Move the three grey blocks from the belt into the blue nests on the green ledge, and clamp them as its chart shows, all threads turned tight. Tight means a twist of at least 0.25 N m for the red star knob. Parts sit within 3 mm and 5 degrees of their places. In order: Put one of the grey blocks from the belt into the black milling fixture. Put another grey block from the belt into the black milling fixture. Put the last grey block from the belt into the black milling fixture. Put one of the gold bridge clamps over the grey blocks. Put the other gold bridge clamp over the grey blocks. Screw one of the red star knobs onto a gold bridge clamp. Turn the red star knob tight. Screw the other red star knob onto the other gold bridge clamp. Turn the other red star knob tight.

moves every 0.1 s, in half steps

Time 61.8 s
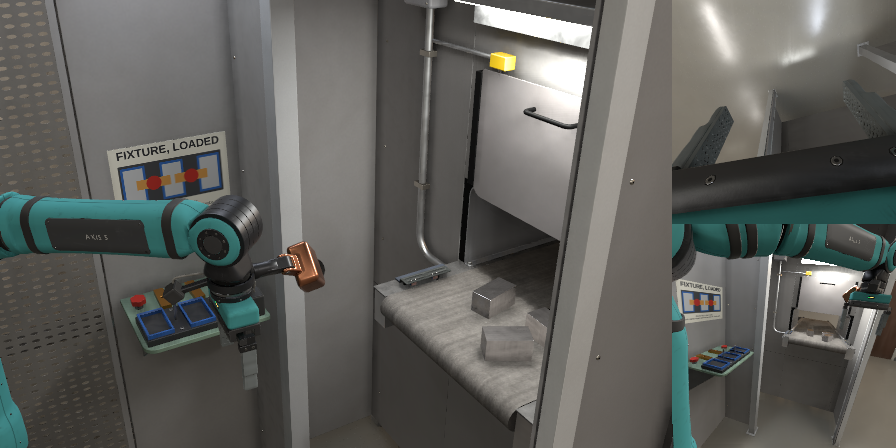C526 R457670464500600500458500591110

R497498501
E493509
E475532
E450566
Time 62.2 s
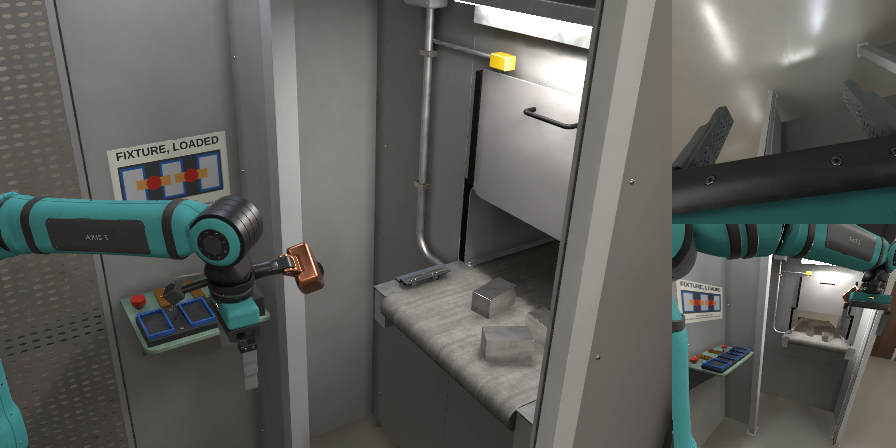C526 R457670464500600500458500591110

E424600
E405625
E396637
E398634
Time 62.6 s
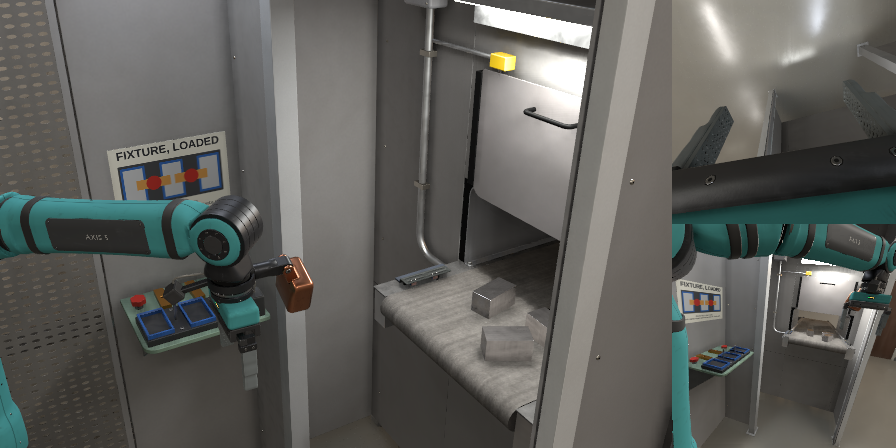C526 R457670464500600500458500591110

E412617
E435586
hold
hold
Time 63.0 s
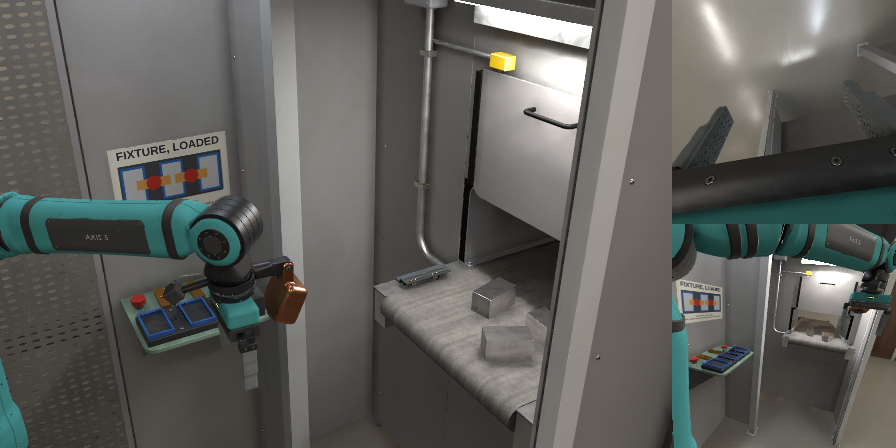C526 R457670464500600500458500591110

hold
hold
hold
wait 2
R519502516503502495469
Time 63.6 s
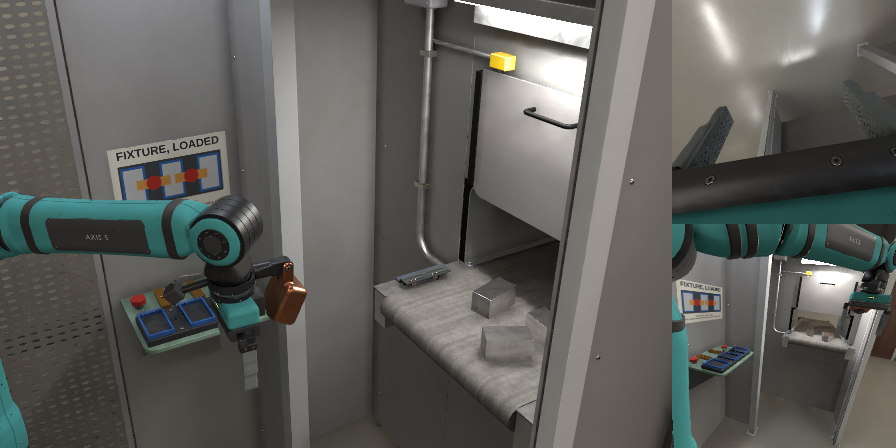C526 R457670464500600500458500591110

R544510529504504491500
R577520552507508485500
R601526564507510481500
R614528573509512475500
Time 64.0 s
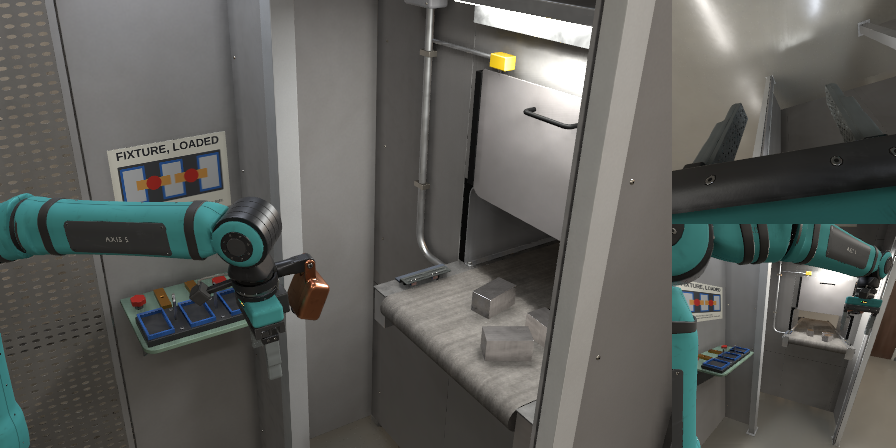C526 R470673472508600503462500592079

R621530578509512473500
R621530579511512474500
R623532580510512474500
R622532579510512474500
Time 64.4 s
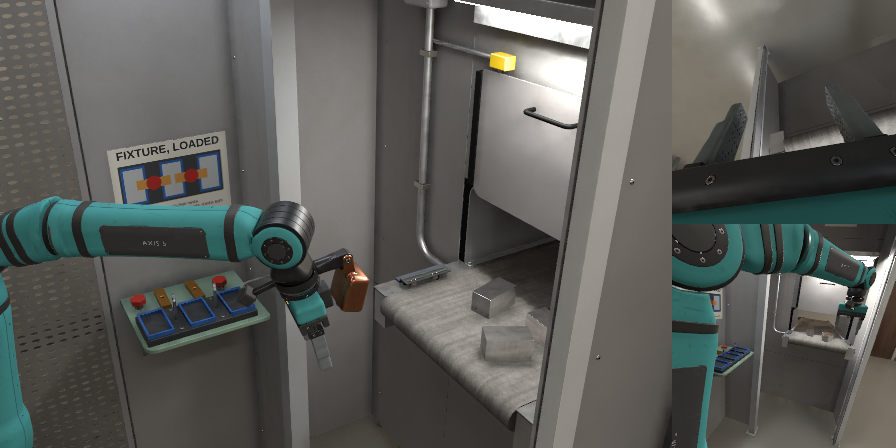C526 R490679484522597507468500595079

R623530579509512474500
R624528577509512473500
R625528576508512473500
R626530576508514473500
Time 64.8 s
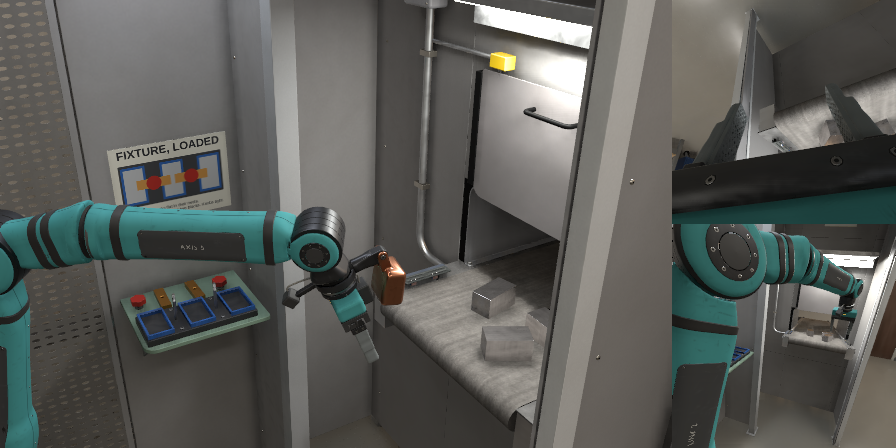C526 R510684496535593509475500597079

R624530577505514472500
R625530577505512472500
R624528578504512472500
R623528575506512473500
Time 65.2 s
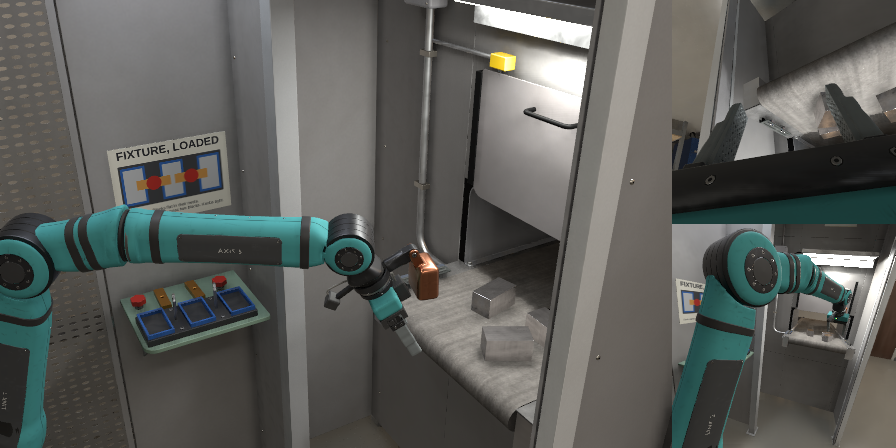C526 R531689509549587509482500598079

R624528575505512473500
R623526574505512472500
R624526576504512472500
R623526576504514472500
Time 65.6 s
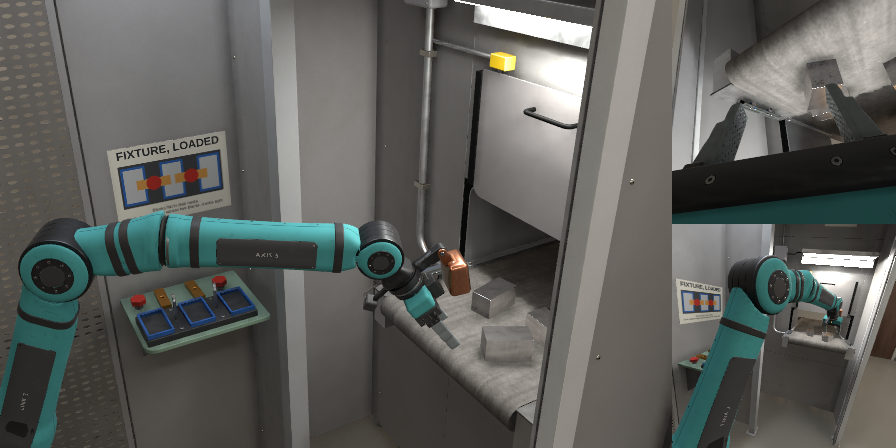C526 R551694521561579507489500599079

R622524577501514474500
R619526577500514476500
R612524575502512480500
R594522564501512486500
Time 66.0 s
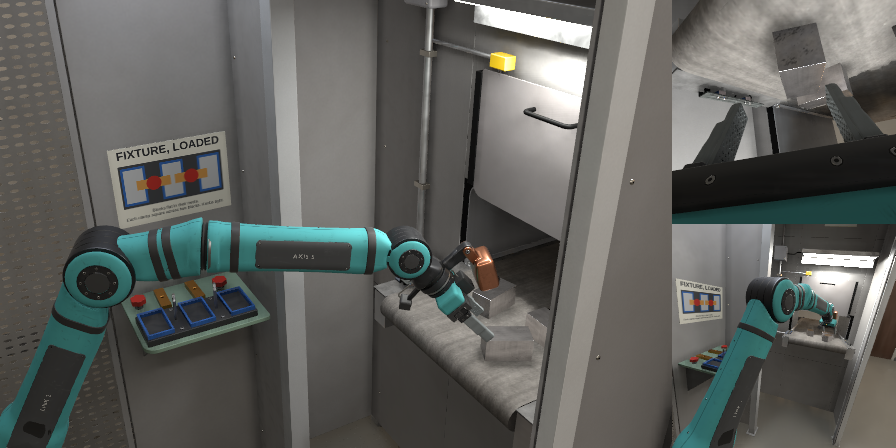C526 R571699533570571502497500600079

R572516549
R541508529500506496500
hold
hold
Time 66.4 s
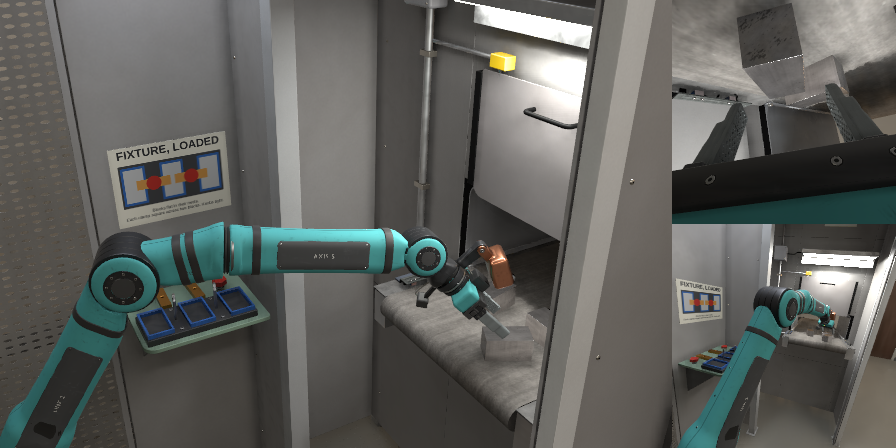C526 R578701538572570500500500600079

R498496500500500498500
hold
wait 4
R496494502
hold
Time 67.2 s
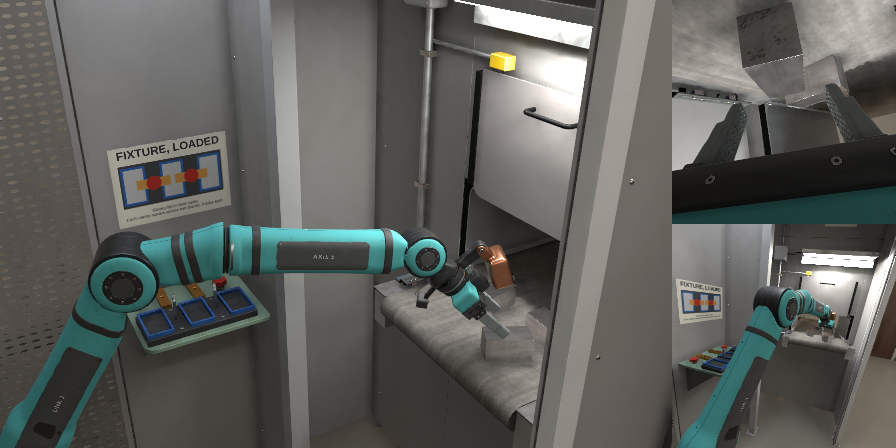C526 R578701538572569500500500600079

hold
R510512500500502500500
R524530500
R532548500
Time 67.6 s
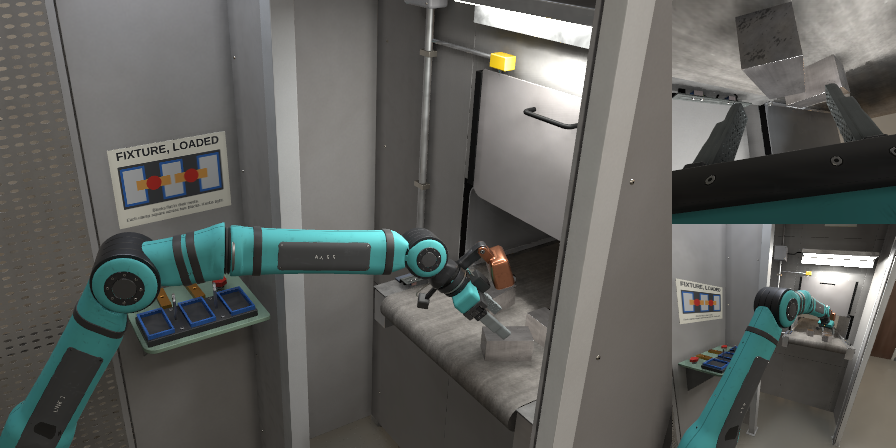C526 R579702538572569500500500600079

R532556500
R524552500
R516546500
R510532502
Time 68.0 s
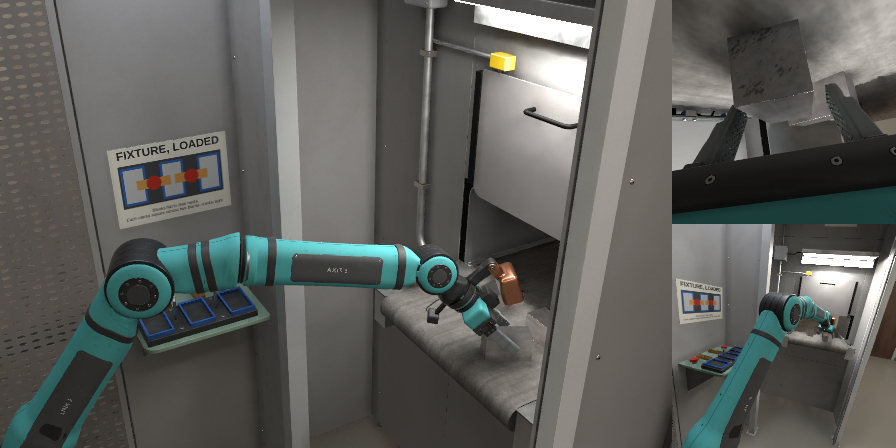C526 R584711537572569500501500600079

hold
hold
hold
R498498500500500500460
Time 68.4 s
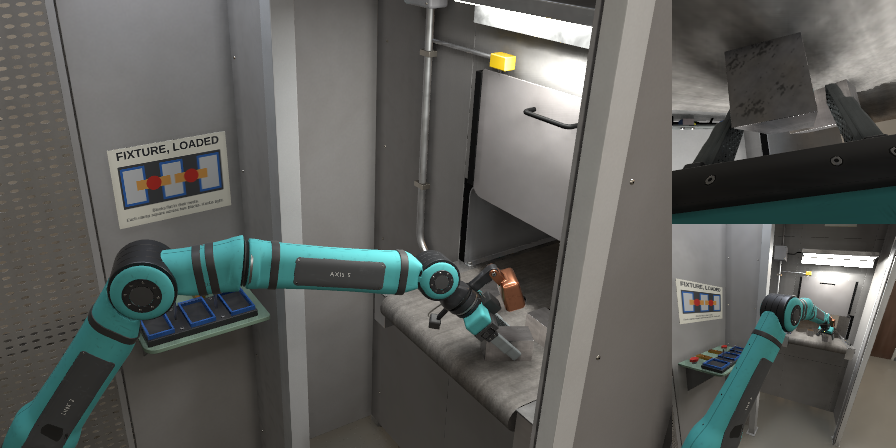C526 R585714538572569500501500600079

R498498500500500500460
R498496500500500500460
R496496502500500500460
R496492502498500500490
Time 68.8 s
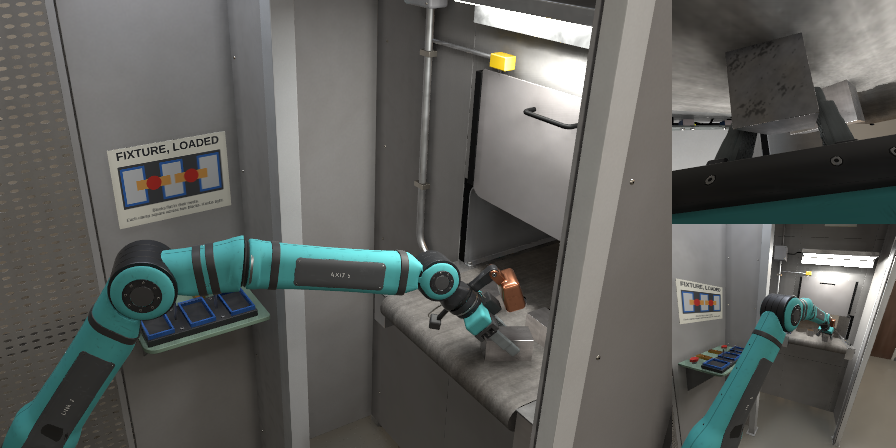C526 R585714537572569500501500600051

R494476502498500500490
R488458504500498500490
R460440514500488498500
R426436524500476498500
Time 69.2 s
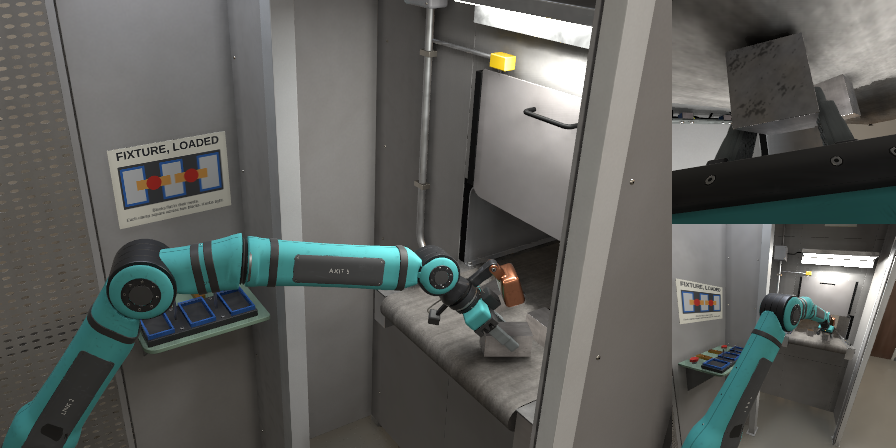C526 R584710538572570500499500600051

R392440537500466498500
R372452544500460500500
R363464547500458500500
R361472549500456500500
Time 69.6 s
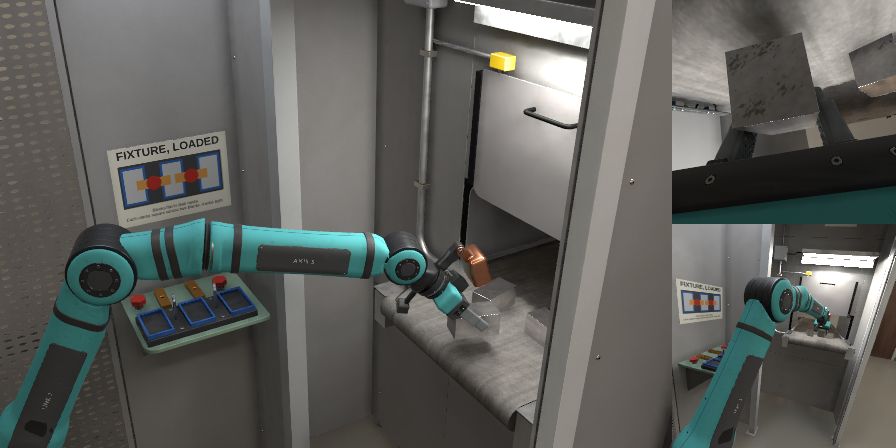C526 R566703545571569515479501598051

R358478549502454500500
R357482549502454501500
R356484547502454501500
R356484547500454500500
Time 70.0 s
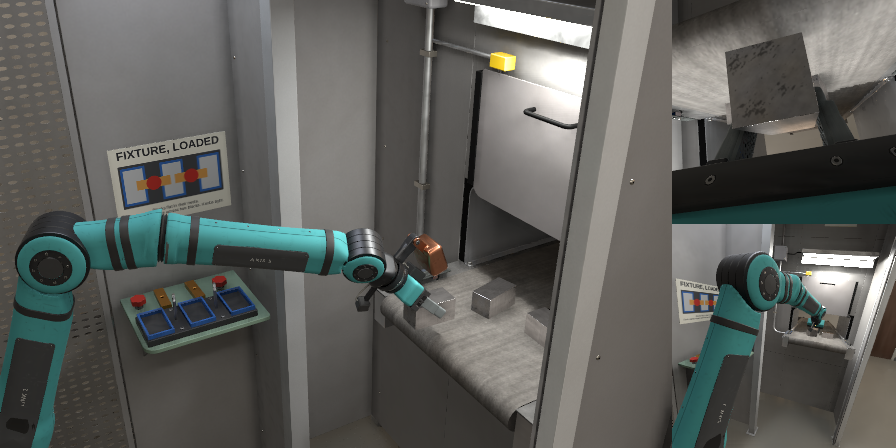C526 R543700553565569532455500589051

R355486548500454500500
R355486550500454500500
R354488549500456500500
R354488549500456500500
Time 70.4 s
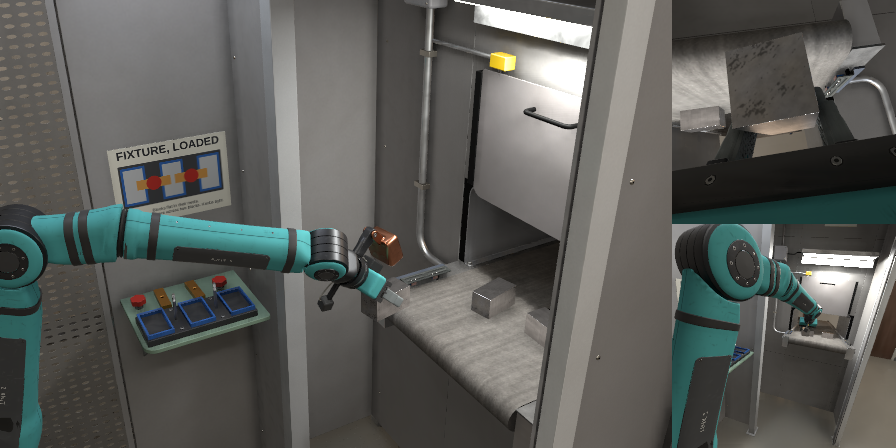C526 R520699560555569547434501575051

R354488548502456501500
R355488548501456501500
R354488548501456501500
R354486547500456500500
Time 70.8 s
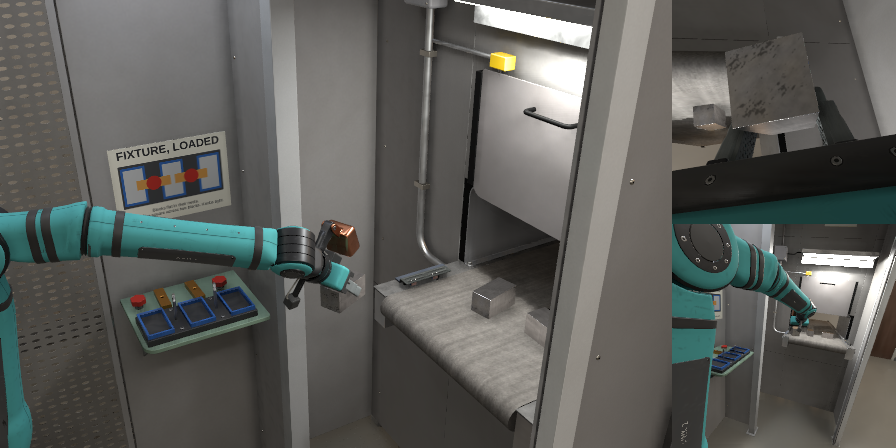C526 R497698568542569559418500557051

R352486547500456500500
R353486548500456500500
R354488548501456502500
R357488552501456502500
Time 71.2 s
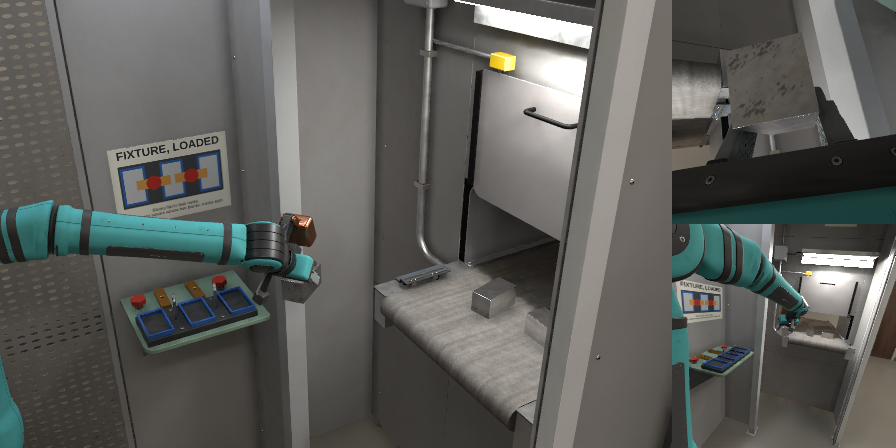C526 R474696576527569567407501536051

R359492557501454502500
R363498565500454500500
R370508574500452500500
R381518583500450502500
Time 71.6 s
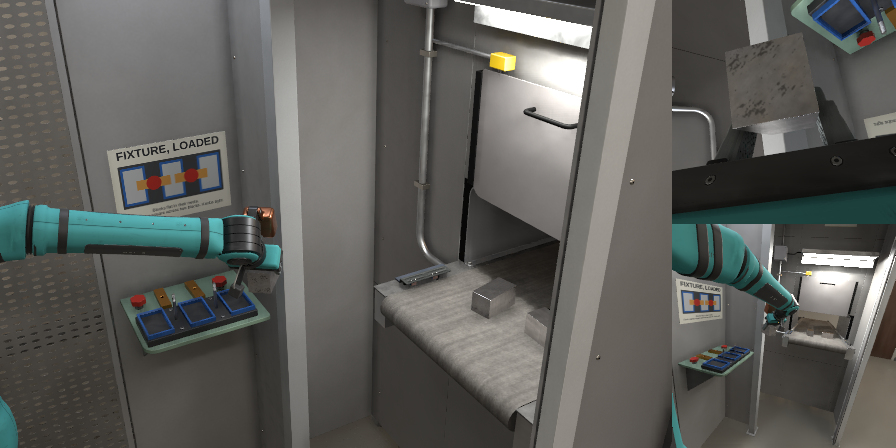C526 R452696586509569572401501512051

R396532591500450502500
R410542596500450502500
R426552602502450502500
R436560605502450502500
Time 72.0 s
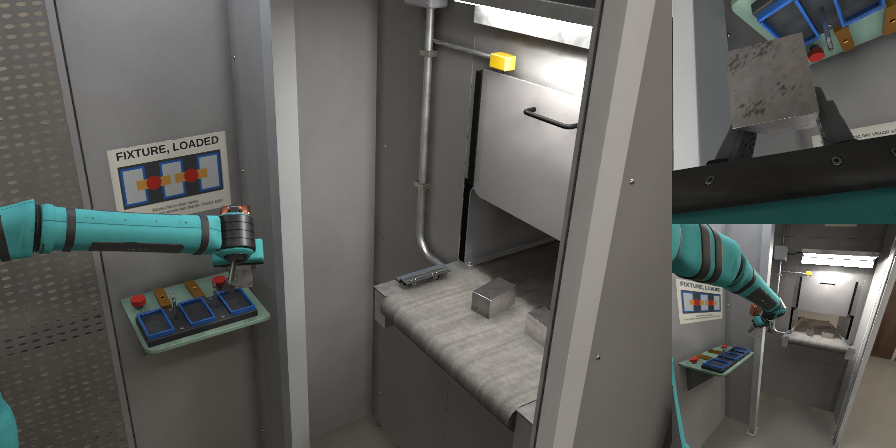C526 R436703602489570571401501484051

R448566605502450502500
R458568601500452500500
R467560586500460500500
R477546566500470500500
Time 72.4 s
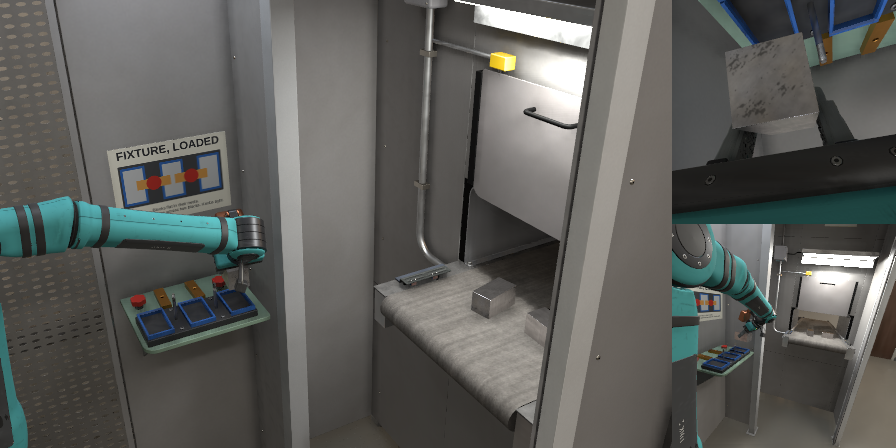C526 R429714618471570566409501459051

R486524540502482501500
hold
R498500504
hold
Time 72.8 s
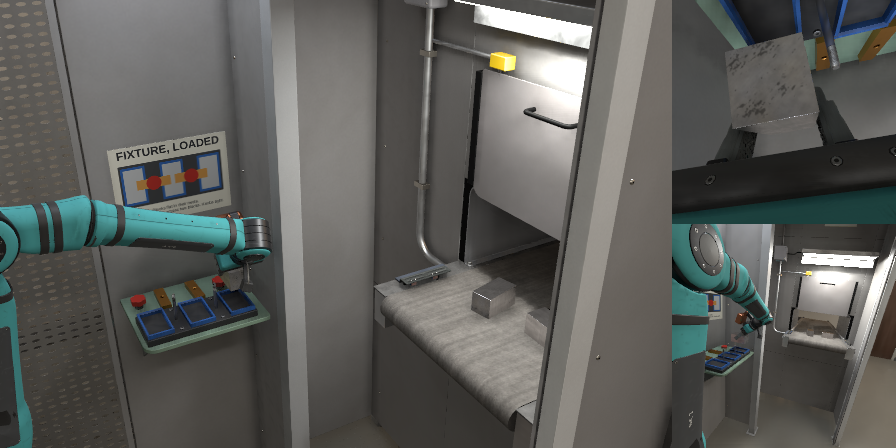C526 R427718623465569563413501452051

hold
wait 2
R500496496
hold
hold
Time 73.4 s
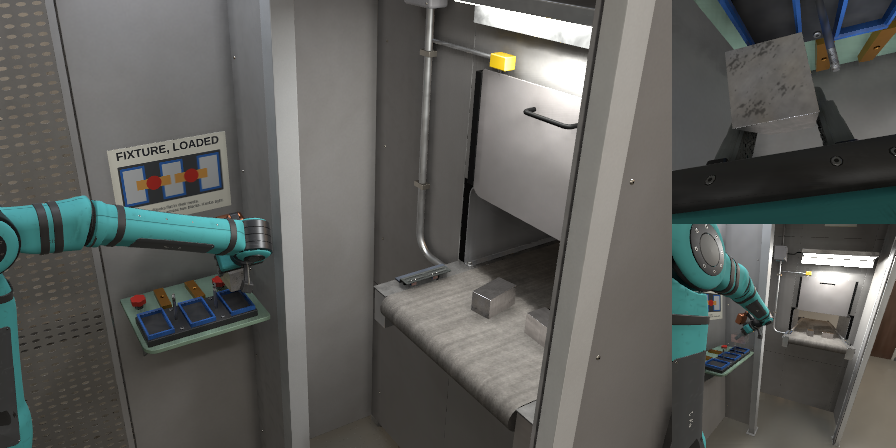C526 R427718623465569563413501452051

hold
hold
R499514497
R500534500501500503500
R500554500
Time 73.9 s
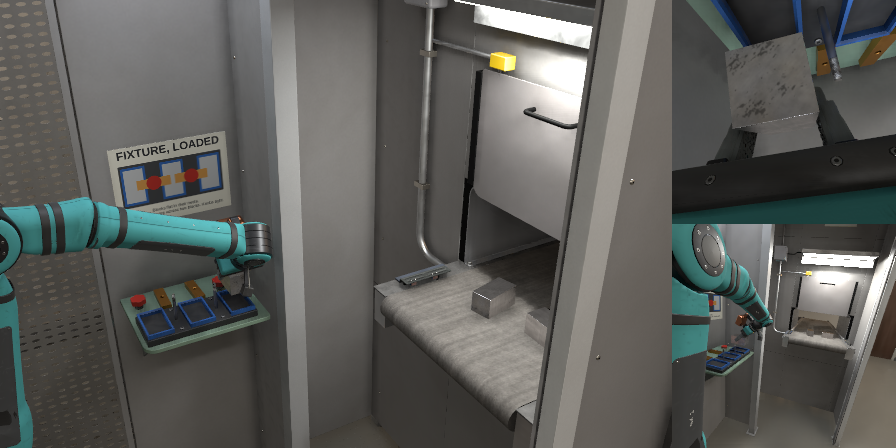C526 R427722623465569563413500452051

R500562500
R499556497
R497546496
R499534497
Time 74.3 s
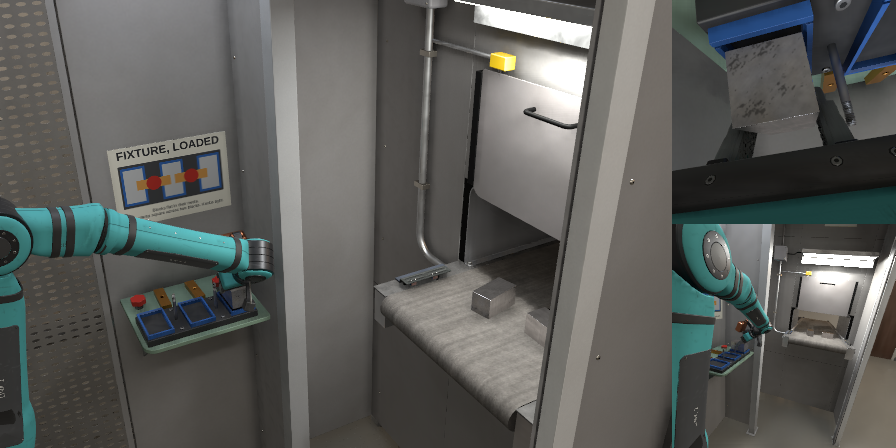C526 R427732623464569564413500452051

R499526497
R499516497
hold
hold
hold
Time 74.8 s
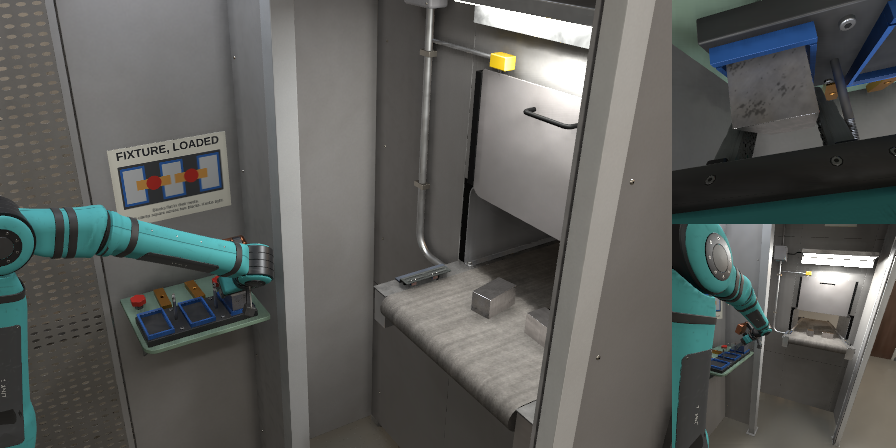C526 R427734623465569563413500451051

R498502499500500500510
hold
R498502499
hold
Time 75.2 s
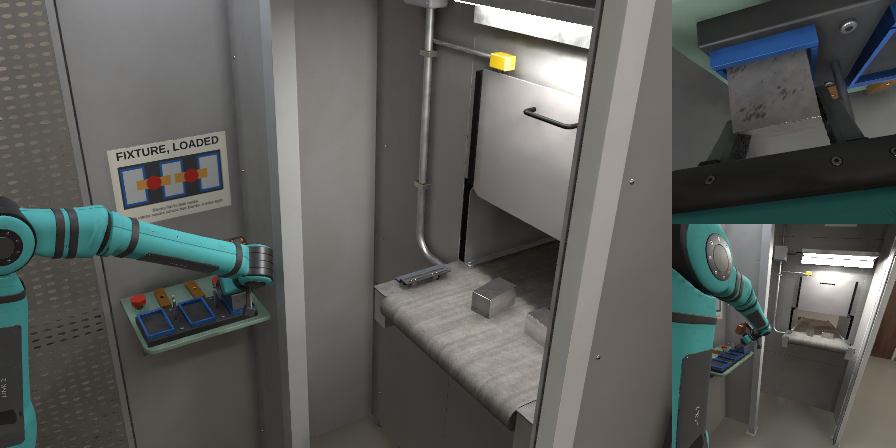C526 R427735623465569563413500451061

R499486497
R499464497
R501446494
R505440487501504498500
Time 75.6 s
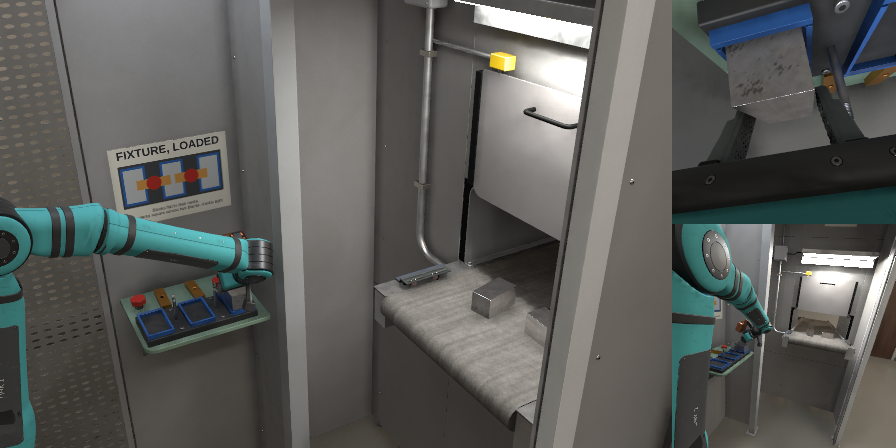C526 R428730623465569563413500452061

R514440467500510500500
R530438441502518501500
R547436416502526501500
R560436398500530500500
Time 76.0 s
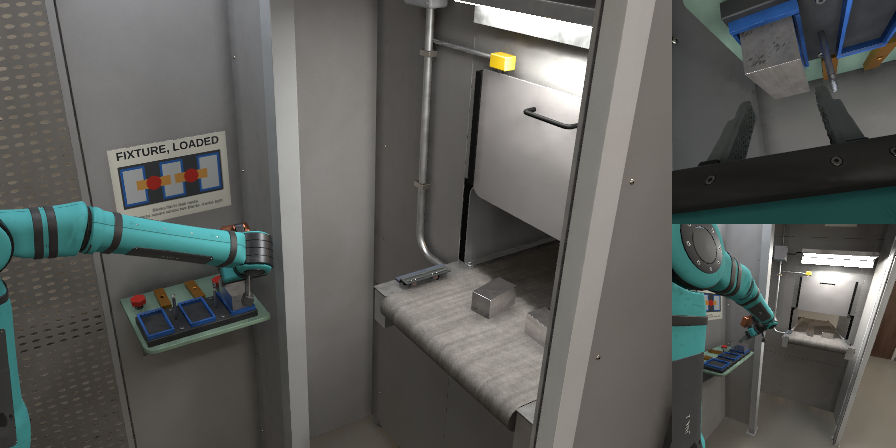C526 R433720613471569567408500461061

R570438394500534500500
R579442394500534500500
R591448398500536500500
R601454405500536500500
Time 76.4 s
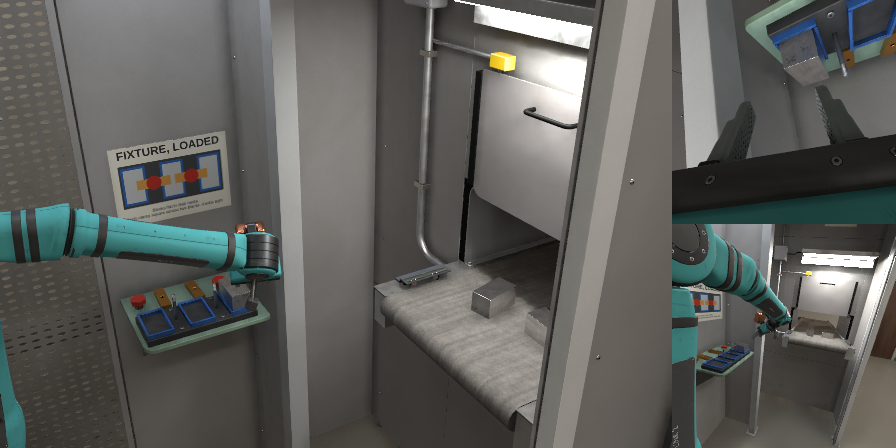C526 R446711597484568571402499479061

R613462416499534498500
R623470429498532498500
R633478444498530498500
R642486459500530500500
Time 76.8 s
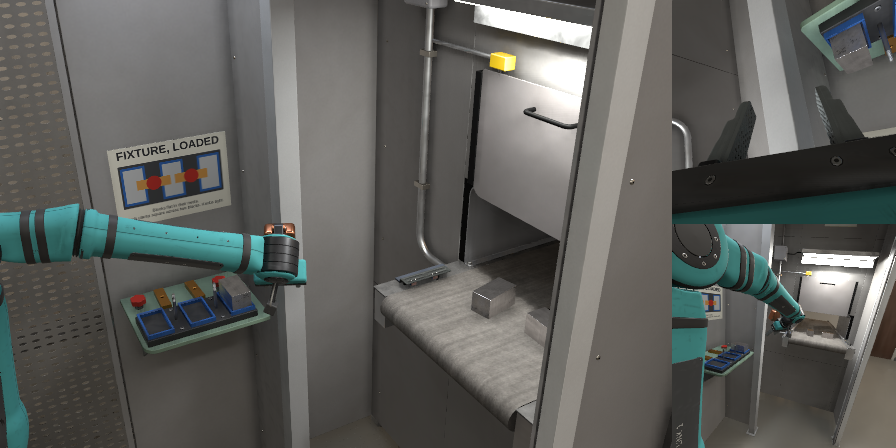C526 R466706585497569573400500497061

R648492474500530500500
R648496484500530500500
R648498491500530498500
R650498493500530498500
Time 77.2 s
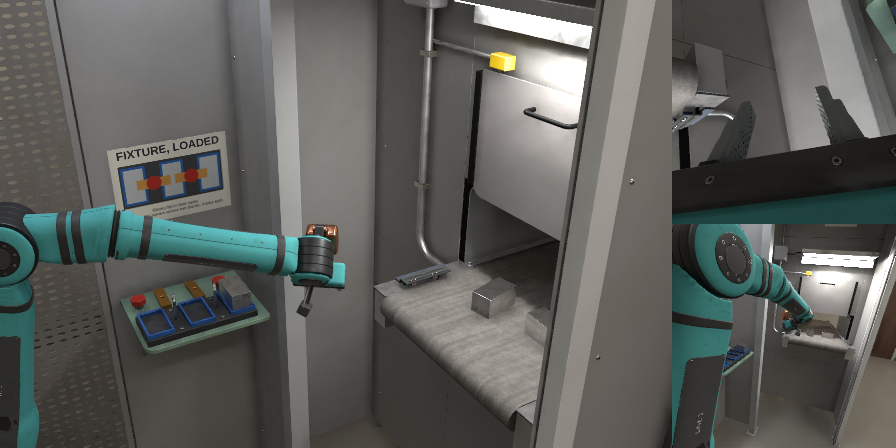C526 R490706582509569572401499513061

R650496495500532498500
R651496497500532498500
R651494499500534498500
R650494500500534498500
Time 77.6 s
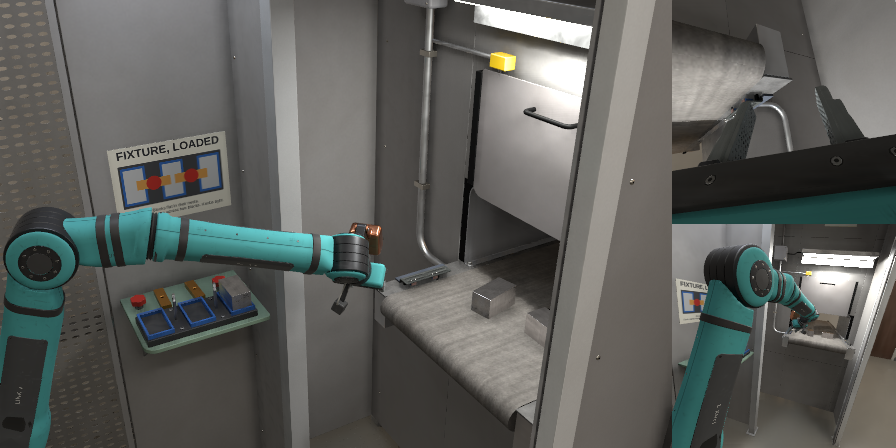C526 R515705581522569569405499531061

R650494500499534498500
R650492499501534497500
R650490498501536497500
R650490498501536497500
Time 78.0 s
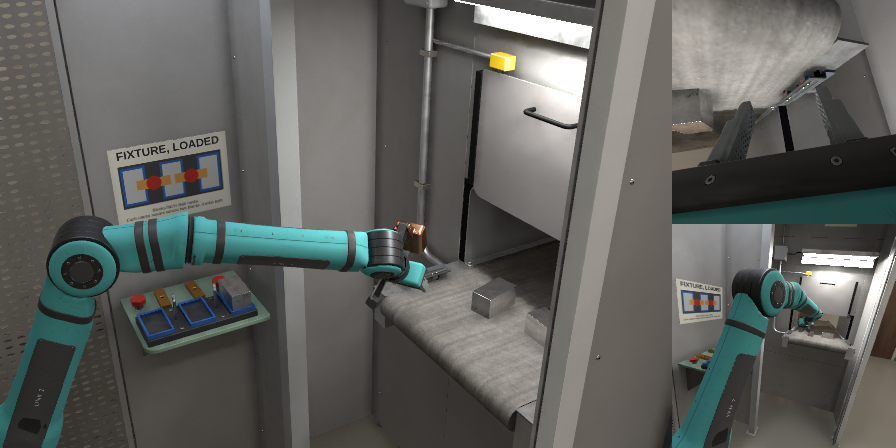C526 R539704581534569564412499548061

R649488497499536498500
R650488496499538498500
R650488496501538497500
R645488496500538497500
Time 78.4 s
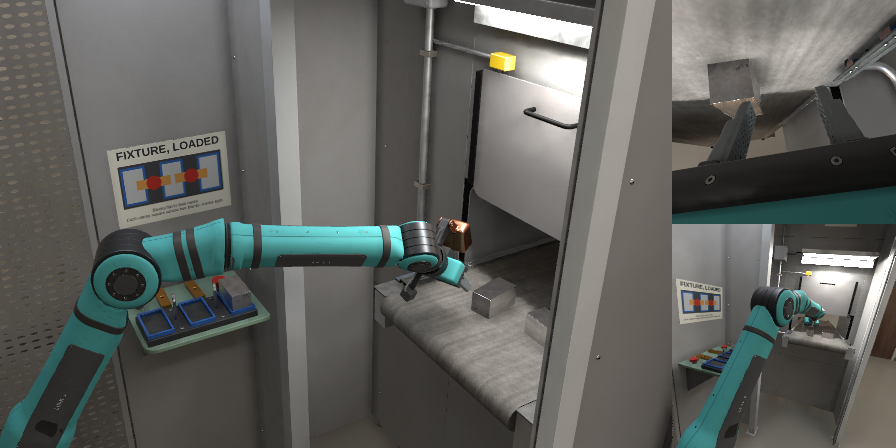C526 R564702580547569555424499565061

R630488495500534497500
R604488496500528497500
R571490498500520497500
hold
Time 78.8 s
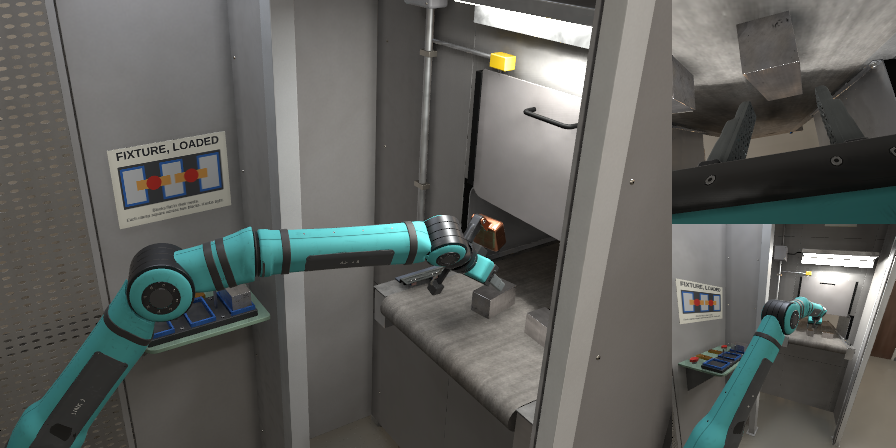C526 R580701579555569548434500575061

R516496503
hold
hold
hold
hold
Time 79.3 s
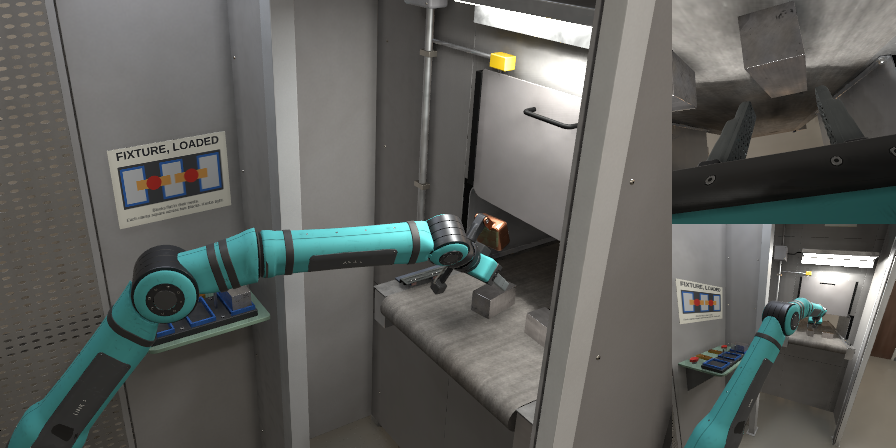C526 R582701579556568547435500576061

hold
R495496503
hold
R495496503
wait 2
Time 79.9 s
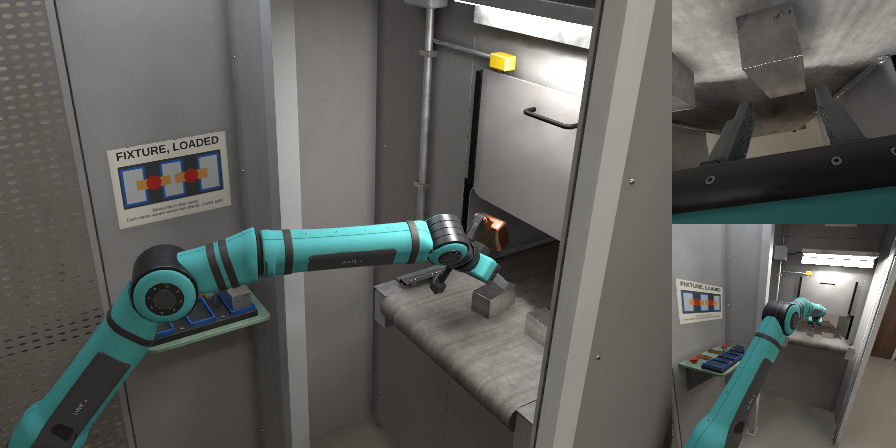C526 R581701579556568547435500576061

R508512512500500500518
R517530520
R523548525
R523556522
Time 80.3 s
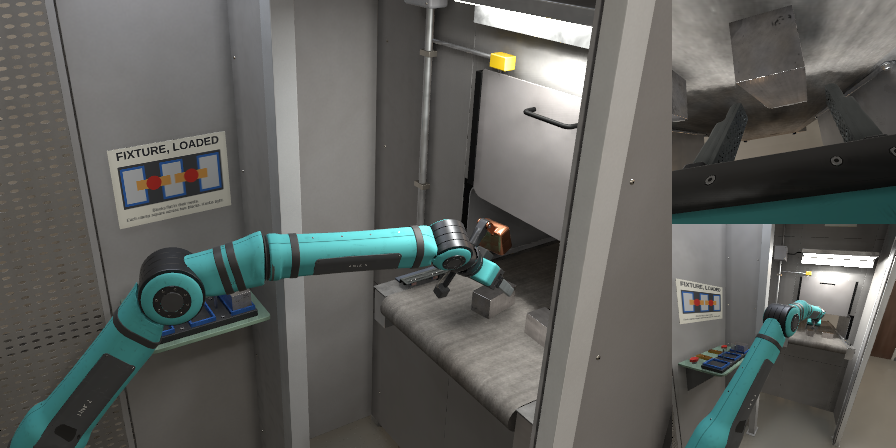C526 R584706582555569547435500576079

R517552517
R512546513
R506532508
R502516504
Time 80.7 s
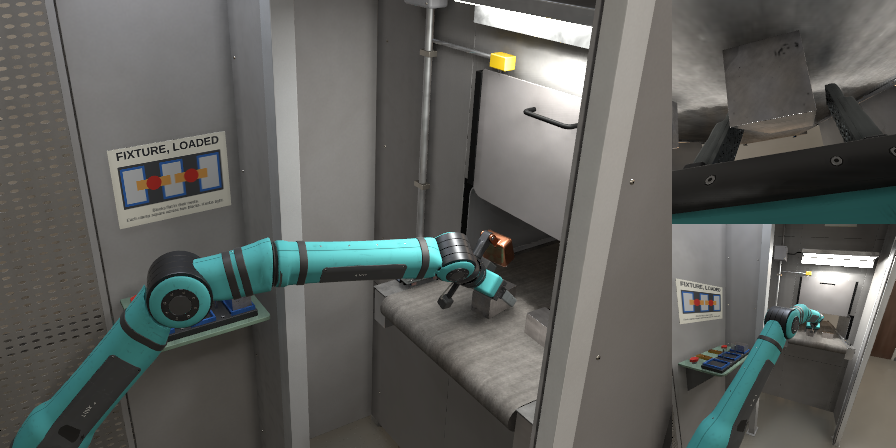C526 R587714584555569547435500576079

hold
hold
hold
R497498500500500500460
R497496500500500500460
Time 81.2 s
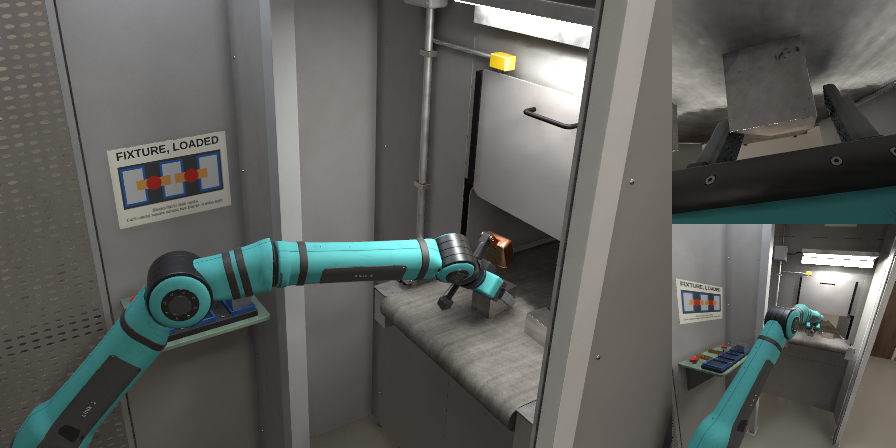C526 R587714584556568547435500576064

R497496500500500500460
R499496502500500500490
R497492500500500500490
R494476500500500500490
R486458501500498500500
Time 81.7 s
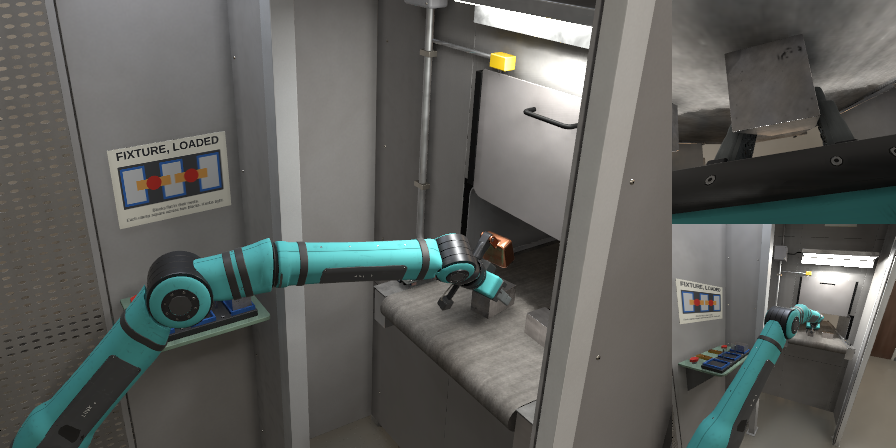C526 R587714584555569547435500576051

R455444501501490498500
R415442501500482497500
R378452499501476498500
R356466500500472500500
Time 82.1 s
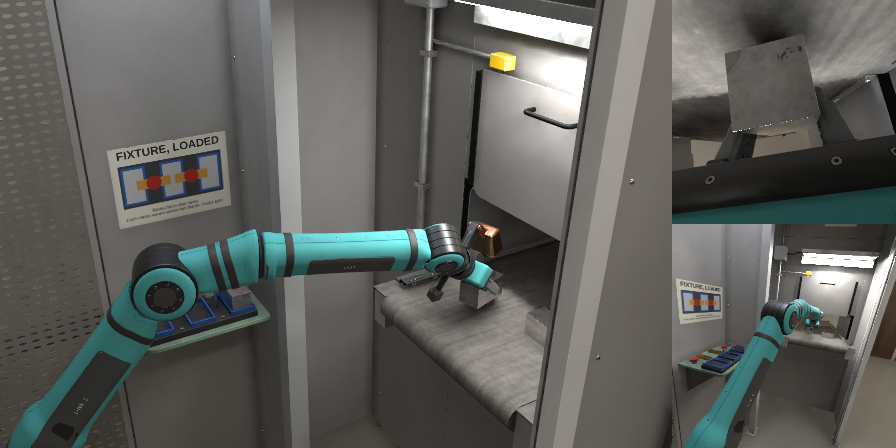C526 R577707584552568551430500571051

R347478500500468500500
R343488502500466500500
R342492503500466500500
R340496502500466500500
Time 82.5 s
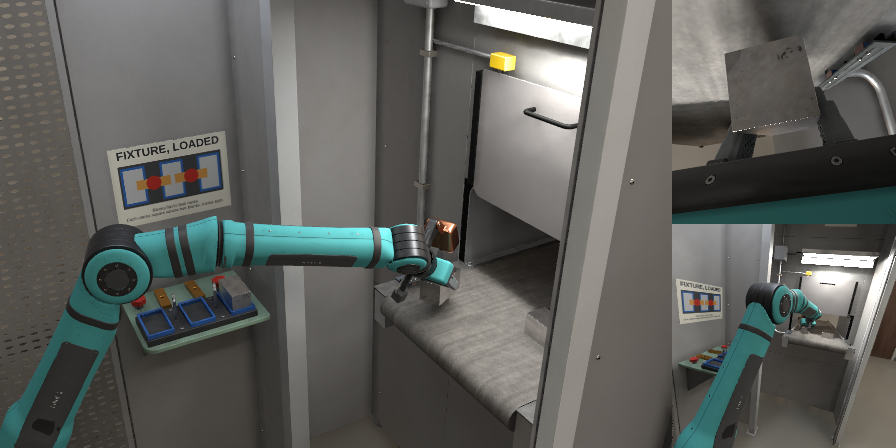C526 R552705584542568560418500557051

R340498502498466501500
R340502502499466503500
R342502502501466502500
R343504504501466502500
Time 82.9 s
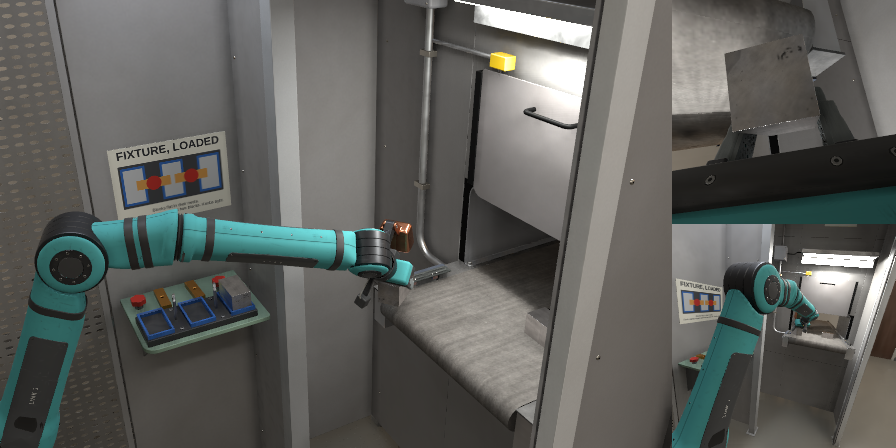C526 R527705585530568566409500541051

R341506504500466500500
R340508503500466500500
R341510504500466500500
R341512505500464500500
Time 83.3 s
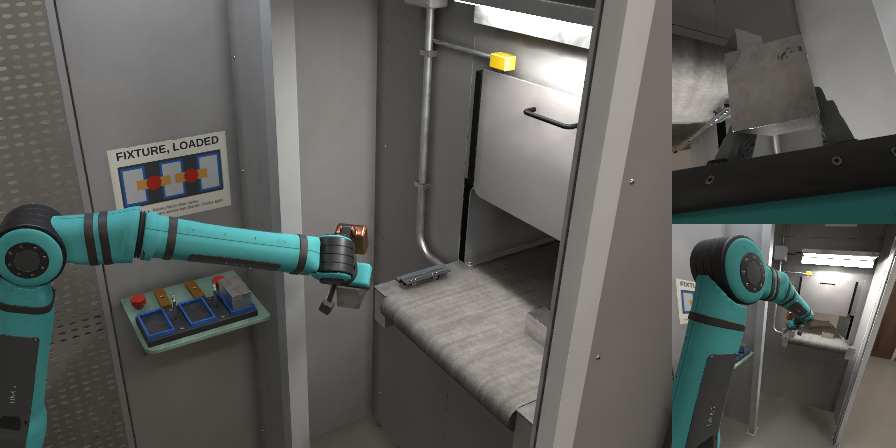C526 R501707585518568571403501524051

R343514505499464502500
R342516506498464502500
R344518508500464502500
R342520508500464500500
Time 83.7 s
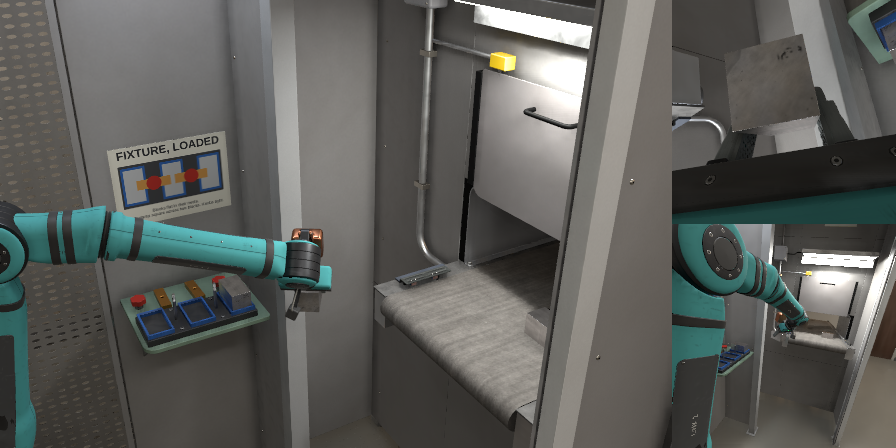C526 R476710586503568573400500504051

R344522510500464500500
R344524513500464500500
R345526515500464502500
R347528520500464502500
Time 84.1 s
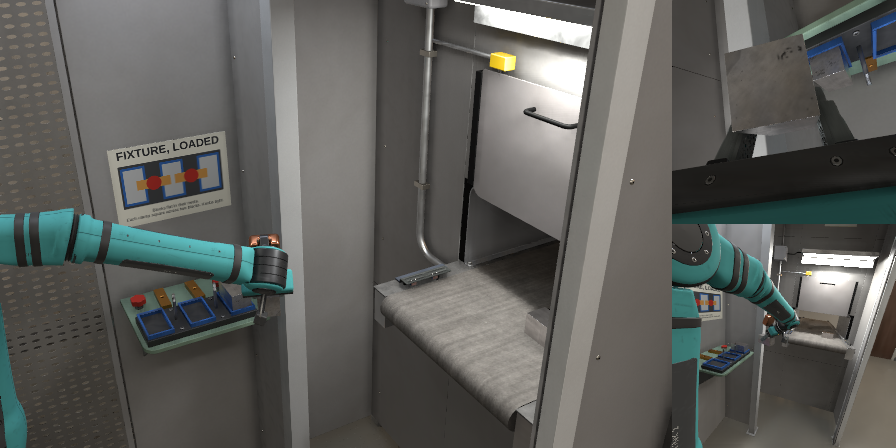C526 R451715589489568572401501485051

R350530527500466502500
R352532533500466502500
R355532541500468500500
R361534551500468500500
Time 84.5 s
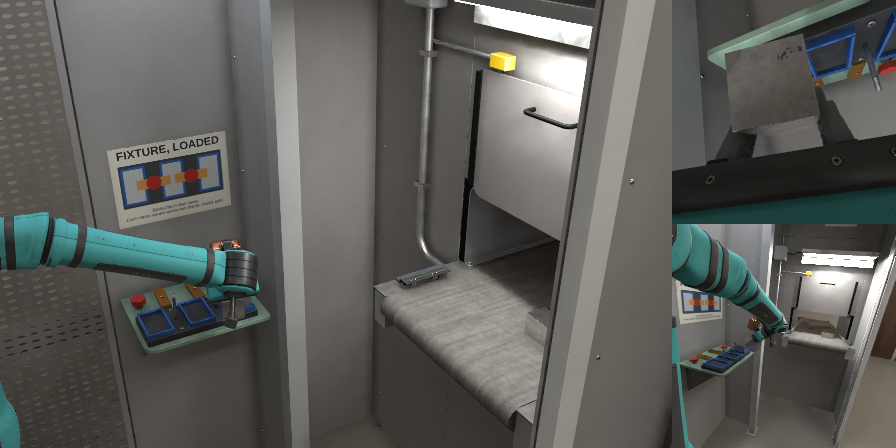C526 R427721594476569569406500466051

R372534567502472501500
R386532579502476501500
R414524577501484503500
R439514566499490502500
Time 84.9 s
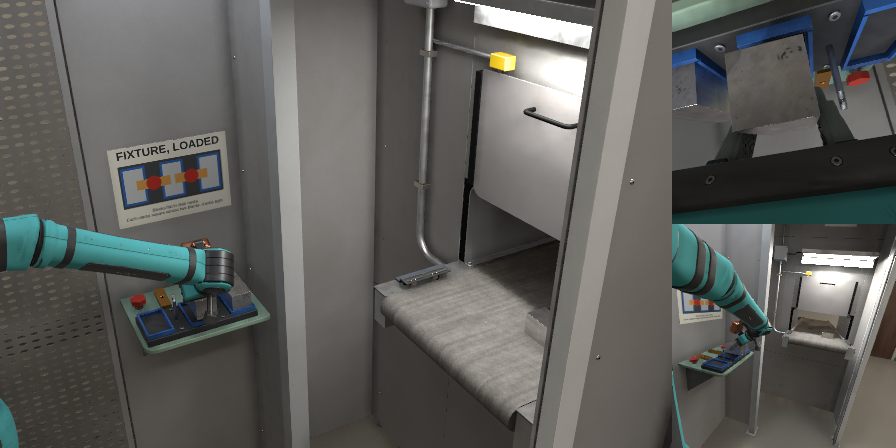C526 R408727606467569565411500454051

R467506541
hold
hold
hold
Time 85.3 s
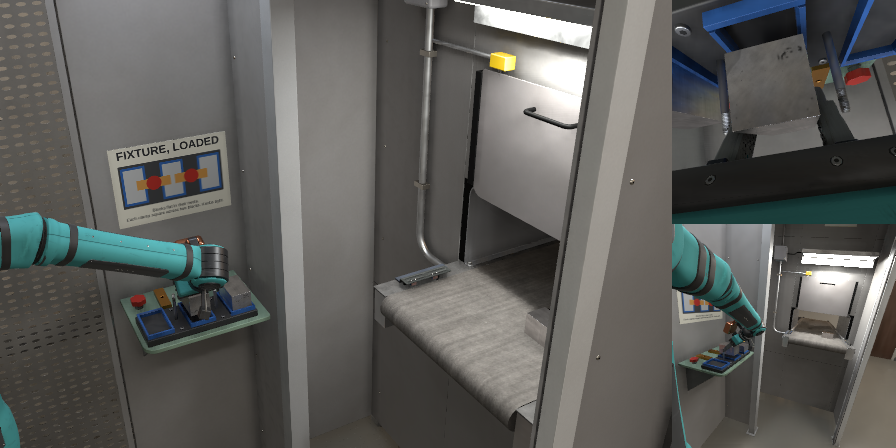C526 R404728611465569564412500452051

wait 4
R500496496
hold
hold
hold
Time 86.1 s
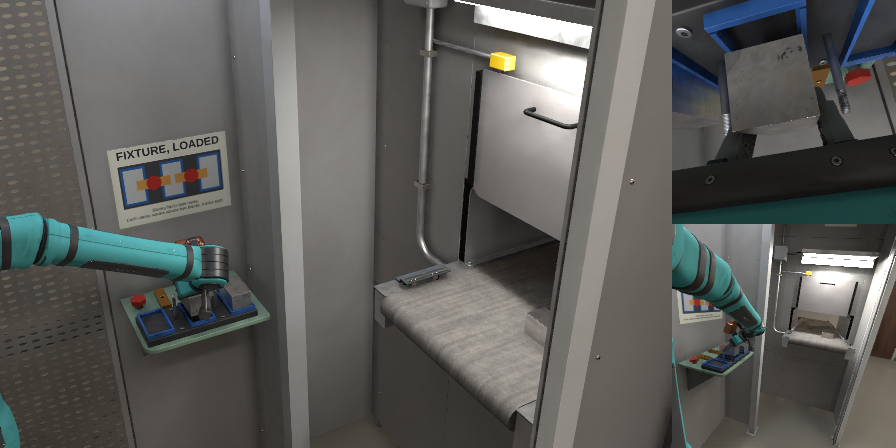C526 R404728611465569564412500452051

hold
R501506498503500499500
R501516498
R501524498
R501524498
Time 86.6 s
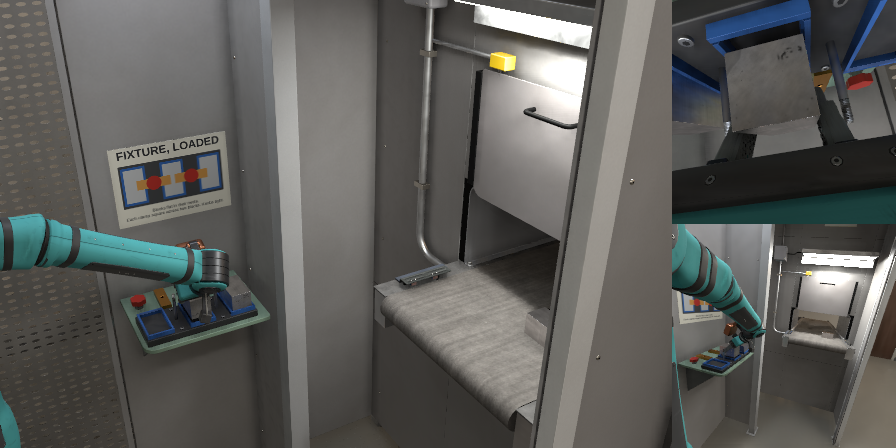C526 R405731611465568564412500452051

R499522497
R499518497
R498512499
hold
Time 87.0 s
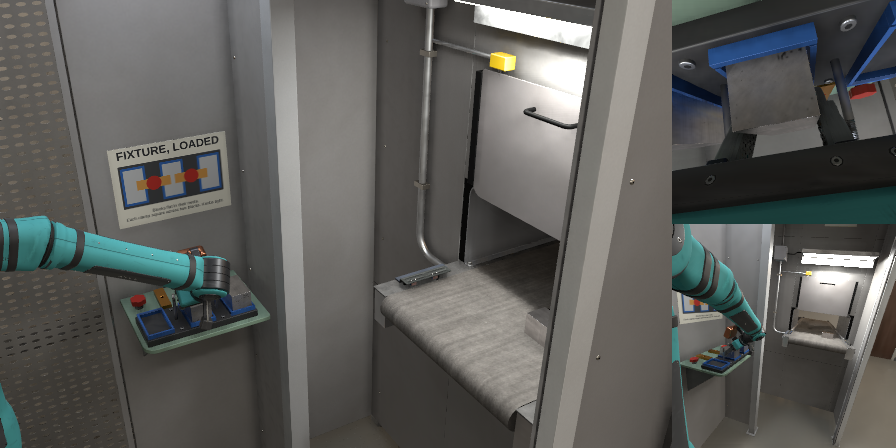C526 R405735611465568564412500452051

hold
hold
R498502499502498501510
hold
hold
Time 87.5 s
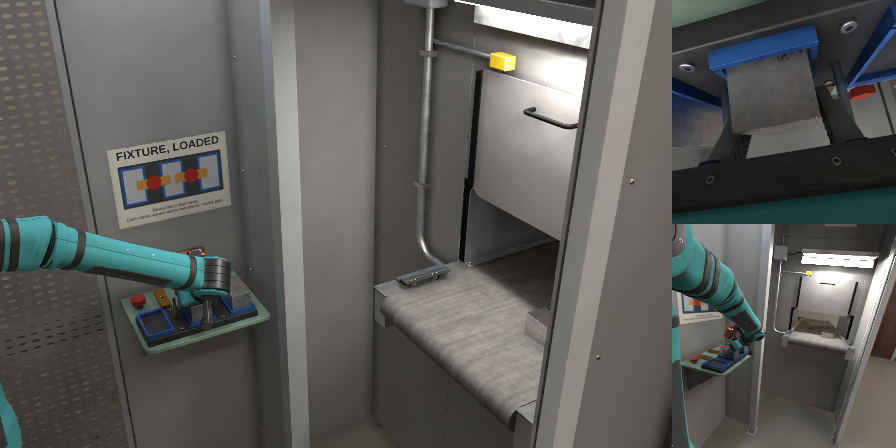C526 R405735611464568564413500451061

R498498499501500498500
R498484499
R498462499
R501444494500502500500
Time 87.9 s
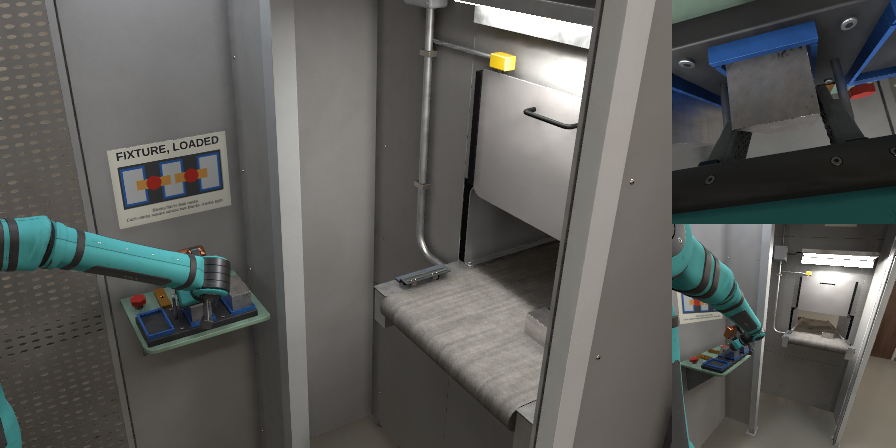C526 R405733611465568564413501451061

R505438487500504500500
R522436469500510500500
R545432447500518500500
R568430427500524500500
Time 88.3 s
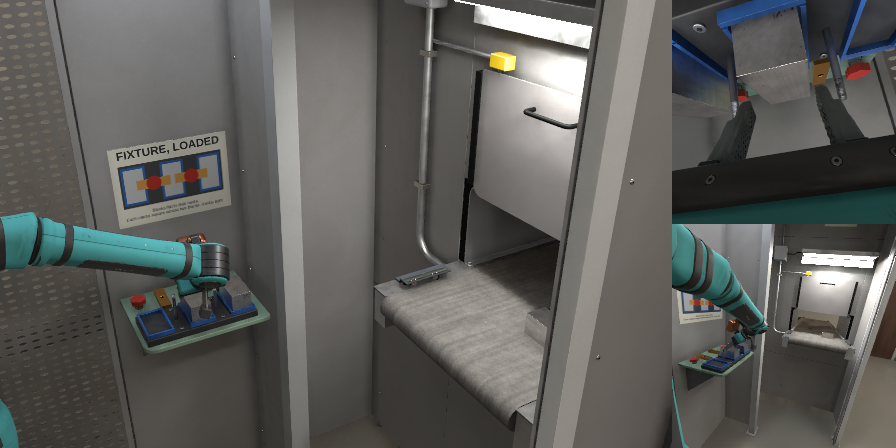C526 R408723607468568566410500455061

R589434419500530500500
R606440421500532500500
R616446426500534500500
R625454434500536500500
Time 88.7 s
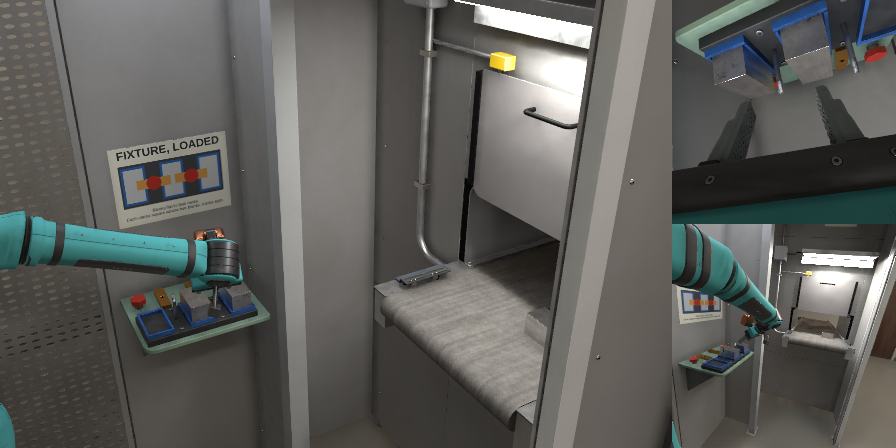C526 R423713594479568570404500471061

R631460439500536500500
R637466445500536498500
R642472452500534498500
R644476456500534498500
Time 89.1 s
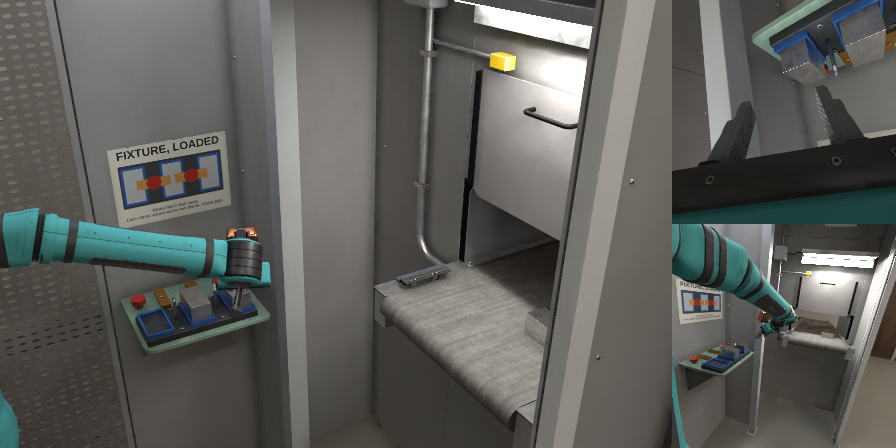C526 R445707585493568573400500491061

R646478462500534500500
R648480463500534500500
R650482466500532498500
R651484467500532498500
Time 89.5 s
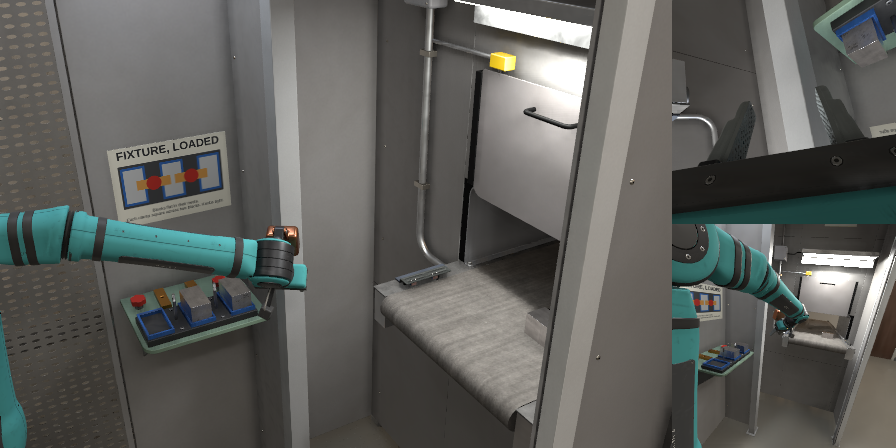C526 R469704579506568573400499509061

R650486469500532498500
R649486470500532498500
R649488472500532498500
R649488471500532498500
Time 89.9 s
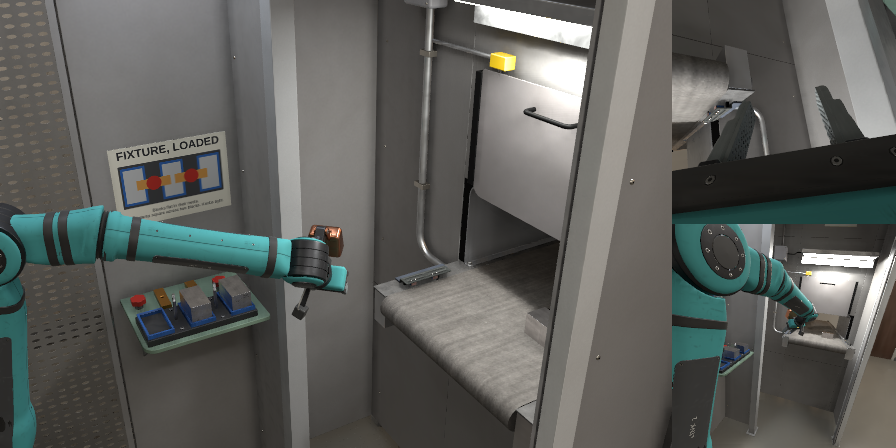C526 R494702574519568571403500526061

R649488471499534498500
R650486470499534498500
R648486469499534498500
R650486470499532498500
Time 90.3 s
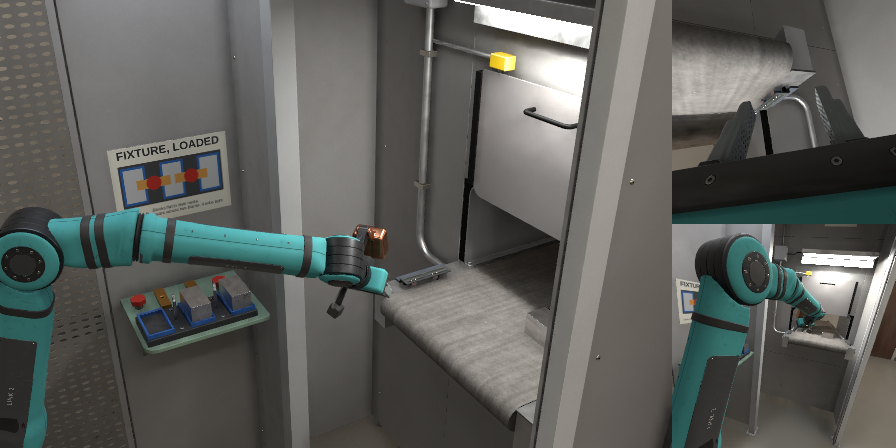C526 R518700569531568566410500543061

R648488472499532498500
R650488471499532498500
R649486469501534497500
R647484467502534499500
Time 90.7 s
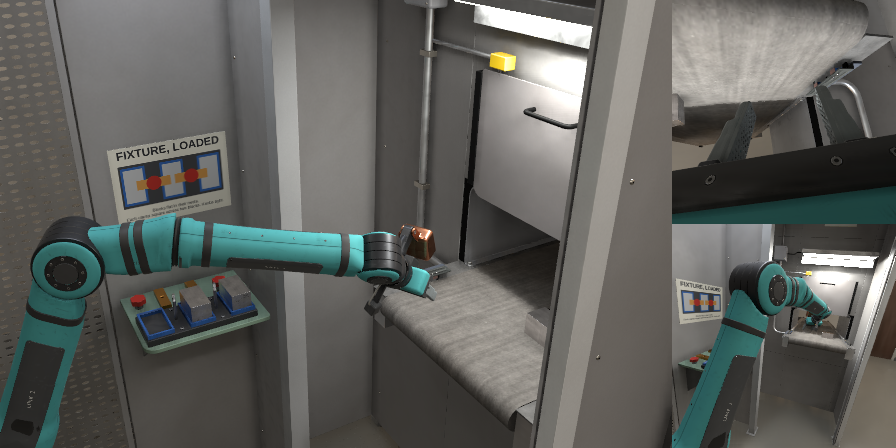C526 R542698563542569559419500558061

R648484466502534499500
R645484465500532497500
R647484465500532497500
R645482464500532497500
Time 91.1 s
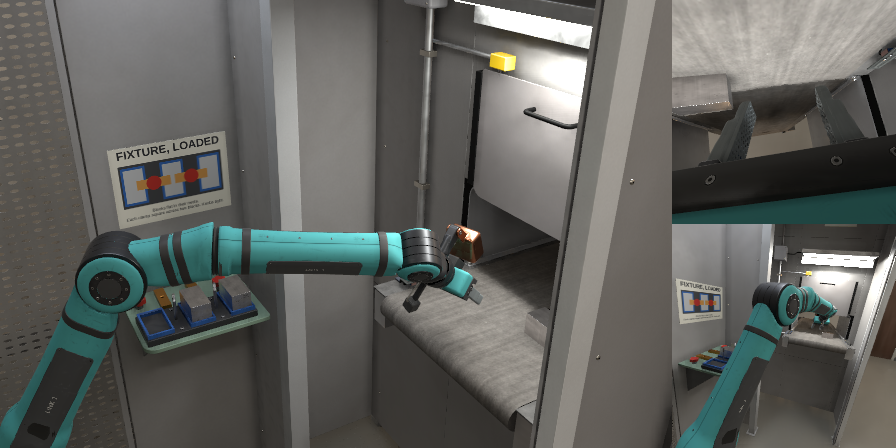C526 R566696557552568551430500572061

R645482463499534499500
R644482462499534499500
R641482460500534497500
R626484464500530497500
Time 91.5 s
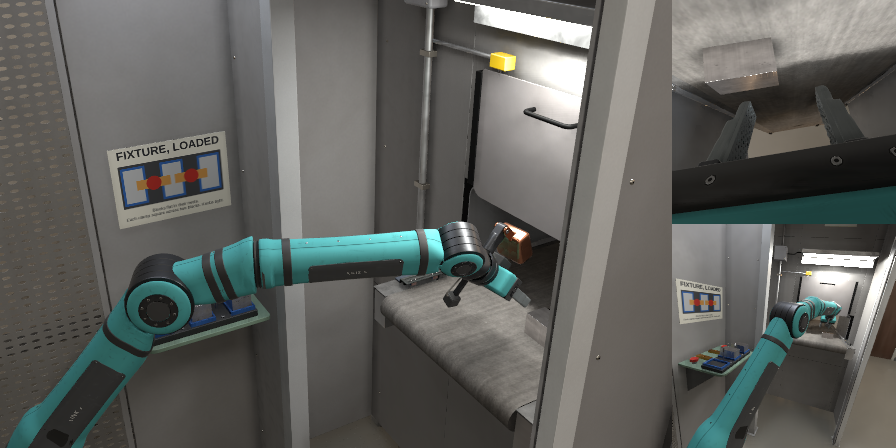C526 R590693551560569540445500583061

R601486471499524497500
R568490480499518497500
R537492491
hold
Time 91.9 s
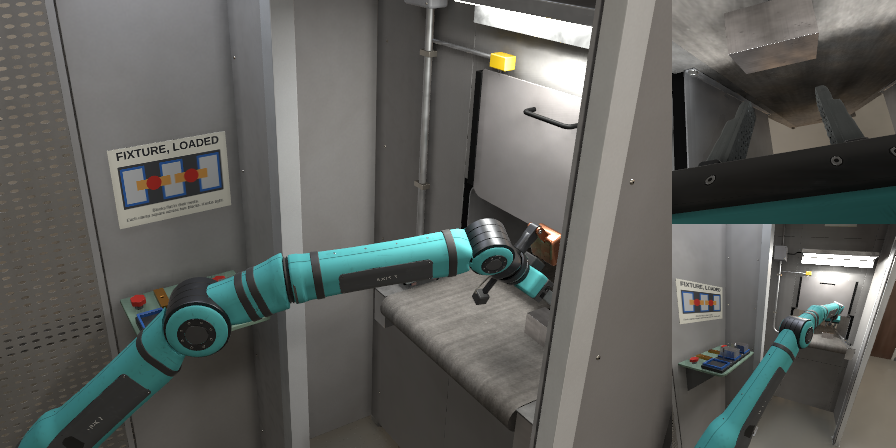C526 R603692546565568533455500589061

hold
hold
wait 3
R496496503
hold
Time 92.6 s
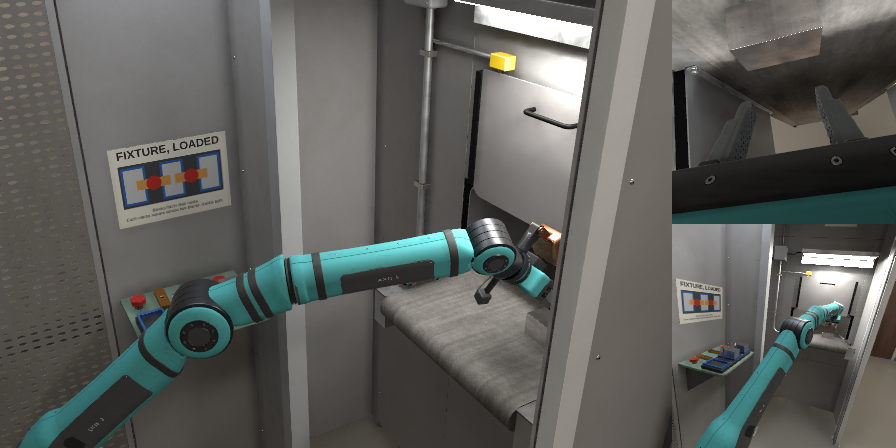C526 R604692546566568532455501589061

hold
R500512504502500501540
R504530509502500501540
R510548512502500501537
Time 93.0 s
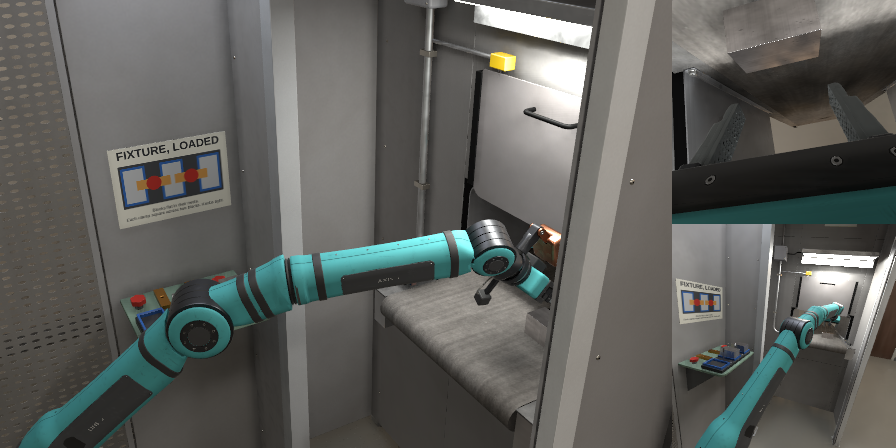C526 R604694547565568533455500589095

R512558511
R515558510
R513556509
R515554510
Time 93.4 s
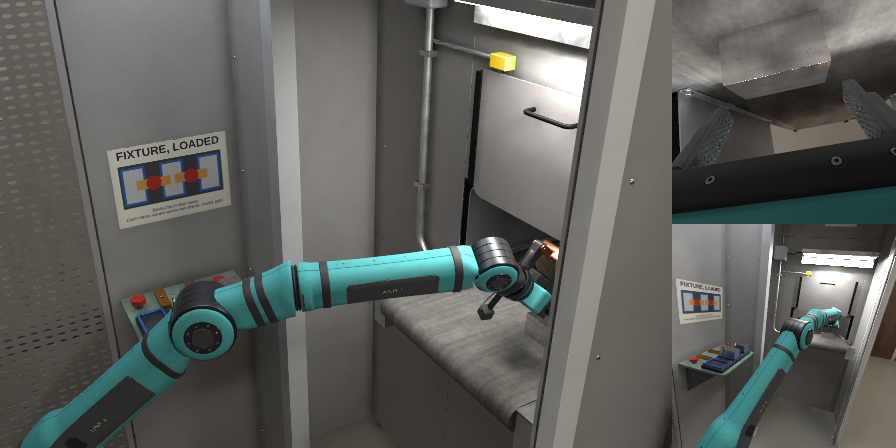C526 R607704549565568533455500589110

R513550509
R512546508
R510542507
R506526505
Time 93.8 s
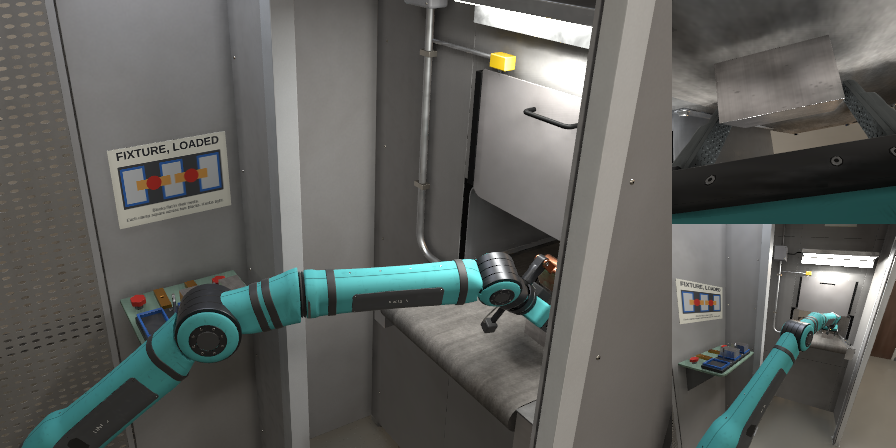C526 R610712550565568533455499589110

hold
hold
hold
R497496501498500499460
R497496501498500499460
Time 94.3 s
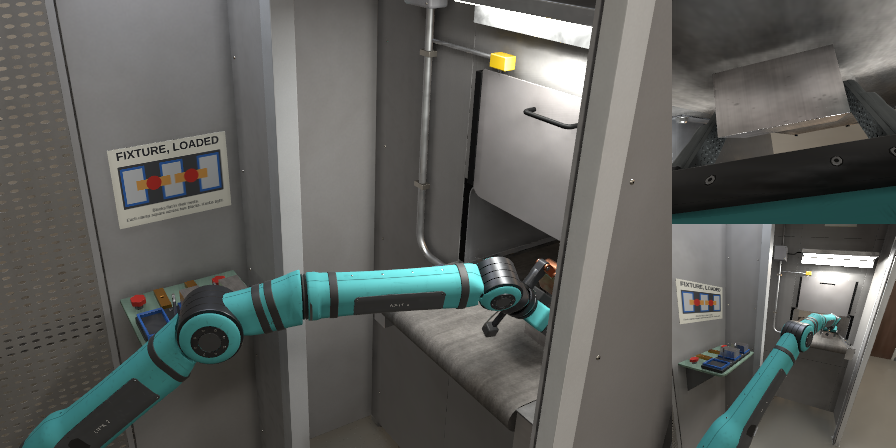C526 R610714550565568533455500589110

R497496501500500500460
R496496503500500500460
R496494503500500500490
R495482502500500500490
R485470504500500500490
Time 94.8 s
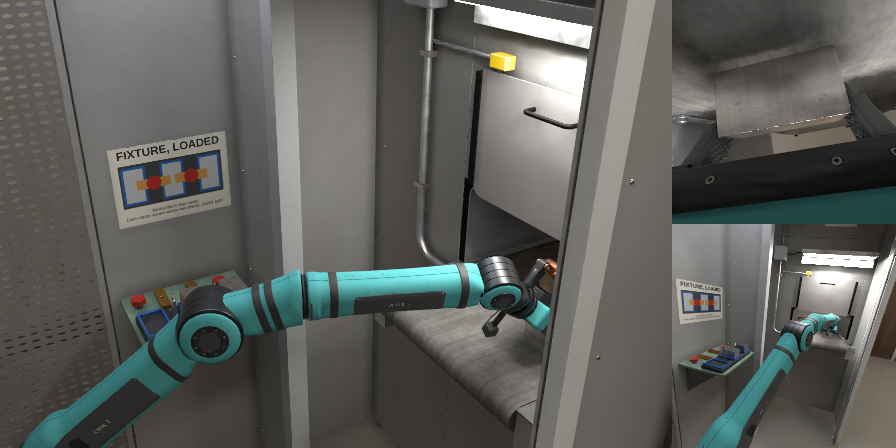C526 R610714550565568533455500589095

R456464507
R423466511
R387474515
R366482518
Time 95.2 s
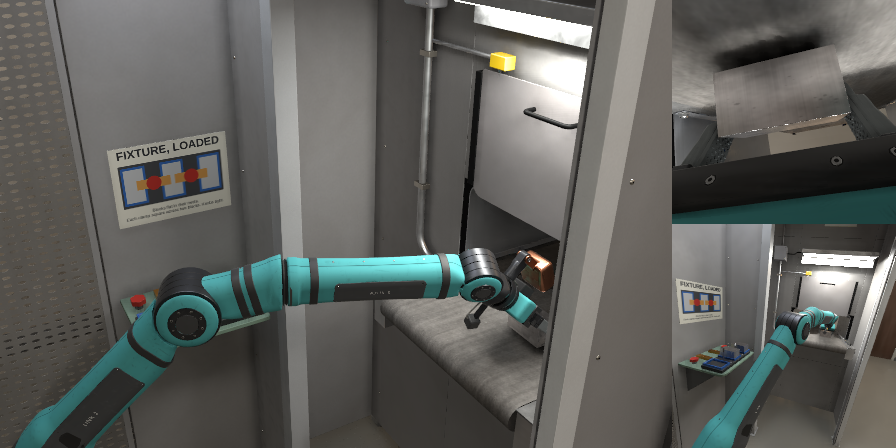C526 R599710552566568533455500589095

R351490519
R347492519
R347496519
R349496520
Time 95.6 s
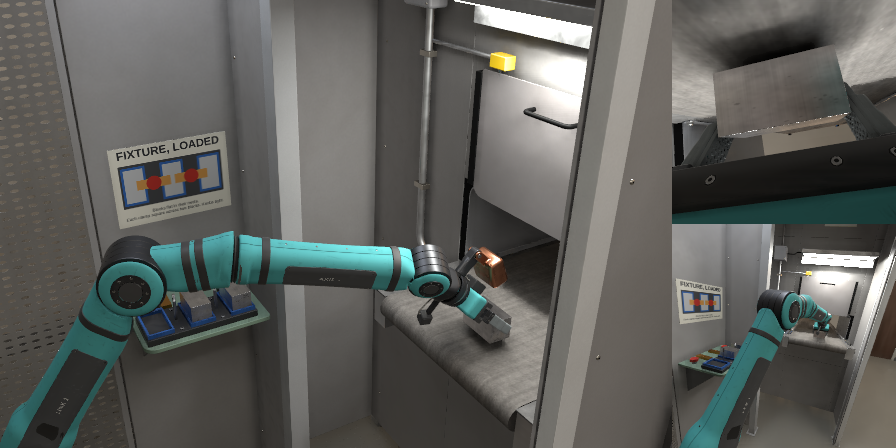C526 R575709555566568533455500589095

R349498521
R349498521
R347498520
R349498521
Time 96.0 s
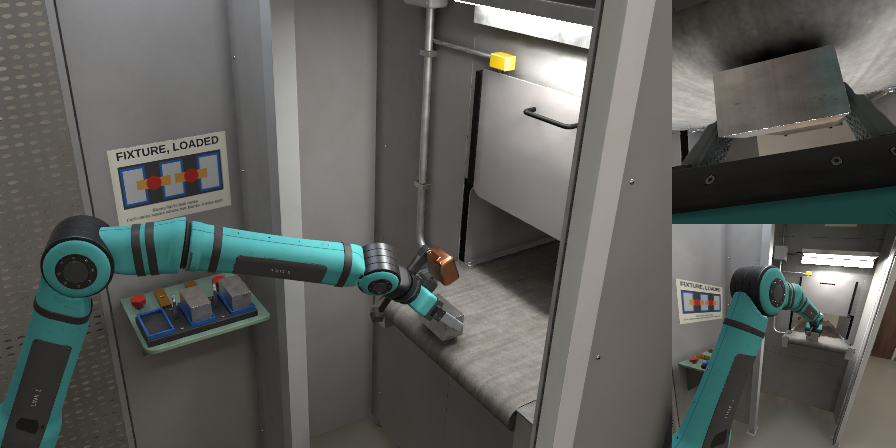C526 R550710559566568533455500589095

R348498522500498500500
R349500521
R349500520
R348500522499498502500
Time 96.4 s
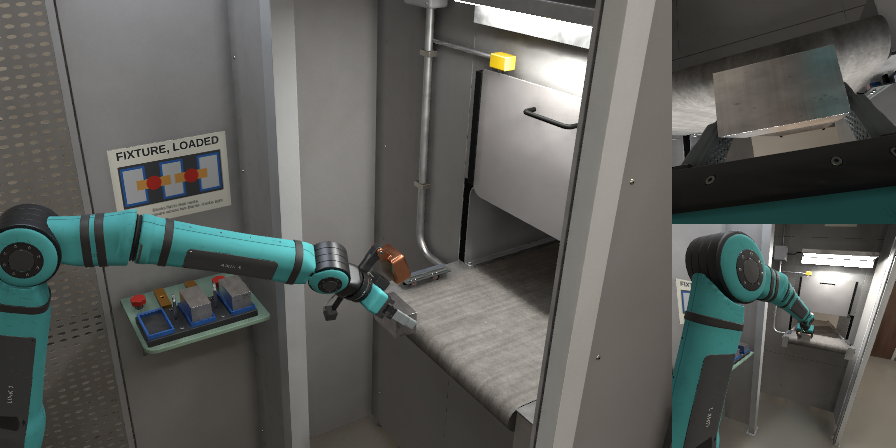C526 R526711562566568533455500589095

R349500520
R349502519
R349502519500498500500
R350502520
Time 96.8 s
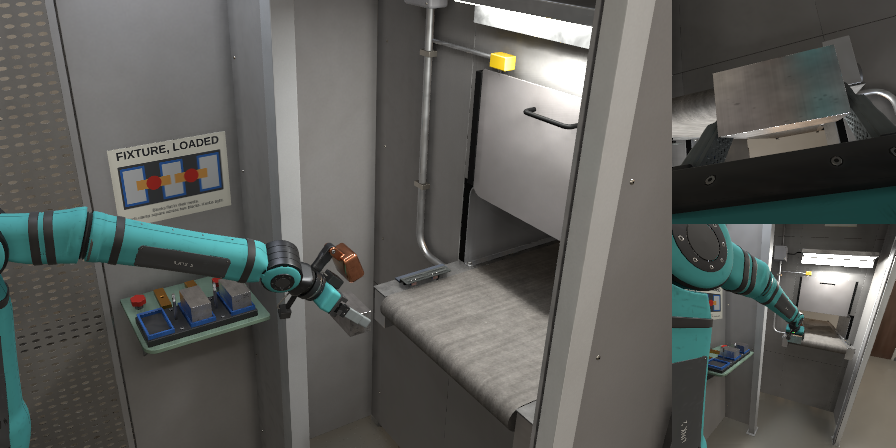C526 R502712565565568534454500589095

R349502521500498500500
R349504521500496500500
R350504519
R350504518500496500500
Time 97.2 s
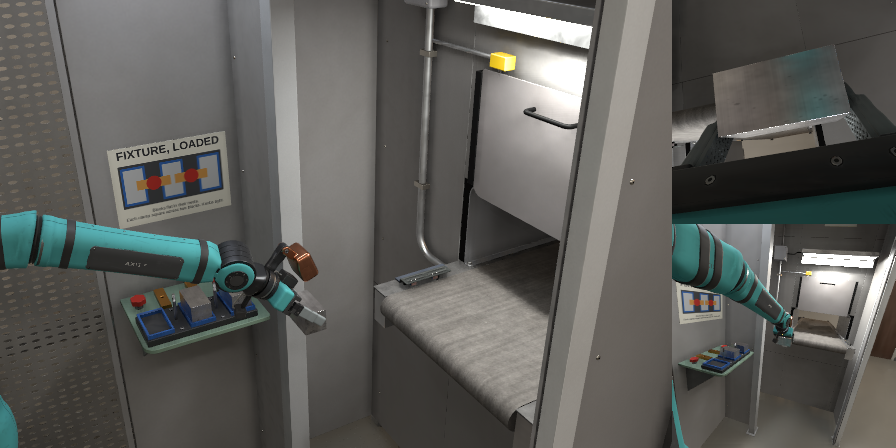C526 R478713569565568534453501588095

R349506519
R349506519499496502500
R349508518501494503500
R351508519502494501500
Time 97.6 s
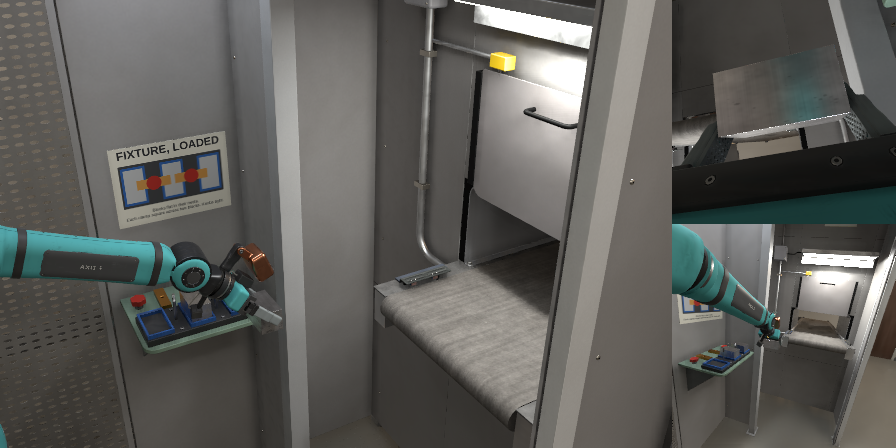C526 R453715572564568536451501587095

R350510519502492501500
R350512520500492500500
R349514521500492500500
R351516523500492500500
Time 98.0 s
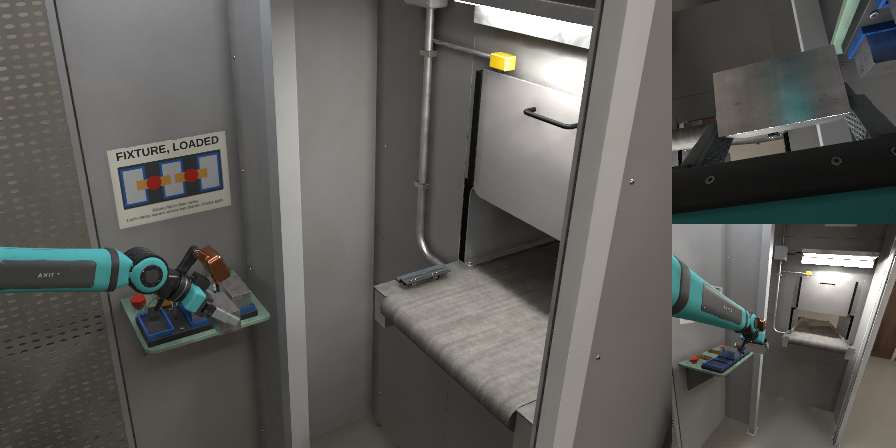C526 R429718575563568538448501585095

R352518527500492500500
R357522533501492503500
R368522544
R379524550
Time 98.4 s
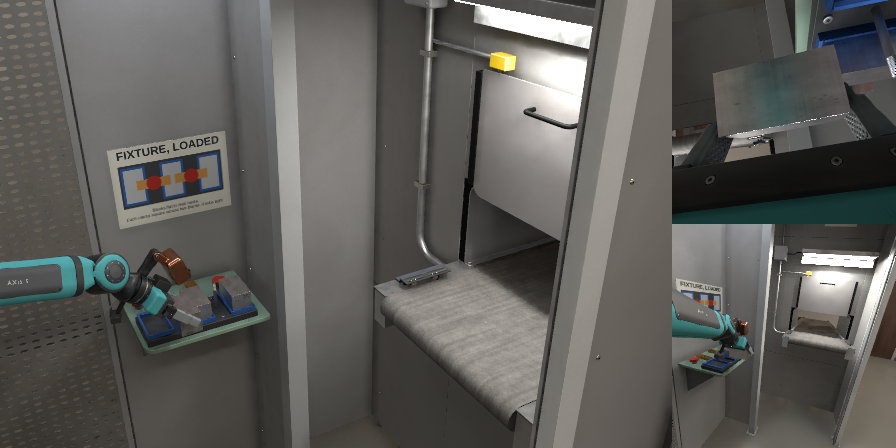C526 R407722581561568540445500583095

R394522559500502500500
R405520567500506500500
R418516570500510500500
R431512567502512501500
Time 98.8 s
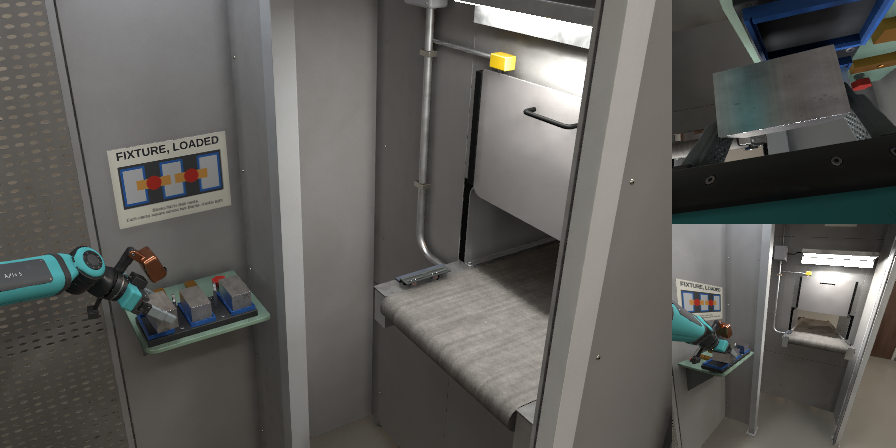C526 R392726591563568538448501585095

R445508558500510500500
R465502539500508500500
hold
hold
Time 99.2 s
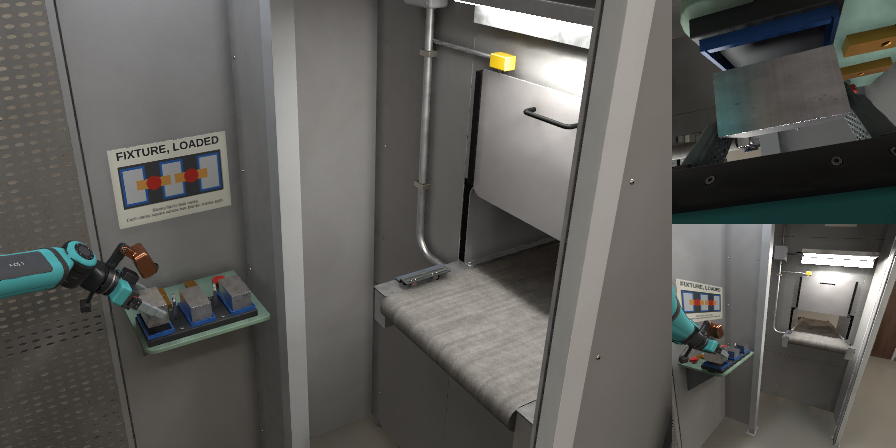C526 R386727597564568535452501587095

hold
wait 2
R497496501501500498500
R498502499
R500514500
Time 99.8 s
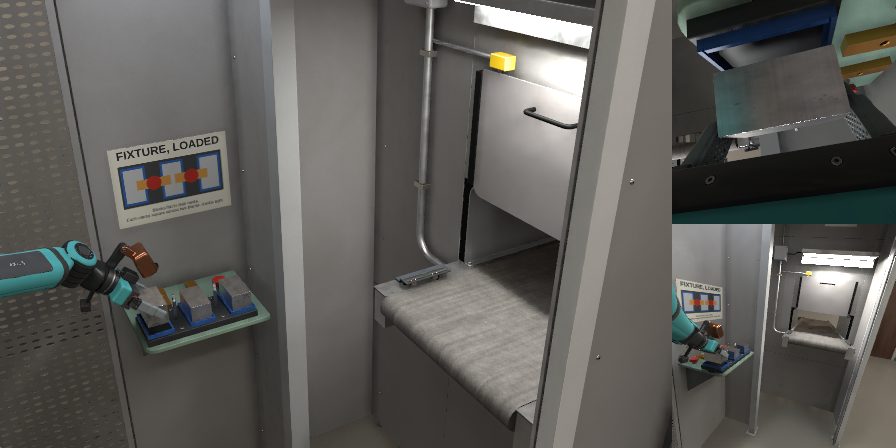C526 R386728597564568535452501588095

R501524498
R500526500502500501500
R499524497
R496522498
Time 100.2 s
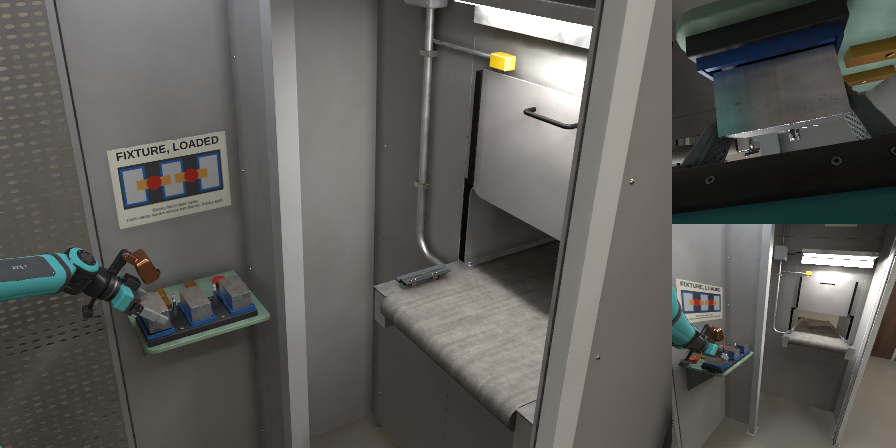C526 R387732597564568535452500588095

R497516498
hold
hold
hold
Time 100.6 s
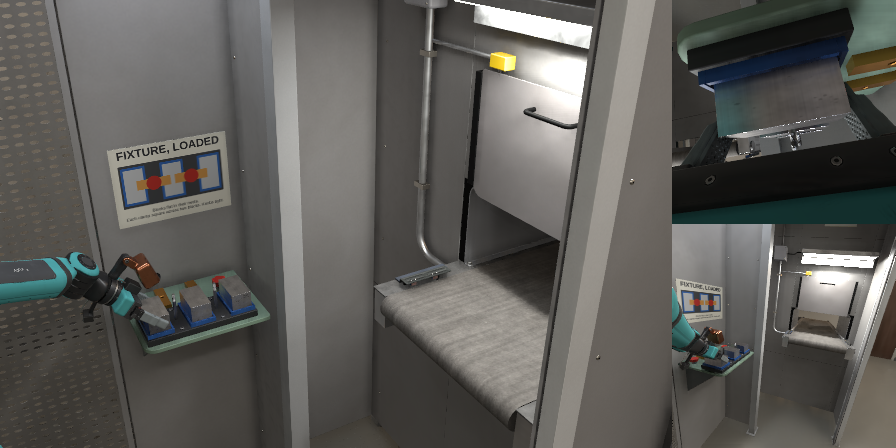C526 R387734597564568535452500588095

R498502499500500500510
hold
hold
hold
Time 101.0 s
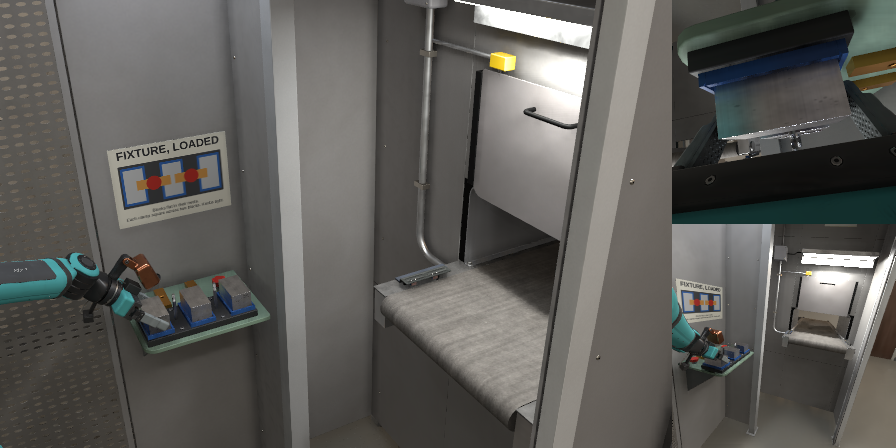C526 R386735597564568535452500588105

R498494499
R498476499
R498454499
R498438504499494502500
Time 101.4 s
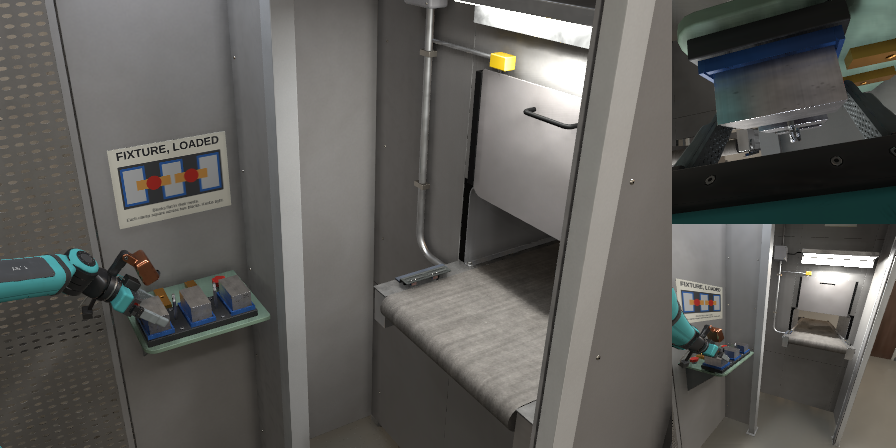C526 R386731597564568535452500588105

R498436508498488504500
R497446514496478507500
R497456521495468509500
R496464526492460509500
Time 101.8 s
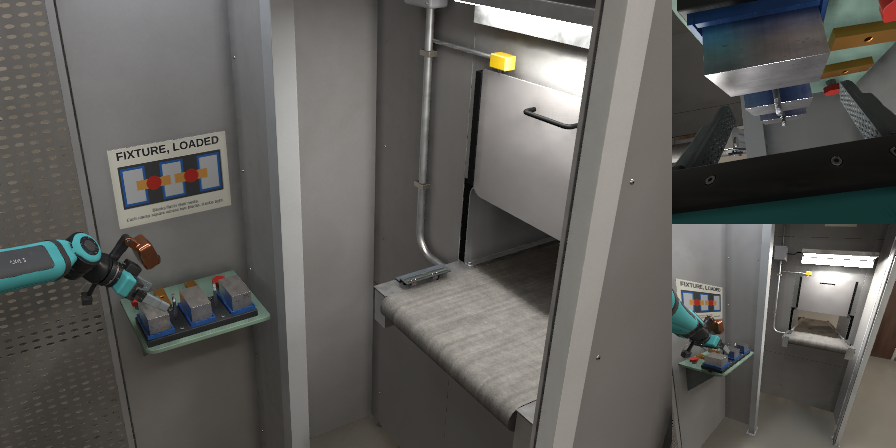C526 R386722600556572541441500581105

R495470528492456509500
R493474528491454508500
R493478529492452509500
R494482528490452510500
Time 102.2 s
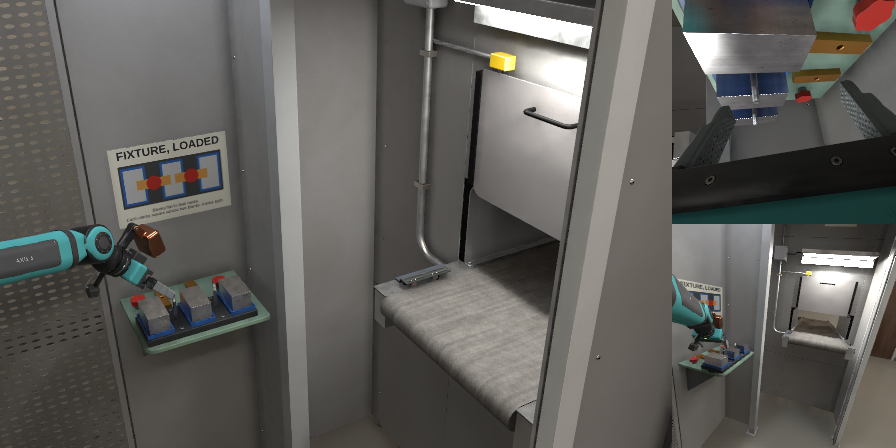C526 R385719604541577550422500563105

R495486528489452509500
R493490528488452507500
R492490529487452506500
R491494528488452507500
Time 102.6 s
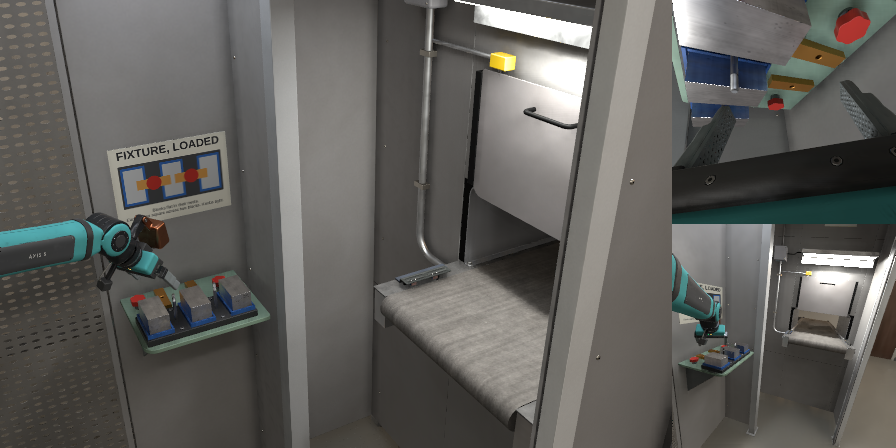C526 R385717609523582553408501540105

R494498529487454506500
R494502528487454505500
R494504527486454502500
R492506527486452501500
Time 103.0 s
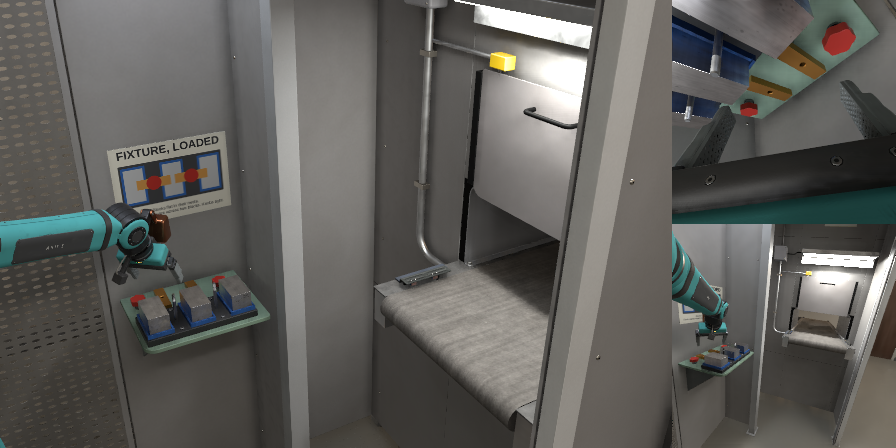C526 R384718614508586550401500515105

R493508526486452501500
R493510527486454502500
R493510526486454501500
R493510526484454500500
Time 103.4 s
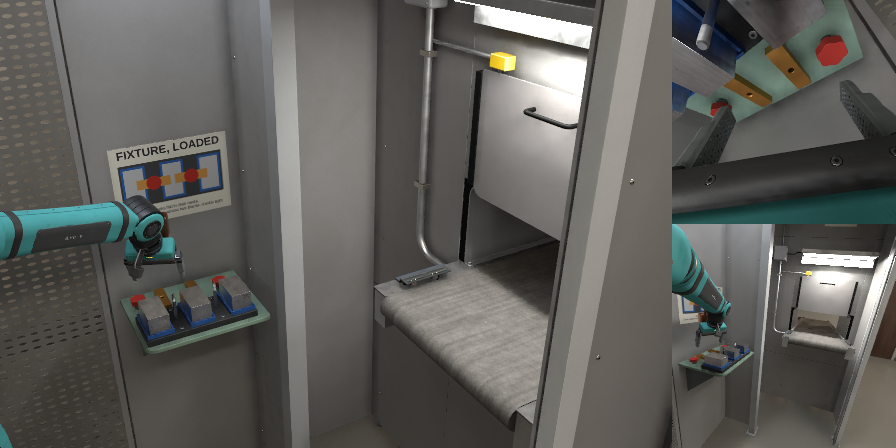C526 R383720618495590543401500488105

R494508526484454499500
R496508524484454498500
R497506522486456497500
R497504516490464497500
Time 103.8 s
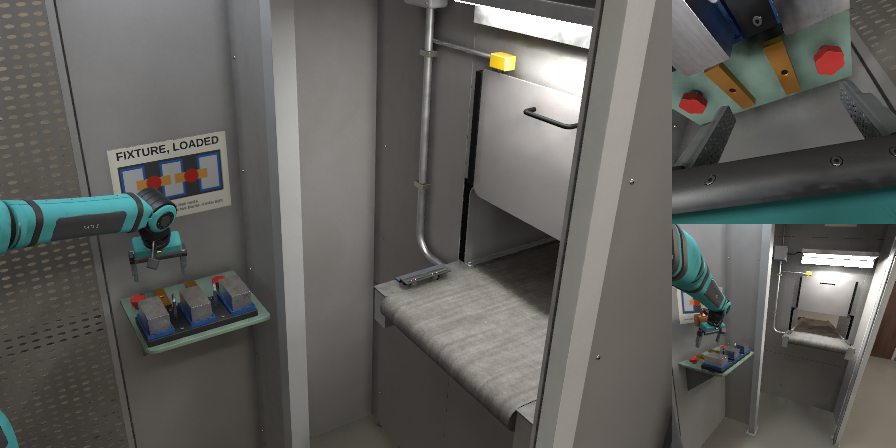C526 R382721622487593533407500463105

R498500512492472497500
hold
R498498504
hold
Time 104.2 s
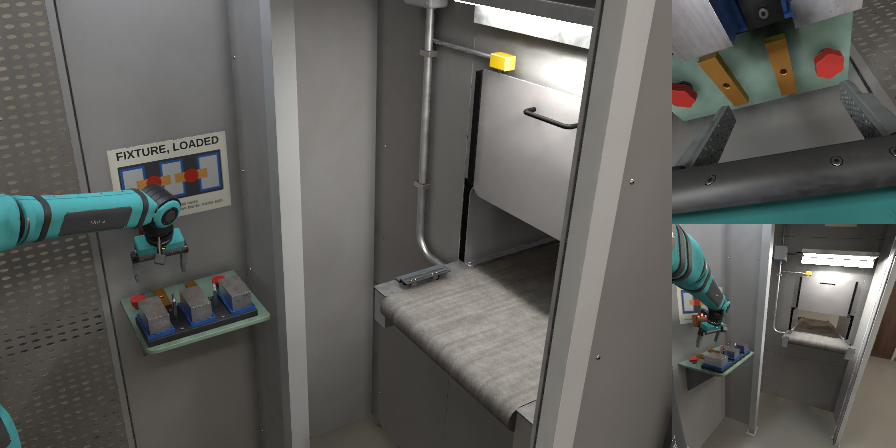C526 R382721624485594529411500455105

hold
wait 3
R500498496
R501498494
hold
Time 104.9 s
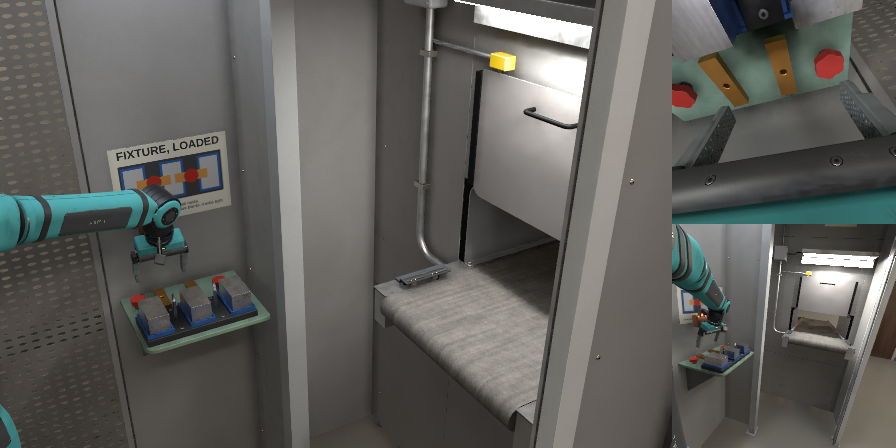C526 R382722623485594529411500455105

hold
hold
hold
R498518499501498498460
R497538501499498497460
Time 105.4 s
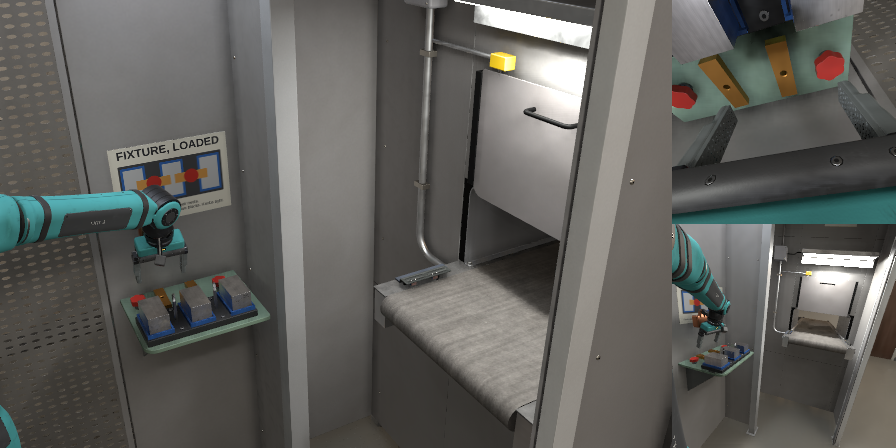C526 R382723623485594529411500454090

R497562501498500499460
R496574503500500500464
R497578501
R497576501
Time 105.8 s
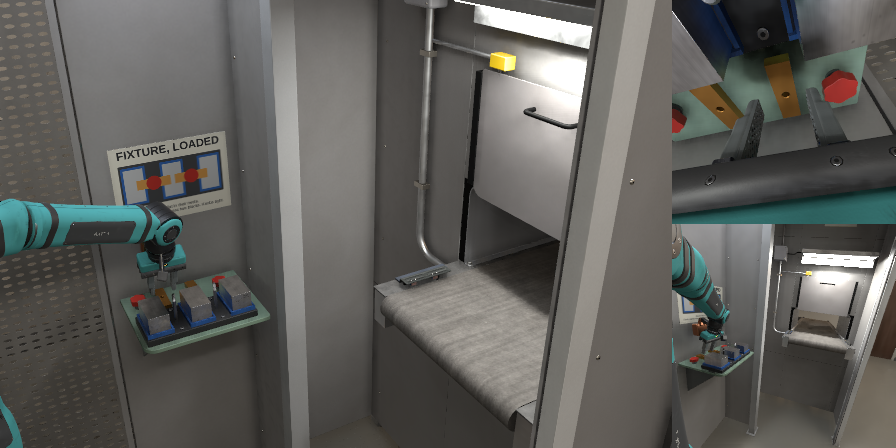C526 R382735624485594529411500454044

R498566499
R498554499
R498532499
R499516497
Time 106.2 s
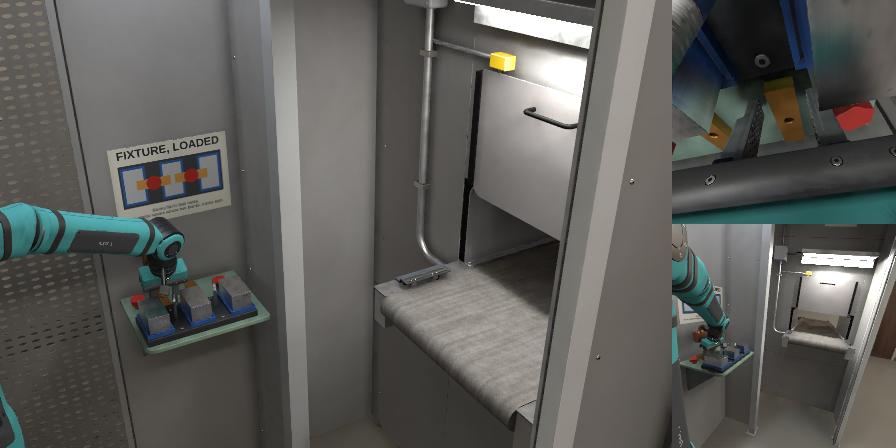C526 R382743624485594529411500454044

R499504497
hold
hold
R498498499500500500460
R498498499500500500460
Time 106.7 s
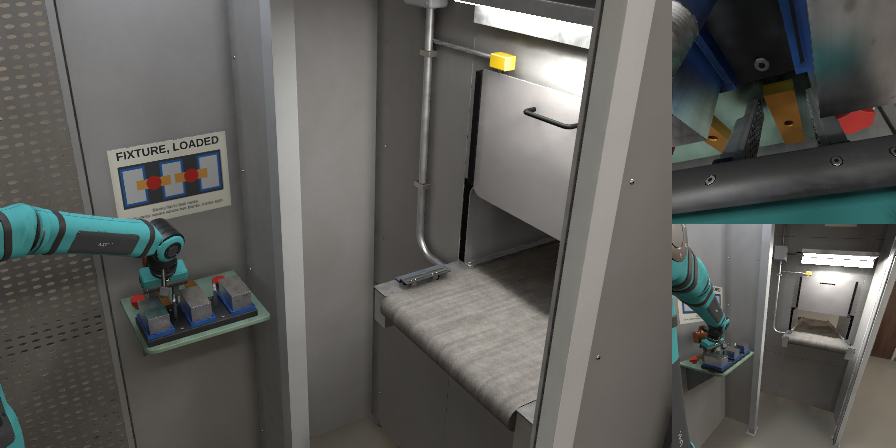C526 R382744624485594529411500454042

R498498499500500500460
R499498497500500500474
R501492498
R501472498
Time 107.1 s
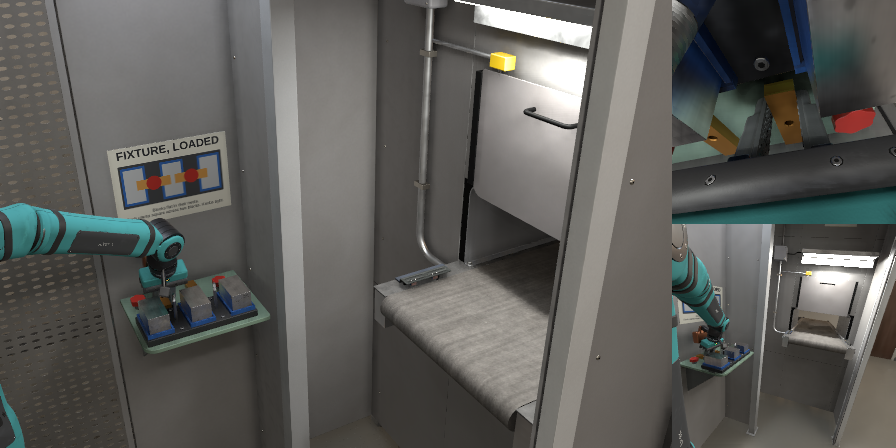C526 R382744624485595529411500454026

R502446496498504499500
R503416486500512500500
R508398475500524500500
R514402462503534499500
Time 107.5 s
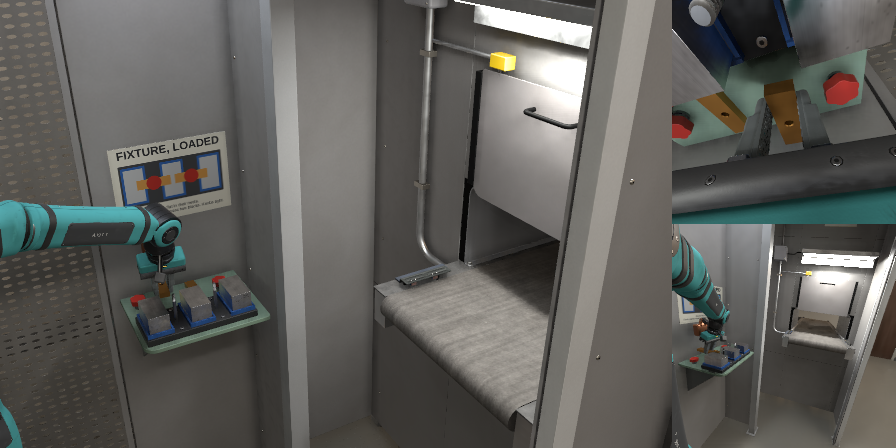C526 R383731622487595530408500461026

R517418453501542498500
R518438449500546500500
R518452449500548500500
R518464451500548500500
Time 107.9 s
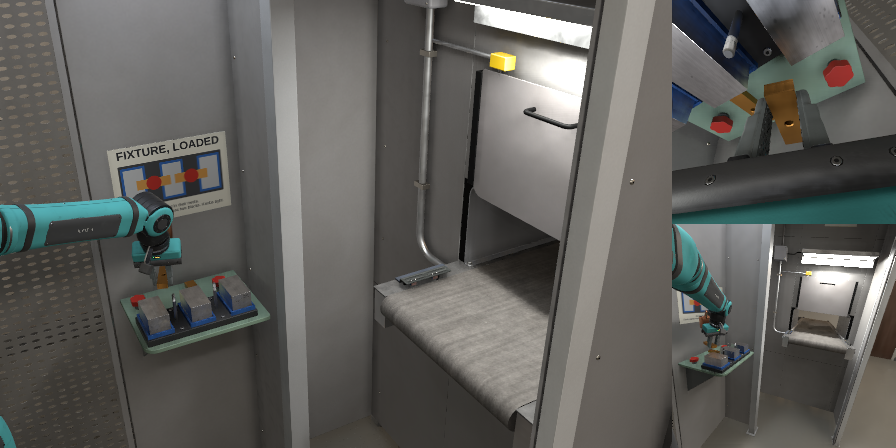C526 R386722614495595532401500486026

R518470452500548498500
R517476454500548498500
R518478455502550500500
R517480455502550500500
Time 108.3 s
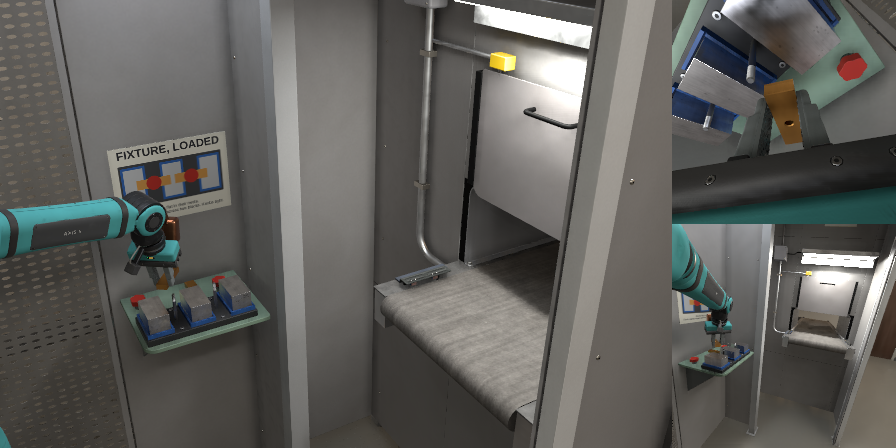C526 R389718607504595532401500514026

R514482456500548500500
R511484459500548498500
R510486465500548498500
R508486472500548500500
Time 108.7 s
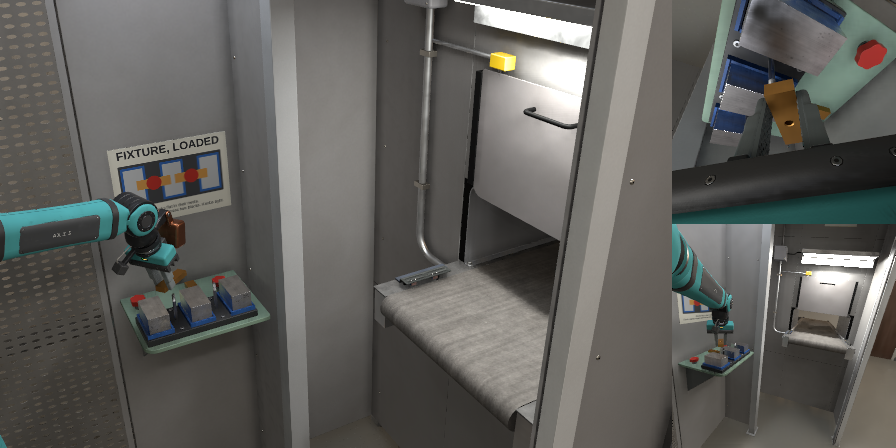C526 R391716601513595529409500541026

R504488479500548500500
R501490488500548500500
R495494496502548499500
R491498501502548499500
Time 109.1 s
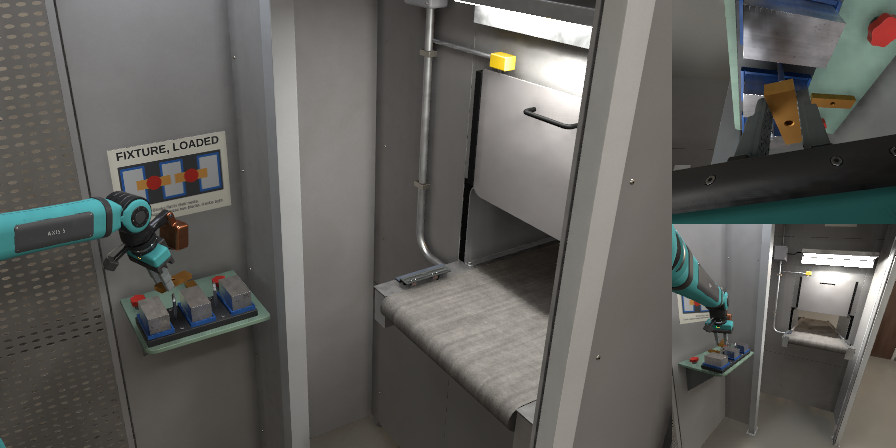C526 R392715599520595525423500564026

R488504504502548499500
R489508502500548500500
R490512499499546499500
R493512496500538500500
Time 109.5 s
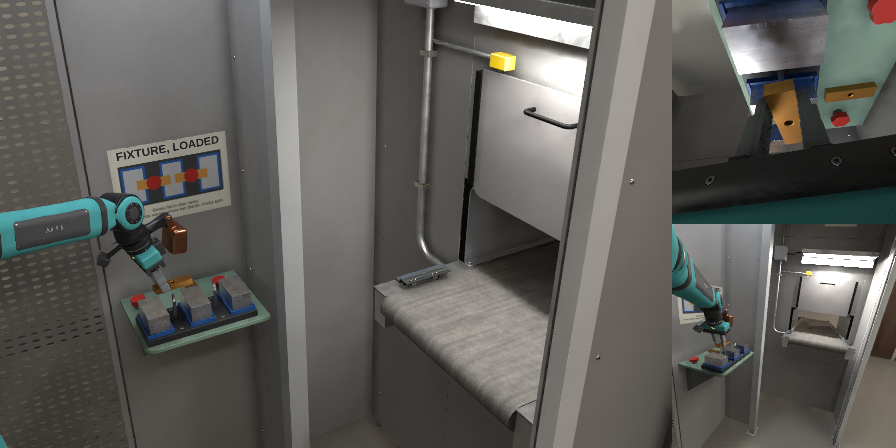C526 R390717599526595518443500582026

R495510494501528498500
R496504495501516498500
hold
hold
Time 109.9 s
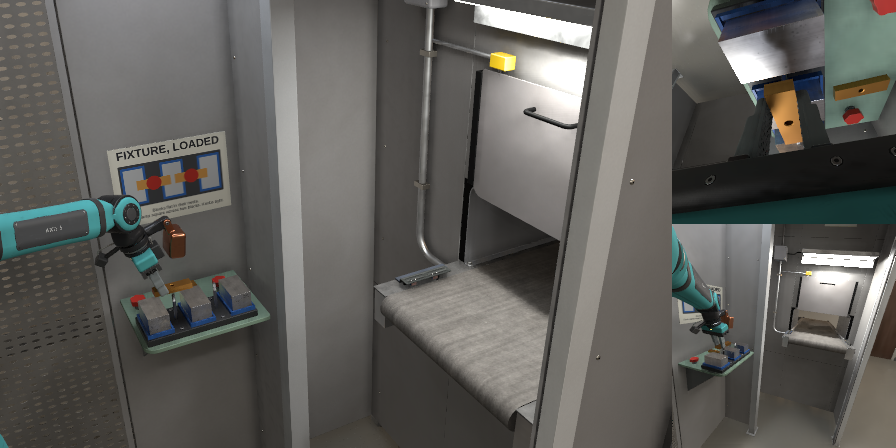C526 R390718599528595516451500587026

hold
hold
R498512499
R498524499
R498534499
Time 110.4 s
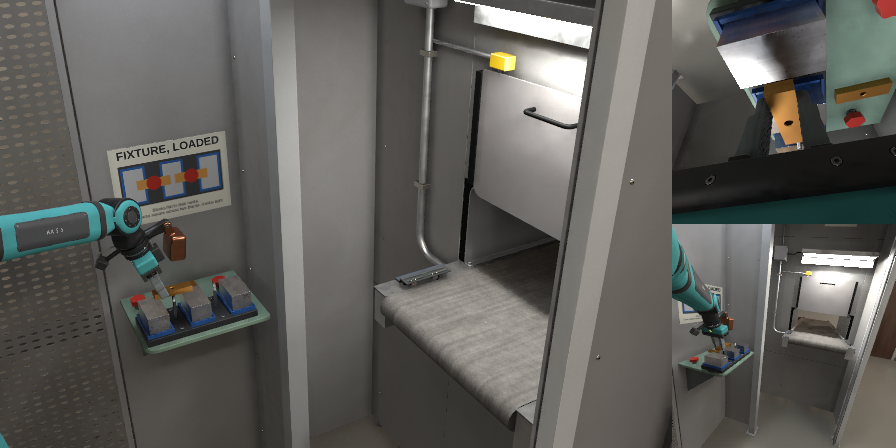C526 R390721599528595516451500587026

R498532499
R499530497
R499526497
R498518499
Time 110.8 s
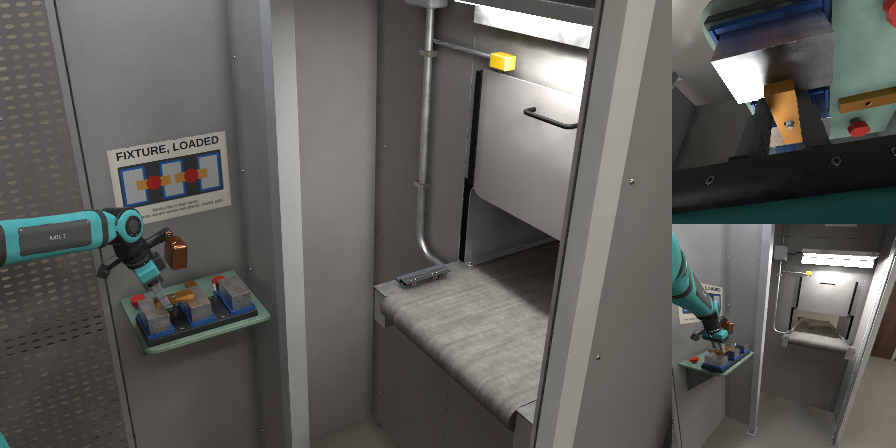C526 R390727599528595516451500587026

hold
hold
hold
R498504499500502500515
hold
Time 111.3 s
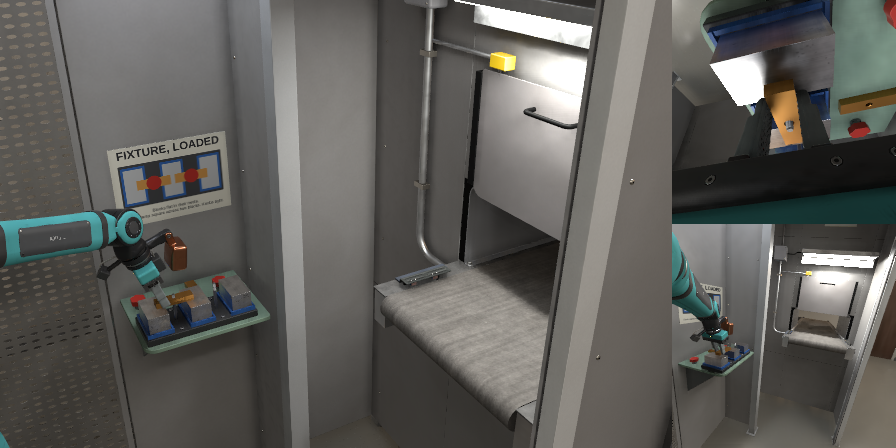C526 R390727599528595516451500587026

hold
R498500499500500500500
R500490500
R500472500500498500500
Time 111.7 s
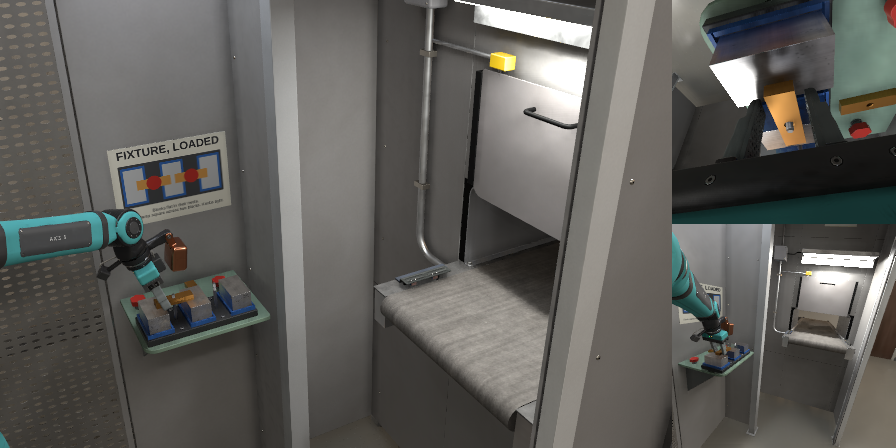C526 R390727599528595516452500587041

R501460503500492500500
R501456507500484500500
R504464514500472500500
R506472520500462500500
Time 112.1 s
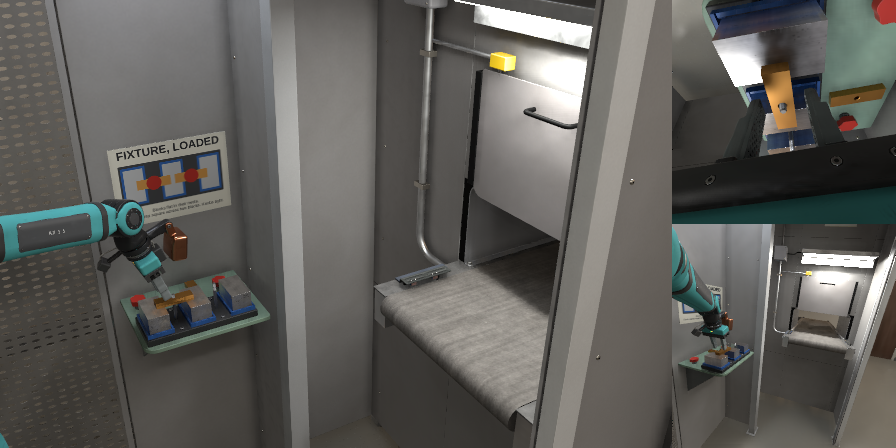C526 R390721600527595518443500582041

R508476524500454500500
R508480526500450500500
R508484528500448500500
R509488531501448499500
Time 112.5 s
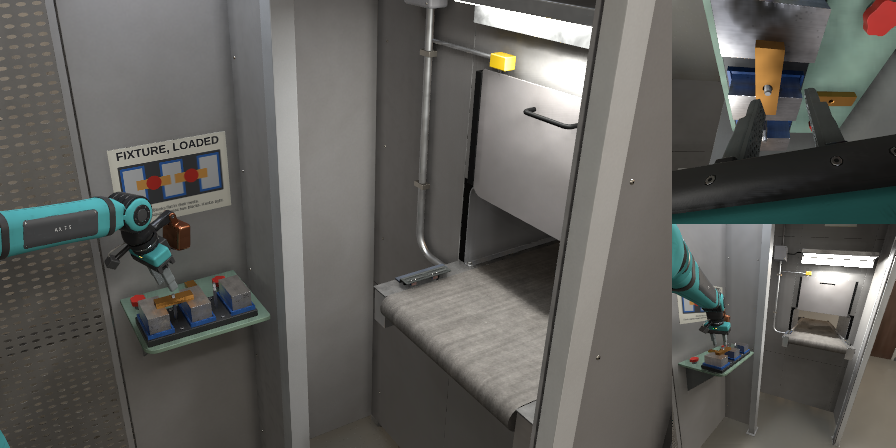C526 R392718605520595525422500563041

R509492532502450499500
R510496533500450500500
R510500534500450500500
R511504537500450500500
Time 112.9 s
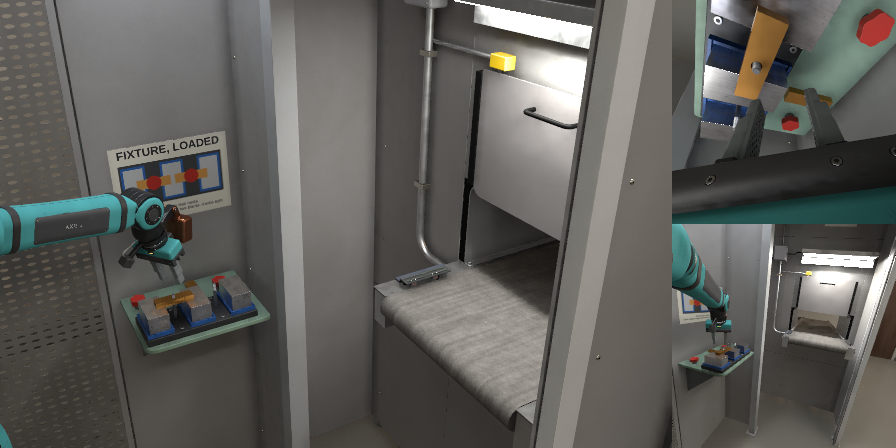C526 R394717610513595529408501538041

R511510539500450500500
R513514540500450500500
R513516542502448501500
R514520544502448502500
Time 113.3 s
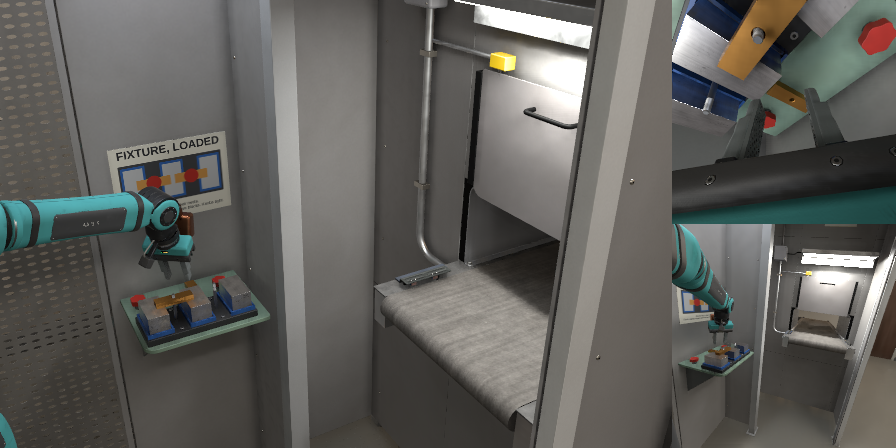C526 R396720617504595532401500511041

R515524546502450502500
R515528547500450500500
R516530548500450500500
R515532547500450500500
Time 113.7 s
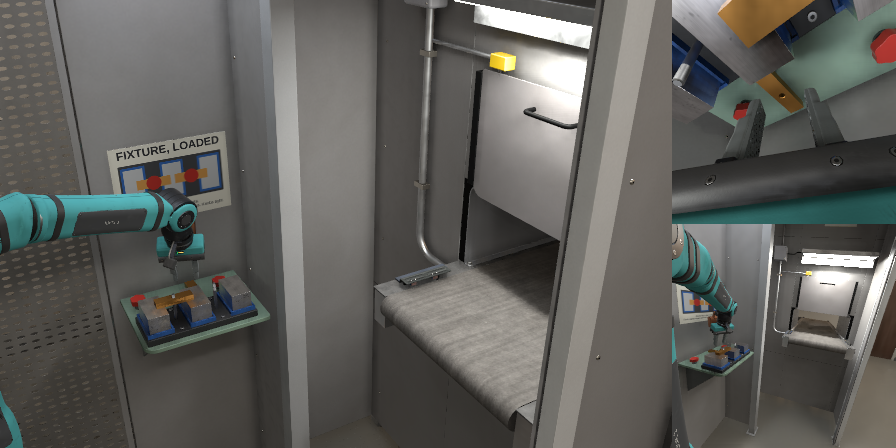C526 R398725625494595532402500482041

R513532546502450500500
R515532544502450500500
R513530539502456501500
R511524532500464500500
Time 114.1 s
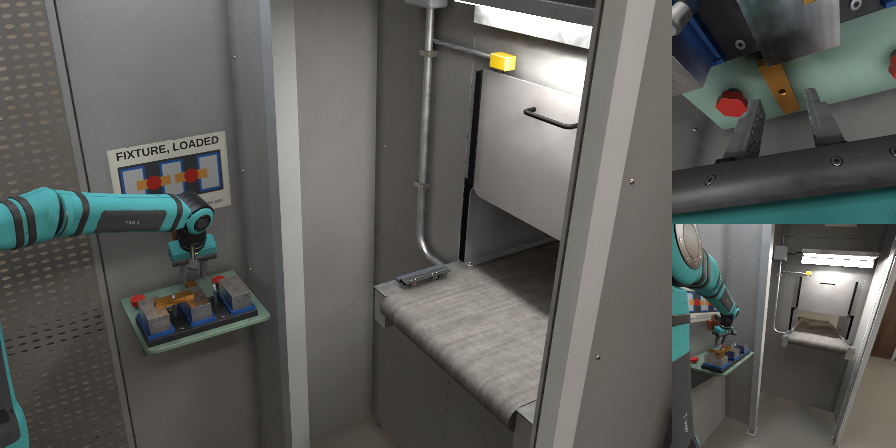C526 R401730633486595529410500456041

R506516520500476500500
R502506510500486500500
hold
hold
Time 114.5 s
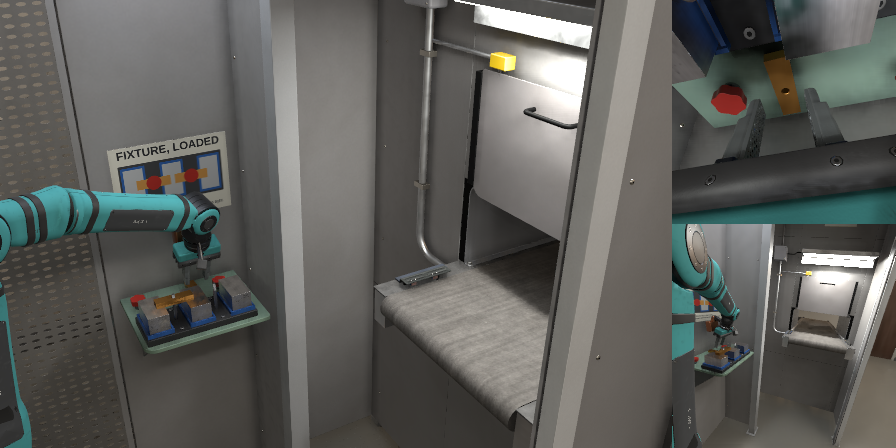C526 R402732635483595528414500449041

hold
R500512500500500500503
R499528502
R496544502
R496552502
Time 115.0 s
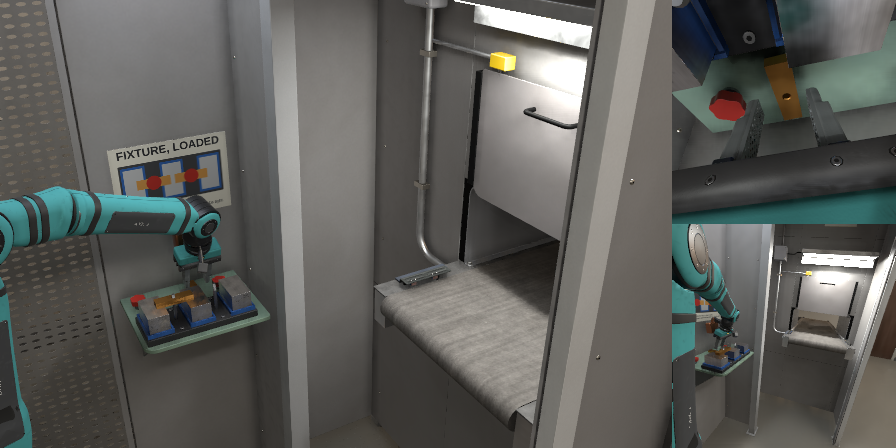C526 R402736635483595528414500449044

R496550500
R498540499
R498524499
R499510497
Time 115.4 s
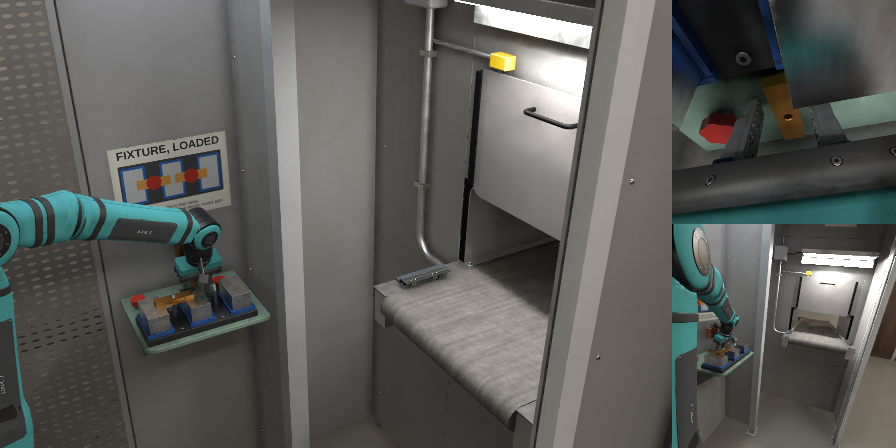C526 R401743636483595528414500449044

hold
R499498497
hold
hold
R499498497500500500460
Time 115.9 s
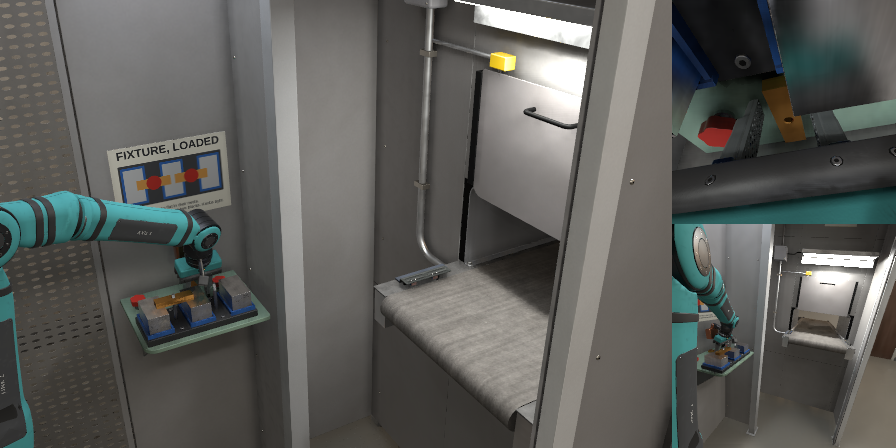C526 R401744636483595528414500449044

R499498497500500500460
R499496497500500500465
hold
R499482497
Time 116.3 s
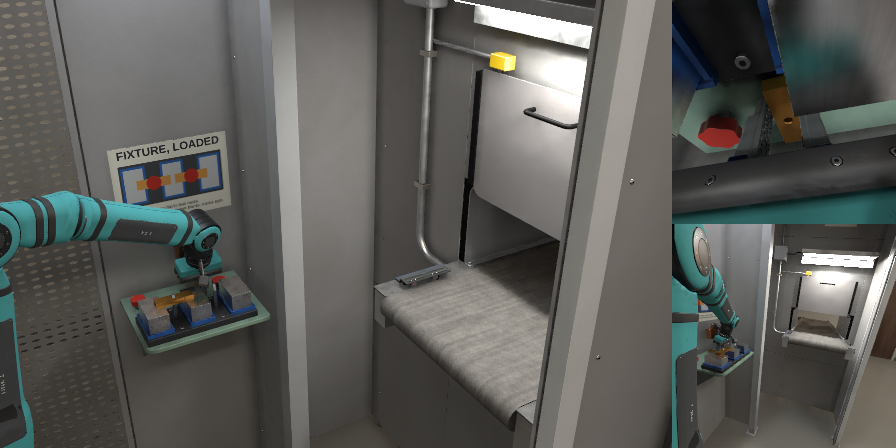C526 R401744636483595528414500449026

R499458497
R502426492503506499500
R509402482503518499500
R516396470502532501500
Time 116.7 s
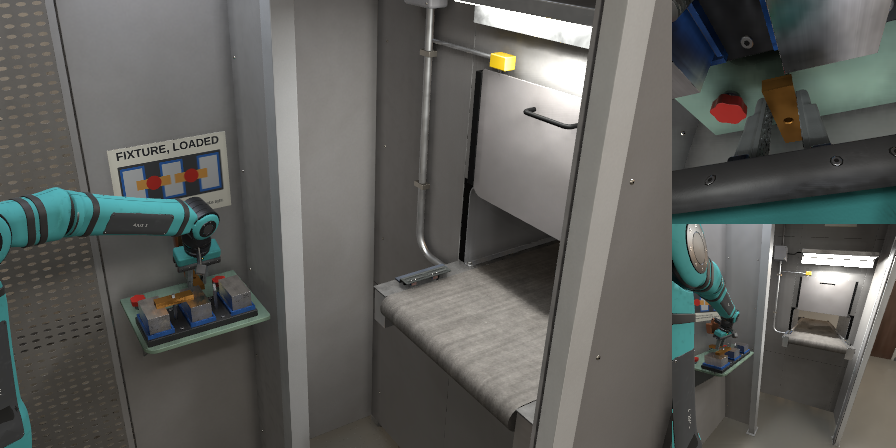C526 R402733634485595529412500453026

R520406463500542500500
R523428458500546500500
R525446456500548500500
R524456455500550500500
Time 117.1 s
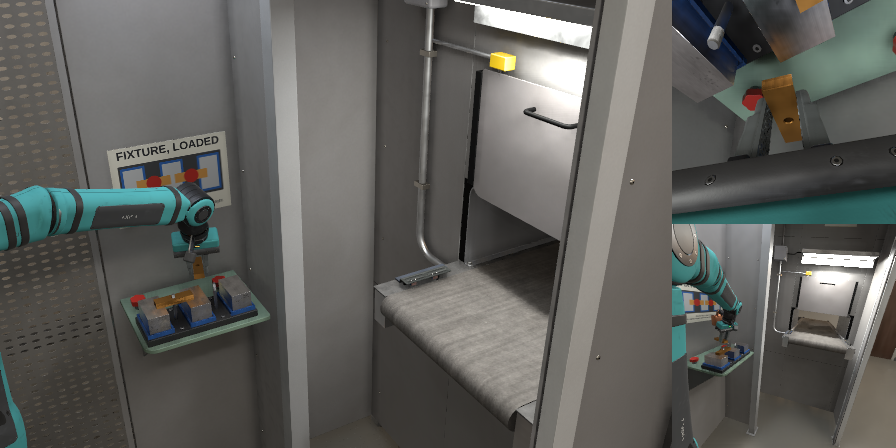C526 R406722628493595532403500478026

R522464456500550500500
R522470457500552498500
R523474458500550498500
R522476459502550498500
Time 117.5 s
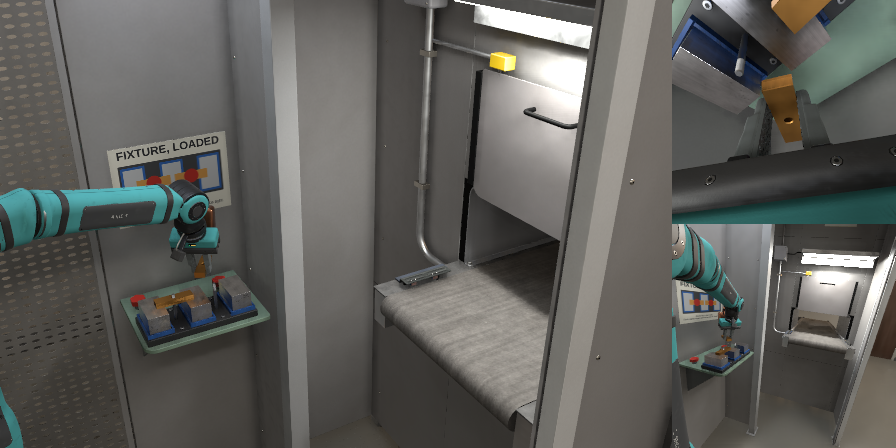C526 R410717621502595532400500506026

R519480461502550500500
R517480464500550500500
R515482467500550500500
R514482472500550498500
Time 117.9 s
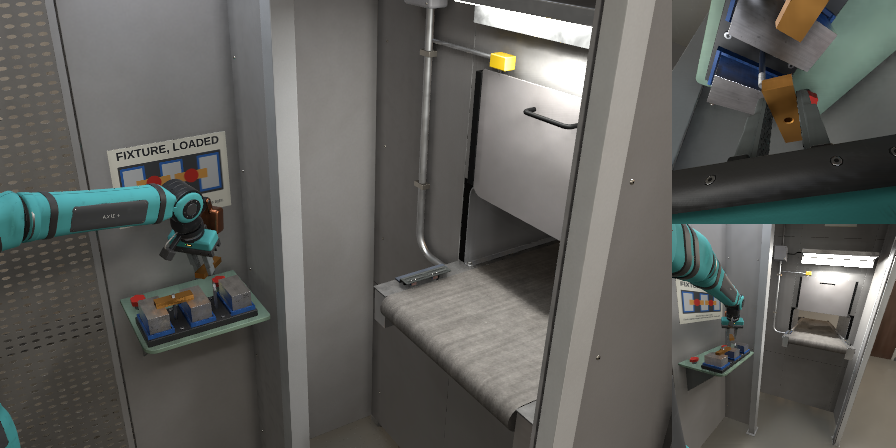C526 R413715616511595530406500534026

R510484478499550498500
R505488485502550499500
R500494491502550499500
R497500495502550499500
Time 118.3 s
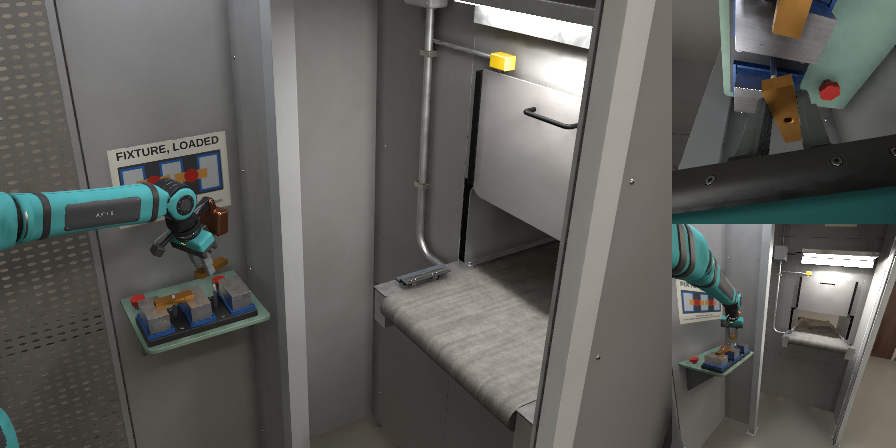C526 R414714613519595526420500559026

R496508498500550500500
R498514497500550500500
R499518493500550500500
R500518492500544500500
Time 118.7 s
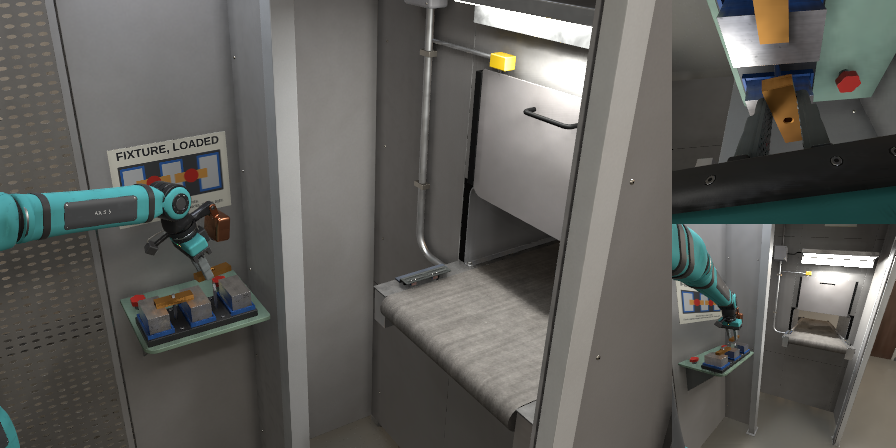C526 R414716613526595519440500580026

R500514490500536500500
R500508493500524500500
R499502494501514498500
hold
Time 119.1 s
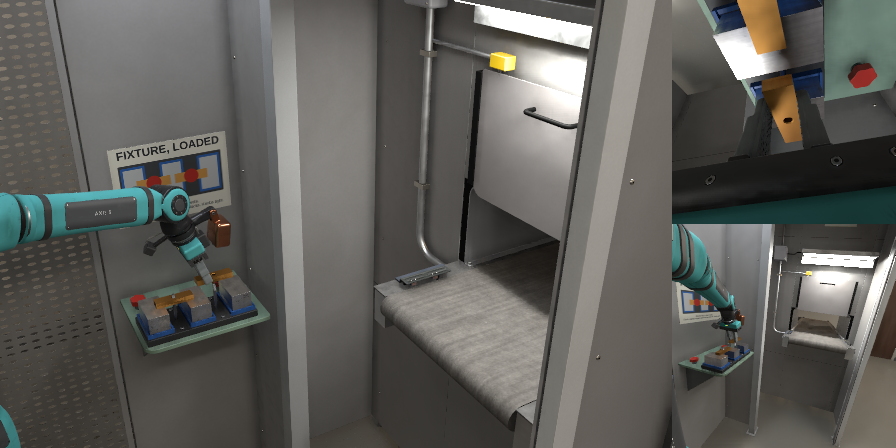C526 R414719612528595516451500587026

hold
R499496497
hold
R499498497
R499510497500500500500
R499522497
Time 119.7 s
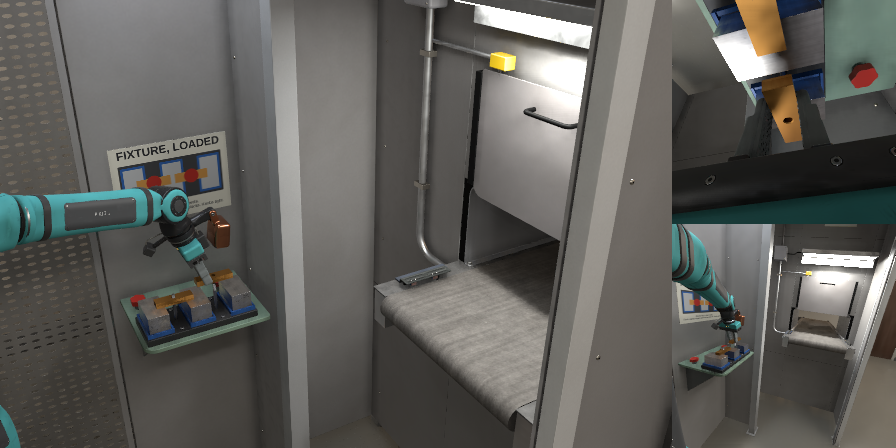C526 R414719612528595516452500587026

R499530497499500502500
R499532497
R498530499
R498526499
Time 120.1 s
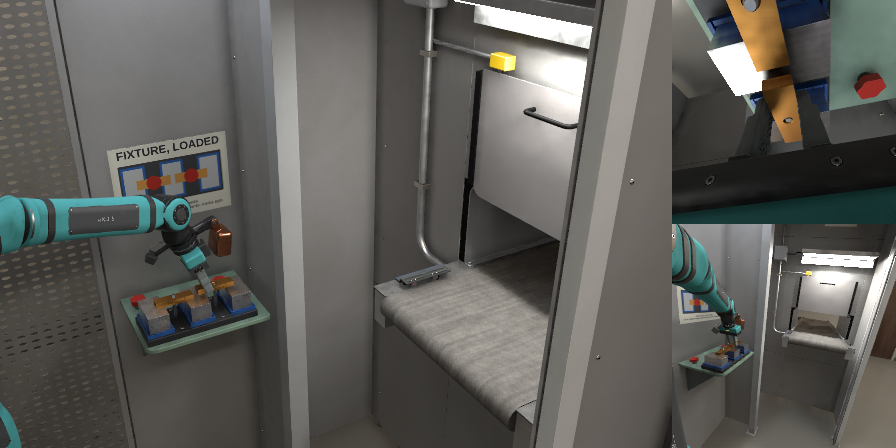C526 R414725612528595515452500587026

R498518499
hold
hold
hold
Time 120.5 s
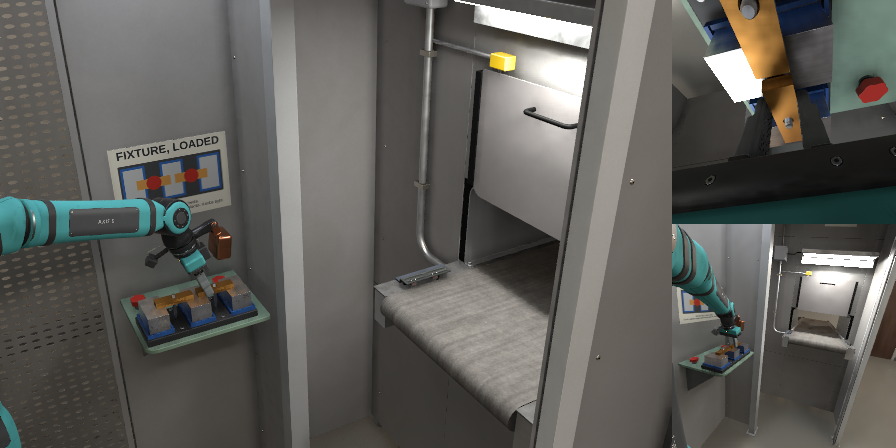C526 R414727612528595516452500587026

R499502497498500499515
hold
hold
hold
R499496497
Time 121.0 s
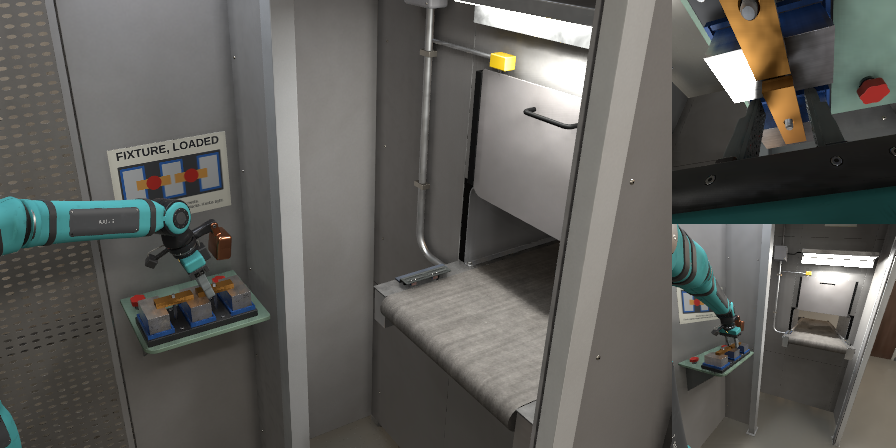C526 R414727612528595515452501587041

R498480499
R498460503500498500500
R499448522503490499500
R500450541505480496500
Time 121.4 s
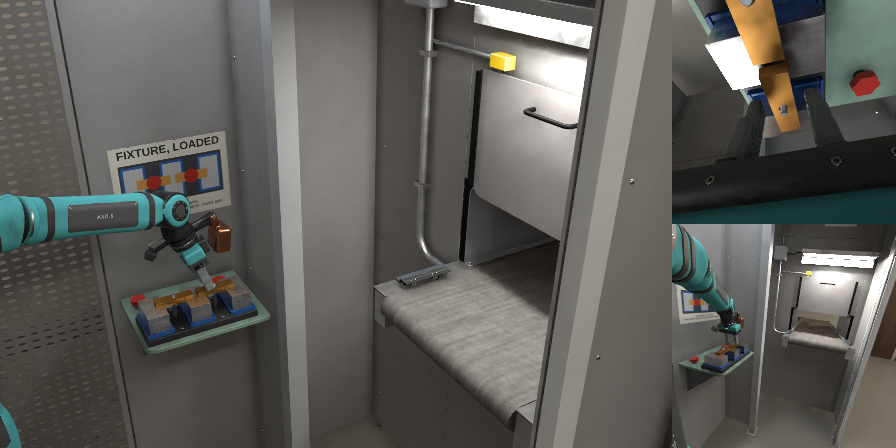C526 R414722614528595516449500586041

R502466565506468494500
R501484583505460491500
R501508595506456492500
R500526601506454492500
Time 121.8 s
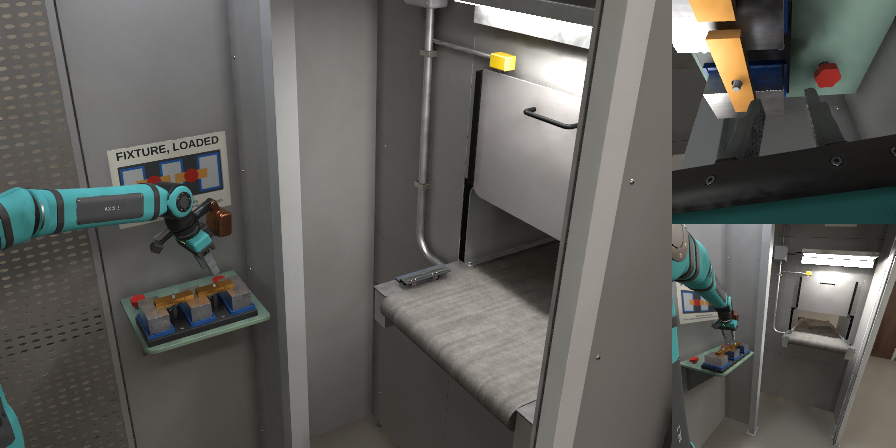C526 R414720627528593524432501573041

R501544599508456494500
R500552596508458494500
R499550578507466496500
R499540560506474498500
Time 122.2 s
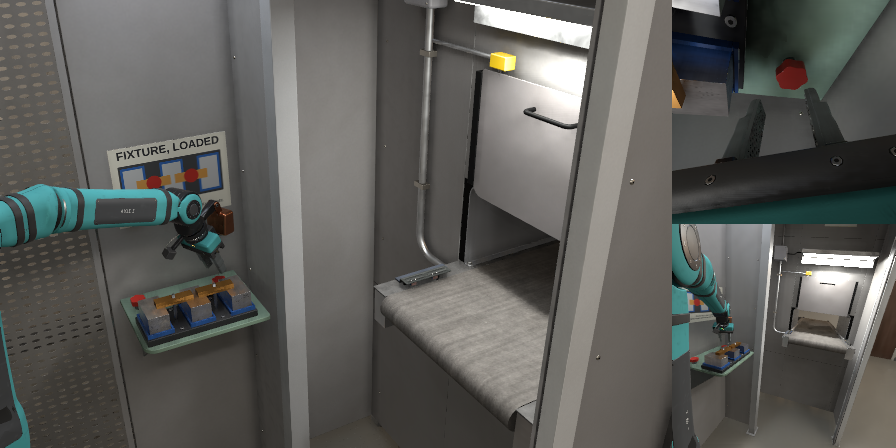C526 R414728642524591533417501556041

R500522534504484499500
hold
R499500503
R499498498
hold
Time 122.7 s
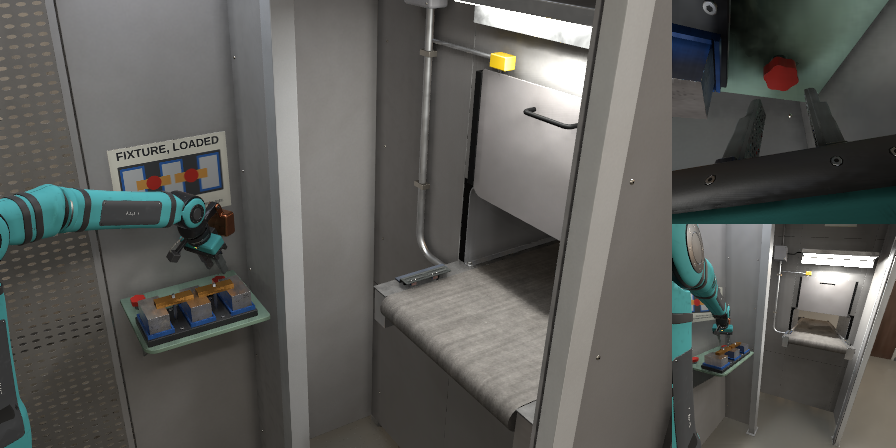C526 R414730646522591536414500552041

hold
R500512500500500500510
R502528503
R503544505
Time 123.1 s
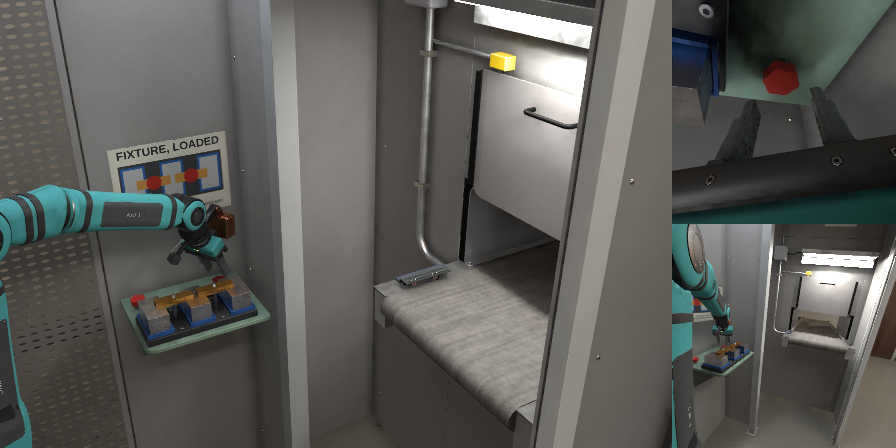C526 R415733646522591536414500552051

R503550505
R501546502502500499500
R500538500
R499524498
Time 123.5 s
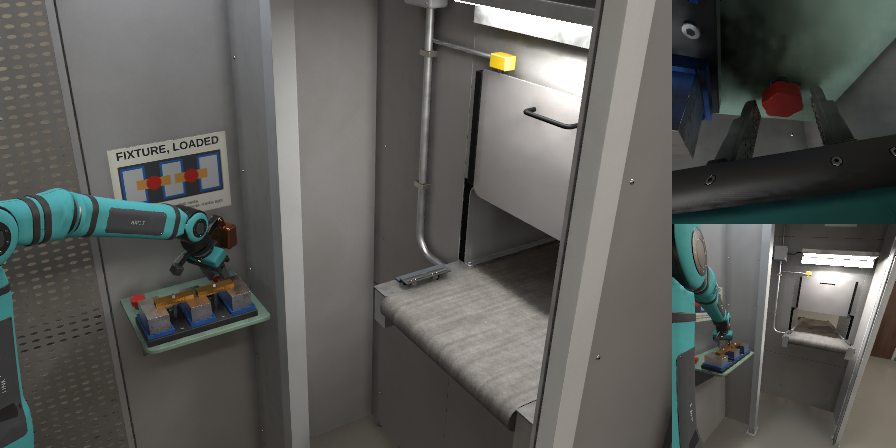C526 R415741647522591536414500552051

hold
hold
hold
R501496497500500500460
R501496497500500500460
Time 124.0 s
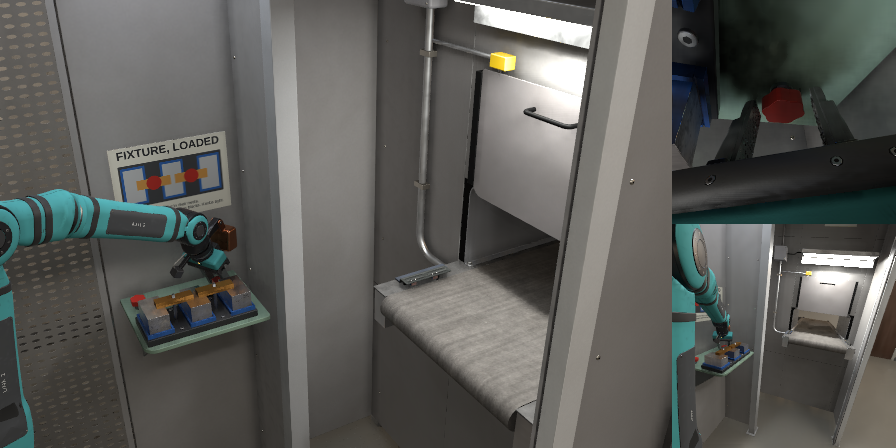C526 R415742647522591536414500552045

R499496498500500500460
R499496498500500500490
R498492497500500500490
R500472496500498500490
R500446493500496500500
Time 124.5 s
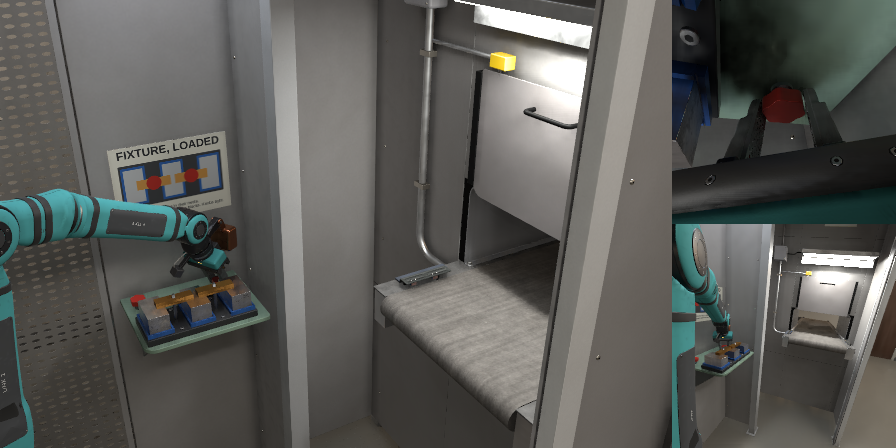C526 R415741647522591536414500552038

R504422479500484500500
R505414462500472500500
R507420448501460502500
R508434442501454502500
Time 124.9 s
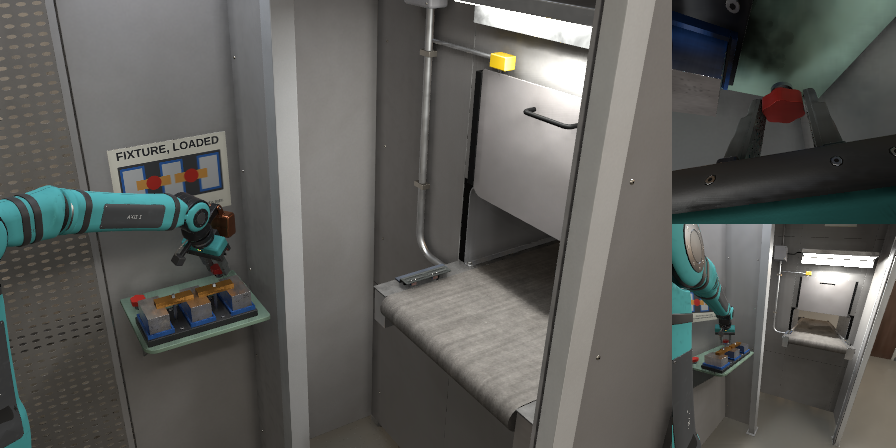C526 R416729642517591538409500540038

R508450440501452502500
R508460440500452500500
R506464440500452500500
R506468441500450500500
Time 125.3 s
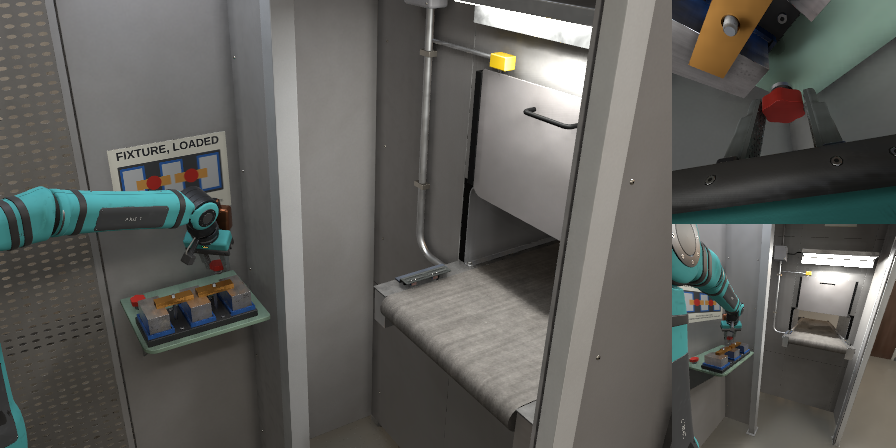C526 R417722633506591542401500514038

R506472443500450500500
R504474446500450500500
R502474450500450500500
R499474456500450500500
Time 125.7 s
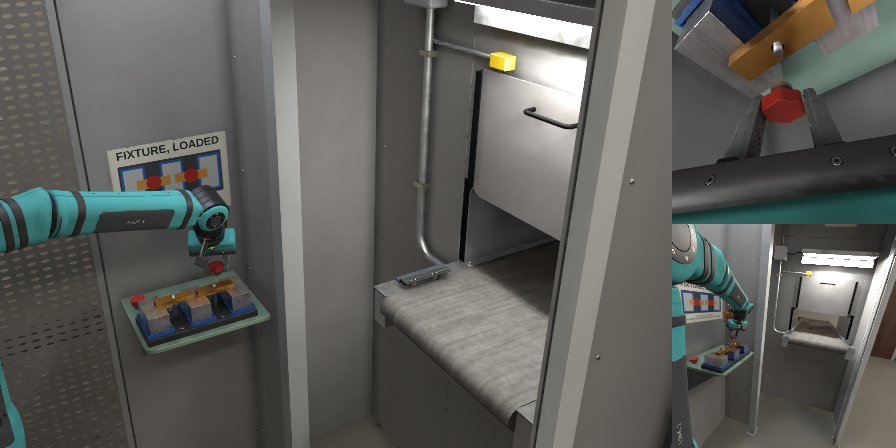C526 R418717624494591542401500486038

R497478461500452500500
R495484468500452500500
R493492473500452500500
R492500476499454502500
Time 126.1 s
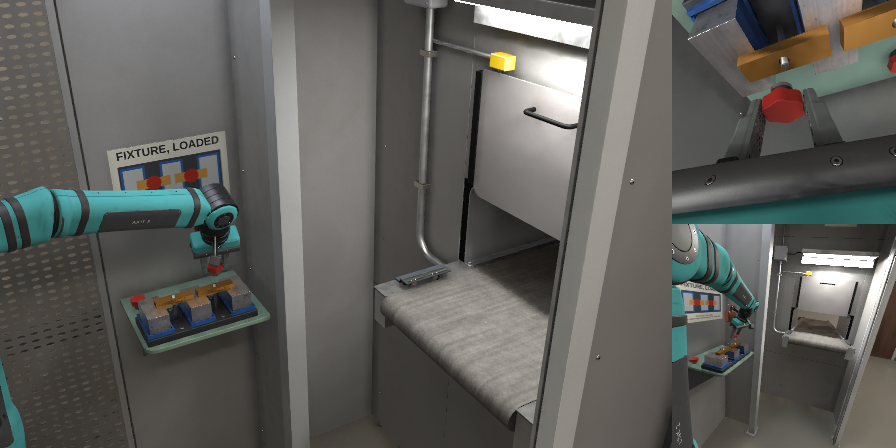C526 R418715618483590539409501460038

R493504477499460502500
R495506479499470502500
R497504486500482500500
R498502492
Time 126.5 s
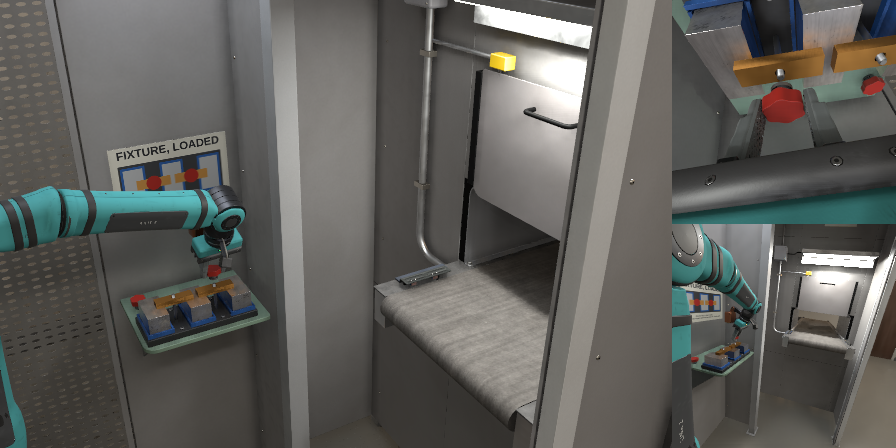C526 R417716615476590535418500443038

hold
hold
hold
R498510499
R498520499
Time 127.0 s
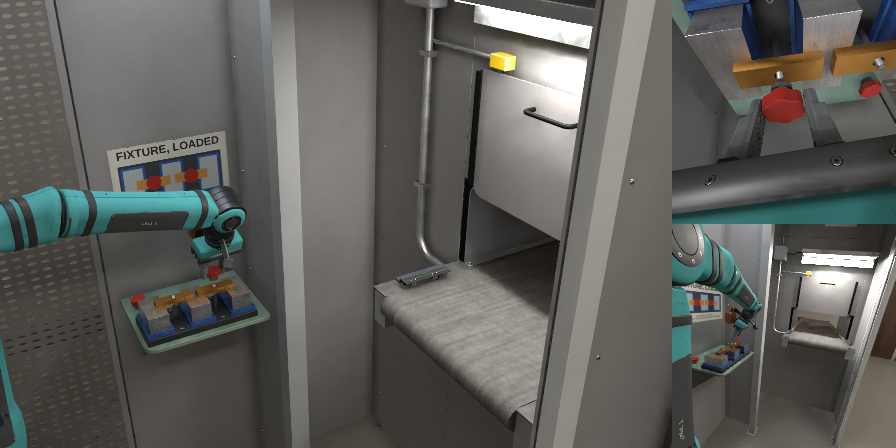C526 R417716615475590535419500442038

R498526499
R498520499500502500500
R500512500500512500500
R500504497500524500500
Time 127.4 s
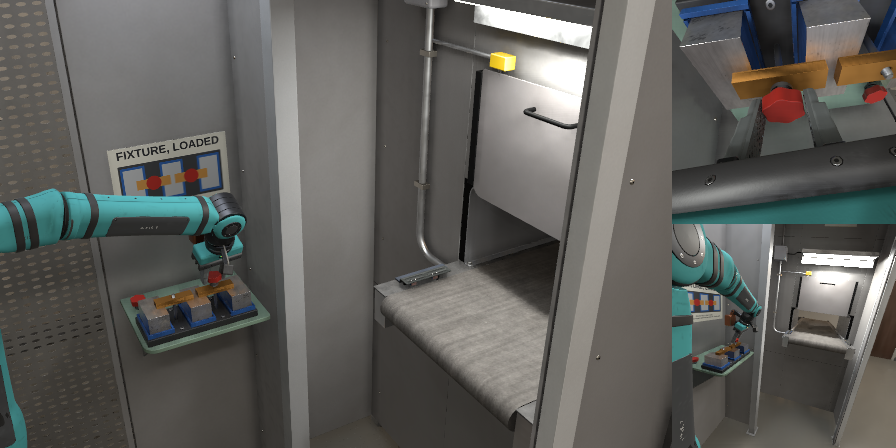C526 R417720615476590535418500443039

R501502498500536500500
R501502498500544500500
R501502498500548500500
R501502498500550500500
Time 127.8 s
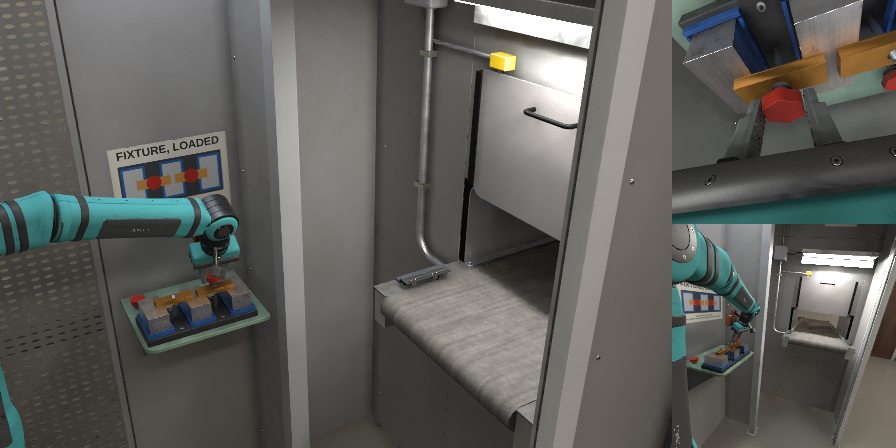C526 R417720615484590540407500462038

R501502498500550500500
R501502498500550500500
R500502498500550500500
R500502498500550500500
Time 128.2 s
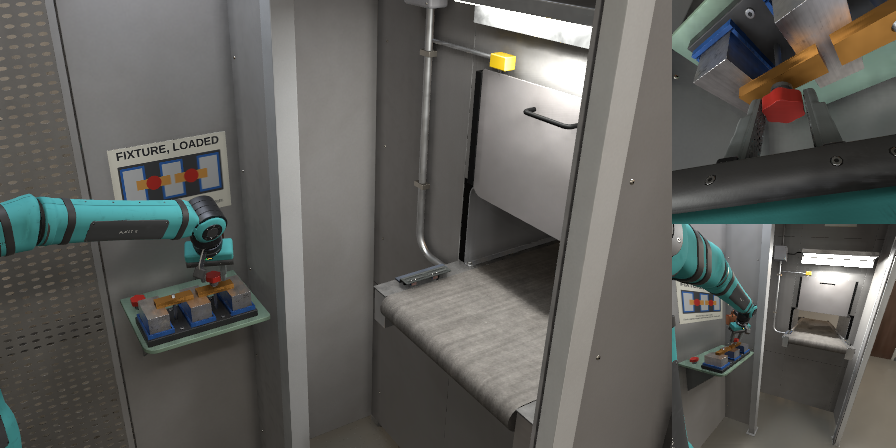C526 R417720615496590543401500489038

R500502498500550500500
R500502498500550500500
R502502498500552500500
R502502498500552500500
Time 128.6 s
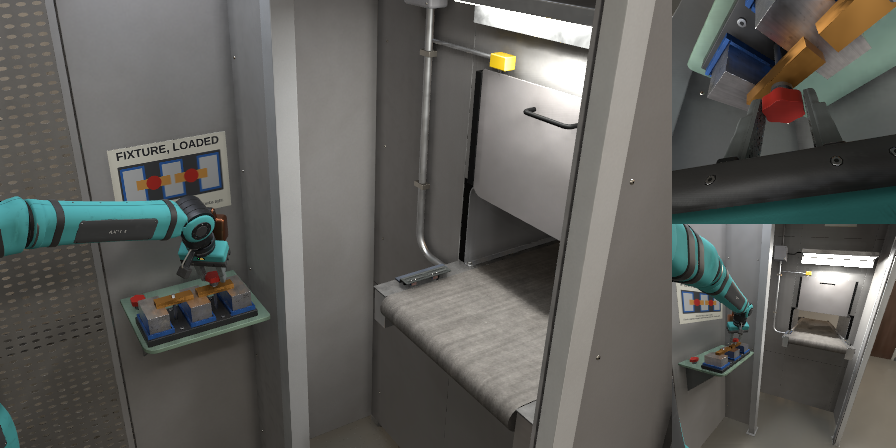C526 R418720615508590542402500518038

R502502498500552500500
R501502498500550500500
R501502497500550500500
R500502496500550500500
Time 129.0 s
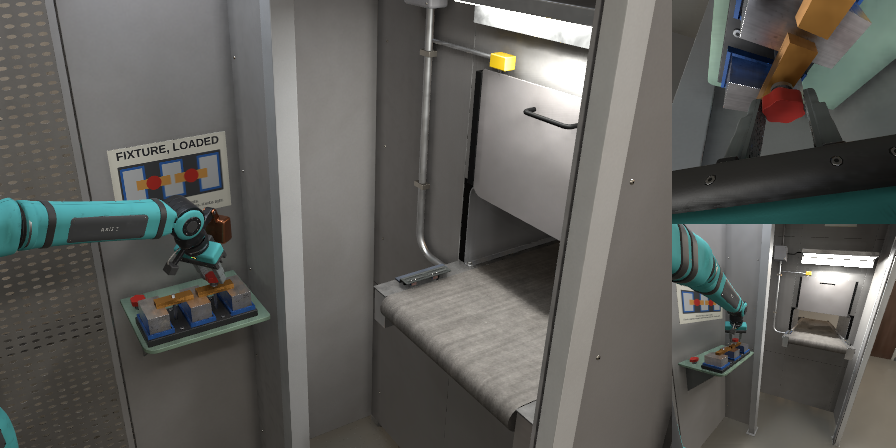C526 R418720615519590538410500544038

R500502496500550500500
R500502496500550500500
R501502497500550500500
R500502497500552500500
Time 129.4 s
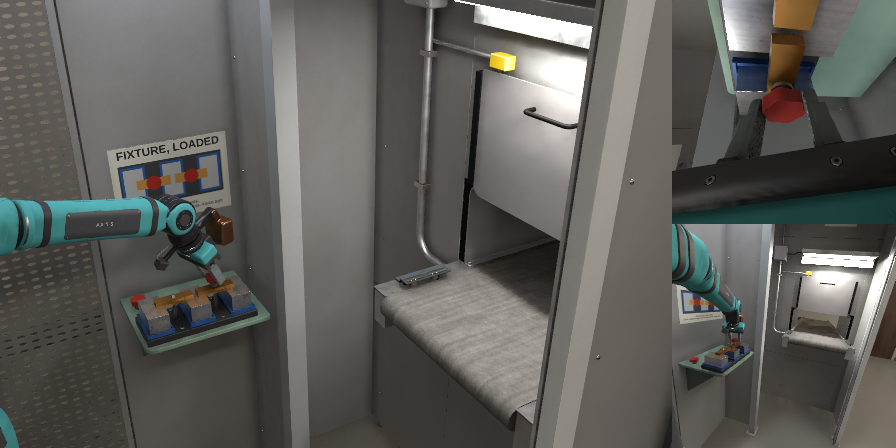C526 R418720615529590531426500568038

R502502496500552500500
R501502496500552500500
R501502496500550500500
R501502496500550500500
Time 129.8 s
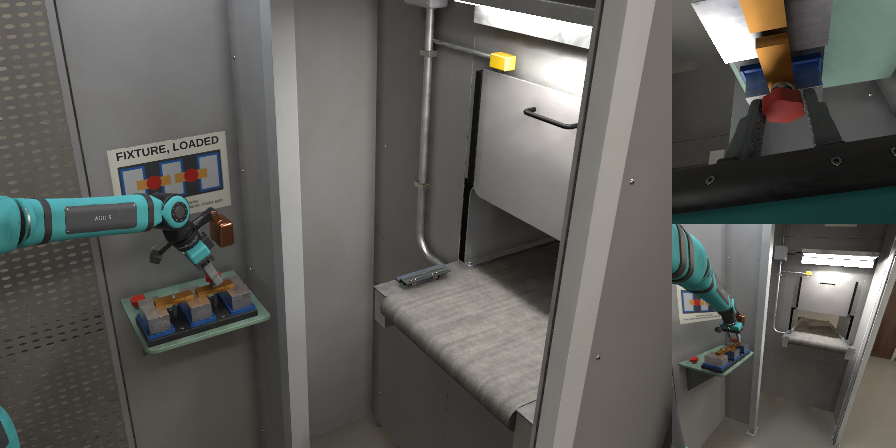C526 R419720615537590522448500586038

R500502496500550500500
R500502496500550500500
R500502496500550500500
R499502496500552500500
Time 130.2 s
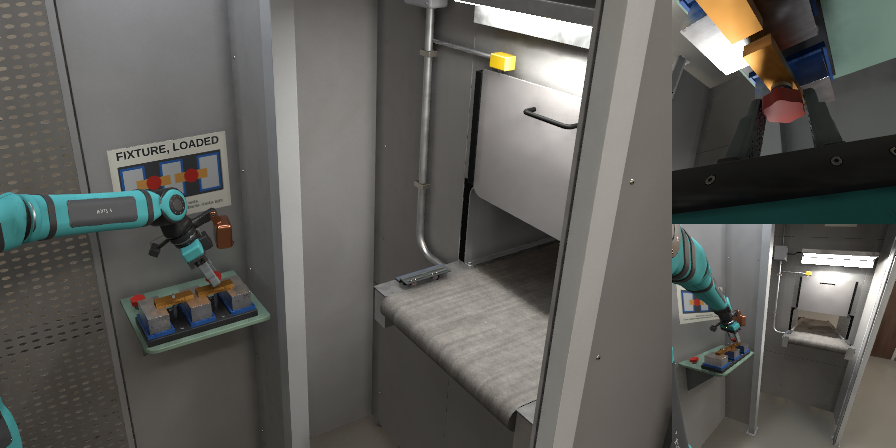C526 R419720615541590511474500597038

R499502496500552500500
R499502496500552500500
R498502496500550500500
R498502494500550500500
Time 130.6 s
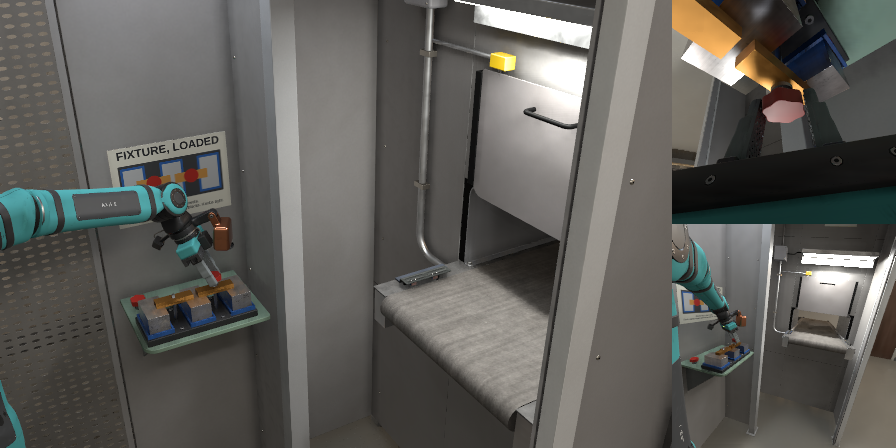C526 R419720614543590499502500600038

R500502494500550500500
R499502494500550502500
R499502496500548500500
R499502496500542500500
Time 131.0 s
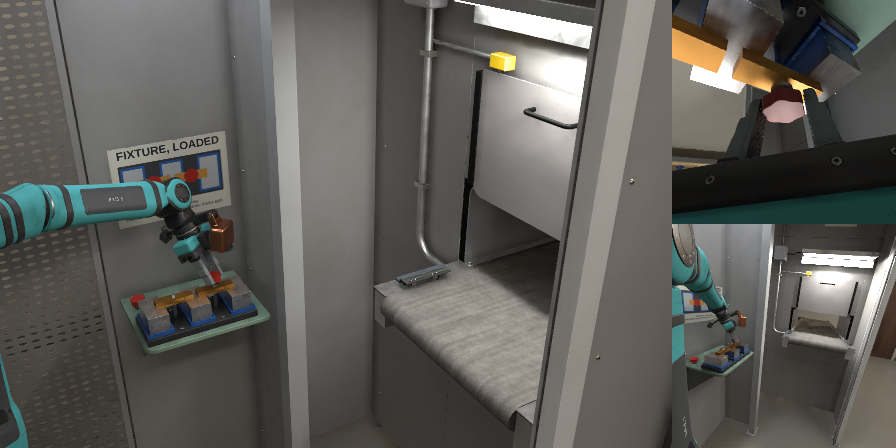C526 R419720614541590487529500596038

R499502496500528500500
hold
hold
hold
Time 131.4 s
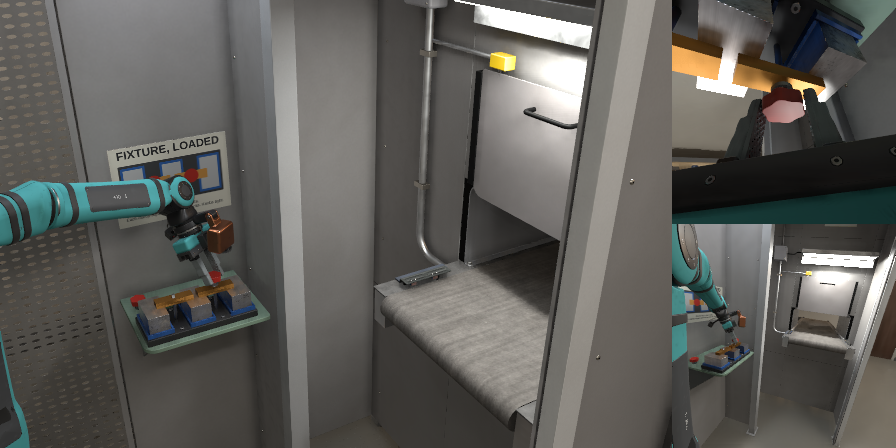C526 R419720614539590482541500591038

hold
R498502496501502502510
hold
hold
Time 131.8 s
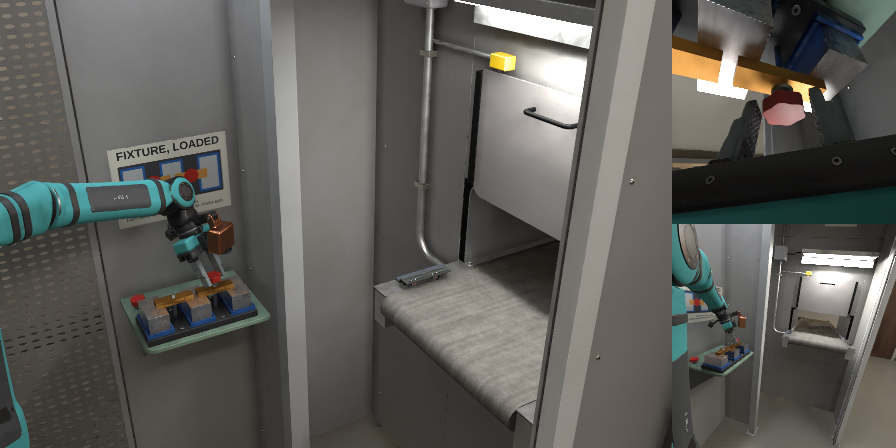C526 R419721614538591482541500591048

hold
R499498498502496504500
R499500498506490513500
R497502499511484524500
R496502500513480531500
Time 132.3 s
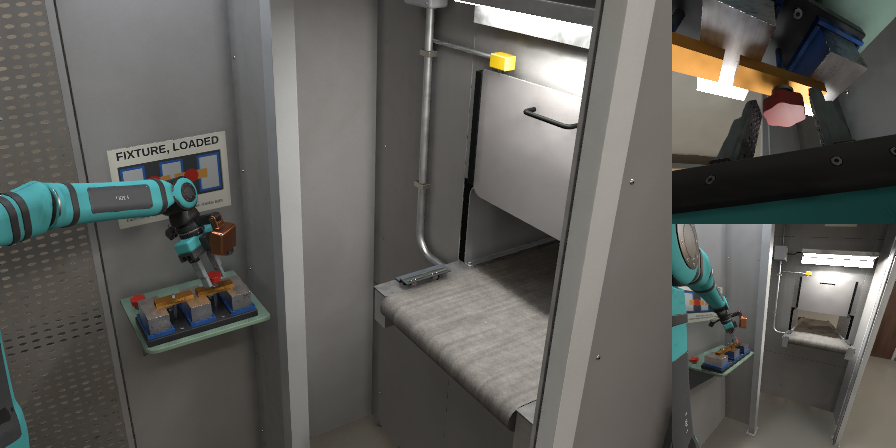C526 R419721614534593486537501593048

R496502501515478537500
R496502501513476540500
R496502499511476540500
R496500499511476538500
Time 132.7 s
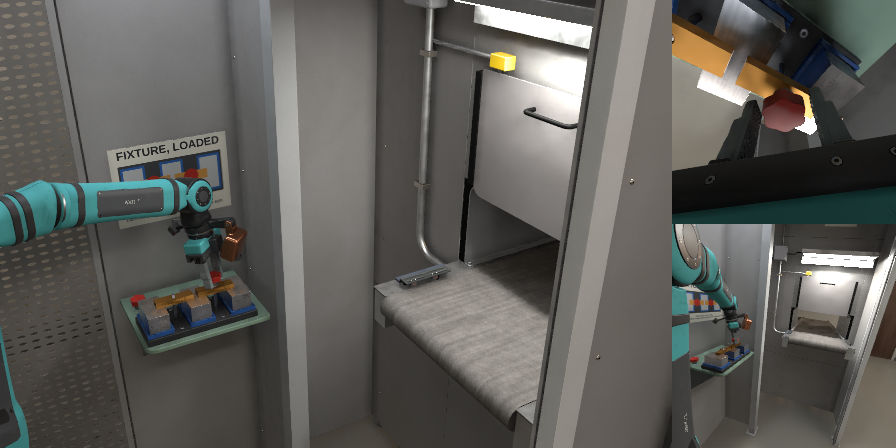C526 R418722614514599496525501597048

R496500499508466533500
R498498498505448521500
R498498498500422510500
R498498498500394502500
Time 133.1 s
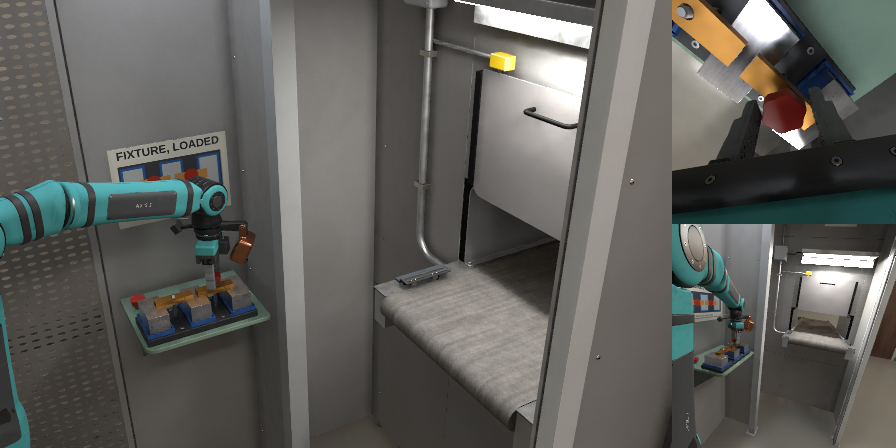C526 R418722614500600500499500600048

R498498498500376500500
R498498498500364500500
R499496497500362500500
R499496497500360500500
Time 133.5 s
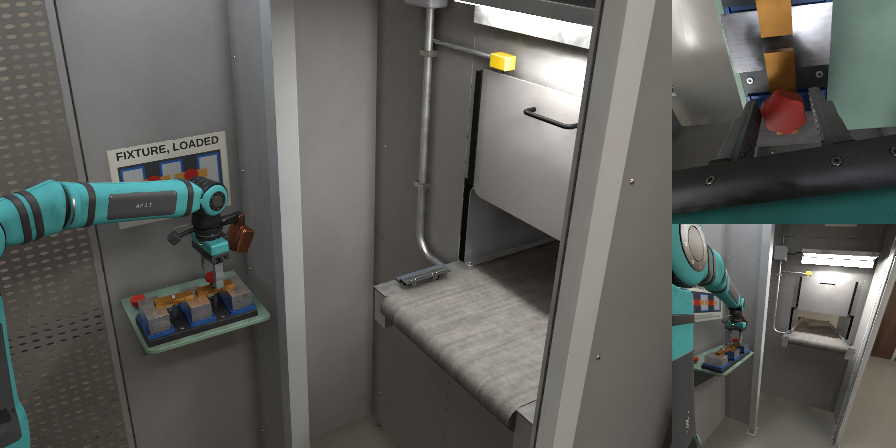C526 R418722614500600500433500574048

R500498497500360500500
R499498498500360500500
R499498498501360502500
R500498498500360502500
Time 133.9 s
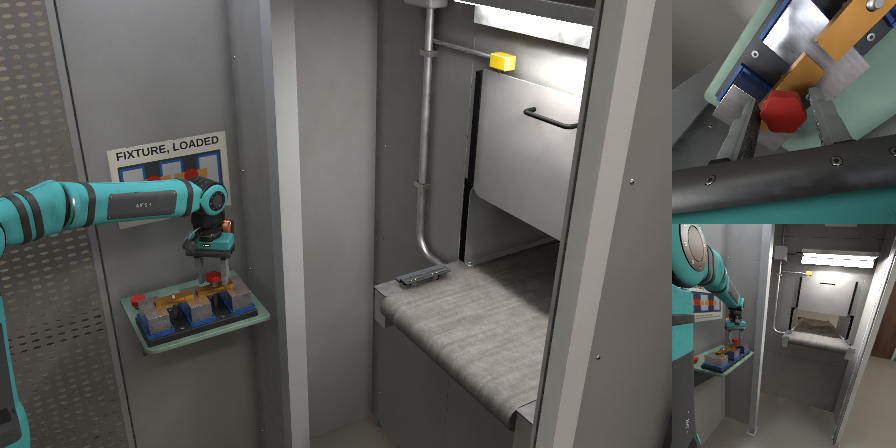C526 R417722614500600499400500504048

R500498498500360500500
R500498498500362500500
R499496497500362500500
R499496497500360500500
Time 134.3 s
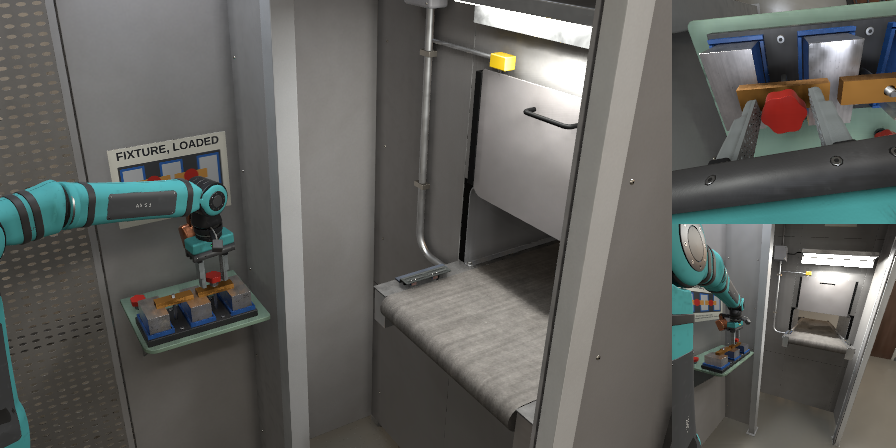C526 R418722614500600500427500432048

R499498499501360501500
R499498498500360500500
R499498498500360500500
R500498498500360500500
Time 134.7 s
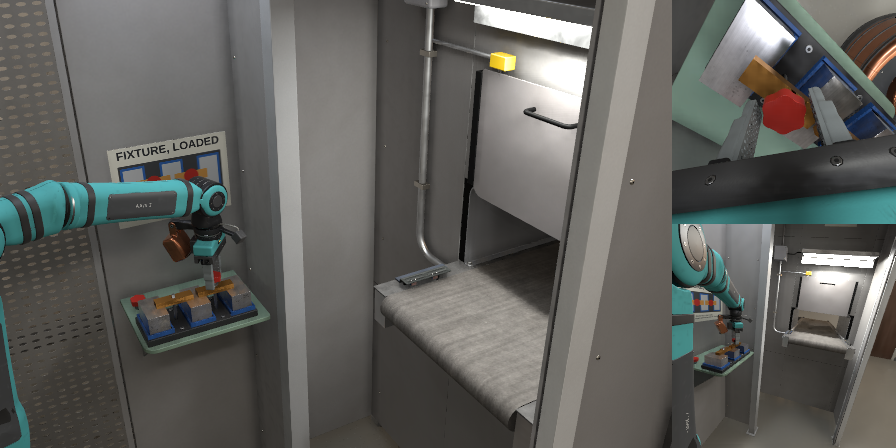C526 R418722614500600500497500400048

R498496498500370500500
R498498498500388500500
R499496497500418500500
R499498497500452500500
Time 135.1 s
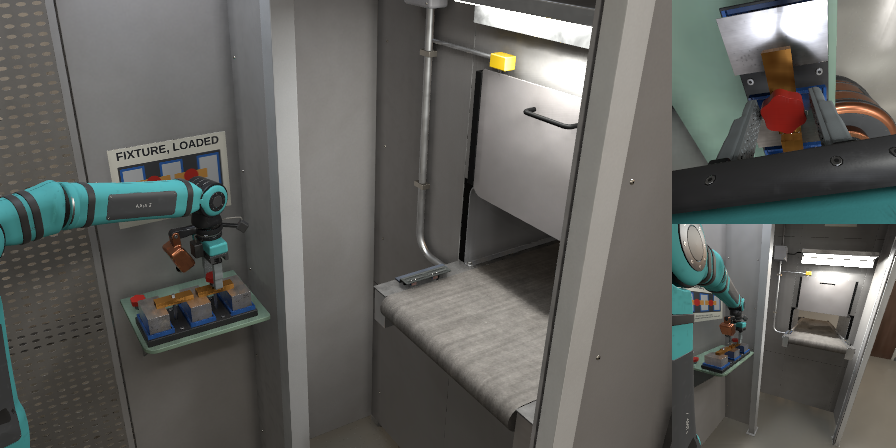C526 R418722614500600500559500419048

hold
hold
hold
hold
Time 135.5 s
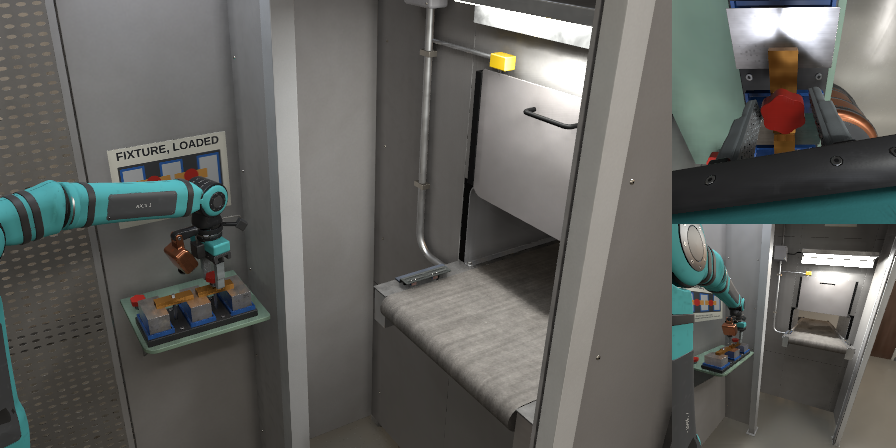C526 R418722614500600500566500425048

R499496499500530500460
R499496499500562500460
R498498499500600500460
R499498497500624500490
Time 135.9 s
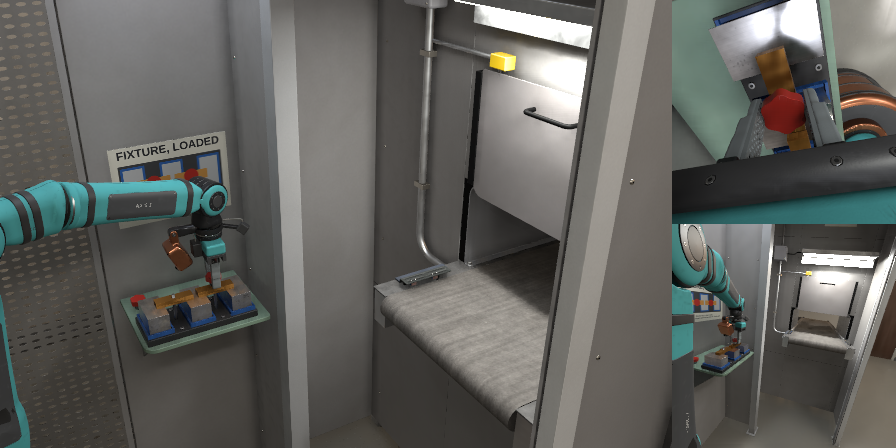C526 R418722614500600500536500407038

R499498497500640500490
R499498498500646500490
R500498498500648500500
R500498498500648500500
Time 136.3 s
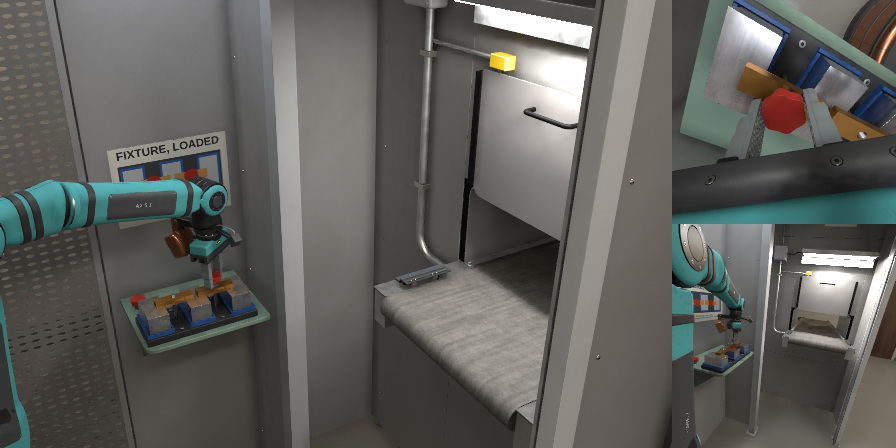C526 R418722614500600500456500410038

R499496498500648500500
R499496498500648500500
R500496497500648500500
R499496497500648500500
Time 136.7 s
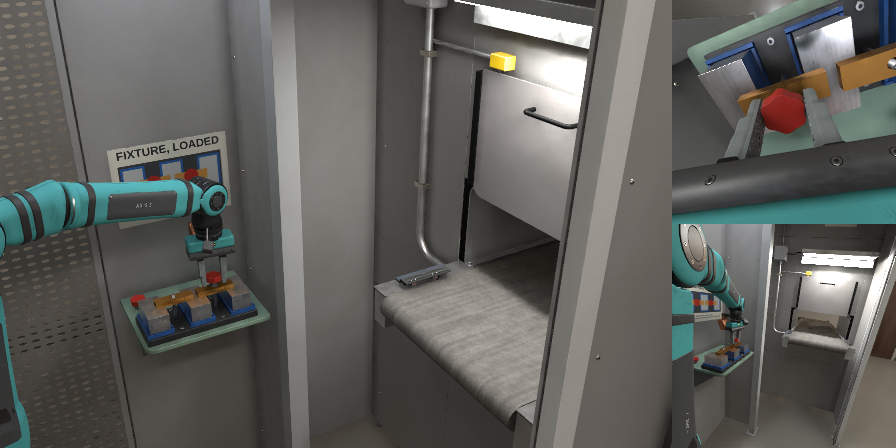C526 R418722614500600500404500472038

R499496497500648500500
R498496498500648500500
R498496498500648500500
R499496496500648500500
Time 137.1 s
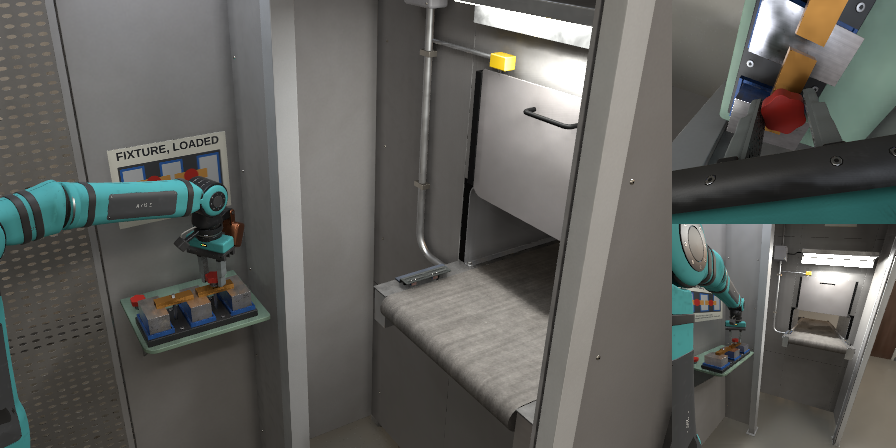C526 R418722614500600500415500552038

R498496496500648500500
R499496498500648500500
R500496497500648500500
R499496497500648500500
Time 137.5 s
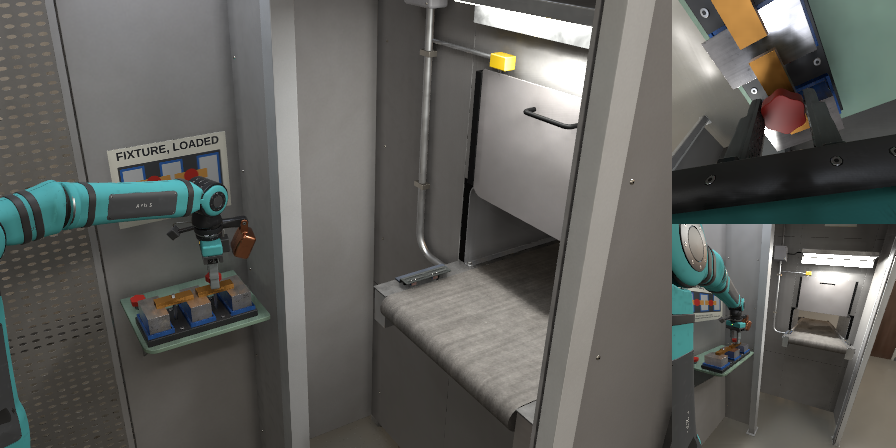C526 R418722614500600500482500598038

R499496498500648500500
R498496498500648500500
R498496498500648500500
R499496498500648500500
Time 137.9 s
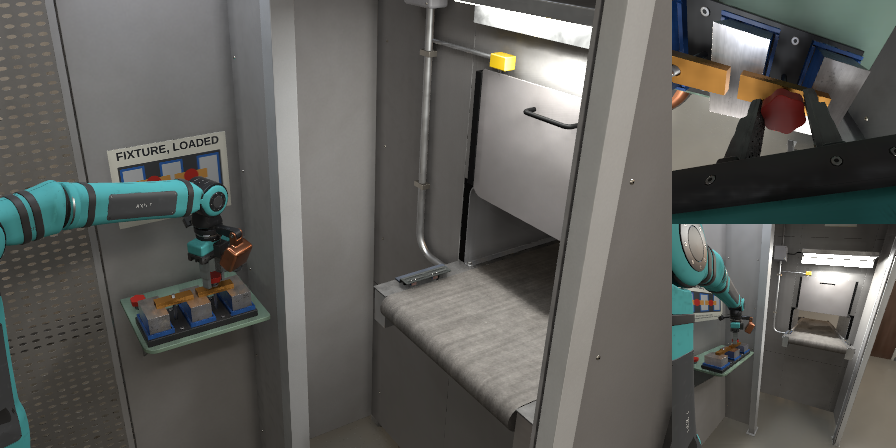C526 R418723614500600500561500579038

R499496498500648500500
R499496499500648500500
R499496497500648500500
R499496497500644500500
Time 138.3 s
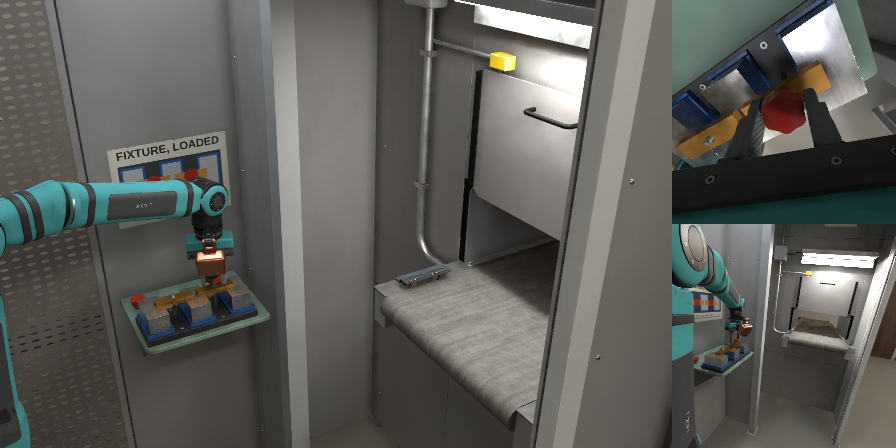C526 R418723614500600500600500508038

R498496498500630500500
R500496498500610500500
R500496498500574500500
hold
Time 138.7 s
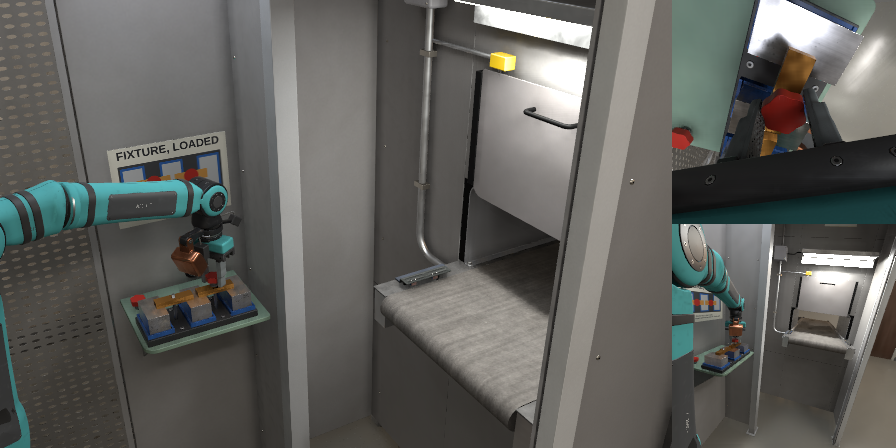C526 R418723614500600500588500452038

hold
hold
hold
hold
R499496498500470500510
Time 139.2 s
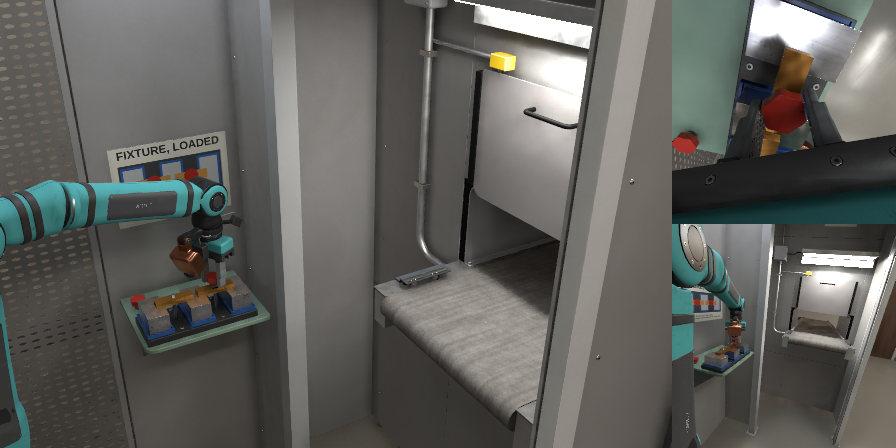C526 R418723614500600500586500449038

R499496498500438500500
R499496498500400500500
R499496498500376500500
R499498498500360500500
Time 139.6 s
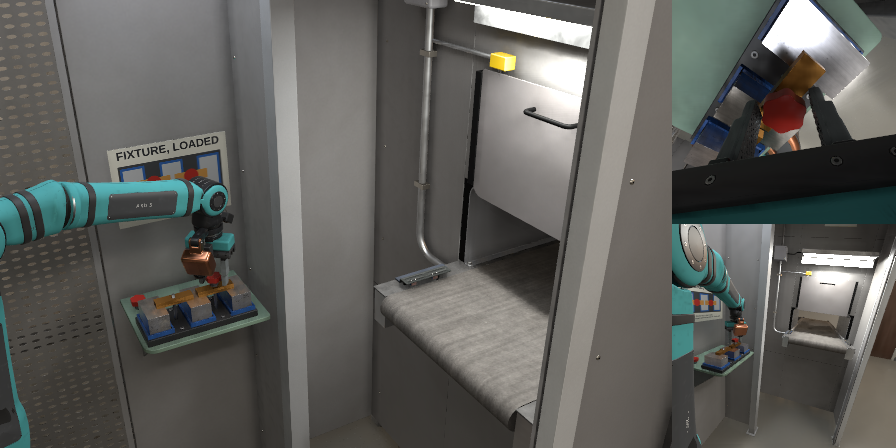C526 R418722614500600500600500492048

R498498498500354500500
R498498498500352500500
R499498497501352498500
R499496497501352498500
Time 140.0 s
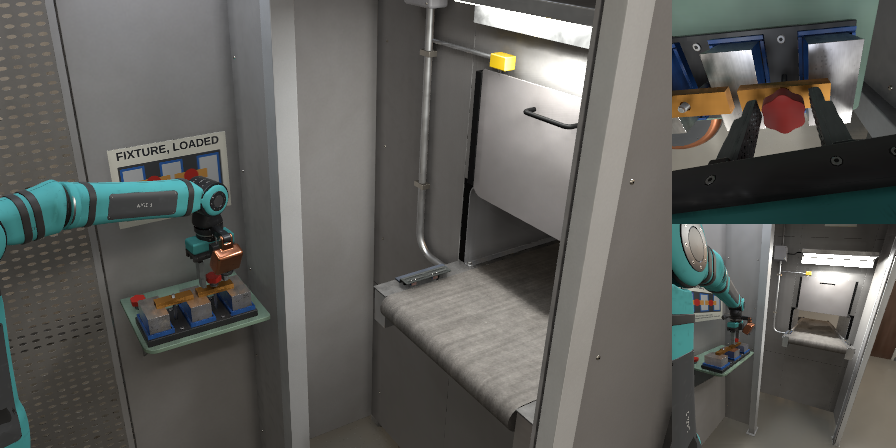C526 R418722614500600500573501568048

R500496497501352499500
R498496497500352500500
R499498498500352500500
R498498498500352500500
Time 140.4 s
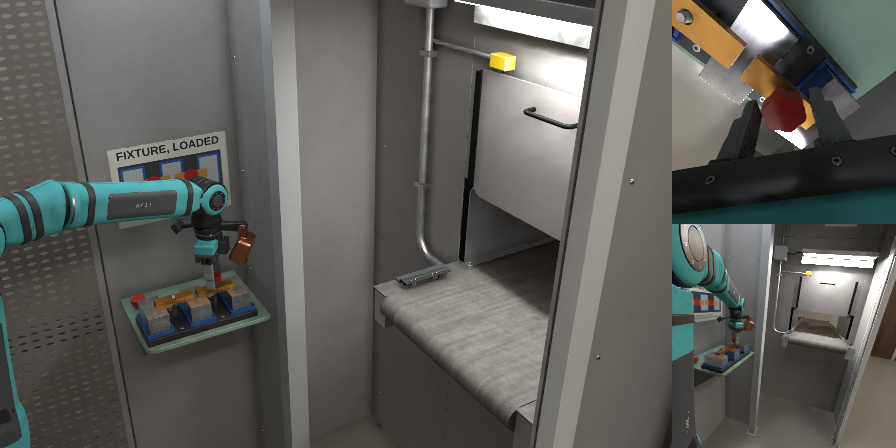C526 R418722614500600500498500600048

R500498498502352500500
R499498498502352500500
R499498497502354501500
R500498497500354500500
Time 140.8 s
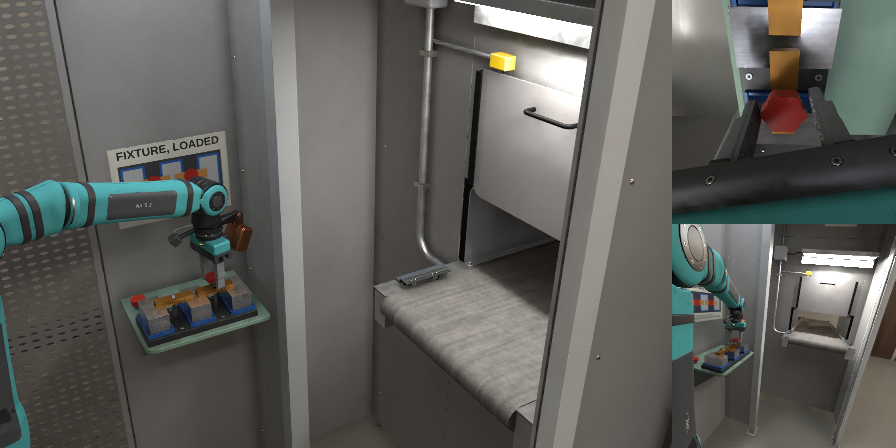C526 R418722614500600500425500566048

R500496497500352500500
R499496498500352500500
R499496498500352500500
R498498498500352500500
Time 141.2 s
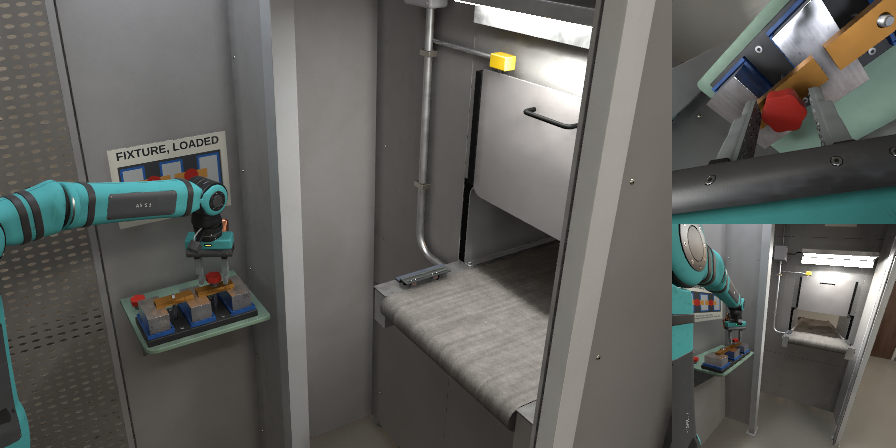C526 R418722614500600500401500488048

R498498498500352500500
R499498497500352500500
R499498497500352500500
R500498497500352500500
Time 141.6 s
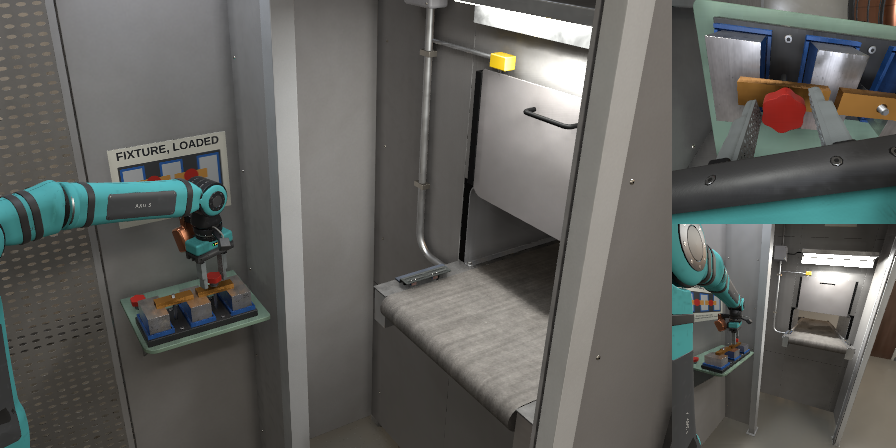C526 R418722614500600500442500418048

R499498498498352501500
R499496498498352501500
R500496498500356500500
R500498498500370500500
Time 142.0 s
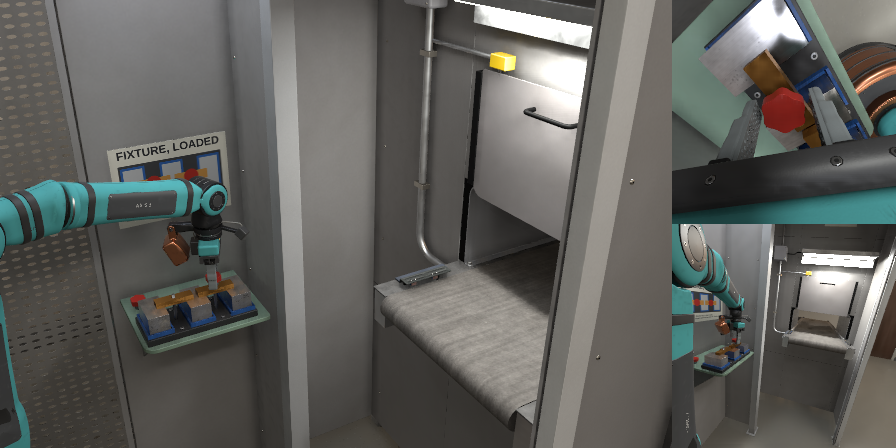C526 R418722614500600500522500402048

R498498498500390500500
R499498497500428500500
R498498499500462500500
hold
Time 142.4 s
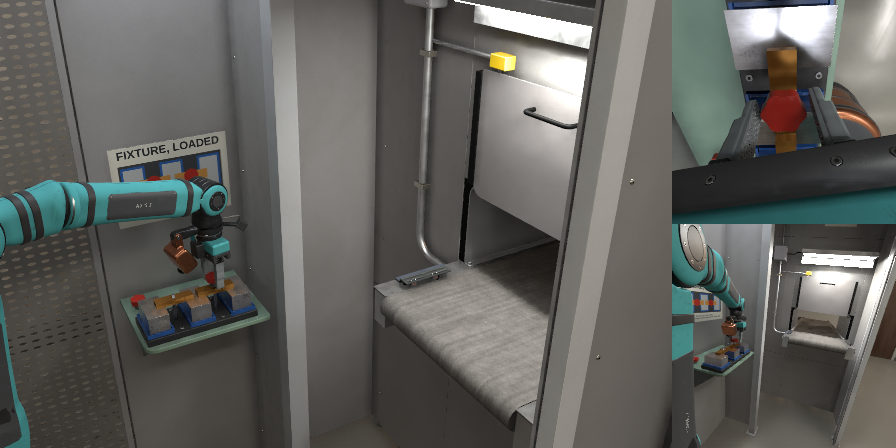C526 R418722614500600500565500424048

hold
hold
hold
R500496497500530500460
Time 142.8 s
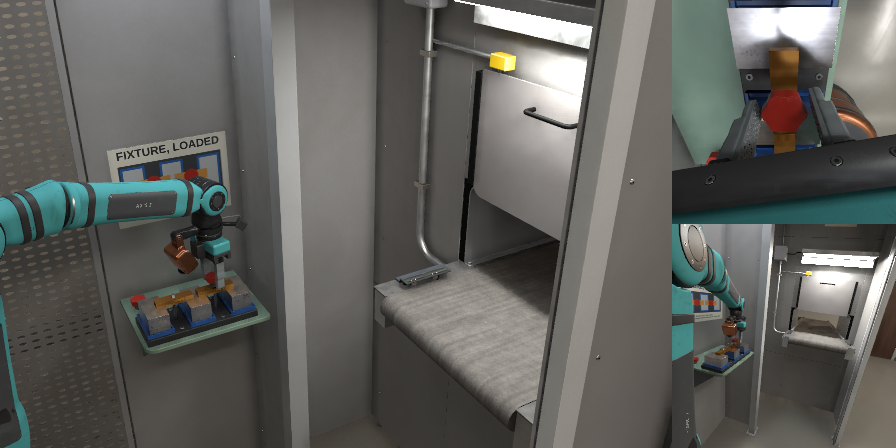C526 R418722614500600500566500425048

R500496497500562500460
R500498497500600500460
R499498497500626500490
R499498497500640500490
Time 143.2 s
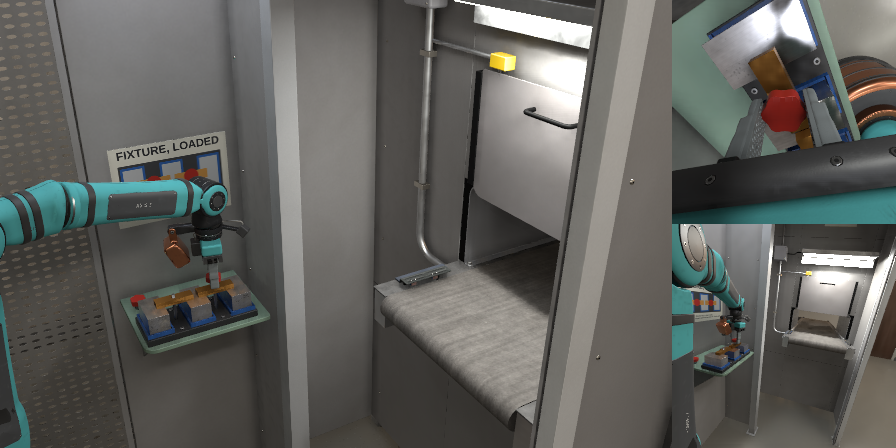C526 R418722614500600500517500401038

R499498498500646500490
R498498498500648500500
R500496498500648500500
R499496498500648500500
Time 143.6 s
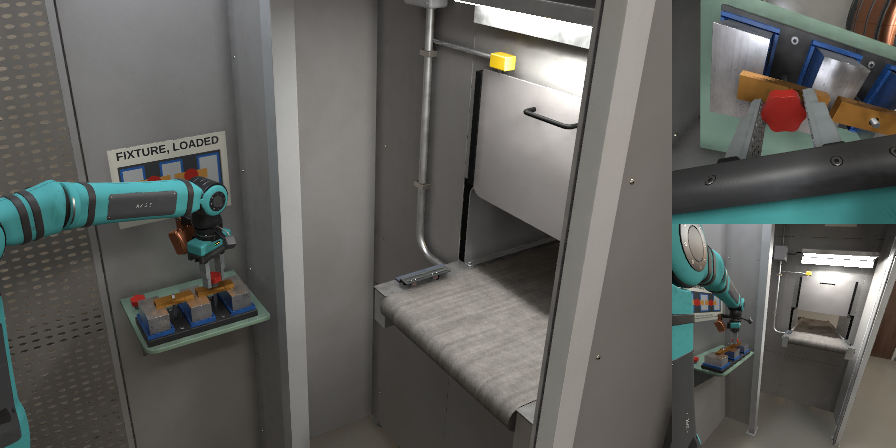C526 R418722614500600500439500421038

R499496498500648500500
R500496497500648500500
R499496497500648500500
R499496497500648500500
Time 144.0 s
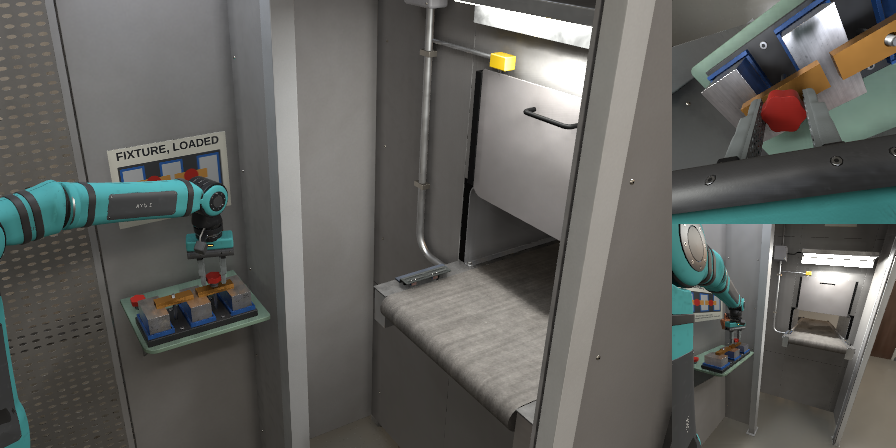C526 R418722614500600500400500492038

R498496498500648500500
R498496498500648500500
R500496498500648500500
R499496498500648500500
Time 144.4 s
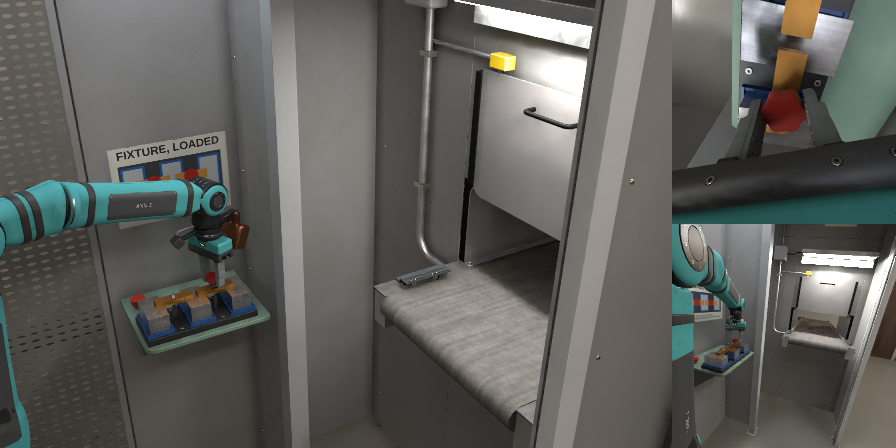C526 R418722614500600500428500569038

R499496498500648500500
R500496497500648500500
R499496497500648500500
R499496498500648500500
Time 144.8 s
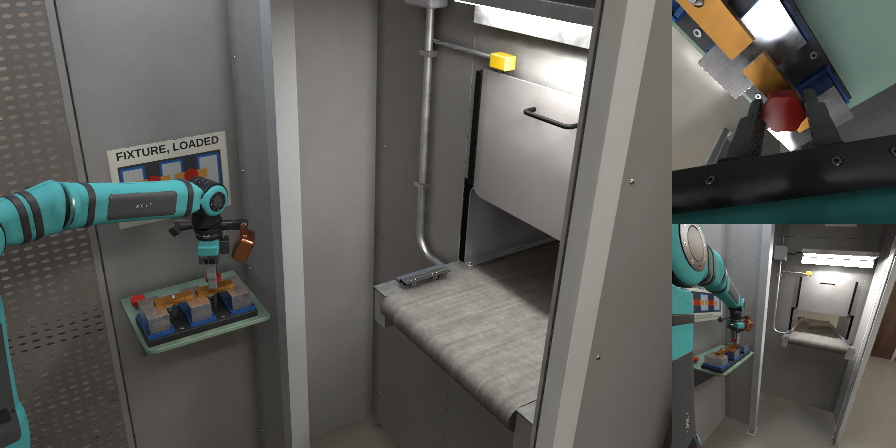C526 R418722614500600500503500600038

R498496498500648500500
R500496498500648500500
R499496498500648500500
R499496498500648500500
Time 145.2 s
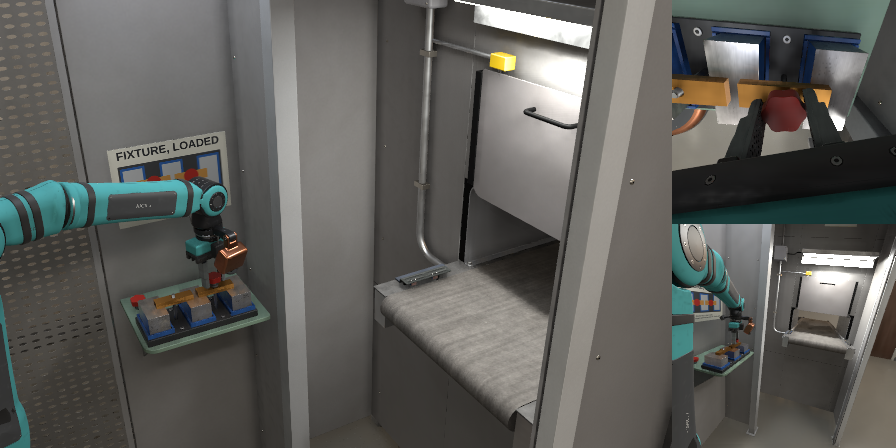C526 R418723614500600500576500565038

R499496499500648500500
R499496497500648500500
R499496497500644500500
R498496498500630500500
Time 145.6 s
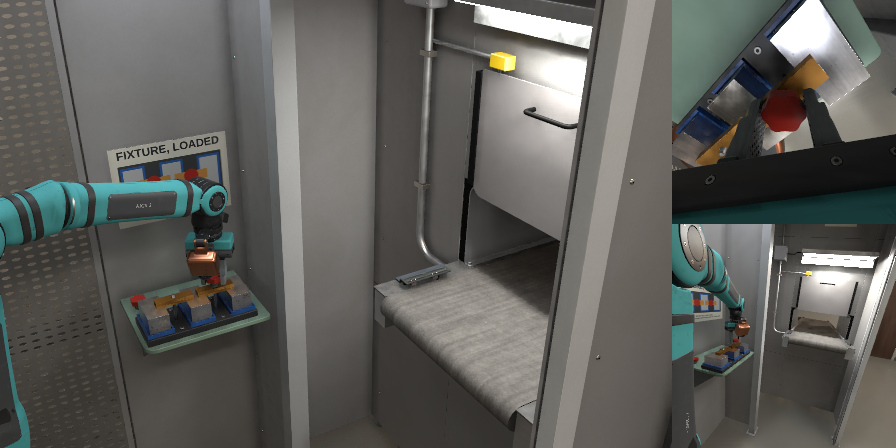C526 R418723614500600500599500488038

R498496498500610500500
R500496498500574500500
hold
hold
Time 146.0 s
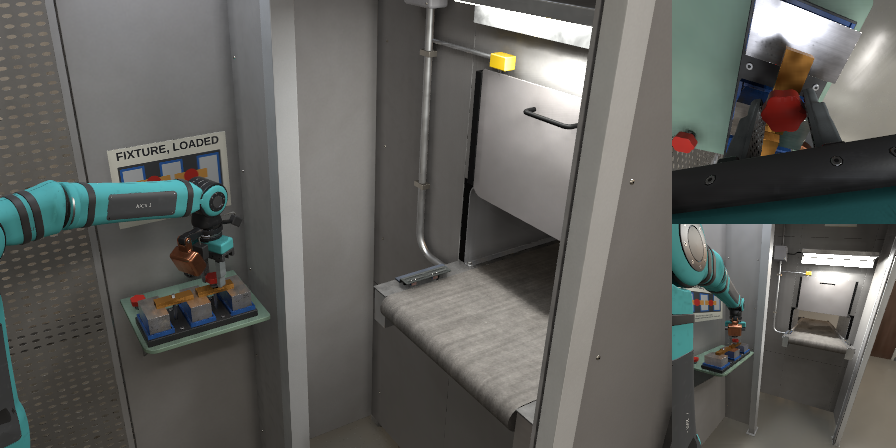C526 R418723614500600500587500450038

hold
hold
hold
R499494498500470500510
R499494498500438500500
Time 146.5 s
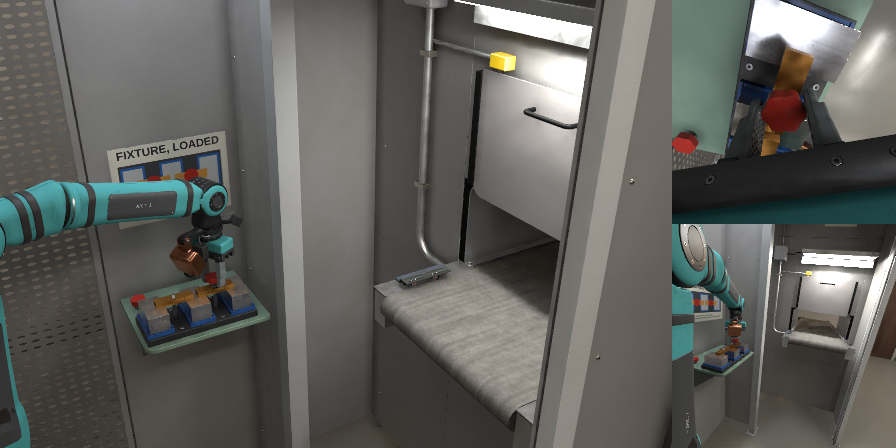C526 R418723614500600500588500452041

R499496498500400500500
R498498496500376500500
R499498498500360500500
R498498498500354500500
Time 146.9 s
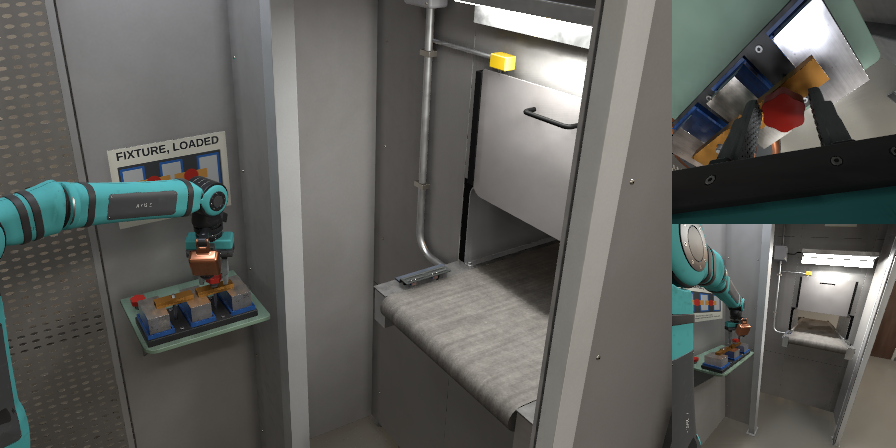C526 R418722614500600500599500512048

R498498498500352500500
R499498497500352500500
R499498497500352500500
R500498497501352499500
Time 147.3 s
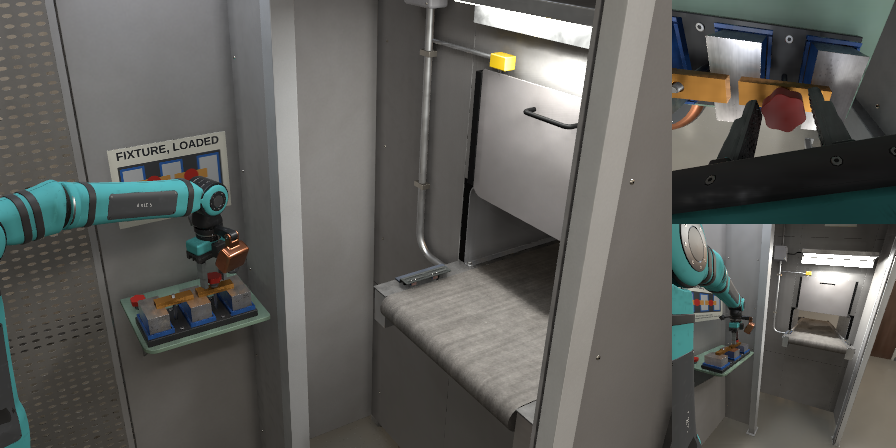C526 R418722614500600500557501582048

R499498498502352499500
R499496498502352499500
R498496498500352500500
R498496498500352500500
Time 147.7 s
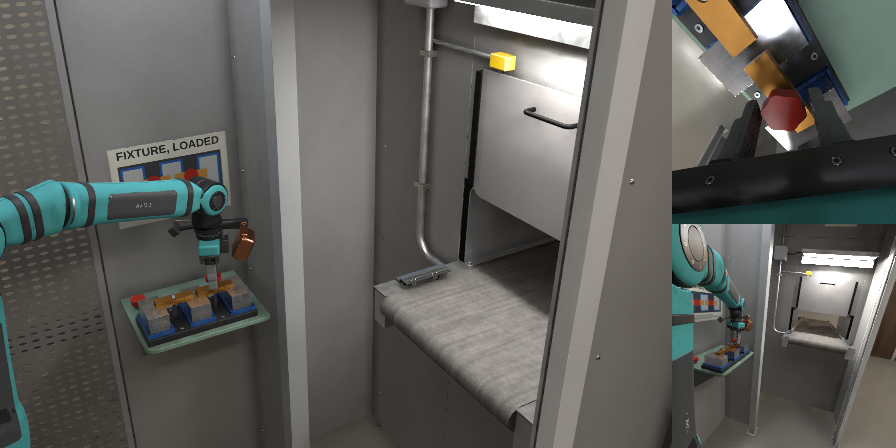C526 R418722614500600500477500597048

R499498498500354500500
R499498497502354501500
R500498497502352501500
R500498497500352500500
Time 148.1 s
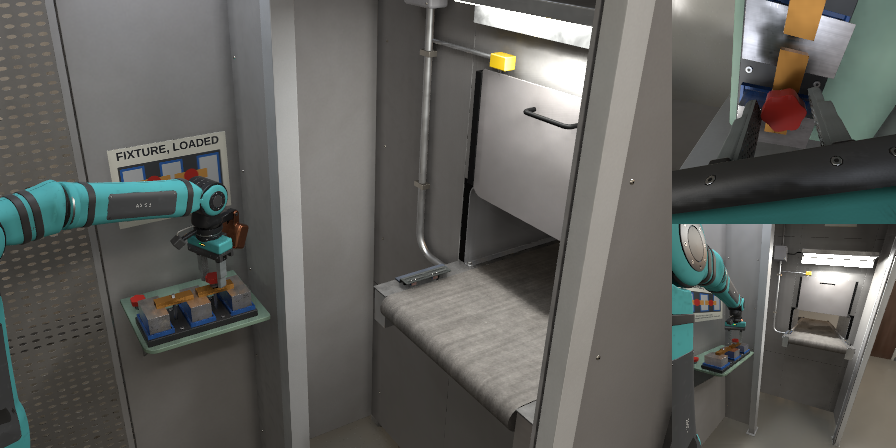C526 R418722614500600500413500549048

R499498498500352500500
R499498498500352500500
R500498498500352500500
R500496498500352500500
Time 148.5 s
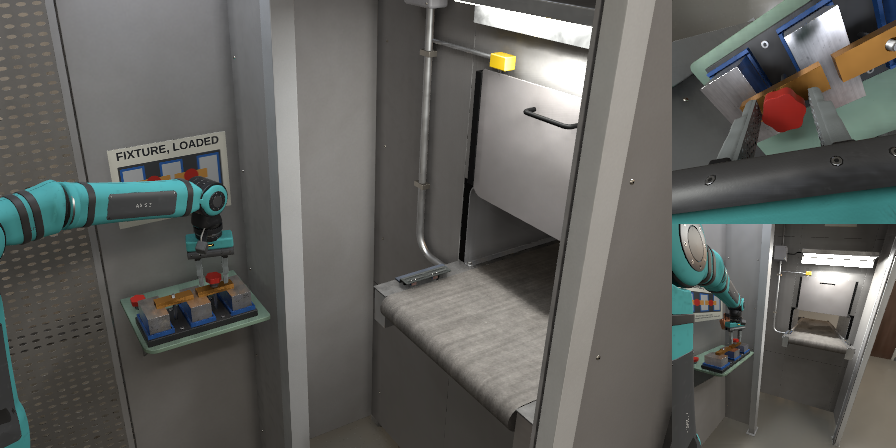C526 R418722614500600500405500468048

R499496497500352500500
R499496497500352500500
R499498499499352501500
R499498498498352501500
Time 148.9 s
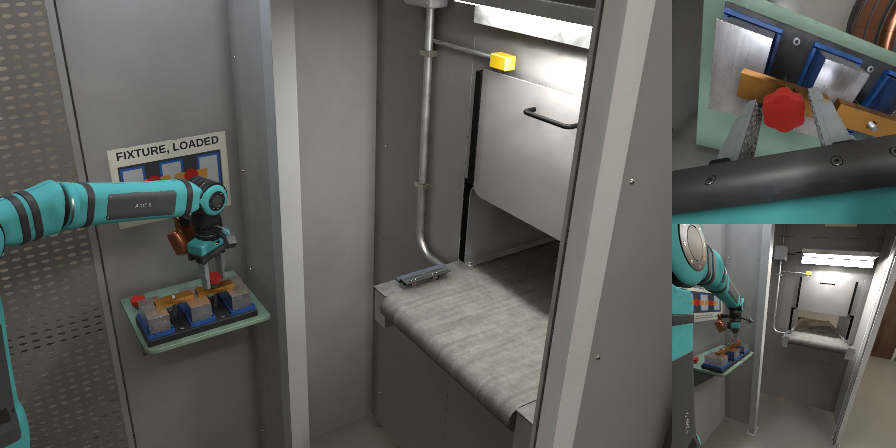C526 R418722614501600500461500408048

R499498498500354500500
R500498498500356500500
R498498496500370500500
R498498498500390500500
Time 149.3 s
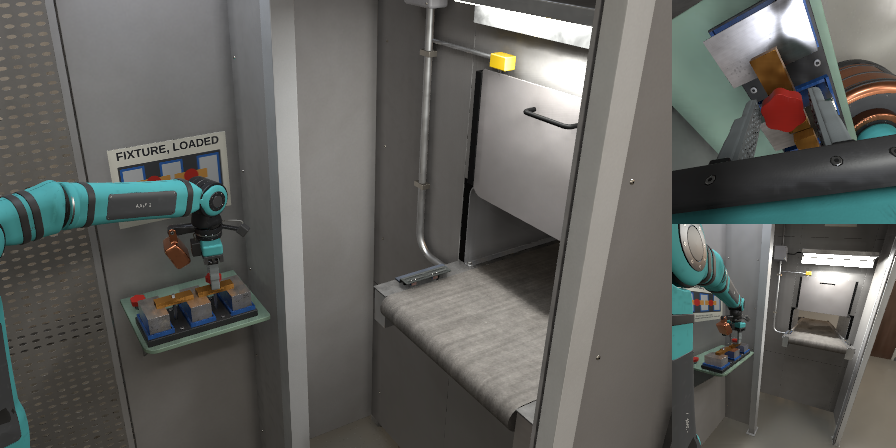C526 R418722614500600500539500408048

R499498497500428500500
R498496499500462500500
hold
hold
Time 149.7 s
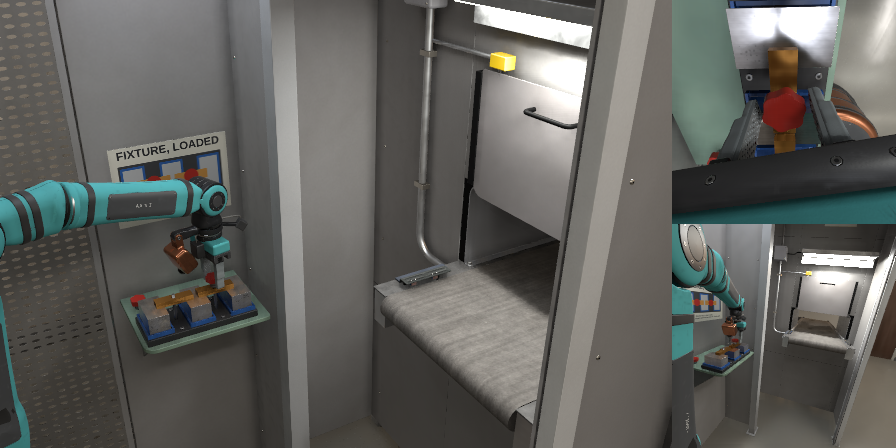C526 R418722614500600500566500425048

R500498497
R500498497
R500498497500516500460
R499498499500544500460
R498498499500580500460
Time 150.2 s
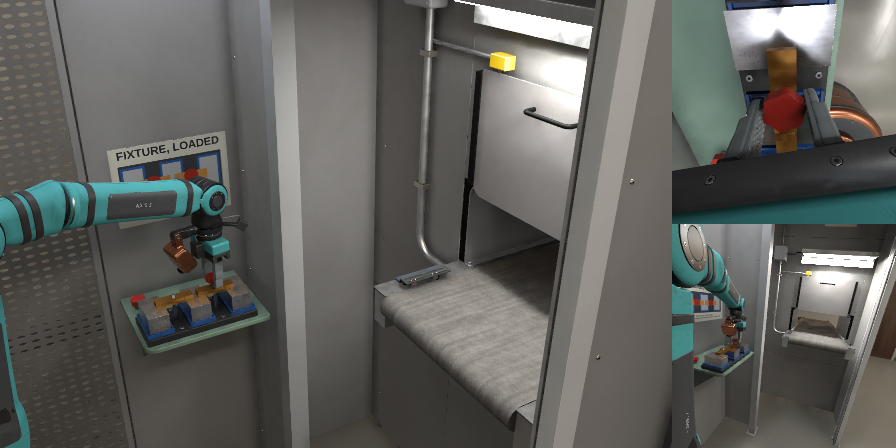C526 R418722614500600500560500420038

R500498497500612500490
R499498497500634500490
R499498497500644500490
R498498498500646500500
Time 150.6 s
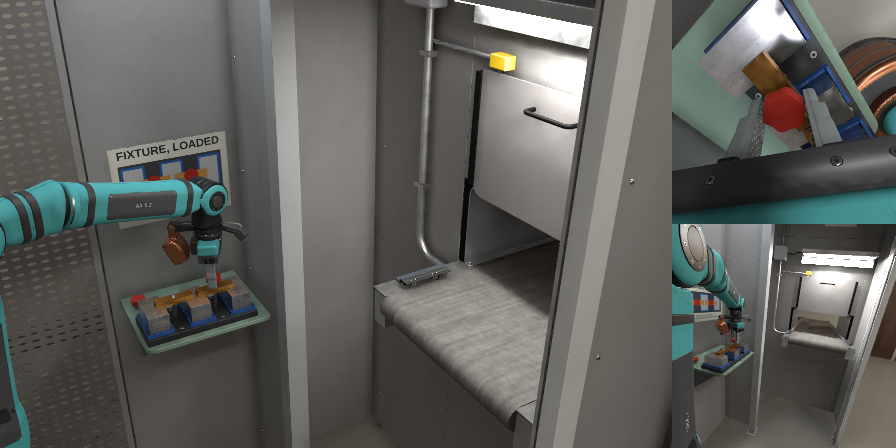C526 R418722614500600500497500400038

R500498498500648500500
R500496498500648500500
R499496498500648500500
R500496497500648500500
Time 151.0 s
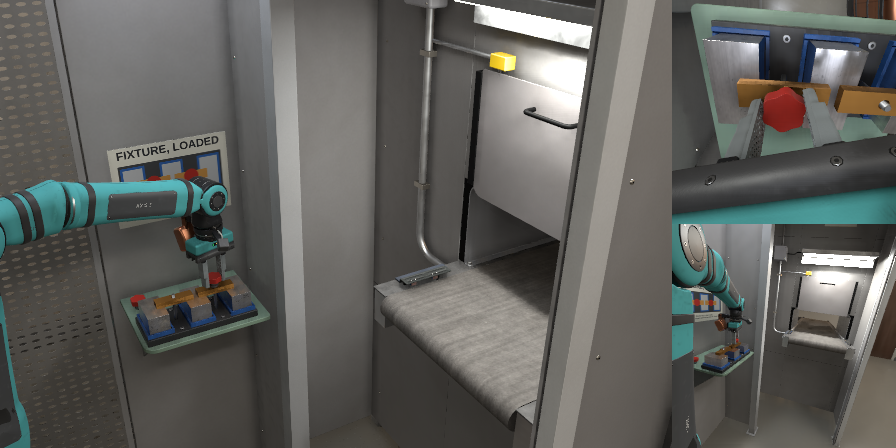C526 R418722614500600500424500435038

R500496497500648500500
R499496497500648500500
R499496498500648500500
R498496498500648500500
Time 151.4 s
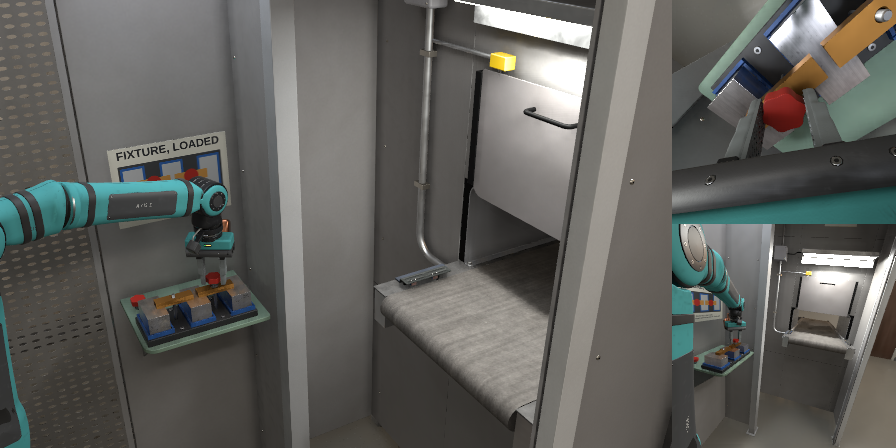C526 R418722614500600500401500513038

R499496496500648500500
R499496496500648500500
R498496497500648500500
R497496497500648500500
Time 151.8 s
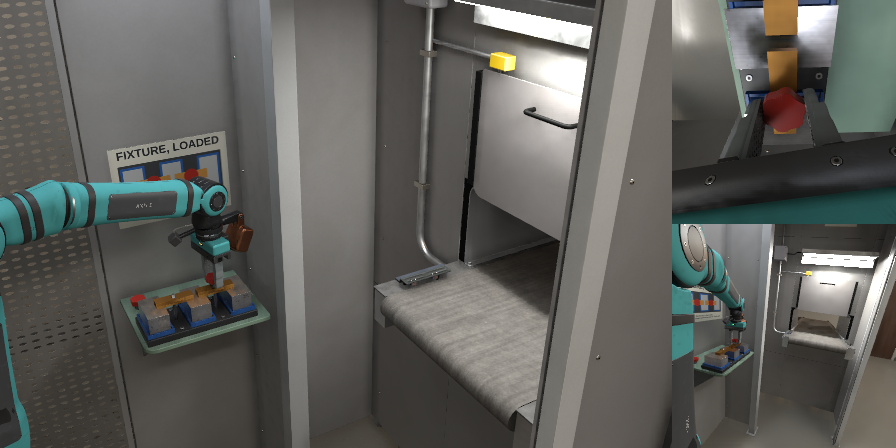C526 R418722614500600500443500582038

R499496497500648500500
R499496497500648500500
R498496498500648500500
R498496498500648500500
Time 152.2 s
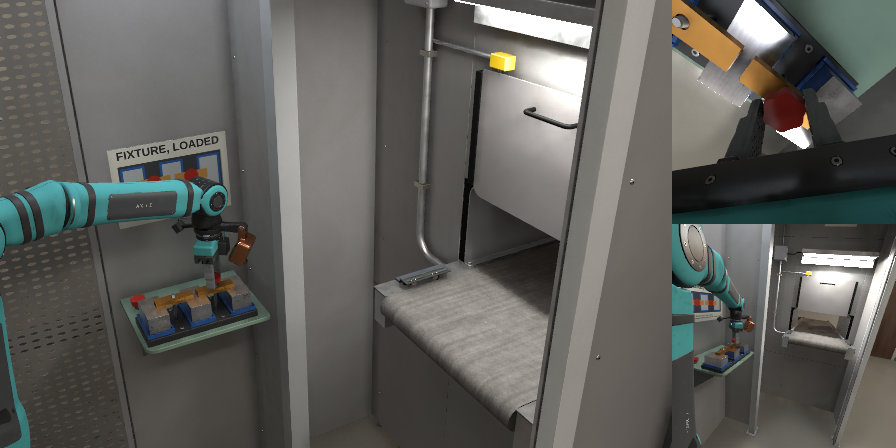C526 R418722614500600500523500597038

R500496498500648500500
R499496498500648500500
R499496498500648500500
R498496499500648500500
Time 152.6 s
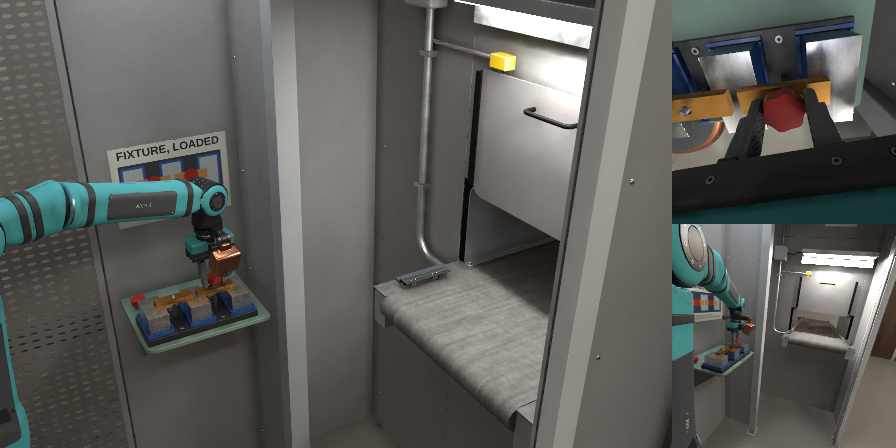C526 R418723614500600500588500548038

R499496497500648500500
R499496498500638500500
R498496498500622500500
R500496498500592500500
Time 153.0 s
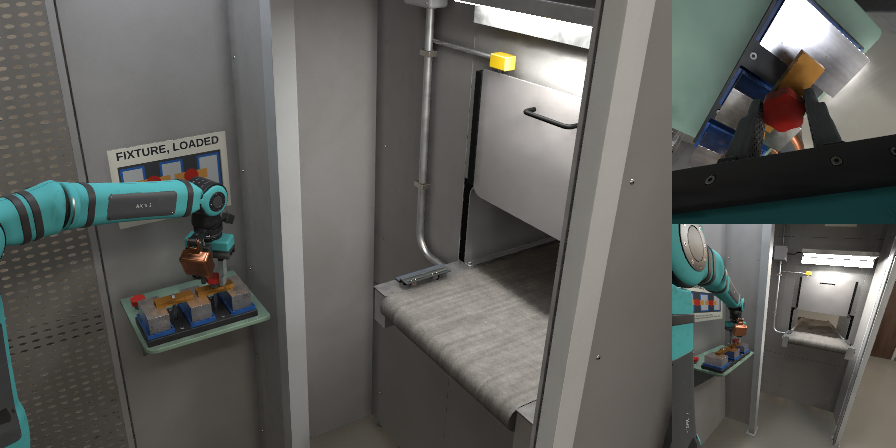C526 R418723614500600500596500472038

R499496498500554500500
R499496498500524500500
hold
hold
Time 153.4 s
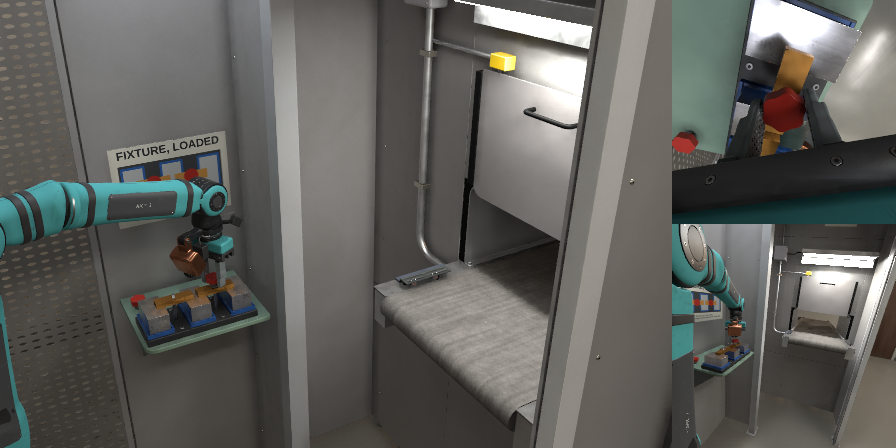C526 R418723614500600500586500450038

hold
R499494498500472500510
R499494498500438500500
R499496498500400500500
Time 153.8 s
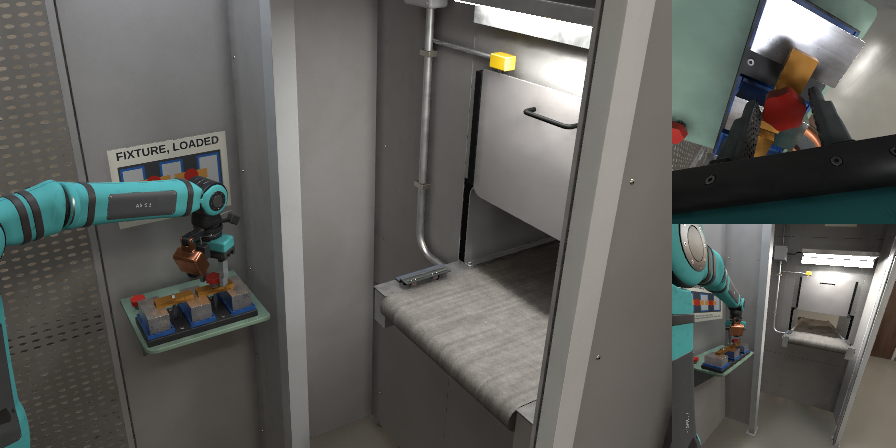C526 R418722614500600500594500467048

R499498498500374500500
R499498498500360500500
R498498498500354500500
R498498498500354500500
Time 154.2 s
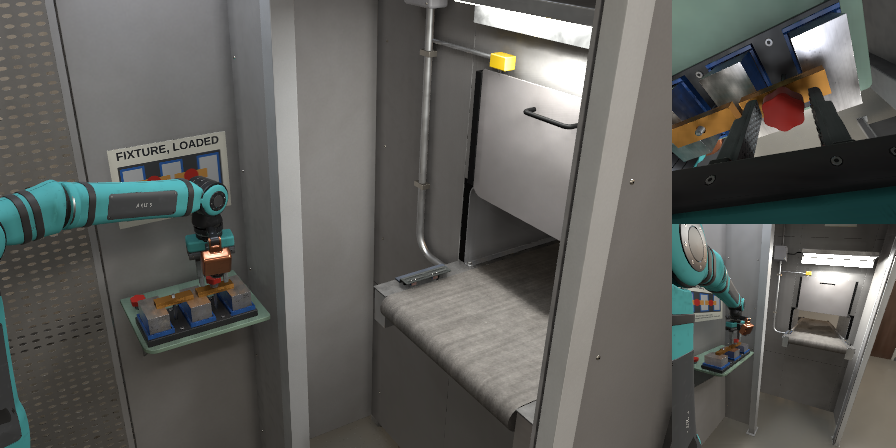C526 R418722614500600500590500543048

R499498497500352500500
R499498497500352500500
R500498497501352499500
R499498498502352499500
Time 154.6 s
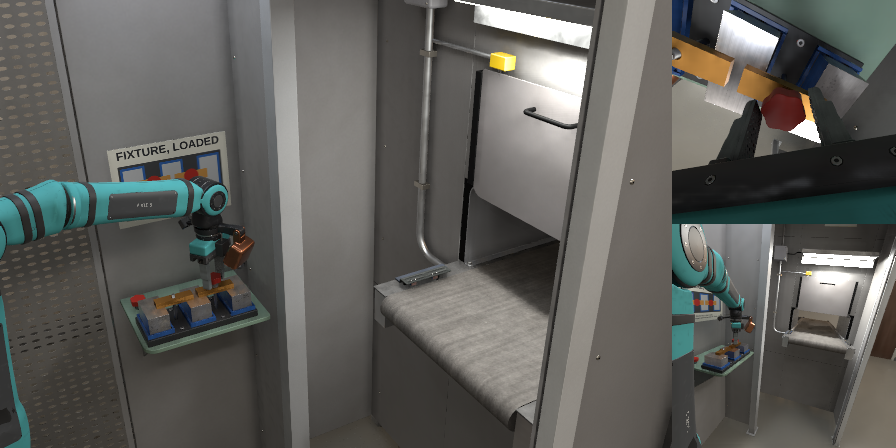C526 R418722614500600500529500596048

R499496498502352499500
R498496498500352500500
R498496498500352500500
R499498498500352500500
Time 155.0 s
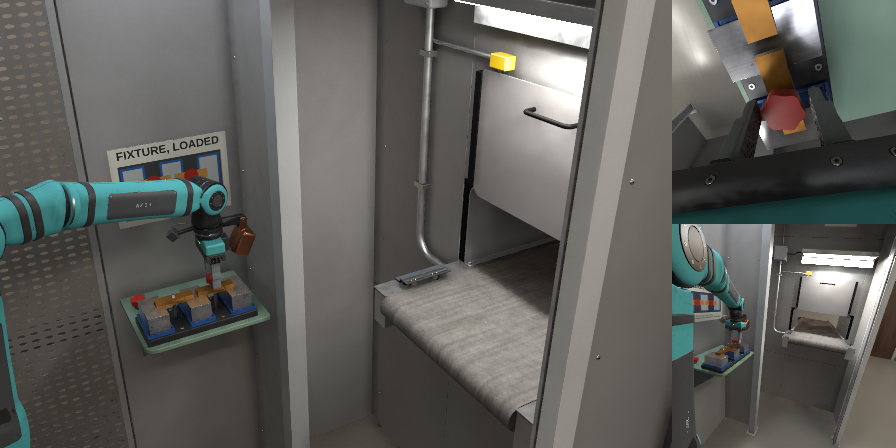C526 R417722614500600500448500586048

R499498497502354501500
R500498497502354501500
R500498497500352500500
R501498497500352500500
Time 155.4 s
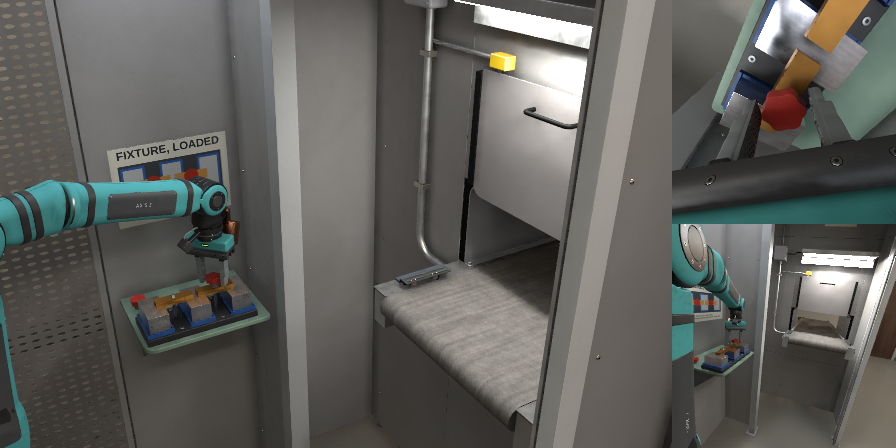C526 R418722614500600500402500519048

R499498498500352500500
R500498498500352500500
R498496498500352500500
R499496497500352500500
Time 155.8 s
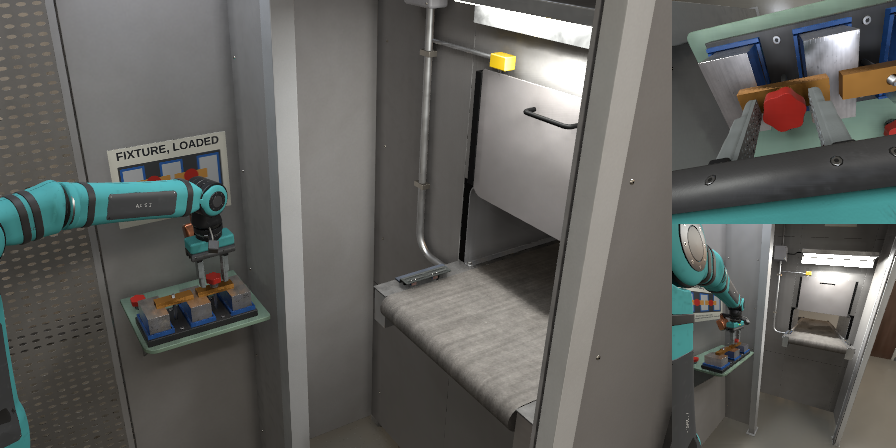C526 R418722614500600500420500440048

R499496497500352500500
R500498497500352500500
R499498498498352501500
R499498498498352501500
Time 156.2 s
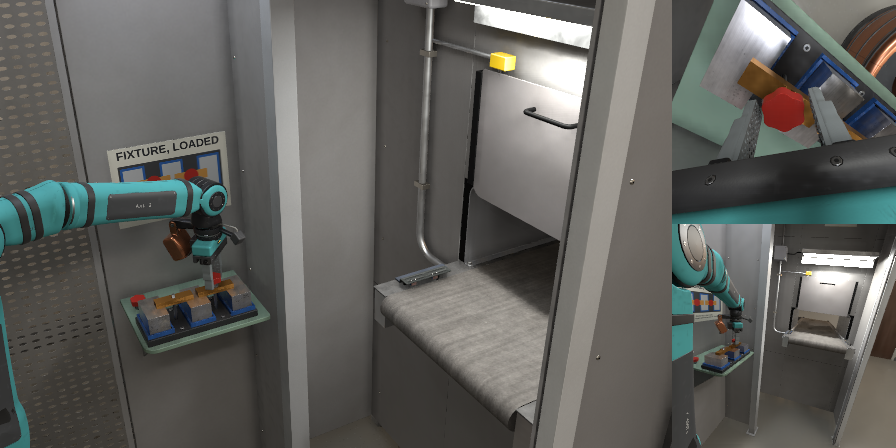C526 R418722614500600500491500400048

R498498498500356500500
R498498498500370500500
R498498498500390500500
R499496497500428500500
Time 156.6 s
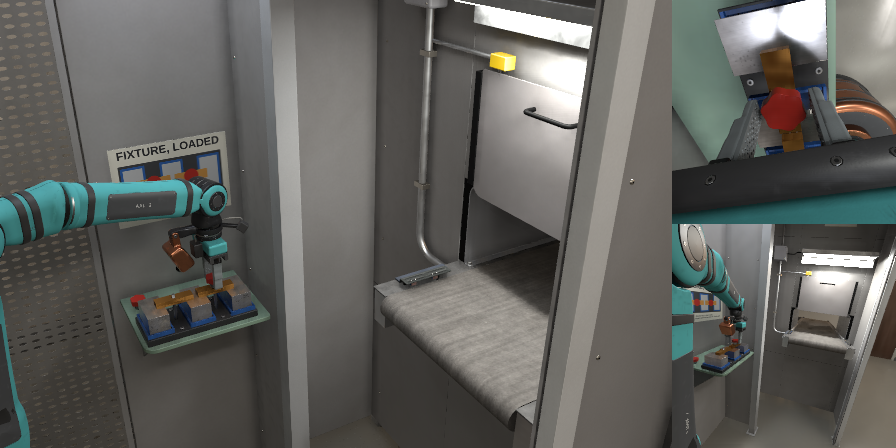C526 R418722614500600500558500419048

R499498497500462500500
hold
R498498499
hold
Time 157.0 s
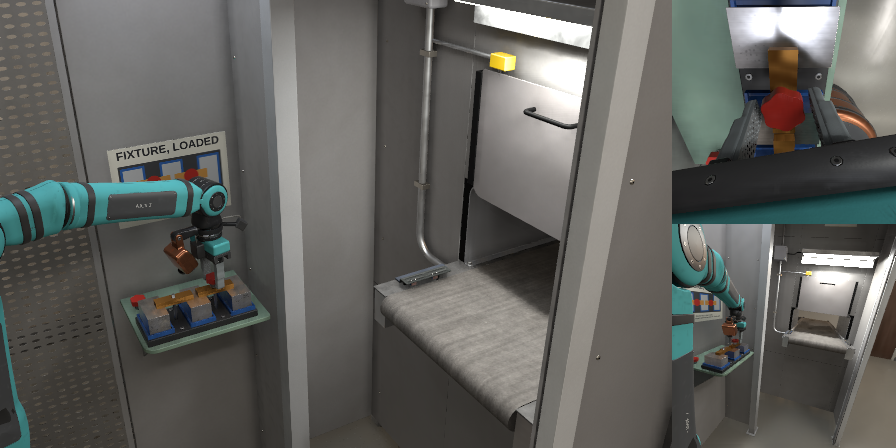C526 R418722614500600500567500425048

hold
R500496497500530500460
R500496497500562500460
R500496497500600500461
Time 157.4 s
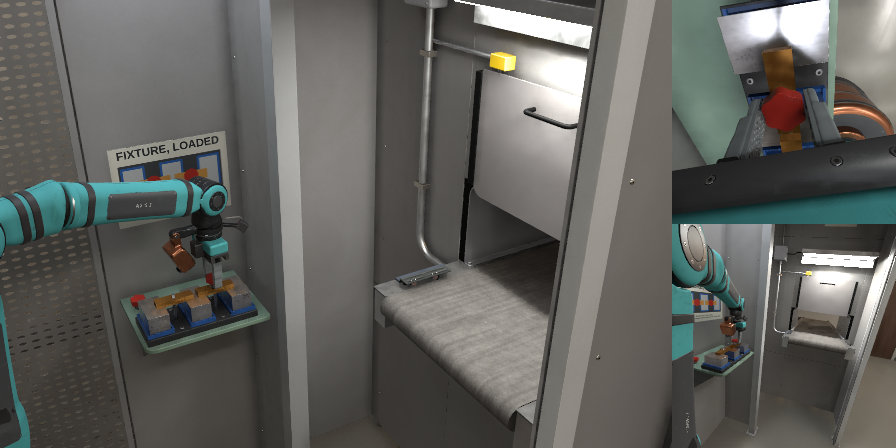C526 R418722614500600500551500414039

R499496497500626500500
R499496497500640500500
R499496498500646500500
R500496498500648500500
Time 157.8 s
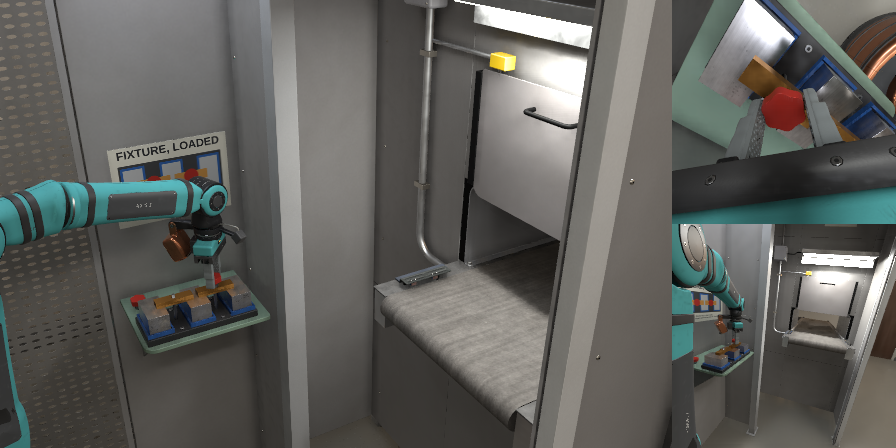C526 R418722614500600500476500403038

R500496498500648500500
R499496498500648500500
R499496498500648500500
R500496497500648500500
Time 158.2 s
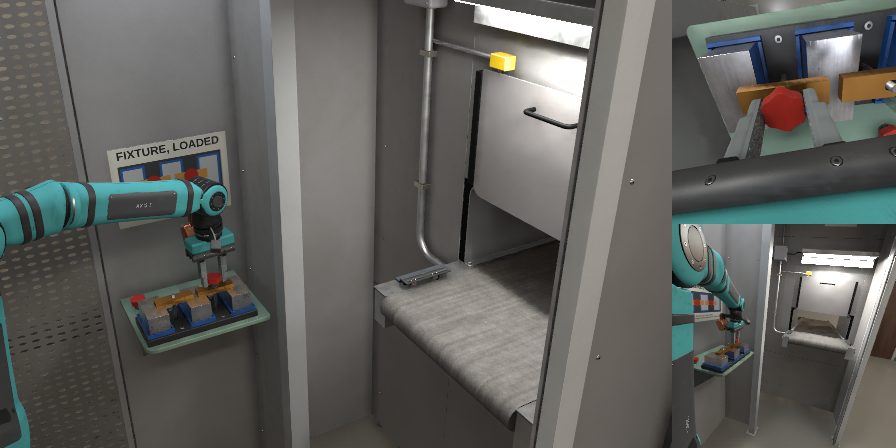C526 R418722614500600500412500453038

R499496497500648500500
R499496497500648500500
R498496498500648500500
R498496496500648500500
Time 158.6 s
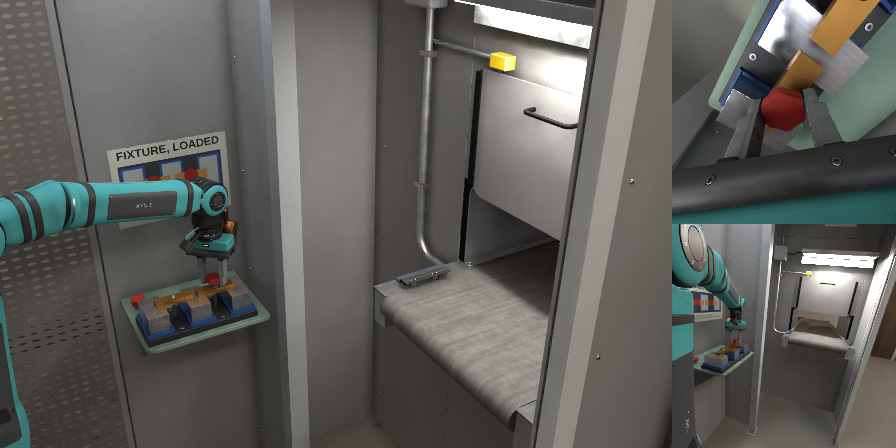C526 R418722614500600500406500534038

R499496496500648500500
R498496496500648500500
R498496497500648500500
R500496497500648500500
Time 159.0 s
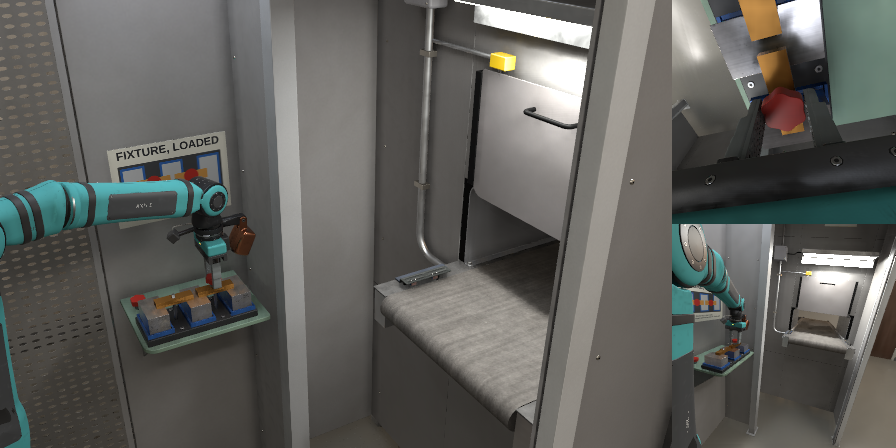C526 R418723614500600500462500592038

R499496497500648500500
R499496498500648500500
R498496498500648500500
R498496498500648500500
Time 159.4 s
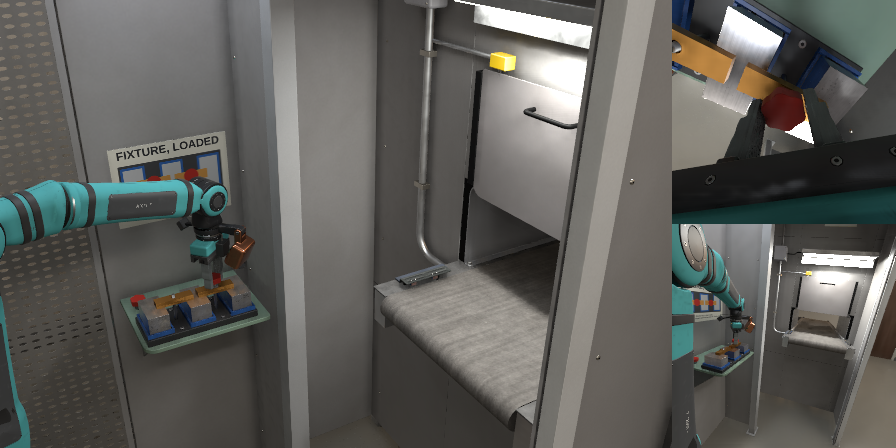C526 R418723614500600500543500590038

R499496498500648500500
R499496498500648500500
R499496499500648500500
R499496497500648500500
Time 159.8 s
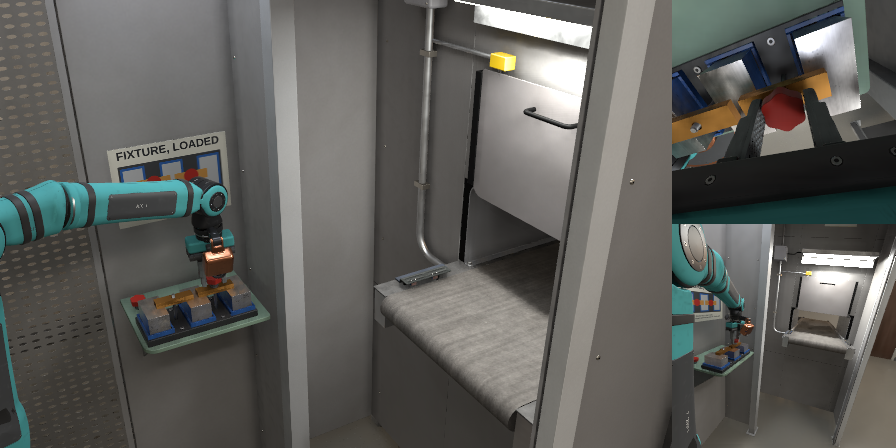C526 R418723614500600500596500529038

R499496497500646500500
R498494498500632500500
R498494498500612500500
R500494498500576500500
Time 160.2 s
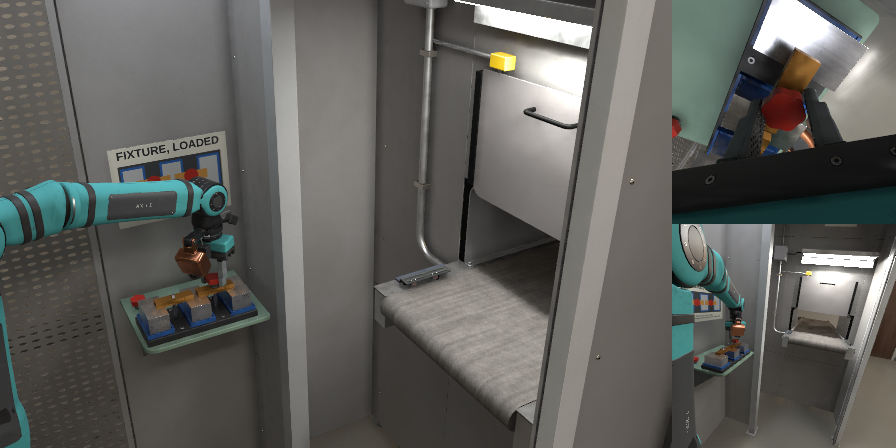C526 R418723614500600500592500461039

hold
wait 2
R499496498
hold
R499496498500504500510
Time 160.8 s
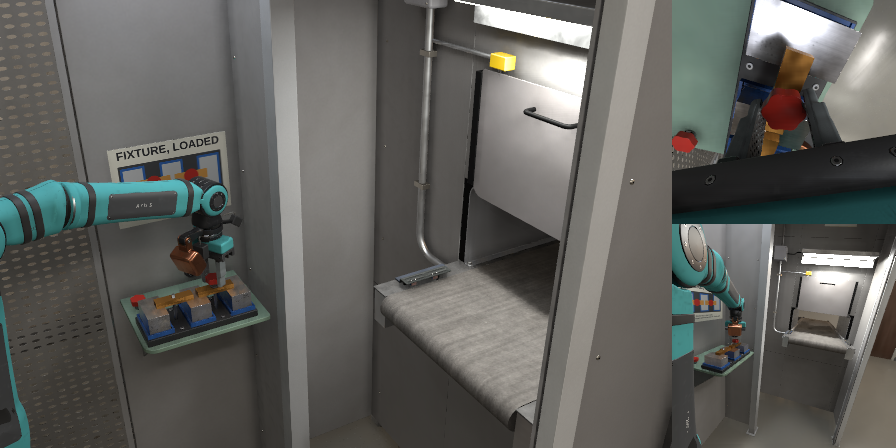C526 R418722614500600500587500451038

hold
hold
hold
R499498498500486500500
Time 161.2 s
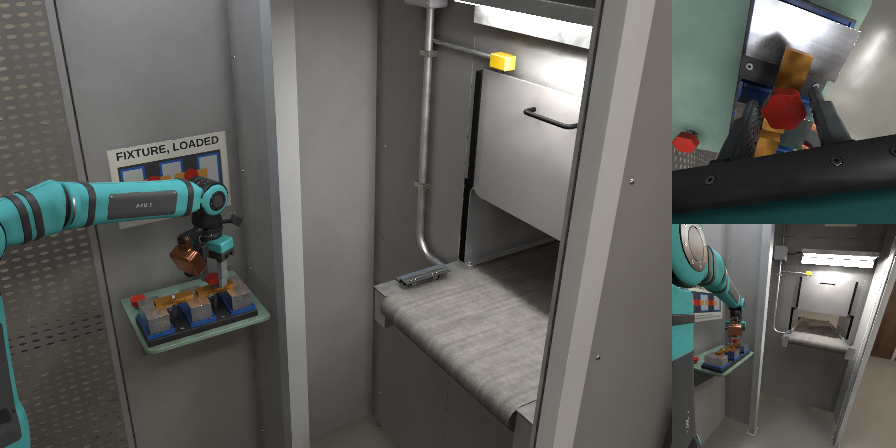C526 R418722614500600500586500449048

R498498497500462500500
R498498497502430499500
R498498496502400499500
R499496498500380500500
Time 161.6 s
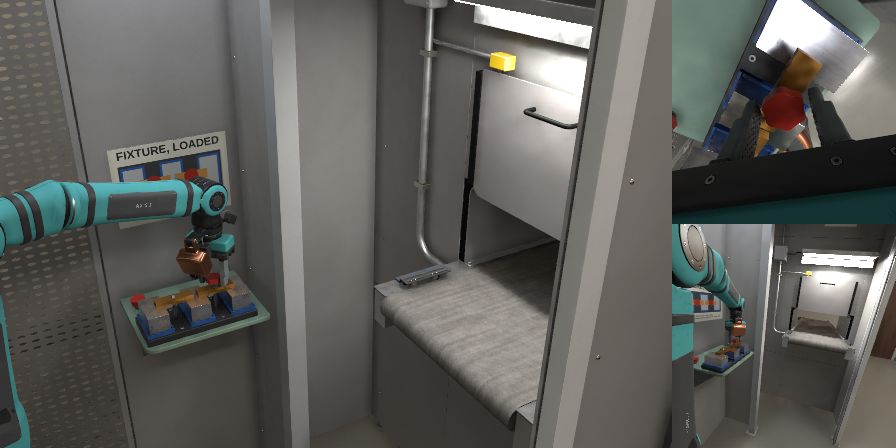C526 R418722614500600500598500479048

R500496498500368500500
R500498498500366500500
R498498498500364500500
R499498497500364500500
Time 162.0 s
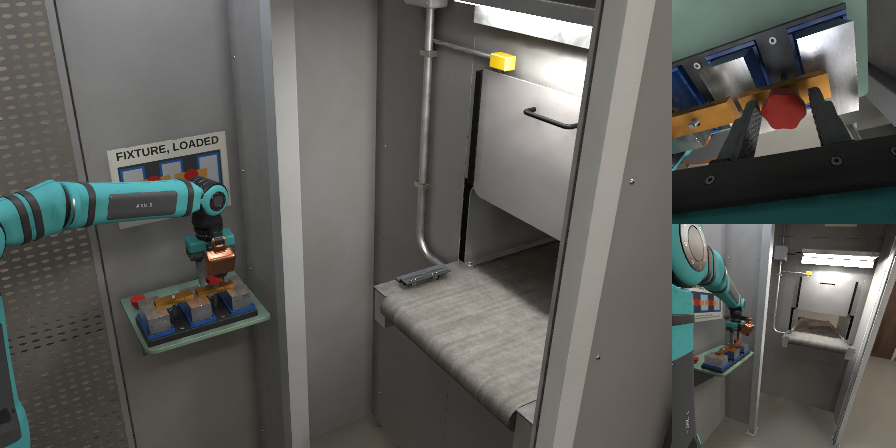C526 R418722614500600500586500551048

R498498499500364500500
R499498499501364499500
R499498498502364499500
R499496498502374499500
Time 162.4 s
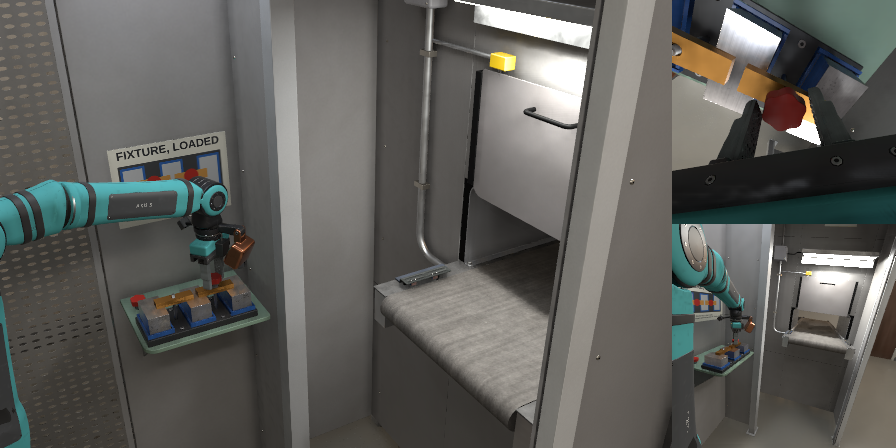C526 R418722614500600500526500596048

R499496498500390500500
R500484498500420500500
R498464498500452500500
R494450497502476498500
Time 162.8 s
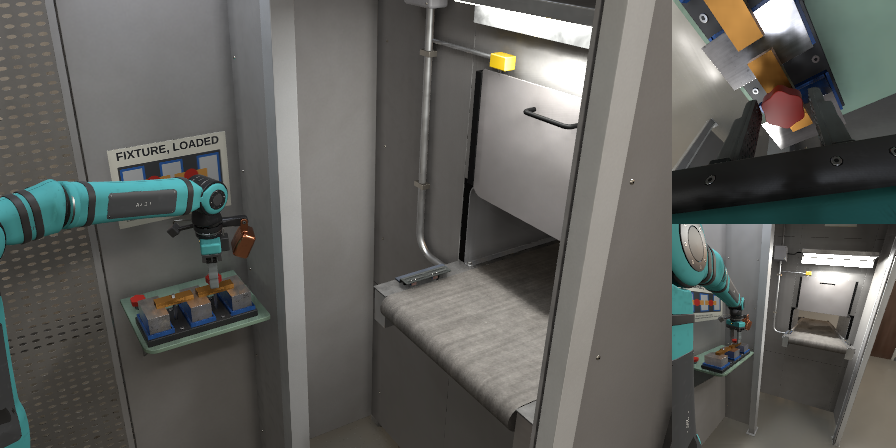C526 R418721614500600500475500597048

R484452498504486493500
R469462499506484487500
R451476504508476480500
R437488504511468474500
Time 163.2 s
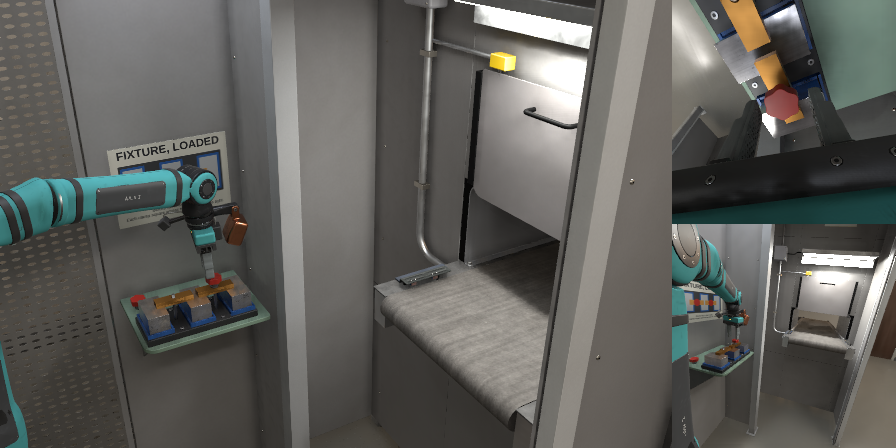C526 R414714614506600502465500594048

R427500507513464471500
R421508507515462470500
R414516507519462471500
R408524508520462472500
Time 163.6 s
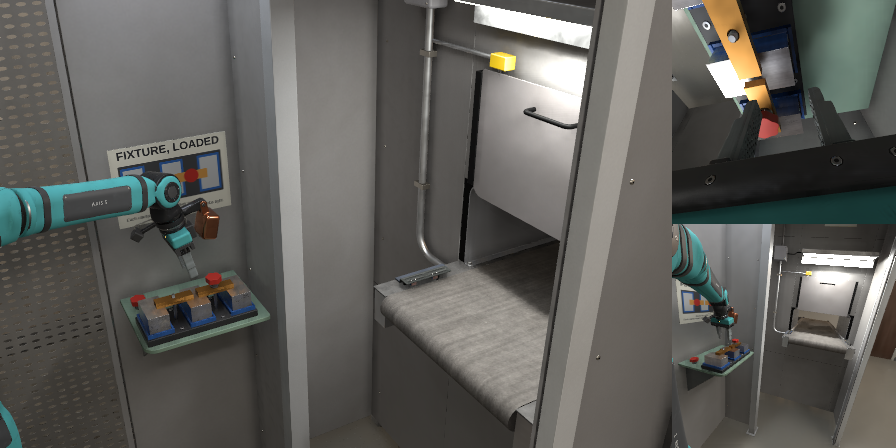C526 R401715616521597513447500585048

R402532509522462473500
R399538511523462475500
R395544513524460476500
R392546516524460479500
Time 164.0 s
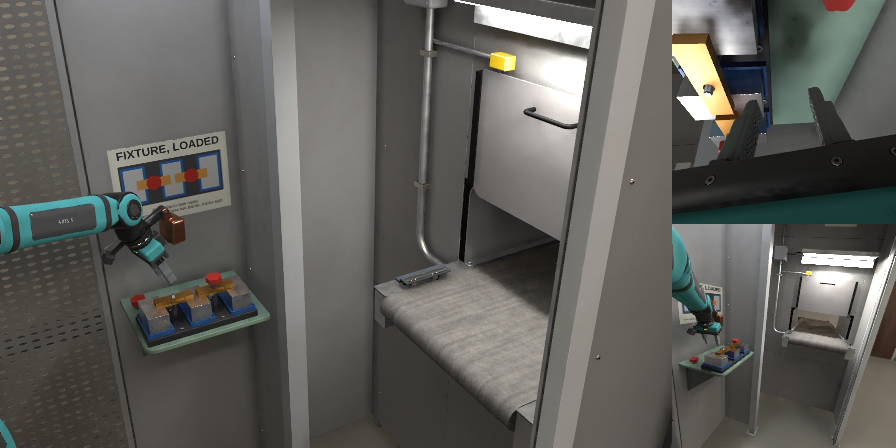C526 R386721618531591529430501571048

R391546519525460480500
R403540517523466484500
R420532515521472488500
R444520511515480494500
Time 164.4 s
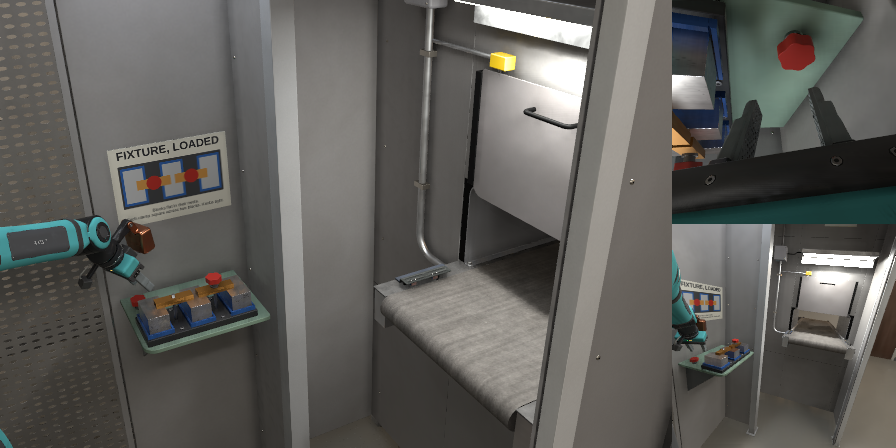C526 R370728621532582547417501556048

R468512507
hold
hold
hold
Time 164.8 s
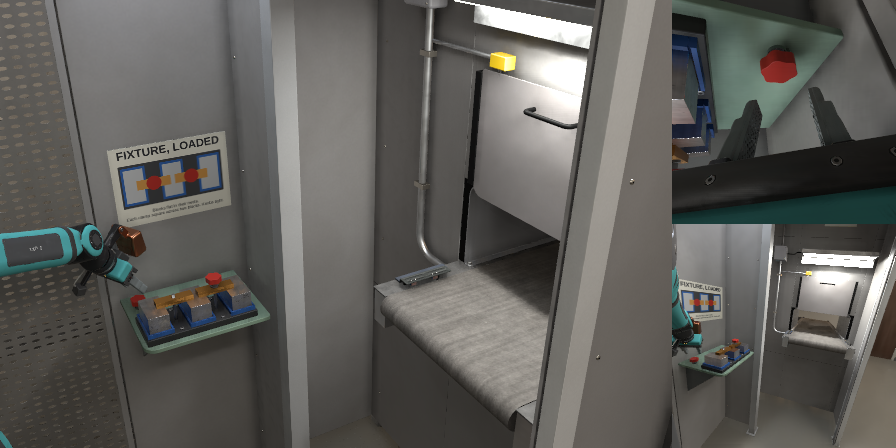C526 R366730622531580551414500551048

hold
R499512503502500499503
R501528506
R502544508
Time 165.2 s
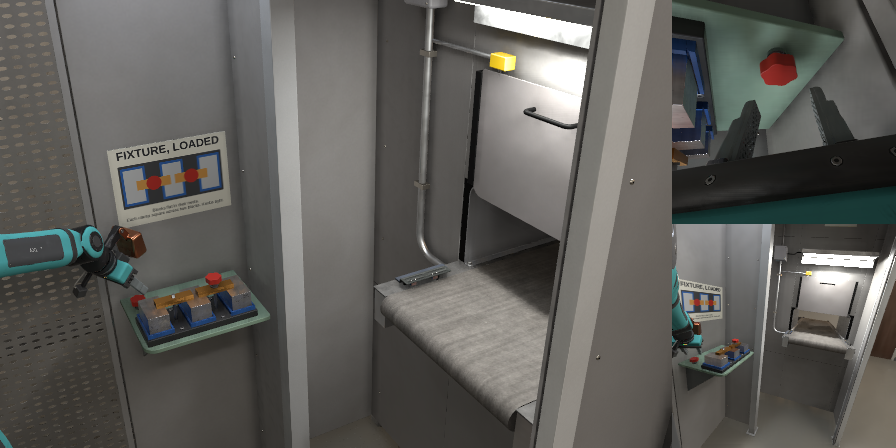C526 R366732623531580552414500551051

R503550505
R501548502
R499540498
R497524499
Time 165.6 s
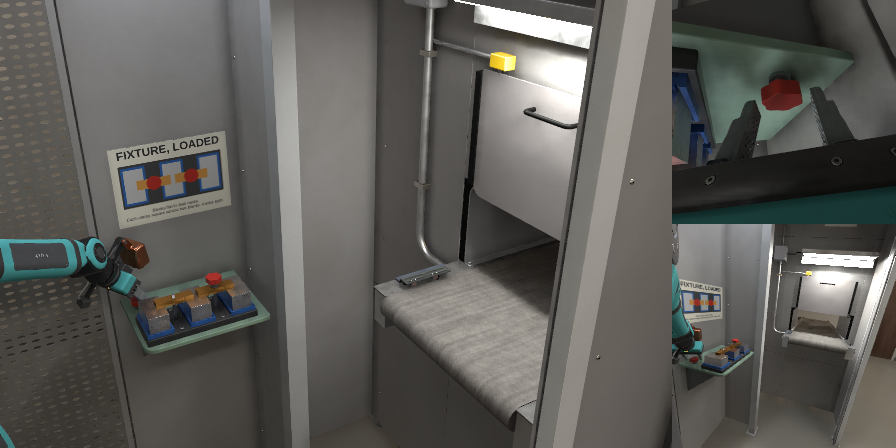C526 R367740624531580552414500551051

hold
hold
hold
hold
R499498498500500500460
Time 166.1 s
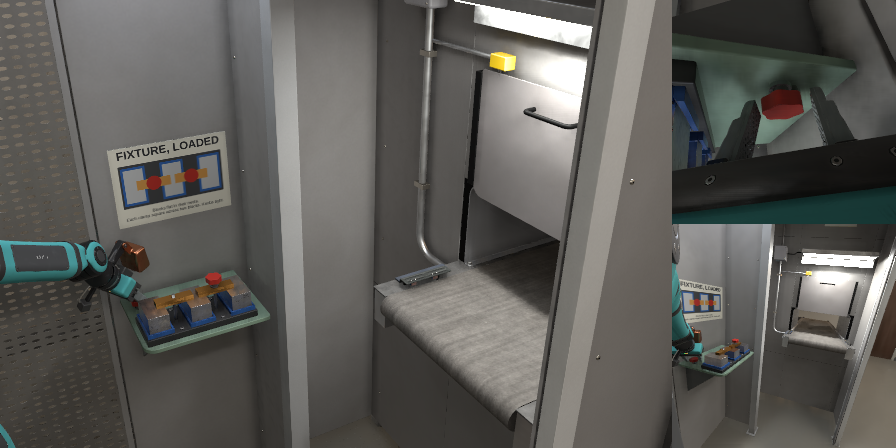C526 R366741623531580552414500551051

R499498498500500500460
R499498498500500500460
hold
R500484500
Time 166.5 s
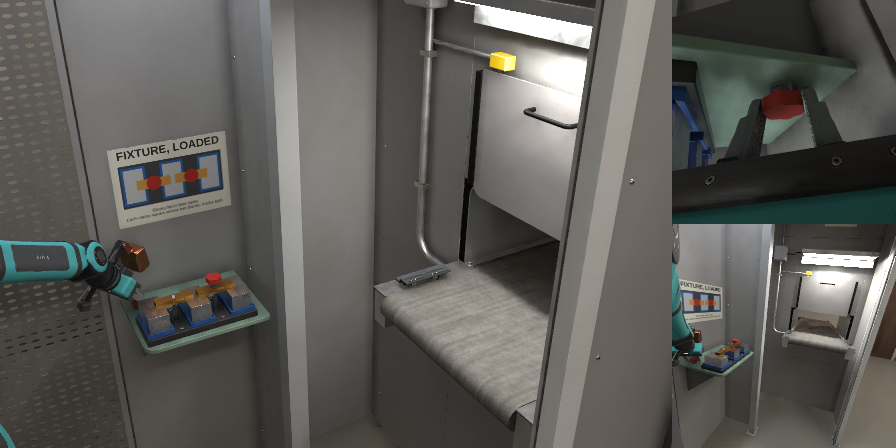C526 R366741623531580552414500551038

R502462499
R508440493499492498500
R519424484499480498500
R527424475500468500500
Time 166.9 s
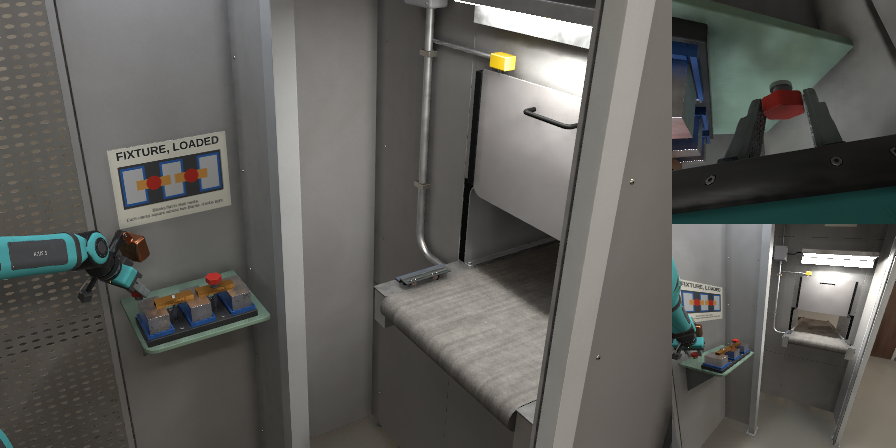C526 R368732622528580553411501546038

R535434467500460500500
R537446466500456500500
R540456466500454500500
R539464467502452499500
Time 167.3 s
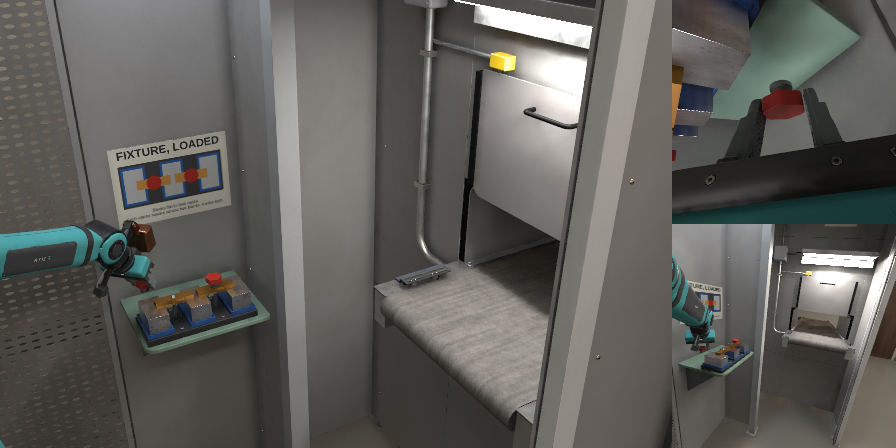C526 R375724617514580558403500523038

R538468467502452499500
R538472466502452500500
R538474465500452498500
R538476465500452498500
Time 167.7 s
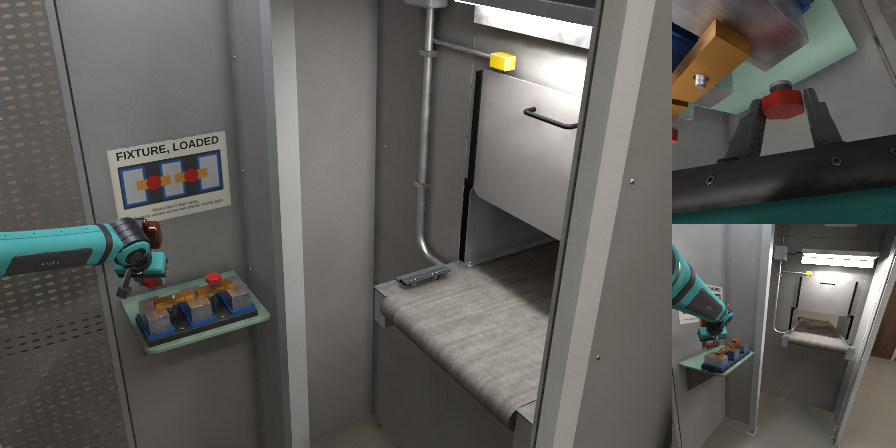C526 R381720611498580560400500497038

R536476466500452500500
R536478468500452500500
R535478468500452500500
R534478472500452500500
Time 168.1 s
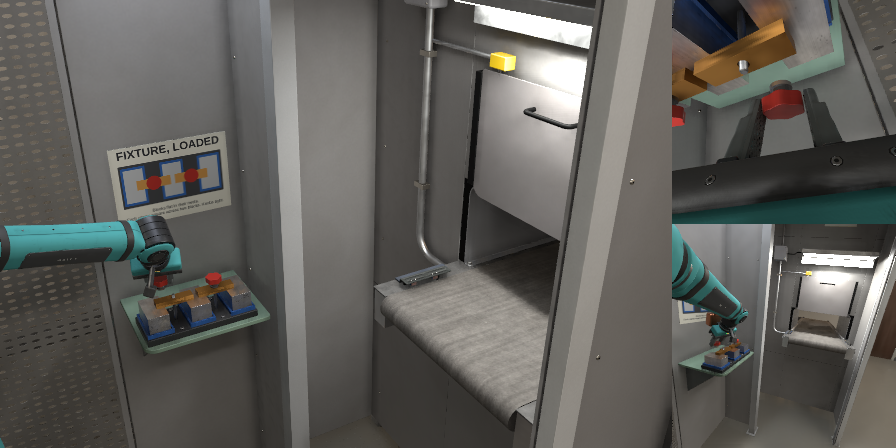C526 R387716606482580558405501470038

R531480478500452500500
R529486483498452499500
R524496489498454499500
R520504492498458499500
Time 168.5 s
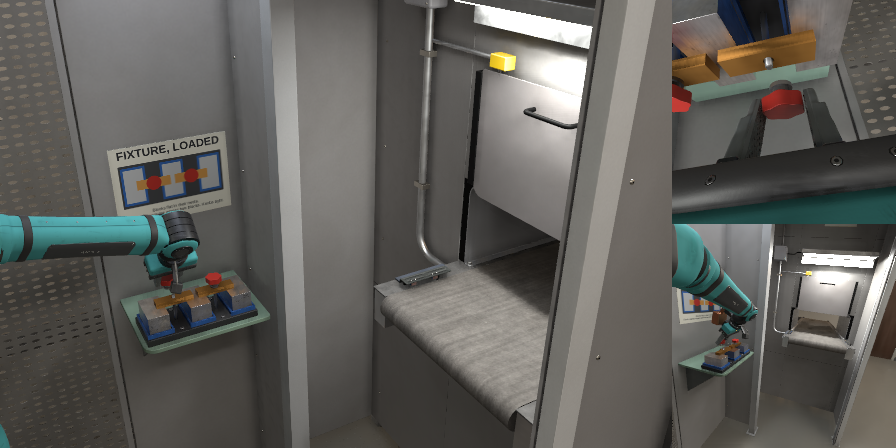C526 R392714604468580551416501446038

R516508493499466502500
R512506493499478502500
R506502495500488500500
hold
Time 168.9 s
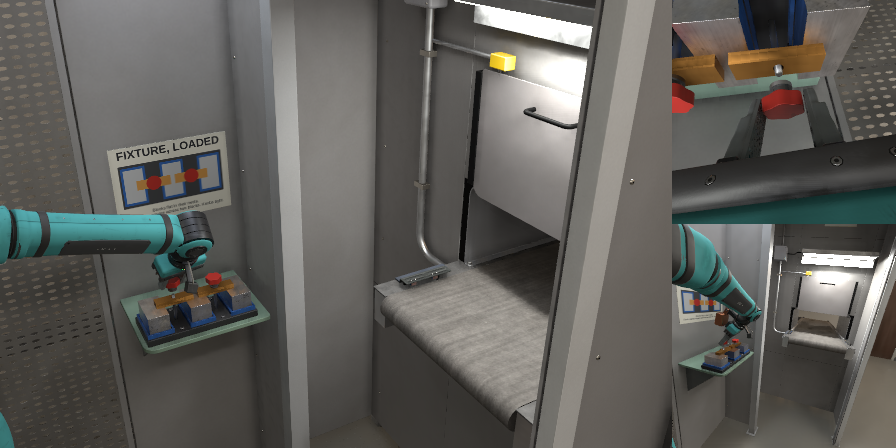C526 R394716603461580547423500436038

hold
hold
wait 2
R498510499
R498520499
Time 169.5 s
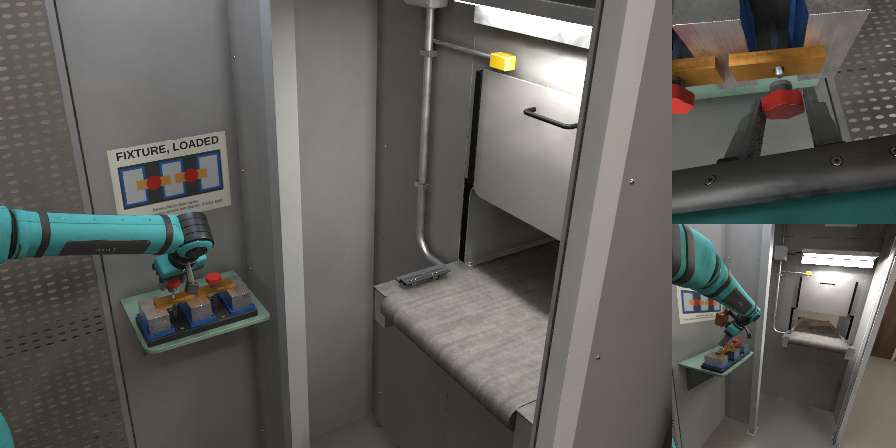C526 R394716603462580546423501436038

R498526499499500502500
R498520499499502502500
R498512499500512500500
R500504500500524500500
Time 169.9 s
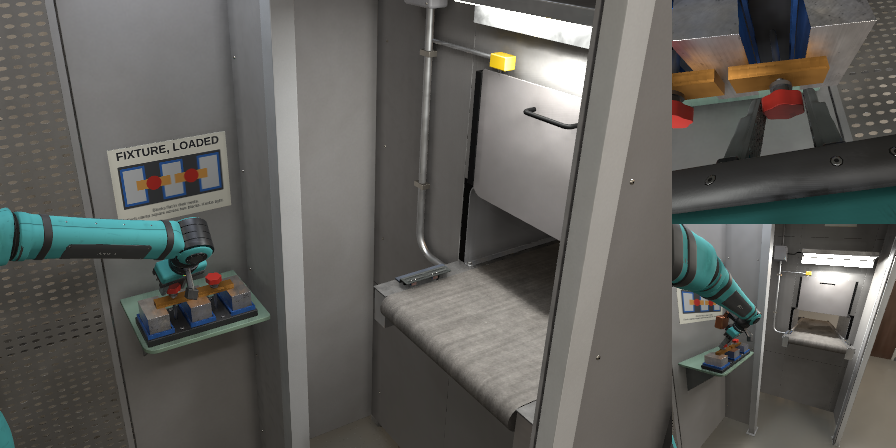C526 R394719603463580547422500438038

R500504500500536500500
R500504500500544500500
R502504501500548500500
R502504501500550500500
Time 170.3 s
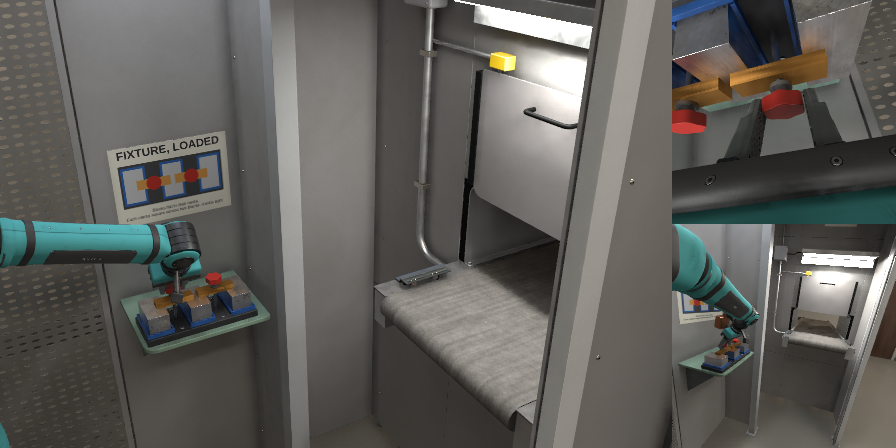C526 R394719603475580555409500458039

R502504501500550500500
R502504501498550499500
R502504501498550499500
R502504499500552500500
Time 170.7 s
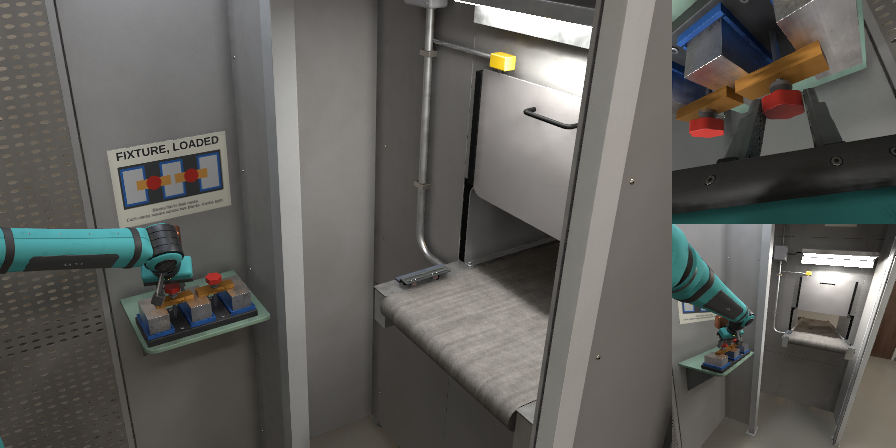C526 R395719603491580560401500485038

R502504498500552500500
R502504498500550500500
R502504498498550500500
R502504498498550500500
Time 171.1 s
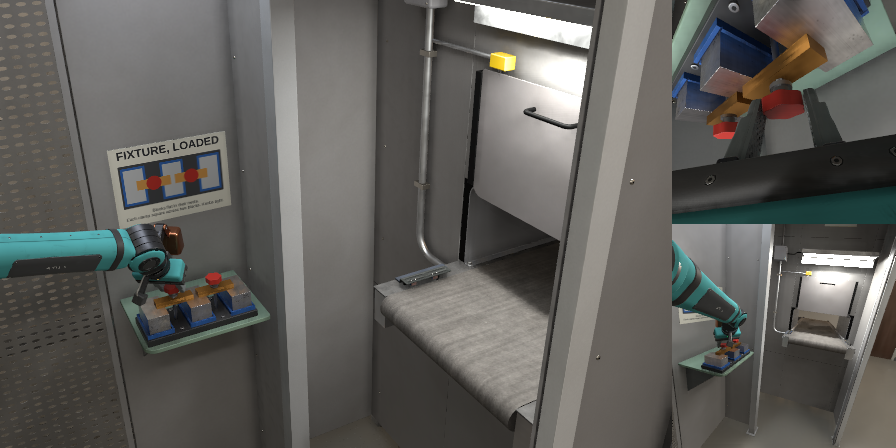C526 R395719603508579560401500514038

R502504498498550500500
R502504498498550500500
R501504498500550500500
R501504497500550500500
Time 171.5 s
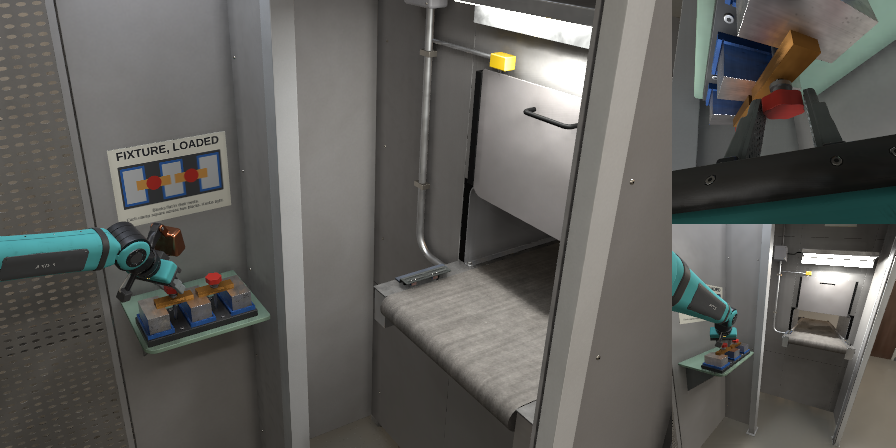C526 R395719603525579555409500541038

R501504497498550501500
R501504497498550501500
R501504497498550501500
R501504497500550500500
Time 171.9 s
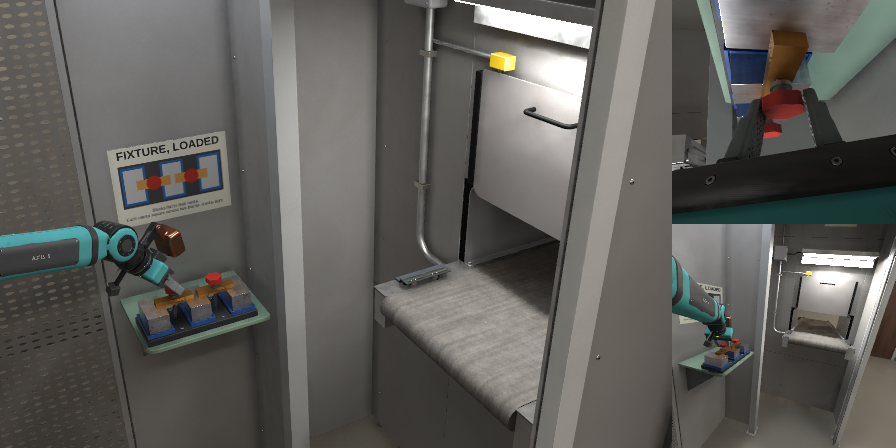C526 R396719603539579546424500565038

R500504497500550500500
R500504497499550501500
R501504496499550501500
R501504496499550502500
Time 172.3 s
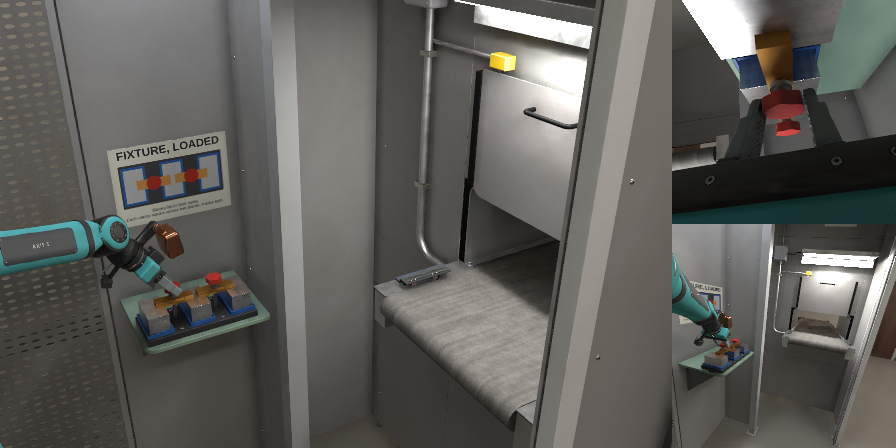C526 R396719603550580534444500583039

R501504496499552502500
R500504496500552500500
R500504496500552500500
R500504496500550500500
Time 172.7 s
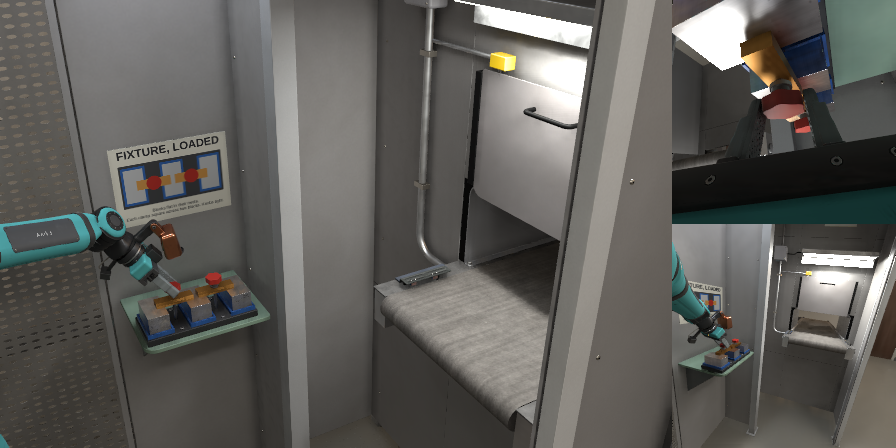C526 R396719602558580518470500595038

R499504496500550500500
R499504496500550500500
R499504496500552500500
R499504496500552500500
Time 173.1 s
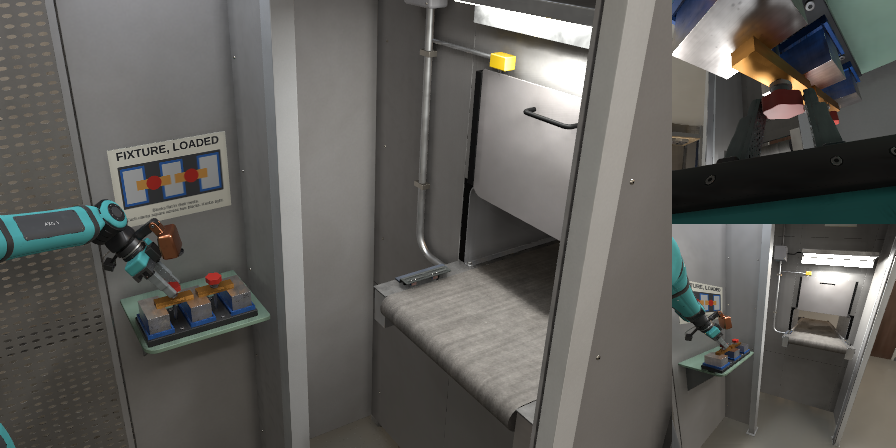C526 R396719602561579501498500600038

R498502496500550500500
R498502496500550500500
R498502496500546500500
R497502496500542500500
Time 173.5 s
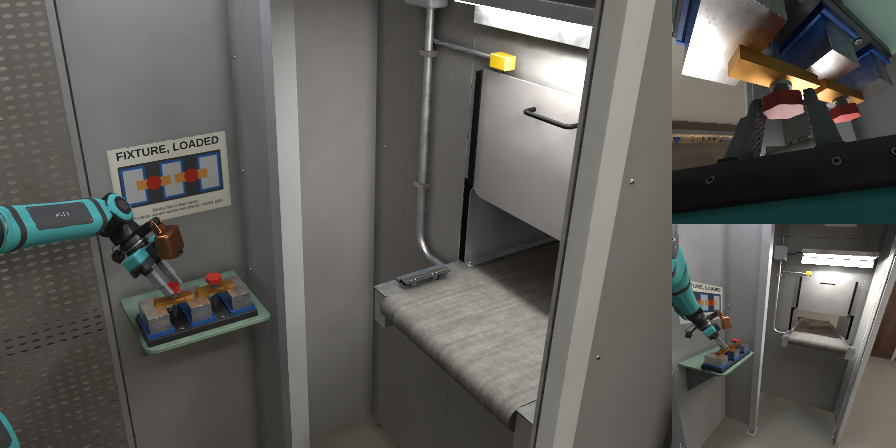C526 R396719601559579485525500597038

R500502498500528500500
hold
R499502498
hold
hold
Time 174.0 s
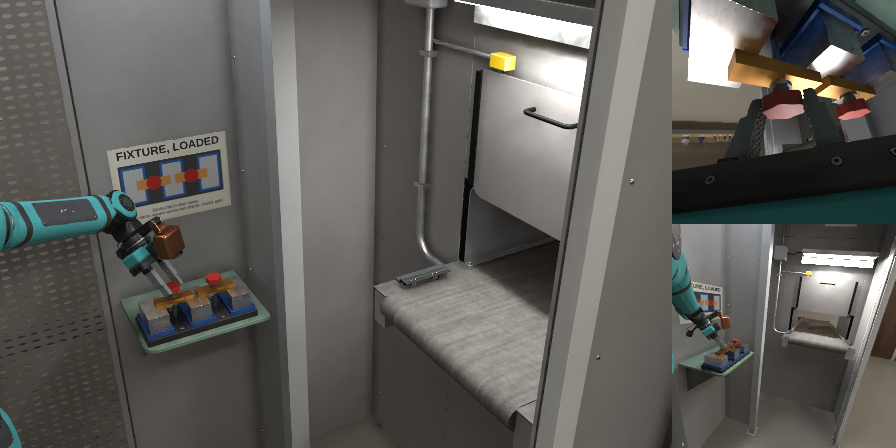C526 R396719601557579479534500594038

R497502499501500502510
hold
R499502498
hold
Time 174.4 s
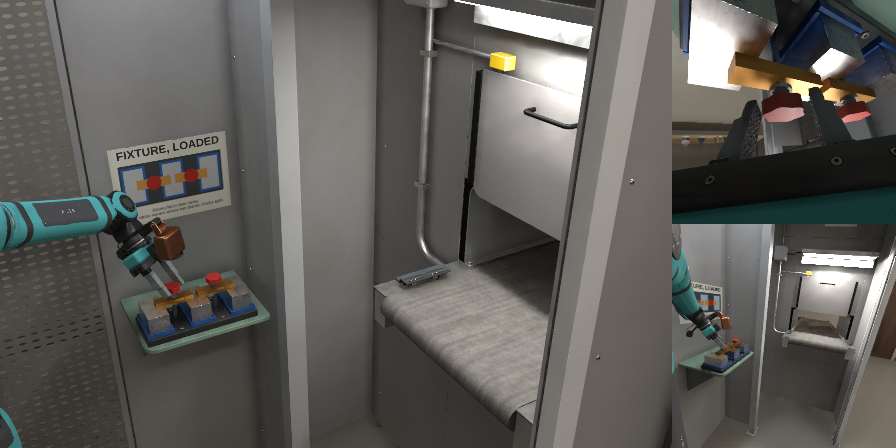C526 R396720601556580480534500594048

R499498498501498504500
R497500499505492513500
R497502499508486523500
R497504499510480530500
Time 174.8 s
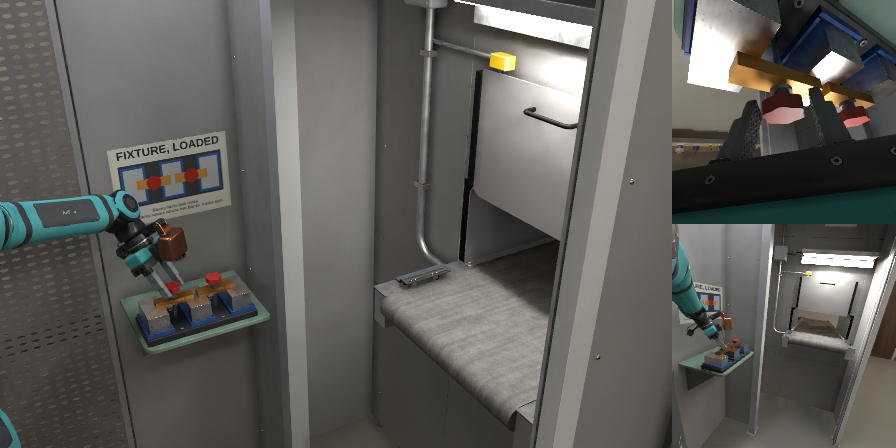C526 R396721601551585484529501596048

R496504499510478537500
R496502501509476539500
R496502501508476539500
R496500501509476539500
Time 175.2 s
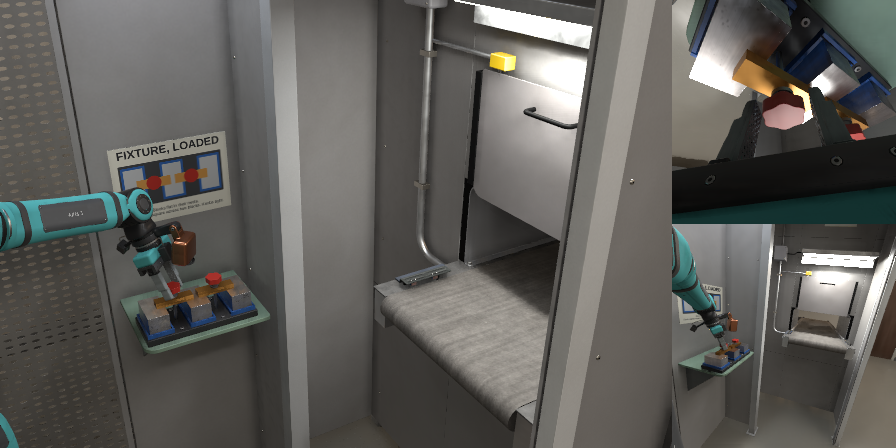C526 R396722602533594494516501599048

R496502499507476539500
R496500501506476540500
R496500500504476540500
R496500500503476538500
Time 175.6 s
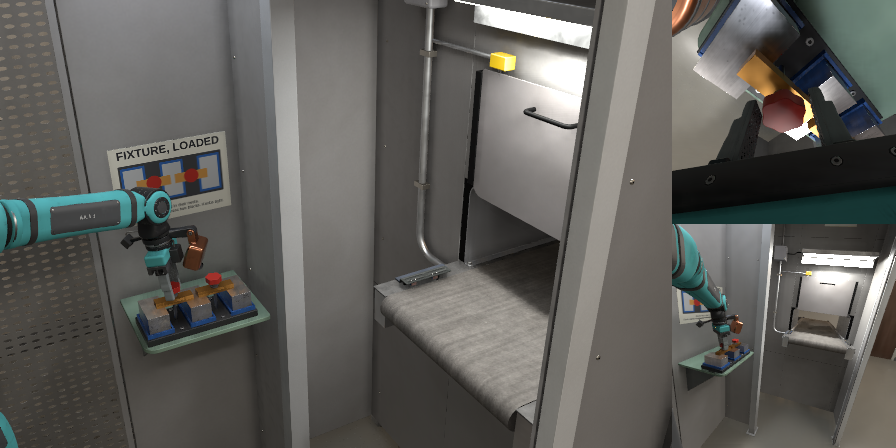C526 R395722602511599500503500600048

R496500498499464532500
R496498498498442520500
R496496498498412510500
R496498498500384502500
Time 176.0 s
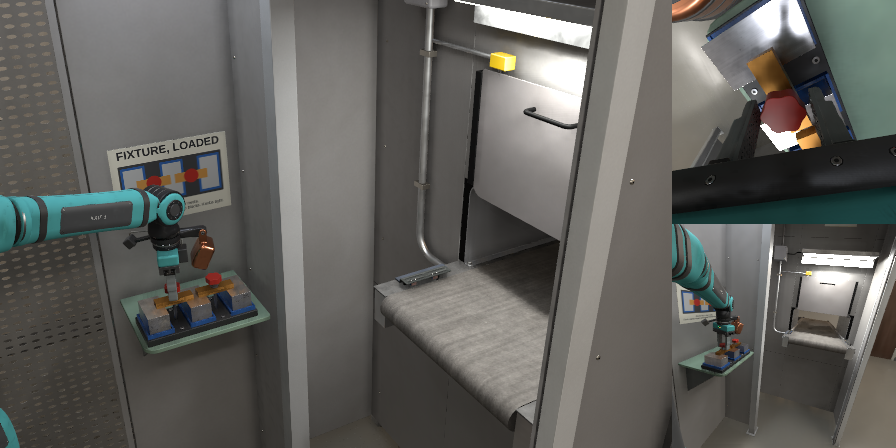C526 R395722602500600500468500595048

R499498498500366500500
R499498497500356500500
R500498497500354500500
R499498499500352500500
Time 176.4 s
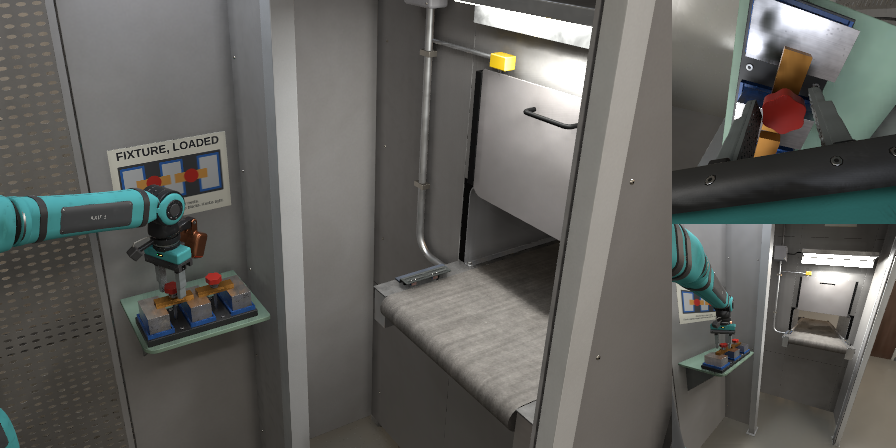C526 R395722602500600500410500543048

R499498498500352500500
R499498498500352500500
R500498498500352500500
R500498498500352500500
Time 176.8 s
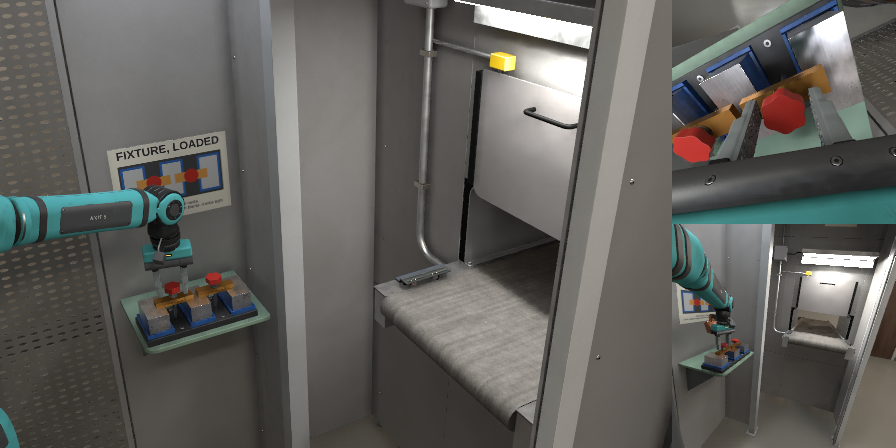C526 R395722602500600500408500462048

R498498499500352500500
R498498499499352502500
R498498499499354502500
R499498498500354500500
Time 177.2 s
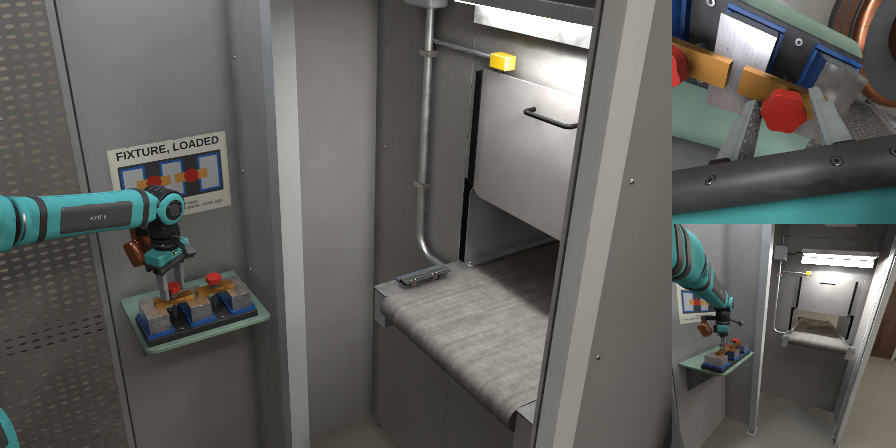C526 R395722602500600500466500406048

R499498498500352500500
R500498498500352500500
R500498498500360500500
R500498500500376500500
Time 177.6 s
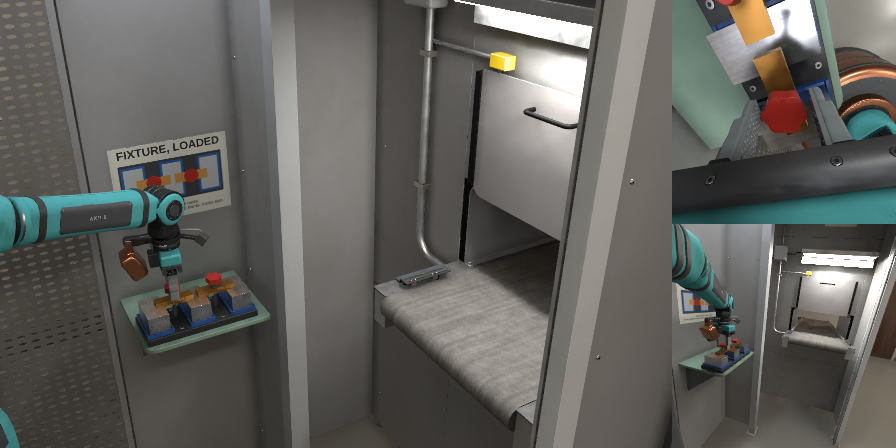C526 R395722602500600500546500411048

R498498499500406500500
R498498499500444500500
hold
hold
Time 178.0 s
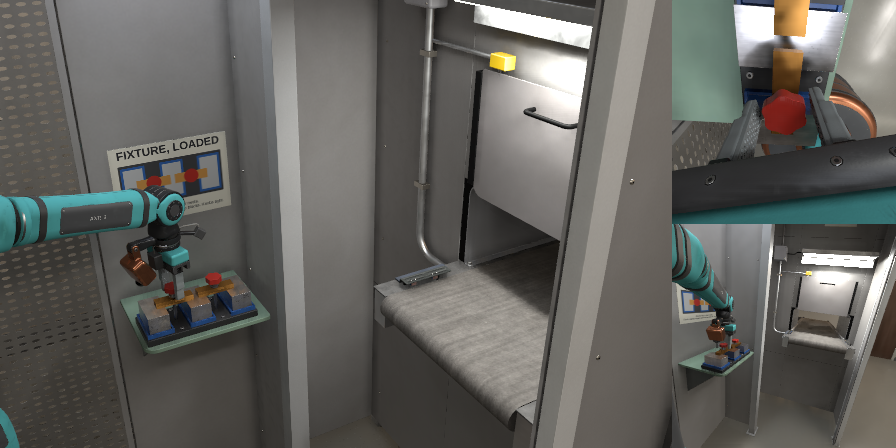C526 R395722602500600500572500431048

hold
hold
R499496499500530500460
R499496499500562500460
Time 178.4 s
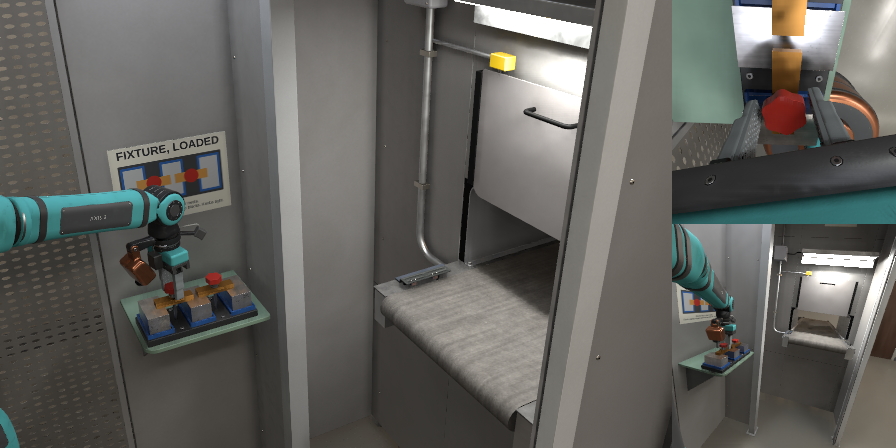C526 R395722602500600500567500426039

R499496499500600500460
R498498499500624500490
R498498499500640500490
R498498499500646500490
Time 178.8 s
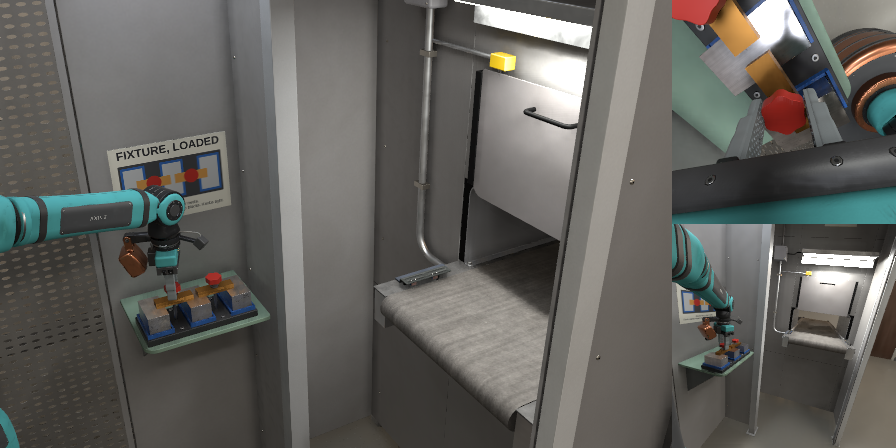C526 R395722602500600500505500400038

R498498498500648500500
R498498498500648500500
R498496499500648500500
R497496499500648500500
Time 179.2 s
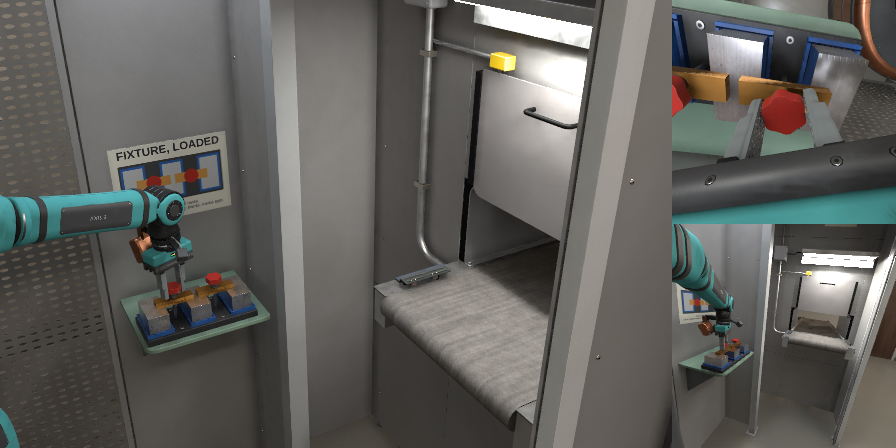C526 R395722602500600500429500430038

R497496500500648500500
R498496499500648500500
R498496499500648500500
R498496499500648500500
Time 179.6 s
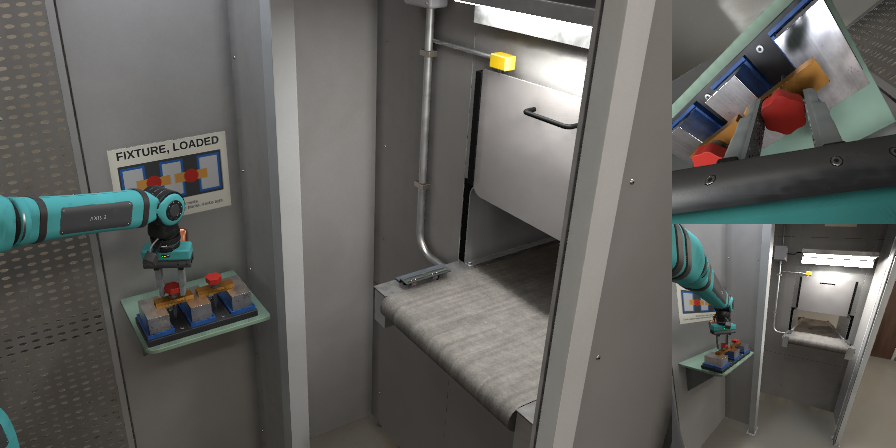C526 R395722601500600500400500505038

R498496500500648500500
R498496500500648500500
R500496500500648500500
R500496500500648500500
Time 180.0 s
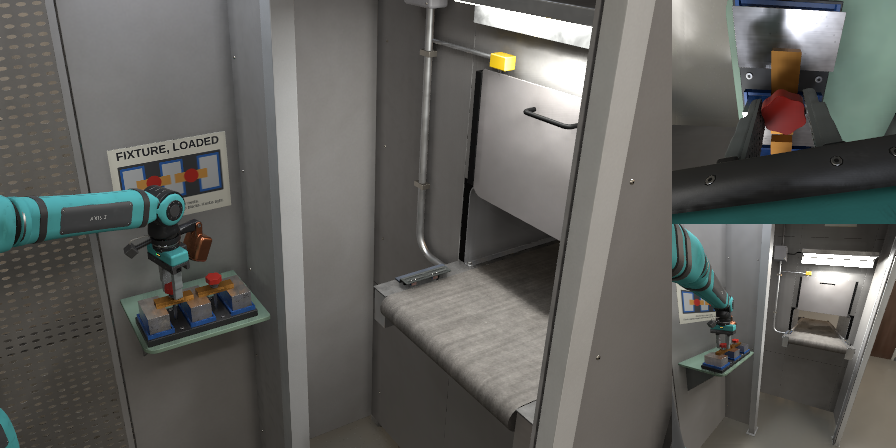C526 R395723602500600500437500578038

R500496500500648500500
R500496500500648500500
R500496500500648500500
R500496500500648500500
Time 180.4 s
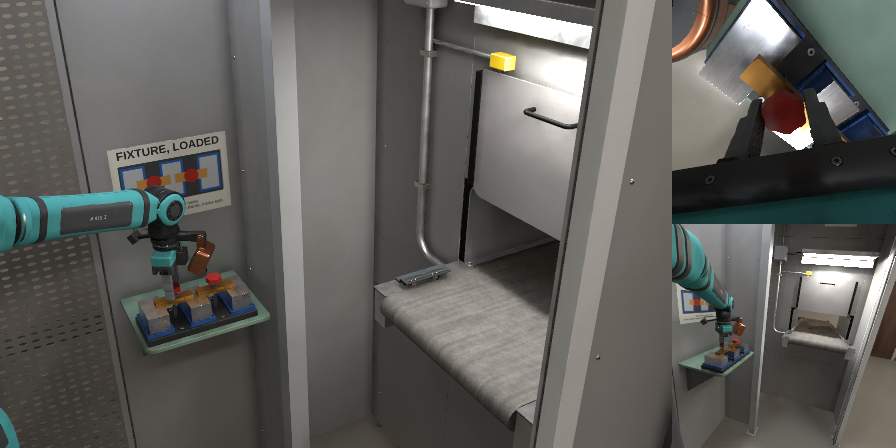C526 R395723602500600500516500599038

R500496500500648500500
R499496498500648500500
R499496498500648500500
R499496498500648500500
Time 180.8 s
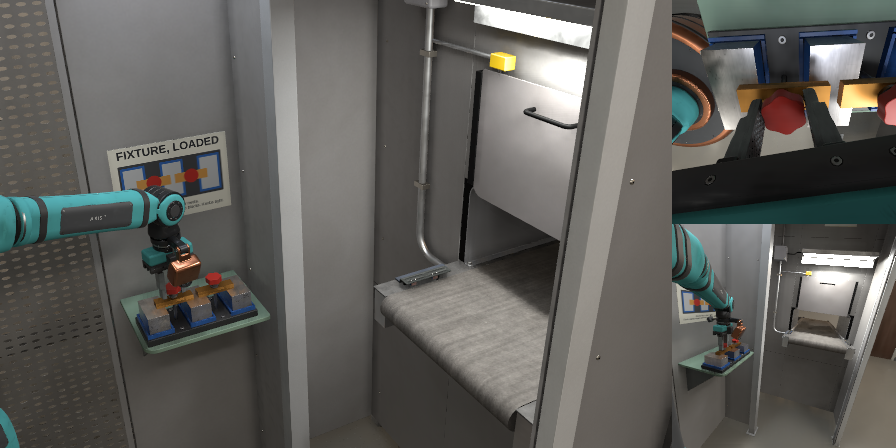C526 R395723602500600500584500555038

R498496499500648500500
R499496497500644500500
R499496498500632500500
R500496498500610500500
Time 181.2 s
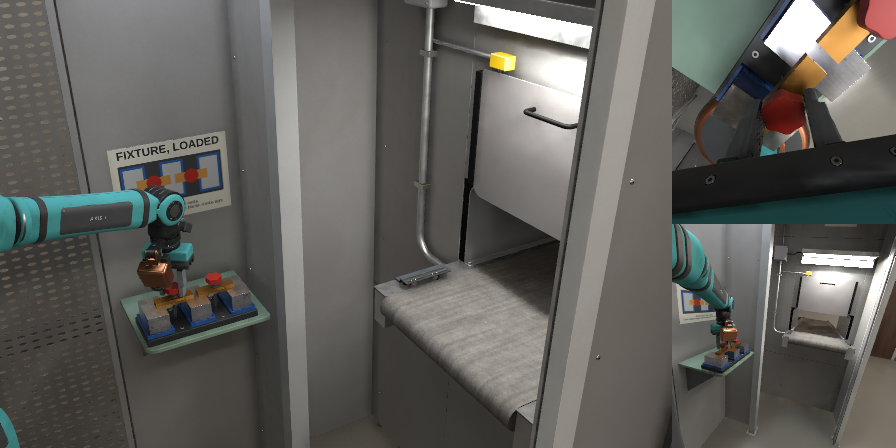C526 R395723602500600500598500479038

R500496498500574500500
hold
hold
hold
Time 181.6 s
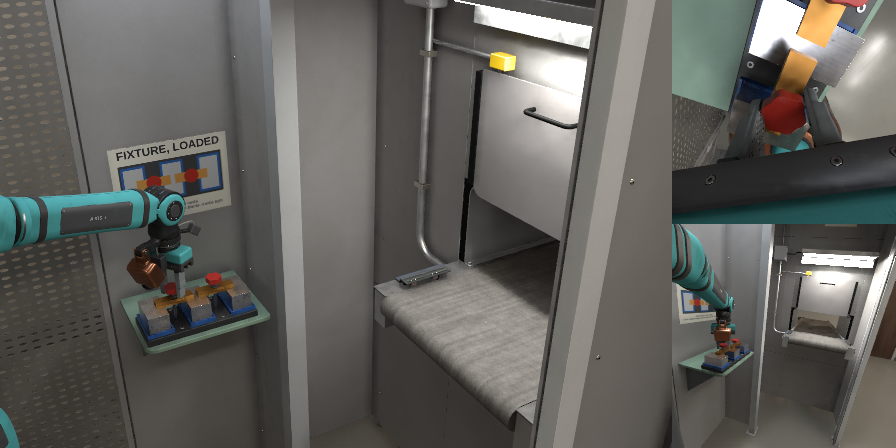C526 R395723602500600500590500456038

hold
hold
R499496498500470500510
R499496498500438500500
R499496498500400500500
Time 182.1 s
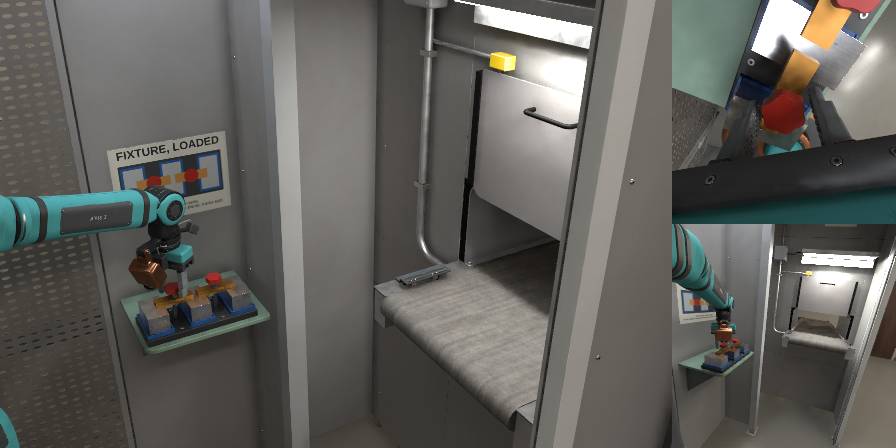C526 R395722602500600500595500468048

R497498499500376500500
R498498498500360500500
R498498498500354500500
R498498498500352498500
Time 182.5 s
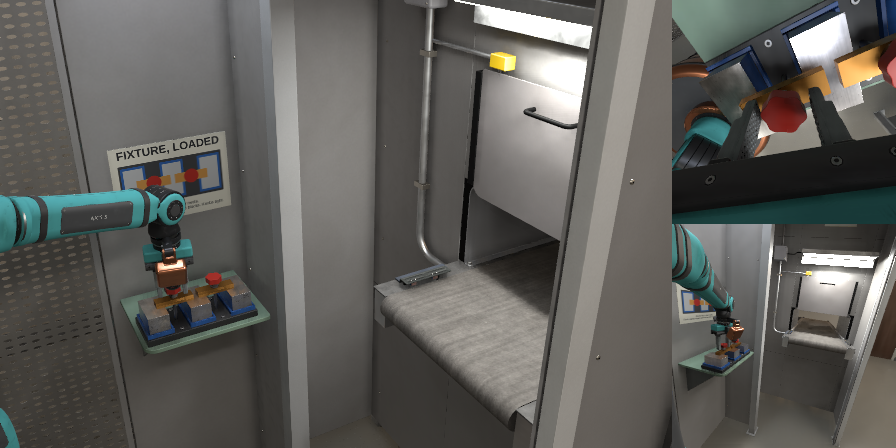C526 R395722602499600500592501540048

R499498497501352498500
R498498499501352498500
R499498499500352500500
R499498498500352500500
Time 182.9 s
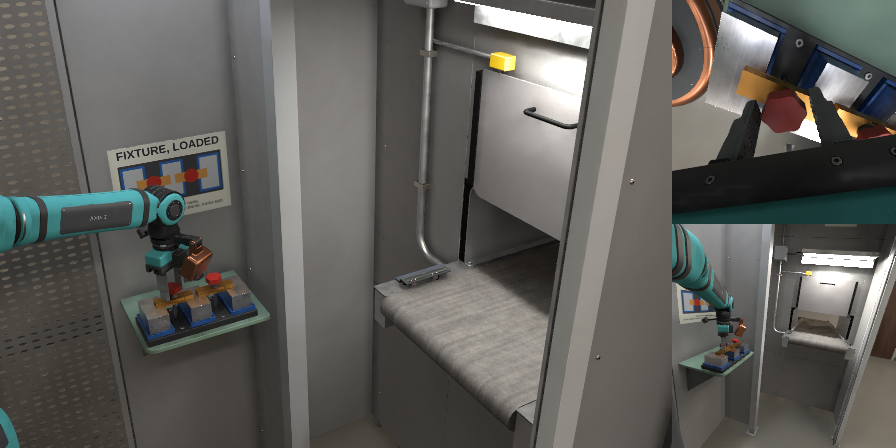C526 R395722602500600500532500595048

R499498498500352500500
R500498498500352500500
R498498498502352500500
R499498497502352501500
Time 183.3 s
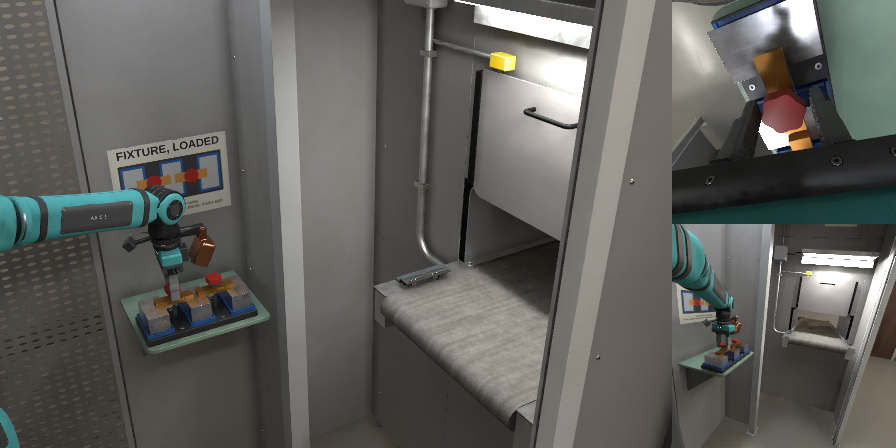C526 R395722602500600499451500587048

R498496499502354501500
R499496499500354500500
R499498498500352500500
R499498498500352500500
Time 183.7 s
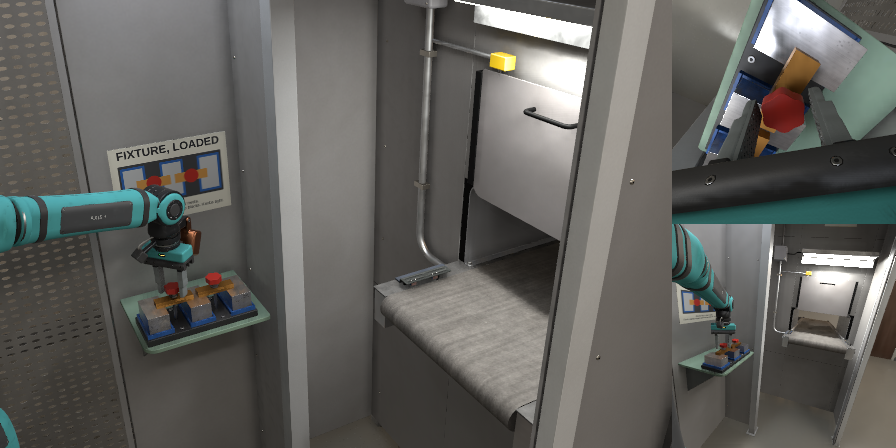C526 R395722602500600500402500522048

R500498498500352500500
R500498498500352500500
R498498498500352500500
R499498497500352500500
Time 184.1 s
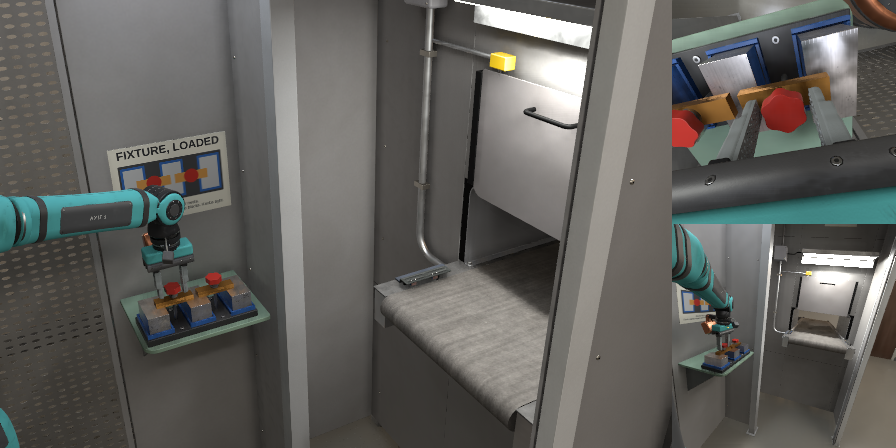C526 R395722602500600500418500442048

R498498499500352500500
R499498499500352500500
R499498498500352500500
R499498498498352501500
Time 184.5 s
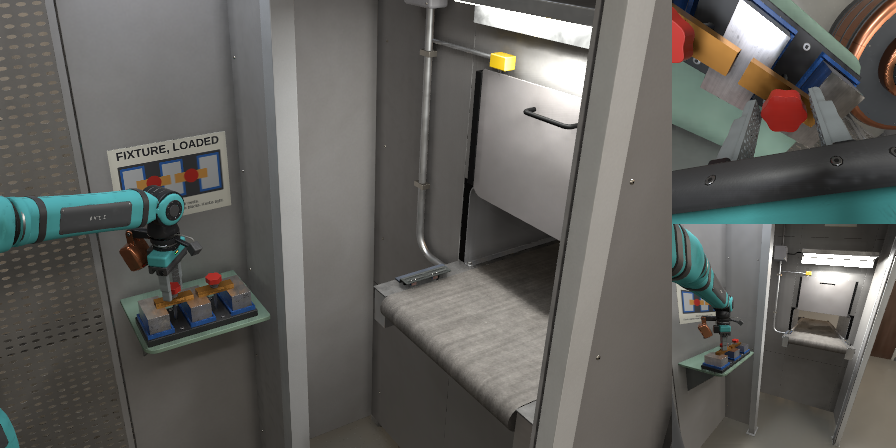C526 R395722602501600500488500401048

R500496498498356500500
R500496500500370500500
R498498499500390500500
R498498499500428500500
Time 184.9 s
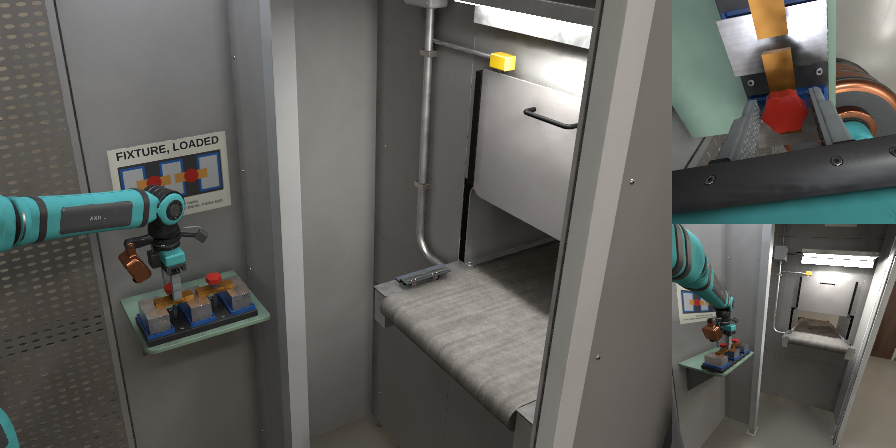C526 R395722602500600500560500420048

R498498499500462500500
hold
hold
hold
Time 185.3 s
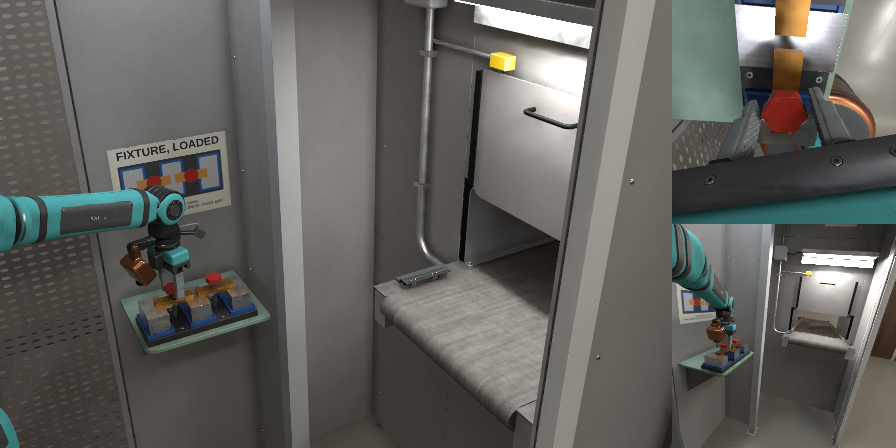C526 R395722602500600500572500431048

hold
R499498499500530500460
R499498499500562500460
R500498497500600500460
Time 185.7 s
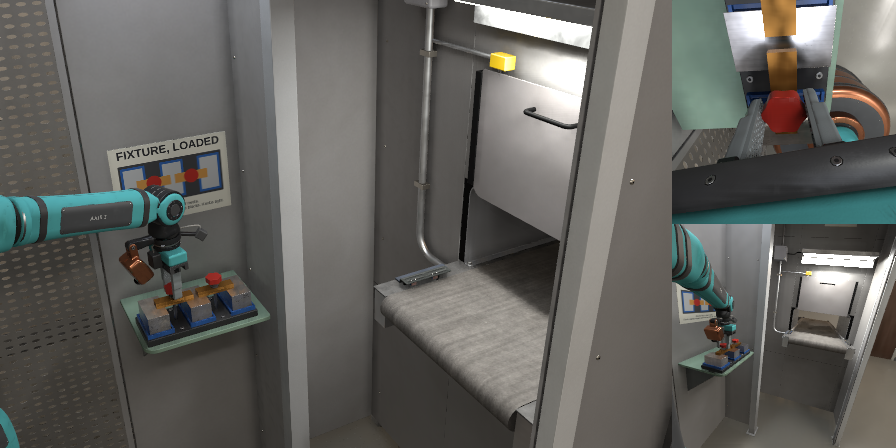C526 R395722602500600500558500418038

R498498499500626500490
R498498499500640500490
R498498499500646500490
R498498500500648500500
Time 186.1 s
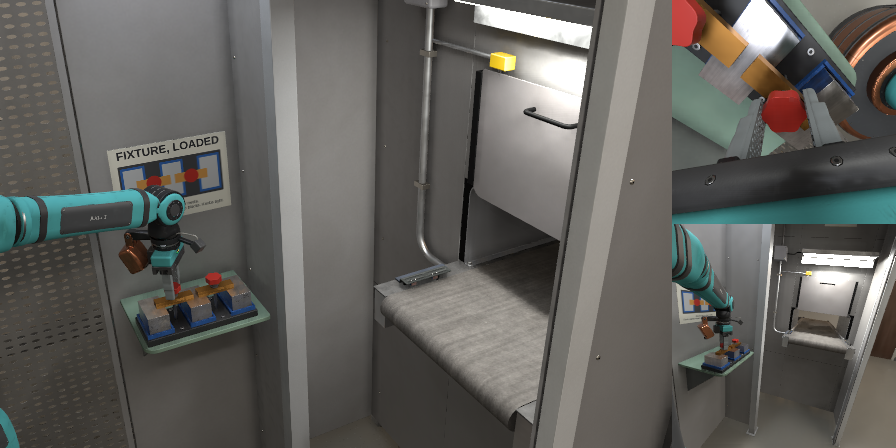C526 R395722602500600500484500401038

R498498498500648500500
R498498499500648500500
R497498499500648500500
R497498500500648500500
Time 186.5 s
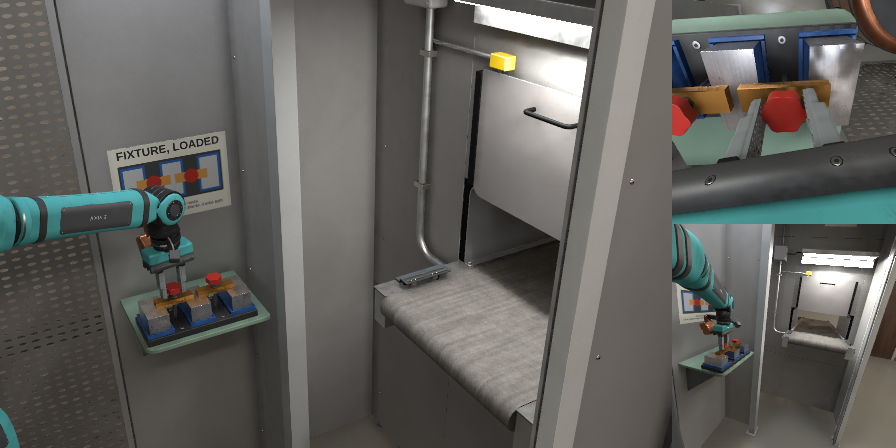C526 R395722601500600500416500446038

R497498500500648500500
R497498501500648500500
R498498499500648500500
R498498500500648500500
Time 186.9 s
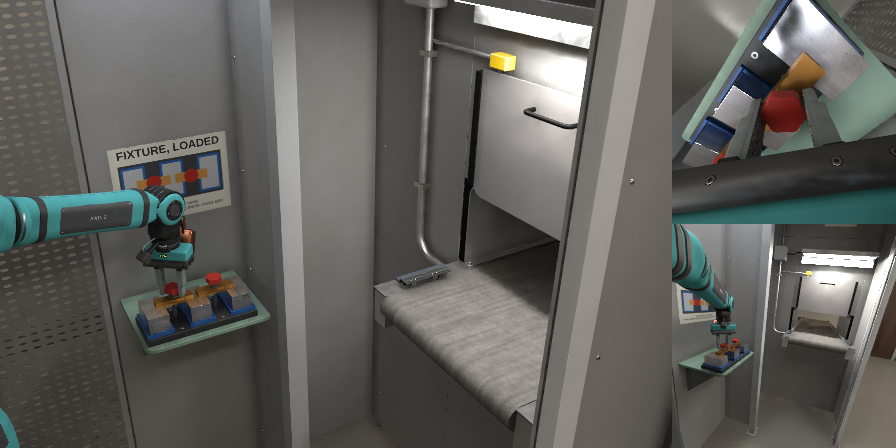C526 R395722601500600500403500526038

R500498500500648500500
R500498500500648500500
R500498500500648500500
R500496500500648500500
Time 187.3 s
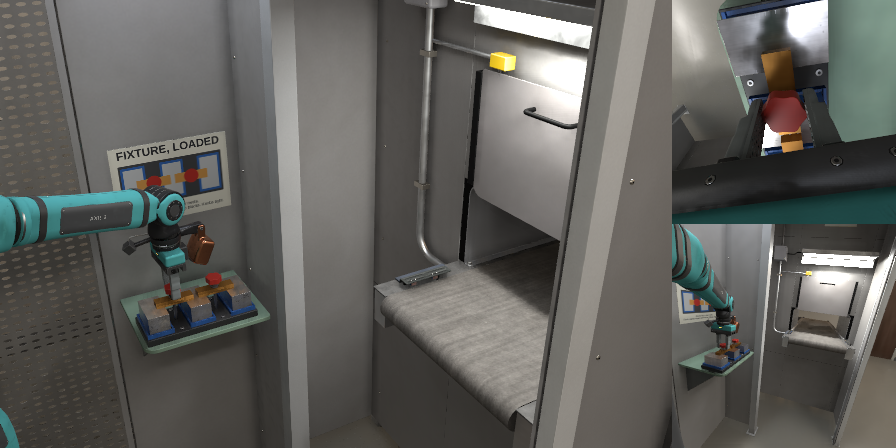C526 R395722602500600500455500589038

R500496500500648500500
R500496500500648500500
R500496500500648500500
R500496500500648500500
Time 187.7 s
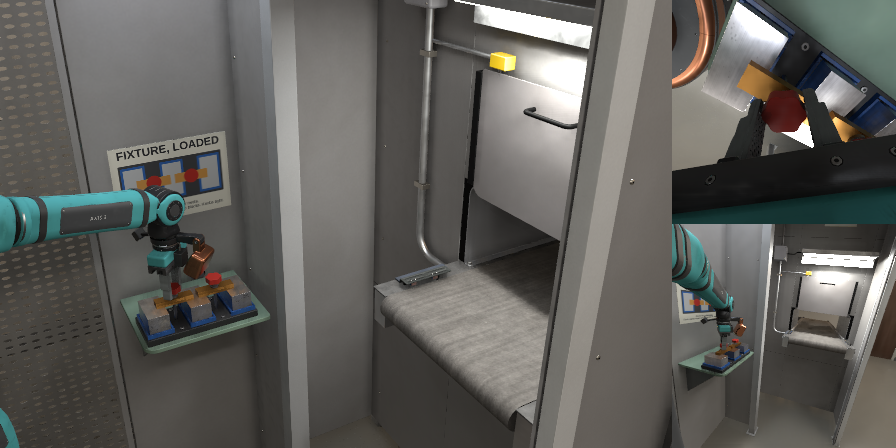C526 R395722602500600500536500593038

R499496498500648500500
R499496498500648500500
R500496497500648500500
R500496497500648500500
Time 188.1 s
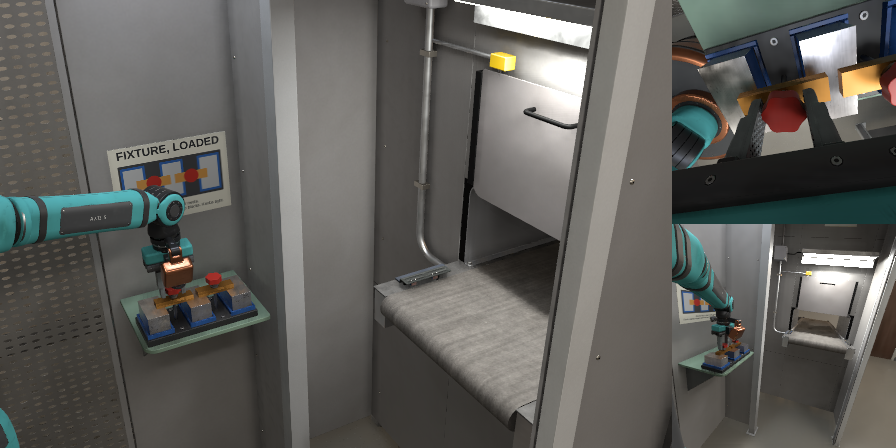C526 R395723602500600500593500536038

R499496497500646500500
R499496498500632500500
R498496498500610500500
R500496498500572500500
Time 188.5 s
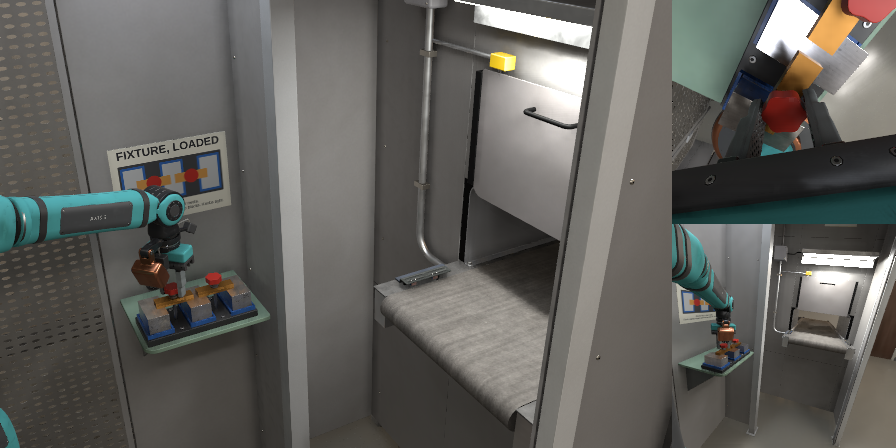C526 R395723602500600500594500466038

hold
R499496498500514500500
hold
hold
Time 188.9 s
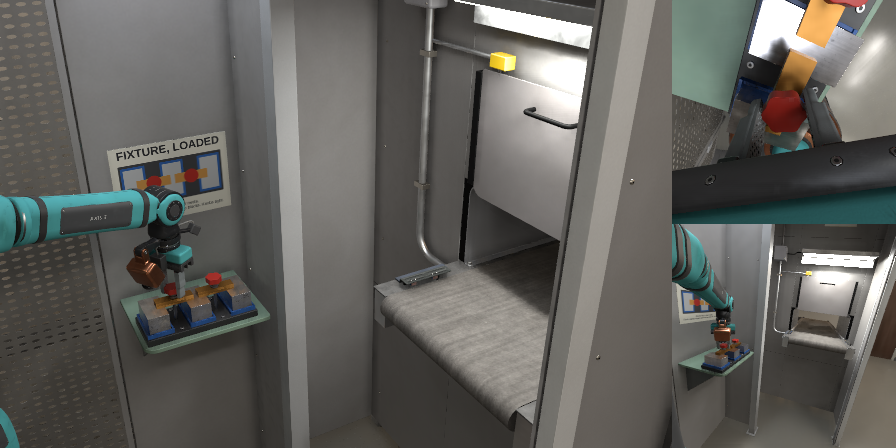C526 R395723602500600500590500456038

hold
R499496498500470500510
R499496498500438500500
R499496498500400500500
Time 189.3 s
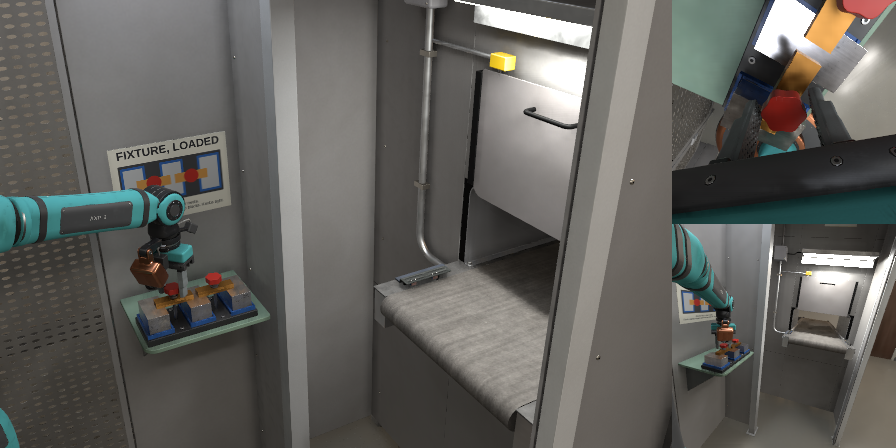C526 R395722602500600500597500474048

R497498499500376500500
R498498498500360500500
R498498498500354500500
R498498498500352500500
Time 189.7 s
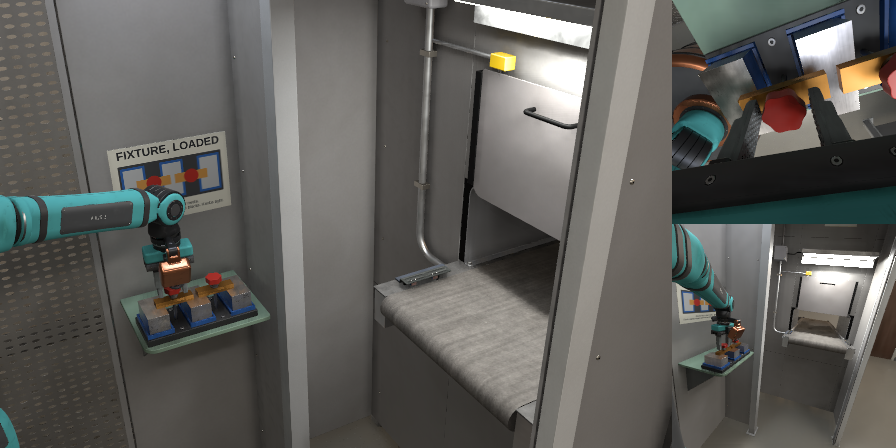C526 R395722602500600500587500549048

R499498497500352500500
R500498497501352498500
R499498499501352499500
R499498498502352499500
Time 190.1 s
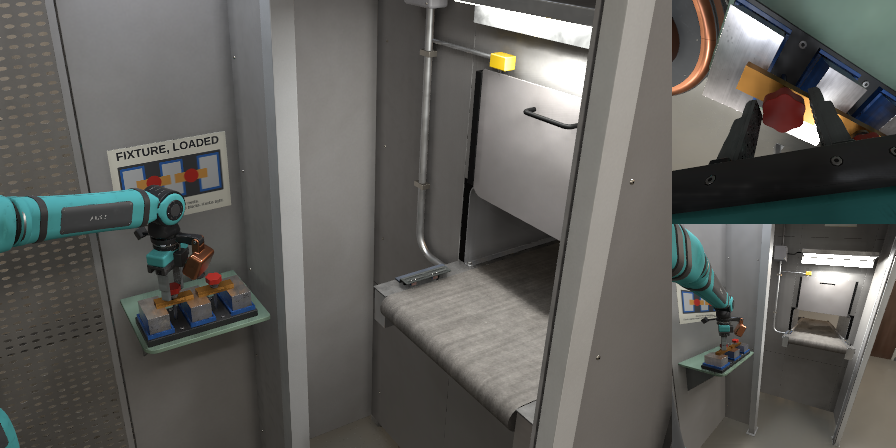C526 R395722602500600500522500598048

R499498498500352500500
R500498498500352500500
R498498498500352500500
R499498497502352501500
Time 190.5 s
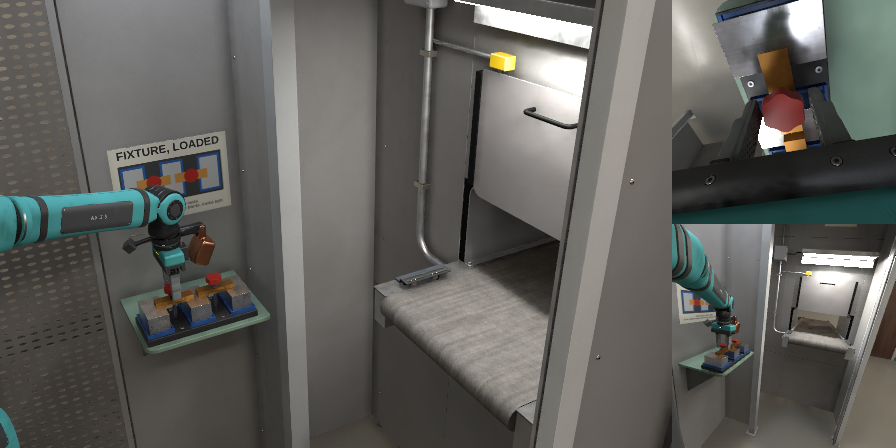C526 R395722602500600499442500581048

R498498499502352501500
R499498499500352500500
R499498498500352500500
R499496498500354500500
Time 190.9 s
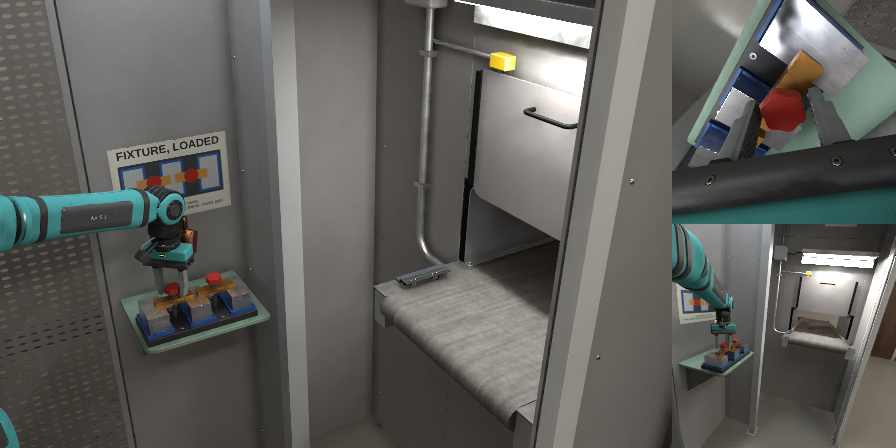C526 R395722602500600499401500511048

R500496498500354500500
R500498498500352500500
R498498498500352500500
R499498497500352500500
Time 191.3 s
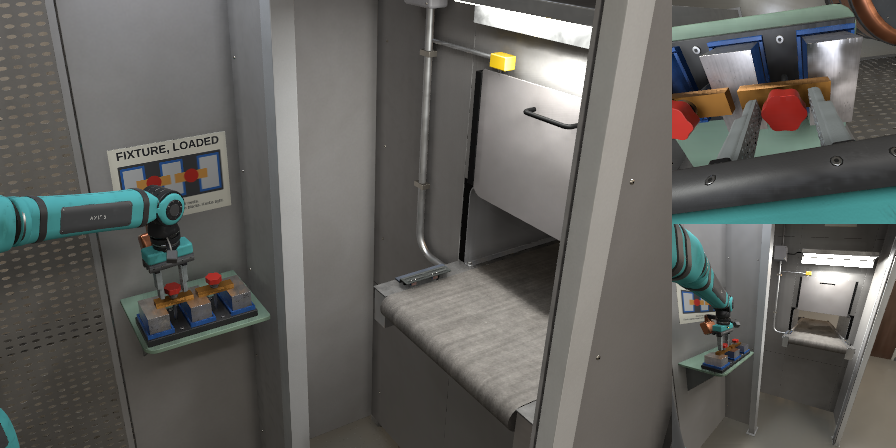C526 R395722602501600500425500434048

R498498499502352501500
R499498499501352501500
R499498498498352501500
R499498498498352501500
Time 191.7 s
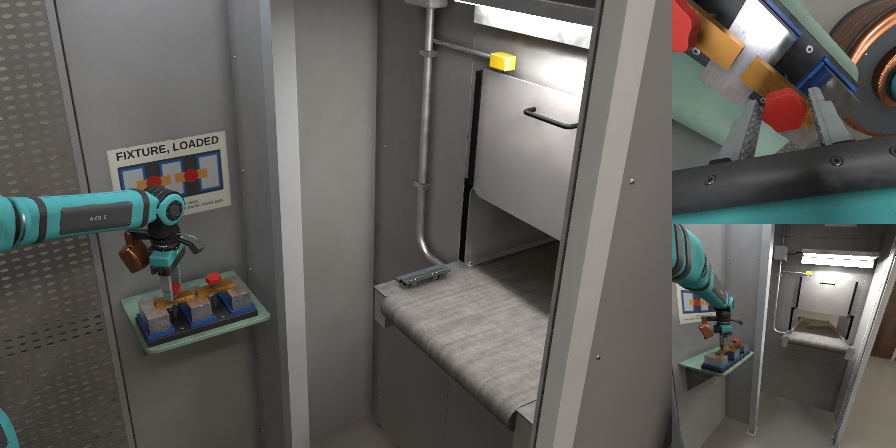C526 R395722602500600500499500400048

R500498498500356500500
R498498500500370500500
R498498499500390500500
R498498499500428500500
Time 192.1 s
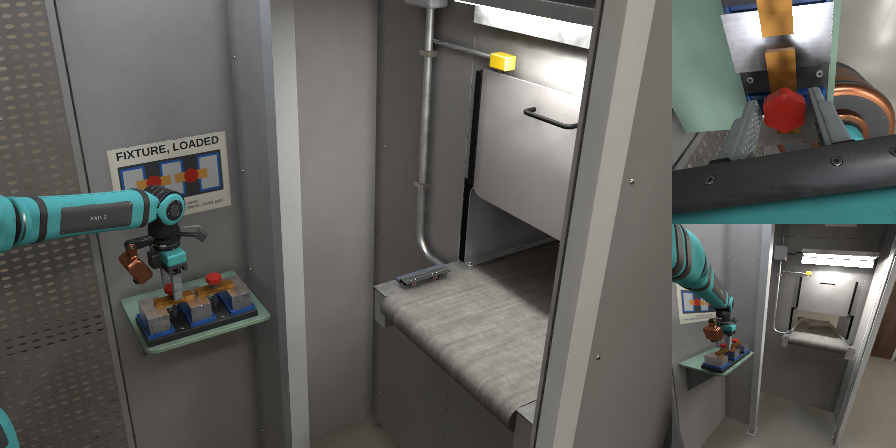C526 R395722602500600500565500424048

R500498497500462500500
hold
hold
hold
hold
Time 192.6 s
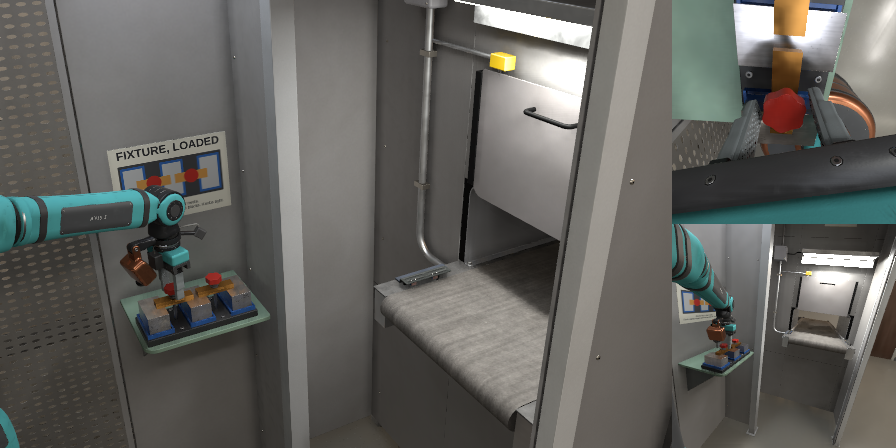C526 R395722602500600500572500431048

R499498499500530500460
R499498499500562500460
R499498499500600500460
R498496499500624500490
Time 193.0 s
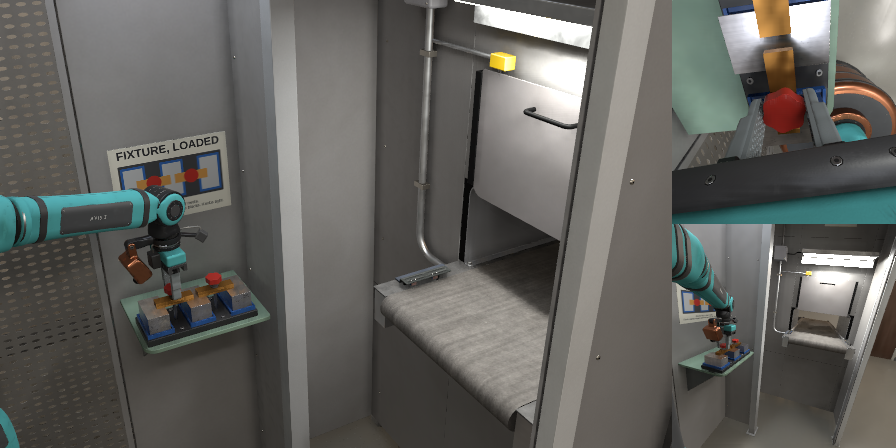C526 R395722602500600500551500414038

R498496499500640500490
R498496499500646500490
R498496500500648500500
R500496498500648500500
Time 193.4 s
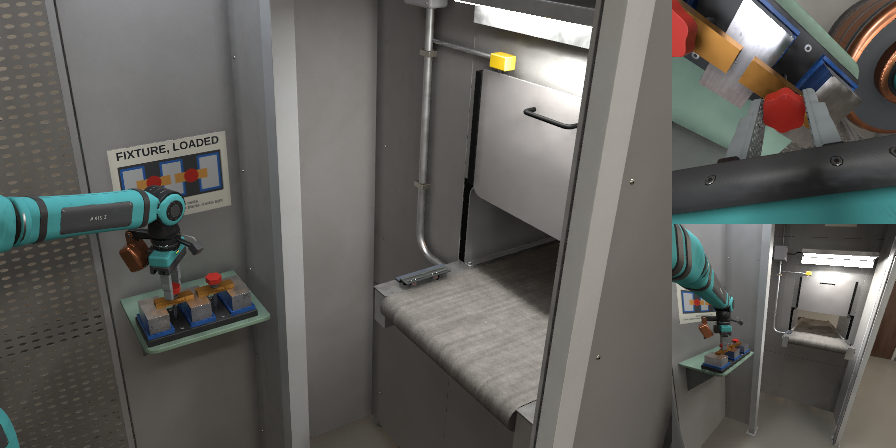C526 R395722602500600500474500404038

R499496498500648500500
R499496498500648500500
R499496498500648500500
R498496499500648500500
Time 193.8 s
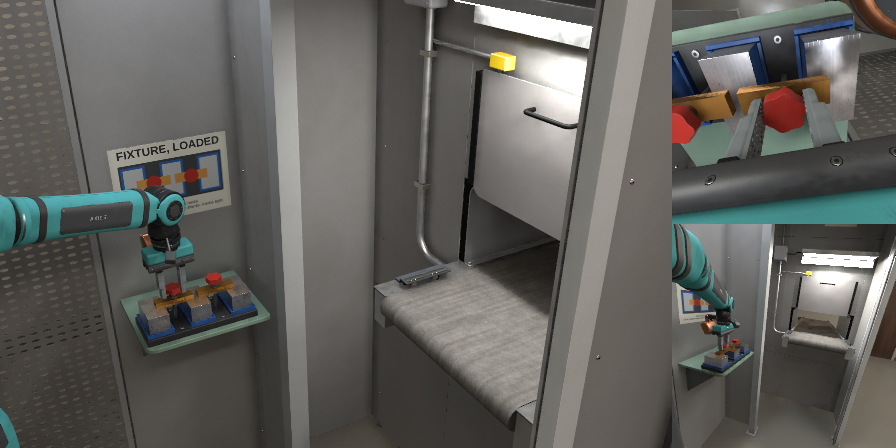C526 R395723602500600500411500455038

R498496499500648500500
R498496499500648500500
R498496500500648500500
R500496498500648500500
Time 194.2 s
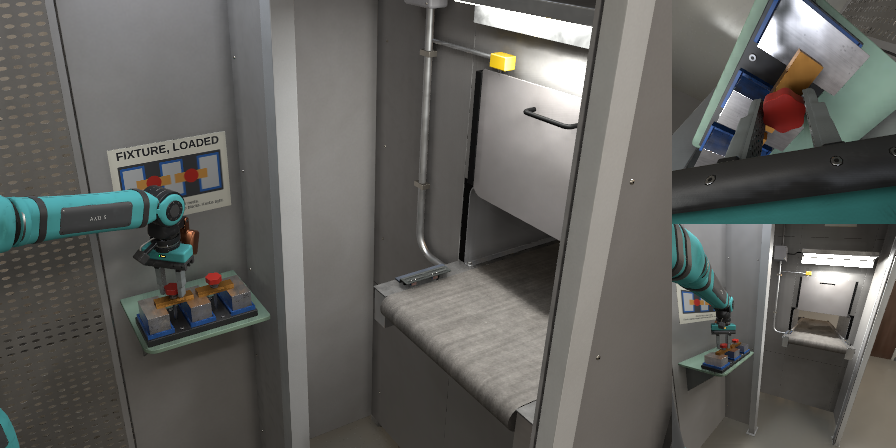C526 R395723602500600500407500536038

R499496498500648500500
R499496498500648500500
R499496499500648500500
R498496499500648500500
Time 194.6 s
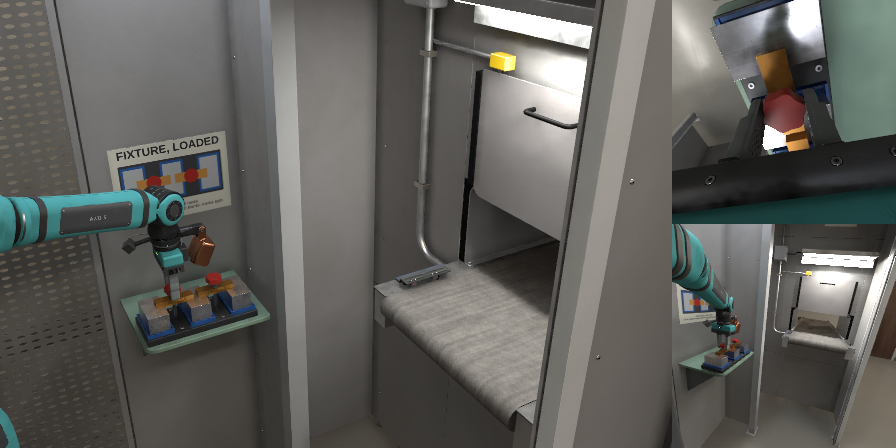C526 R395723602500600500464500593038

R498496499500648500500
R498496500500648500500
R500496500500648500500
R499496498500648500500
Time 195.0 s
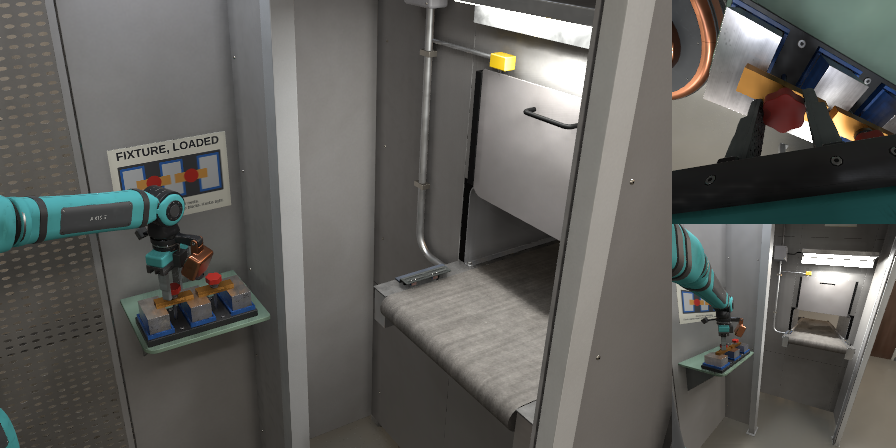C526 R395723602500600500545500589038

R499496498500648500500
R499496498500648500500
R498496499500648500500
R498494499500644500500
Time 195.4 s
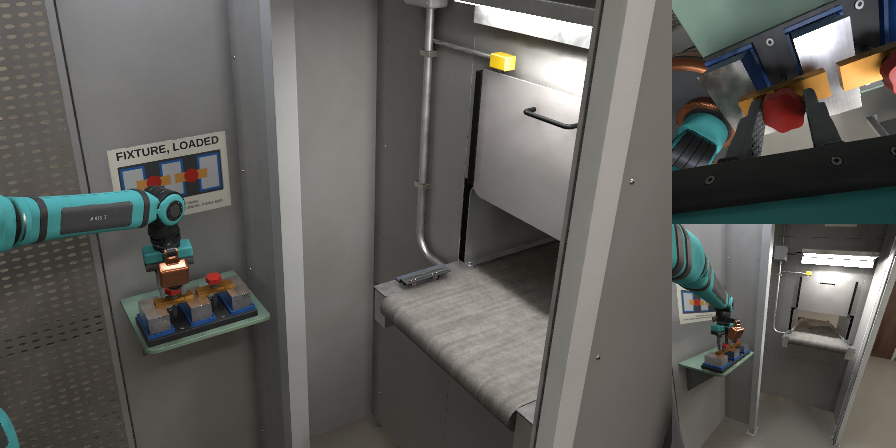C526 R395723602500600500596500526038

R498494499500632500500
R498494500500610500500
R500494498500574500500
hold
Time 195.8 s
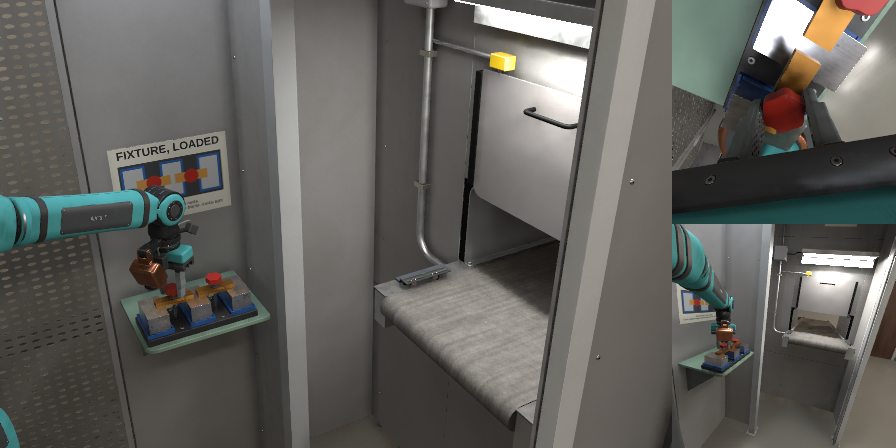C526 R395723602500600500592500462038

hold
hold
hold
hold
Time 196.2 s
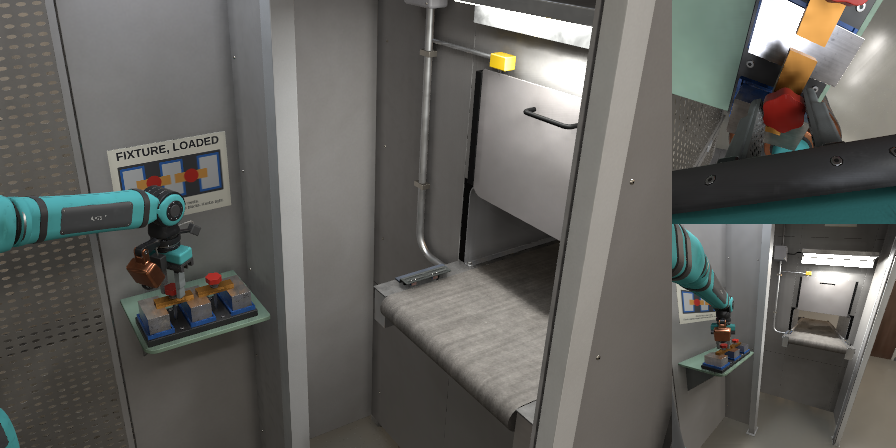C526 R395723602500600500590500456038

R499494498500470500510
R499494498500438500500
R499494498500400500500
R497498499500376500500
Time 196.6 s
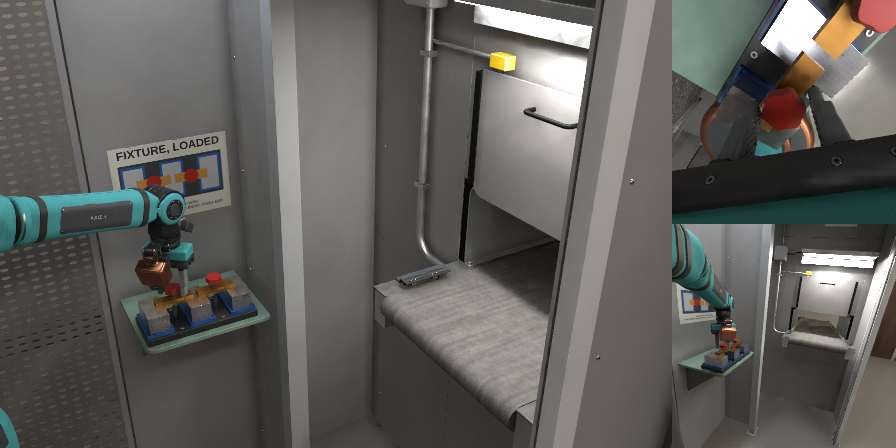C526 R395722602500600500600500491048

R498500498500360500500
R498500500500354500500
R498498500500352500500
R498498499502352501500
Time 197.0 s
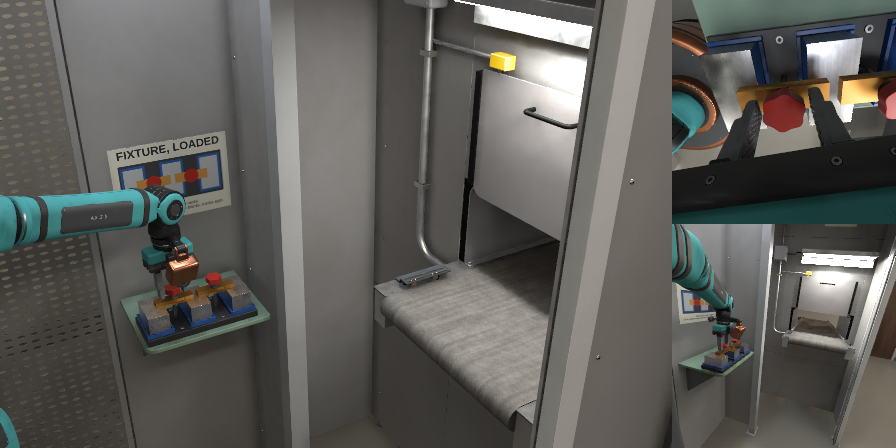C526 R395722602500600499575500566048

R500498497502352501500
R500498497501352499500
R499498498502352499500
R499498498502352499500
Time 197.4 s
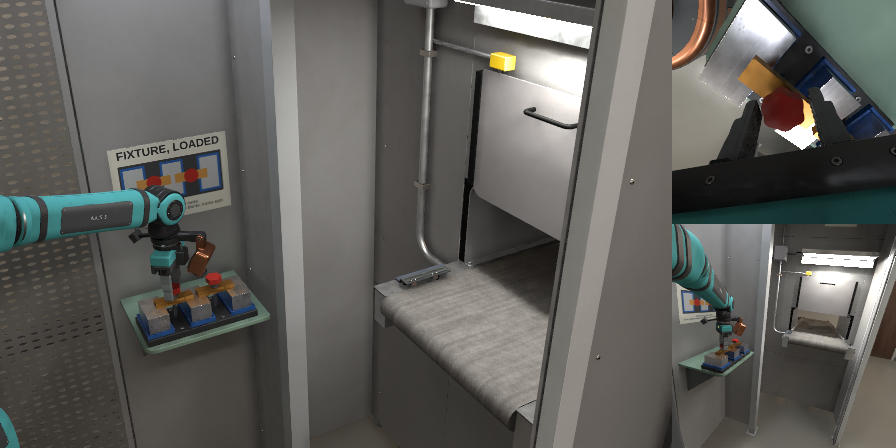C526 R395722602500600500501500600048

R498498498500352500500
R498498498500352500500
R499498497500352500500
R499498497500354500500
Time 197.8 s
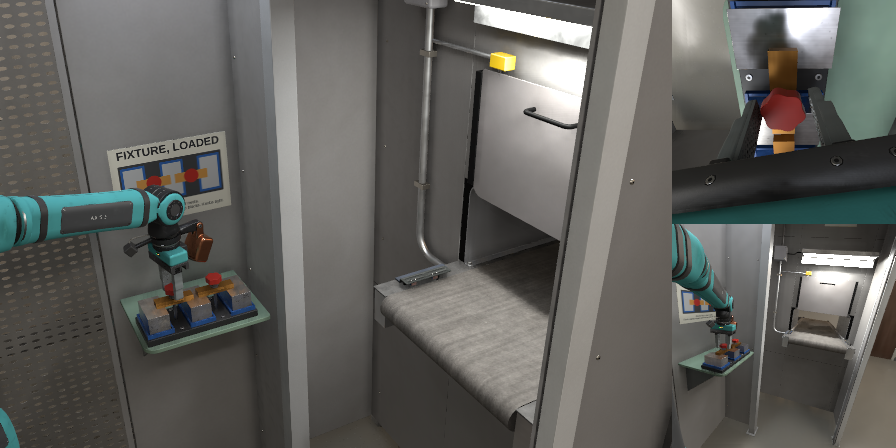C526 R395722602500600499426500567048

R500498497501354501500
R499498498501352502500
R499496498501352502500
R500496498502352500500
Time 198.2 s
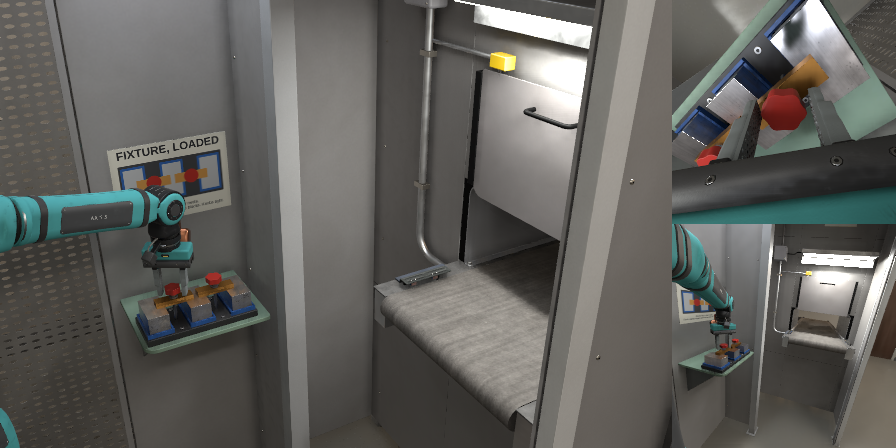C526 R395722602500600500400500491048

R500498498502352500500
R498498498500352500500
R498498499500352500500
R498498499500352500500
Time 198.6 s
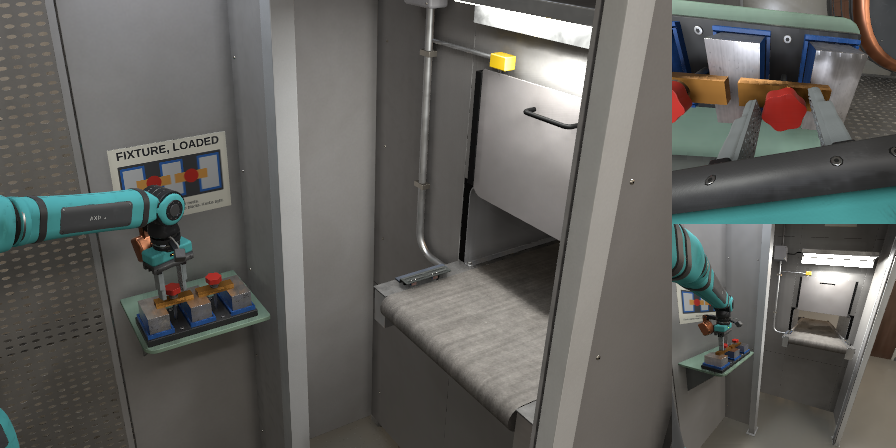C526 R395722602500600500440500420048

R499498499500352500500
R499498498500352500500
R499498498500352500500
R500498498500356500500
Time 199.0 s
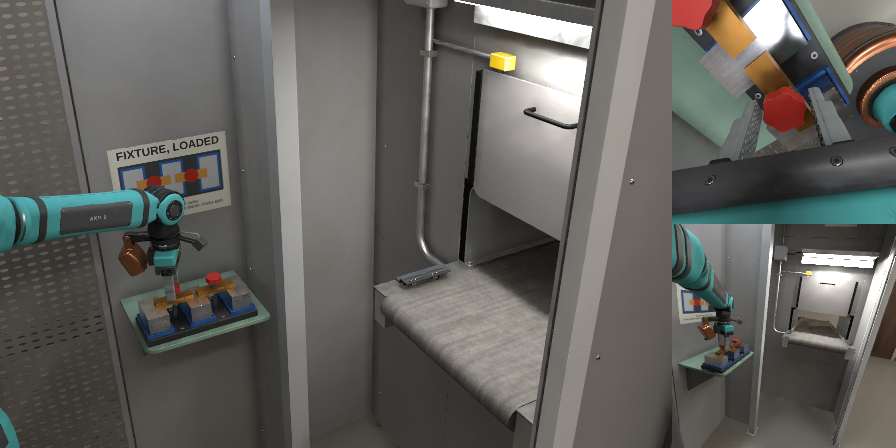C526 R395722602500600500519500402048

R500498498500370500500
R498498499500390500500
R498498499500428500500
R498498499500462500500
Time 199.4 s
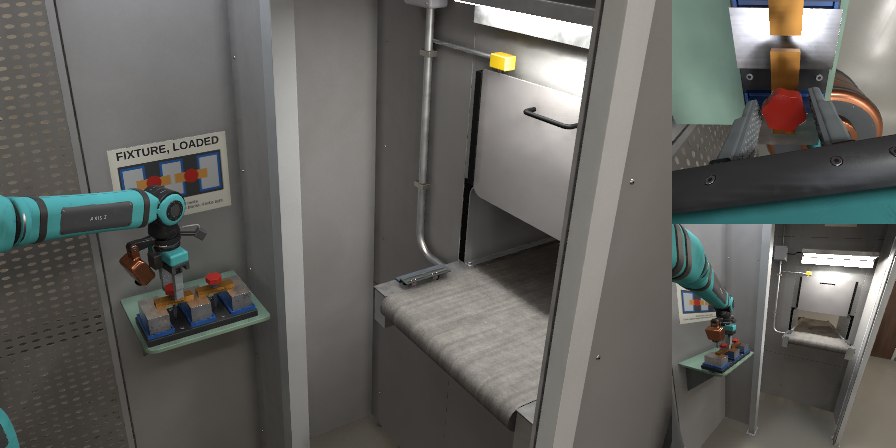C526 R395722602500600500570500429048

hold
hold
hold
hold
R499496499500530500460
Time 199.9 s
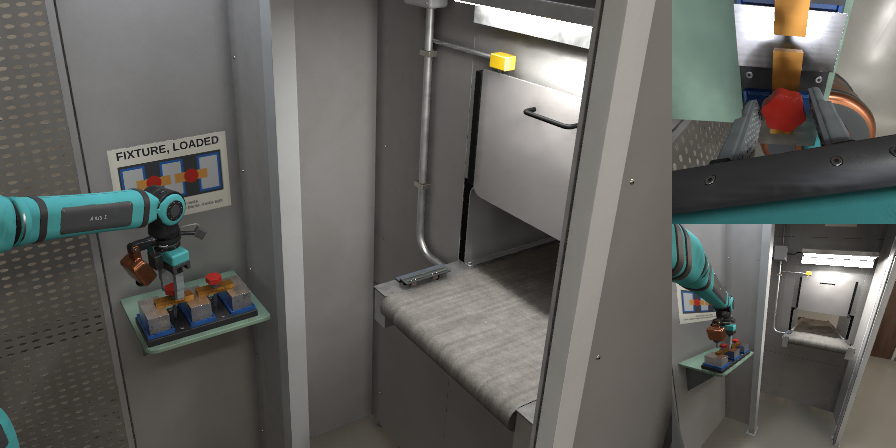C526 R395722602500600500572500431048

R499496499500562500460
R499498499500600500460
R498498499500624500500
R498496499500640500500
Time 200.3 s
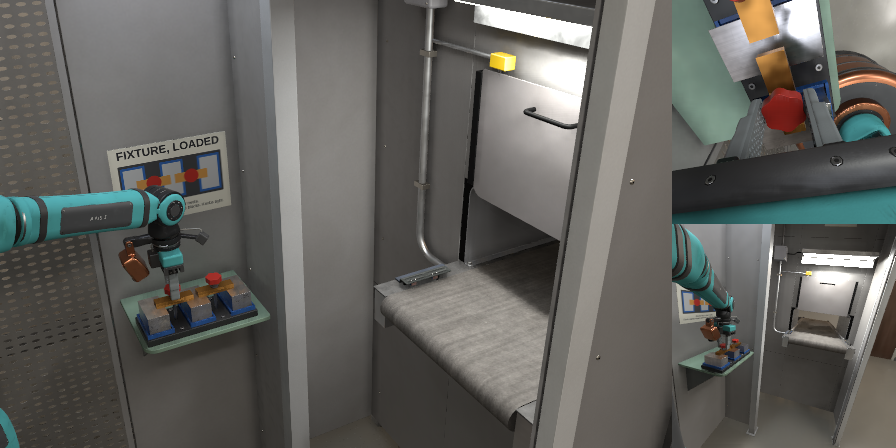C526 R395722602500600500535500406038

R498496499500646500500
R498496500500648500500
R498496498500648500500
R498496499500648500500
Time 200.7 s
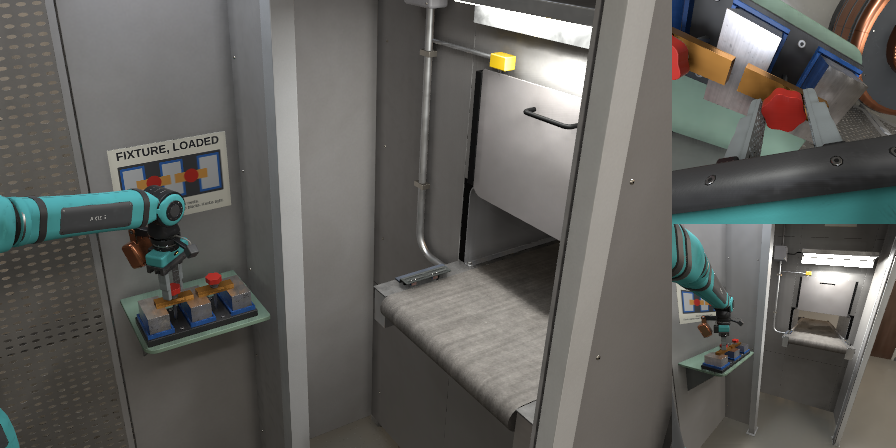C526 R395722602500600500454500411038

R499496498500648500500
R499496498500648500500
R498496499500648500500
R498496499500648500500
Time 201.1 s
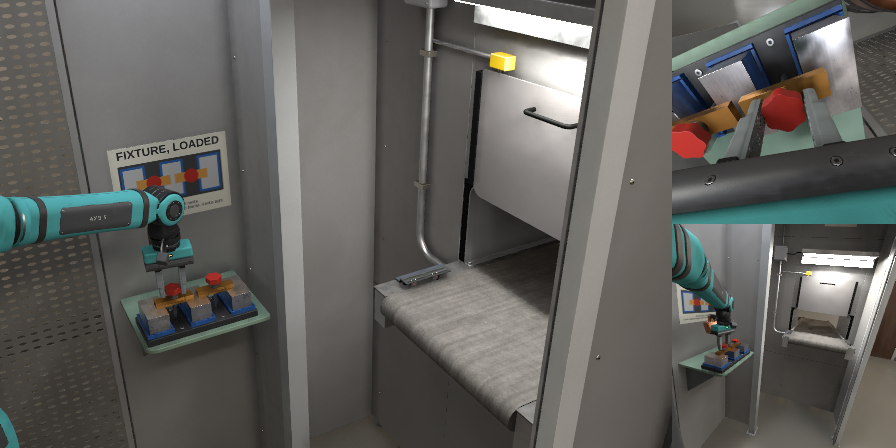C526 R395723602500600500403500474038

R498496499500648500500
R498496500500648500500
R498496500500648500500
R500496500500648500500
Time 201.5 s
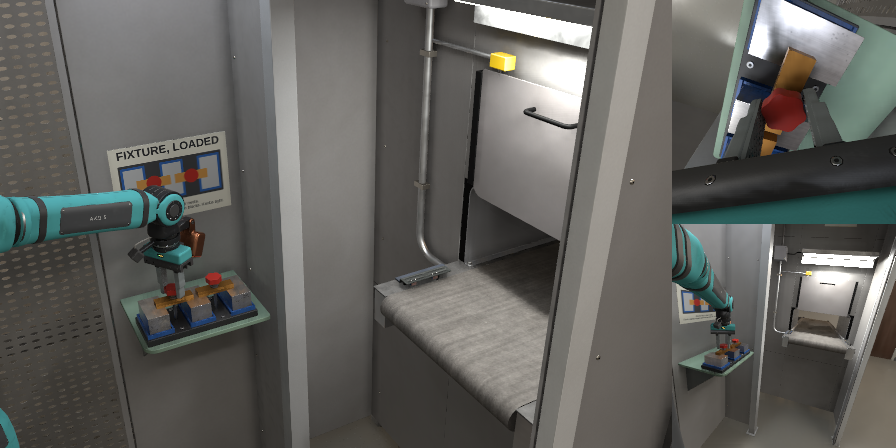C526 R395723602500600500416500554038

R500496500500648500500
R500496500500648500500
R500496500500648500500
R500496500500648500500
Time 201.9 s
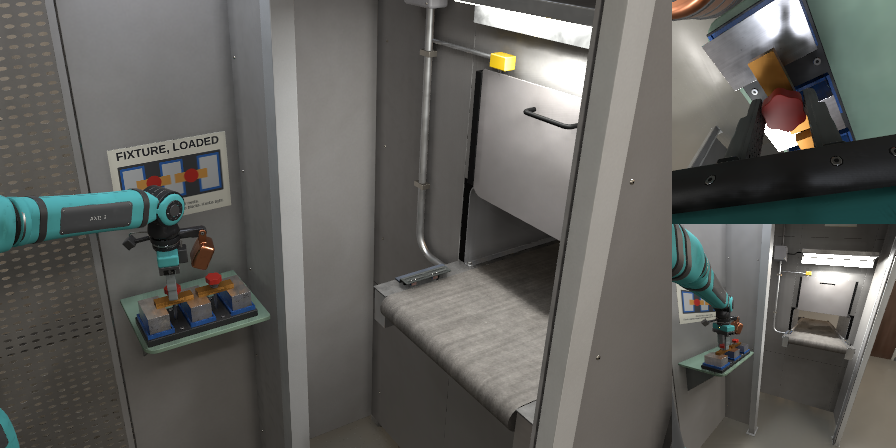C526 R395723602500600500484500599038

R500496500500648500500
R500496500500648500500
R499496498500648500500
R499496498500648500500
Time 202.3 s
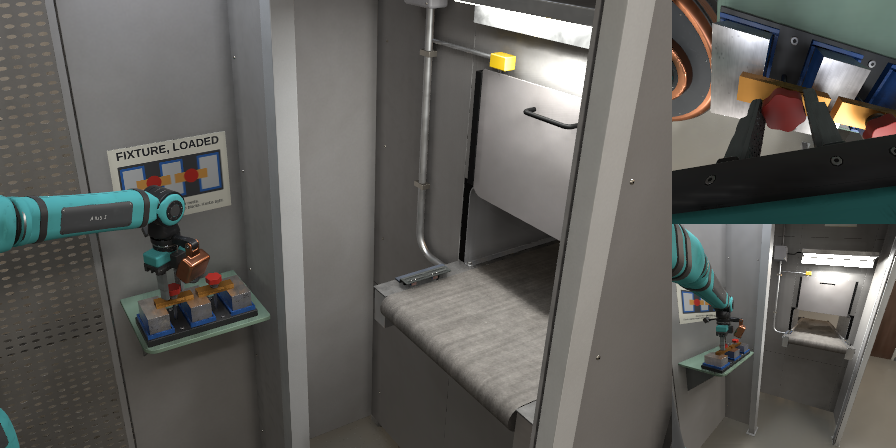C526 R395723602500600500563500578038

R499496498500648500500
R498496499500648500500
R498496499500646500500
R499496498500632500500
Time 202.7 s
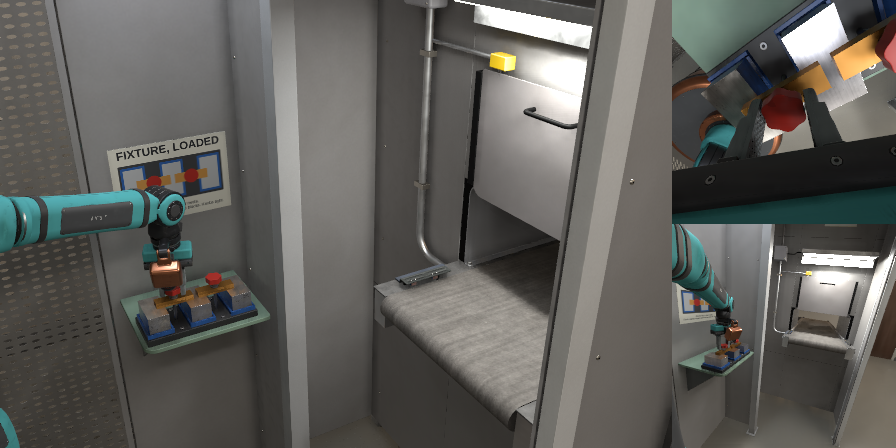C526 R395723602500600500600500507039

R500496498500614500500
R500496498500576500500
R499496498500544500500
hold
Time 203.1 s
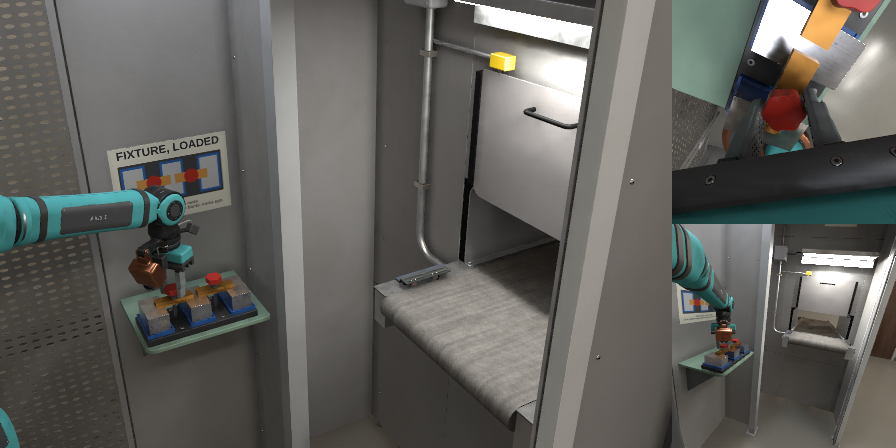C526 R395723602500600500592500461038

hold
hold
hold
R499496498500508500522
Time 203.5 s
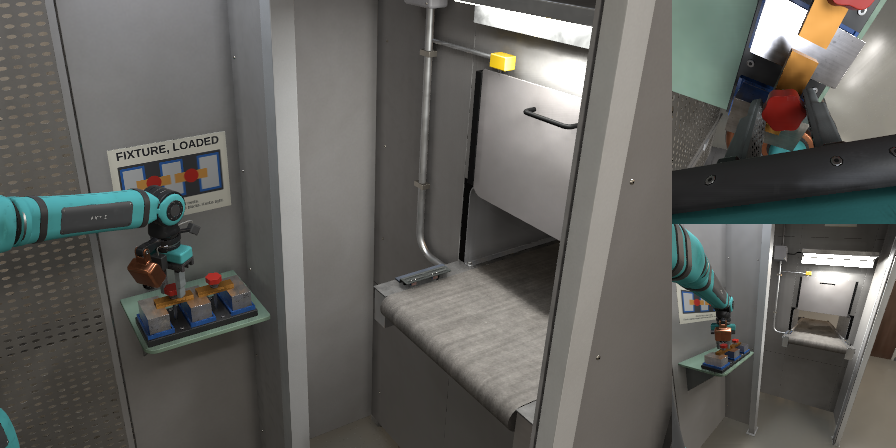C526 R395723602500600500591500459038

hold
hold
hold
R499486498
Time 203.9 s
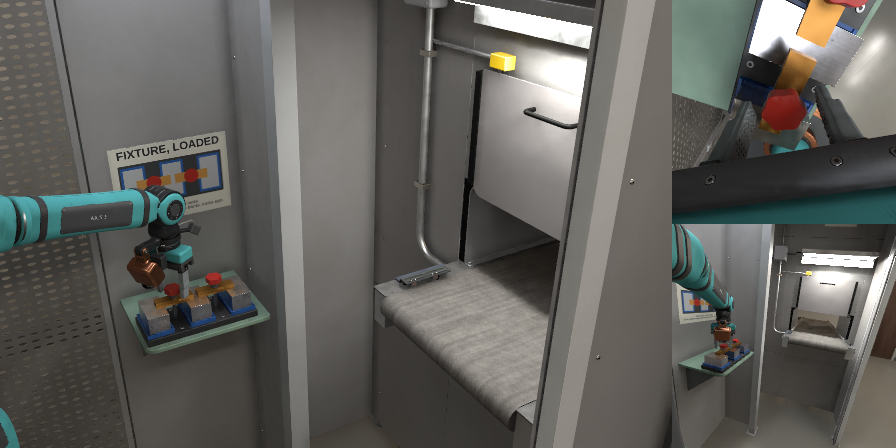C526 R395722602500600500590500457060

R499462498
R504436489
R513414472
R526404449
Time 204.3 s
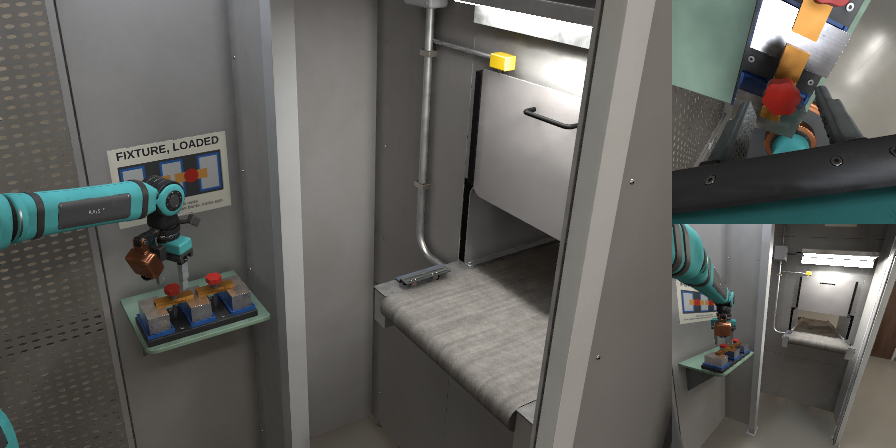C526 R396714601500600500590500456060

R537406429
R539420425
R534440432
R523460451
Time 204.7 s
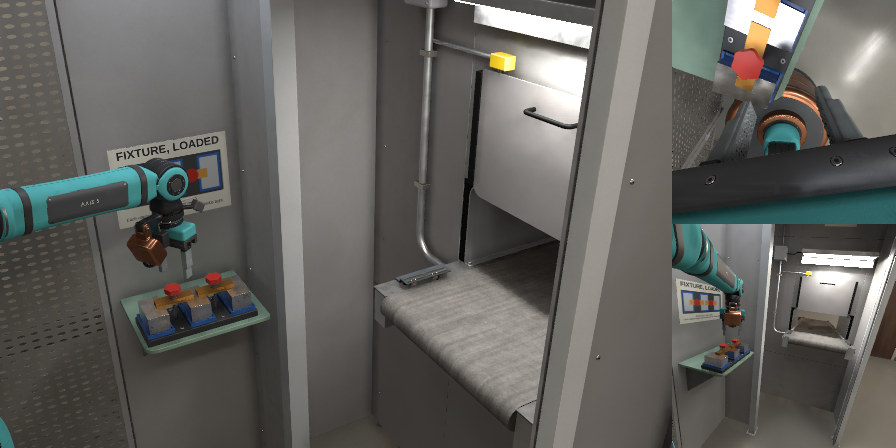C526 R402701590500600500590500456060

hold
hold
hold
hold
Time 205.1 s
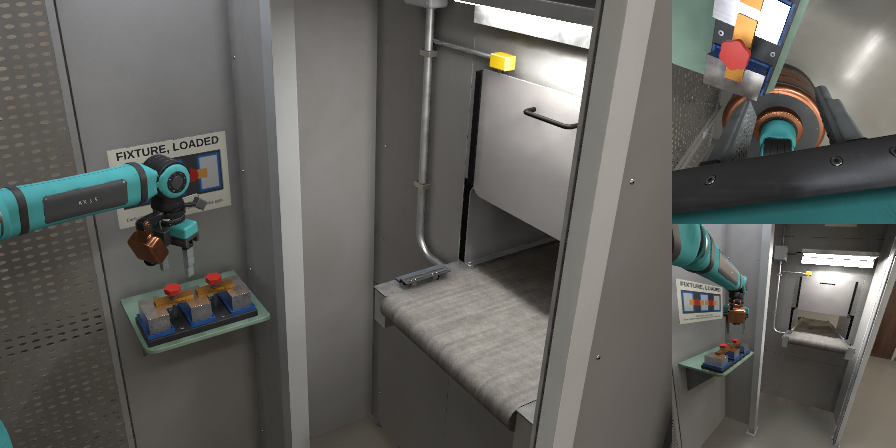C526 R403699586500600500590500456060

hold
hold
hold
hold
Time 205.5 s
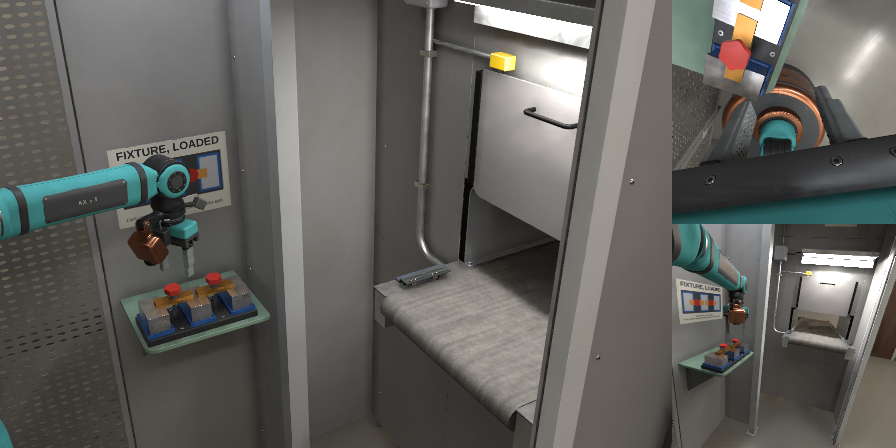C526 R403699586500600500590500456060

hold
hold
hold
hold
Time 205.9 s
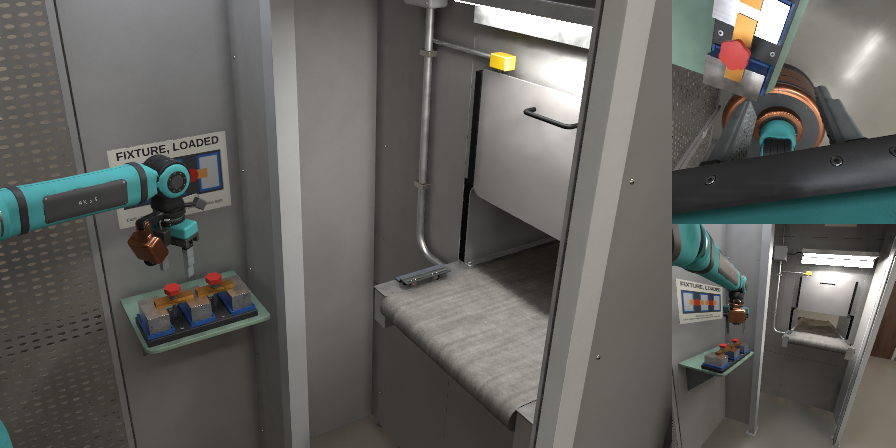C526 R403699586500600500590500456060

done
